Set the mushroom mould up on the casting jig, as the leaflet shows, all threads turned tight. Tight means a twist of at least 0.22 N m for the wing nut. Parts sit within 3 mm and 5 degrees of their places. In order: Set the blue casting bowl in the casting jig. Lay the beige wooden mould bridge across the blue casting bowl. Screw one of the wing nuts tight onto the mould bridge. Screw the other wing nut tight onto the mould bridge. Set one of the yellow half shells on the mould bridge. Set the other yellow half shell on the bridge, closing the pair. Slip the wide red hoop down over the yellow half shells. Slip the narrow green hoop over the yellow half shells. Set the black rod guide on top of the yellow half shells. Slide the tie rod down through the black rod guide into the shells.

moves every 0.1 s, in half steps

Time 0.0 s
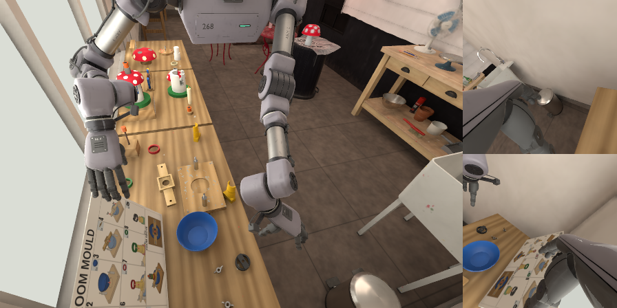C546 R437618338500600500527500404096t515488623i526605624m505606625r484606622l460602603e386587430 L551657314499600498403500525096t515512623i526395624m505394625r484394622l460398603e543578397

hold
L508508499496500497500
L523522497488502496500
L545540498479504491500
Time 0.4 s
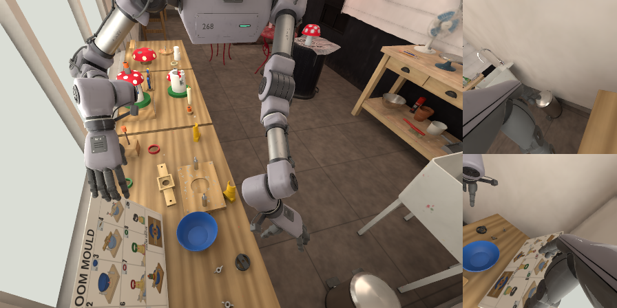C546 R437618338500600500527500404096t515488623i526605624m505606625r484606622l460602603e386587430 L554660313501600493403503526096t515512623i526395624m505394625r484394622l460398603e544579398

L566556503467506487500
L582562509460510482500
L588562520456514480500
L591552530453520477500
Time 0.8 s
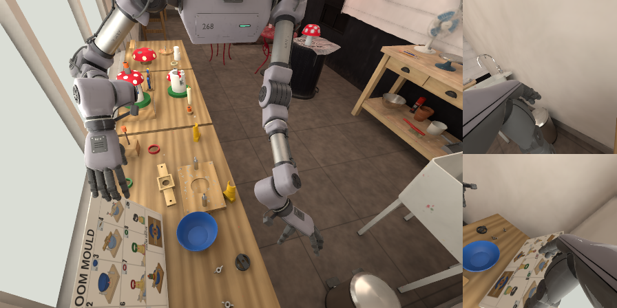C546 R437618338500600500527500404096t515488623i526605624m505606625r484606622l460602603e386587429 L571672314511593465407523530096t515512623i526395624m505394625r484394622l460398603e547592410

L591538545451524475500
L587518560451530477500
L579496569453536477500
L564474567460538482500
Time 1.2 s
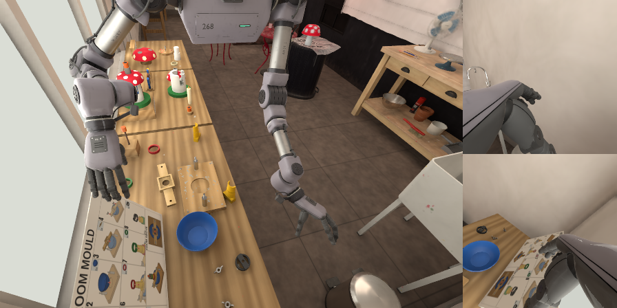C546 R437618338500600500527500404096t515488623i526605624m505606625r484606622l460602603e386586429 L588674325513574434421548538096t515512623i526395624m505394625r484394622l460398603e552606433

L541458556469534492500
L530448546472532496500
L525440542478530501500
L519430537483532506500
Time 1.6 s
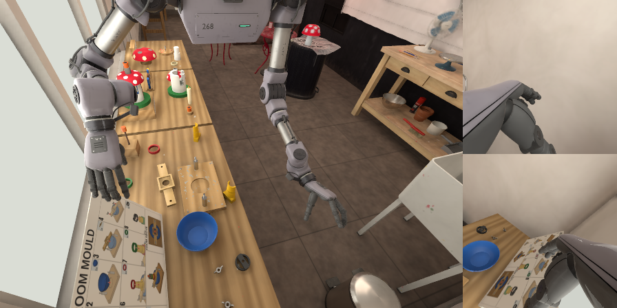C546 R436618338500600500527500404096t515488623i526605624m505606625r484606622l460602603e386587429 L593663334497561421431556546096t515512623i526395624m505394625r484394622l460398603e556612451

L514436528489526507500e513506552
L508456517495516507500e487502520
L497468508499508508500e481502509
L499474506499506508500
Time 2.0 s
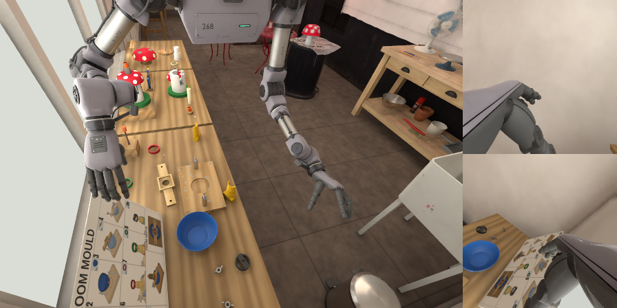C546 R436618338500600500527500404096t515488623i526605624m505606625r484606622l460602603e386587430 L594654338485559421434554552096t515512623i526395624m505394625r484394622l460398603e556613458

L505474509499506506500
L505474507499506506500
L505466511502508512500
L510452515507508519500
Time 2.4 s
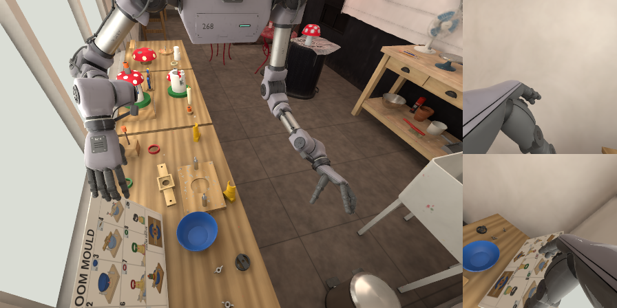C546 R437618338500600500527500404096t515488623i526605624m505606625r484606622l460602603e386587430 L595648340476558422433548557096t515512623i526395624m505394625r484394622l460398603e558613462

L521442521513502526500
L528442520514494528500
L534444521516484530500
L542442520516476530500
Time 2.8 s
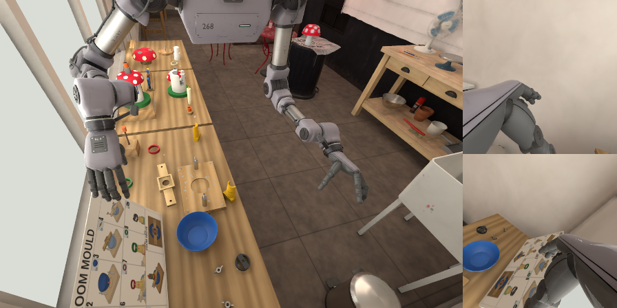C546 R437618338500600500527500404096t515488623i526605624m505606625r484606622l460602603e386587430 L601636344469561427422527556096t515512623i526395624m505394625r484394622l460398603e562613466

L551442523512464532500
L559440524508456531500
L557444526504454527500
L555446526501454524500
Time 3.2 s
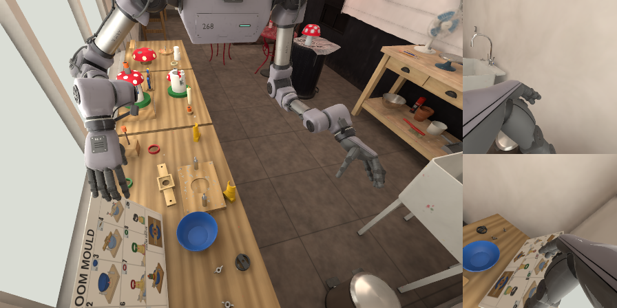C546 R437618338500600500527500404096t515488623i526605624m505606625r484606622l460602603e386587430 L613624349479560423405506531096t515512623i526395624m505394625r484394622l460398603e566612467

L542460520498464518500
L525476511497476510500
L512490504497488504500
L504496501
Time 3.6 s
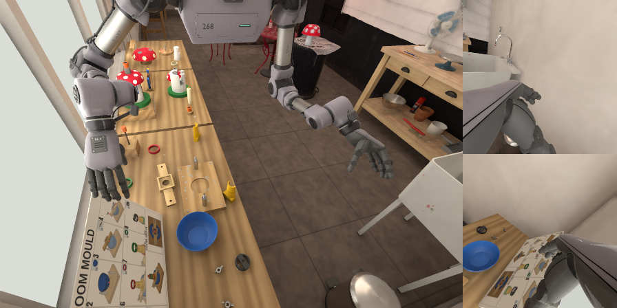C546 R437618338500600500527500404096t515488623i526605624m505606625r484606622l460602603e386587430 L619619352487557419401500516096t515512623i526395624m505394625r484394622l460398603e567612467

hold
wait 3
B500501500
B498506497
B494517491
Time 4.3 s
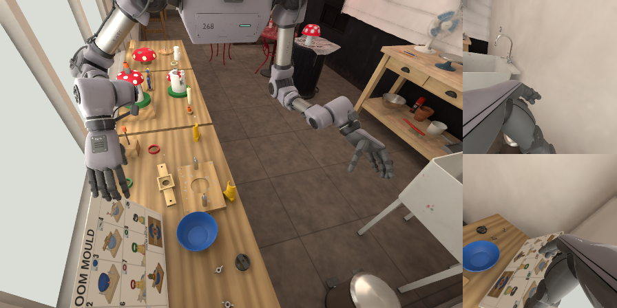C546 R437618339500600500527500404096t515488623i526605624m505606625r484606622l460602603e387587430 L619619352487557419401500516096t515512623i526395624m505394625r484394622l460398603e568612467

L502500502 B490529485
B487540480
B485549476
B483556472
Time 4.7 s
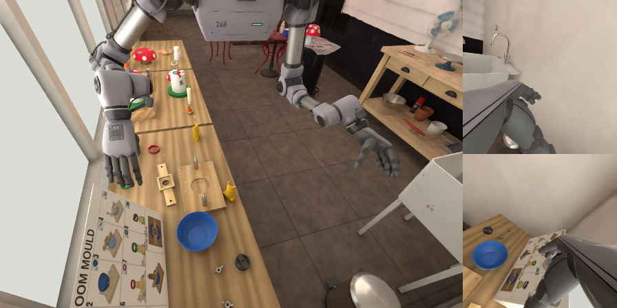C546 R444618351500600500522500402096t515488623i526605624m505606625r484606622l460602603e399586445 L626619354483557420402500521096t515512623i526395624m505394625r484394622l460398603e581612472

B481561469
B480565467
B480565467
B480564468
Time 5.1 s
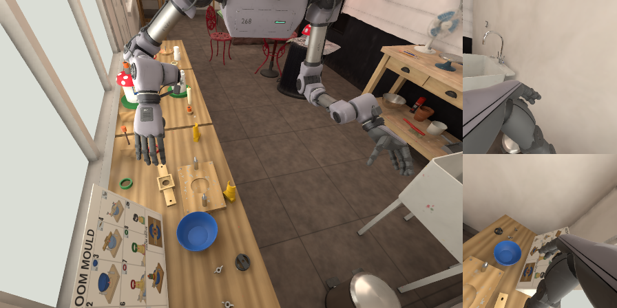C546 R457618371500600500513500401096t515488623i526605624m505606625r484606622l460602603e421586469 L639619357475557422405500530096t515512623i526395624m505394625r484394622l460398603e606612479

B481560470
B483554473
B486546476
B489536481
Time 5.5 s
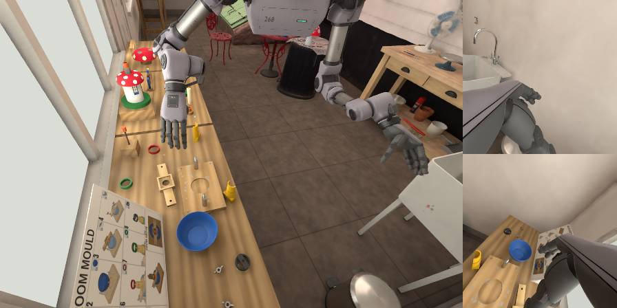C546 R471618388500600500505500400096t515488623i526605624m505606625r484606622l460602603e443587488 L651619360469557424407500538096t515512623i526395624m505394625r484394622l460398603e627612483

B492526486
B495515493
hold
hold
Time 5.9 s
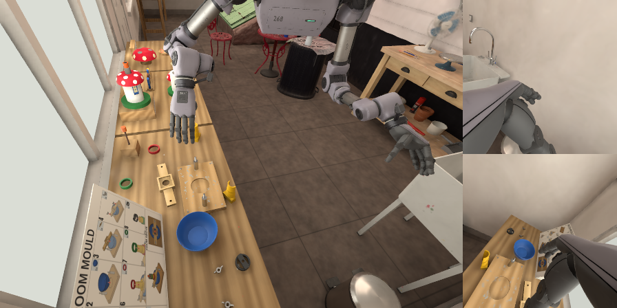C546 R476618393500600500502500400096t515488623i526605624m505606625r484606622l460602603e450587494 L655619360467557425409500540096t515512623i526395624m505394625r484394622l460398603e635612484

hold
hold
hold
hold
hold
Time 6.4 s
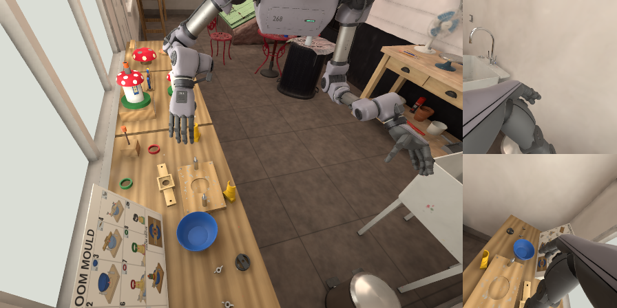C546 R475618393500600500502500400096t515488623i526605624m505606625r484606622l460602603e450587494 L655619360467557425408500540096t515512623i526395624m505394625r484394622l460398603e634612484

R500506500e500506500 L500506500e500506500
R500520500e500520500 L500520500e500520500
R500534500e500534500 L500534500e500534500
R500546500e504546501 L500546500e500542502
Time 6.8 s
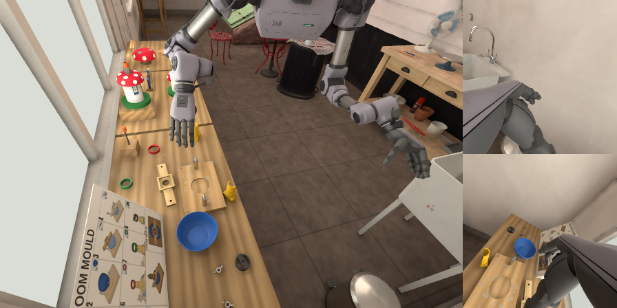C546 R475622393500600500502500400096t515488623i526605624m505606625r484606622l460602603e450590494 L655623360467557425408500540096t515512623i526395624m505394625r484394622l460398603e634616484

R500552500e510554503 L500552500e500544502
R500554500e510554503 L500554500e500546502
R500546500e502546500 L500546500e500544500
R500542500e500542500 L500542500e500544500
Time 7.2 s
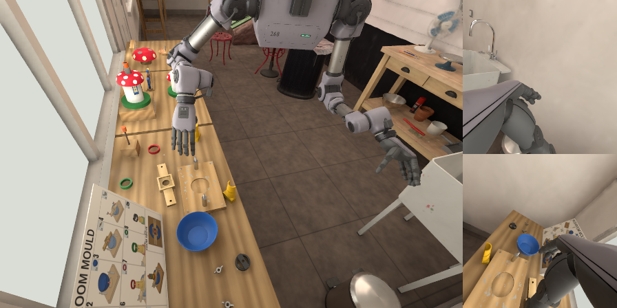C546 R475634393500600500502500400096t515488623i526605624m505606625r484606622l460602603e452601494 L655635360467557425408500540096t515512623i526395624m505394625r484394622l460398603e634625485

R500544500e502544500 L500544500e500544500
R502542500e500544500 L500542500e500542500
R500544500e500544500 L500544500e500544500
R500540500e498540500 L500540500e500544500
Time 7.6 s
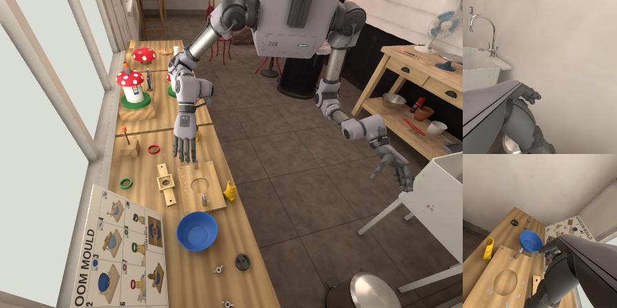C546 R475643393500600500502500400096t515488623i526605624m505606625r484606622l460602603e452610494 L655643360467557425408500540096t515512623i526395624m505394625r484394622l460398603e634634485

R500542500e498542500 L500540500e500542500
R500538500e496540499 L500540500e500544500
R500530500e486532496 L500530500e500544498
R500516500e488516496 L500516500e502528498
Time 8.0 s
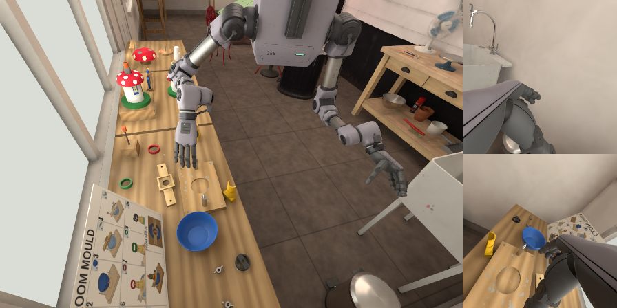C546 R475650393500600500502500400096t515488623i526605624m505606625r484606622l460602603e451618494 L655651360467557425408500540096t515512623i526395624m505394625r484394622l460398603e634643484

hold
R500500500
hold
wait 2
Rr500497501
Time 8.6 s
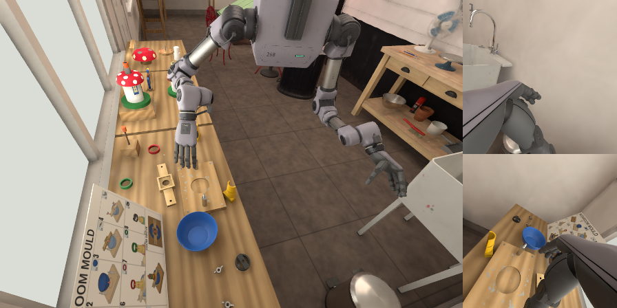C546 R475650393500600500502500400096t515488623i526605624m505606625r484606622l460602603e450618494 L655651360467557425408500540096t515512623i526395624m505394625r484394622l460398603e634644484

Rr502477499l503488505
Rr505443480l509458503
Rr504441455l512439479
Rr502464450l509454455
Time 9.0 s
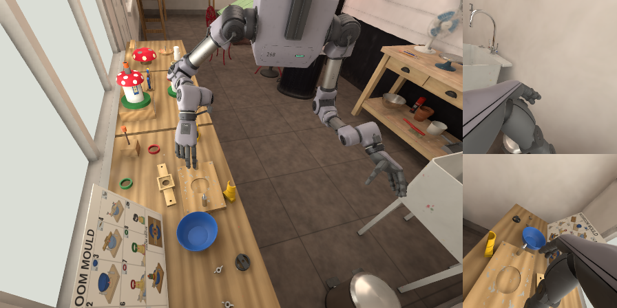C546 R475650393500600500502500400096t515488623i526605624m505606625r489549600l470557604e450618494 L655651360467557425408500540096t515512623i526395624m505394625r484394622l460398603e634644484

Rr500490469l503481457
Rr500499490
Rr500500495l500500493
R499502496498502498500t500502501i500498501m500498500r500501496
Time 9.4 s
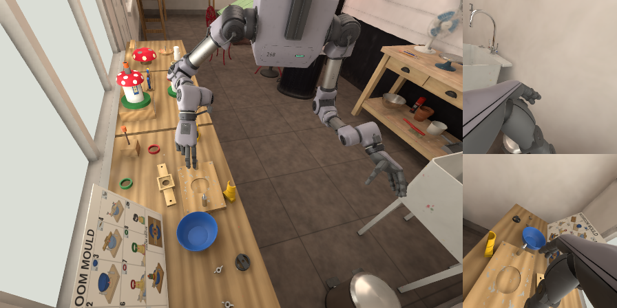C546 R475650393500600500502500400096t515488623i526605624m505606625r489539569l473537561e450618494 L655651360467557425408500540096t515512623i526395624m505394625r484394622l460398603e634644484

R496508487495512493500t500506501i499495501m500494500
R493516475492524487500t500508501i499492501m500491500
R491524460489536478500t500510501i499490500m500490500
R487530450486544472500t500510500i499490500m500490500
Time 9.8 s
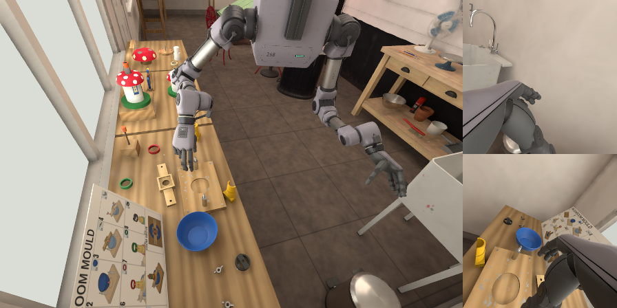C546 R474653388509599494486495401085t515497624i525596626m505597625r489540566l473537560e455624493 L655651360467557425408500540096t515512623i526395624m505394625r484394622l460398603e634644484

R485532447482548469500t500511500i499490500m500489500
R485534447482550469500t500511500i499490500m500489500
R487534448482550471500t500511500i499490500m500489500
R487534446482550471500t500511500i499490500m500489500
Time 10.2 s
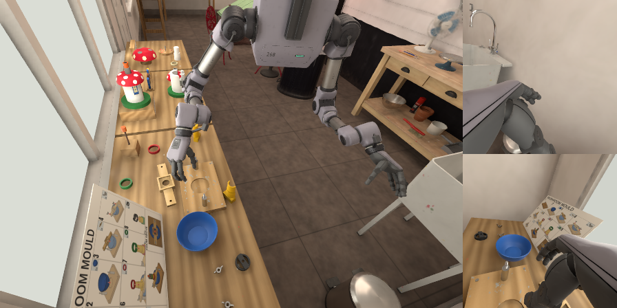C546 R472660376525594476452491413058t515510625i524583626m505583625r489540566l473537560e467633490 L655651360467557425408500540096t515512623i526395624m505394625r484394622l460398603e634644484

R489534446482550471500t500510500i499490500m500489500
R489534448482550469500t500510500i499489500m500489500
R489534448482550471500t500508500i499494500m500495500
R489534446482550471500t500503500i500496500m500496500
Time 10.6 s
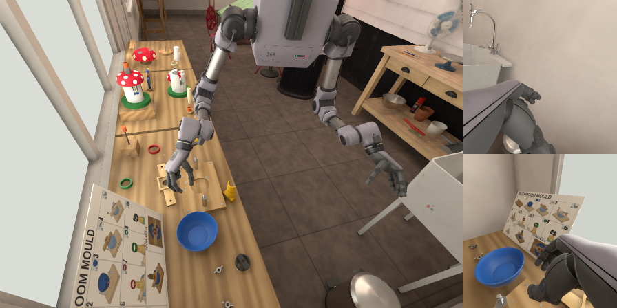C546 R470665366532584457426494433035t515521625i523571626m505571625r489540566l473537560e480639483 L655651360467557425408500540096t515512623i526395624m505394625r484394622l460398603e634644484

R491534446482550471500t500499500m500499500
R491536446482550469500t500505499i500495499m500496499r500500499l500501499
R491536446484550470500t500502500i500499500m500499500r500500499
R491534448484550472500i500501500r500500501
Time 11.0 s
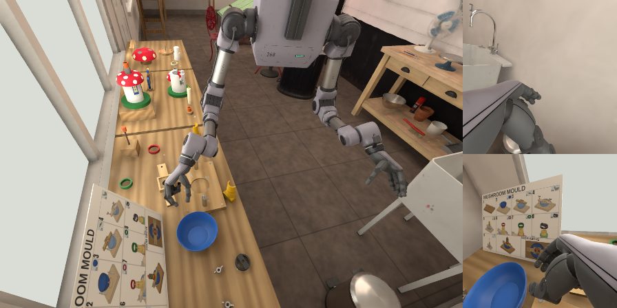C546 R468673352529569434406508467026t515526624i522567625m505567625r489540565l473538559e491642473 L655651360467557425408500540096t515512623i526395624m505394625r484394622l460398603e634644484

R493532449484548472500i500502500r500500501
R494530455485542474500
R495520465489532480500
R495514477492522487500
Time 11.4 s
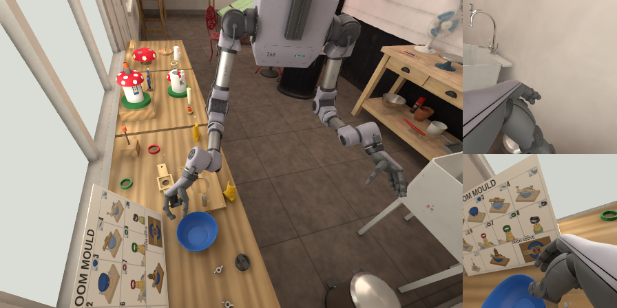C546 R466679342519557420403524494029t515525625i522569625m505568625r489540566l473538559e498641461 L655651360467557425408500540096t515512623i526395624m505394625r484394622l460398603e634644484

hold
hold
hold
hold
R500500500500502500500
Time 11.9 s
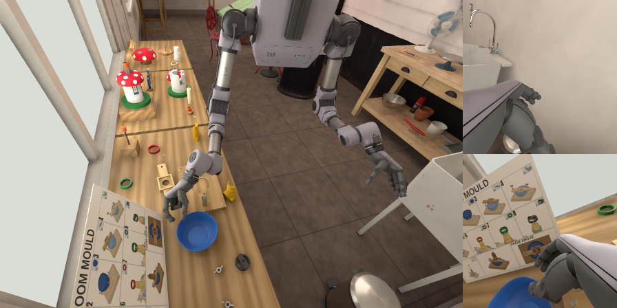C546 R465679341517555418403526498029t515525625i522569625m505568625r489540566l473538559e498640460 L655651360467557425408500540096t515512623i526395624m505394625r484394622l460398603e634644484

hold
hold
hold
R502510486
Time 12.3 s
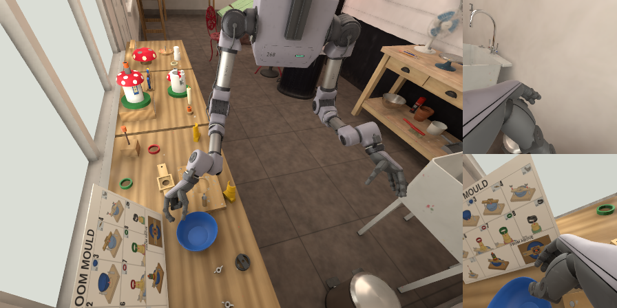C546 R465679341516555418403526499029t515525625i522569625m505568625r489540566l473538559e499640460 L655651360467557425408500540096t515512623i526395624m505394625r484394622l460398603e634644484

R504520472
R505526462
R505528462502498500500
R505526466
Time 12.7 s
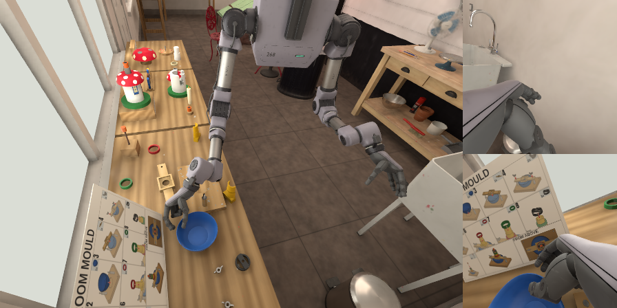C546 R466684334516556419403526498029t515525625i522569625m505568625r489540566l473538559e500638452 L655651360467557425408500540096t515512623i526395624m505394625r484394622l460398603e634644484

R505520475500500500500
R504512486
hold
hold
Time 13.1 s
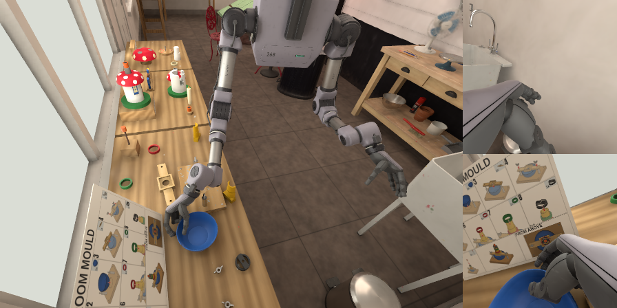C546 R467687331516556418403526498029t515525625i522569625m505568625r489540566l473538559e501636447 L655651360467557425408500540096t515512623i526395624m505394625r484394622l460398603e634644484

hold
hold
R496490512
R495480525
R493476533
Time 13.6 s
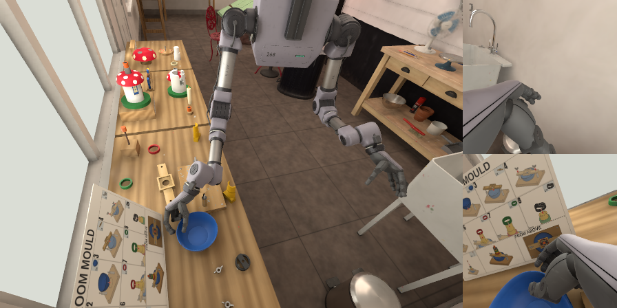C546 R467686332516556418403526498029t515525625i522569625m505568625r489540566l473538559e500637450 L655651360467557425408500540096t515512623i526395624m505394625r484394622l460398603e634644484

R496478530
R499496504
R503516480498500500500
R506524469
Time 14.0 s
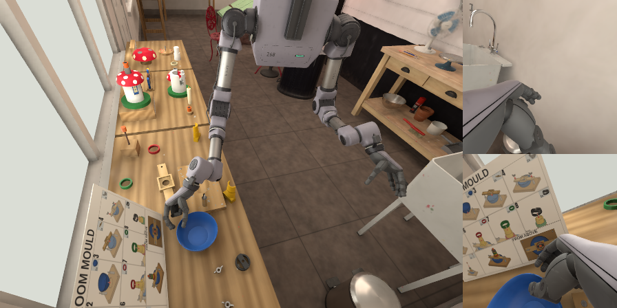C546 R466684335516555418403526498029t515525625i522569625m505568625r489540566l473538559e500638452 L655651360467557425408500540096t515512623i526395624m505394625r484394622l460398603e634644484

R505518475
R504512486
hold
hold
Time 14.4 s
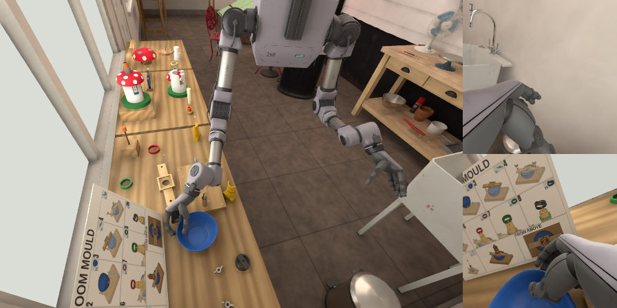C546 R467687331516555418404526498029t515525625i522569625m505568625r489540566l473538559e501636448 L655651360467557425408500540096t515512623i526395624m505394625r484394622l460398603e634644484

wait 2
Rt500504500i500497500m500496500
Rt500506500i500495500m500495500
Rt500506500m500495500
Rt500505500i500495500m500495500
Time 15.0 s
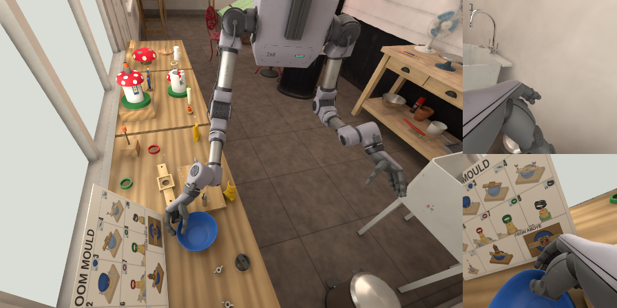C546 R467687331517555418404526498019t515530625i522564625m505563625r489540566l473538559e501636448 L655651360467557425408500540096t515512623i526395624m505394625r484394622l460398603e634644484

Rt500505500i500495500m500495500
Rt500505500i500495500m500495500
Rt500505500i500495500m500495500
Rt500505500i500495500m500495500
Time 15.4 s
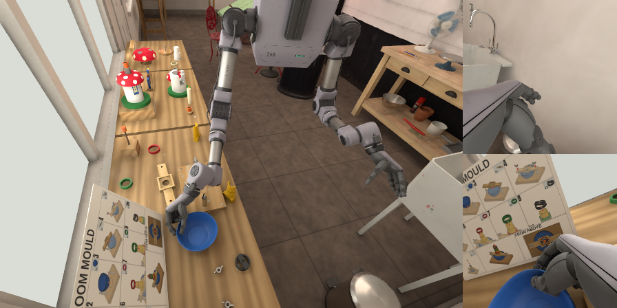C546 R467687331517555418404526498009t515535625i522559625m505558626r489540566l473538559e501636448 L655651360467557425408500540096t515512623i526395624m505394625r484394622l460398603e634644484

Rt500505500i500495500m500494500
Rt500501500i499494500m500495500
R500488500t500505498i500498499m500497498
R500466500t501512496i500496498m500495497r500500498l500500499
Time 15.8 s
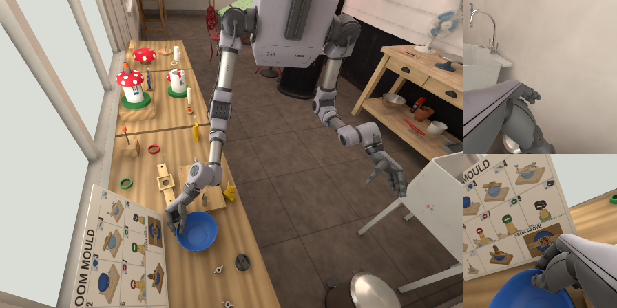C546 R467686332516555418404526498002t515537625i521553626m505554626r489540566l473538559e501636448 L655651360467557425408500540096t515512623i526395624m505394625r484394622l460398603e634644484

R500438502500498502500t502519493i500495497m500493496r500500497l500500497
R499414508500494500500t503520492i500494497m500491495r500500497
R498398514500492500500t503519493m500490495r500500497l500500498
R498392516500490500500r500500497l500500498
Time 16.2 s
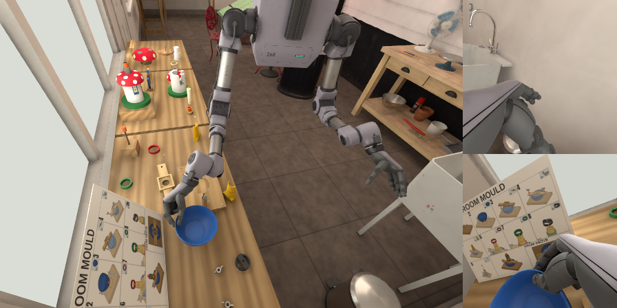C546 R467670333519555419404526495000t514539624i521553624m505555626r489540563l473538556e499638453 L655651360467557425408500540096t515512623i526395624m505394625r484394622l460398603e634644484

R497398526500492500500m500490495r500500497l500500498
R496402542500492500500
R495422564500490500500r500501497l500501498
R494442586500490500500
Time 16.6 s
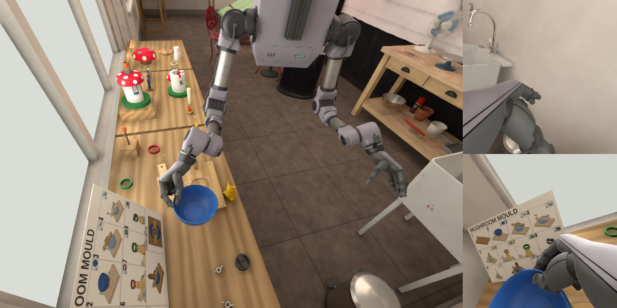C546 R467650342524555420404525489000t514539624i521553624m505555626r489541559l473538554e493640461 L655651360467557425409500540096t515512623i526395624m505394625r484394622l460398603e634644484

R492468600500490500500
R491488608500492500500r500501498l500501498
R491508608500492500500
R492524604500490498500
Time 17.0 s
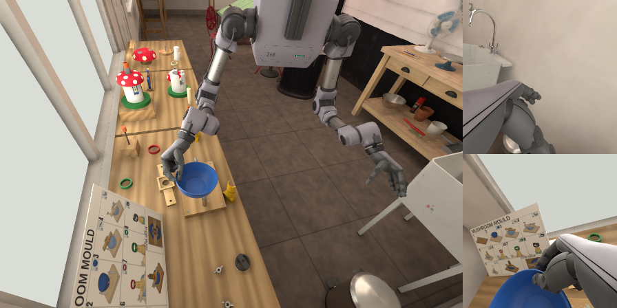C546 R466647363528555422405525483000t514539624i521553624m505555626r488542557l472540552e481639483 L655651360467557425409500540096t515512623i526395624m505394625r484394622l460398603e634644484

R492546592500490498500
R492568574500490500500
R497588554498492500500
R497596536498492500500t504517493m500489494r500501499l500501499
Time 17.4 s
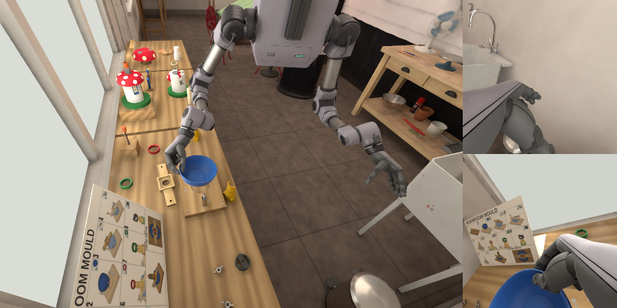C546 R465657378533556424406525477000t514540624i521553624m505555626r488542556l472540551e473633503 L655651360467557425409500540096t515512623i526395624m505394625r484394622l460398603e634644484

R497586520500492498500
R499566510
R500540502
R500518500
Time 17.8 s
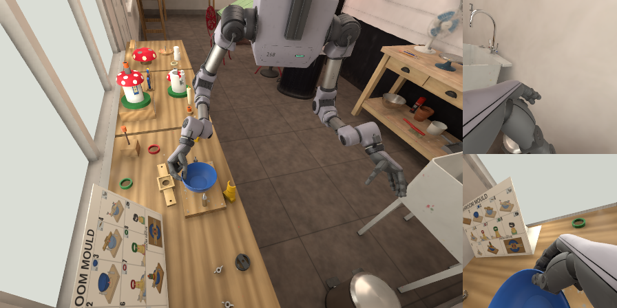C546 R464674382537555425407526473000t515539624i521553624m505554625r488543555l472541550e477635506 L655651360467557425408500540096t515512623i526395624m505394625r484394622l460398603e634644484

hold
hold
hold
hold
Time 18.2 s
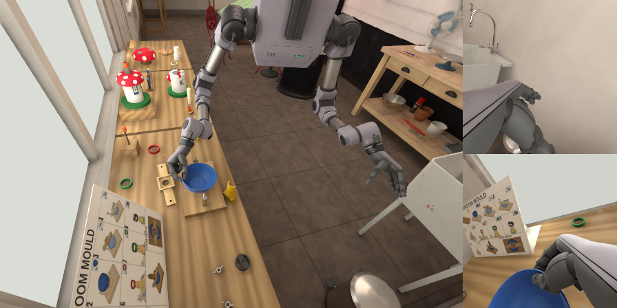C546 R464675382537555425407526474000t515539624i521553624m505554625r488543555l472541550e477635506 L655651360467557425408500540096t515512623i526395624m505394625r484394622l460398603e634644484

R501508506
R503518510
R503526510
R501524504
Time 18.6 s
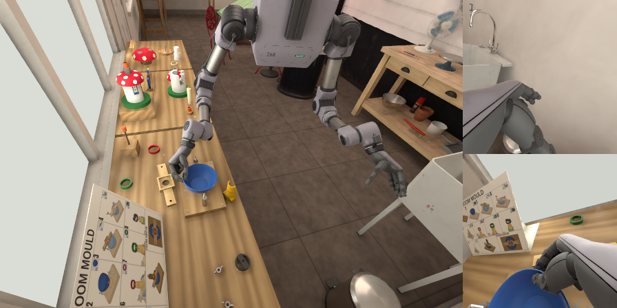C546 R465679384537555425407526474000t515539624i521553624m505554625r488543555l472541550e479635507 L655651360467557425408500540096t515512623i526395624m505394625r484394622l460398603e634644484

R500518500
R500516500
R500516500
R500516500
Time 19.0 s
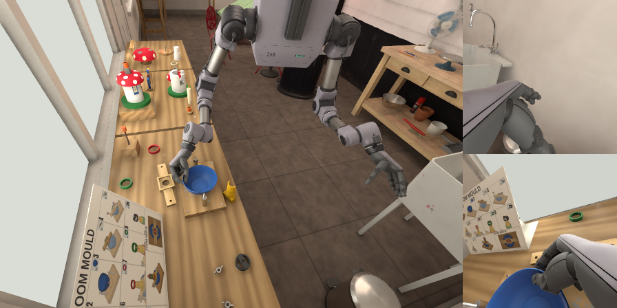C546 R465682384537555425407526474000t515540624i521554625m505554625r488543555l472541550e480636506 L655651360467557425408500540096t515512623i526395624m505394625r484394622l460398603e634644484

hold
hold
R500502500
hold
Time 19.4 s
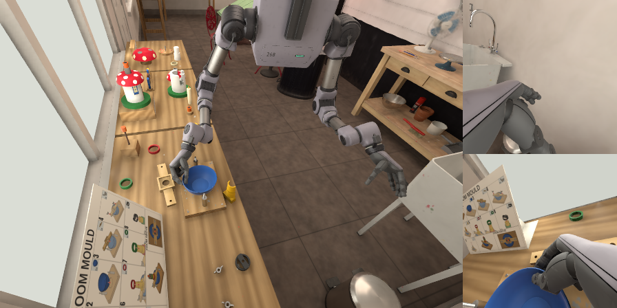C546 R465683383537555425407526473000t516540624i521554625m505554625r488543555l472541550e481636506 L655651360467557425408500540096t515512623i526395624m505394625r484394622l460398603e634644484

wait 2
Rt501509497i500497499m500495498
Rt499500500i500499500m500499500
Rt500499500i500501500m500501500
hold
Rt500500499i500501500m500501500
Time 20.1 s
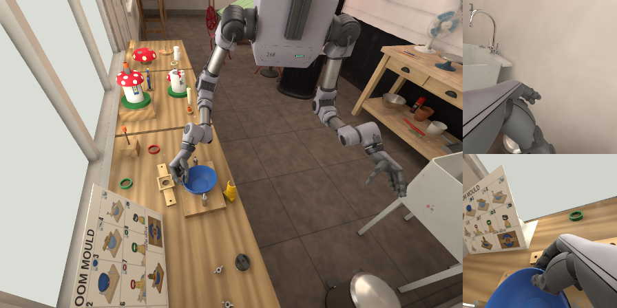C546 R465683384537555425407526474003t516537624i521555625m505555625r488543555l472541550e481636506 L655651360467557425408500540096t515512623i526395624m505394625r484394622l460398603e634644484

Rt500499500i500502500m500501500
Rt500495500i500505500m500506500r500500501
Rt500491500i501509500m500509500r500498505l500499504
Rt500489500i501511501m500511500r500499505l501497505
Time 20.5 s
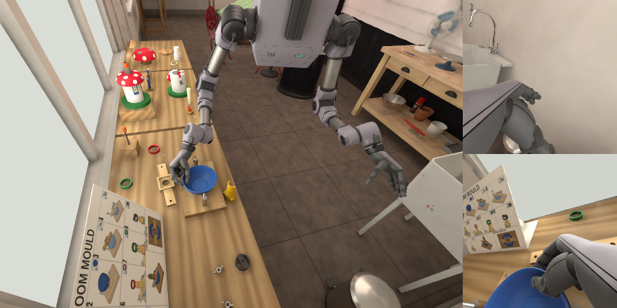C546 R465683384537555425407526474013t516533624i522560625m505561625r488542557l472540551e481636506 L655651360467557425408500540096t515512623i526395624m505394625r484394622l460398603e634644484

Rt500489500i501512501m500511500r500499505l501498506
Rt500489500i501512500m500511500r500499505l500499505
Rt500489500i501512500m500511500r500499505
Rt499489500i501511500m500511500l500500502
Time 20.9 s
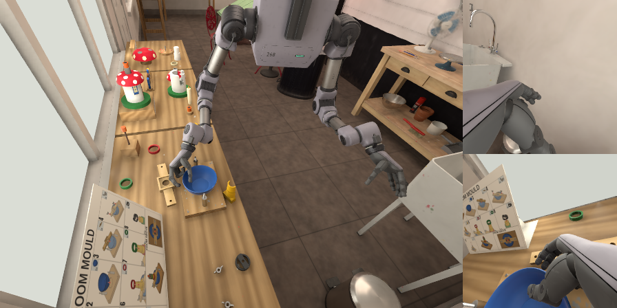C546 R465683384537555425407526474042t516519624i523576625m505575625r489541564l473538558e481636506 L655651360467557425408500540096t515512623i526395624m505394625r484394622l460398603e634644484

Rt499489500i501511500m500511500
Rt500489500i501511500m500511500
Rt500489500i501511500m500511500
Rt500492500m500508500
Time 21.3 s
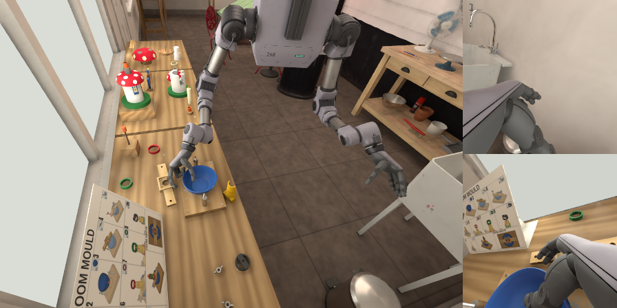C546 R465683384537555425407526474070t515505624i524590626m505589625r489541566l473538559e481636506 L655651360467557425408500540096t515512623i526395624m505394625r484394622l460398603e634644484

Rt500495500i500503500
hold
hold
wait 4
R495494507
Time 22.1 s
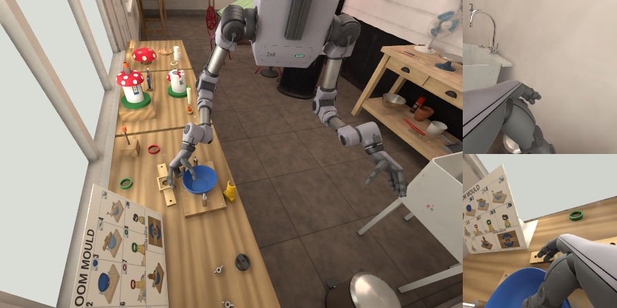C546 R465683384537555425407526474079t515500624i525594626m505593625r489541566l473538559e481636506 L655651360467557425408500540096t515512623i526395624m505394625r484394622l460398603e634644484

R489482519
R477470533503498505500
R464462542510494514500
R448468539519490523500
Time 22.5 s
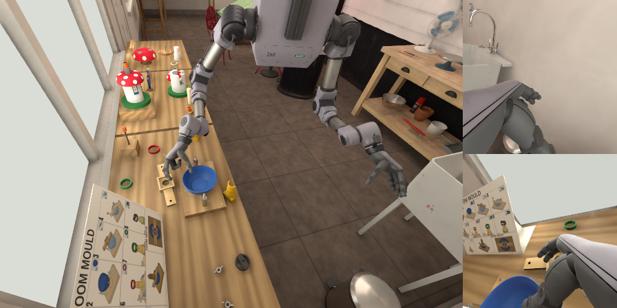C546 R459677391535561429406521472079t515500624i525593626m505593625r489541566l473538559e472630511 L655651360467557425409500540096t515512623i526395624m505394625r484394622l460398603e634644484

R434486527526486532500
R429508515529484536500
R430524509529484536500
R444530509524486530500
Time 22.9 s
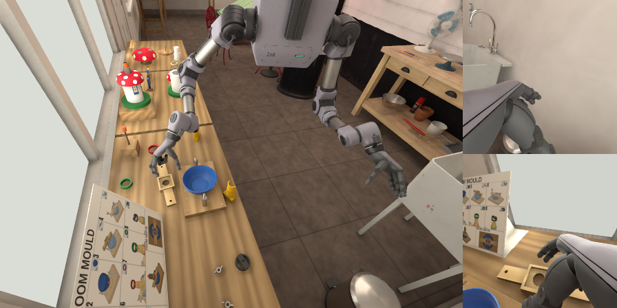C546 R444680395525581447407505464079t515500624i525593626m505593625r489541566l473538559e459622510 L655651360467557425408500540096t515512623i526395624m505394625r484394622l460398603e634644484

R459528507519490523500
R477518503512494514500
hold
hold
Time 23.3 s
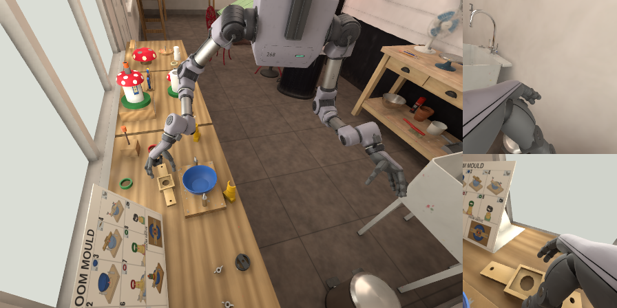C546 R440683396520587454408500461079t515500624i525593626m505593625r489541566l473538559e458622508 L655651360467557425408500540096t515512623i526395624m505394625r484394622l460398603e634644484

hold
R500500500
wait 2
R503514494
R508526487
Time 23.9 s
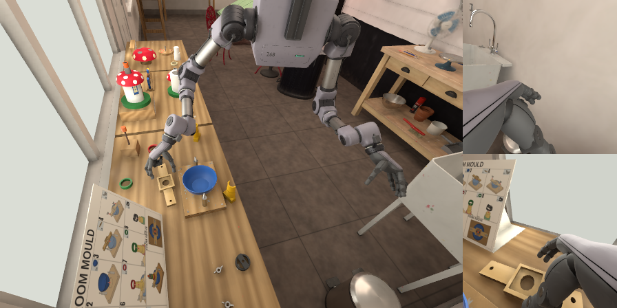C546 R440685395519587454408500461079t515500624i525593626m505593625r489541566l473538559e459623507 L655651360467557425408500540096t515512623i526395624m505394625r484394622l460398603e634644484

R510536483
R509538481
R506536485500502500500
R506526487
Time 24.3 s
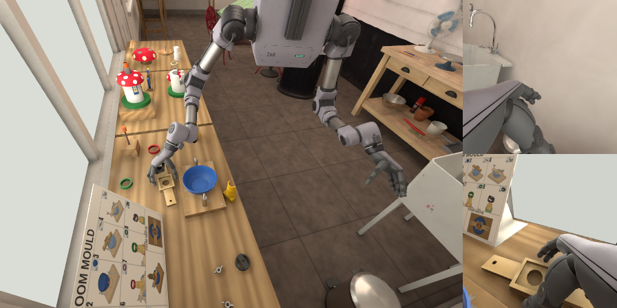C546 R442692392519586454408500461079t515500624i525593626m505593625r489541566l473538559e467630503 L655651360467557425408500540096t515512623i526395624m505394625r484394622l460398603e634644484

R505516493
hold
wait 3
Rt500504500i500497500m500497500
Rt500505500i500496500m500495500
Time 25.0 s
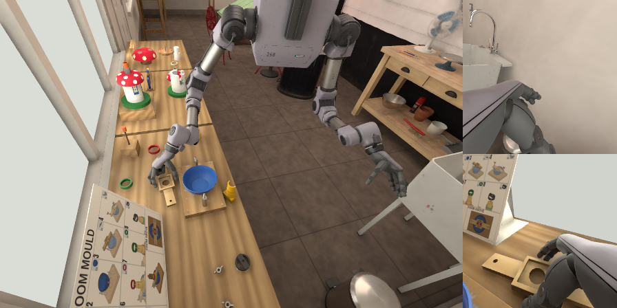C546 R442693391519587454408500462075t515502624i525592626m505592625r489541566l473538559e469632501 L655651360467557425408500540096t515512623i526395624m505394625r484394622l460398603e634644484

Rt500505500i500496500
Rt500505500i500496500m500495500
Rt500505500i500496500m500495500
Rt500505500i500496500m500495500
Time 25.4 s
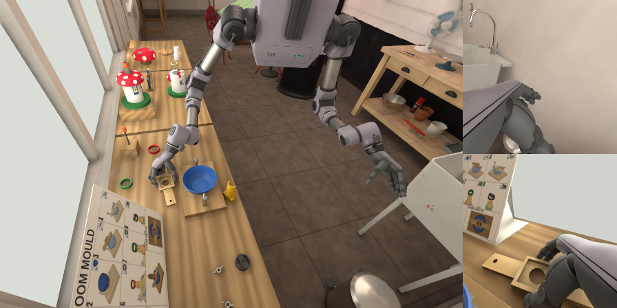C546 R442693391519587454408500462064t515508624i524587626m505587625r489541566l473538559e469632501 L655651360467557425408500540096t515512623i526395624m505394625r484394622l460398603e634644484

Rt500499500i500496500m500495500
Rt500506500i500498500m500497500
Rt501522498i499491500m500491499r500500498l500500498
Rt503537493i499485499m500485497r500500497
R500488500t503540491i499481498m500481496l500500498
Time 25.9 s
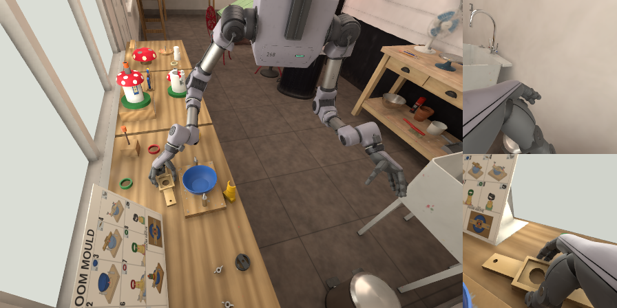C546 R442693391519587454408500462061t514510624i524586626m505586625r489541564l473538558e469632501 L655651360467557425408500540096t515512623i526395624m505394625r484394622l460398603e634644484

R500468500t504540490i498479497m500479495r500500497l500500498
R510442497i498478497r500500497l500500498
R527422496500504500500l500500498
R543414496500506500500r500501497l500500498
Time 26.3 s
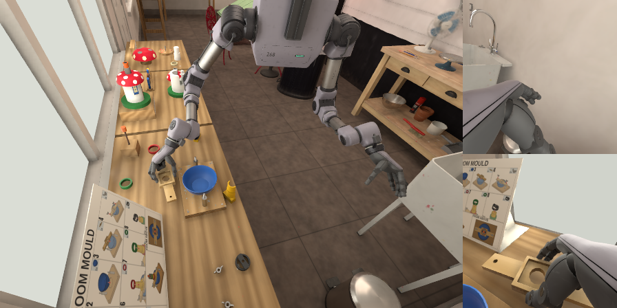C546 R445683391519587454407500463060t514511624i524585625m505585625r489541560l473538555e465629504 L655651360467557425408500540096t515512623i526395624m505394625r484394622l460398603e634644484

R553408495500506500500
R557412496500506500500r500501497l500501498
R563414494500506500500
R574432492500506500500
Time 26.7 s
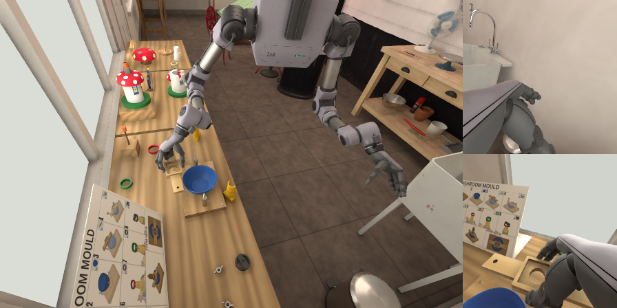C546 R456664390516587453406500467060t514511624i524585625m505585625r488542557l473539553e468631503 L655651360467557425408500540096t515512623i526395624m505394625r484394622l460398603e634644484

R588454490500506500500r500501499l500501498
R599484487
R601510487500504500500
R578530492500506500500
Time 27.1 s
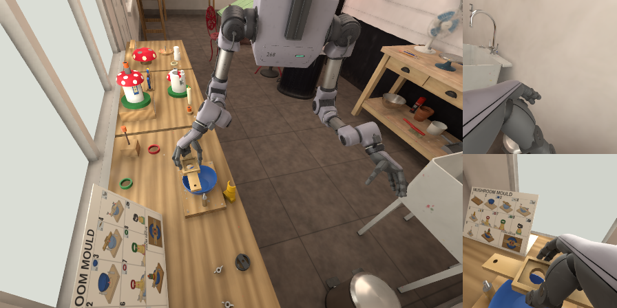C546 R475660388514587452404499471060t514511624i524585625m505585625r488543556l472540551e499643496 L655651360467557425408500540096t515512623i526395624m505394625r484394622l460398603e634644484

R547538496
R516530498
R502514498
hold
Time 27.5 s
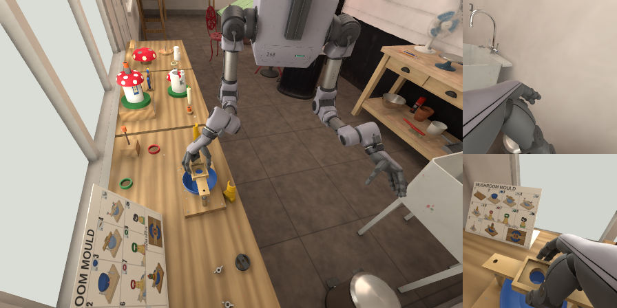C546 R481665387513587452404499472060t514511624i524585625m505585625r488543556l472540551e511644496 L655651360467557425408500540096t515512623i526395624m505394625r484394622l460398603e634644484

R500500500
hold
hold
hold
Rt506540490l500501500
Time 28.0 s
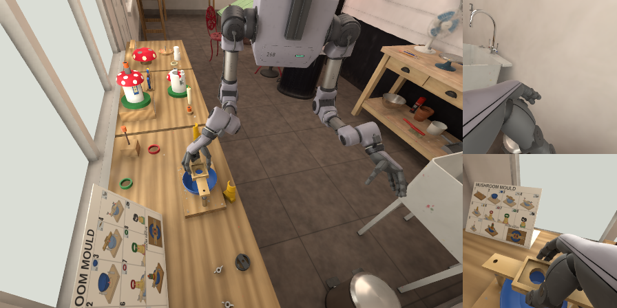C546 R481666387513587452404499472060t514511624i524585625m505585625r488543556l472540551e511644496 L655651360467557425408500540096t515512623i526395624m505394625r484394622l460398603e634644484

R500504500
R500510500500502498500
R500512500
R500512498
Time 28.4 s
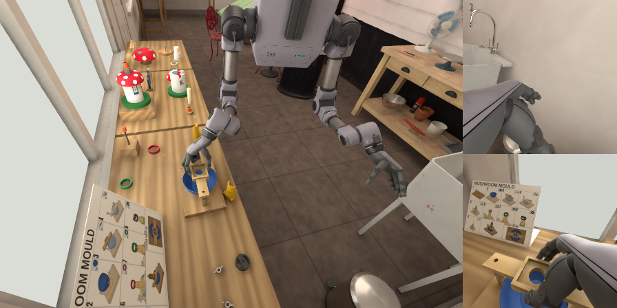C546 R481667387514586452404500473060t516510625i524585625m505585625r488543556l472541551e511644496 L655651360467557425408500540096t515512623i526395624m505394625r484394622l460398603e634644484

R500512498
R500514500500500498500
R500500500500500500500
hold
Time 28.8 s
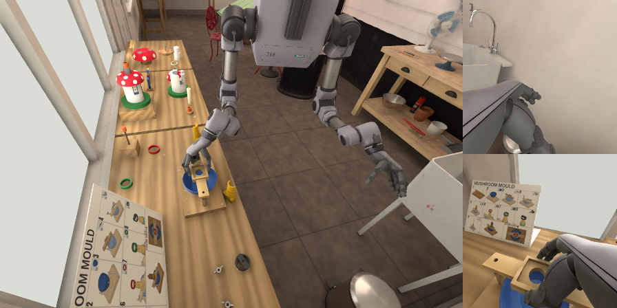C546 R481668387514586451404500473060t517510625i524585625m505585625r488543556l472541551e510644497 L655651360467557425408500540096t515512623i526395624m505394625r484394622l460398603e634644484

Rt502540490i498479498
hold
hold
hold
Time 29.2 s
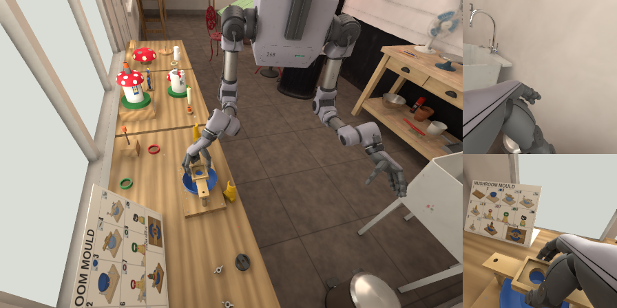C546 R481668387514586451404500473060t515510625i524585626m505585625r488543556l472541551e511644496 L655651360467557425408500540096t515512623i526395624m505394625r484394622l460398603e634644484

R500490500
R500484500
R500486500
hold
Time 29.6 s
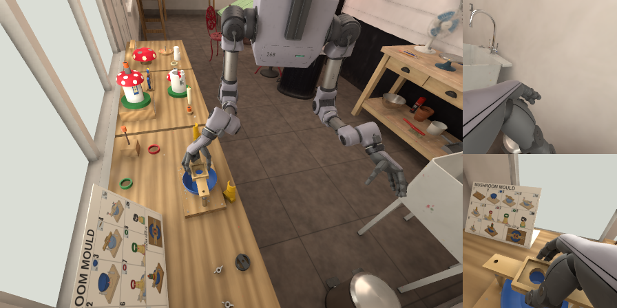C546 R481666387514586451404500473060t515510625i524585626m505585625r488543556l472541551e511644496 L655651360467557425408500540096t515512623i526395624m505394625r484394622l460398603e634644484

hold
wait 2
R500502500
R500506500
R500510500498500498500
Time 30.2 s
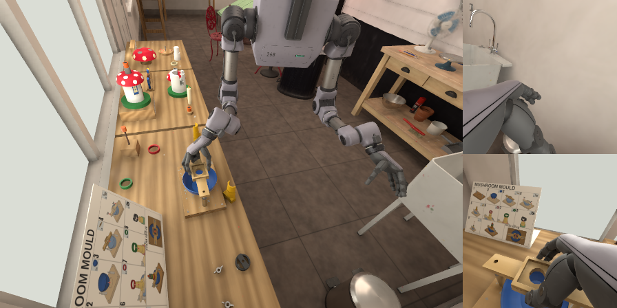C546 R481666387514586451404500473060t515510625i524585626m505585625r488543556l472541551e511644496 L655651360467557425408500540096t515512623i526395624m505394625r484394622l460398603e634644484

R500512500
R498512500498498500500
R500512500
R500512500498500500500
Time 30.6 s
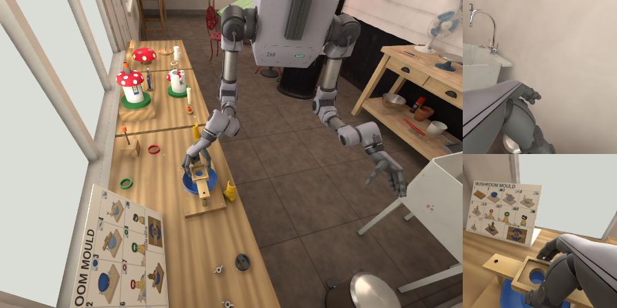C546 R481669387515586450404500472060t515510625i524585626m505585625r488543556l472541551e510644497 L655651360467557425408500540096t515512623i526395624m505394625r484394622l460398603e634644484

R500512500
R500512500
R500512500
R500512500
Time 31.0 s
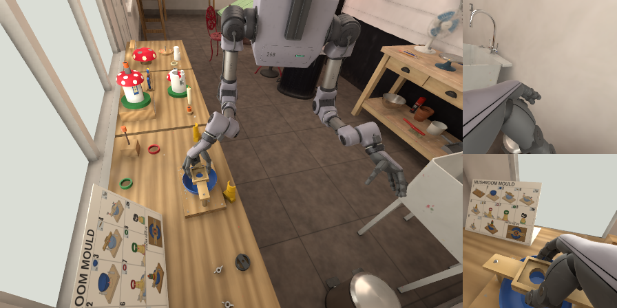C546 R481671387515585450404501473060t515510625i524585626m505585625r488543556l472541551e510644498 L655651360467557425408500540096t515512623i526395624m505394625r484394622l460398603e634644484

R500512500
R500510500
R500510500
R500510500
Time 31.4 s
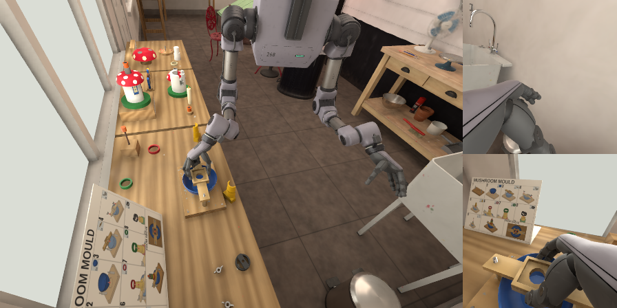C546 R481674387515585450404500473060t515510625i524585626m505585625r488543556l472541551e510643498 L655651360467557425408500540096t515512623i526395624m505394625r484394622l460398603e634644484

hold
hold
R500500500
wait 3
Rt502534493i499482498m500483497
Rt501515499i500493500m500493500
Rt500499500i500501500m500500501
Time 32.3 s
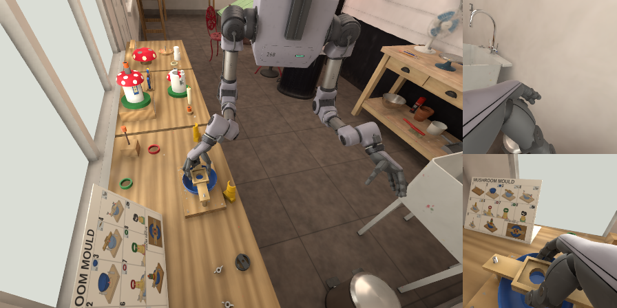C546 R481674387515585450404500473061t515510625i524585626m505585625r488543556l472541551e510643498 L655651360467557425408500540096t515512623i526395624m505394625r484394622l460398603e634644484

Rm500501500
Ri500501500
Rt500501500i500501500m500501499
Rt500499500i500502500m500502500
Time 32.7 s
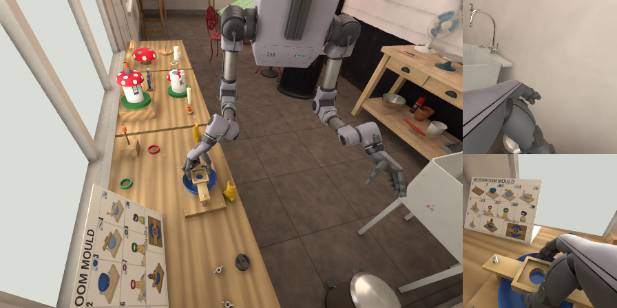C546 R481674387515585450404500473065t515508625i524587626m505587625r488543556l472541551e510643498 L655651360467557425408500540096t515512623i526395624m505394625r484394622l460398603e634644484

Rt500495500i501506500m500506500r500499502l500499502
Rt501490499i501508500m500508500r500499505l501498505
Rt500492500i501507500m500507500r500497506l501498506
Rt500497500i500503500m500503500r500498506l500498505
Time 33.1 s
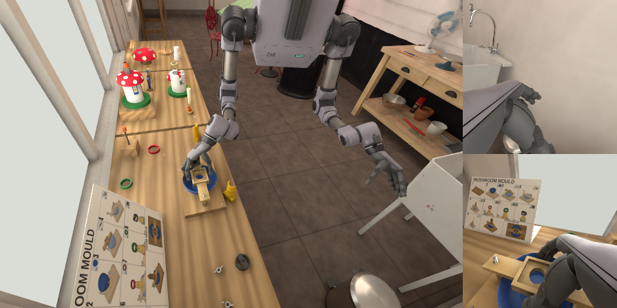C546 R481674387515585450404500473081t515499624i525595626m505595625r488541561l473538556e510643498 L655651360467557425408500540096t515512623i526395624m505394625r484394622l460398603e634644484

Rm500499500r500499505l500499503
Ri500498500m500498500l500500502
Rt500501500i500497500m500498500
Rl500500501
hold
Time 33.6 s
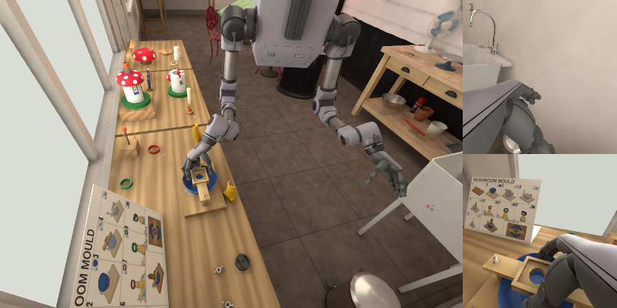C546 R481674387515585450404500473079t515500624i525593626m505594625r489540566l473538559e510643498 L655651360467557425408500540096t515512623i526395624m505394625r484394622l460398603e634644484

hold
R497486508
R494470517
R487454537494506499500
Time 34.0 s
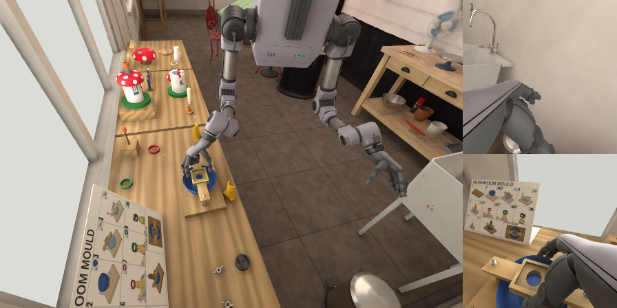C546 R481670389515585449404500473079t515500624i525593626m505594625r489540566l473538559e509643500 L655651360467557425408500540096t515512623i526395624m505394625r484394622l460398603e634644484

R483444554488516500500
R478450576484524500500
R472464585480530499500
R467472592478534501500
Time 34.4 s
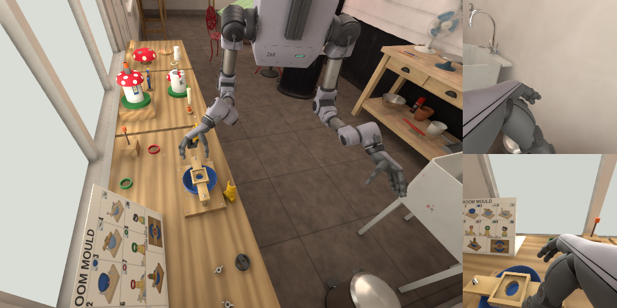C546 R475660404504578437400498491079t515500624i525593626m505594625r489540566l473538559e508639514 L655651360467557425409500540096t515512623i526395624m505394625r484394622l460398603e634644484

R467476592476534501500
R472476591476534501500
R472476591476534501500
R474476585478534501500
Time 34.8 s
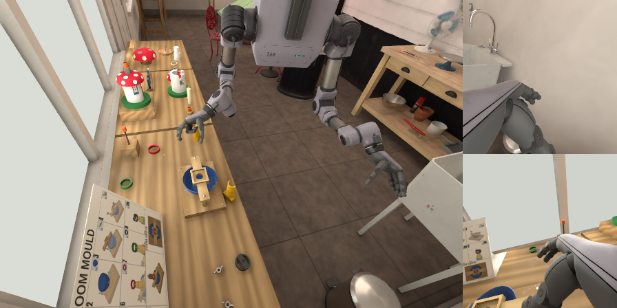C546 R468655423487566426401498515079t515500624i525593626m505594625r489540566l473538559e506629533 L655651360467557425409500540096t515512623i526395624m505394625r484394622l460398603e634644484

R475476581478532501500
R481480566482526500500
R488486547488518500500
R493494523
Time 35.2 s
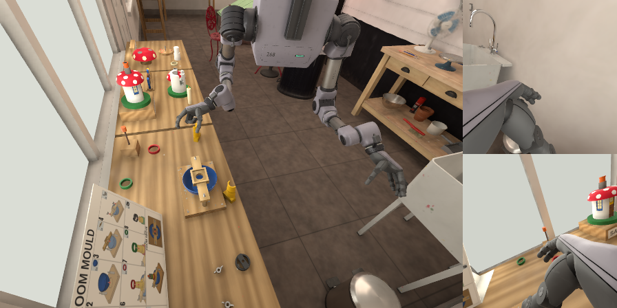C546 R465650435474558423405500531079t515500624i525593626m505594625r489540566l473538559e506620544 L655651360467557425408500540096t515512623i526395624m505394625r484394622l460398603e634644484

R497500508498504500500
hold
hold
hold
R500500500 B501499496
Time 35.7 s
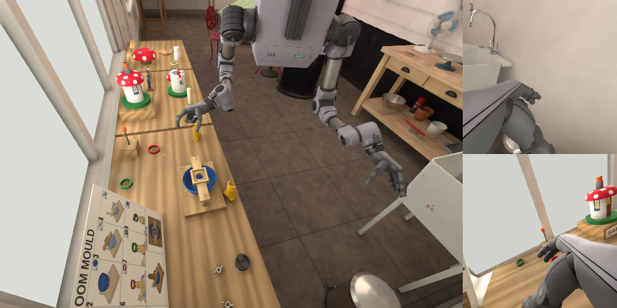C546 R464651435474558422405501532079t515500624i525593626m505594625r489540566l473538559e505620544 L655651360467557425408500540096t515512623i526395624m505394625r484394622l460398603e634644484

B502498489
B504496479
B506494470
B508493460
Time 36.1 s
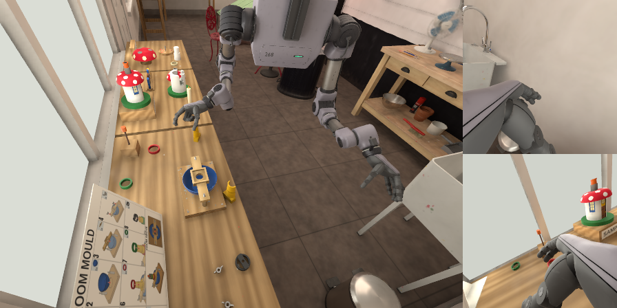C546 R461651439471558424407501536079t515500624i525593626m505594625r489540566l473538559e507620546 L648651355464557426410500544096t515512623i526395624m505394625r484394622l460398603e632644479

B509491452
B510489443
B511488437
B513487431
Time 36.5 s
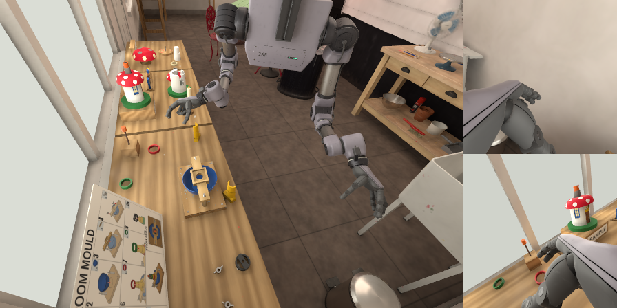C546 R450651451460558429413501549079t515500624i525593626m505594625r489540566l473538559e511620551 L623651341454557432417500556096t515512623i526395624m505394625r484394622l460398603e625644465

B514485425
B514484422
B514484419
B515484416
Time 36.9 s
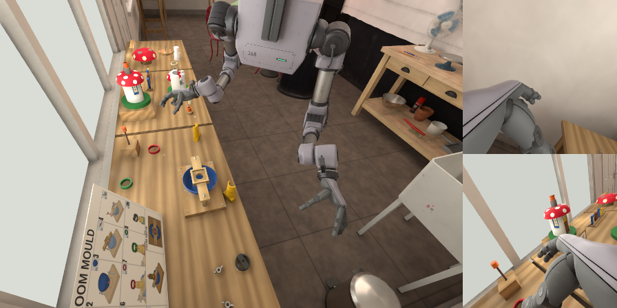C546 R435650474444558440427501569079t515500624i525593626m505594625r489540566l473538559e518620556 L577651326439557446434500575096t515512623i526395624m505394625r484394622l460398603e610644447

B516483413
B516483414
B515484417
B514484418
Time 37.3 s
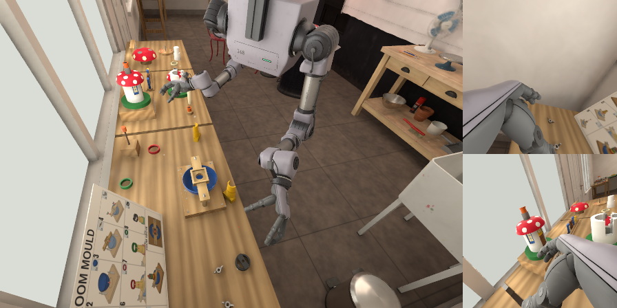C546 R427651501431558456447501585079t515500624i525593626m505594625r489540566l473538559e528619560 L527651322427557462454500589096t515512623i526395624m505394625r484394622l460398603e590644432

B514485423
B513486427
B512487432
B511488438
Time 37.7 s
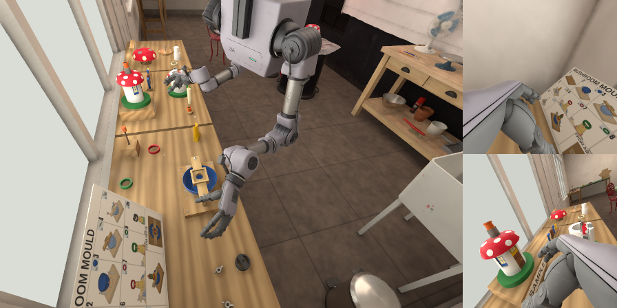C546 R426650522424558470464501593079t515500624i525593626m505594625r489540566l473538559e536619561 L490651328421557477472500596096t515512623i526395624m505394625r484394622l460398603e570644423

B510490446
B509491455
B507493463
B505495473
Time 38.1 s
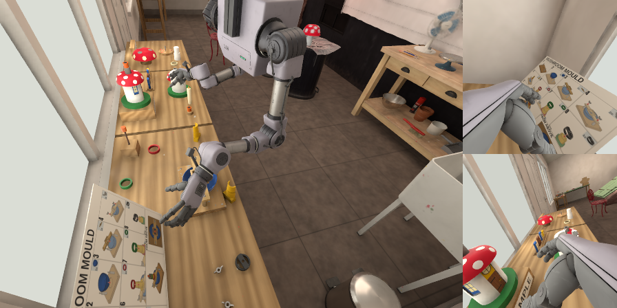C546 R427650541420558483479501598079t515500624i525593626m505594625r489540566l473538559e542620561 L459651338419557490488500599096t515512623i526395624m505394625r484394622l460398603e556644419

B503497482
B502498492
hold
hold
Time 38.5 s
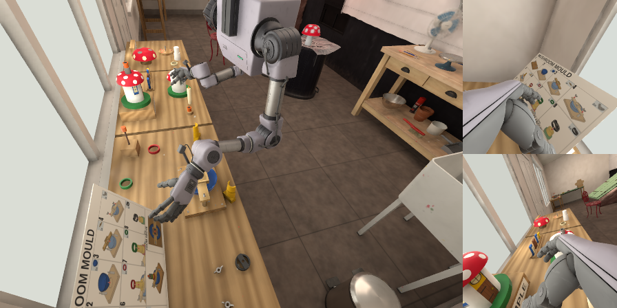C546 R428650545420558486483501599079t515500624i525593626m505594625r489540566l473538559e543620561 L453651341418557493491500600096t515512623i526395624m505394625r484394622l460398603e553644419

hold
hold
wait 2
Lm500513500r500505501
Lm500539491r502528499l503515506
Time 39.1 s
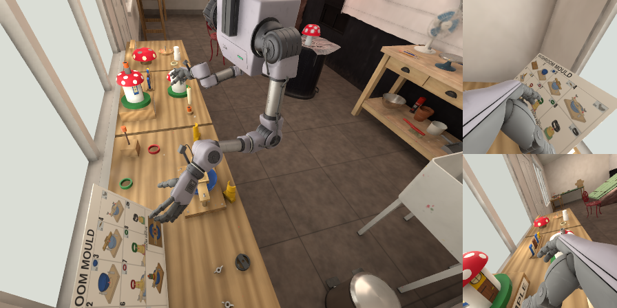C546 R428651544420558486483501598079t515500624i525593626m505594625r489540566l473538559e543620561 L454651341418557493491500600096t515512623i526395624m505397625r484395622l460398603e553644419

Lm500556468r505559477l510546501
Li500501500m500545454r504557451l512561476
Lm500521461r502531449l508544452
Ll503517461
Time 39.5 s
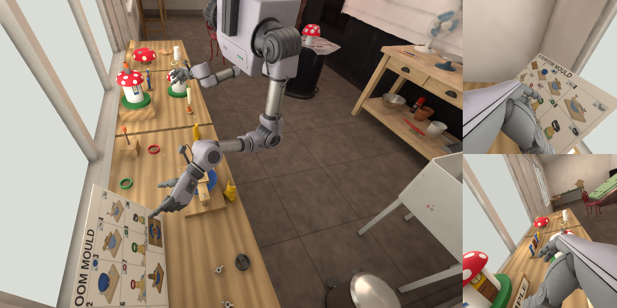C546 R428651544420558486483501599079t515500624i525593626m505594625r489540566l473538559e543620561 L453651341418557493491500600071t515512623i526396625m505456581r489460577l473462580e553644419

Lr500502492l500501482
Lr500500497l500500495
L505502495500500498500t500497501i499507501l500499496
L519510478501498490500t500494501i499510501
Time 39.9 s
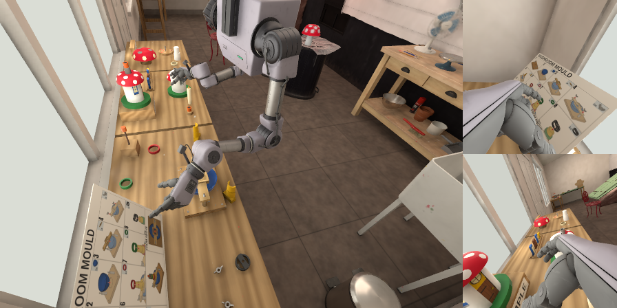C546 R428650544420558486483501599079t515500624i525593626m505594625r489540566l473538559e543620561 L454651341418557493491500600069t515512623i526398625m505457574r489460567l473463561e553644418

L538520459504496482500t500491501i499512501
L554526441505494475500t500490500i499510500
L566532430506494469500t500490500i499510500
L569534427507494467500t500490500i499510500
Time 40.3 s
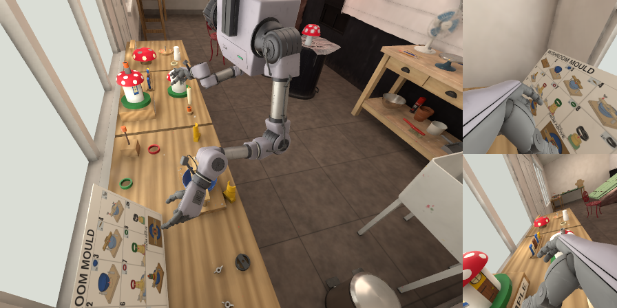C546 R428651544420558485483501598079t515500624i525593626m505594625r489540566l473538559e543620561 L464657330429570492488498599049t515499624i524413626m505457574r489460566l473463559e560641406

L571536423507494467500t500490500i499511500
L571536423507494467500t500489500i499511500
L571536423505492466500t500489500i499511500
L571538423505492464500t500490500i500505500
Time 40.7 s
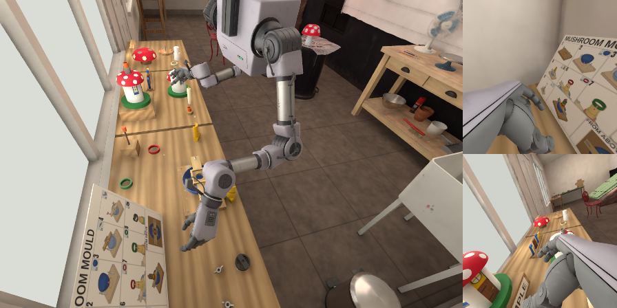C546 R428651544420558485483501598079t515500624i525593626m505594625r489540566l473538559e543620561 L479665314448585493483497599029t515486624i523427626m505457574r489460566l473463559e565634392

L571538423507492465500t500492500i500505500
L569538423507494465500t500492500i500504500
L569538423507494467500t500496499i499509498m500500499r500500499
L569538425507492467500t500501500i500501500m500499500r500501500
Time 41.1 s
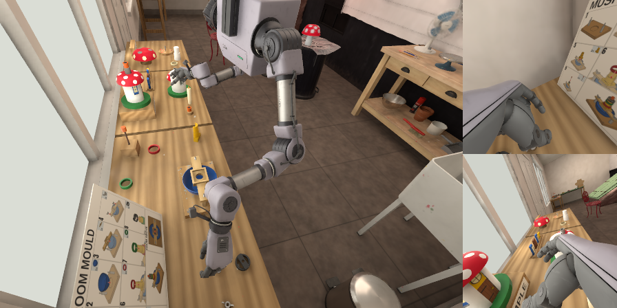C546 R428651544420558485483501598079t515500624i525593626m505594625r489540566l473538559e543620561 L495673298471595496478497598016t515477624i522434625m505457574r489460566l473463559e563629382

L569538425505492466500t500499500m500499500r500500501
L565538426505494466500t500495500i500503500m500501500r500499500
L557534435504494470500t501484496i499515495m500501497r500500498l500500498
L543526451503496476500t500499500i500498500m500501500r500500499l500500501
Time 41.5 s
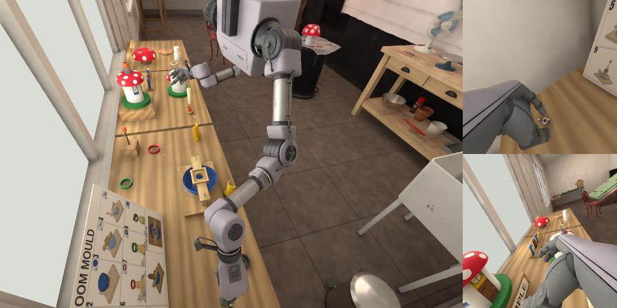C546 R428651544420558485483501598079t515500624i525593626m505594625r489540566l473538559e543620561 L509681283493600499473499596007t516471623i522440624m505457573r489460566l473463559e552625375

L529518468502498484500m500500501r500500501l500500501
Lr500500501l500500501
L503502496
hold
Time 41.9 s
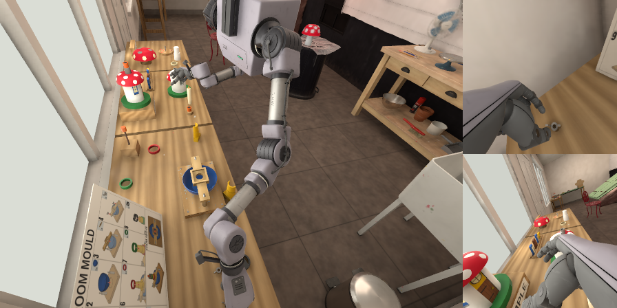C546 R428651544420558486483501598079t515500624i525593626m505594625r489540566l473538559e543620561 L513683278499600501472499596015t515474624i522432625m505457574r489460566l473463560e547623373

hold
hold
L500514500498498500500
L500530500498496500500
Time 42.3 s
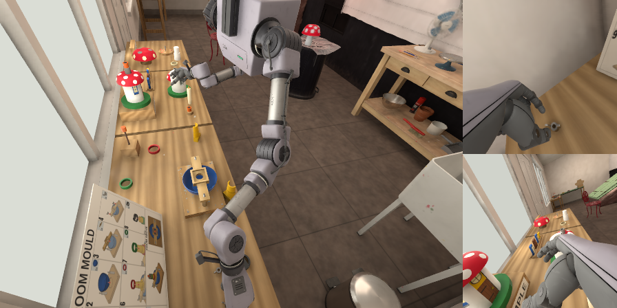C546 R428651544420558486483501599079t515500624i525593626m505594625r489540566l473538559e543620561 L514685278500600500471500596015t515475624i522432625m505457574r489460566l473463560e547623373

L498540502
L498540502500498500500
L500536500
L500530500
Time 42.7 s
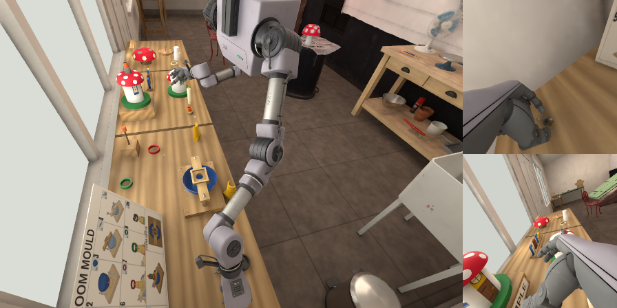C546 R428651544420558486483501599079t515500624i525593626m505594625r489540566l473538559e543620561 L513692279500600500470500595015t515475624i522432625m505457574r489460566l473463560e541624374

L500516498
L500506500
hold
hold
hold
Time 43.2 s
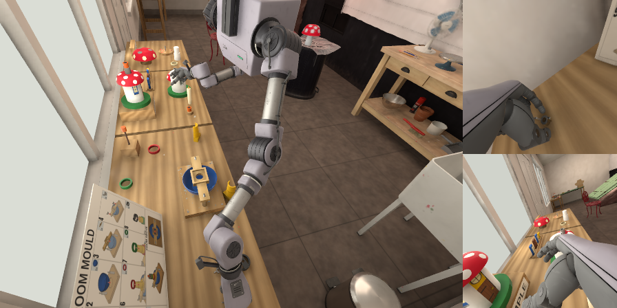C546 R428651544420558486483501598079t515500624i525593626m505594625r489540566l473538559e543620561 L513694278500600500470500595015t515475624i522432625m505457574r489460566l473463560e540623374

L500502500t500497500i500503500
Lt500495500i500504500
Li500504500
Lt500496500i500505500
Lt500496500i500504500
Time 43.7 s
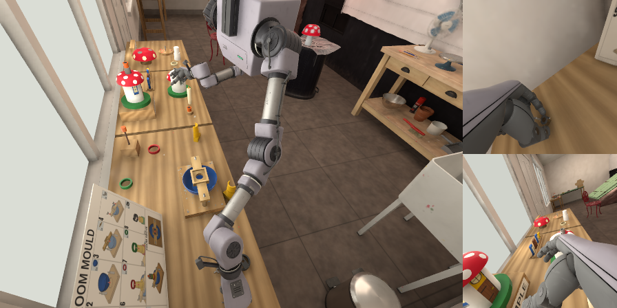C546 R428651544420558486483501598079t515500624i525593626m505594625r489540566l473538559e543620561 L513695278500600500470500595008t515471624i522437626m505457574r489460566l473463560e540623374

Lt500496500i500505500
Lt500496500i500505500
Lt500495500i500505500
L502502500t500497499i500503499
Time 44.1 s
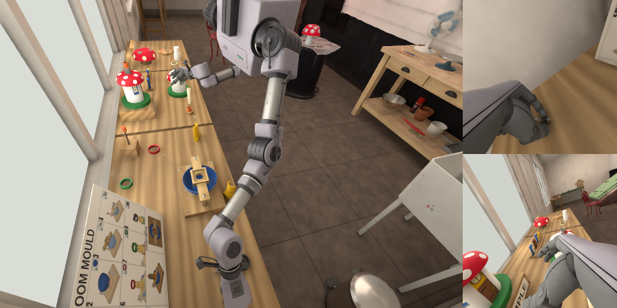C546 R428651544420558486483501598079t515500624i525593626m505594625r489540566l473538559e543620561 L513694278500600500470500595004t515468625i521441626m505457574r489460566l473463560e540623374

L502498500t501493498i500506497m500500498r500500499l500500498
L502480502t501489496i499510495m500500497r500500497
L497458508498504500500i499511496m500500497l500500497
L489450533498518500500t502489497m500500497r500500497
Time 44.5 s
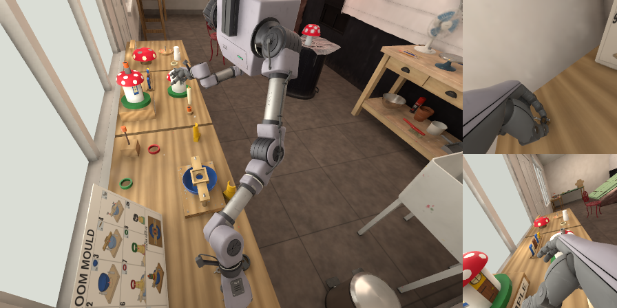C546 R428651544420558486483501598079t515500624i525593626m505594625r489540566l473538559e543620561 L513690279500600499471501596002t514467624i521442625m505457571r489460563l473463557e544624374

L481456566500534498500m500500497r500500497l500500498
L473466591502542498500i499511496m500500497l500500498
L468470599502546500500t503490497m500500497r500500497l500500498
L468472603502546500500
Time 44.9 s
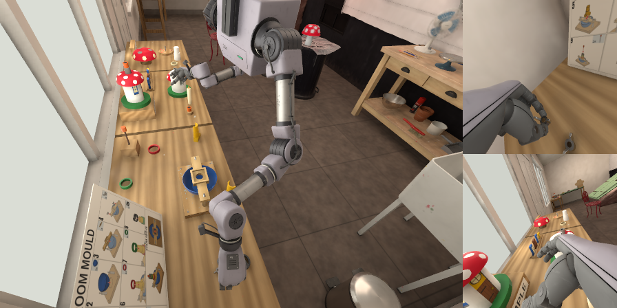C546 R428651544420558486483501599079t515500624i525593626m505594625r489540566l473538559e543620561 L508682295501600499497501600002t514466624i521442625m505457568r489460560l473463555e563629382

L468472603502546500500m500500497r500499497l500499498
L468472599502546500500
L468472599502546500500
L468472599502546500500t503489497m500499498r500499499l500499498
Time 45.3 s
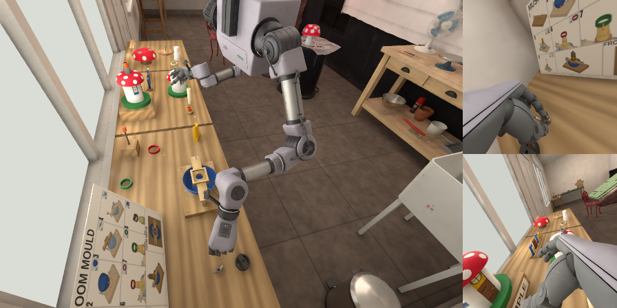C546 R428651544420558486483501599079t515500624i525593626m505594625r489540566l473538559e543620561 L502676316501600499529501596002t514466624i521442625m505457565r488459557l473462553e576629389

L468474599502546500500
L468472599502546500500
L468472601502546500500t504489497m500499499r500499499l500499499
L466472600502546500500
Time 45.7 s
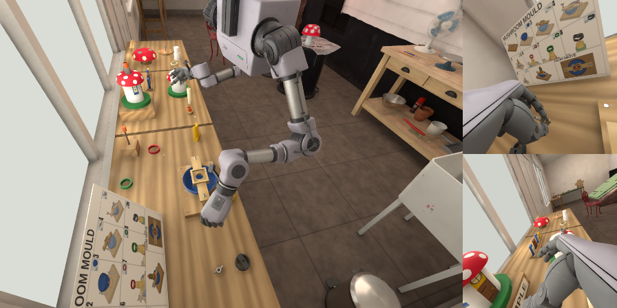C546 R428651544420558486483501599079t515500624i525593626m505594625r489540566l473538559e543620561 L497671334501600499555501584002t514466624i521442625m505456563r488458557l472461551e582630396

L466472600502546500500
L469474597502544500500
L472478587502540500500
L479496564502530500500
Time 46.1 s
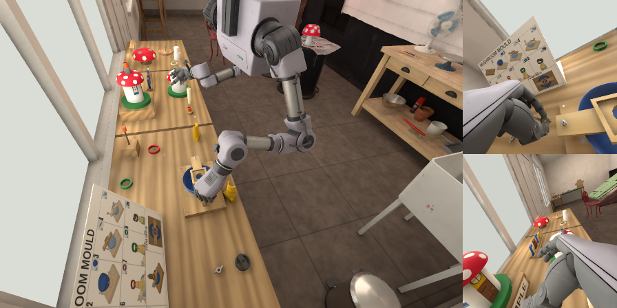C546 R428651544420558486483501599079t515500624i525593626m505594625r489540566l473538559e543620561 L490665357501600499580500560003t515467624i521442625m505455563r488457556l472460551e581635406

L487514535502518500500
L494516513
hold
hold
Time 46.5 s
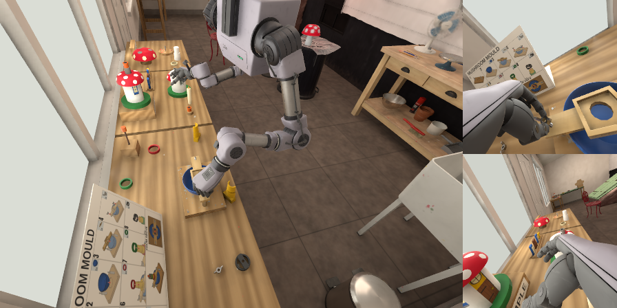C546 R428651544420558486483501599079t515500624i525593626m505594625r489540566l473538559e543620561 L488667361501600499585500553003t515467624i521442625m505455563r488457556l472460551e579637411

hold
L500500500500502500500
hold
L500500500500500500500
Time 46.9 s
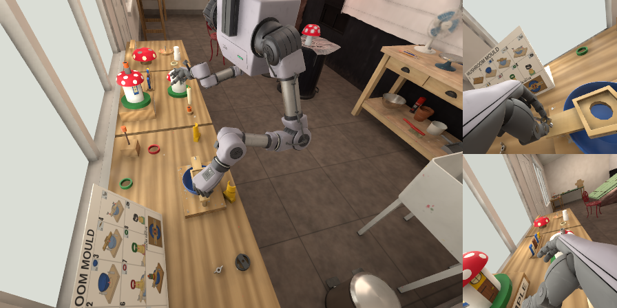C546 R428651544420558486483501598079t515500624i525593626m505594625r489540566l473538559e543620561 L488667361501600500585500553003t515467624i521442625m505455563r488457556l472460551e579637411

hold
L500502500
L500506500
L500510500
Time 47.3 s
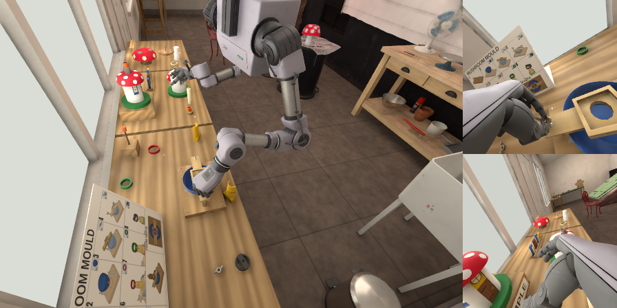C546 R428651544420558486483501598079t515500624i525593626m505594625r489540566l473538559e543620561 L488668361500600500585500553003t515467624i521442625m505455563r488457556l472460551e579637411

L502512500
L502512500
L502512498
L500512500
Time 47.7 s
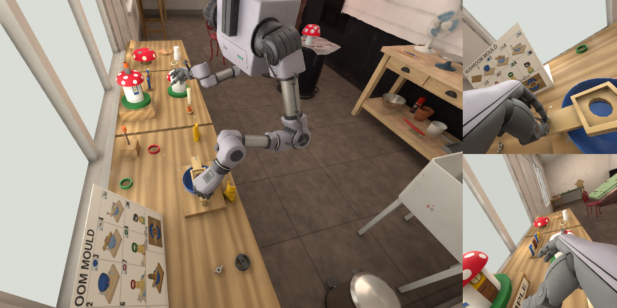C546 R428651544420558486483501598079t515500624i525593626m505594625r489540566l473538559e543620561 L489670361501600500585500553003t515467624i521442625m505455563r488457556l472460551e579637412

L500510500
L500506500
L500504500
hold
hold
L500500500
hold
hold
hold
L500500500
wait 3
Lt501492498i499508498
Lt500498499i500502499
Lt500501500i500499500
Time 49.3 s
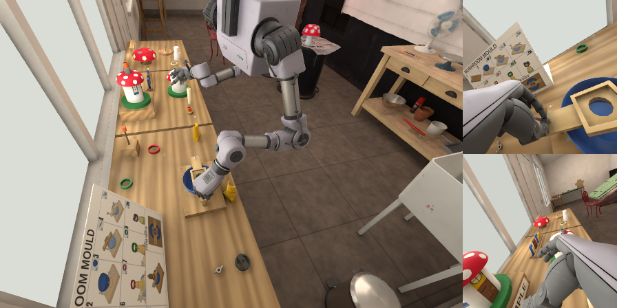C546 R428651544420558486483501598079t515500624i525593626m505594625r489540566l473538559e543620561 L488671361500600500585500553004t515468624i521441625m505455563r488457556l472460551e579637412

hold
Lt500501500i500499500
hold
Lt500503500i500497500
Lt501506500i501493500m500501504r500501503l500501503
Lt501509500i501490500m500501506r500502506l501502505
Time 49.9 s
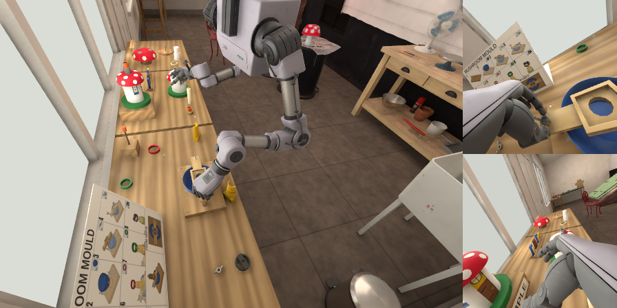C546 R428651544420558486483501598079t515500624i525593626m505594625r489540566l473538559e543620561 L489671361501600500585500553010t515471624i522437625m505455564r488458556l472460551e579637412

Lt500507500i501492500m500500506r500503507l501502506
Lm500500506r500501506l500501505
Lm500501505r500500504l500500504
L500500502m500501504
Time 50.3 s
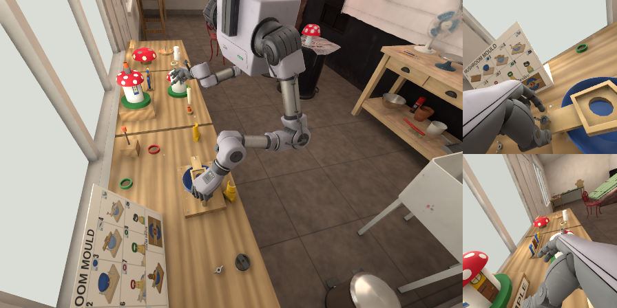C546 R428651544420558486483501598079t515500624i525593626m505594625r489540566l473538559e543620561 L489671361501600500585500553020t515478624i523429626m505457573r489460565l473462559e579637412

L503498508
L506498515r500500501
L508496517
L510496517
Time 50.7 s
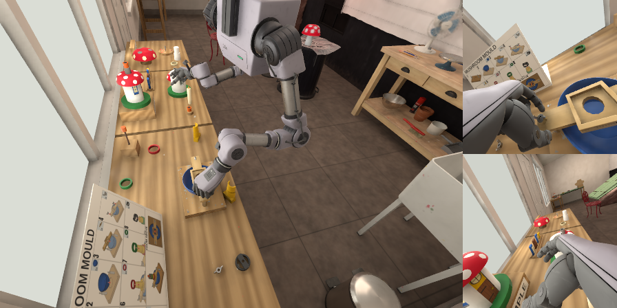C546 R428651544420558486483501599079t515500624i525593626m505594625r489540566l473538559e543620561 L489671363500600500585500553021t515479624i523429626m505457574r489460566l473462559e580637415

L515496522
L523498527
L532500520
L537500507
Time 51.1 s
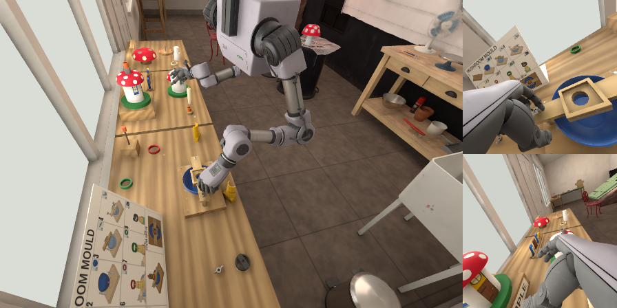C546 R428650545420558486483501599079t515500624i525593626m505594625r489540566l473538559e543620561 L495670368500600499585500553022t515479624i523426626m505457574r489460566l473462559e585636419

L536502487
L530502474
L515502462i500505499
L497500459
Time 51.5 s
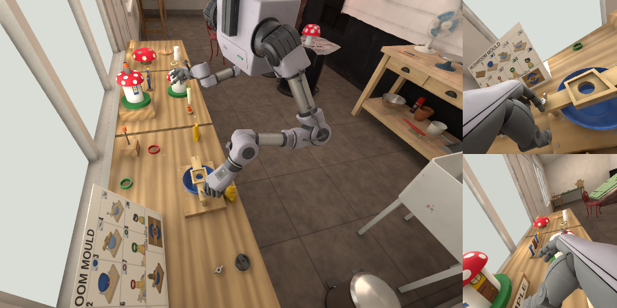C546 R428650545420558485483501598079t515500624i525593626m505594625r489540566l473538559e543620561 L499670363500600500585500553020t515479624i523430625m505457574r489460566l473462559e595628408

L479500465500498500500
L467504477i500498501
L460504497i500496501
L462502513i500494502
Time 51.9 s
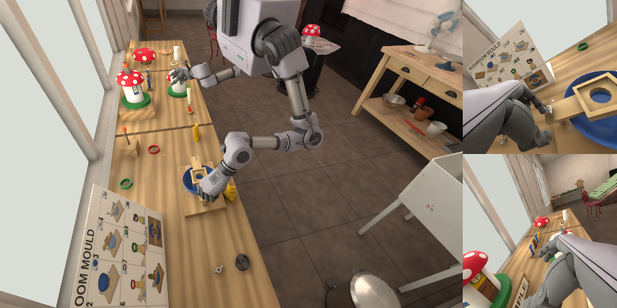C546 R428651544420558486483501599079t515500624i525593626m505594625r489540566l473538559e543620561 L493670360500600500585500553018t515479624i522433625m505457574r489460566l473462559e588632407

L472502528i501494501
L487502539i500495501
L507502539
L524502532
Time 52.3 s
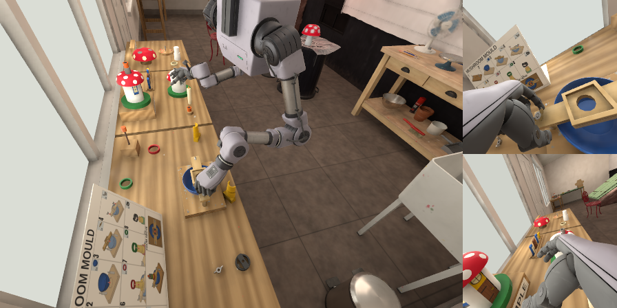C546 R428650544419558486483501599079t515500624i525593626m505594625r489540566l473538559e543620561 L492670367500600500584500554023t515478624i523423627m505457574r489460566l473462559e582637418

L536502517i500503499
L538502499500498500500i500505499
L533500482i499507499
L524500469i499508499
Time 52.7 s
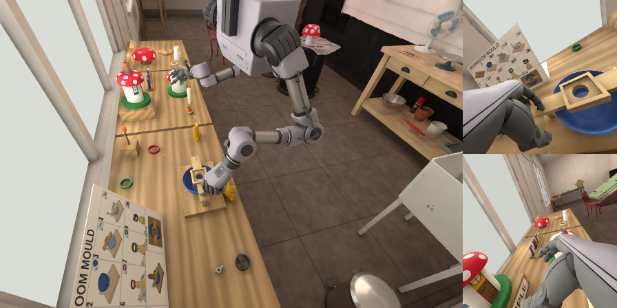C546 R428650545420558486483500598079t515500624i525593626m505594625r489540566l473538559e543620561 L498671367500600500584500554022t515479624i523426626m505457574r489460566l473462559e591632415

L508500457
L492500456
L474502470
L464502485i500497501
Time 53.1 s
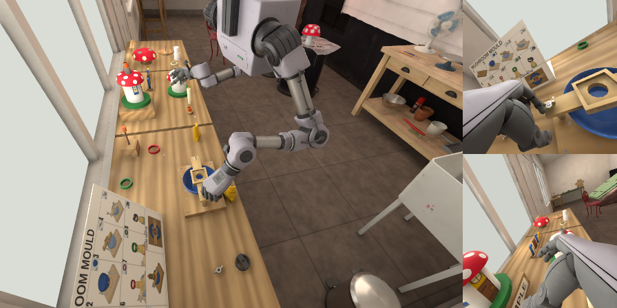C546 R428651544420558485483501598079t515500624i525593626m505594625r489540566l473538559e543620561 L496670360500600499584500554018t515479624i522434625m505457574r489460566l473462559e592629406

L459504505i500495501
L465502519i501493501
L477502533i501493501
L494502542i500495500
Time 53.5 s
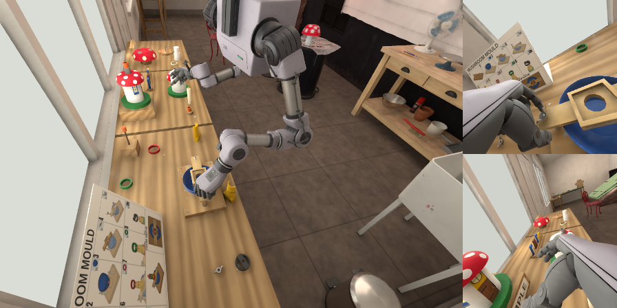C546 R428651544420558486483501599079t515500624i525593626m505594625r489540566l473538559e543620561 L491671364500600499584500554022t515478624i523426626m505457574r489460566l473462559e582637414

L513500538i500498500
L529500526
L537502509i500504500
L537502493i499506500
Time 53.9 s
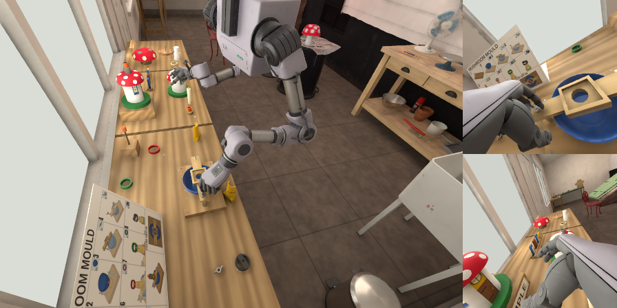C546 R428650545420558486483501599079t515500624i525593626m505594625r489540566l473538559e543620561 L496671368500600499584500554024t515479624i523422626m505457574r489460566l473462559e587635419

L530502476500498498500i499508499
L519500462i499508499
L500500456500498500500
L485500462
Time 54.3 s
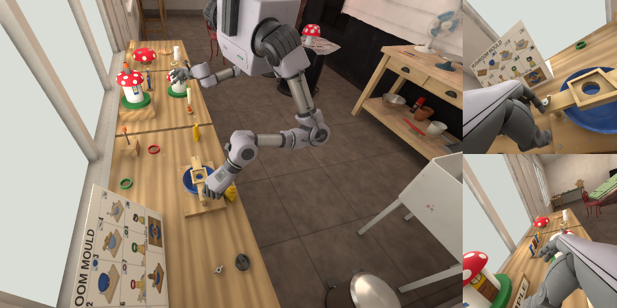C546 R428651544420558485483501598079t515500624i525593626m505594625r489540566l473538559e543620561 L498671362500600500584500555019t515479624i522433625m505457574r489460566l473462559e594629408

L469502476
L461502491i500496501
L460504511i500495501
L468502526i501493501
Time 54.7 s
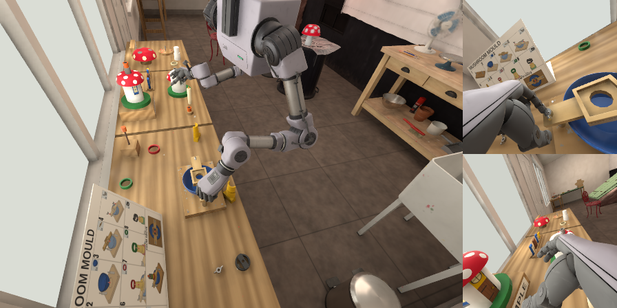C546 R428651544420558486483501599079t515500624i525593626m505594625r489540566l473538559e543620561 L492671361500600499583500555019t515478624i522431625m505457574r489460566l473462559e585634410

L485502538
L503500541i500496501
L520500533
L532502520i500502500
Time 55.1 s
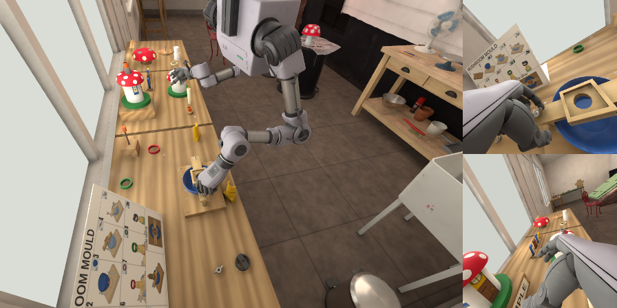C546 R428650544420558486483501599079t515500624i525593626m505594625r489540566l473538559e543620561 L493671368500600500583500555023t515478624i523423627m505457574r489460566l473462559e582637420

L538502501i500505499
L538502485i499507499
L526500469i499508499
L514500457
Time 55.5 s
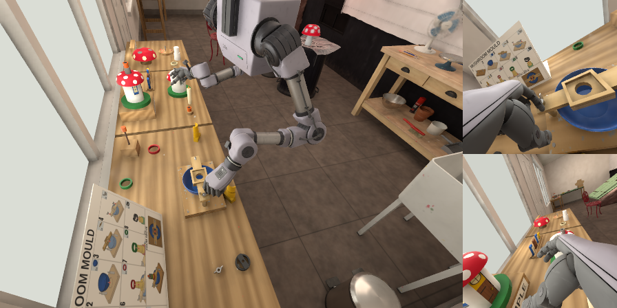C546 R428651545420558486483501598079t515500624i525593626m505594625r489540566l473538559e543620561 L499671365500600500584500555021t515479624i523429626m505457574r489460566l473462559e593630413

L492500458500498500500
L476502467
L464504483
L460504499i500495500
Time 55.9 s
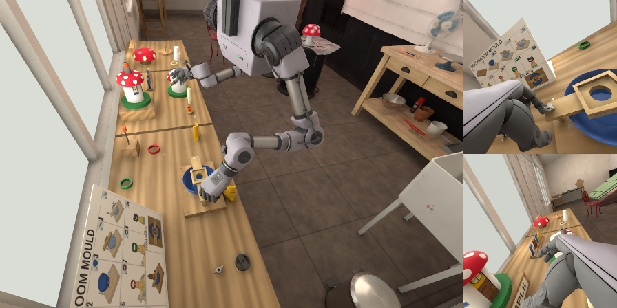C546 R428651544420558486483501598079t515500624i525593626m505594625r489540566l473538559e543620561 L494671360500600500583500555018t515479624i522434625m505457574r489460566l473462559e589631407

L465502517i501494501
L474500531i501493501
L489500539i500495501
L501500534
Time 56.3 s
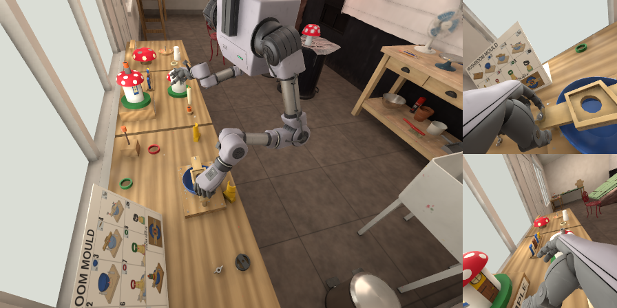C546 R428650544419558486483501599079t515500624i525593626m505594625r489540566l473538559e543620561 L491671365500600500583500556022t515478624i523425626m505457574r489460566l473462559e580638417

L515500526
L520500517i500503499
L521500509i500505499
L518500502i499506499
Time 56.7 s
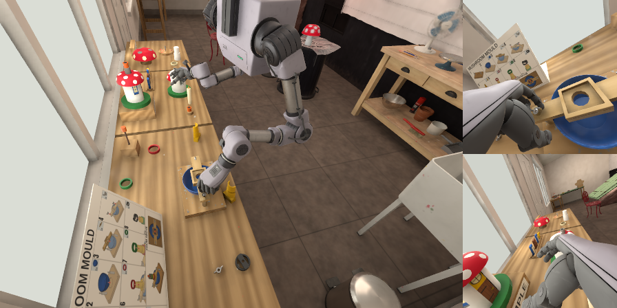C546 R428650544420558486483501599079t515500624i525593626m505594625r489540566l473538559e543620561 L494671368500600500583500556024t515479624i523422626m505457574r489460566l473462559e584637421

L516500498i499508499
L515500496i499510499
L511500495i499511499
Li499512499
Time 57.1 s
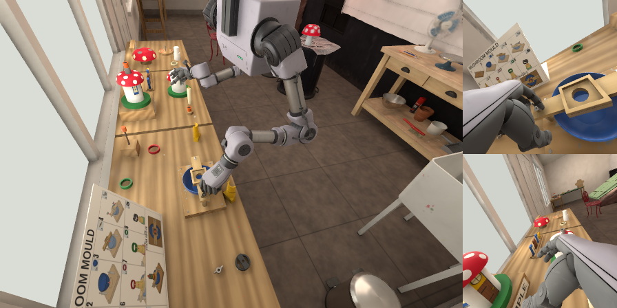C546 R428650544420558486483501598079t515500624i525593626m505594625r489540566l473538559e543620561 L496671368500600500583500555023t515479624i523424626m505457574r489460566l473462559e588635419

Li499511498
Li499510498
Li499510498
Li499510498
hold
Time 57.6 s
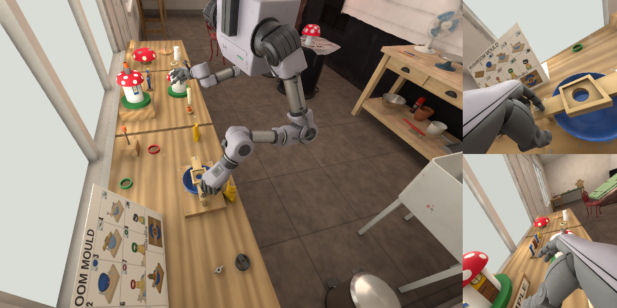C546 R428650544420558486483501598079t515500624i525593626m505594625r489540566l473538559e543620561 L496671368500600500583500555022t515479624i523427626m505457574r489460566l473462559e588634418

Li499510498
L506500497i499510498
L510498489i499510498
L515496482i499510498
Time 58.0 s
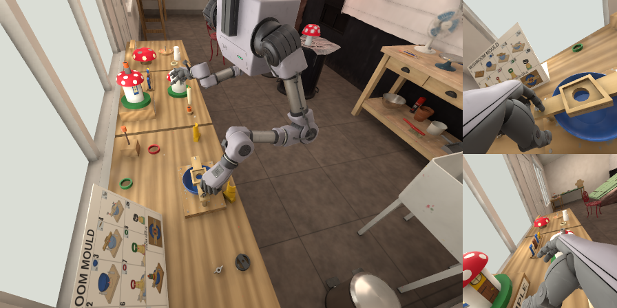C546 R428650545419558486483501599079t515500624i525593626m505594625r489540566l473538559e543620561 L496671367500600500583500555021t515479624i523428626m505457574r489460566l473462559e589634417

L515496476i499510498
L516496472
L514496468
L513496465
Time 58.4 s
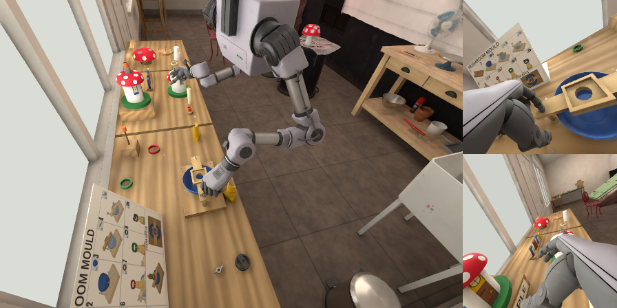C546 R427650546419557486483500599079t515500624i525593626m505594625r489540566l473538559e543620561 L496671366499600502584500554020t515479624i523430625m505457574r489460566l473462559e592630410

L515496466i499507498
Li500505499
L516496468i500503499
Li500503499
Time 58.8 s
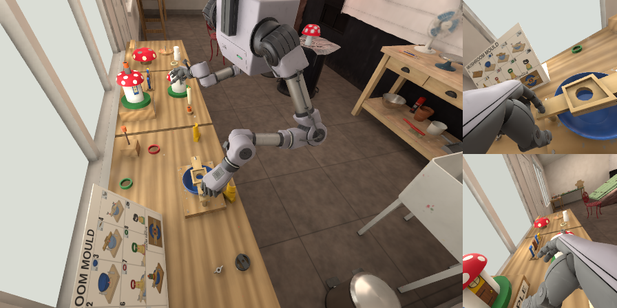C546 R427650546419557486483500599079t515500624i525593626m505594625r489540566l473538559e543620561 L496671366499600502585500553019t515478624i522432625m505457574r489460566l473462559e593629408

Li500502499
Li500501500
L516496468
Li500501500
L514496470i500499500
L509498479
L501498490i500498500
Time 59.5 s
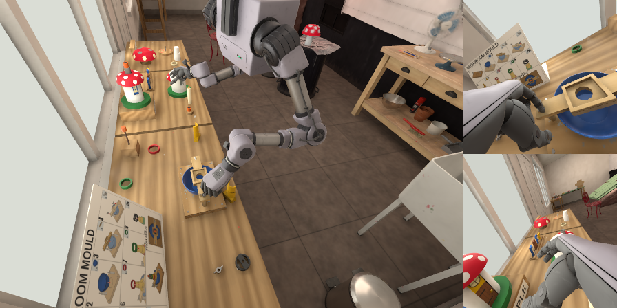C546 R428650546419558486483500598079t515500624i525593626m505594625r489540566l473538559e543620561 L496671366499600502585500553019t515478624i522431625m505457574r489460566l473462559e592630410

L498500498
L495494503i500497500
L496476501498494500500
L497460494498490500500i500497500
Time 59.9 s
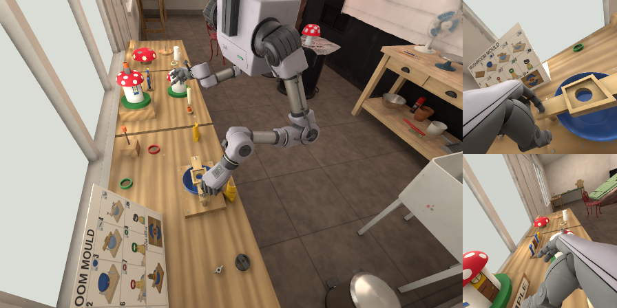C546 R428651544420558486483501598079t515500624i525593626m505594625r489540566l473538559e543620561 L496669367500600500583500555020t515478624i523429625m505457574r489460566l473462559e588634416

L504470472500470500500i500499500
L506490454500452500500
L508508445500442500500
L508516441500440500500
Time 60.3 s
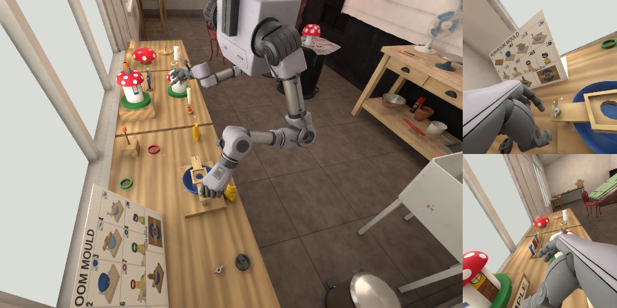C546 R428651544420558486483501598079t515500624i525593626m505594625r489540566l473538559e543620561 L497666359500600500564500577021t515478624i523428625m505457574r489460566l473462559e583636414

L508518441500440500500
L510520439498440498500
L508520439498438498500
L508520439498438500500
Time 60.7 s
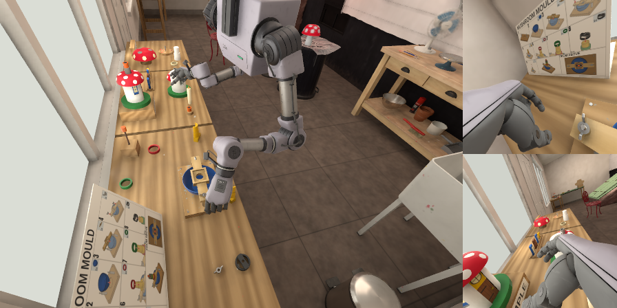C546 R428651544420558486483501598079t515500624i525593626m505594625r489540566l473538559e543620561 L499670346500600500526500597021t515478624i523428625m505457574r489460566l473462559e573639412

L508518441498440500500
L510520439500440500500
L508520441500440500500
L508518439500440498500
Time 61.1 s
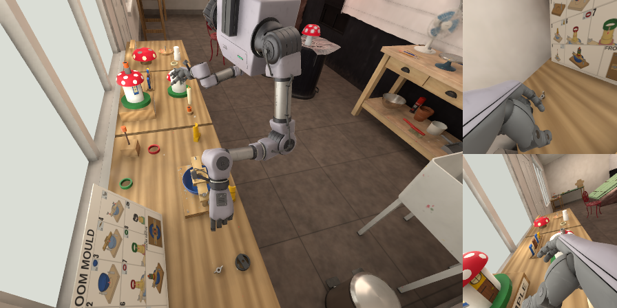C546 R428651544420558486483501598079t515500624i525593626m505594625r489540566l473538559e543620561 L500674334500600500483500599021t515478624i523428625m505457574r489460566l473462559e562640406

L508518441500440498500
L510518439498438498500
L510518441498438500500
L508518441498440500500
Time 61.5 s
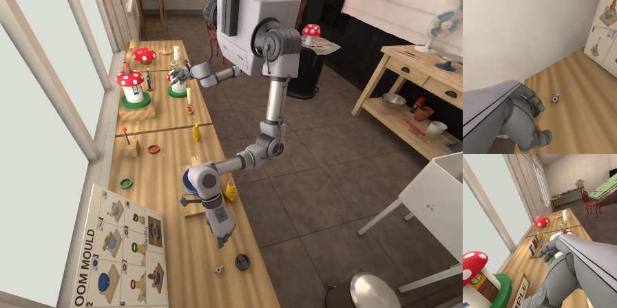C546 R428651544420558486483501598079t515500624i525593626m505594625r489540566l473538559e543620561 L502678321500600500442500582021t515478624i523428625m505457574r489460566l473462559e549638396

L508518443500442500500
L510518441500442500500
L510516443500444500500
L509516449500448498500
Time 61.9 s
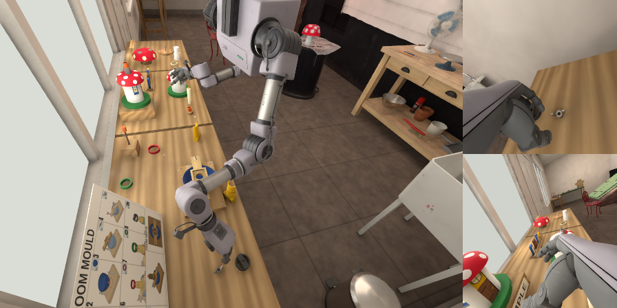C546 R428651544420558486483501598079t515500624i525593626m505594625r489540566l473538559e543620561 L504681309499600500414499552021t515478624i523428625m505457574r489460566l473462559e535631386

L505512460500460498500
L503508476500476500500
L503504490498488500500
L502502498
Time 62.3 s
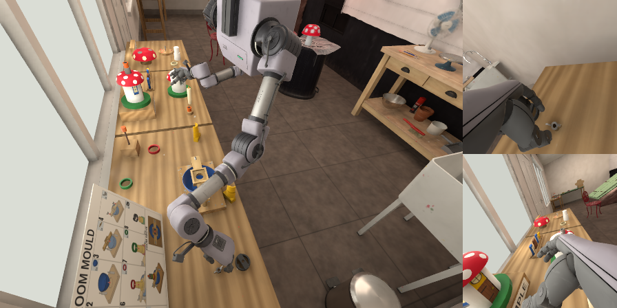C546 R428651544420558486483501598079t515500624i525593626m505594625r489540566l473538559e543620561 L505683303500600500405500532021t515478624i523428625m505457574r489460566l473462559e526625380

hold
hold
hold
L500514500t500498500
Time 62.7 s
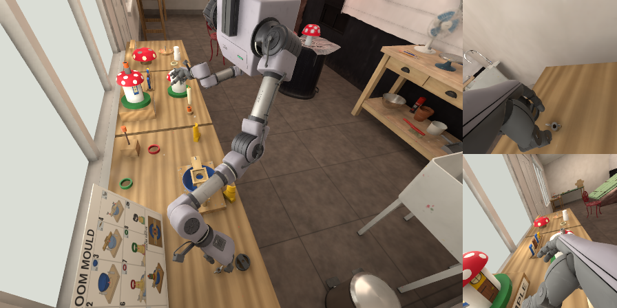C546 R428651544420558486483501598079t515500624i525593626m505594625r489540566l473538559e543620561 L505683303500600500405500532021t515478624i523428625m505457574r489460566l473462559e526625380

L500530500500502500500t500496500i500504500
L500540500t500497500
L500542500500502500500t500501500i500501500
L500538500t501494499i500504499r500500499
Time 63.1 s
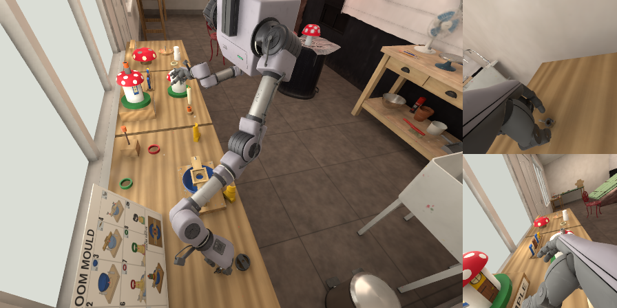C546 R428651544420558486483501599079t515500624i525593626m505594625r489540566l473538559e543620561 L505692303500600500406500534017t515476624i522431625m505457574r489460566l473462559e523624380

L500530500t500499500i500500501r500501500
L500518500t500497500i500502500
Lt500491498i499509498m500500498r500500498l500500498
L500502500t500502500i500499500m500500501r500499500l500501500
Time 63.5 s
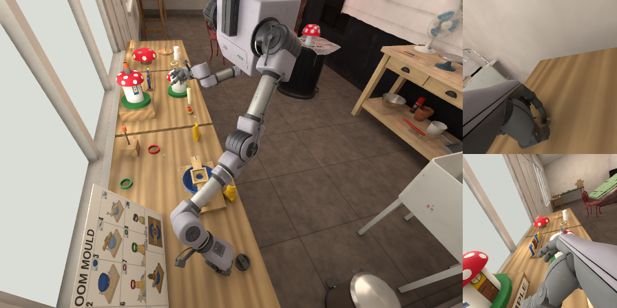C546 R428651544420558486483501599079t515500624i525593626m505594625r489540566l473538559e543620561 L505695303500600500406500534007t515469623i522438624m505457573r489460565l473462558e521623380

Li500497501m500500501r500500501l500500501
Lt500507501
Lt499505501i500497501
hold
Li500497501
Lt500499500i500501500
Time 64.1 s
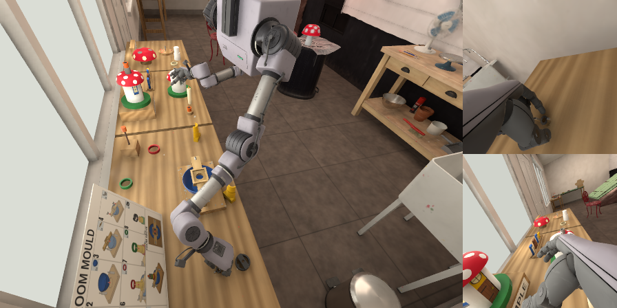C546 R428651544420558486483501598079t515500624i525593626m505594625r489540566l473538559e543620561 L505695303500600500406500534015t515476624i522433626m505457574r489460566l473462560e521623380

L502504502t500494500i499505500
R500498502500502500500 L504504503
R494490511500510500500 Lt500494500i499506500
R485478522500522500500 L501504504502500500500t500495500i499506500
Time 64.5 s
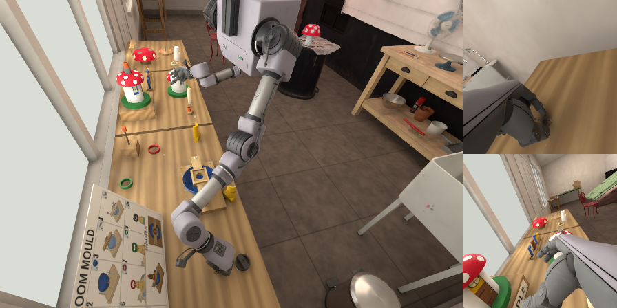C546 R428649546419558489487501599079t515500624i525593626m505594625r489540566l473538559e543620561 L506694303500600499406500534008t515470625i522438626m505457574r489460566l473462560e522623380

R475462535500536500500 Lt500495500i499507500
R470452544502546500500 Lt500495500i499507499
R469450548502550500500 Lt500499500
R469452546500548500500 Lt501495498i499508497m500500499r500500499l500500499
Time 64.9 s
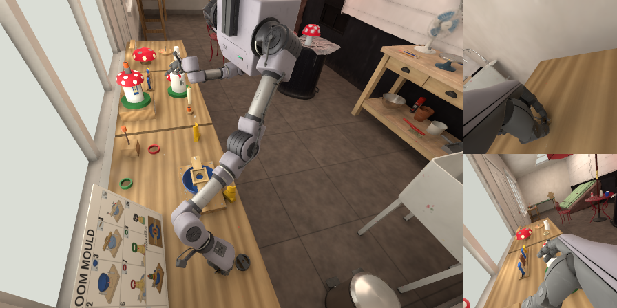C546 R422640556420557515519501598079t515500624i525593626m505594625r489540566l473538559e527630561 L506694303500600500406500534004t514468625i521441627m505457574r489460566l473462560e522623380

R475462535500538500500 L497506504t502491497i499511496m500500497r500500497l500500497
R483474524502526500500 L497502504t502487496i499513495
R492488513502516500500 L499488504500502502500m500500497r500500497l500500497
L499472504497508504500m500500497r500500497l500500498
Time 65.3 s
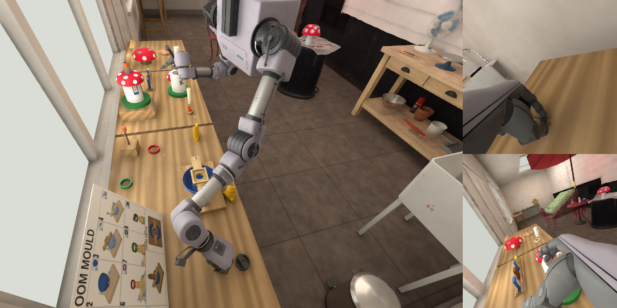C546 R419635560423557528534500594079t515500624i525593626m505594625r489540566l473538559e511634563 L505693304499600500406500535002t514467624i521442626m505457571r489460563l473462556e522624380

L497460508499524508500m500500497r500500497l500500498
L490458517504542513500m500500497r500500497l500500498
L480466530514554514500
L471476534521558511500m500500497r500499497l500499498
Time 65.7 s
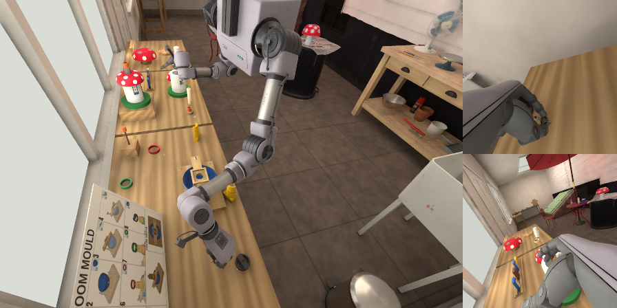C546 R419636561423557528535500594079t515500624i525593626m505594625r489540566l473538559e511635563 L502685308492599507421490561002t513467624i521442626m505457567r489460559l473462554e536631384

L467480536525558507500
L467482536525558505500m500500497r500499498l500499498
L467482536525558505500
L465482536524558505500t504488496m500499498r500499499l500499498
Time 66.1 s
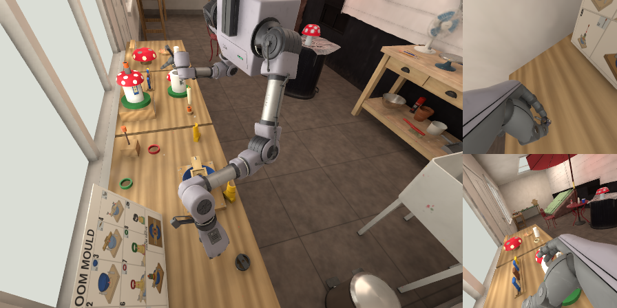C546 R419636561423557528535500594079t515500624i525593626m505594625r489540566l473538559e511635563 L495681317495596527453474584002t513467624i521442626m505457564r488459557l472461552e542632386

L465482536522558505500
L465482538521560507500
L466482540521562507500r500499499
L467482538519562507500
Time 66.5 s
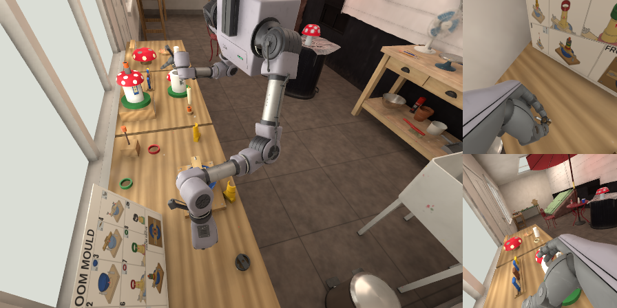C546 R419636560423557528535500594079t515500624i525593626m505594625r489540566l473538559e511635563 L489678325507591540493460591003t514467624i521442626m505456563r488458556l472460551e543632386

L465482538517562508500
L465482538515560508500
L466482540515560510500
L466482540513560512500
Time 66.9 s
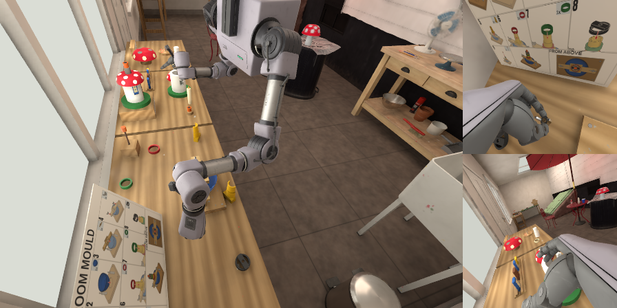C546 R419635560423557528535500594079t515500624i525593626m505594625r489540566l473538559e511635563 L482674333520588544535452580003t514467624i521442626m505456563r488457555l472460551e541632386

L469482538511560512500
L469482538510562514500
L469482538508560515500
L469482538508560515500
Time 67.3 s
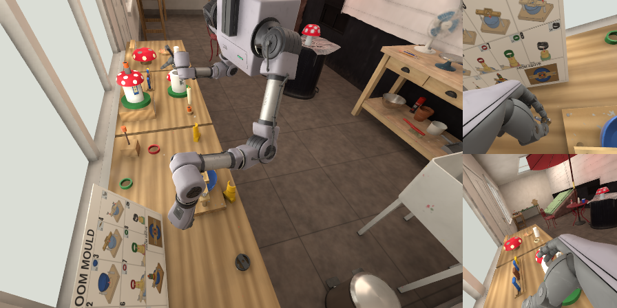C546 R419636560423557528535500594079t515500624i525593626m505594625r489540566l473538559e511635563 L476670341530588538570453554003t514467624i521442626m505456563r488457555l472460551e540633387

L468482540506560517500
L468482540504560519500
L470482540504560519500
L472482541501560520500
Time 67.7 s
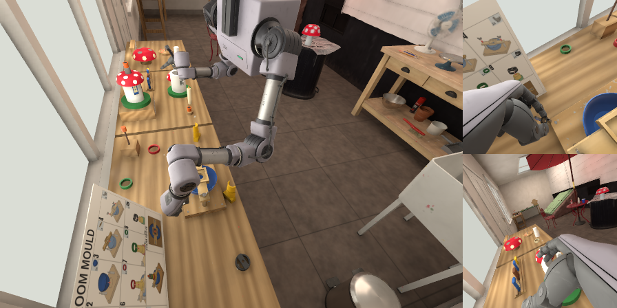C546 R419636561423557528535500594079t515500624i525593626m505594625r489540566l473538559e511635563 L470666349533591527591462518003t514467624i521442626m505456563r488457555l472460551e537633388

L473482539499558522500
L475482539499560524500
L475482539499558524500
L475482539499556524500
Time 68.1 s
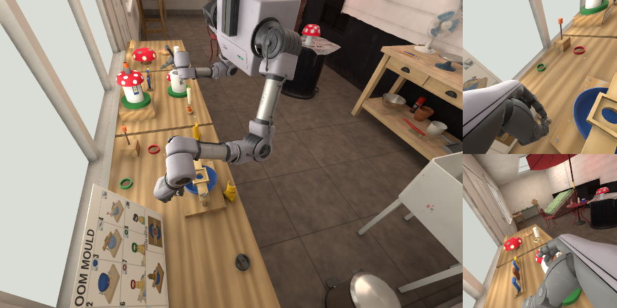C546 R419636560423557528535500594079t515500624i525593626m505594625r489540566l473538559e511635563 L465663356526595514595476482003t514467624i521442626m505456563r488457555l472460551e536634390

L475482539497556526500
L475484539496556528500
L477484537496552528500
L479484534497548526500
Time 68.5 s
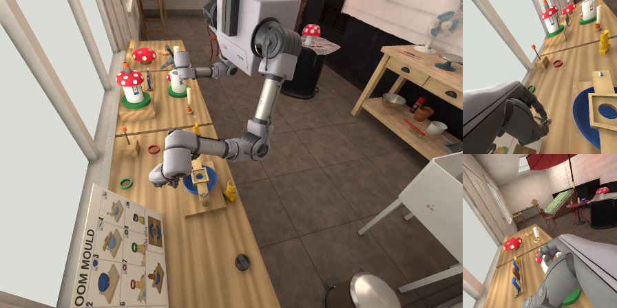C546 R419635560423557528535500594079t515500624i525593626m505594625r489540566l473538559e511635563 L458659365509600502582494442003t514467624i521442626m505456563r488457555l472460551e534634392

L485488524497536520500
L488492515498524514500
L493496507499512508500
hold
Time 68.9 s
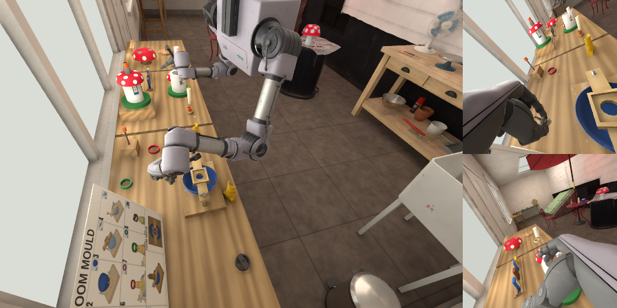C546 R419636560423557528535500594079t515500624i525593626m505594625r489540566l473538559e511635563 L456658367500600500572500430003t514467624i521442626m505456563r488457555l472460551e533635392

hold
hold
B499497502
B495489508
R500498502 B491476517
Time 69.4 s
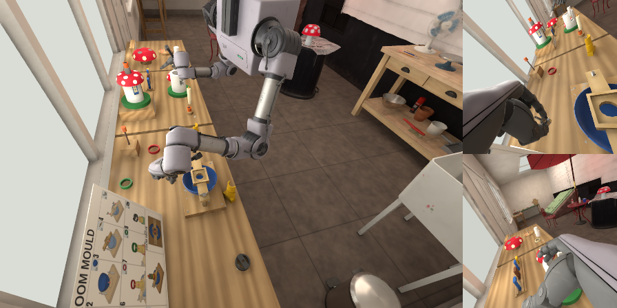C546 R418636561423557527533500594079t515500624i525593626m505594625r489540566l473538559e510635565 L457658369500600500573500431003t514467624i521442626m505456563r488457555l472460551e534635394

L501502506 B486463527
B482452534
B479445540
B478440544
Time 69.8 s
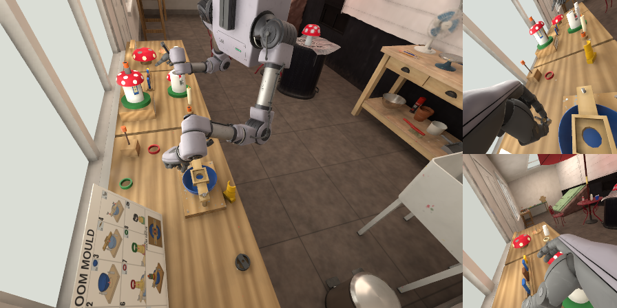C546 R408635570421557521525500597079t515500624i525593626m505594625r489540566l473538559e499635582 L464658381500600500579500438003t514467624i521442626m505456563r488457555l472460551e539635414

B478439544
B479440543
B480445539
B482452535
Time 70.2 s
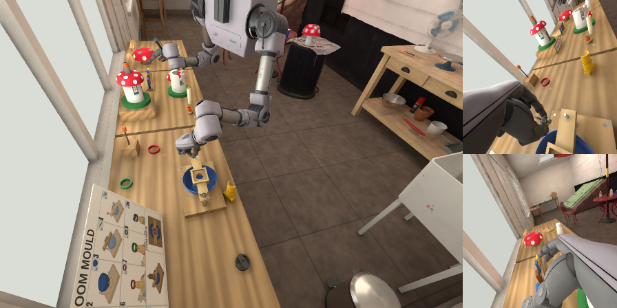C546 R391635581418557510512500599079t515500624i525593626m505594625r489540566l473538559e482635603 L472658402499600500586501449003t514467624i521442626m505456563r488457555l472460551e542635441

B485462528
B490474520
B495488509
hold
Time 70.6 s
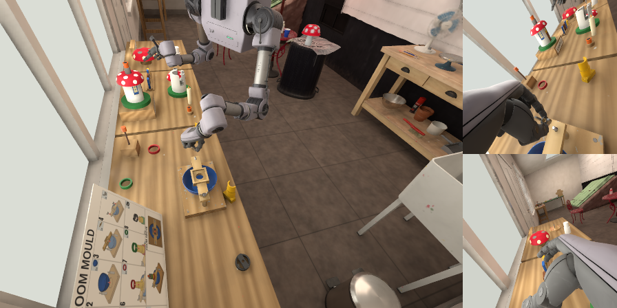C546 R385635585418557506507500600079t515500624i525593626m505594625r489540566l473538559e473635613 L475658410500600500589501454003t514467624i521442626m505456563r488457555l472460551e542635455

hold
hold
hold
hold
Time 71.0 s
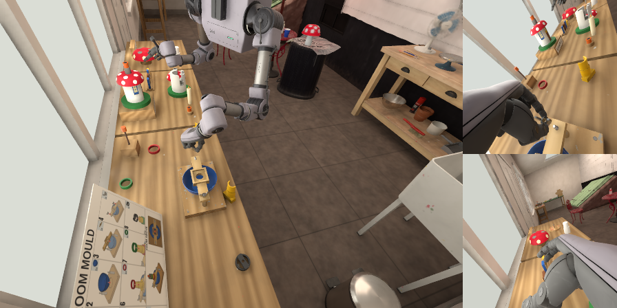C546 R386635584418557506507500600079t515500624i525593626m505594625r489540566l473538559e473635612 L475658409500600500588500453003t514467624i521442626m505456563r488457555l472460551e542635455

hold
L496518499
L492536501
L492542503500502500500
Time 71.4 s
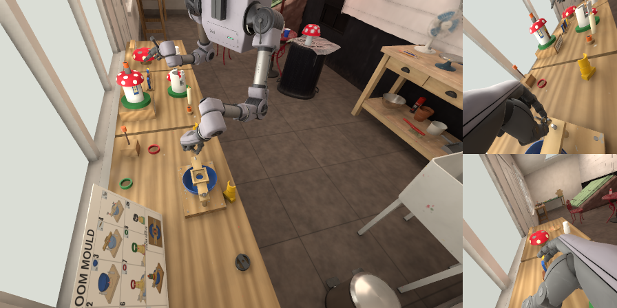C546 R386635584418557506507500600079t515500624i525593626m505594625r489540566l473538559e473635612 L474661409500600500588501453003t514467624i521442626m505456563r488457555l472460551e541635456

L496536501
L500522500
hold
hold
L500500500
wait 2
L500502500
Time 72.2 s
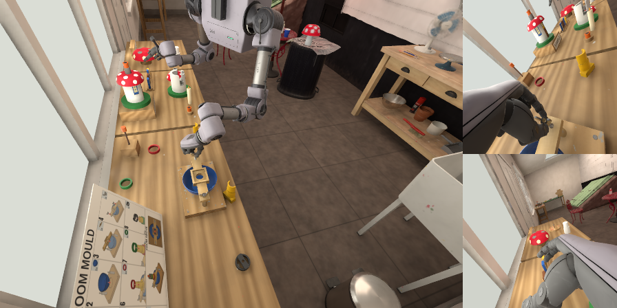C546 R386635584418557506507500600079t515500624i525593626m505594625r489540566l473538559e473635612 L474666410500600500588500453003t514467624i521442626m505456563r488457555l472460551e541636458

L500508498
L500512498
L500512500
L500510500
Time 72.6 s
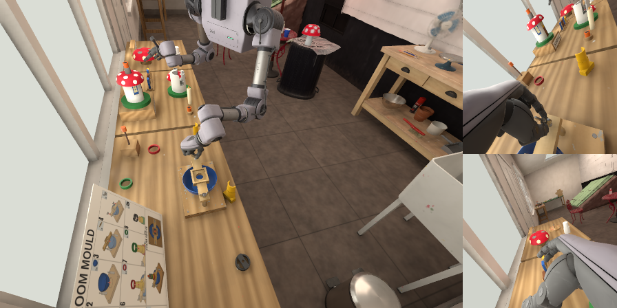C546 R386635584418557506507500600079t515500624i525593626m505594625r489540566l473538559e473635612 L474668409500600500588500453003t514467624i521442626m505456563r488457555l472460551e540636458

L500512500
L500512498
L500512500
L500508500
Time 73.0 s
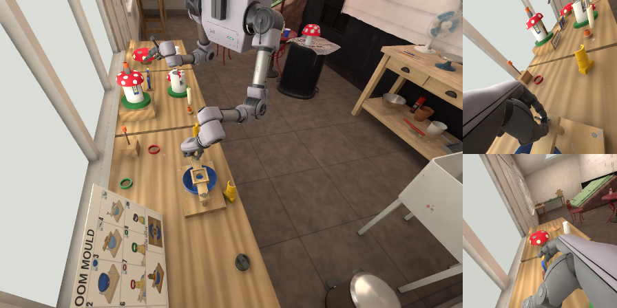C546 R386635584418557506507500600079t515500624i525593626m505594625r489540566l473538559e473635612 L474671409500600500588500453003t514467624i521442626m505456563r488457555l472460551e540636458

hold
hold
L500500500
hold
hold
hold
L500500500
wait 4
Lt501494499i499506498
Lt500499500i500501500
Lt500501500i500499500
hold
Lt500501500i500499500
Li500499500
Lt501505500i501495500m500500501r500500501
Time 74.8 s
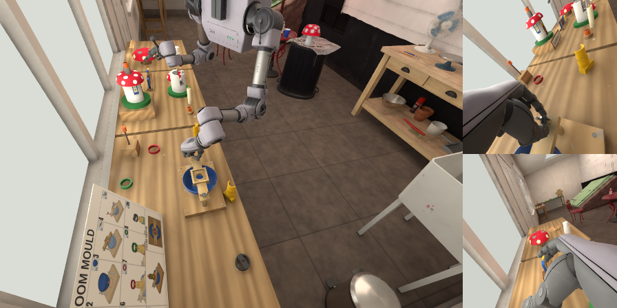C546 R386635584418557506507500600079t515500624i525593626m505594625r489540566l473538559e473635612 L474671409500600500588500453006t514469624i522440626m505456563r488457555l472460551e540636459

Lt501508500i501491499m500501505r500502505l500501504
Lt501510500i501489499m500502507r500503506l500501505
Li501493500m500501507r500502506l500501505
Lt500502500m500500506r500500505l500501504
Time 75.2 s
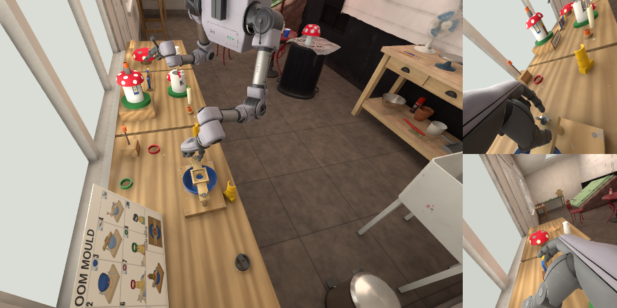C546 R386635584418557506507500600079t515500624i525593626m505594625r489540566l473538559e473635612 L474671409500600500588500453020t515479624i523429625m505457570r489460561l473461555e540636459

Lm500499504r500500504l500501504
L504500501
L514498502
L520496503r500500501
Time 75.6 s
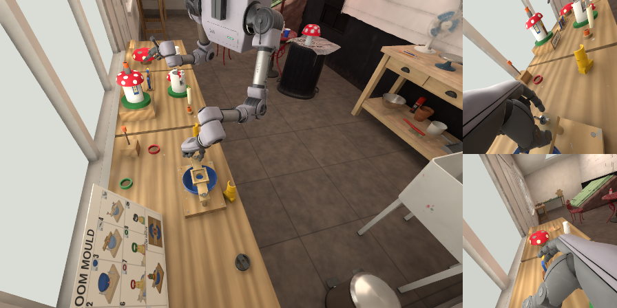C546 R385635584418557506507500600079t515500624i525593626m505594625r489540566l473538559e473635612 L475671409500600500588500453021t515478624i523428626m505456574r489460565l473462559e542636459

L522496503
L524496499
L533498496
L534498486
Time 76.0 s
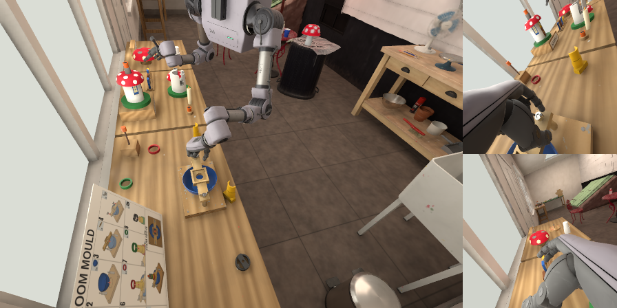C546 R385635584418557506507500600079t515500624i525593626m505594625r489540566l473538559e473635612 L480670409500600500588500453021t515478624i523428626m505456574r489460566l473462559e548636458

L528500474
L513500465
L497500459
L481500465500502500500i500504499
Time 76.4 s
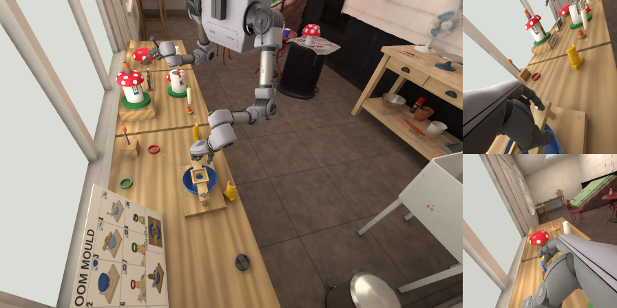C546 R386635584418557506507500600079t515500624i525593626m505594625r489540566l473538559e473635613 L484670404500600500588500452022t515478624i523426626m505456574r489460566l473462559e550634453

L465500475i500504499
L459500492i500503499
L460502511498500500500
L470502530
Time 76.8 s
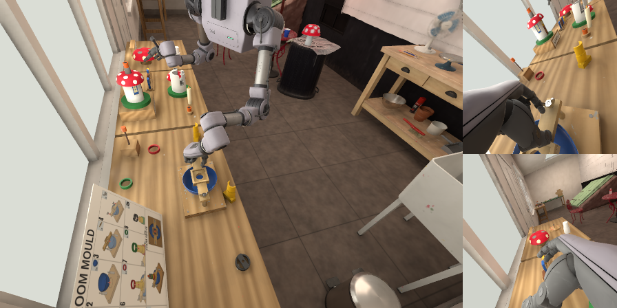C546 R386635584418557506507500600079t515500624i525593626m505594625r489540566l473538559e473635612 L477670401500600500587501451018t515478624i522434624m505456574r489460566l473462559e542633452

L484502540i500495501
L503504541i501494502
L521504535500502498500i501493502
L536504521
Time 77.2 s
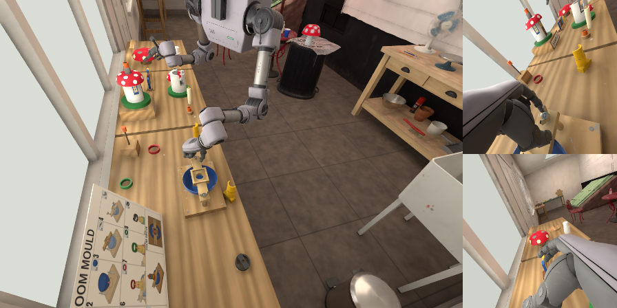C546 R385635584418557506507500600079t515500624i525593626m505594625r489540566l473538559e473635612 L477670408500600500587500451021t515478624i523428626m505456574r489460566l473462559e543636457

L542502504i500498500
L536502485
L524500469500502500500i500504499
L507500463i500506499
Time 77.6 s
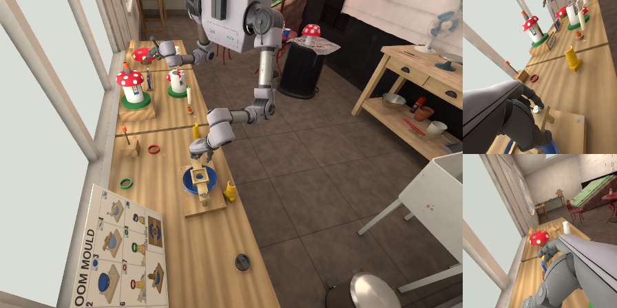C546 R386635584418557506507500600079t515500624i525593626m505594625r489540566l473538559e473635613 L483670407500600500587500451024t515478624i523422626m505456574r489460566l473462559e550635455

L491500460500502500500i499508499
L472500466i499508499
L458498480
L458500500
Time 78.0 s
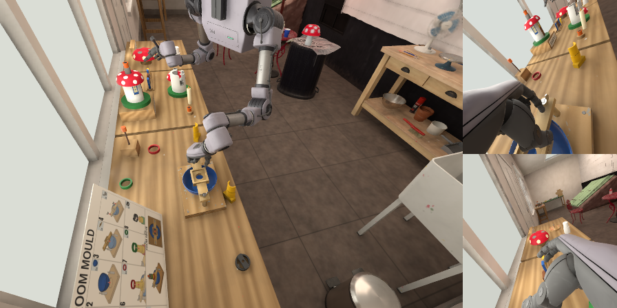C546 R386635584418557506507500600079t515500624i525593626m505594625r489540566l473538559e473635612 L480670401500600501586500449022t519481625i522432625m505456574r489460566l473462559e544632451

L459500517
L468500530498502502500t494492499i500496501
L480500540t494486499i501493502
L502504543i501490502
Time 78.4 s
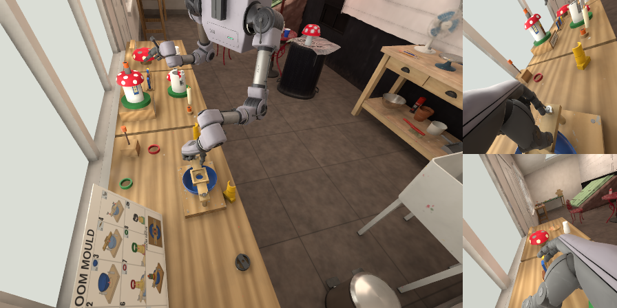C546 R385635584418557506507500600079t515500624i525593626m505594625r489540566l473538559e473635612 L475670405500600499586500449018t515479625i522437624m505456574r489460566l473462559e540634455

L527506538502502498500t500499500i501489502
L540504518i501492501
L539502493500502500500
L532502476500502500500i500501500
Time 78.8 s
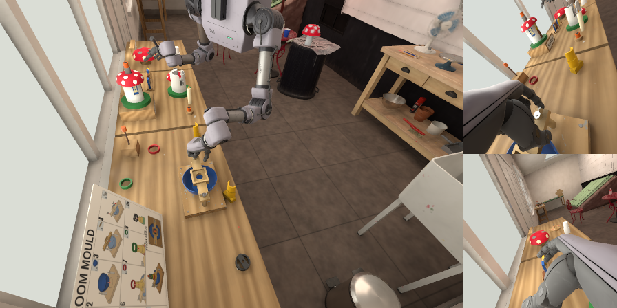C546 R385635584418557506507500600079t515500624i525593626m505594625r489540566l473538559e473635613 L480671409500600500586500449023t515478624i523422626m505456574r489460566l473462559e548636456

L519502464i500505499
L501500460500502500500i499507499
L483500461i499508499
L464498469i499507499
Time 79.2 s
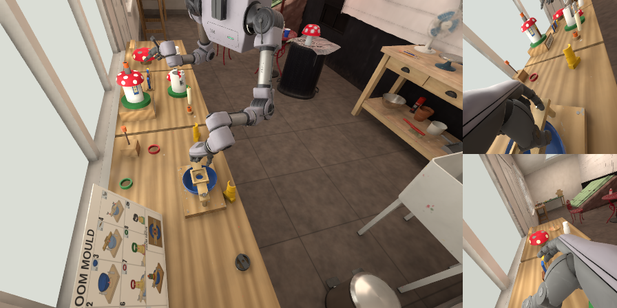C546 R386635584418557506507500600079t515500624i525593626m505594625r489540566l473538559e473635613 L483671402500600500585500447022t515479624i523426626m505456574r489460566l473462559e547633451

L457498488500500500500
L458500508i500502500
L461502523498502502500t494495499
L469502534t493490499i500496501
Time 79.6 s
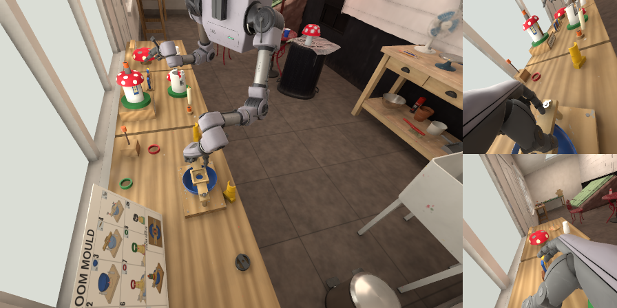C546 R386636584418557506507500600079t515500624i525593626m505594625r489540566l473538559e473635612 L478671402501600501585499447029t520490625i522435624m505456574r489460566l473462559e540633452

L486502541t494483498i501492501
L504502545t493477498i501488503
L527508538t499493499i502482504
L540512518502502498500t501501501i502479505
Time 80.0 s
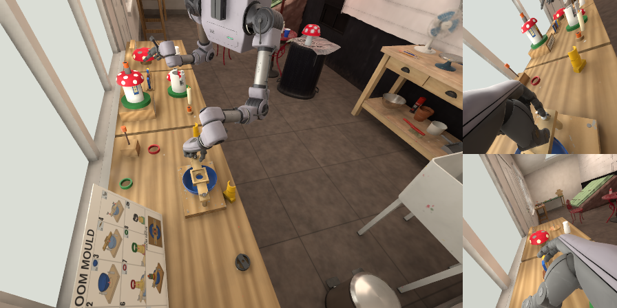C546 R385635584418557506507500600079t515500624i525593626m505594625r489540566l473538559e473634612 L478669408499600499584500446012t513474624i522438623m505456574r489460566l473462559e544635456

L539514493t502504501i502481504
L526508475i500497500
L507500463500502500500t500502500i499506499
L491498462i499508499
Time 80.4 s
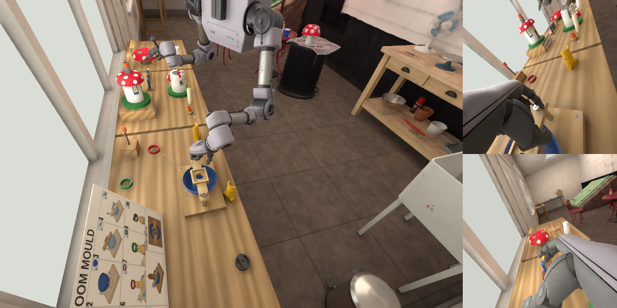C546 R386635584418557506507500600079t515500624i525593626m505594625r489540566l473538559e473635613 L484671405500600501584500445024t515478624i523422626m505456574r489460566l473462559e548634453

L475498464i499508499
L461498478
L456498498i500504499
L458500514
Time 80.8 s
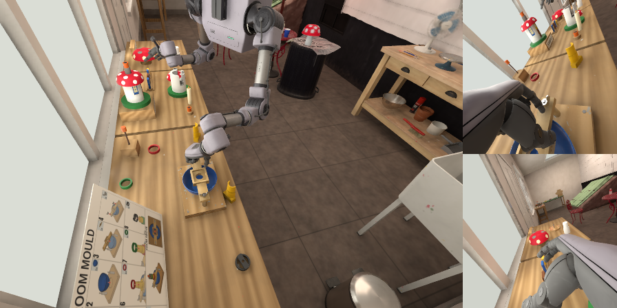C546 R386636584418557506507500600079t515500624i525593626m505594625r489540566l473538559e473634612 L479671401501600501584499445025t522484625i522433625m505456574r489460566l473462559e541632451

L464502527t493494499i500497500
L477502535t493487499
L492502543t493481498i501489502
L517506541t498495499i501484504
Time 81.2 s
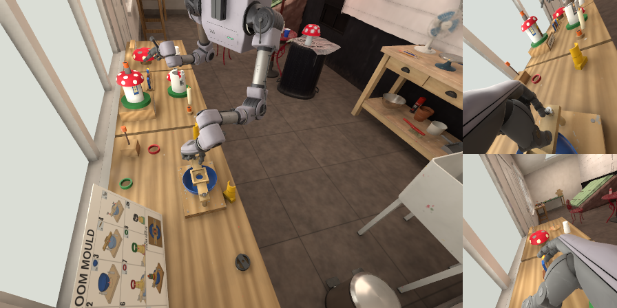C546 R385635583418557506507500600079t515500624i525593626m505594625r489540566l473538559e473635612 L475670404500600499584500446015t515479624i522442622m505456574r489460566l473462559e540635455

L534508531t500501500i502481504
L541510528i502480504
L541512526i502482503
L539514525t501501500i502485501
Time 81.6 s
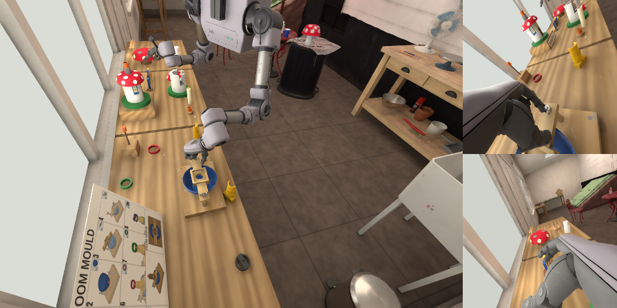C546 R384635583418557505507501600079t515500624i525593626m505594625r489540566l473538559e473635612 L478669404498600496585500448021t514478624i523428626m505456574r489460566l473462559e546635455

L535516523
L529516522i501493500
L523514521i500497500
L521514521i500501500
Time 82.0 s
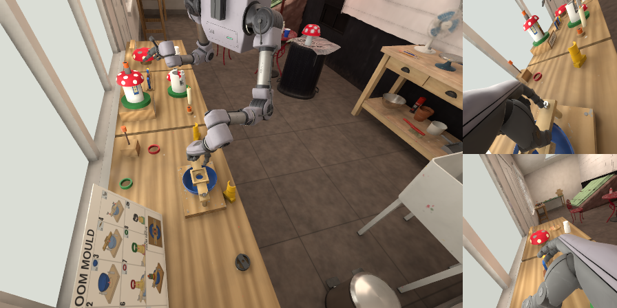C546 R385635583418557505507500600079t515500624i525593626m505594625r489540566l473538559e473634612 L480669402498600497586500449026t515478624i524419626m505456574r489460566l473462559e548634453

Li500504500
Li500507500
Li499509500
Li499511499
Li499512499
Li499513498
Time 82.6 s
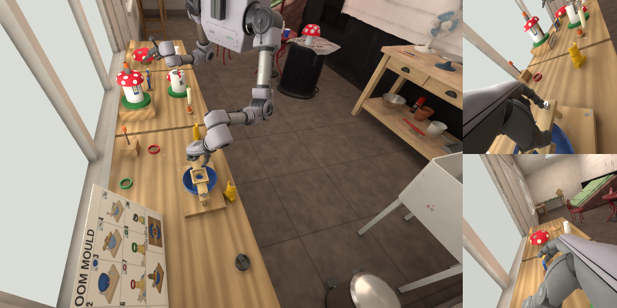C546 R385635583418557506507500600079t515500624i525593626m505594625r489540566l473538559e473635612 L480669402497600498586501448025t515479624i523420626m505456574r489460566l473462559e548634453

Li499515498
Li499516498
Li499517497
L516510512i498518497
L504506501i498519496
L501496496i498520496
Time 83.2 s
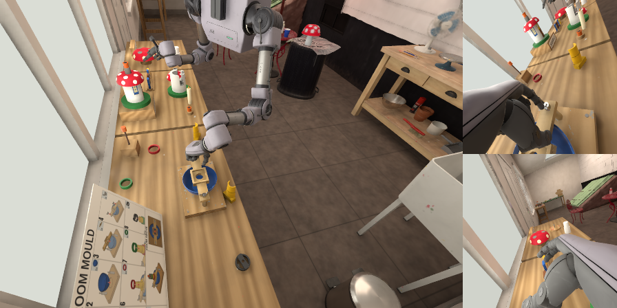C546 R385635584418557506507500600079t515500624i525593626m505594625r489540566l473538559e473635612 L480669402499600500585501447021t515479624i523428625m505456574r489460566l473462559e545633452

L497480494
L493474493i501494502
Li501489503
Li501490502
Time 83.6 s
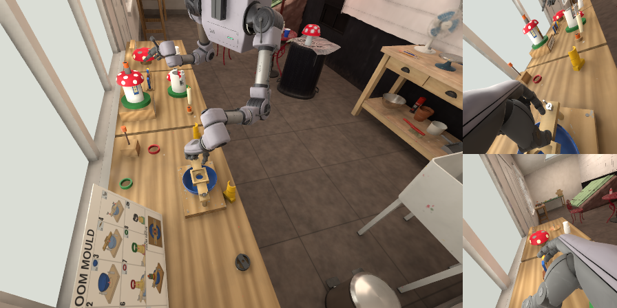C546 R385635584418557506507500600079t515500624i525593626m505594625r489540566l473538559e473635612 L479666401500600500584500446017t515479624i522436624m505456574r489460566l473462559e543632450

hold
hold
hold
hold
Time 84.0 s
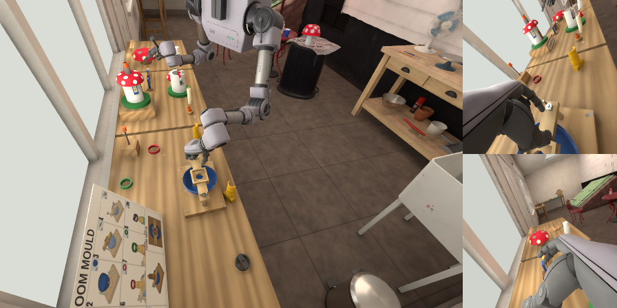C546 R386635584418557506507500600079t515500624i525593626m505594625r489540566l473538559e473635612 L479666401500600500584500445021t515479624i523429625m505456574r489460566l473462559e543632450

L506498515
L512498528
L516506534
L512514528
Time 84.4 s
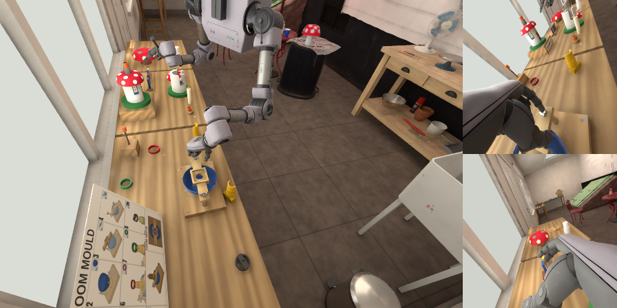C546 R386635584418557506507500600079t515500624i525593626m505594625r489540566l473538559e473635612 L482667407500600500584500445021t515479624i523429625m505456574r489460566l473462559e547634453

L506522515
L502524502
L502516488
L503504478
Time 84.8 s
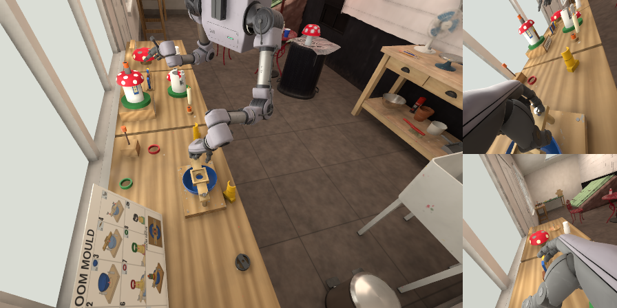C546 R386635584418557506507500600079t515500624i525593626m505594625r489540566l473538559e473635612 L482671406500600500584500445021t515479624i523429625m505456574r489460566l473462559e548635454

L503500478
L500500486
Li500501500
hold
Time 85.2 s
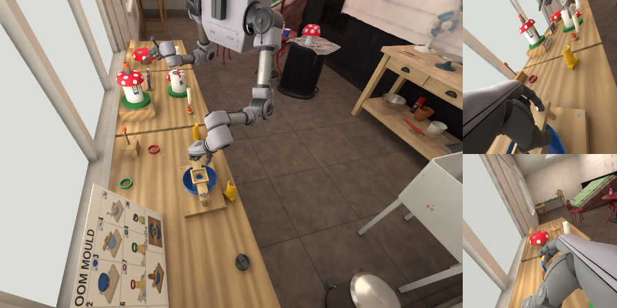C546 R386635584418557506507500600079t515500624i525593626m505594625r489540566l473538559e473635612 L483671404500600500584500445022t515479624i523427625m505456574r489460566l473462559e547633452

Li500502500
hold
hold
L499500494i500503500
L497498492
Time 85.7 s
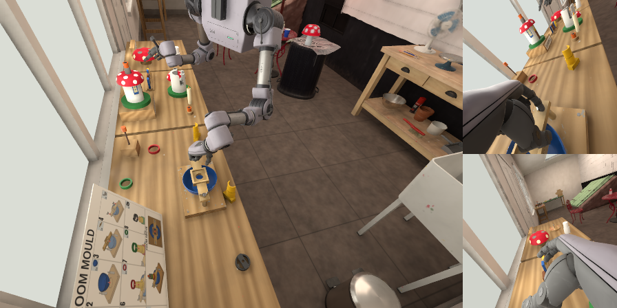C546 R386635584418557506507500600079t515500624i525593626m505594625r489540566l473538559e473635612 L483671404500600500584500445022t515479624i523428626m505456574r489460566l473462559e547633452

L495498489
L493498489
L491498489
L491498489i500502500
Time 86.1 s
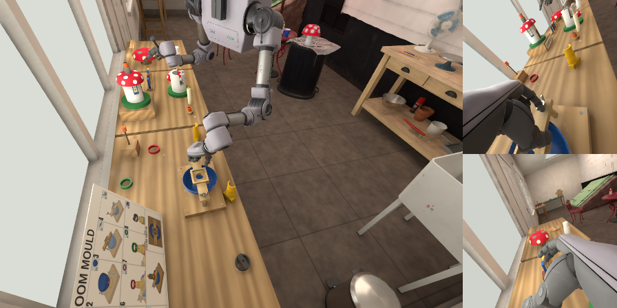C546 R386635584418557506507500600079t515500624i525593626m505594625r489540566l473538559e473635612 L481670402500600500583500445021t515479624i523429626m505456574r489460566l473462559e545633451

L489500490
L489500492
L487500494i500499500
L487500494t498501501i500498500
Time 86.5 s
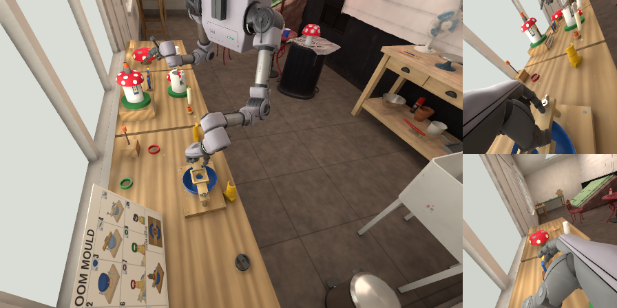C546 R386635584418557506507500600079t515500624i525593626m505594625r489540566l473538559e473635612 L480670401500600500584500445018t516477624i522433625m505456574r489460566l473462559e543632451

L486500496t498502501i500496500
L486500500
L486500502i501494501
L486500502t498503500
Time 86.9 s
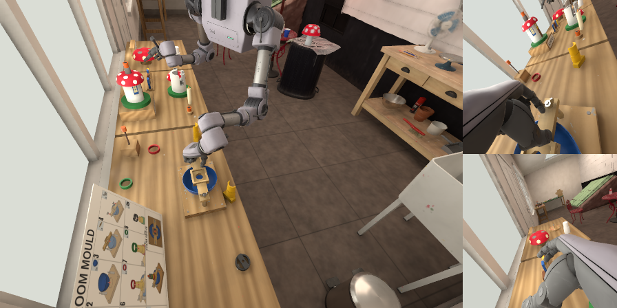C546 R386635584418557506507500600079t515500624i525593626m505594625r489540566l473538559e473635612 L478670401500600500584500445018t515478625i522432625m505456574r489460566l473462559e540632451

L487500504i501493501
L489500507t498502500
L491502509t499501500i500494501
L490502511t501499500
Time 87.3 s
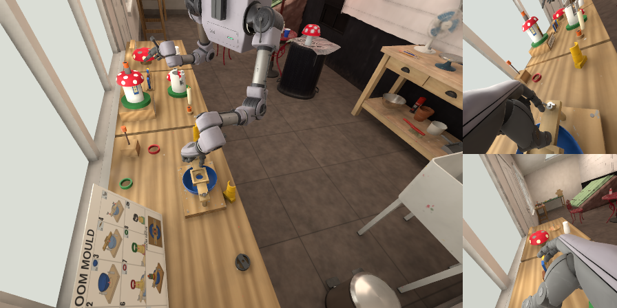C546 R386635584418557506507500600079t515500624i525593626m505594625r489540566l473538559e473635612 L476670402500600500584500445022t514480625i523429626m505456574r489460566l473462559e539632451

L490502513i500495501
L492500513i500496500
L494500513
L498500512
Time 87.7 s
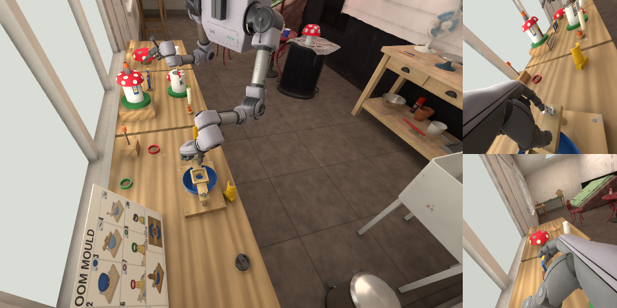C546 R386635584418557506507500600079t515500624i525593626m505594625r489540566l473538559e473635612 L474670404500600500584500445023t515479625i523426626m505456574r489460566l473462559e538633453

L500502512
L500502512i500499500
L500500512
L502500512i500499500
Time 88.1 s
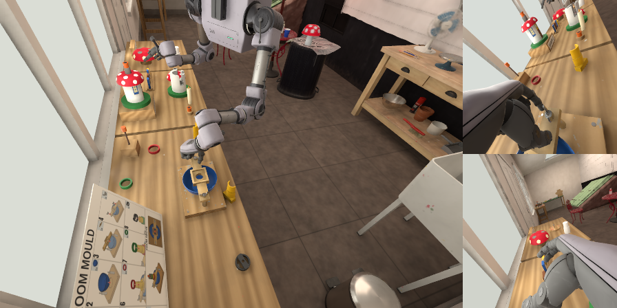C546 R385635584418557506507500600079t515500624i525593626m505594625r489540566l473538559e473635612 L474670406500600500584500445023t515479625i523426626m505456574r489460566l473462559e538634455

L507500511i500501500
L507500511
L507500509i500502500
L509502509
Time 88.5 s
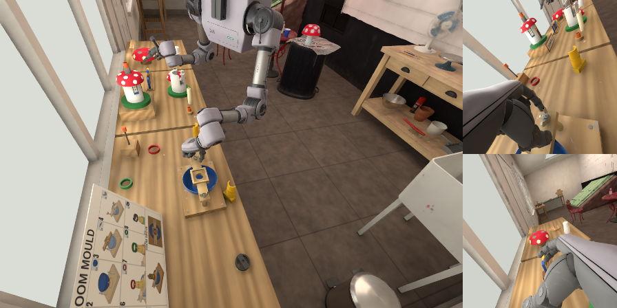C546 R385635584418557506507500600079t515500624i525593626m505594625r489540566l473538559e473635612 L475670408500600500584500445022t515479625i523427626m505456574r489460566l473462559e540635456

L511500508
L511500506i500501500
L512500504i500502500
L512500504
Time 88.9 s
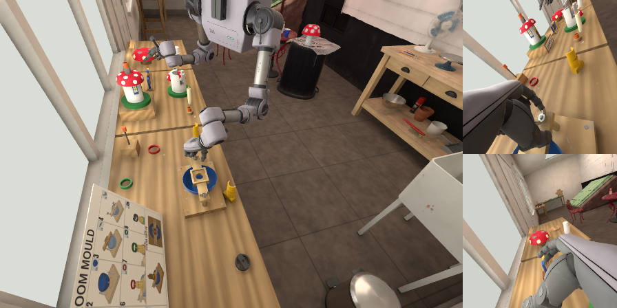C546 R385635584418557506507500600079t515500624i525593626m505594625r489540566l473538559e473635612 L477670409500600500584500445022t515479625i523427626m505456574r489460566l473462559e542636457

L512500502
L512502500i500503499
L512502498
L512500498
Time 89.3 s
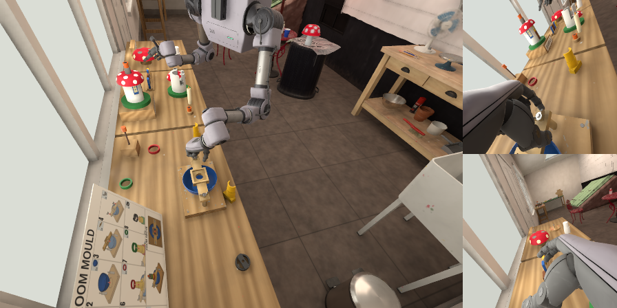C546 R385635584418557506507500600079t515500624i525593626m505594625r489540566l473538559e473635612 L480670409500600500584500445022t515479625i523427626m505456574r489460566l473462559e545636456

L513500496i500504499
L511500493
L511500491
L509500491i499505500
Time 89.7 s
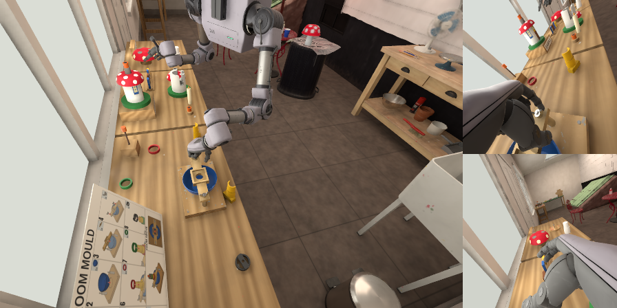C546 R385635584418557506507500600079t515500624i525593626m505594625r489540566l473538559e473635612 L481670408500600500584500445022t515479625i523427625m505456574r489460566l473462559e547635455

L510500489
L508500487
L506500487i499506499
L504500486
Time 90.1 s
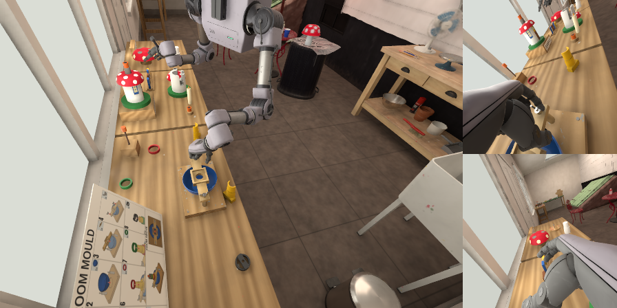C546 R385635584418557506507500600079t515500624i525593626m505594625r489540566l473538559e473635612 L482670406500600500584500445022t515479625i523426626m505456574r489460566l473462559e548634454

L502500484i499507499
L500500498500500500500i499508499
L502498502i499508498
hold
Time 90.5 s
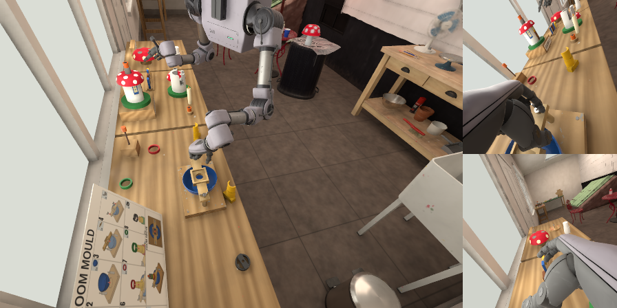C546 R386635584418557506507500600079t515500624i525593626m505594625r489540566l473538559e473635612 L483671406500600501584500445020t515479625i522431625m505456574r489460566l473462559e548634454

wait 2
Li500502500
Li500501500
L500498498498500500500
L500498502i500501500
Li500501500
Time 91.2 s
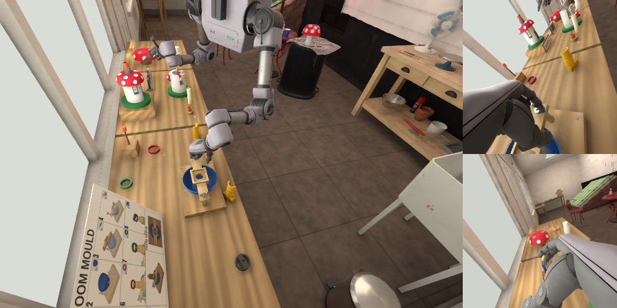C546 R386635584418557506507500600079t515500624i525593626m505594625r489540566l473538559e473635612 L483670407500600500583500445020t515479625i522431625m505456574r489460566l473462559e548634454

Li500500499
L497500490i500499500
L495500477
L488498470i500499501
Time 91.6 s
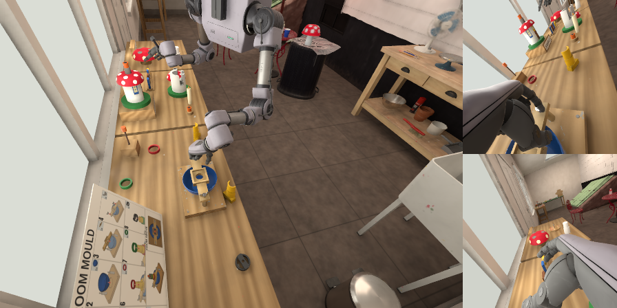C546 R386635585418557506507500600079t515500624i525593626m505594625r489540566l473538559e473635612 L483670405501600501583500445021t515479625i523429625m505456574r489460566l473462559e547634453

L480498471
L471498476
L463498477
L465496477i500498501
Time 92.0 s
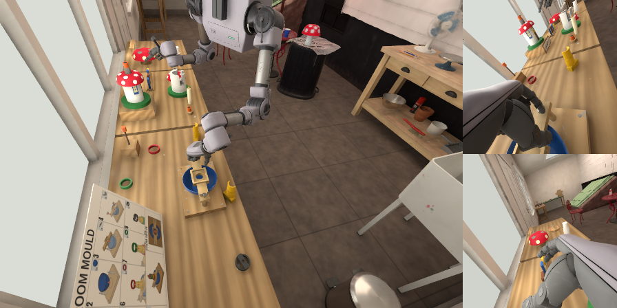C546 R387636585418557506507500600079t515500624i525593626m505594625r489540566l473538559e473634612 L481671404502600502582500443019t515479625i522434625m505456574r489460566l473462559e542632451

L469496476i500495501
Li501492502
Li501491502
Li501490502
Li501489502
Li501488502
Li501487502
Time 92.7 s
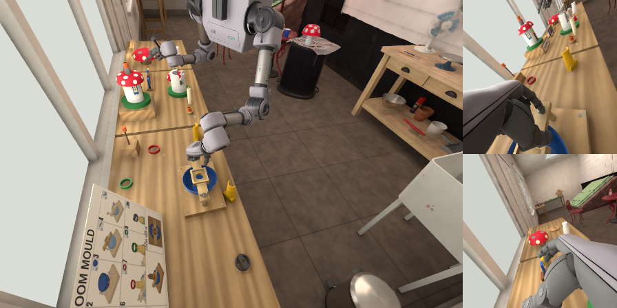C546 R387636585418557506507500600079t515500624i525593626m505594625r489540566l473538559e473635612 L481671404502600503581500442019t515479625i522434625m505456574r489460566l473462559e541632451

Lt500498500
L476496481t500502500i502483501
L487496490t500506499i502478500
L494498499t500507500i502476500
L499498508i502476500
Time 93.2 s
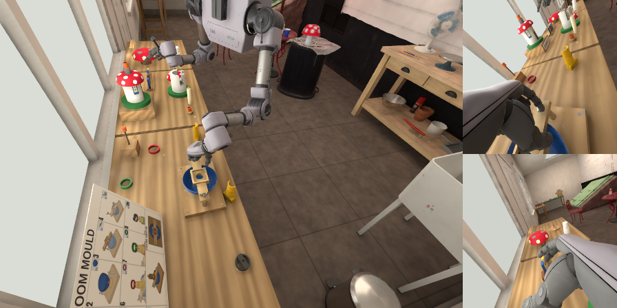C546 R386636584418557506507500600079t515500624i525593626m505594625r489540566l473538559e473635612 L482671404501600501582499443025t515482624i523428625m505456574r489460566l473462559e544633452

L499484510497496504500i502478499
L499464508495500505500i502479499
L512462500490512517500
L534474486480526530500i499508501
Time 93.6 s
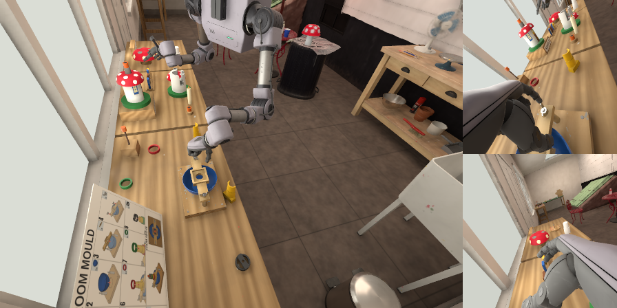C546 R385635584418557506507500600079t515500624i525593626m505594625r489540566l473538559e473635613 L482665405495600496581501441039t515485625i525405624m505456574r489460566l473462559e550633452

L558494476477532539500i498515502
L571506469476534545500i499514501
L582510463477526549500
L589512458477518551500i500503500
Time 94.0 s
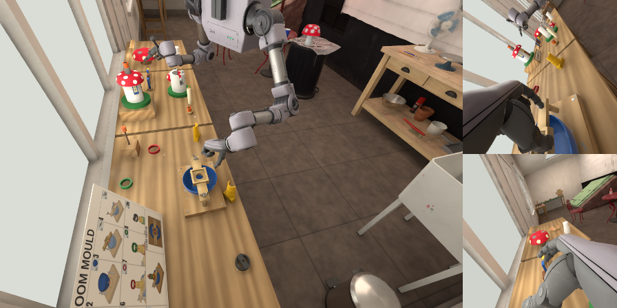C546 R386635584418557506507500600079t515500624i525593626m505594625r489540566l473538559e473634613 L493664399468594485566510425032t515485625i523420626m505456574r489460566l473462559e577623447

L593514456475504551500
L591514458473492547500i500501500
L586514459470480540500
L580512460467472532500
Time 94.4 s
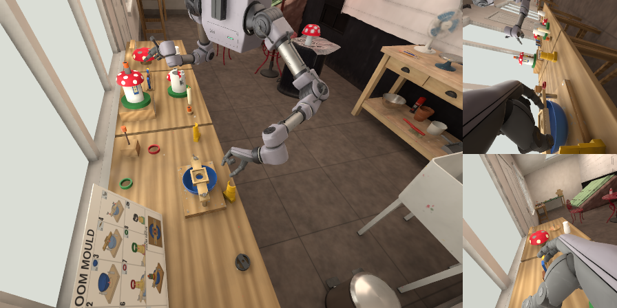C546 R386635584418557505507500600079t515500624i525593626m505594625r489540566l473538559e473634613 L512667389438571466562518423031t515485625i523422626m505456574r489460566l473462559e599605445

L565510468471474520500
L547508478478480511500
L524504489487488504500
hold
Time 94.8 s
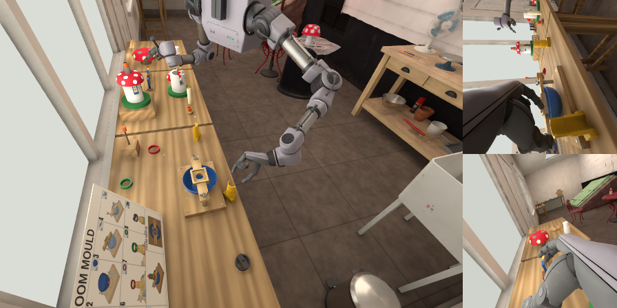C546 R386635584418557506507500600079t515500624i525593626m505594625r489540566l473538559e473634613 L523668383438558447571512431031t515485625i523422626m505456574r489460566l473462559e606596445

L500500500
hold
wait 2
L500500500
L496504497
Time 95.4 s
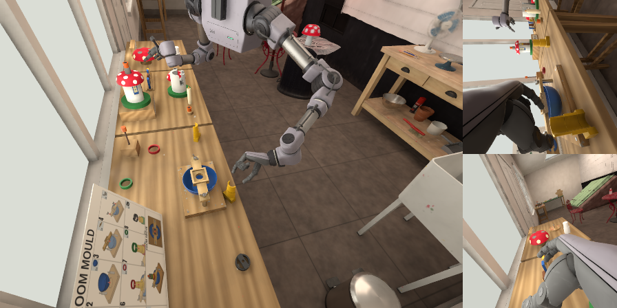C546 R386635584418557506507500600079t515500624i525593626m505594625r489540566l473538559e473635612 L523668383438557446571512431031t515485625i523422626m505456574r489460566l473462559e606596445

L489512490
L480522483500500502500
L473528478
L471530478
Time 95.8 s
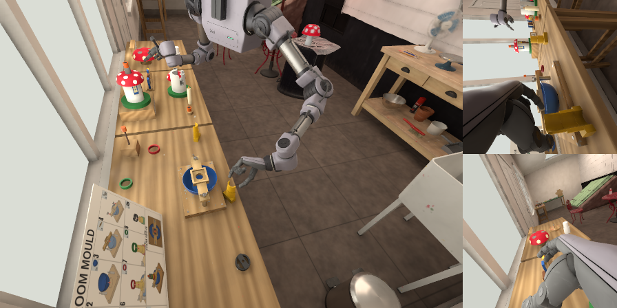C546 R386635584418557506507500600079t515500624i525593626m505594625r489540566l473538559e473635612 L518672379438557446571513431031t515485625i523422626m505456574r489460566l473462559e601605447

L474526480
L482520485
L491510493
hold
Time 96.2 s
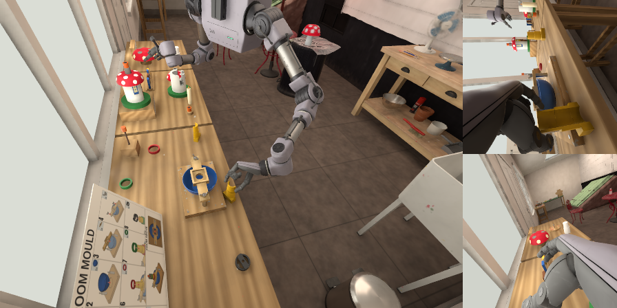C546 R385635584418557506507500600079t515500624i525593626m505594625r489540566l473538559e473635612 L515676377438557446571513431031t515485625i523422626m505456574r489460566l473462559e594612447

hold
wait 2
L500502500502500500500t500498500i500503500
Lt500495500i499505500
L500500500i499505500
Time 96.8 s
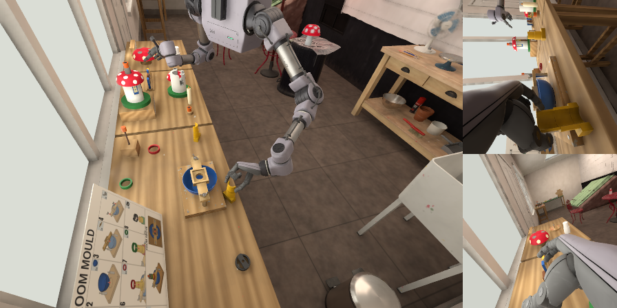C546 R386635584418557506507500600079t515500624i525593626m505594625r489540566l473538559e473635612 L515676377438557447571513431026t515482625i523426626m505456574r489460566l473462559e594612447

Lt500495500i499506500
Lt500495500i499506500
Lt500495500i499506500
Lt500498499i500503499
Lt501493498i500507498m500500499r500500499l500500499
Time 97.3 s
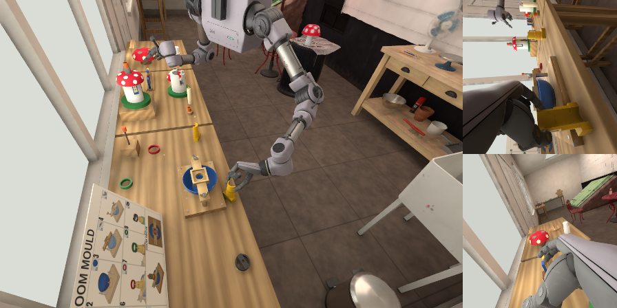C546 R386635584418557506507500600079t515500624i525593626m505594625r489540566l473538559e473635612 L515676377438557447571513431021t515479625i522430626m505456574r489460566l473462559e594612447

Lt501489498i499510497m500500497r500500497l500500497
Lt501487498i499511497
L500494498i499511497m500500497r500500497l500500498
L500474498m500500497r500500497l500500498
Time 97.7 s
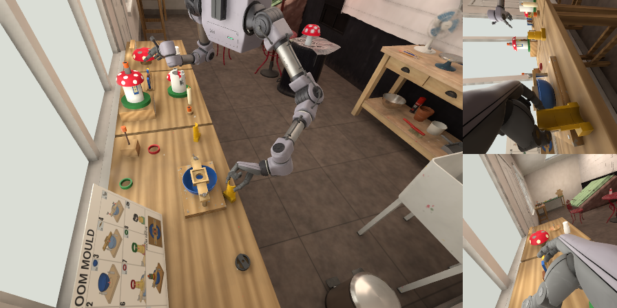C546 R386635584418557506507500600079t515500624i525593626m505594625r489540566l473538559e473635612 L515676377438557447571513431019t514478624i522431625m505456571r489460563l473462556e594612447

L500450500500502500500i499512497m500500497r500500497l500500498
L496426499500510500500m500500497r500500497l500500498
L490410501500520500500
L482402502500524500500t502488498m500500497r500499497l500499498
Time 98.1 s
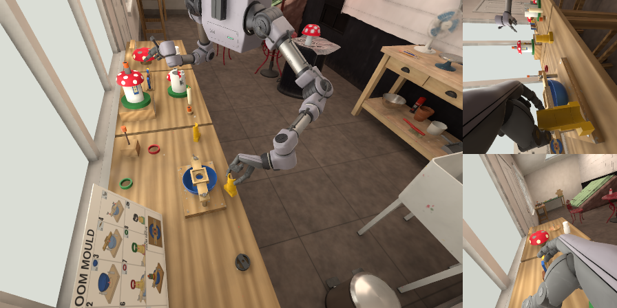C546 R386635584418557506507500600079t515500624i525593626m505594625r489540566l473538559e473635612 L514662377435557451567513427019t514478624i522431625m505456567r489460559l473462554e600602443

L469406506500524500500
L446426511500524500500t503488498m500500497l500499498
L423450518500524500500m500499498r500499499
L406474522500524502500
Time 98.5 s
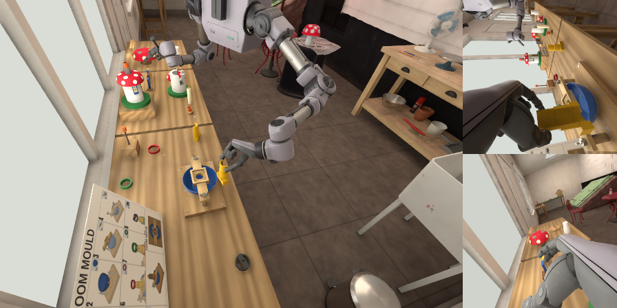C546 R386635584418557506507500600079t515500624i525593626m505594625r489540566l473538559e473635612 L504646379427558463553512416019t515478624i522431625m505456563r488459557l473461552e596600438

L404492521500522502500m500499499r500499499l500499499
L406498522502522500500
L416504521500520500500
L446516513500514500500
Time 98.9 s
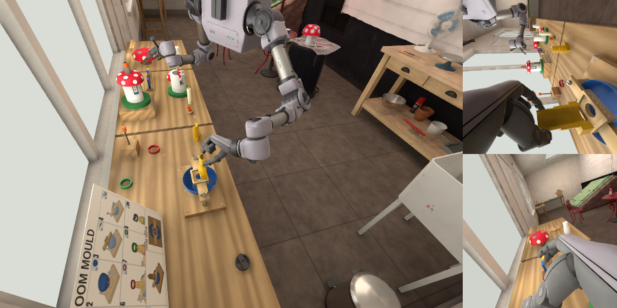C546 R385635584418557506507500600079t515500624i525593626m505594625r489540566l473538559e473635612 L484645385422557475539513409020t515478624i522431625m505455563r488458556l472460551e577616438

L475524507500508500500
L494518501
hold
L500500500
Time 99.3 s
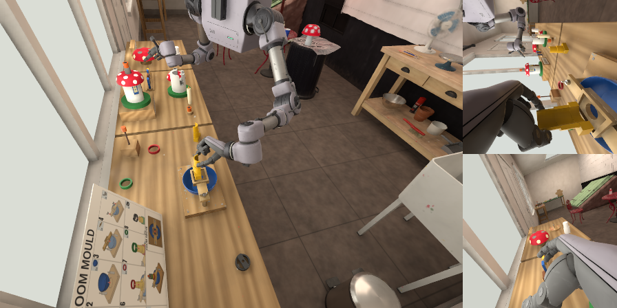C546 R386635584418557506507500600079t515500624i525593626m505594625r489540566l473538559e473635612 L481648385421557478535513407020t515478624i522431625m505455563r488458556l472460551e571619438

hold
hold
hold
L500502500
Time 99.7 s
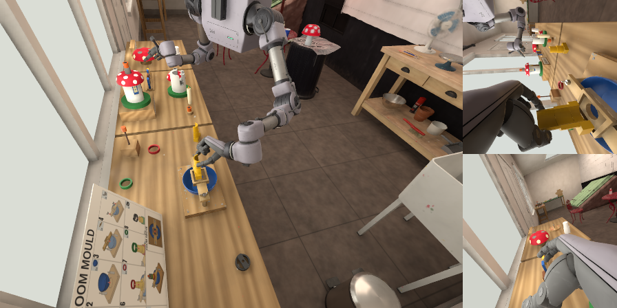C546 R386635584418557506507500600079t515500624i525593626m505594625r489540566l473538559e473635612 L481648386421557478535513407020t515478624i522431625m505455563r488458556l472460551e571619438

L500508502
L498512502500500502500
L498512502
L498512502500500502500
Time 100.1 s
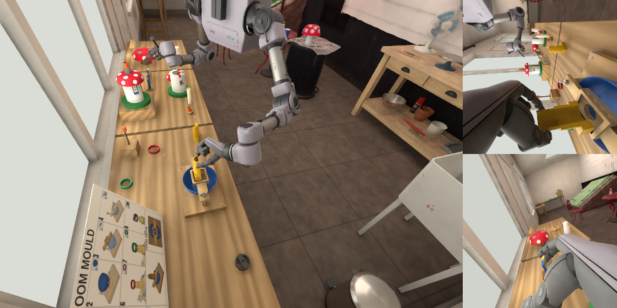C546 R386635584418557506507500600079t515500624i525593626m505594625r489540566l473538559e473635612 L481650386420556478535513407020t515478624i522431625m505455563r488458556l472460551e570620439

L500512500
L500512500
L498510500
L498508500
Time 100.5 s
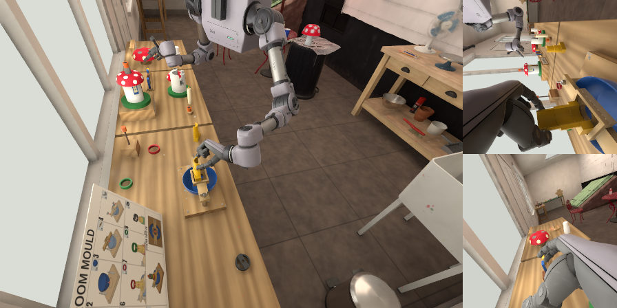C546 R386635584418557506507500600079t515500624i525593626m505594625r489540566l473538559e473635612 L480653386420556478535513407020t515478624i522431625m505455563r488458556l472460551e569620440

L498504500
hold
hold
Lt500491498i499509498r500499500
Lt500497500i500503500r500499500
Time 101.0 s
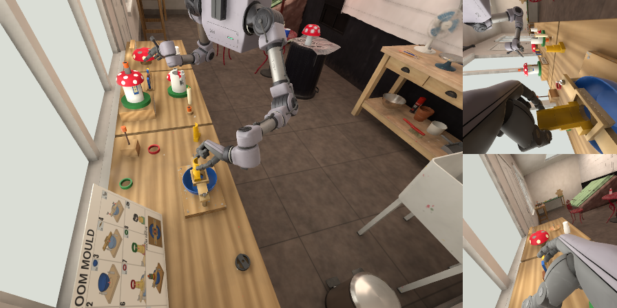C546 R386635584418557506507500600079t515500624i525593626m505594625r489540566l473538559e473635612 L480653386420556478535513407020t515478624i522431625m505455563r488458556l472460551e569621440

Lt500501500i500499500r500501500
Lr500501500
Lt501501500i500499500
hold
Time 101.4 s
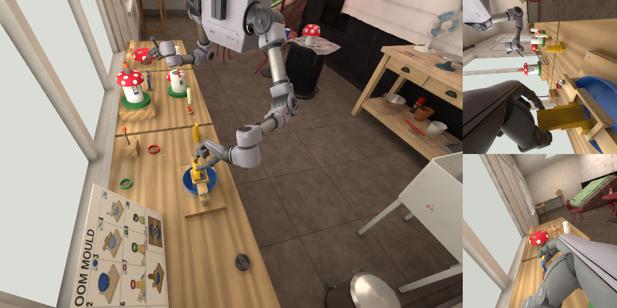C546 R386635584418557506507500600079t515500624i525593626m505594625r489540566l473538559e473635612 L480653386420556478535513407023t515480625i523430626m505455563r488458556l472460551e569621440

Lt500503500i500497500
Lt500506500i501494500m500501503r500501503l500501502
Lt500505500i501494500m500501506r500501505l500502505
Lt500502500m500500506r500501505l501502505
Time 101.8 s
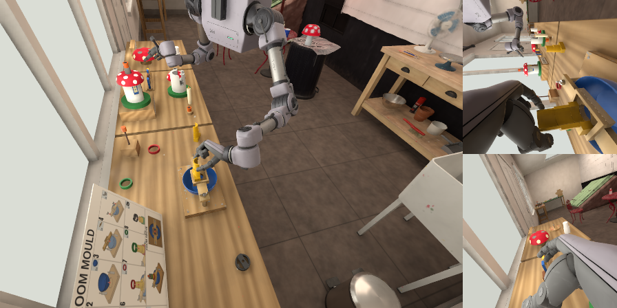C546 R386635584418557506507500600079t515500624i525593626m505594625r489540566l473538559e473635612 L480653386420556478535513407029t515484625i523425626m505456564r488459558l472461552e569621440

Lm500500506r500501506l500501505
Lm500500505r500501505l500500504
Lm500501504
hold
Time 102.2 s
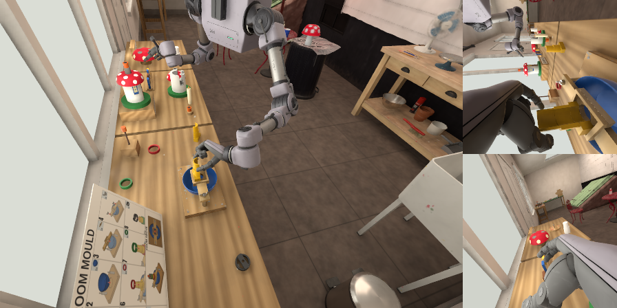C546 R386635584418557506507500600079t515500624i525593626m505594625r489540566l473538559e473635612 L480653386420556478535513407030t515485625i523423626m505457573r489460565l473462559e569621440

Lr500500501
Lm500500501
L504498501
L520484505
L534472515500502500500
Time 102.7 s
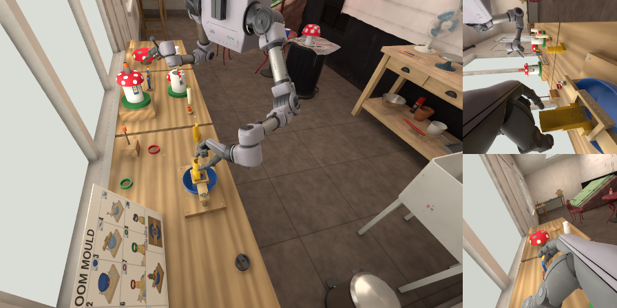C546 R385635584418557506507500600079t515500624i525593626m505594625r489540566l473538559e473635612 L481652386420556478535513407030t515485625i523423626m505457574r489460566l473462559e571620440

L539472542500506500500
L529482571500512500500
L507502596500516500500
L490520604500518500500
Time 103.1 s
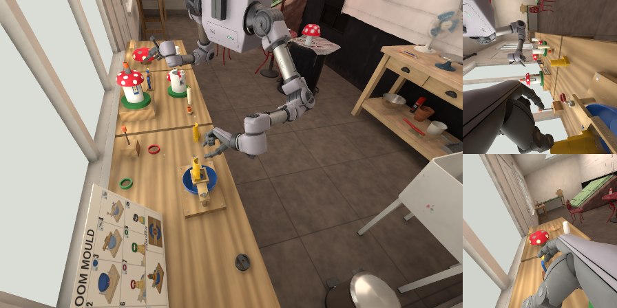C546 R386635584418557506507500600079t515500624i525593626m505594625r489540566l473538559e473635612 L487649402419556484527513405030t515485625i523423626m505457574r489460566l473462559e584615443

L482528606502518500500
L482530606502518500500
L482530606500518500500
L482530606500518500500
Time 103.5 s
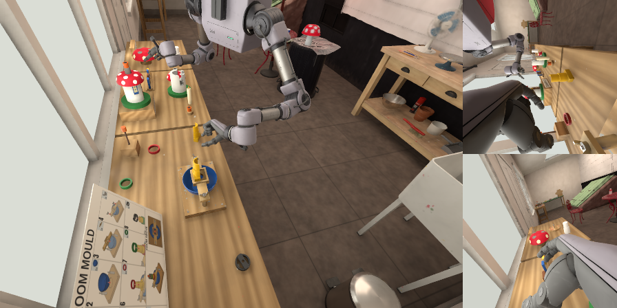C546 R386635584418557506507500600079t515500624i525593626m505594625r489540566l473538559e473635612 L483655425417556494515513402030t515485625i523423626m505457574r489460566l473462559e586623453

L481530608500518498500
L483530607500518498500
L484530605500520500500
L483532607502520500500
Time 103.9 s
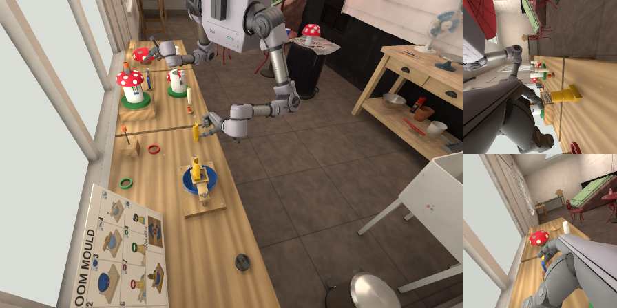C546 R386635584418557506507500600079t515500624i525593626m505594625r489540566l473538559e473635612 L480662447418556505502513401030t515485625i523423626m505457574r489460566l473462559e581633468

L486532603500518498500
L487530597500516498500
L489522579500514498500
L493514552500510498500
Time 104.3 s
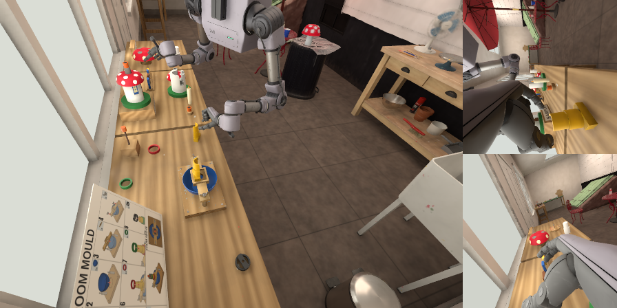C546 R386635584418557506507500600079t515500624i525593626m505594625r489540566l473538559e473635612 L477667466419557514492513401030t515485625i523423626m505457574r489460566l473462559e571641487

L497508526
hold
hold
hold
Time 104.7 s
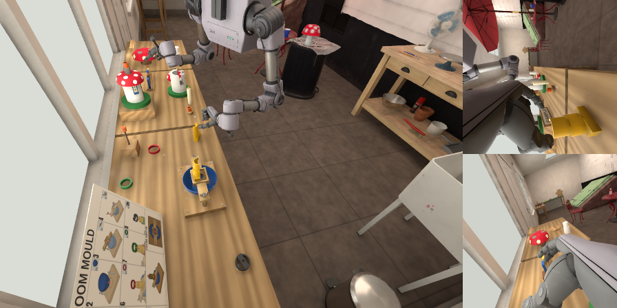C546 R386635584418557506507500600079t515500624i525593626m505594625r489540566l473538559e473635612 L477668468420558515491513401030t515485625i523423626m505457574r489460566l473462559e569642492

hold
hold
L488510502
L477520505
L467526508500500502500
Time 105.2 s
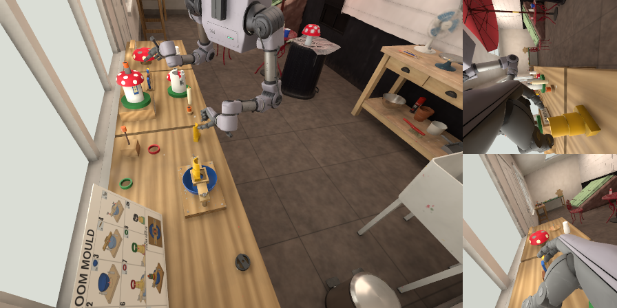C546 R386635584418557506507500600079t515500624i525593626m505594625r489540566l473538559e473635612 L475670469420557515491513401030t515485625i523423626m505457574r489460566l473462559e565643493

L465528507
L471526504
L475522503
L488512502
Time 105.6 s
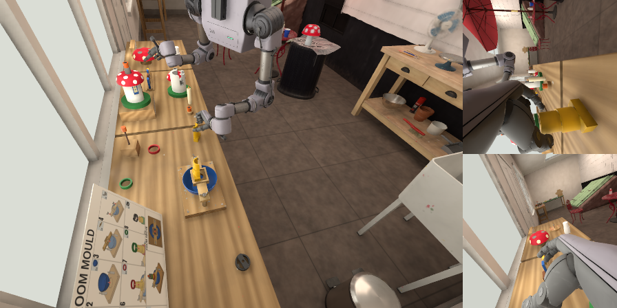C546 R386635584418557506507500600079t515500624i525593626m505594625r489540566l473538559e473635612 L469675470419557515490513401030t515485625i523423626m505457574r489460566l473462559e556644497

L496504501
hold
hold
hold
Lt500496500i500504500
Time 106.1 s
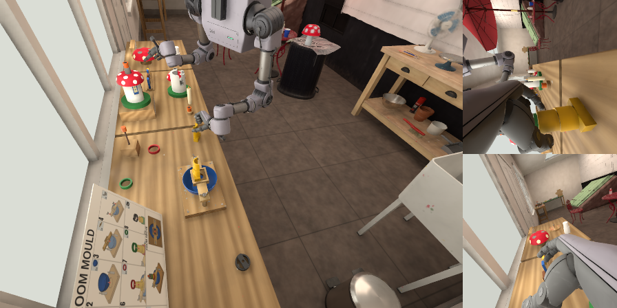C546 R386635584418557506507500600079t515500624i525593626m505594625r489540566l473538559e473635612 L468676470419557515491513401030t515485625i523423626m505457574r489460566l473462559e555644497

Lt500494500i499506500
hold
Lt500495500i499506500
Lt500495500i499506500
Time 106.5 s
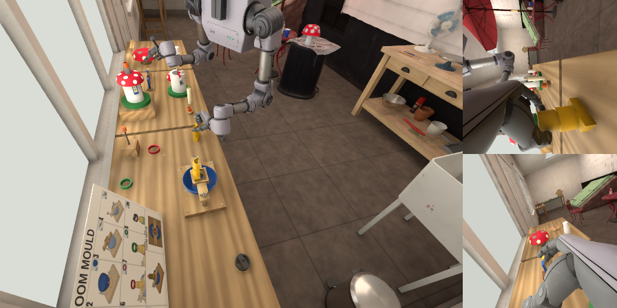C546 R386635584418557506507500600079t515500624i525593626m505594625r489540566l473538559e473635612 L468676470419557515491513401021t515480625i523429626m505457574r489460566l473462559e555644497

Lt500498499i500503499
Lt501494498i500506498m500500499r500500499l500500499
Lt501489498i499510497m500500497r500500497l500500497
L500486500t501488498i499511497
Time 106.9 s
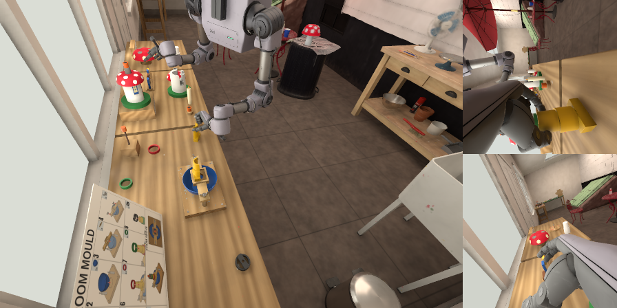C546 R386635584418557506507500600079t515500624i525593626m505594625r489540566l473538559e473635612 L468676470419557515491513401020t515479624i522430625m505457572r489460564l473462557e555644497

L500464498500498500500t501488498m500500497r500500497l500500498
L507446479500494500500i499511497m500500497r500500497l500500498
L517440448500490500500m500500497r500500497l500500498
L525440421500486500500t502488498m500500497r500500497l500500498
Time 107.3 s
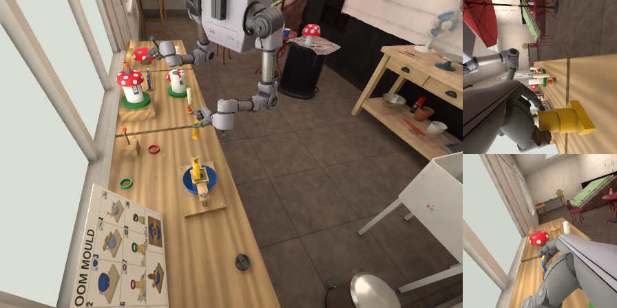C546 R385635584418557506507500600079t515500624i525593626m505594625r489540566l473538559e473634613 L470665463419557511496512401020t514478624i522431625m505457568r489460560l473462555e561643491

L529444407500484500500
L529448403500484500500m500500497r500499497l500499498
L529452403500484502500
L530458401500484502500m500500497l500499498
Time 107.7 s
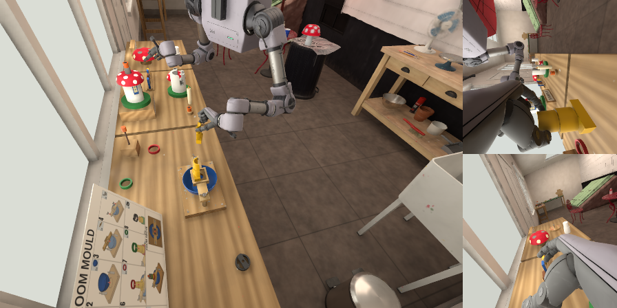C546 R386635584418557505507500600079t515500624i525593626m505594625r489540566l473538559e473634613 L476654443418557501507512401020t514478624i522431625m505457565r488459557l473461552e576635469

L532464399500482500500m500499498r500499499
L532470399500484500500
L532474397500484502500t503488498m500499499r500499499l500499499
L530480395500484502500
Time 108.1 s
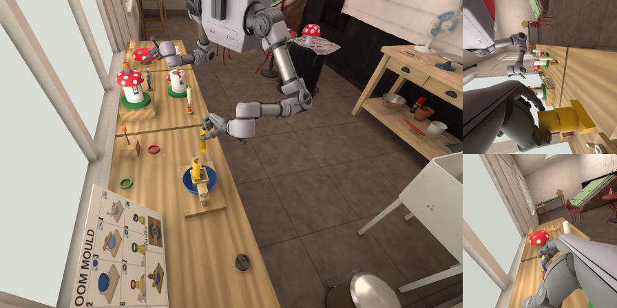C546 R386635584418557505507500600079t515500624i525593626m505594625r489540566l473538559e473634613 L483648421418557492518513403020t515478624i522431625m505455563r488458556l472460551e587621451

L532484395500482500500
L530490397500482500500
L532496395498484500500
L523500402498486500500
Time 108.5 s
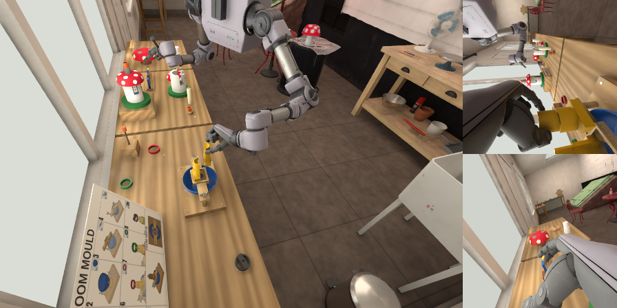C546 R386635584418557506507500600079t515500624i525593626m505594625r489540566l473538559e473634613 L489646399420557483530513405020t515479624i522431625m505455563r488458556l472460551e588613442

L508504414500486500500
L488510438500488500500
L471512464
L468510486
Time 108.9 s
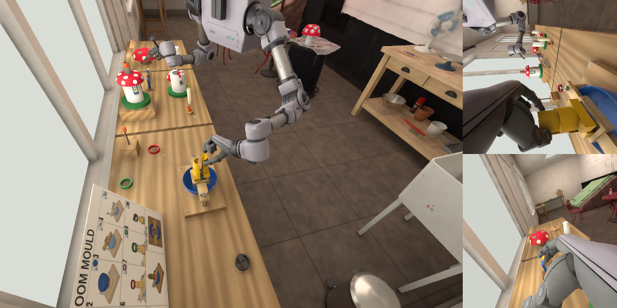C546 R386635584418557506507500600079t515500624i525593626m505594625r489540566l473538559e473635612 L486648387421557478535513407020t515479624i522431625m505455563r488458556l472460551e579615439

hold
hold
hold
hold
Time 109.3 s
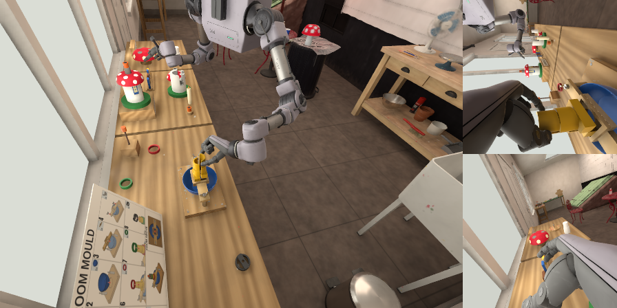C546 R386635584418557506507500600079t515500624i525593626m505594625r489540566l473538559e473635612 L485648387421557478536513407020t515479624i522431625m505455563r488458556l472460551e576617439

hold
L498500500500500498500
L494504497501500494500
L492506497501500490500
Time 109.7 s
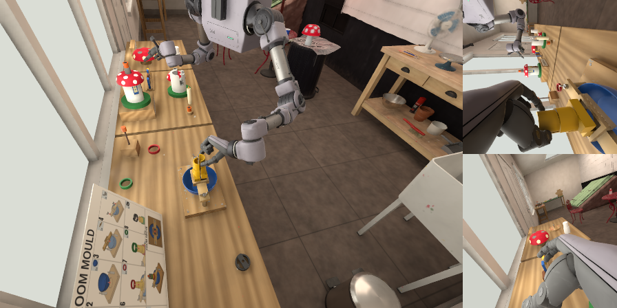C546 R386635584418557506507500600079t515500624i525593626m505594625r489540566l473538559e473635612 L484649387423560478536512407020t515479624i522431625m505455563r488458556l472460551e575617439

L490508497503500490500
L492508499501500492500
L496510499
L498510500
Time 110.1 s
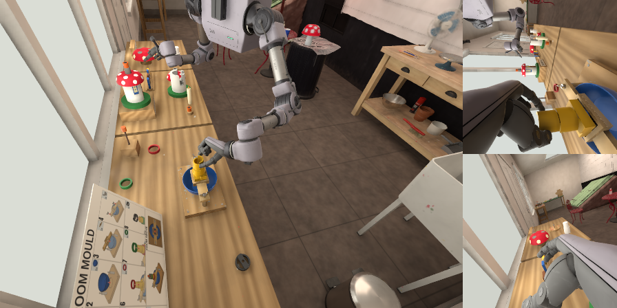C546 R386635584418557506507500600079t515500624i525593626m505594625r489540566l473538559e473635612 L483651387426563478536511408020t515479624i522431625m505455563r488458556l472460551e571619439

L500512500
L500512500
L500510500
L500506500
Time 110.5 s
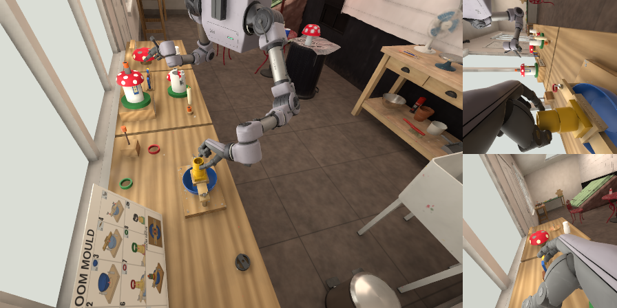C546 R386635584418557506507500600079t515500624i525593626m505594625r489540566l473538559e473635612 L483653387426563478536511408020t515479624i522431625m505455563r488458556l472460551e570620440

Lt500488498r500499500
hold
hold
hold
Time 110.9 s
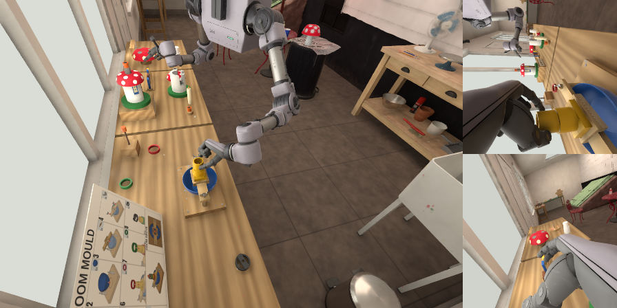C546 R386635584418557506507500600079t515500624i525593626m505594625r489540566l473538559e473635612 L483653387426563478537511408020t514478624i522431625m505455563r488457556l472460551e570620440

R505504507501492496500 Lt501493499i499506499
R508508515503484494500 Lt500499500i500501500
R513512526505476491500 Lt500501500i500499500
R515514526505472491500 L500500500
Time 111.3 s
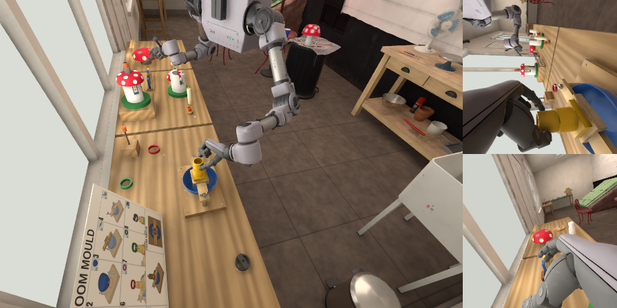C546 R388637587421561497494498600079t515500624i525593626m505594625r489540566l473538559e475628622 L483653386426563478536511408023t514480625i523429626m505455563r488457556l472460551e570620440

R513512522503476490500 Lt500501500i500499500
R510510514501484494500 L502498500t500501500
R505506507501490496500 L516484502t500505500i500496500
L531472510i500494500m500501505r500502504l500501504
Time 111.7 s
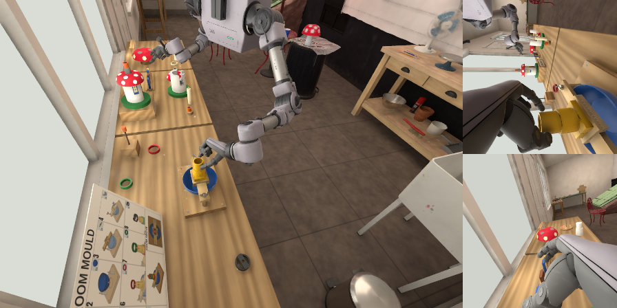C546 R389639590424564489483497599079t515500624i525593626m505594625r489540566l473538559e474617636 L485651387426563478537511408027t514483625i523426626m505455563r488457556l472460551e572619439

L547474529492500501500t501504500m500502507r500501505l501502505
L548486547483500504500m500501507r500501505l501502506
L537502553483500506500m500500506r500501505l500501504
L520514545487500504500r500501505l500500503
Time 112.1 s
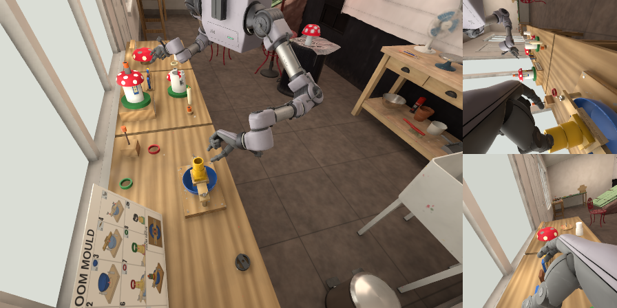C546 R390639590424564489483497599079t515500624i525593626m505594625r489540566l473538559e474616636 L493649396424559472537503407031t515485625i523422626m505457572r489459563l473462558e591610442

L505512523492502503500r500501504l500500502
Lm500500501
Lm500500501
L500500500
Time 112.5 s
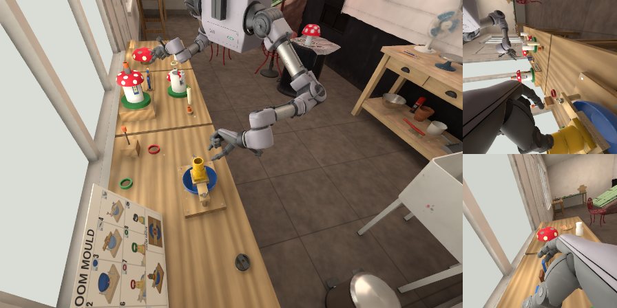C546 R389639590424564489483497599079t515500624i525593626m505594625r489540566l473538559e474616636 L494650397424558471536500407031t515486625i523422626m505457574r489460566l473462559e594608443

hold
B501504500
B502511500
B504521500
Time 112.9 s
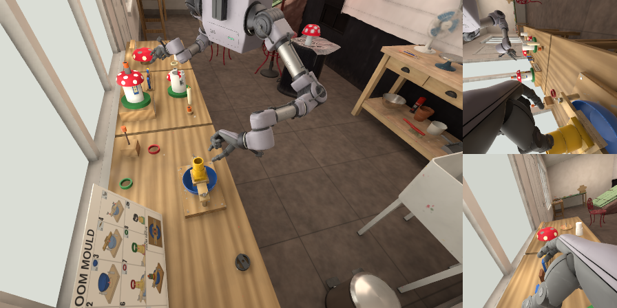C546 R391639588424564489483497599079t515500624i525593626m505594625r489540566l473538559e475616635 L495651396424558471536500407031t515486625i523422626m505457574r489460566l473462559e595609442

B506530500
B508538500
B509544499
R500500498 B510551499
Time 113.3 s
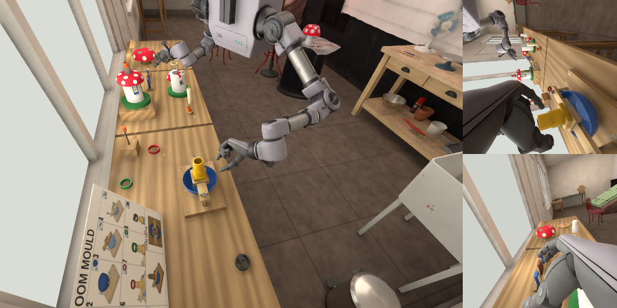C546 R400639574424564489484497599079t515500624i525593626m505594625r489540566l473538559e483616622 L504650382424558471536500407031t515486625i523422626m505457574r489460566l473462559e604608430

B512557500
B513563500
B514566500
B514568499
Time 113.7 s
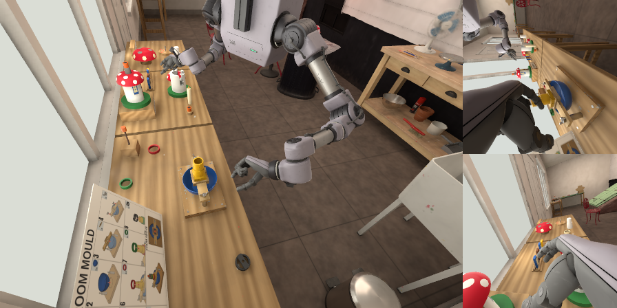C546 R416639552424564489484497599079t515500624i525593626m505594625r489540566l473538559e498616601 L520650359424558471536500407031t515486625i523422626m505457574r489460566l473462559e618608408

B514570499
B515573499
B515572500
L500500500 B514571500
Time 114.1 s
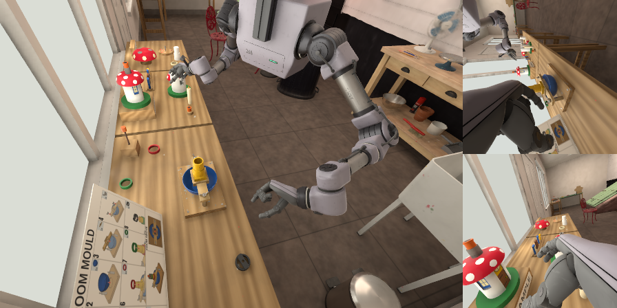C546 R433639526424564489484497599079t515500624i525593626m505594625r489540566l473538559e516616576 L537650334424558471536500407031t515486625i523422626m505457574r489460566l473462559e635609383

B514568500
B513565499
B513562499
B511557500
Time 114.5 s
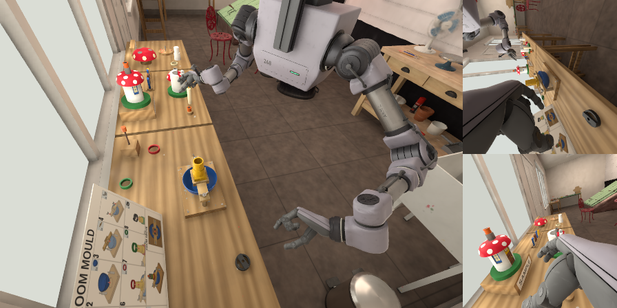C546 R449639504424564490484497599079t515500624i525593626m505594625r489540566l473538559e532616553 L552650311424558471535500407031t515486625i523422626m505457574r489460566l473462559e651608359

B510550500
B509544500
B508536500
B506529500
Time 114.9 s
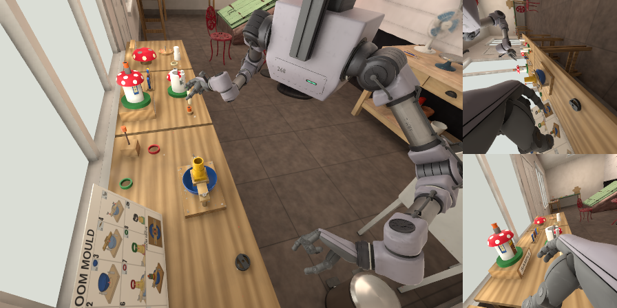C546 R458639491424564490484497599079t515500624i525593626m505594625r489540566l473538559e543616537 L561650298424558471535500407031t515486625i523422626m505457574r489460566l473462559e662608344

B504521500
B502512500
hold
hold
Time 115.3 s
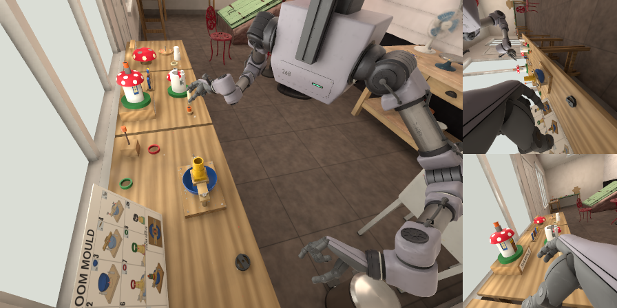C546 R462639486424564490484497599079t515500624i525593626m505594625r489540566l473538559e546616532 L565650293424558471535500407031t515486625i523422626m505457574r489460566l473462559e666608339

hold
hold
hold
hold
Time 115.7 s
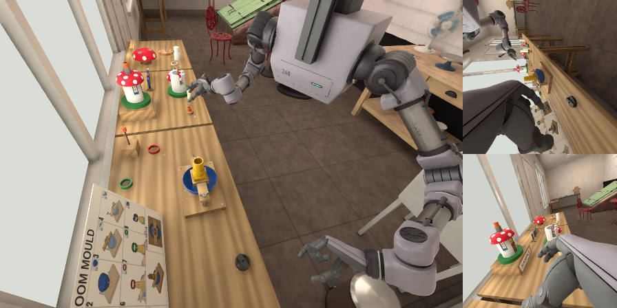C546 R461639486424564490484497599079t515500624i525593626m505594625r489540566l473538559e546616532 L565650293424558471536500407031t515486625i523422626m505457574r489460566l473462559e665608339

Rt500498500i500503500m500489498
Rt500494500i501507500m500468487
Rt500490499i501510499m500455464
Rt500490499i501508499m500465459
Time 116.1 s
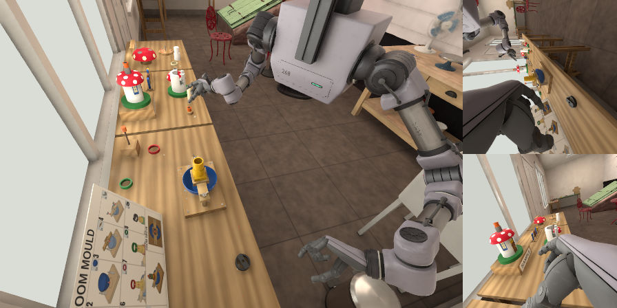C546 R461639486424564490484497599070t515492624i526603625m505551599r489540566l473538559e546616532 L565650293424558471536500407031t515486625i523422626m505457574r489460566l473462559e665608339

Rm500484470
Rm500496487
Rm500498493
Rm500500495
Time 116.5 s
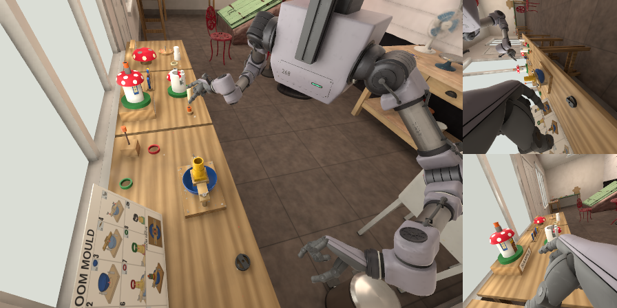C546 R461639486424564490484497599071t515488623i526605625m505543577r489540566l473538559e546616532 L565650293424558471536500407031t515486625i523422626m505457574r489460566l473462559e665608339

R495506495500498500500t500508502i500497501
R482520485500492498500t500511501i499494501
R468538471499486494500t500513501i499491501
R451558459499480492500t500511500i499490500
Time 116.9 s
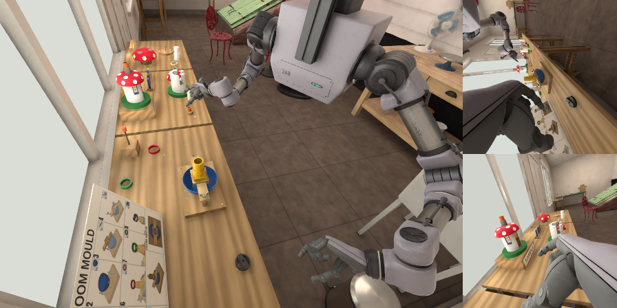C546 R457645482427566484477498597055t515501624i525596626m505543575r489540566l473538559e545618530 L565650293424558471536500407031t515486625i523422626m505457574r489460566l473462559e665608339

R442570452499478492500t500505500i499490500
R439574447499476490500t500503500i500496500
R439574445497474490500i500496500
R437576445497472490500t500506500i500497500m500500499
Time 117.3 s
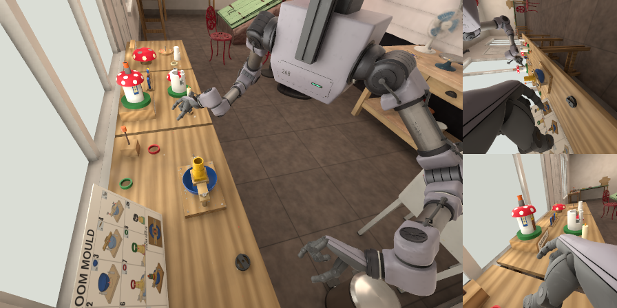C546 R446658472434570473463500593047t515505624i524590626m505543575r489540566l473538559e539626523 L565650293424558471536500407031t515486625i523422626m505457574r489460566l473462559e665608339

R437576445497474490500t500501500i500501500
R435576445500474488500t500499500i500499500
R437576445500474488500
R439574447499474490500i500499500m500500501
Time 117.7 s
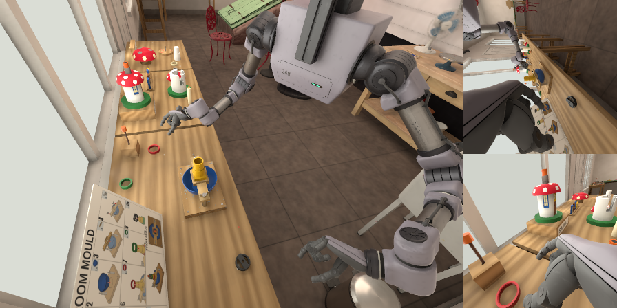C546 R431676459447575460445505583045t515505624i524587626m505543574r489540566l473538559e532632512 L565650293424558471536500407031t515486625i523422626m505457574r489460566l473462559e665608339

R446566452497476492500
R458548464499482494500
R475532478499488496500
R489516490
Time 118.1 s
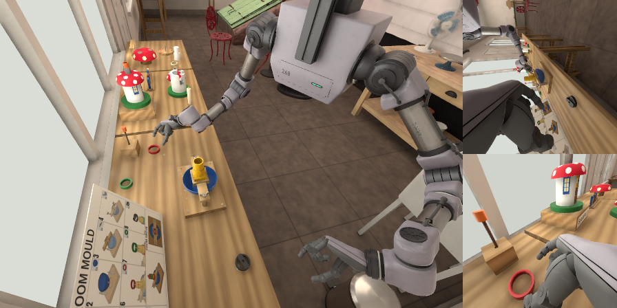C546 R424686452455576454436508576046t515505624i524588626m505543575r489540566l473538559e526636504 L565650293424558471536500407031t515486625i523422626m505457574r489460566l473462559e665608339

hold
hold
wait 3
R493512491
R486524482500500498500
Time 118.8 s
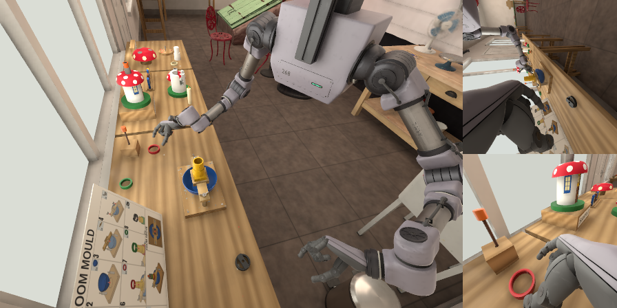C546 R423686451455576454436508576046t515505624i524588626m505543575r489540566l473538559e525636503 L565650293424558471536500407031t515486625i523422626m505457574r489460566l473462559e665608339

R481532475
R479536475
R483534479
R486526484
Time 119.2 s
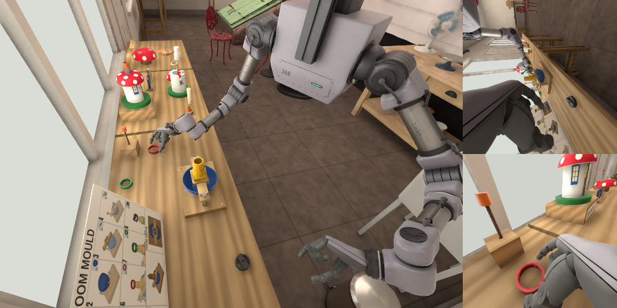C546 R419694446456577454436509576046t515505624i524588626m505543575r489540566l473538559e523639494 L565650293424558471536500407031t515486625i523422626m505457574r489460566l473462559e665608339

R493514491
hold
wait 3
Rt500503500i500497500
Rt500504500i500496500
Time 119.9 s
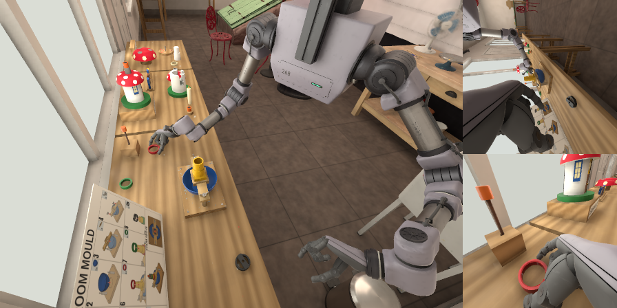C546 R418695445456577454436509576045t515506624i524587626m505543575r489540566l473538559e522640492 L565650293424558471536500407031t515486625i523422626m505457574r489460566l473462559e665608339

Rt500504500i500496500
Rt500504500i500496500
Rt500503500i500496500
Rt500503500i500496500
Rt500503500i500495500
Rt500501500i500498500
Rt500505500i499494499m500500498r500500499l500500499
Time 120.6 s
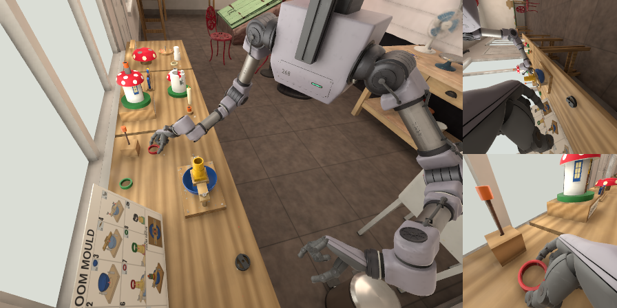C546 R418695445456577454436509576036t515511624i524580626m505543575r489540566l473538559e522640492 L565650293424558471536500407031t515486625i523422626m505457574r489460566l473462559e665608339

Rt500510500i499490499m500500497r500500497l500500497
R500488500t501511499m500500497
R500468500502498500500t501513499i499489499m500500497r500500497l500500498
R509444491502488500500m500500497r500500497l500500498
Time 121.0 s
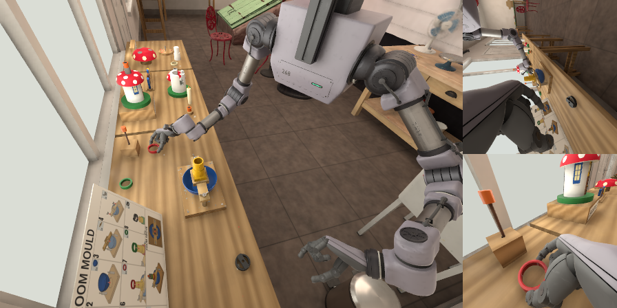C546 R418692445456577454435508576034t514512624i523580626m505543571r489540562l473538557e522640493 L565650293424558471536500407031t515486625i523422626m505457574r489460566l473462559e665608339

R525428477500472500500i499487498m500500497l500500498
R539422463500460500500t502512499m500500497r500500497l500500498
R546422456500454500500
R549422452498452500500m500500497r500501497l500501498
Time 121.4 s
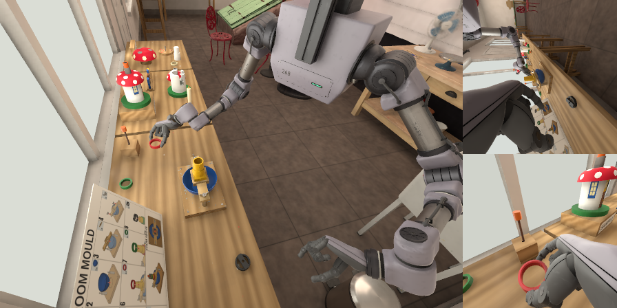C546 R426677438468577445419508558034t514512624i523579626m505544567r489540559l473538554e524636503 L565650293424558471535500406031t515486625i523422626m505457574r489460566l473462559e665608339

R551420450498450500500
R551422450500450500500m500500497l500501498
R551426448500452500500m500501498r500501499
R554430445498452498500
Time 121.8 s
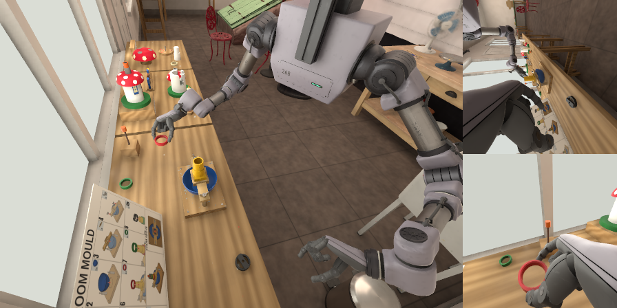C546 R437661428489577437404508527035t514512624i523579626m505544564r488541557l473539552e522631512 L565650293424558471535500407031t515486625i523422626m505457574r489460566l473462559e665608339

R558436441498452498500m500501499r500501499l500501499
R563444438500452500500
R565452434500452500500
R568460431498452498500
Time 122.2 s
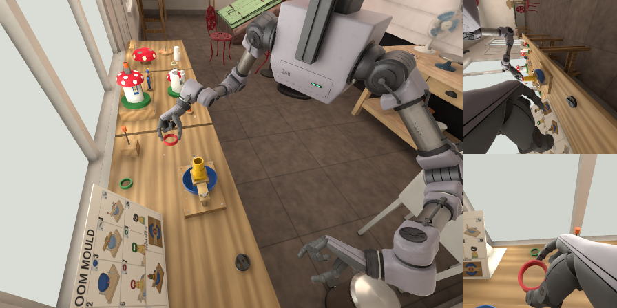C546 R451649415511577437401508493035t514512624i523579626m505545563r488542556l472540551e520632510 L565650293424558471536500407031t515486625i523422626m505457574r489460566l473462559e665608339

R568470429498452498500
R573478425500452500500
R575486421500452500500
R573492423500452498500
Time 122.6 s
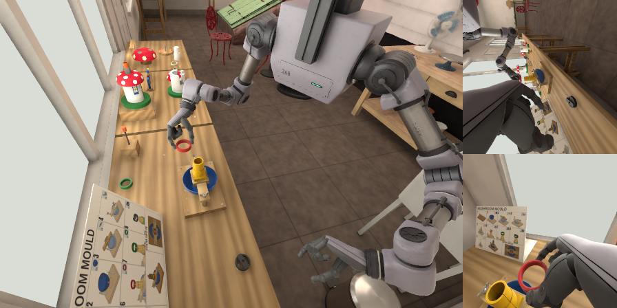C546 R467644400531577444409508460035t514512624i523579626m505545563r488542556l472540551e525640492 L565650293424558471536500407031t515486625i523422626m505457574r489460566l473462559e665608339

R570496427500454498500
R556506441500462500500
R537522463500474500500t503513499r500501500
R516524484500486498500
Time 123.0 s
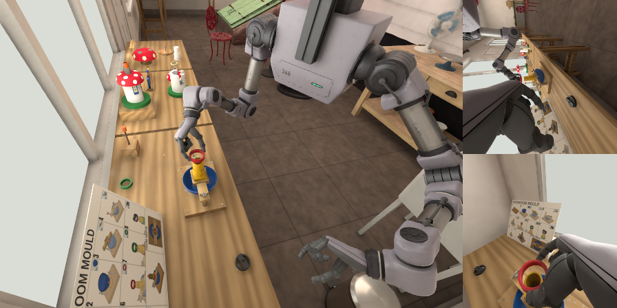C546 R479645388545577455423508437035t514512625i523579626m505545563r488543556l472540551e532644473 L565650293424558471536500407031t515486625i523422626m505457574r489460566l473462559e665608339

R505514497
hold
hold
hold
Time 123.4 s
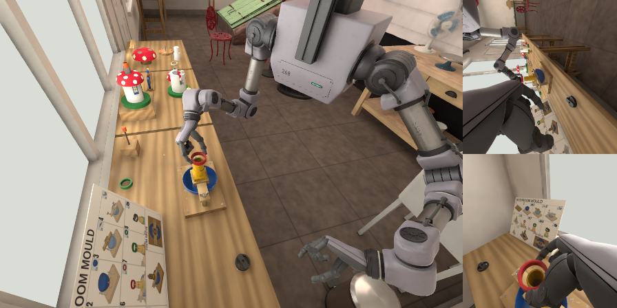C546 R480647388546577456424509436035t515512625i523579626m505545563r488543556l472540551e532644472 L565650293424558471536500407031t515486625i523422626m505457574r489460566l473462559e665608339

hold
hold
R498518502498500498500
R496534501
R496544501
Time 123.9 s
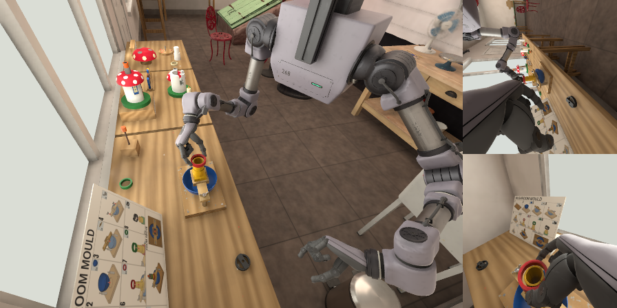C546 R479651388547576455424509435035t515512625i523579626m505545563r488543556l472540551e532644474 L565650293424558471535500407031t515486625i523422626m505457574r489460566l473462559e665608339

R498544500
R500538500
R500528500
R500524500
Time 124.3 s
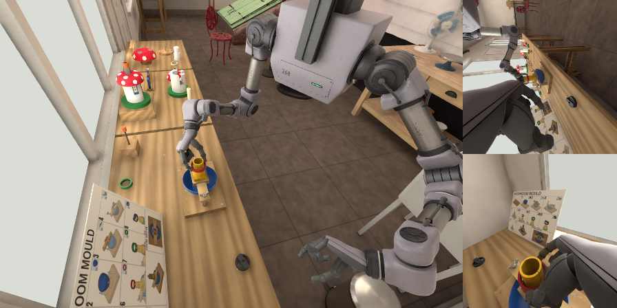C546 R479659388547576455424509435035t515512625i523579626m505545563r488543556l472540551e534644476 L565650293424558471536500407031t515486625i523422626m505457574r489460566l473462559e665608339

R500526500
R500532500
R500536500
R500530500
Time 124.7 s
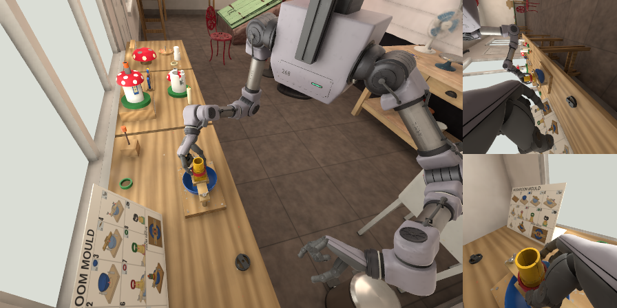C546 R479665388547576455424509435035t515512625i523579626m505545563r488543556l472540551e536644477 L565650293424558471536500407031t515486625i523422626m505457574r489460566l473462559e665608339

R500522502
R500512502
hold
hold
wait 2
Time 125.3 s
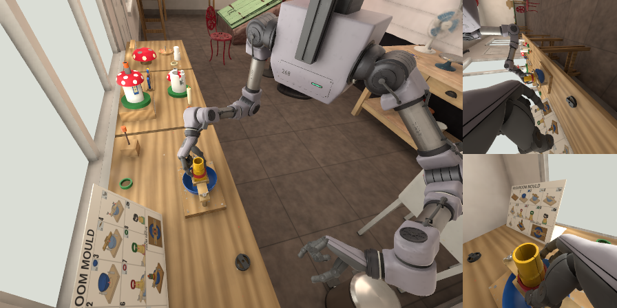C546 R479667388547576455424509436037t515511625i523580626m505545563r488543556l472540551e536644477 L565650293424558471536500407031t515486625i523422626m505457574r489460566l473462559e665608339

Rt500506500i499494500
Rt499500500i500499500
Rt500499500i500501500
hold
Rt500499500i500501500
Ri500501500
Rt500495500i500505500m500500501
Rt500494500i501507500m500499505r500498504l500499504
Rt500496500m500500506r500499505l501498505
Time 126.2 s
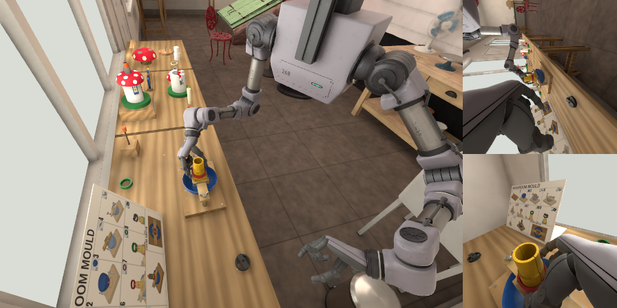C546 R479668388547576455424509436044t515506625i524585626m505544565r488543557l472539552e536644477 L565650293424558471536500407031t515486625i523422626m505457574r489460566l473462559e665608339

Ri500502500m500500506r500499505l501498506
Rm500500505r500499505l500499504
Rm500499505r500499505l500500503
Rr500499504
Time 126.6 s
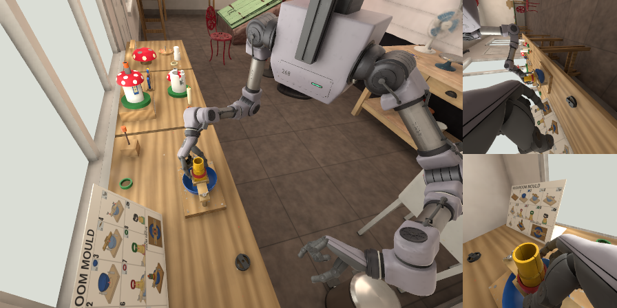C546 R479668388547576455424509436046t515504625i524588626m505544573r489541565l473538559e536644477 L565650293424558471536500407031t515486625i523422626m505457574r489460566l473462559e665608339

Rl500500501
R495490505
R486472514
R465464523500506500500
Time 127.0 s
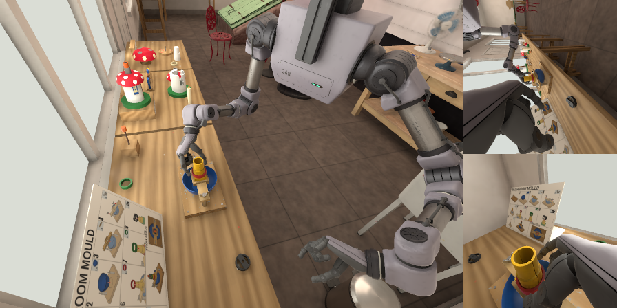C546 R477664390547576455424509436046t515504625i524588626m505543574r489540566l473538559e534644479 L565650293424558471535500407031t515486625i523422626m505457574r489460566l473462559e665608339

R438466528500518500500
R416486525500530498500
R407514516500536500500
R404534509500540500500
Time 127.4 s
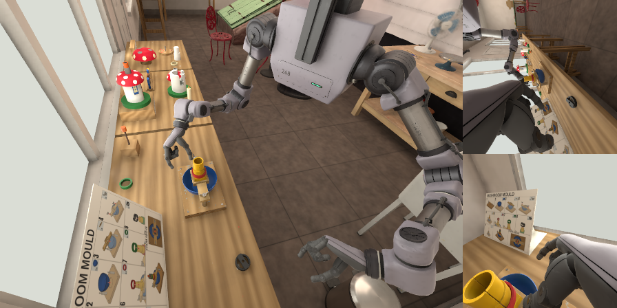C546 R462662394539576447414510450046t515504625i524588626m505543574r489540566l473538559e523642486 L565650293424558471535500407031t515486625i523422626m505457574r489460566l473462559e665608339

R402540507500542500500
R400542507502544500500
R404540505502542502500
R404540505502542502500
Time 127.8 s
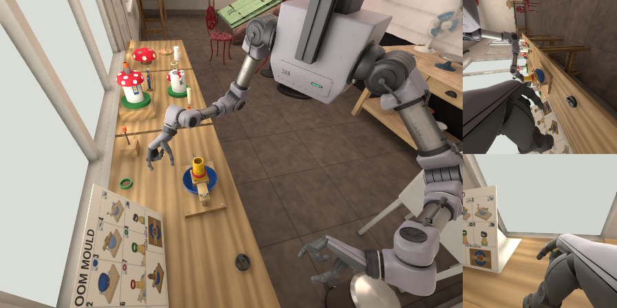C546 R439671395520576438402510481046t515505625i524588626m505543574r489540566l473538559e518641482 L565650293424558471536500407031t515486625i523422626m505457574r489460566l473462559e665608339

R402542505502542502500
R402540505502544502500
R403542503502544502500
R407540503500542502500
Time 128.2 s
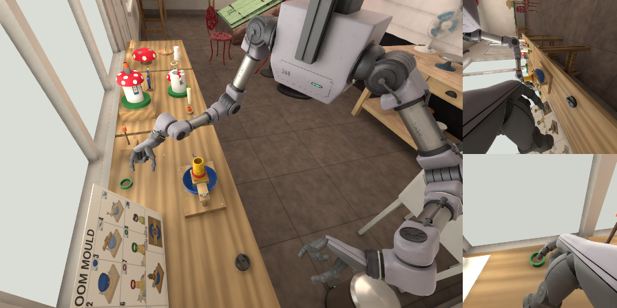C546 R417680397500576435401509511046t515505625i524588626m505543574r489540566l473538559e512641472 L565650293424558471536500407031t515486625i523422626m505457574r489460566l473462559e665608339

R409538502500540500500
R423532502502534500500
R441526500502528500500
R468518500502518502500
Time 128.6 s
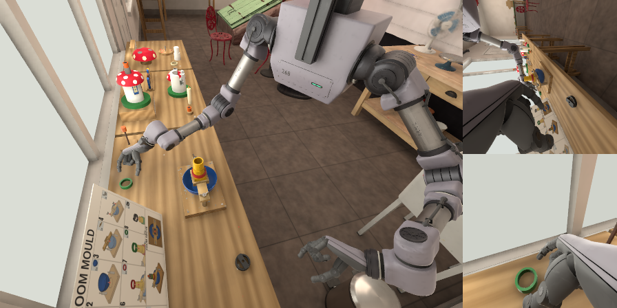C546 R402685397487576437406510532046t515505625i524588626m505543574r489540566l473538559e504637461 L565650293424558471536500407031t515486625i523422626m505457574r489460566l473462559e665608339

R488510498
hold
hold
R502500500
hold
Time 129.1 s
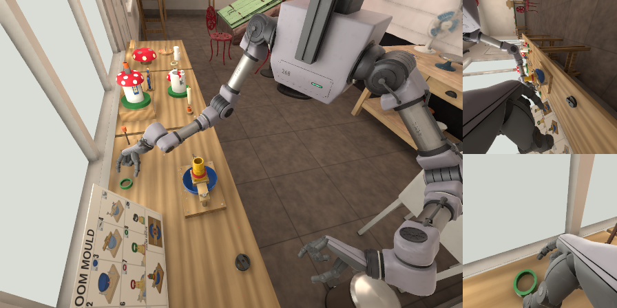C546 R401686397485577438406509534046t515505625i524588626m505543574r489540566l473538559e503637459 L565650293424558471536500407031t515486625i523422626m505457574r489460566l473462559e665608339

hold
hold
R497512492i500499500
R494526481t500503500i500497500
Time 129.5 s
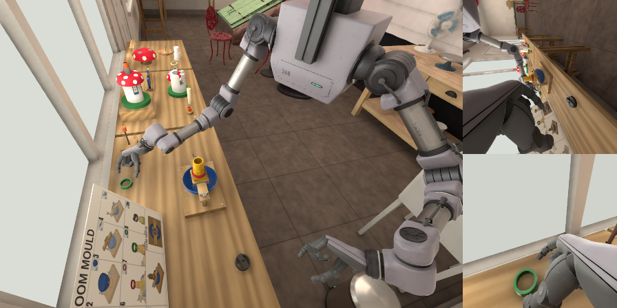C546 R401688396485577438406509534046t515505625i524587626m505543574r489540566l473538559e503637458 L565650293424558471536500407031t515486625i523422626m505457574r489460566l473462559e665608339

R493532475
R494534473
R495530479t500502500i500497500
R496524483t500499500i500499500
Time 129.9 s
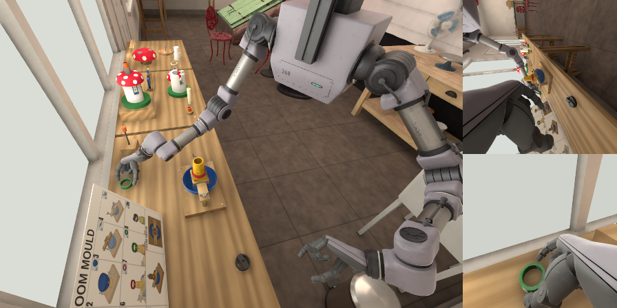C546 R400694391485577437406509534041t515508625i524584626m505543574r489540566l473538559e500634451 L565650293424558471536500407031t515486625i523422626m505457574r489460566l473462559e665608339

R497514490i500499500
Rt500504500i500495500m500500499r500500499
R500502500500500498500t500499500i500501500m500500501r500499500
Rt500499500i500501500m500500501
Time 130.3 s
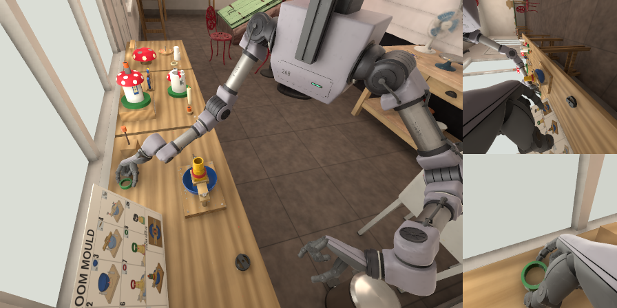C546 R400695390485577437406509533040t515508625i524581626m505543574r489540566l473538559e499633449 L565650293424558471536500407031t515486625i523422626m505457574r489460566l473462559e665608339

Rt500499500i501504500r500500501
hold
R502500502i501504500
hold
hold
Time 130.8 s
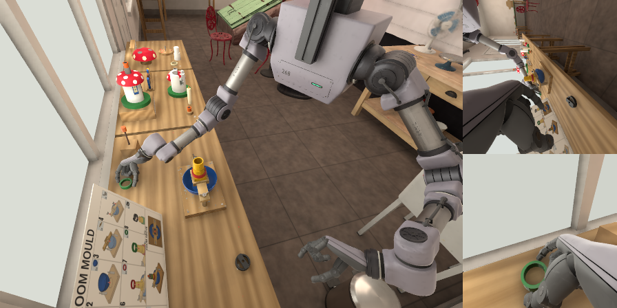C546 R400695391485577438406509534042t515508625i524585626m505543575r489540566l473538559e499633449 L565650293424558471536500407031t515486625i523422626m505457574r489460566l473462559e665608339

Ri500500499
Rt500503500i500496500
Ri500495500
Ri500494501
Rt500502500i500495500
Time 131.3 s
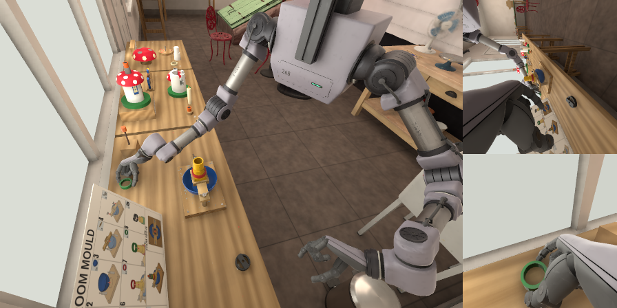C546 R400695391485577438406509534038t515510625i524581626m505543575r489540567l473538559e499633449 L565650293424558471536500407031t515486625i523422626m505457574r489460566l473462559e665608339

Ri500495500
Rt500502500i500495500
Rt500503500i500495500
Ri500495500
Ri500497499m500500499r500500499
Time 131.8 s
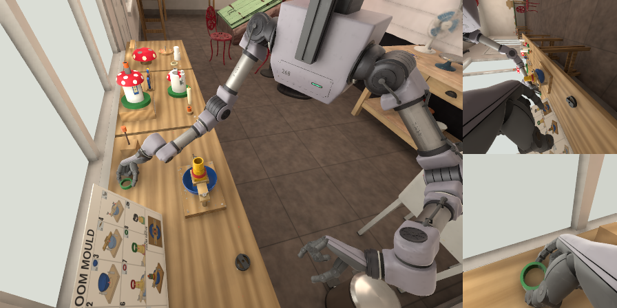C546 R400695391485577438406509534033t515512625i523575626m505543575r489540566l473538559e499633449 L565650293424558471536500407031t515486625i523422626m505457574r489460566l473462559e665608339

Rt500507499i499493498m500500497r500500497l500500499
Rt500512499i499489498l500500497
R500496500m500500497r500500497
R500478500t501512499i499488498m500500497r500500497l500500498
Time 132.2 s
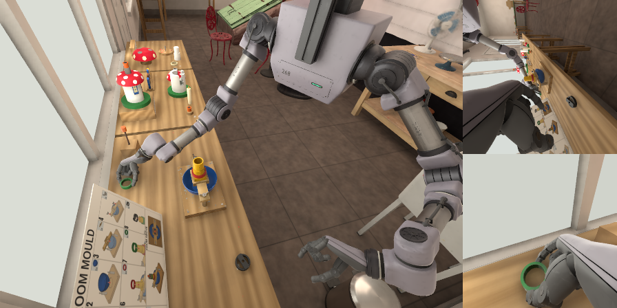C546 R400695390485577437406510534031t514513624i523574626m505544571r489540563l473538556e499633449 L565650293424558471536500407031t515486625i523422626m505457574r489460566l473462559e665608339

R502458500500498500500t502512499m500500497r500500497l500500498
R520436501500488500500m500500497r500500497l500500498
R540424499500476500500
R561420498500468500500m500500497r500501497l500501498
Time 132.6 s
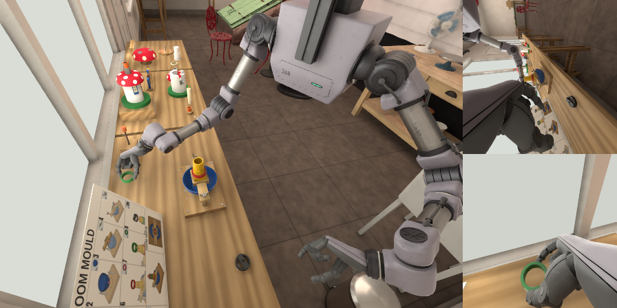C546 R406681390492577436403509523031t514513625i523574625m505544568r489540559l473538554e503636456 L565650293424558471535500406031t515486625i523422626m505457574r489460566l473462559e665608339

R567420497500466500500
R567422497500468500500t503512499m500500497r500501498l500501498
R569420497500466500500
R569426497500466500500m500501498r500501499l500501498
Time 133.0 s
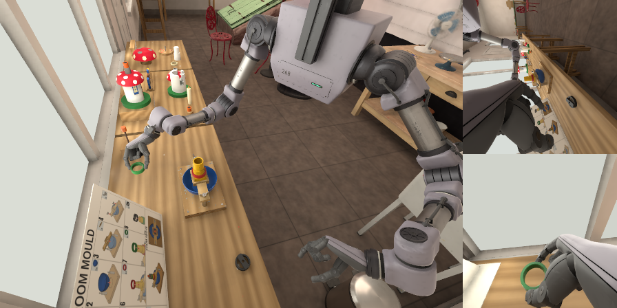C546 R420665390506577437400509501032t515513625i523574626m505544564r488541557l473539552e508639466 L565650293424558471535500406031t515486625i523422626m505457574r489460566l473462559e665608339

R571426496498466500500
R577430496498466498500
R581438495500466498500
R587446496500466498500
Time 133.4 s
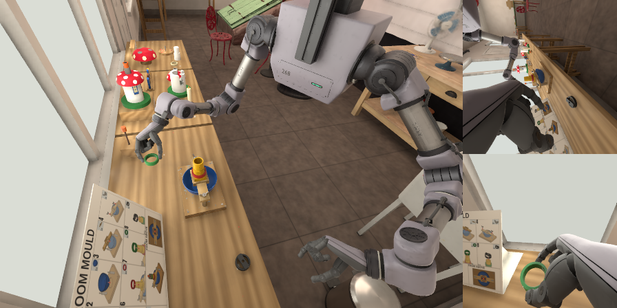C546 R437651389520577440403508478032t515513625i523574626m505545563r488542556l472539551e510640473 L565650293424558471535500406031t515486625i523422626m505457574r489460566l473462559e665608339

R591456496500468498500
R598462495500468500500
R598472495498468500500
R600482493498466498500
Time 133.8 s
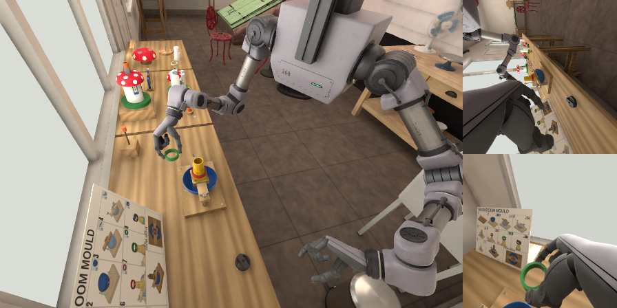C546 R458644388533577445410508457032t515513625i523574626m505545563r488542556l472539551e517642476 L565650293424558471535500407031t515486625i523422626m505457574r489460566l473462559e665608339

R600490495500466498500
R600496493500468498500
R594502495500470498500
R565514495500478498500
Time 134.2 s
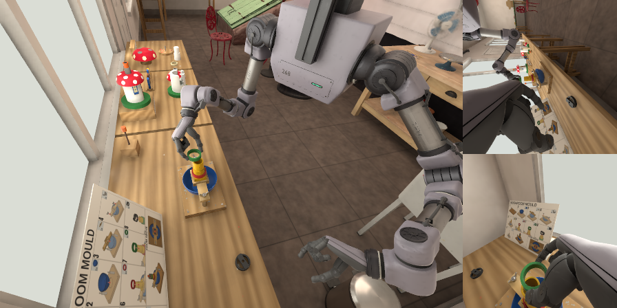C546 R478644388544577454422509438032t515513625i523574626m505545563r488542556l472539551e529644472 L565650293424558471536500407031t515486625i523422626m505457574r489460566l473462559e665608339

R531524496500488498500
R510520499500494498500
R502508500
hold
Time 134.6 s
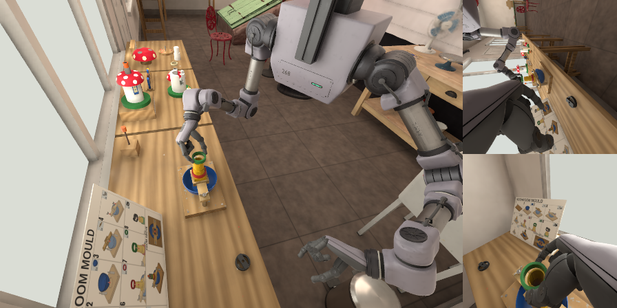C546 R480647388547577456424509435032t515513625i523574626m505545563r488542556l472539551e533644472 L565650293424558471536500407031t515486625i523422626m505457574r489460566l473462559e665608339

hold
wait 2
R498502500
R496506497502500500500
R497510495504500499500
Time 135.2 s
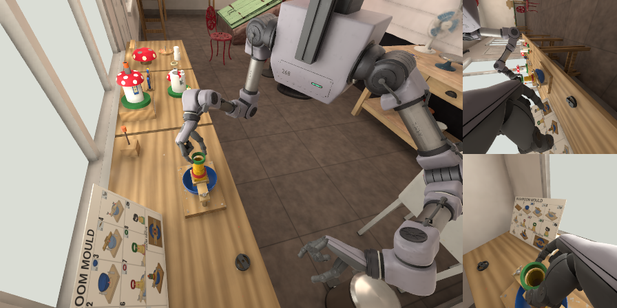C546 R480648387547577457424510436032t515513625i523574626m505545563r488542556l472539551e532644471 L565650293424558471536500407031t515486625i523422626m505457574r489460566l473462559e665608339

R497510494506500499500
R499510496
R498512500
R500514502
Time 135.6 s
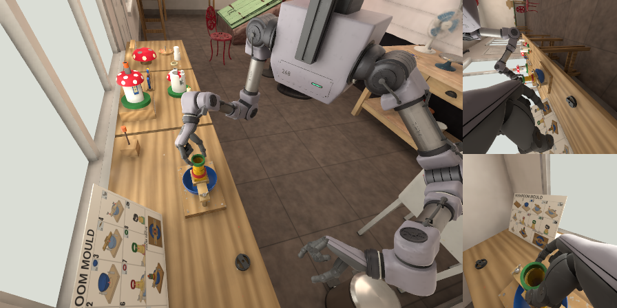C546 R479650387547578459424512436032t515513625i523574626m505545563r488542556l472539551e533645469 L565650293424558471536500407031t515486625i523422626m505457574r489460566l473462559e665608339

R500510502
Rt500512499m500500499r500501499l500501500
hold
hold
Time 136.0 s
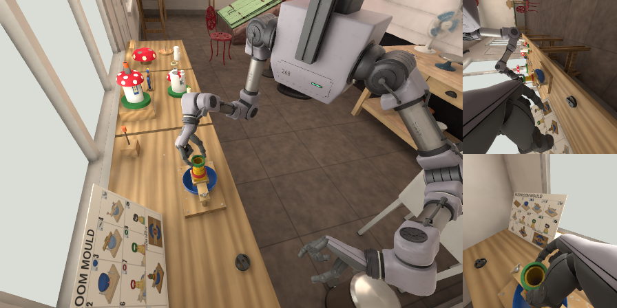C546 R479651387547578459424512436032t514513625i523574625m505545563r488543556l472540551e533645470 L565650293424558471536500407031t515486625i523422626m505457574r489460566l473462559e665608339

R500512500
R500526498t503512499
R500530500
R500528500
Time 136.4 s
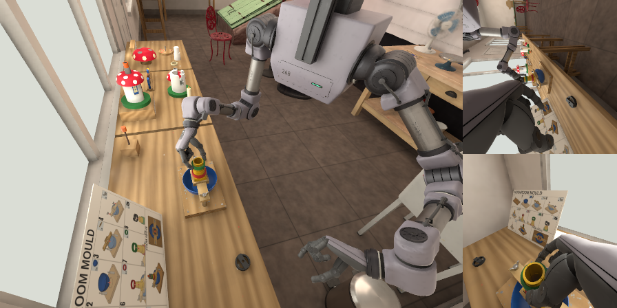C546 R479656387547578459424512436032t515513625i523574625m505545563r488543556l472540551e534645470 L565650293424558471536500407031t515486625i523422626m505457574r489460566l473462559e665608339

R500522500
R500518500
hold
hold
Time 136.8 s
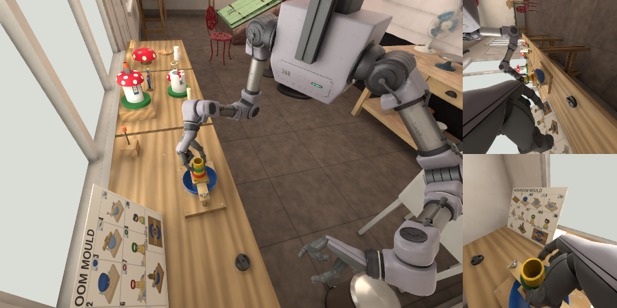C546 R479658387547578458424512436032t515513625i523574625m505545563r488543556l472540551e535645471 L565650293424558471536500407031t515486625i523422626m505457574r489460566l473462559e665608339

hold
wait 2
Rt501506499i500494499 L487514508502496500500t500503500i500496500
Rt500499500i500499500 L471532518502492502500t500506500i501493500
Ri500501500 L453550534504488503500t500506500
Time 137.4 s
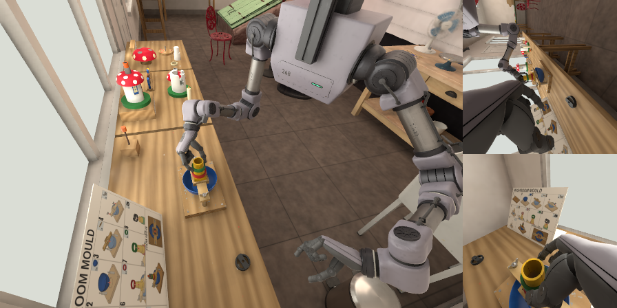C546 R479658387547578458424512436033t515511624i523574626m505545563r488543556l472540551e535645471 L562653295424558470538501407035t515488625i524419626m505457574r489460566l473462559e663613341

L444564541504486503500
Rt501500500i500501500 L439570544506484503500
R498498502t500499500i500501500 L436572544506482503500
R491484507t500495500i501505500m500500501 L436570544506482503500
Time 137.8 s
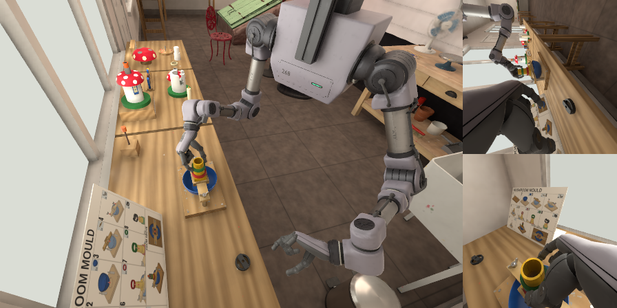C546 R479658387547578459424512436035t515510625i523576626m505545563r488543556l472540551e535645471 L550667303427557464548506412040t515492625i524416626m505457574r489460566l473462559e651630355

R482468516498502500500t500494500i501509500m500499505r500498505l500499504 L436572544506482503500
R461456531494512499500t500497500m500499506r500499505l501497505 L440568542506482503500
R445456545490526499500t500501500m500500506r500499505l501498506 L442564541504484503500
R432474555484538500500i500501500m500500506r500499505l500499504 L455550532502488500500
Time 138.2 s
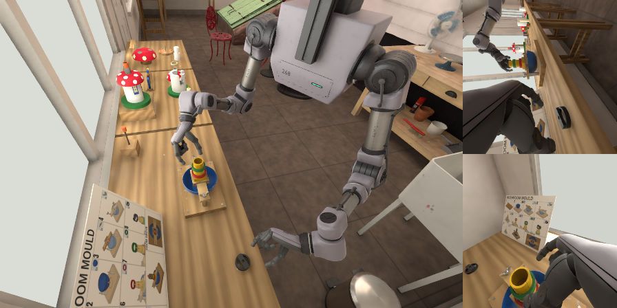C546 R472651392543576452419510443043t515506625i524585626m505544569r488542561l473538556e526642484 L537681312430557457558510419040t515492625i524416626m505457574r489460566l473462559e636641371

R428494557478546501500t500502500m500500505r500499505l500500503 L471534520502492500500
R426506557476548501500r500499504 L489516509
R424508556476550501500m500500502l500500501
R424508554478550501500
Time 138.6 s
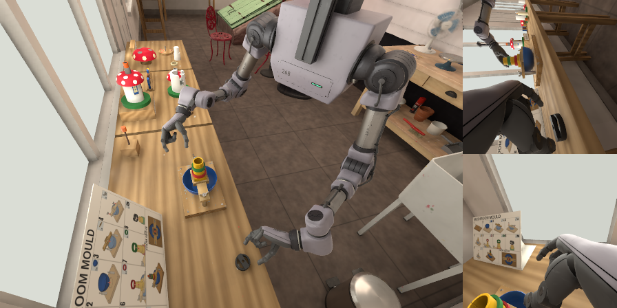C546 R456650403523567429404503471042t515508625i524585626m505544574r489540566l473538559e521634506 L534686314432557455561511421040t515492625i524416626m505457574r489460566l473462559e631642376

R429508551480546501500
R446508539484536502500
R464506525490524501500
R482504512494514501500
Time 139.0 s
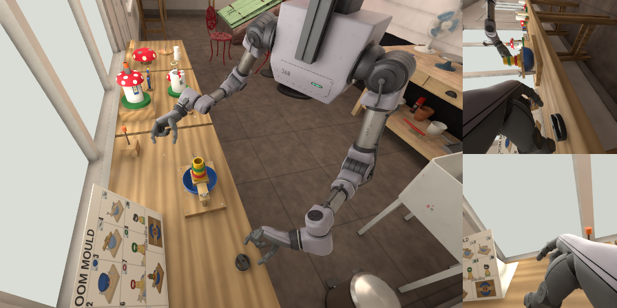C546 R443650411504558419400500496042t515508625i524585626m505543574r489540566l473538559e521631512 L534686314432557455561511421040t515492625i524416626m505457574r489460566l473462559e631642376

hold
hold
hold
hold
hold
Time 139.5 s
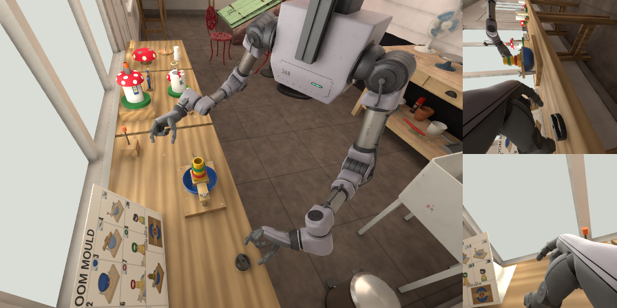C546 R442651412501557418400500498042t515508625i524585626m505543574r489540566l473538559e522631512 L534686314432557455561511421040t515492625i524416626m505457574r489460566l473462559e631642376

L489510494
L478520487500498500500
L470526482
L470528480
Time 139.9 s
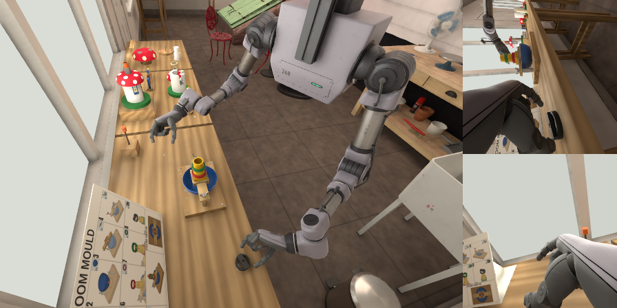C546 R442651412501557418400500499042t515508625i524585626m505543574r489540566l473538559e522631512 L530689312432557455561511422040t515492625i524416626m505457574r489460566l473462559e626643374

L476526483
L480522485
L489512492
L496504497
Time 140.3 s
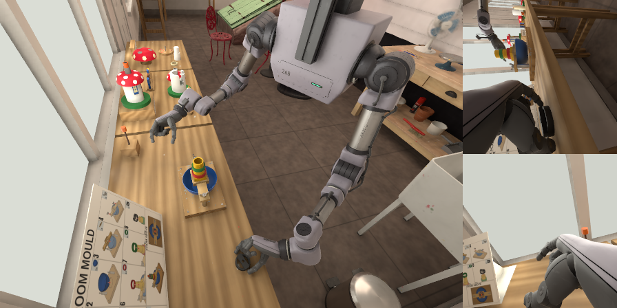C546 R442651412501557418400500499042t515508625i524585626m505543574r489540566l473538559e522631512 L526694309432557455561511422040t515492625i524416626m505457574r489460566l473462559e620642371

hold
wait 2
Lt500498500i500502500
Lt500495500i500505500
hold
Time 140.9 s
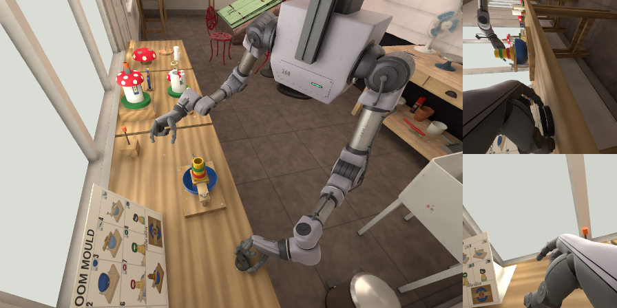C546 R442651412501557418400500498042t515508625i524585626m505543574r489540566l473538559e522631512 L526694309432557454561511422037t515490625i524418626m505457574r489460566l473462559e620642371

Li500505500
Lt500498500i500505500
Lt500498500i500505500
Lt500501500i500501500
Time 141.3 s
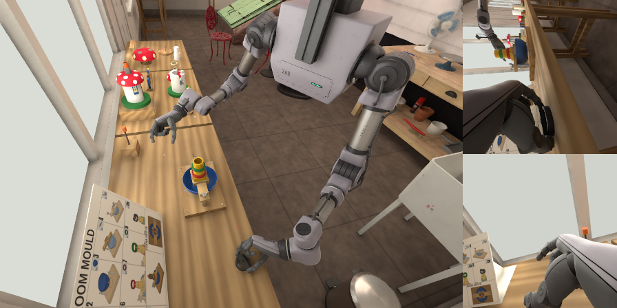C546 R442651412501557418400500498042t515508625i524585626m505543574r489540566l473538559e522631512 L526694309432557454561511422033t515488625i523423626m505457574r489460566l473462559e620642371

Lt501496499i500504499m500500499r500500499l500500499
Lt501490499i500509499m500500497r500500497l500500497
Lt500489499i499510499
L500496500t500487499i499512498m500500497r500500497l500500498
L500478500t501487499i499512498m500500497r500500497l500500498
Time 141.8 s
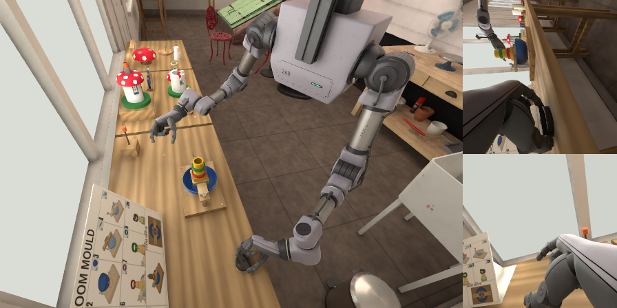C546 R442651412501557418400500498042t515508625i524585626m505543574r489540566l473538559e522631512 L526694309432557454561511422031t514486624i523424626m505457571r489460563l473462556e620642371

L500452500m500500497l500500498
L502424500t503487499m500500497r500500497l500500498
L504404501
L504392501500502502500m500500497r500499497l500499498
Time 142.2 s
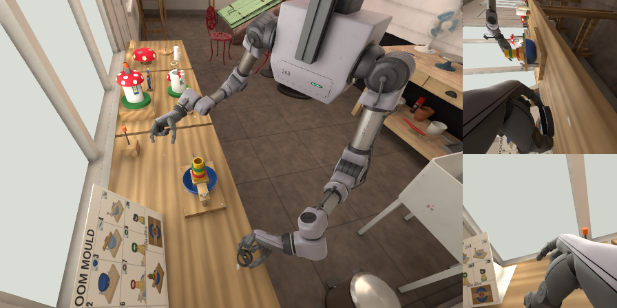C546 R442651412501557418400500498042t515508625i524585626m505543574r489540566l473538559e522631512 L526679309432557454562511422030t514486625i523424626m505457567r489460559l473462554e623643372

L504388501
R500500500 L504388501m500500497r500499498l500499498
L506390501
L504394501500502502500
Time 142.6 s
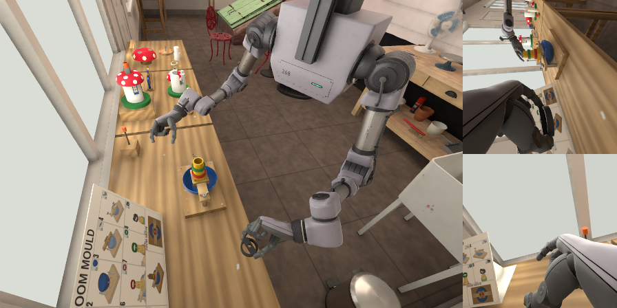C546 R442651412501557418400500498042t515508625i524585626m505543574r489540566l473538559e522631512 L527656310431557455561511421031t515486625i523424626m505457564r488459557l473461552e627642369

L504400501i499512498m500499499r500499499l500499499
L502422500
L502444502
L502474500
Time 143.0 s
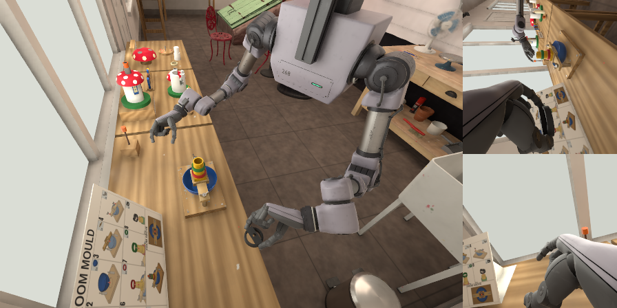C546 R442651412501557418400500498042t515508625i524585626m505543574r489540566l473538559e522631512 L528640310431557455560511421031t515486625i523424626m505456563r488458556l472460551e629640364

L500490500
hold
hold
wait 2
B499497498
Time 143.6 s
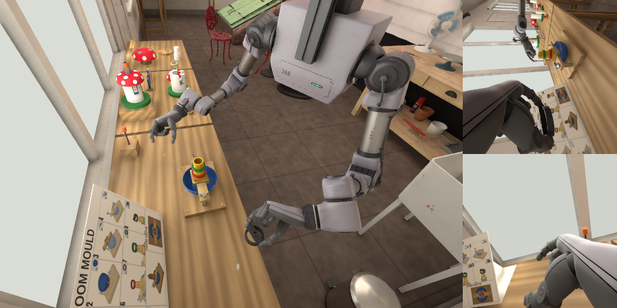C546 R442651412501557418400500498042t515508625i524585626m505543574r489540566l473538559e522631512 L528638310430556455560511421031t515486625i523424626m505456563r488458556l472460551e629639363

B495488492
B490476483
B484463475
B480453467
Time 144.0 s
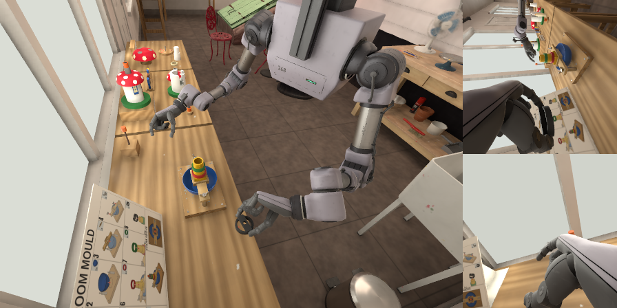C546 R438651426498557418400500503042t515508625i524585626m505543574r489540566l473538559e522631523 L519638321429556458557511418031t515486625i523424626m505456563r488458556l472460551e622639370

B476446462
B474441458
B473441458
B474442459
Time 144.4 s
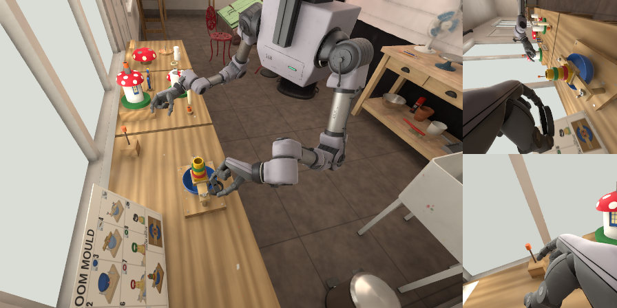C546 R428651468488557419401500514042t515508625i524585626m505543574r489540566l473538559e523631554 L497638353424556467547511412031t515486625i523424626m505456563r488458556l472460551e605639390

B477447463
B480454468
B484464474
B490476483
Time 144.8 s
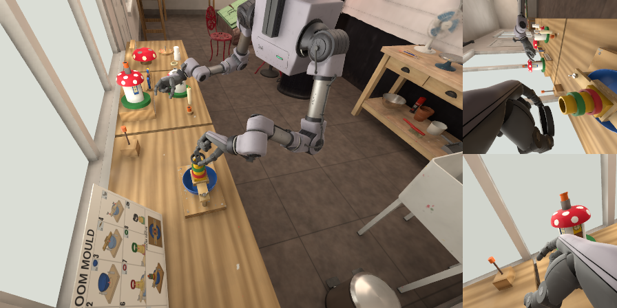C546 R424650503481557420403500523042t515508625i524585626m505543574r489540566l473538559e527631579 L481639383422556474538512408031t515486625i523424626m505456563r488458556l472460551e592640409

B495489492
hold
L501500496502502500500
hold
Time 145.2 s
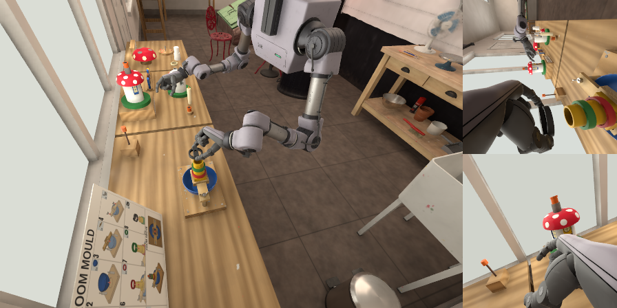C546 R424651508479557421403500525042t515508625i524585626m505543574r489540566l473538559e528631583 L480638387421556475537511408031t515486625i523424626m505456563r488458556l472460551e591639411

L500500500
hold
hold
hold
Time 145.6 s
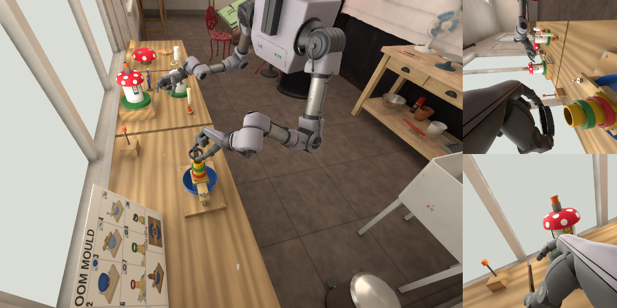C546 R424651507479557421403500525042t515508625i524585626m505543574r489540566l473538559e528631583 L480639386421557476536512408031t515486625i523424626m505456563r488458556l472460551e591639410

L506514501500502500500
L512528500498502498500
L510534499498502498500
L504530499
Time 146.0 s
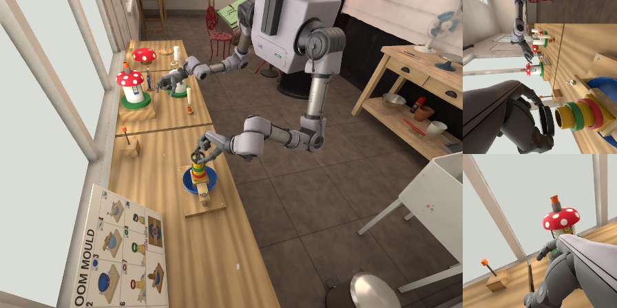C546 R424651507479557421403500525042t515508625i524585626m505543574r489540566l473538559e528631583 L482644386421557477535511407031t515486625i523424626m505456563r488458556l472460551e594639411

L500518500
hold
L500500500
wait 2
L502502500497498504500
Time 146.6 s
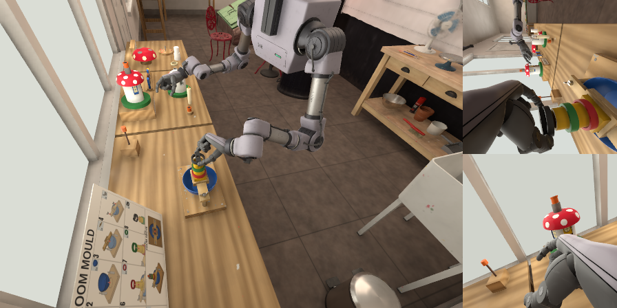C546 R424651507479557421403500525042t515508625i524585626m505543574r489540566l473538559e528631583 L482645386421557477535511407031t515486625i523424626m505456563r488458556l472460551e594639411

L502506502496494514500
L501510504496492518500
L502512502
L500510500
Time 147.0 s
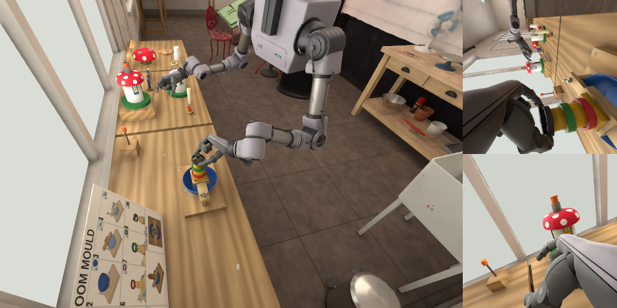C546 R424651507479557421403500525042t515508625i524585626m505543574r489540566l473538559e528631583 L482647387418550473538512408031t515486625i523424626m505456563r488458556l472460551e598640415

L500512500500500502500
L500512502
L500512502
L500510500
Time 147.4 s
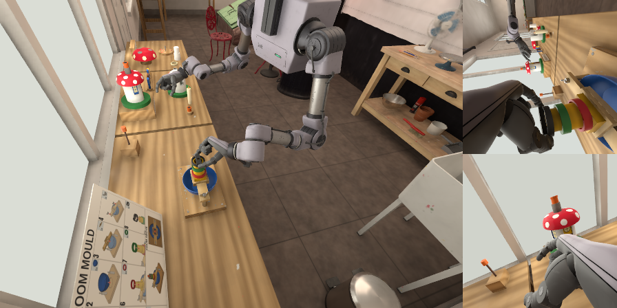C546 R424651507479557421403500525042t515508625i524585626m505543574r489540566l473538559e528631583 L482649387417549473538512408031t515486625i523424626m505456563r488458556l472460551e598640416

hold
hold
hold
R500482500 Lt501493499i499507499
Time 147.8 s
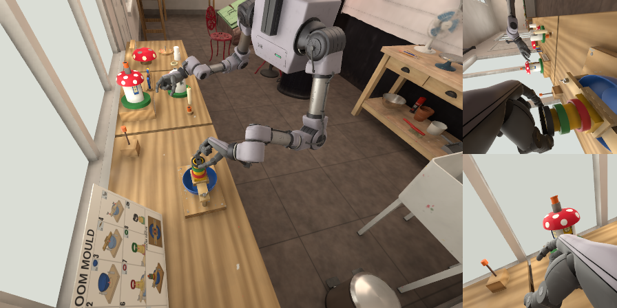C546 R424650507479557421403500525042t515508625i524585626m505543574r489540566l473538559e528631583 L482650387417549473538512408031t515486625i523424626m505456563r488458556l472460551e598640416

R500464500 Lt500499500i500501500
R498444500 Lt500501500i500499500
R498438500
R500444500 Lt500501500i500499500
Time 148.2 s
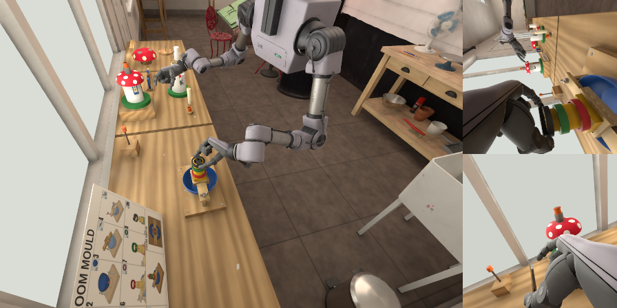C546 R424641507479557421403500525042t515508625i524585626m505543574r489540566l473538559e523627588 L482650387417549473538512408034t514488625i523422626m505456563r488458556l472460551e598640416

R500462500 L502498500i500499500
R500480500 L518486504t500504500i500496500
R500492500 L531474506t501505500i501493500m500501505r500501504l500501504
L526464489502492500500t501503500m500500506r500501505
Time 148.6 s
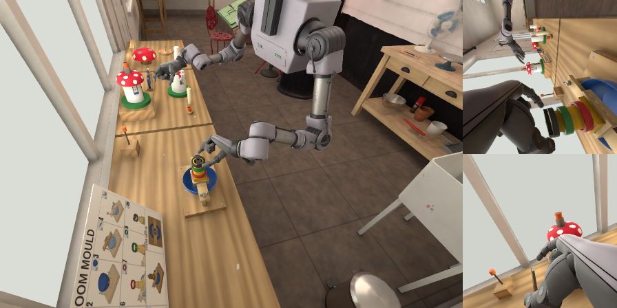C546 R424635508480557421403500525042t515508625i524585626m505543574r489540566l473538559e520623592 L486647387417549472538512408040t515492625i524417626m505456566r488458558l473461553e603639414

L503458466502484500500i500497500m500500506r500501505l500501505
L470464441502478498500m500500506r500501505l500501504
L445476426503476496500m500501505r500501505l500501504
L436482423502476498500
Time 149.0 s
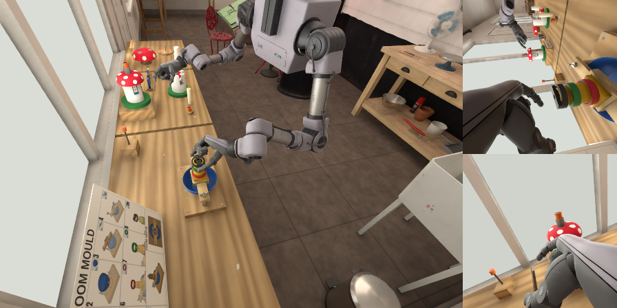C546 R424635507479557421403500525042t515508625i524585626m505543574r489540566l473538559e520623592 L481641376422551462550513415041t515492625i524415626m505457573r489460564l473462558e597639410

L439484427502476498500
L453488443502480498500r500500501l500500501
L467492463502486498500
L482498481
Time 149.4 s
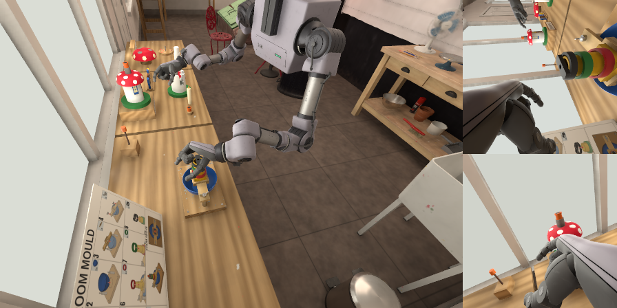C546 R424635507479557421403500525042t515508625i524585626m505543574r489540566l473538559e520623592 L470638363429553453562515423041t515492625i524415626m505457574r489460566l473462560e583638409

L495500493
hold
L500500500
B500500499
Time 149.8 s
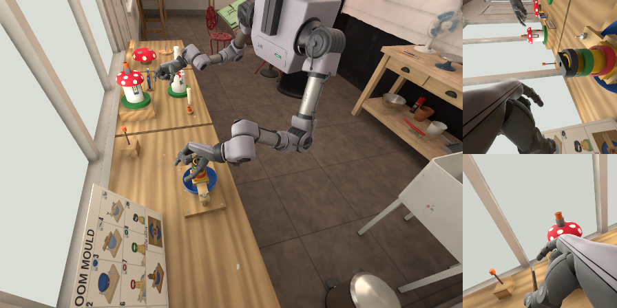C546 R424635507479557421403500525042t515508625i524585626m505543574r489540566l473538559e520623592 L470638363429552453562514423041t515492625i524415626m505457574r489460566l473462560e582638409

B498498492
B494495479
B490490464
L501502504 B486486450
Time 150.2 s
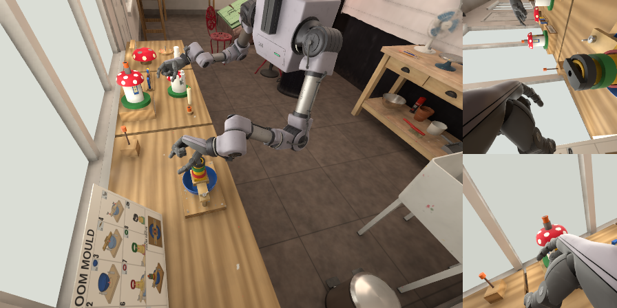C546 R426635518475557422405500530042t515508625i524585626m505543574r489540566l473538559e526623597 L464638371427552457558514420041t515492625i524415626m505457574r489460566l473462560e577638411

B483484439
B480482431
B479481426
B478480424
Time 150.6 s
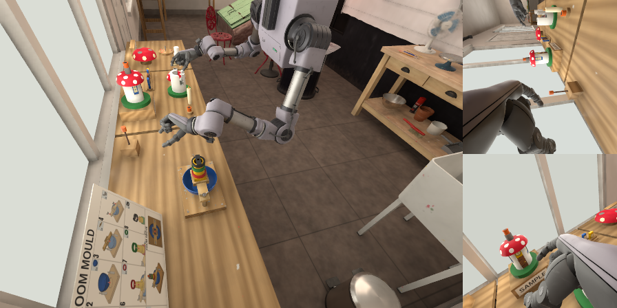C546 R439635560459557429414500550042t515508625i524585626m505543574r489540566l473538559e550623614 L444638409419552474539514409041t515492625i524415626m505457574r489460566l473462560e565638421

B478481424
B481483432
B483485440
B487487453
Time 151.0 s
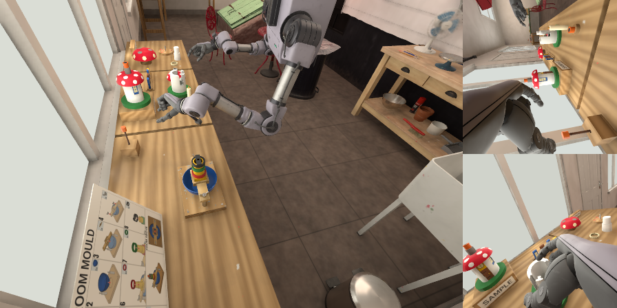C546 R457635594446557438425500566042t515508625i524585626m505543574r489540566l473538559e578623626 L433638444416552489521514403041t515492625i524415626m505457574r489460566l473462560e554638434

B491490466
B495495482
hold
hold
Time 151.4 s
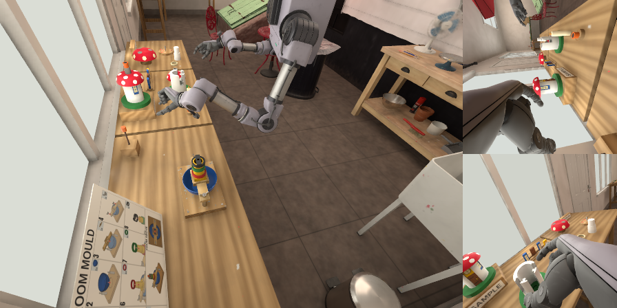C546 R463635602443557441428500569042t515508625i524585626m505543574r489540566l473538559e588623628 L432638453415552494516514402041t515492625i524415626m505457574r489460566l473462560e551638438

hold
hold
hold
hold
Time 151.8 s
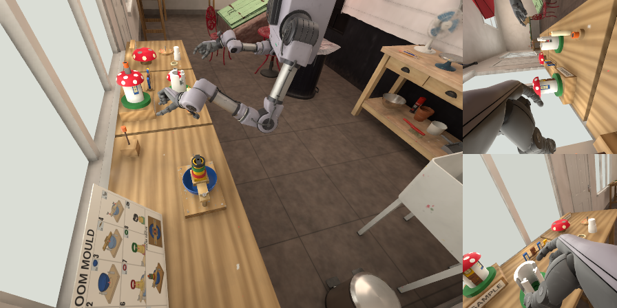C546 R463635601443557441428500569042t515508625i524585626m505543574r489540566l473538559e588623628 L432638453415552494516514402041t515492625i524415626m505457574r489460566l473462560e551638438

L483506494500496500500i500502500
L465514487500492498500t500497500i500505500
L442520482500490498500t500493500i499508500
L429526476502486498500t500490500i499510500
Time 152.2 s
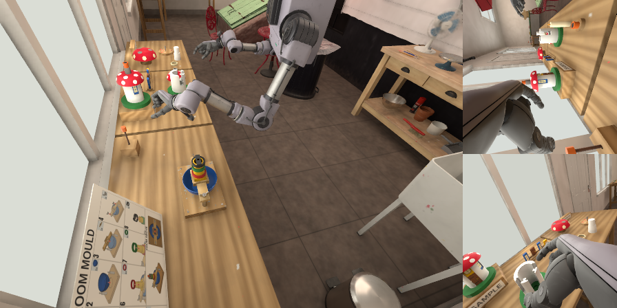C546 R463635601443557441428500569042t515508625i524585626m505543574r489540566l473538559e588623628 L423641450416553489522515403033t515488625i523422626m505457574r489460566l473462560e546637440

L419530473502484498500t500491500i499511500
L417530473500482498500t500492500i500505500
L421528473500484498500t500502500i500502500
L429526476501484496500t500497499i499507499m500500499r500500499l500500499
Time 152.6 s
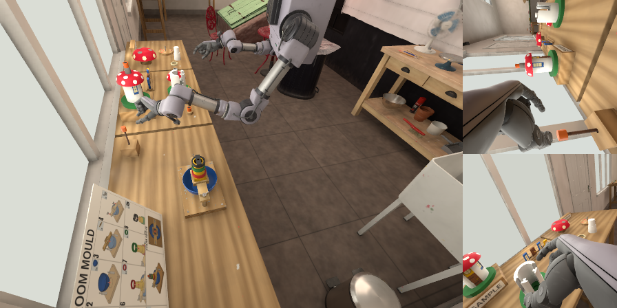C546 R463635601443557441428500569042t515508625i524585626m505543574r489540566l473538559e588624628 L407647444419555481533515407023t515482625i523429626m505457574r489460566l473462560e532633445

L446520481500488498500t500499500i500502500m500499501r500501500l500501500
L463514489500492498500t500495500r500500501l500501500
L483508494t500498500i500501500m500500501r500500501l500500501
L494502497500498500500t500497500i500499500
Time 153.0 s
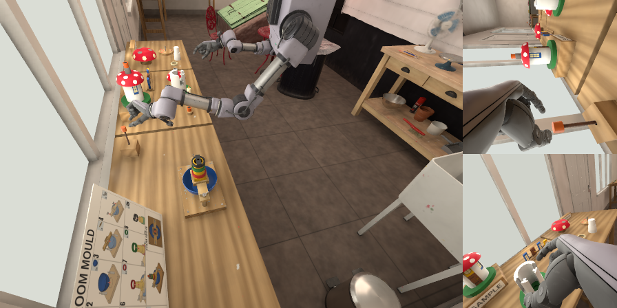C546 R463635601443557441428500569042t515508625i524585626m505543574r489540566l473538559e588623628 L400650442421556477537515408018t515478624i522433626m505456575r489460567l473463560e525628447

hold
hold
Ll500500499
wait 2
L488510496
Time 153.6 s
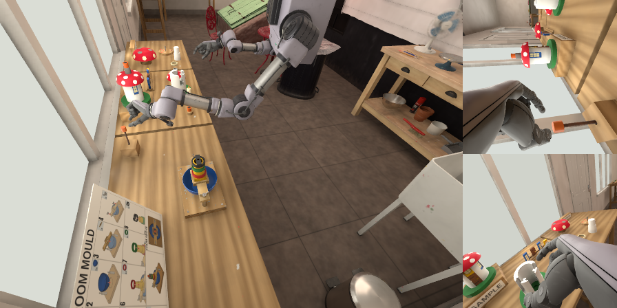C546 R463635601443557441428500569042t515508625i524585626m505543574r489540566l473538559e588623628 L400650442420556477538515409017t515476624i522431626m505457574r489460567l473463559e525628447

L477522493
L469528490
L469528488500498500500
L471526490
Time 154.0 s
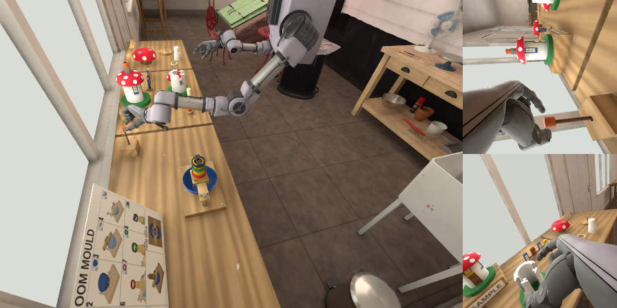C546 R463635601443557441428500569042t515508625i524585626m505543574r489540566l473538559e588623628 L394655440421556476538515409017t515476624i522431626m505457574r489460567l473463559e519624446

L477520493
L486510496
hold
hold
hold
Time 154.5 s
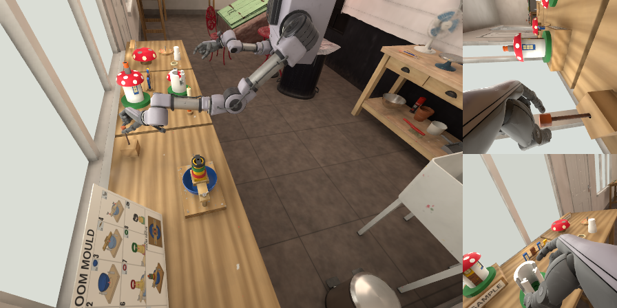C546 R463635601443557441428500569042t515508625i524585626m505543574r489540566l473538559e588623628 L391658439421556476538515409017t515476624i522431626m505457574r489460567l473463559e515620446

hold
Lt500498500i500502500
Lt500495500i500505500
hold
Lt500495500i500505500
Lt500496500i500505500
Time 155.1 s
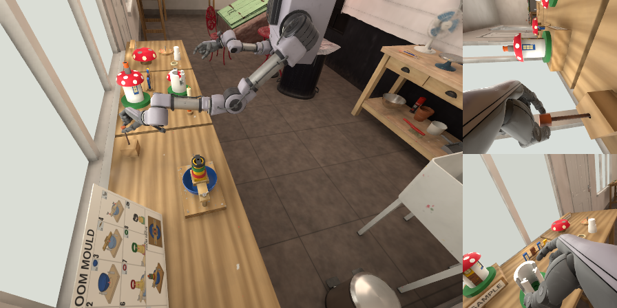C546 R463635601443557441428500569042t515508625i524585626m505543574r489540566l473538559e588623628 L391658439421556476538515409010t515471624i522436626m505457574r489460567l473463559e515620446

Lt500496500
Lt501489497i499511496m500500498r500500498l500500499
Lt502478492i498521491m500500497r500500497l500500498
L500496500t502478491i498522490m500500497r500500497l500500497
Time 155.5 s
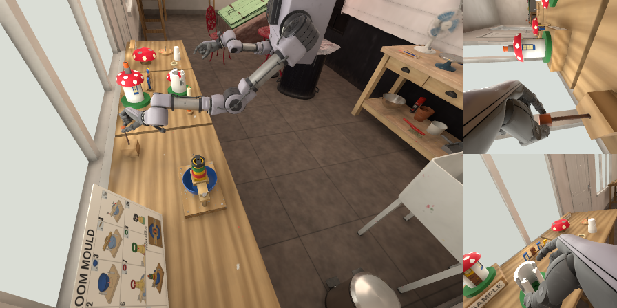C546 R463635601443557441428500569042t515508625i524585626m505543574r489540566l473538559e588623628 L391658439421556476538515409006t515469625i522439626m505457573r489460565l473463559e515620446

L500478500t503481493i499519492m500500497r500500497
L502458500t503482494i499518493m500500497r500500497l500500498
L500444500m500500497r500500497l500500498
L500438500t503481493m500500497r500500497l500500498
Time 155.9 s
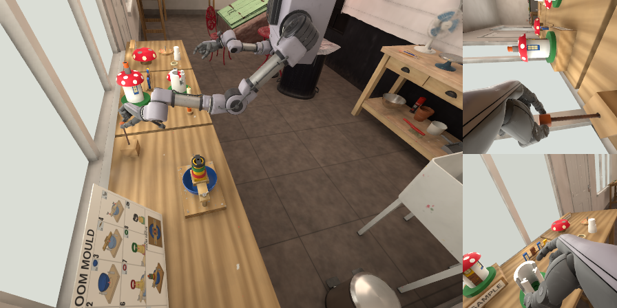C546 R463635601443557441428500569042t515508625i524585626m505543574r489540566l473538559e588623628 L392651439421556476538515409006t514469624i522439625m505457569r489460561l473463555e516621446

L500436500
L502436500t503482494i498517493m500500497r500499497l500499498
L502438500m500500497
L508442497500498500500t505483495m500500497r500499498l500499498
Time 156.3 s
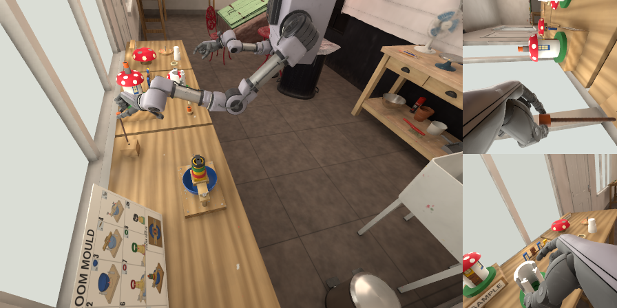C546 R463635601443557441428500569042t515508625i524585626m505543574r489540566l473538559e588623628 L392638439421556476538515409005t513468624i522439625m505456565r488459557l473462553e516621446

L533452482500488502500m500499498r500499499
L563468466500474500500r500499499l500499499
L587476457500466500500
L591472452502460500500
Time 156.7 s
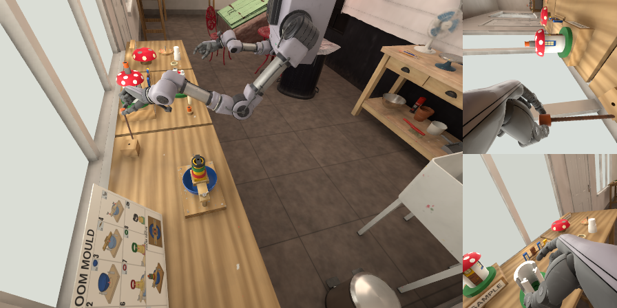C546 R463635601443557441428500569042t515508625i524585626m505543574r489540566l473538559e588623628 L401630434424556467549515414006t514469624i522439625m505456563r488458556l472461552e525628445

L592472448502460502500
L594472446500458500500
L594472448500460500500
L592472448500458500500
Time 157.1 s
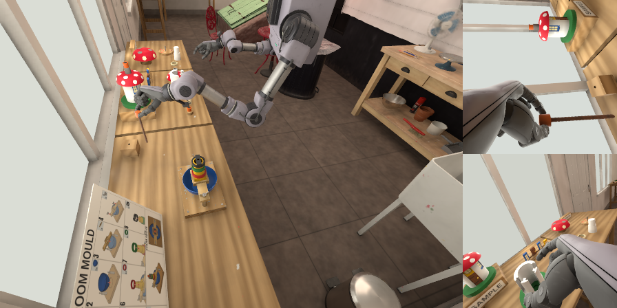C546 R463635601443557441428500569042t515508625i524585626m505543574r489540566l473538559e588623628 L423623421438556445573516434006t514469624i522439625m505456563r488458556l472461551e539636443

L590472448500458500500
L592472446500458500500
L592472446500460500500
L592474446500460500500
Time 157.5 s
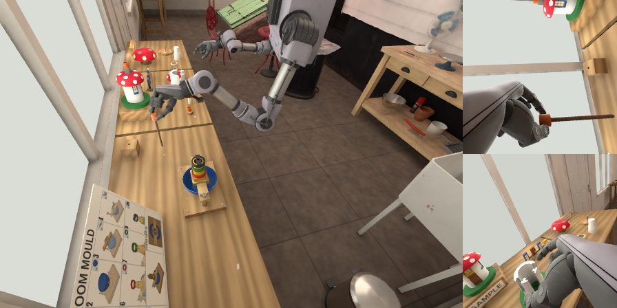C546 R463635601443557441428500569042t515508625i524585626m505543574r489540566l473538559e588623628 L443617410456556430589517458006t514469624i522439625m505456563r488458556l472461551e550638438

L592474444500458498500
L592474444500458498500
L590472446500458498500
L590472444500458498500
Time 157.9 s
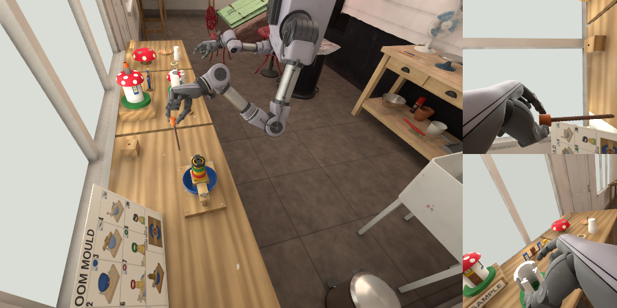C546 R463635601443557441428500569042t515508625i524585626m505543574r489540566l473538559e588623628 L463612398477557421597517485006t514469624i522439625m505456563r488458556l472461551e559636428

L588472443500460498500
L584478445498462498500
L562496460498470498500
L535514477500480498500
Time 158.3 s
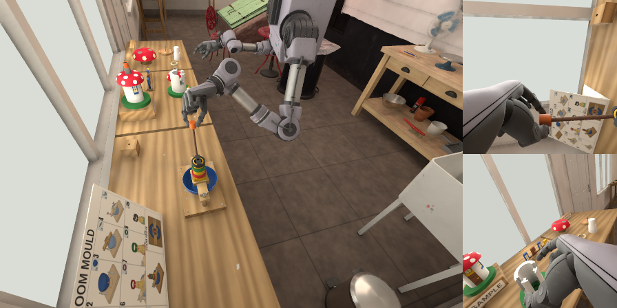C546 R463635601443557441428500569042t515508625i524585626m505543574r489540566l473538559e588623628 L480608388498557418598517509006t514469624i522439625m505456563r488458556l472461551e568629413

L514516490
L505508497
hold
hold
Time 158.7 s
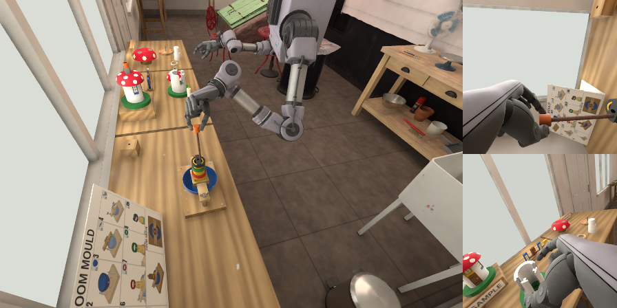C546 R463635601443557441428500569042t515508625i524585626m505543574r489540566l473538559e588623628 L482610387501557418598517513006t514469624i522439625m505456563r488458556l472461551e570628412

hold
Lt505482494r500499500l500499499
L496502499
L492506499
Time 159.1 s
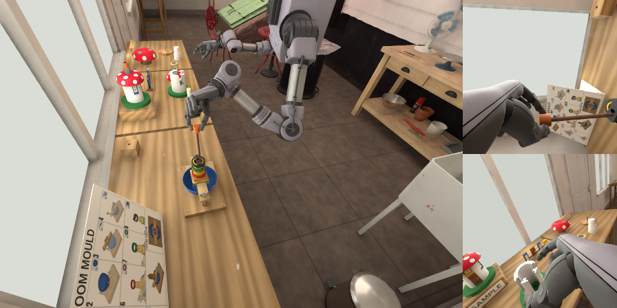C546 R463635601443557441428500569042t515508625i524585626m505543574r489540566l473538559e588623628 L482610386502557418598517513007t515469624i522439625m505456563r488457556l472460551e569629412

L488506498
L488506500
L492506501
L498506500
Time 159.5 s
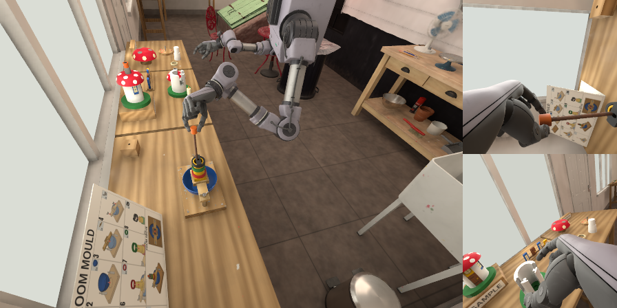C546 R463635601443557441428500569042t515508625i524585626m505543574r489540566l473538559e588623628 L479611387502557418598517514007t515469624i522439625m505456563r488457556l472460550e567631415

L500506498
L500508500
L500500500
hold
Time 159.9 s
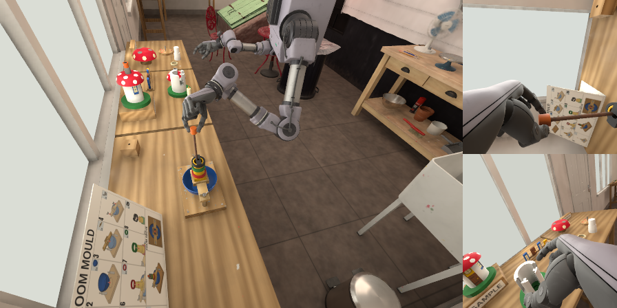C546 R463635601443557441428500569042t515508625i524585626m505543574r489540566l473538559e588623628 L479612386501557418598517513006t515469624i522439625m505456563r488457556l472460550e568631415

hold
hold
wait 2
L500492500
L500488500
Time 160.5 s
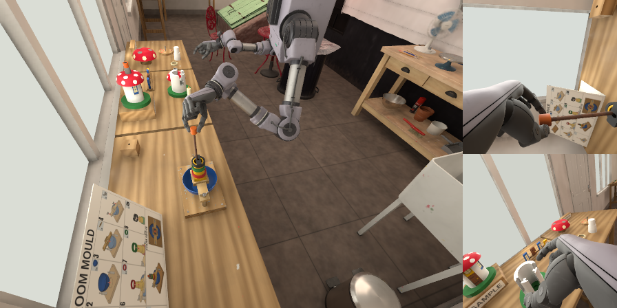C546 R463635601443557441428500569042t515508625i524585626m505543574r489540566l473538559e588623628 L479611386502557418598516513006t515469624i522439625m505456563r488457556l472460550e567630415

L500488500
hold
hold
hold
hold
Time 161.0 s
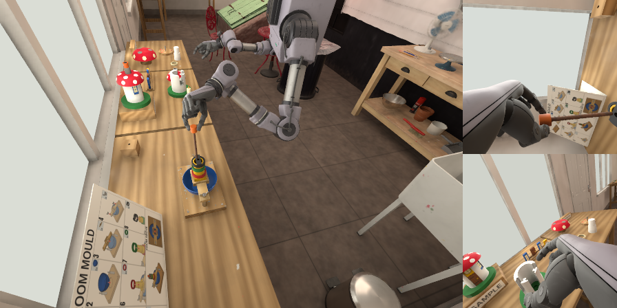C546 R463635601443557441428500569042t515508625i524585626m505543574r489540566l473538559e588623628 L479610386502557418598516513006t515469624i522439625m505456563r488457556l472460550e567630414

L502502500
L506504503
L508506503
L506508501
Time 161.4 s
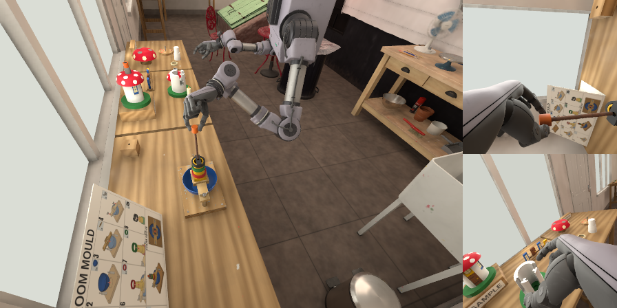C546 R463635601443557441428500569042t515508625i524585626m505543574r489540566l473538559e588623628 L480610387501557418598517513006t515469624i522439625m505456563r488457556l472460550e568630414

L502508500
L500506500
L500506500
L500508500
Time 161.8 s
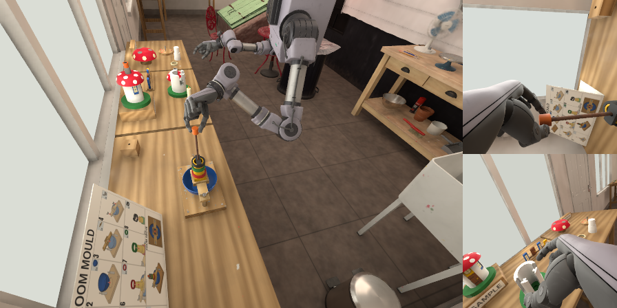C546 R463635601443557441428500569042t515508625i524585626m505543574r489540566l473538559e588623628 L481612387502557418598517513006t515469624i522439625m505456563r488457556l472460550e569630415

L500510500
L500508500
hold
hold
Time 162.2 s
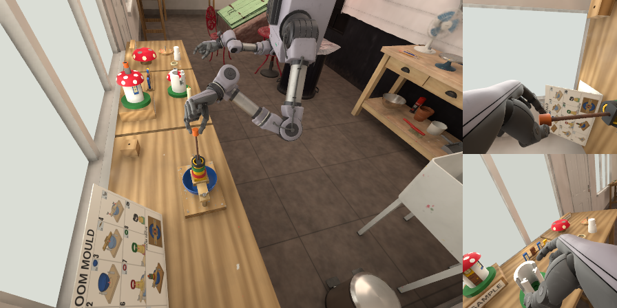C546 R463635601443557441428500569042t515508625i524585626m505543574r489540566l473538559e588623628 L481613387502557418598517514006t515469624i522439625m505456563r488457556l472460550e570630415

L500500500
hold
L500512500
L500530500500500502500
L502548500
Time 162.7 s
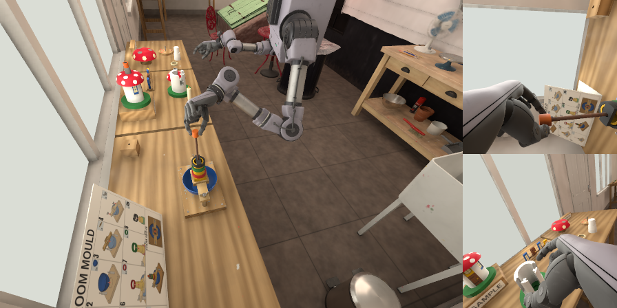C546 R463635601443557441428500569042t515508625i524585626m505543574r489540566l473538559e588623628 L481616387501557418598517513006t515469624i522439625m505456563r488457556l472460550e572631416

L502560500
L502566498
L502570498
L500568500
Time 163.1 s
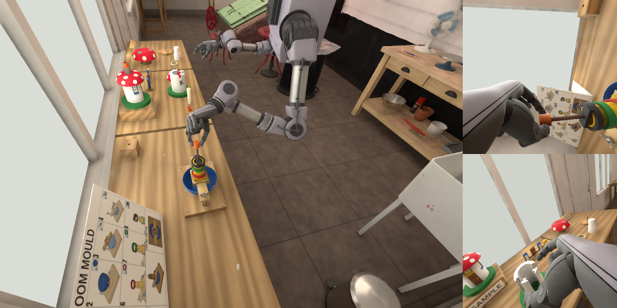C546 R463635601443557441428500569042t515508625i524585626m505543574r489540566l473538559e588623628 L481628386501557418598517514006t515469624i522439625m505456563r488457556l472460550e578634421

L500568500500500502500
L500558500
L502548498
L500532500
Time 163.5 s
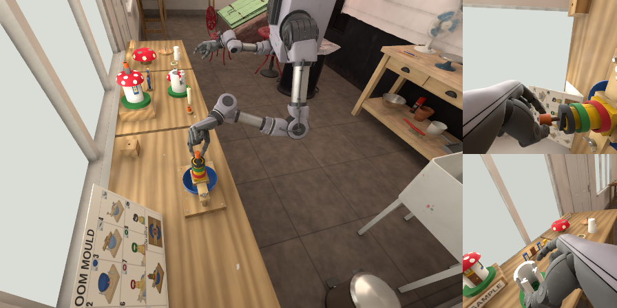C546 R463635601443557441428500569042t515508625i524585626m505543574r489540566l473538559e588623628 L481641386501557418597518514006t515469624i522439625m505456563r488457556l472460550e582636426

L500524500502500500500
L500514500
hold
hold
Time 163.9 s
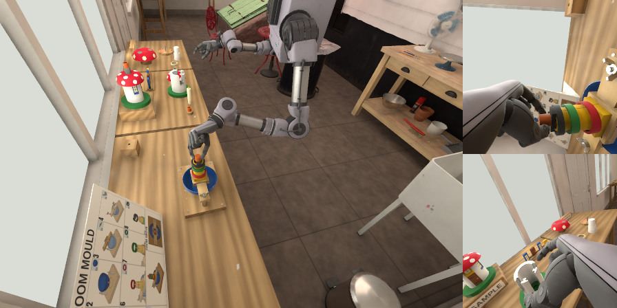C546 R463635601443557441428500569042t515508625i524585626m505543574r489540566l473538559e588623628 L481645386501558418597518514006t515469624i522439625m505456563r488457556l472460550e583636427

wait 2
Lt503487496i499513495
Lt501496499i500504499
Lt500501500i500499500
hold
Lt500501500
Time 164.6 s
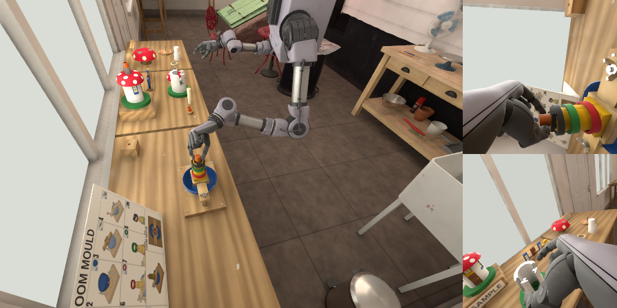C546 R463635601443557441428500569042t515508625i524585626m505543574r489540566l473538559e588623628 L481645386501558418597518514009t515471624i522437626m505456563r488457556l472460550e583636427

Li500499500
Lt500503500i500497500
Lt500506500i500494500m500501504r500501503l500501503
Lt500504500m500501507r500502506l500501504
Lm500501507r500503507l500501504
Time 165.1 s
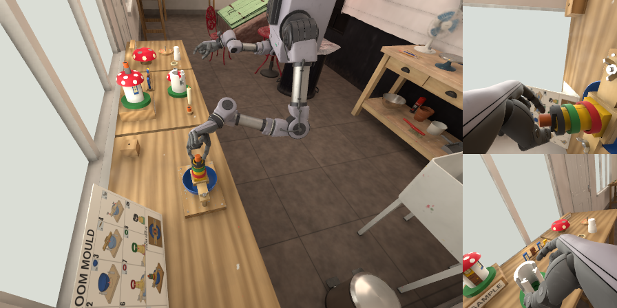C546 R463635601443557441428500569042t515508625i524585626m505543574r489540566l473538559e588623628 L481645386501558418597518514016t515476624i522432626m505457567r488458559l472461553e583636427

Lm500500506r500501505l500501505
Lm500500504r500500504
Ll500501504
Lr500500502
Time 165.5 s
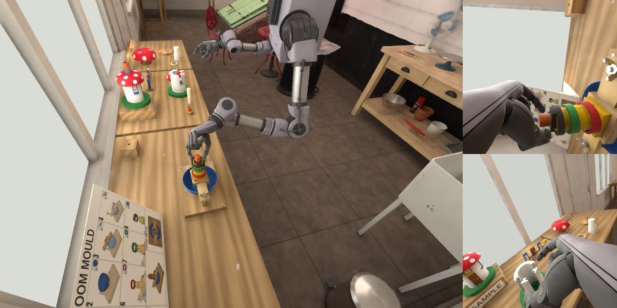C546 R463635601443557441428500569042t515508625i524585626m505543574r489540566l473538559e588623628 L481645386501558418597518514017t515476624i522431626m505457573r489459565l473462559e583636427

L499498504m500500501
L500484518
L501468536
L509452556
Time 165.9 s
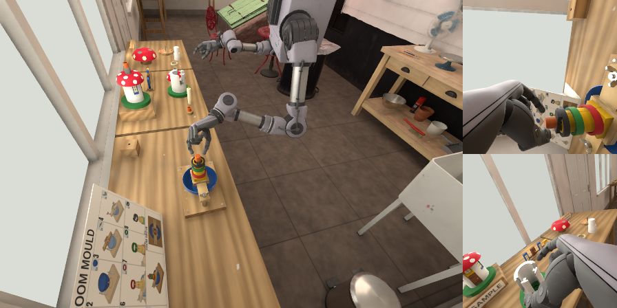C546 R463635601443557441428500569042t515508625i524585626m505543574r489540566l473538559e588623628 L481641391501558418597518514017t515476624i522431626m505457574r489460566l473462560e582638431

L519440565
L535432567
L546434561
L551434557
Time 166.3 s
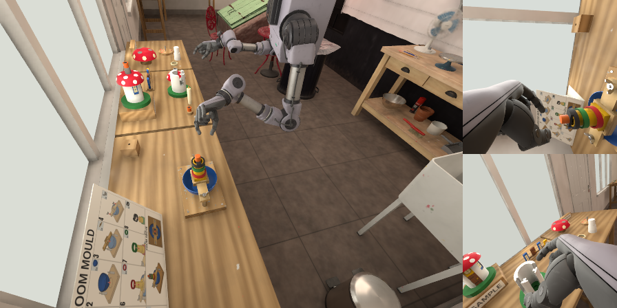C546 R463635601443557441428500569042t515508625i524585626m505543574r489540566l473538559e588623628 L489627405501558418597518514017t515476624i522431626m505457574r489460566l473462560e580643448

L547440553
L535454541
L525468528
L513484512
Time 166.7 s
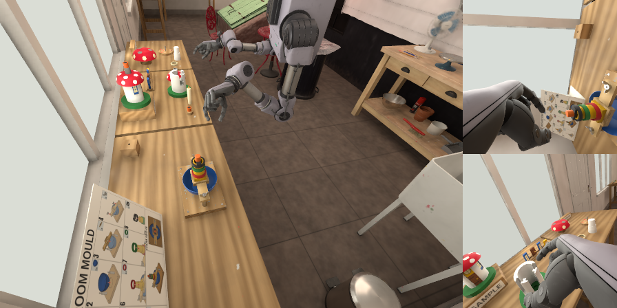C546 R463635601443557441428500569042t515508625i524585626m505543574r489540566l473538559e588623628 L496618412501558418597518514017t515476624i522431626m505457574r489460566l473462560e578644469

hold
hold
hold
hold
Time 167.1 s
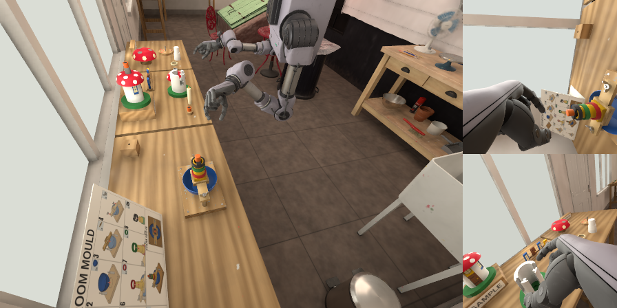C546 R463635601443557441428500569042t515508625i524585626m505543574r489540566l473538559e588623628 L496618412501558418597518514017t515476624i522431626m505457574r489460566l473462560e577644470

hold
hold
hold
hold
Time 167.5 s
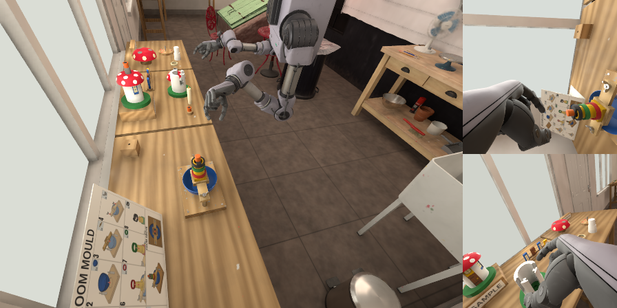C546 R463635601443557441428500569042t515508625i524585626m505543574r489540566l473538559e588623628 L496618412501558418597518514017t515476624i522431626m505457574r489460566l473462560e577644470

hold
hold
hold
hold
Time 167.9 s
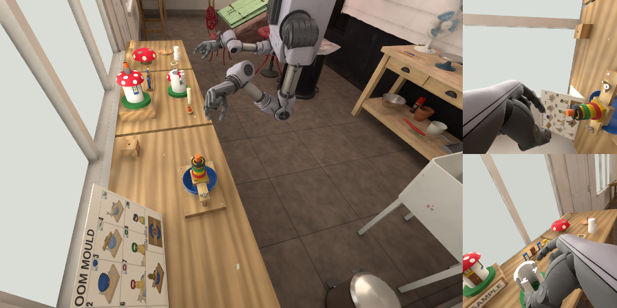C546 R463635601443557441428500569042t515508625i524585626m505543574r489540566l473538559e588623628 L496618412501558418597518514017t515476624i522431626m505457574r489460566l473462560e577644470

done
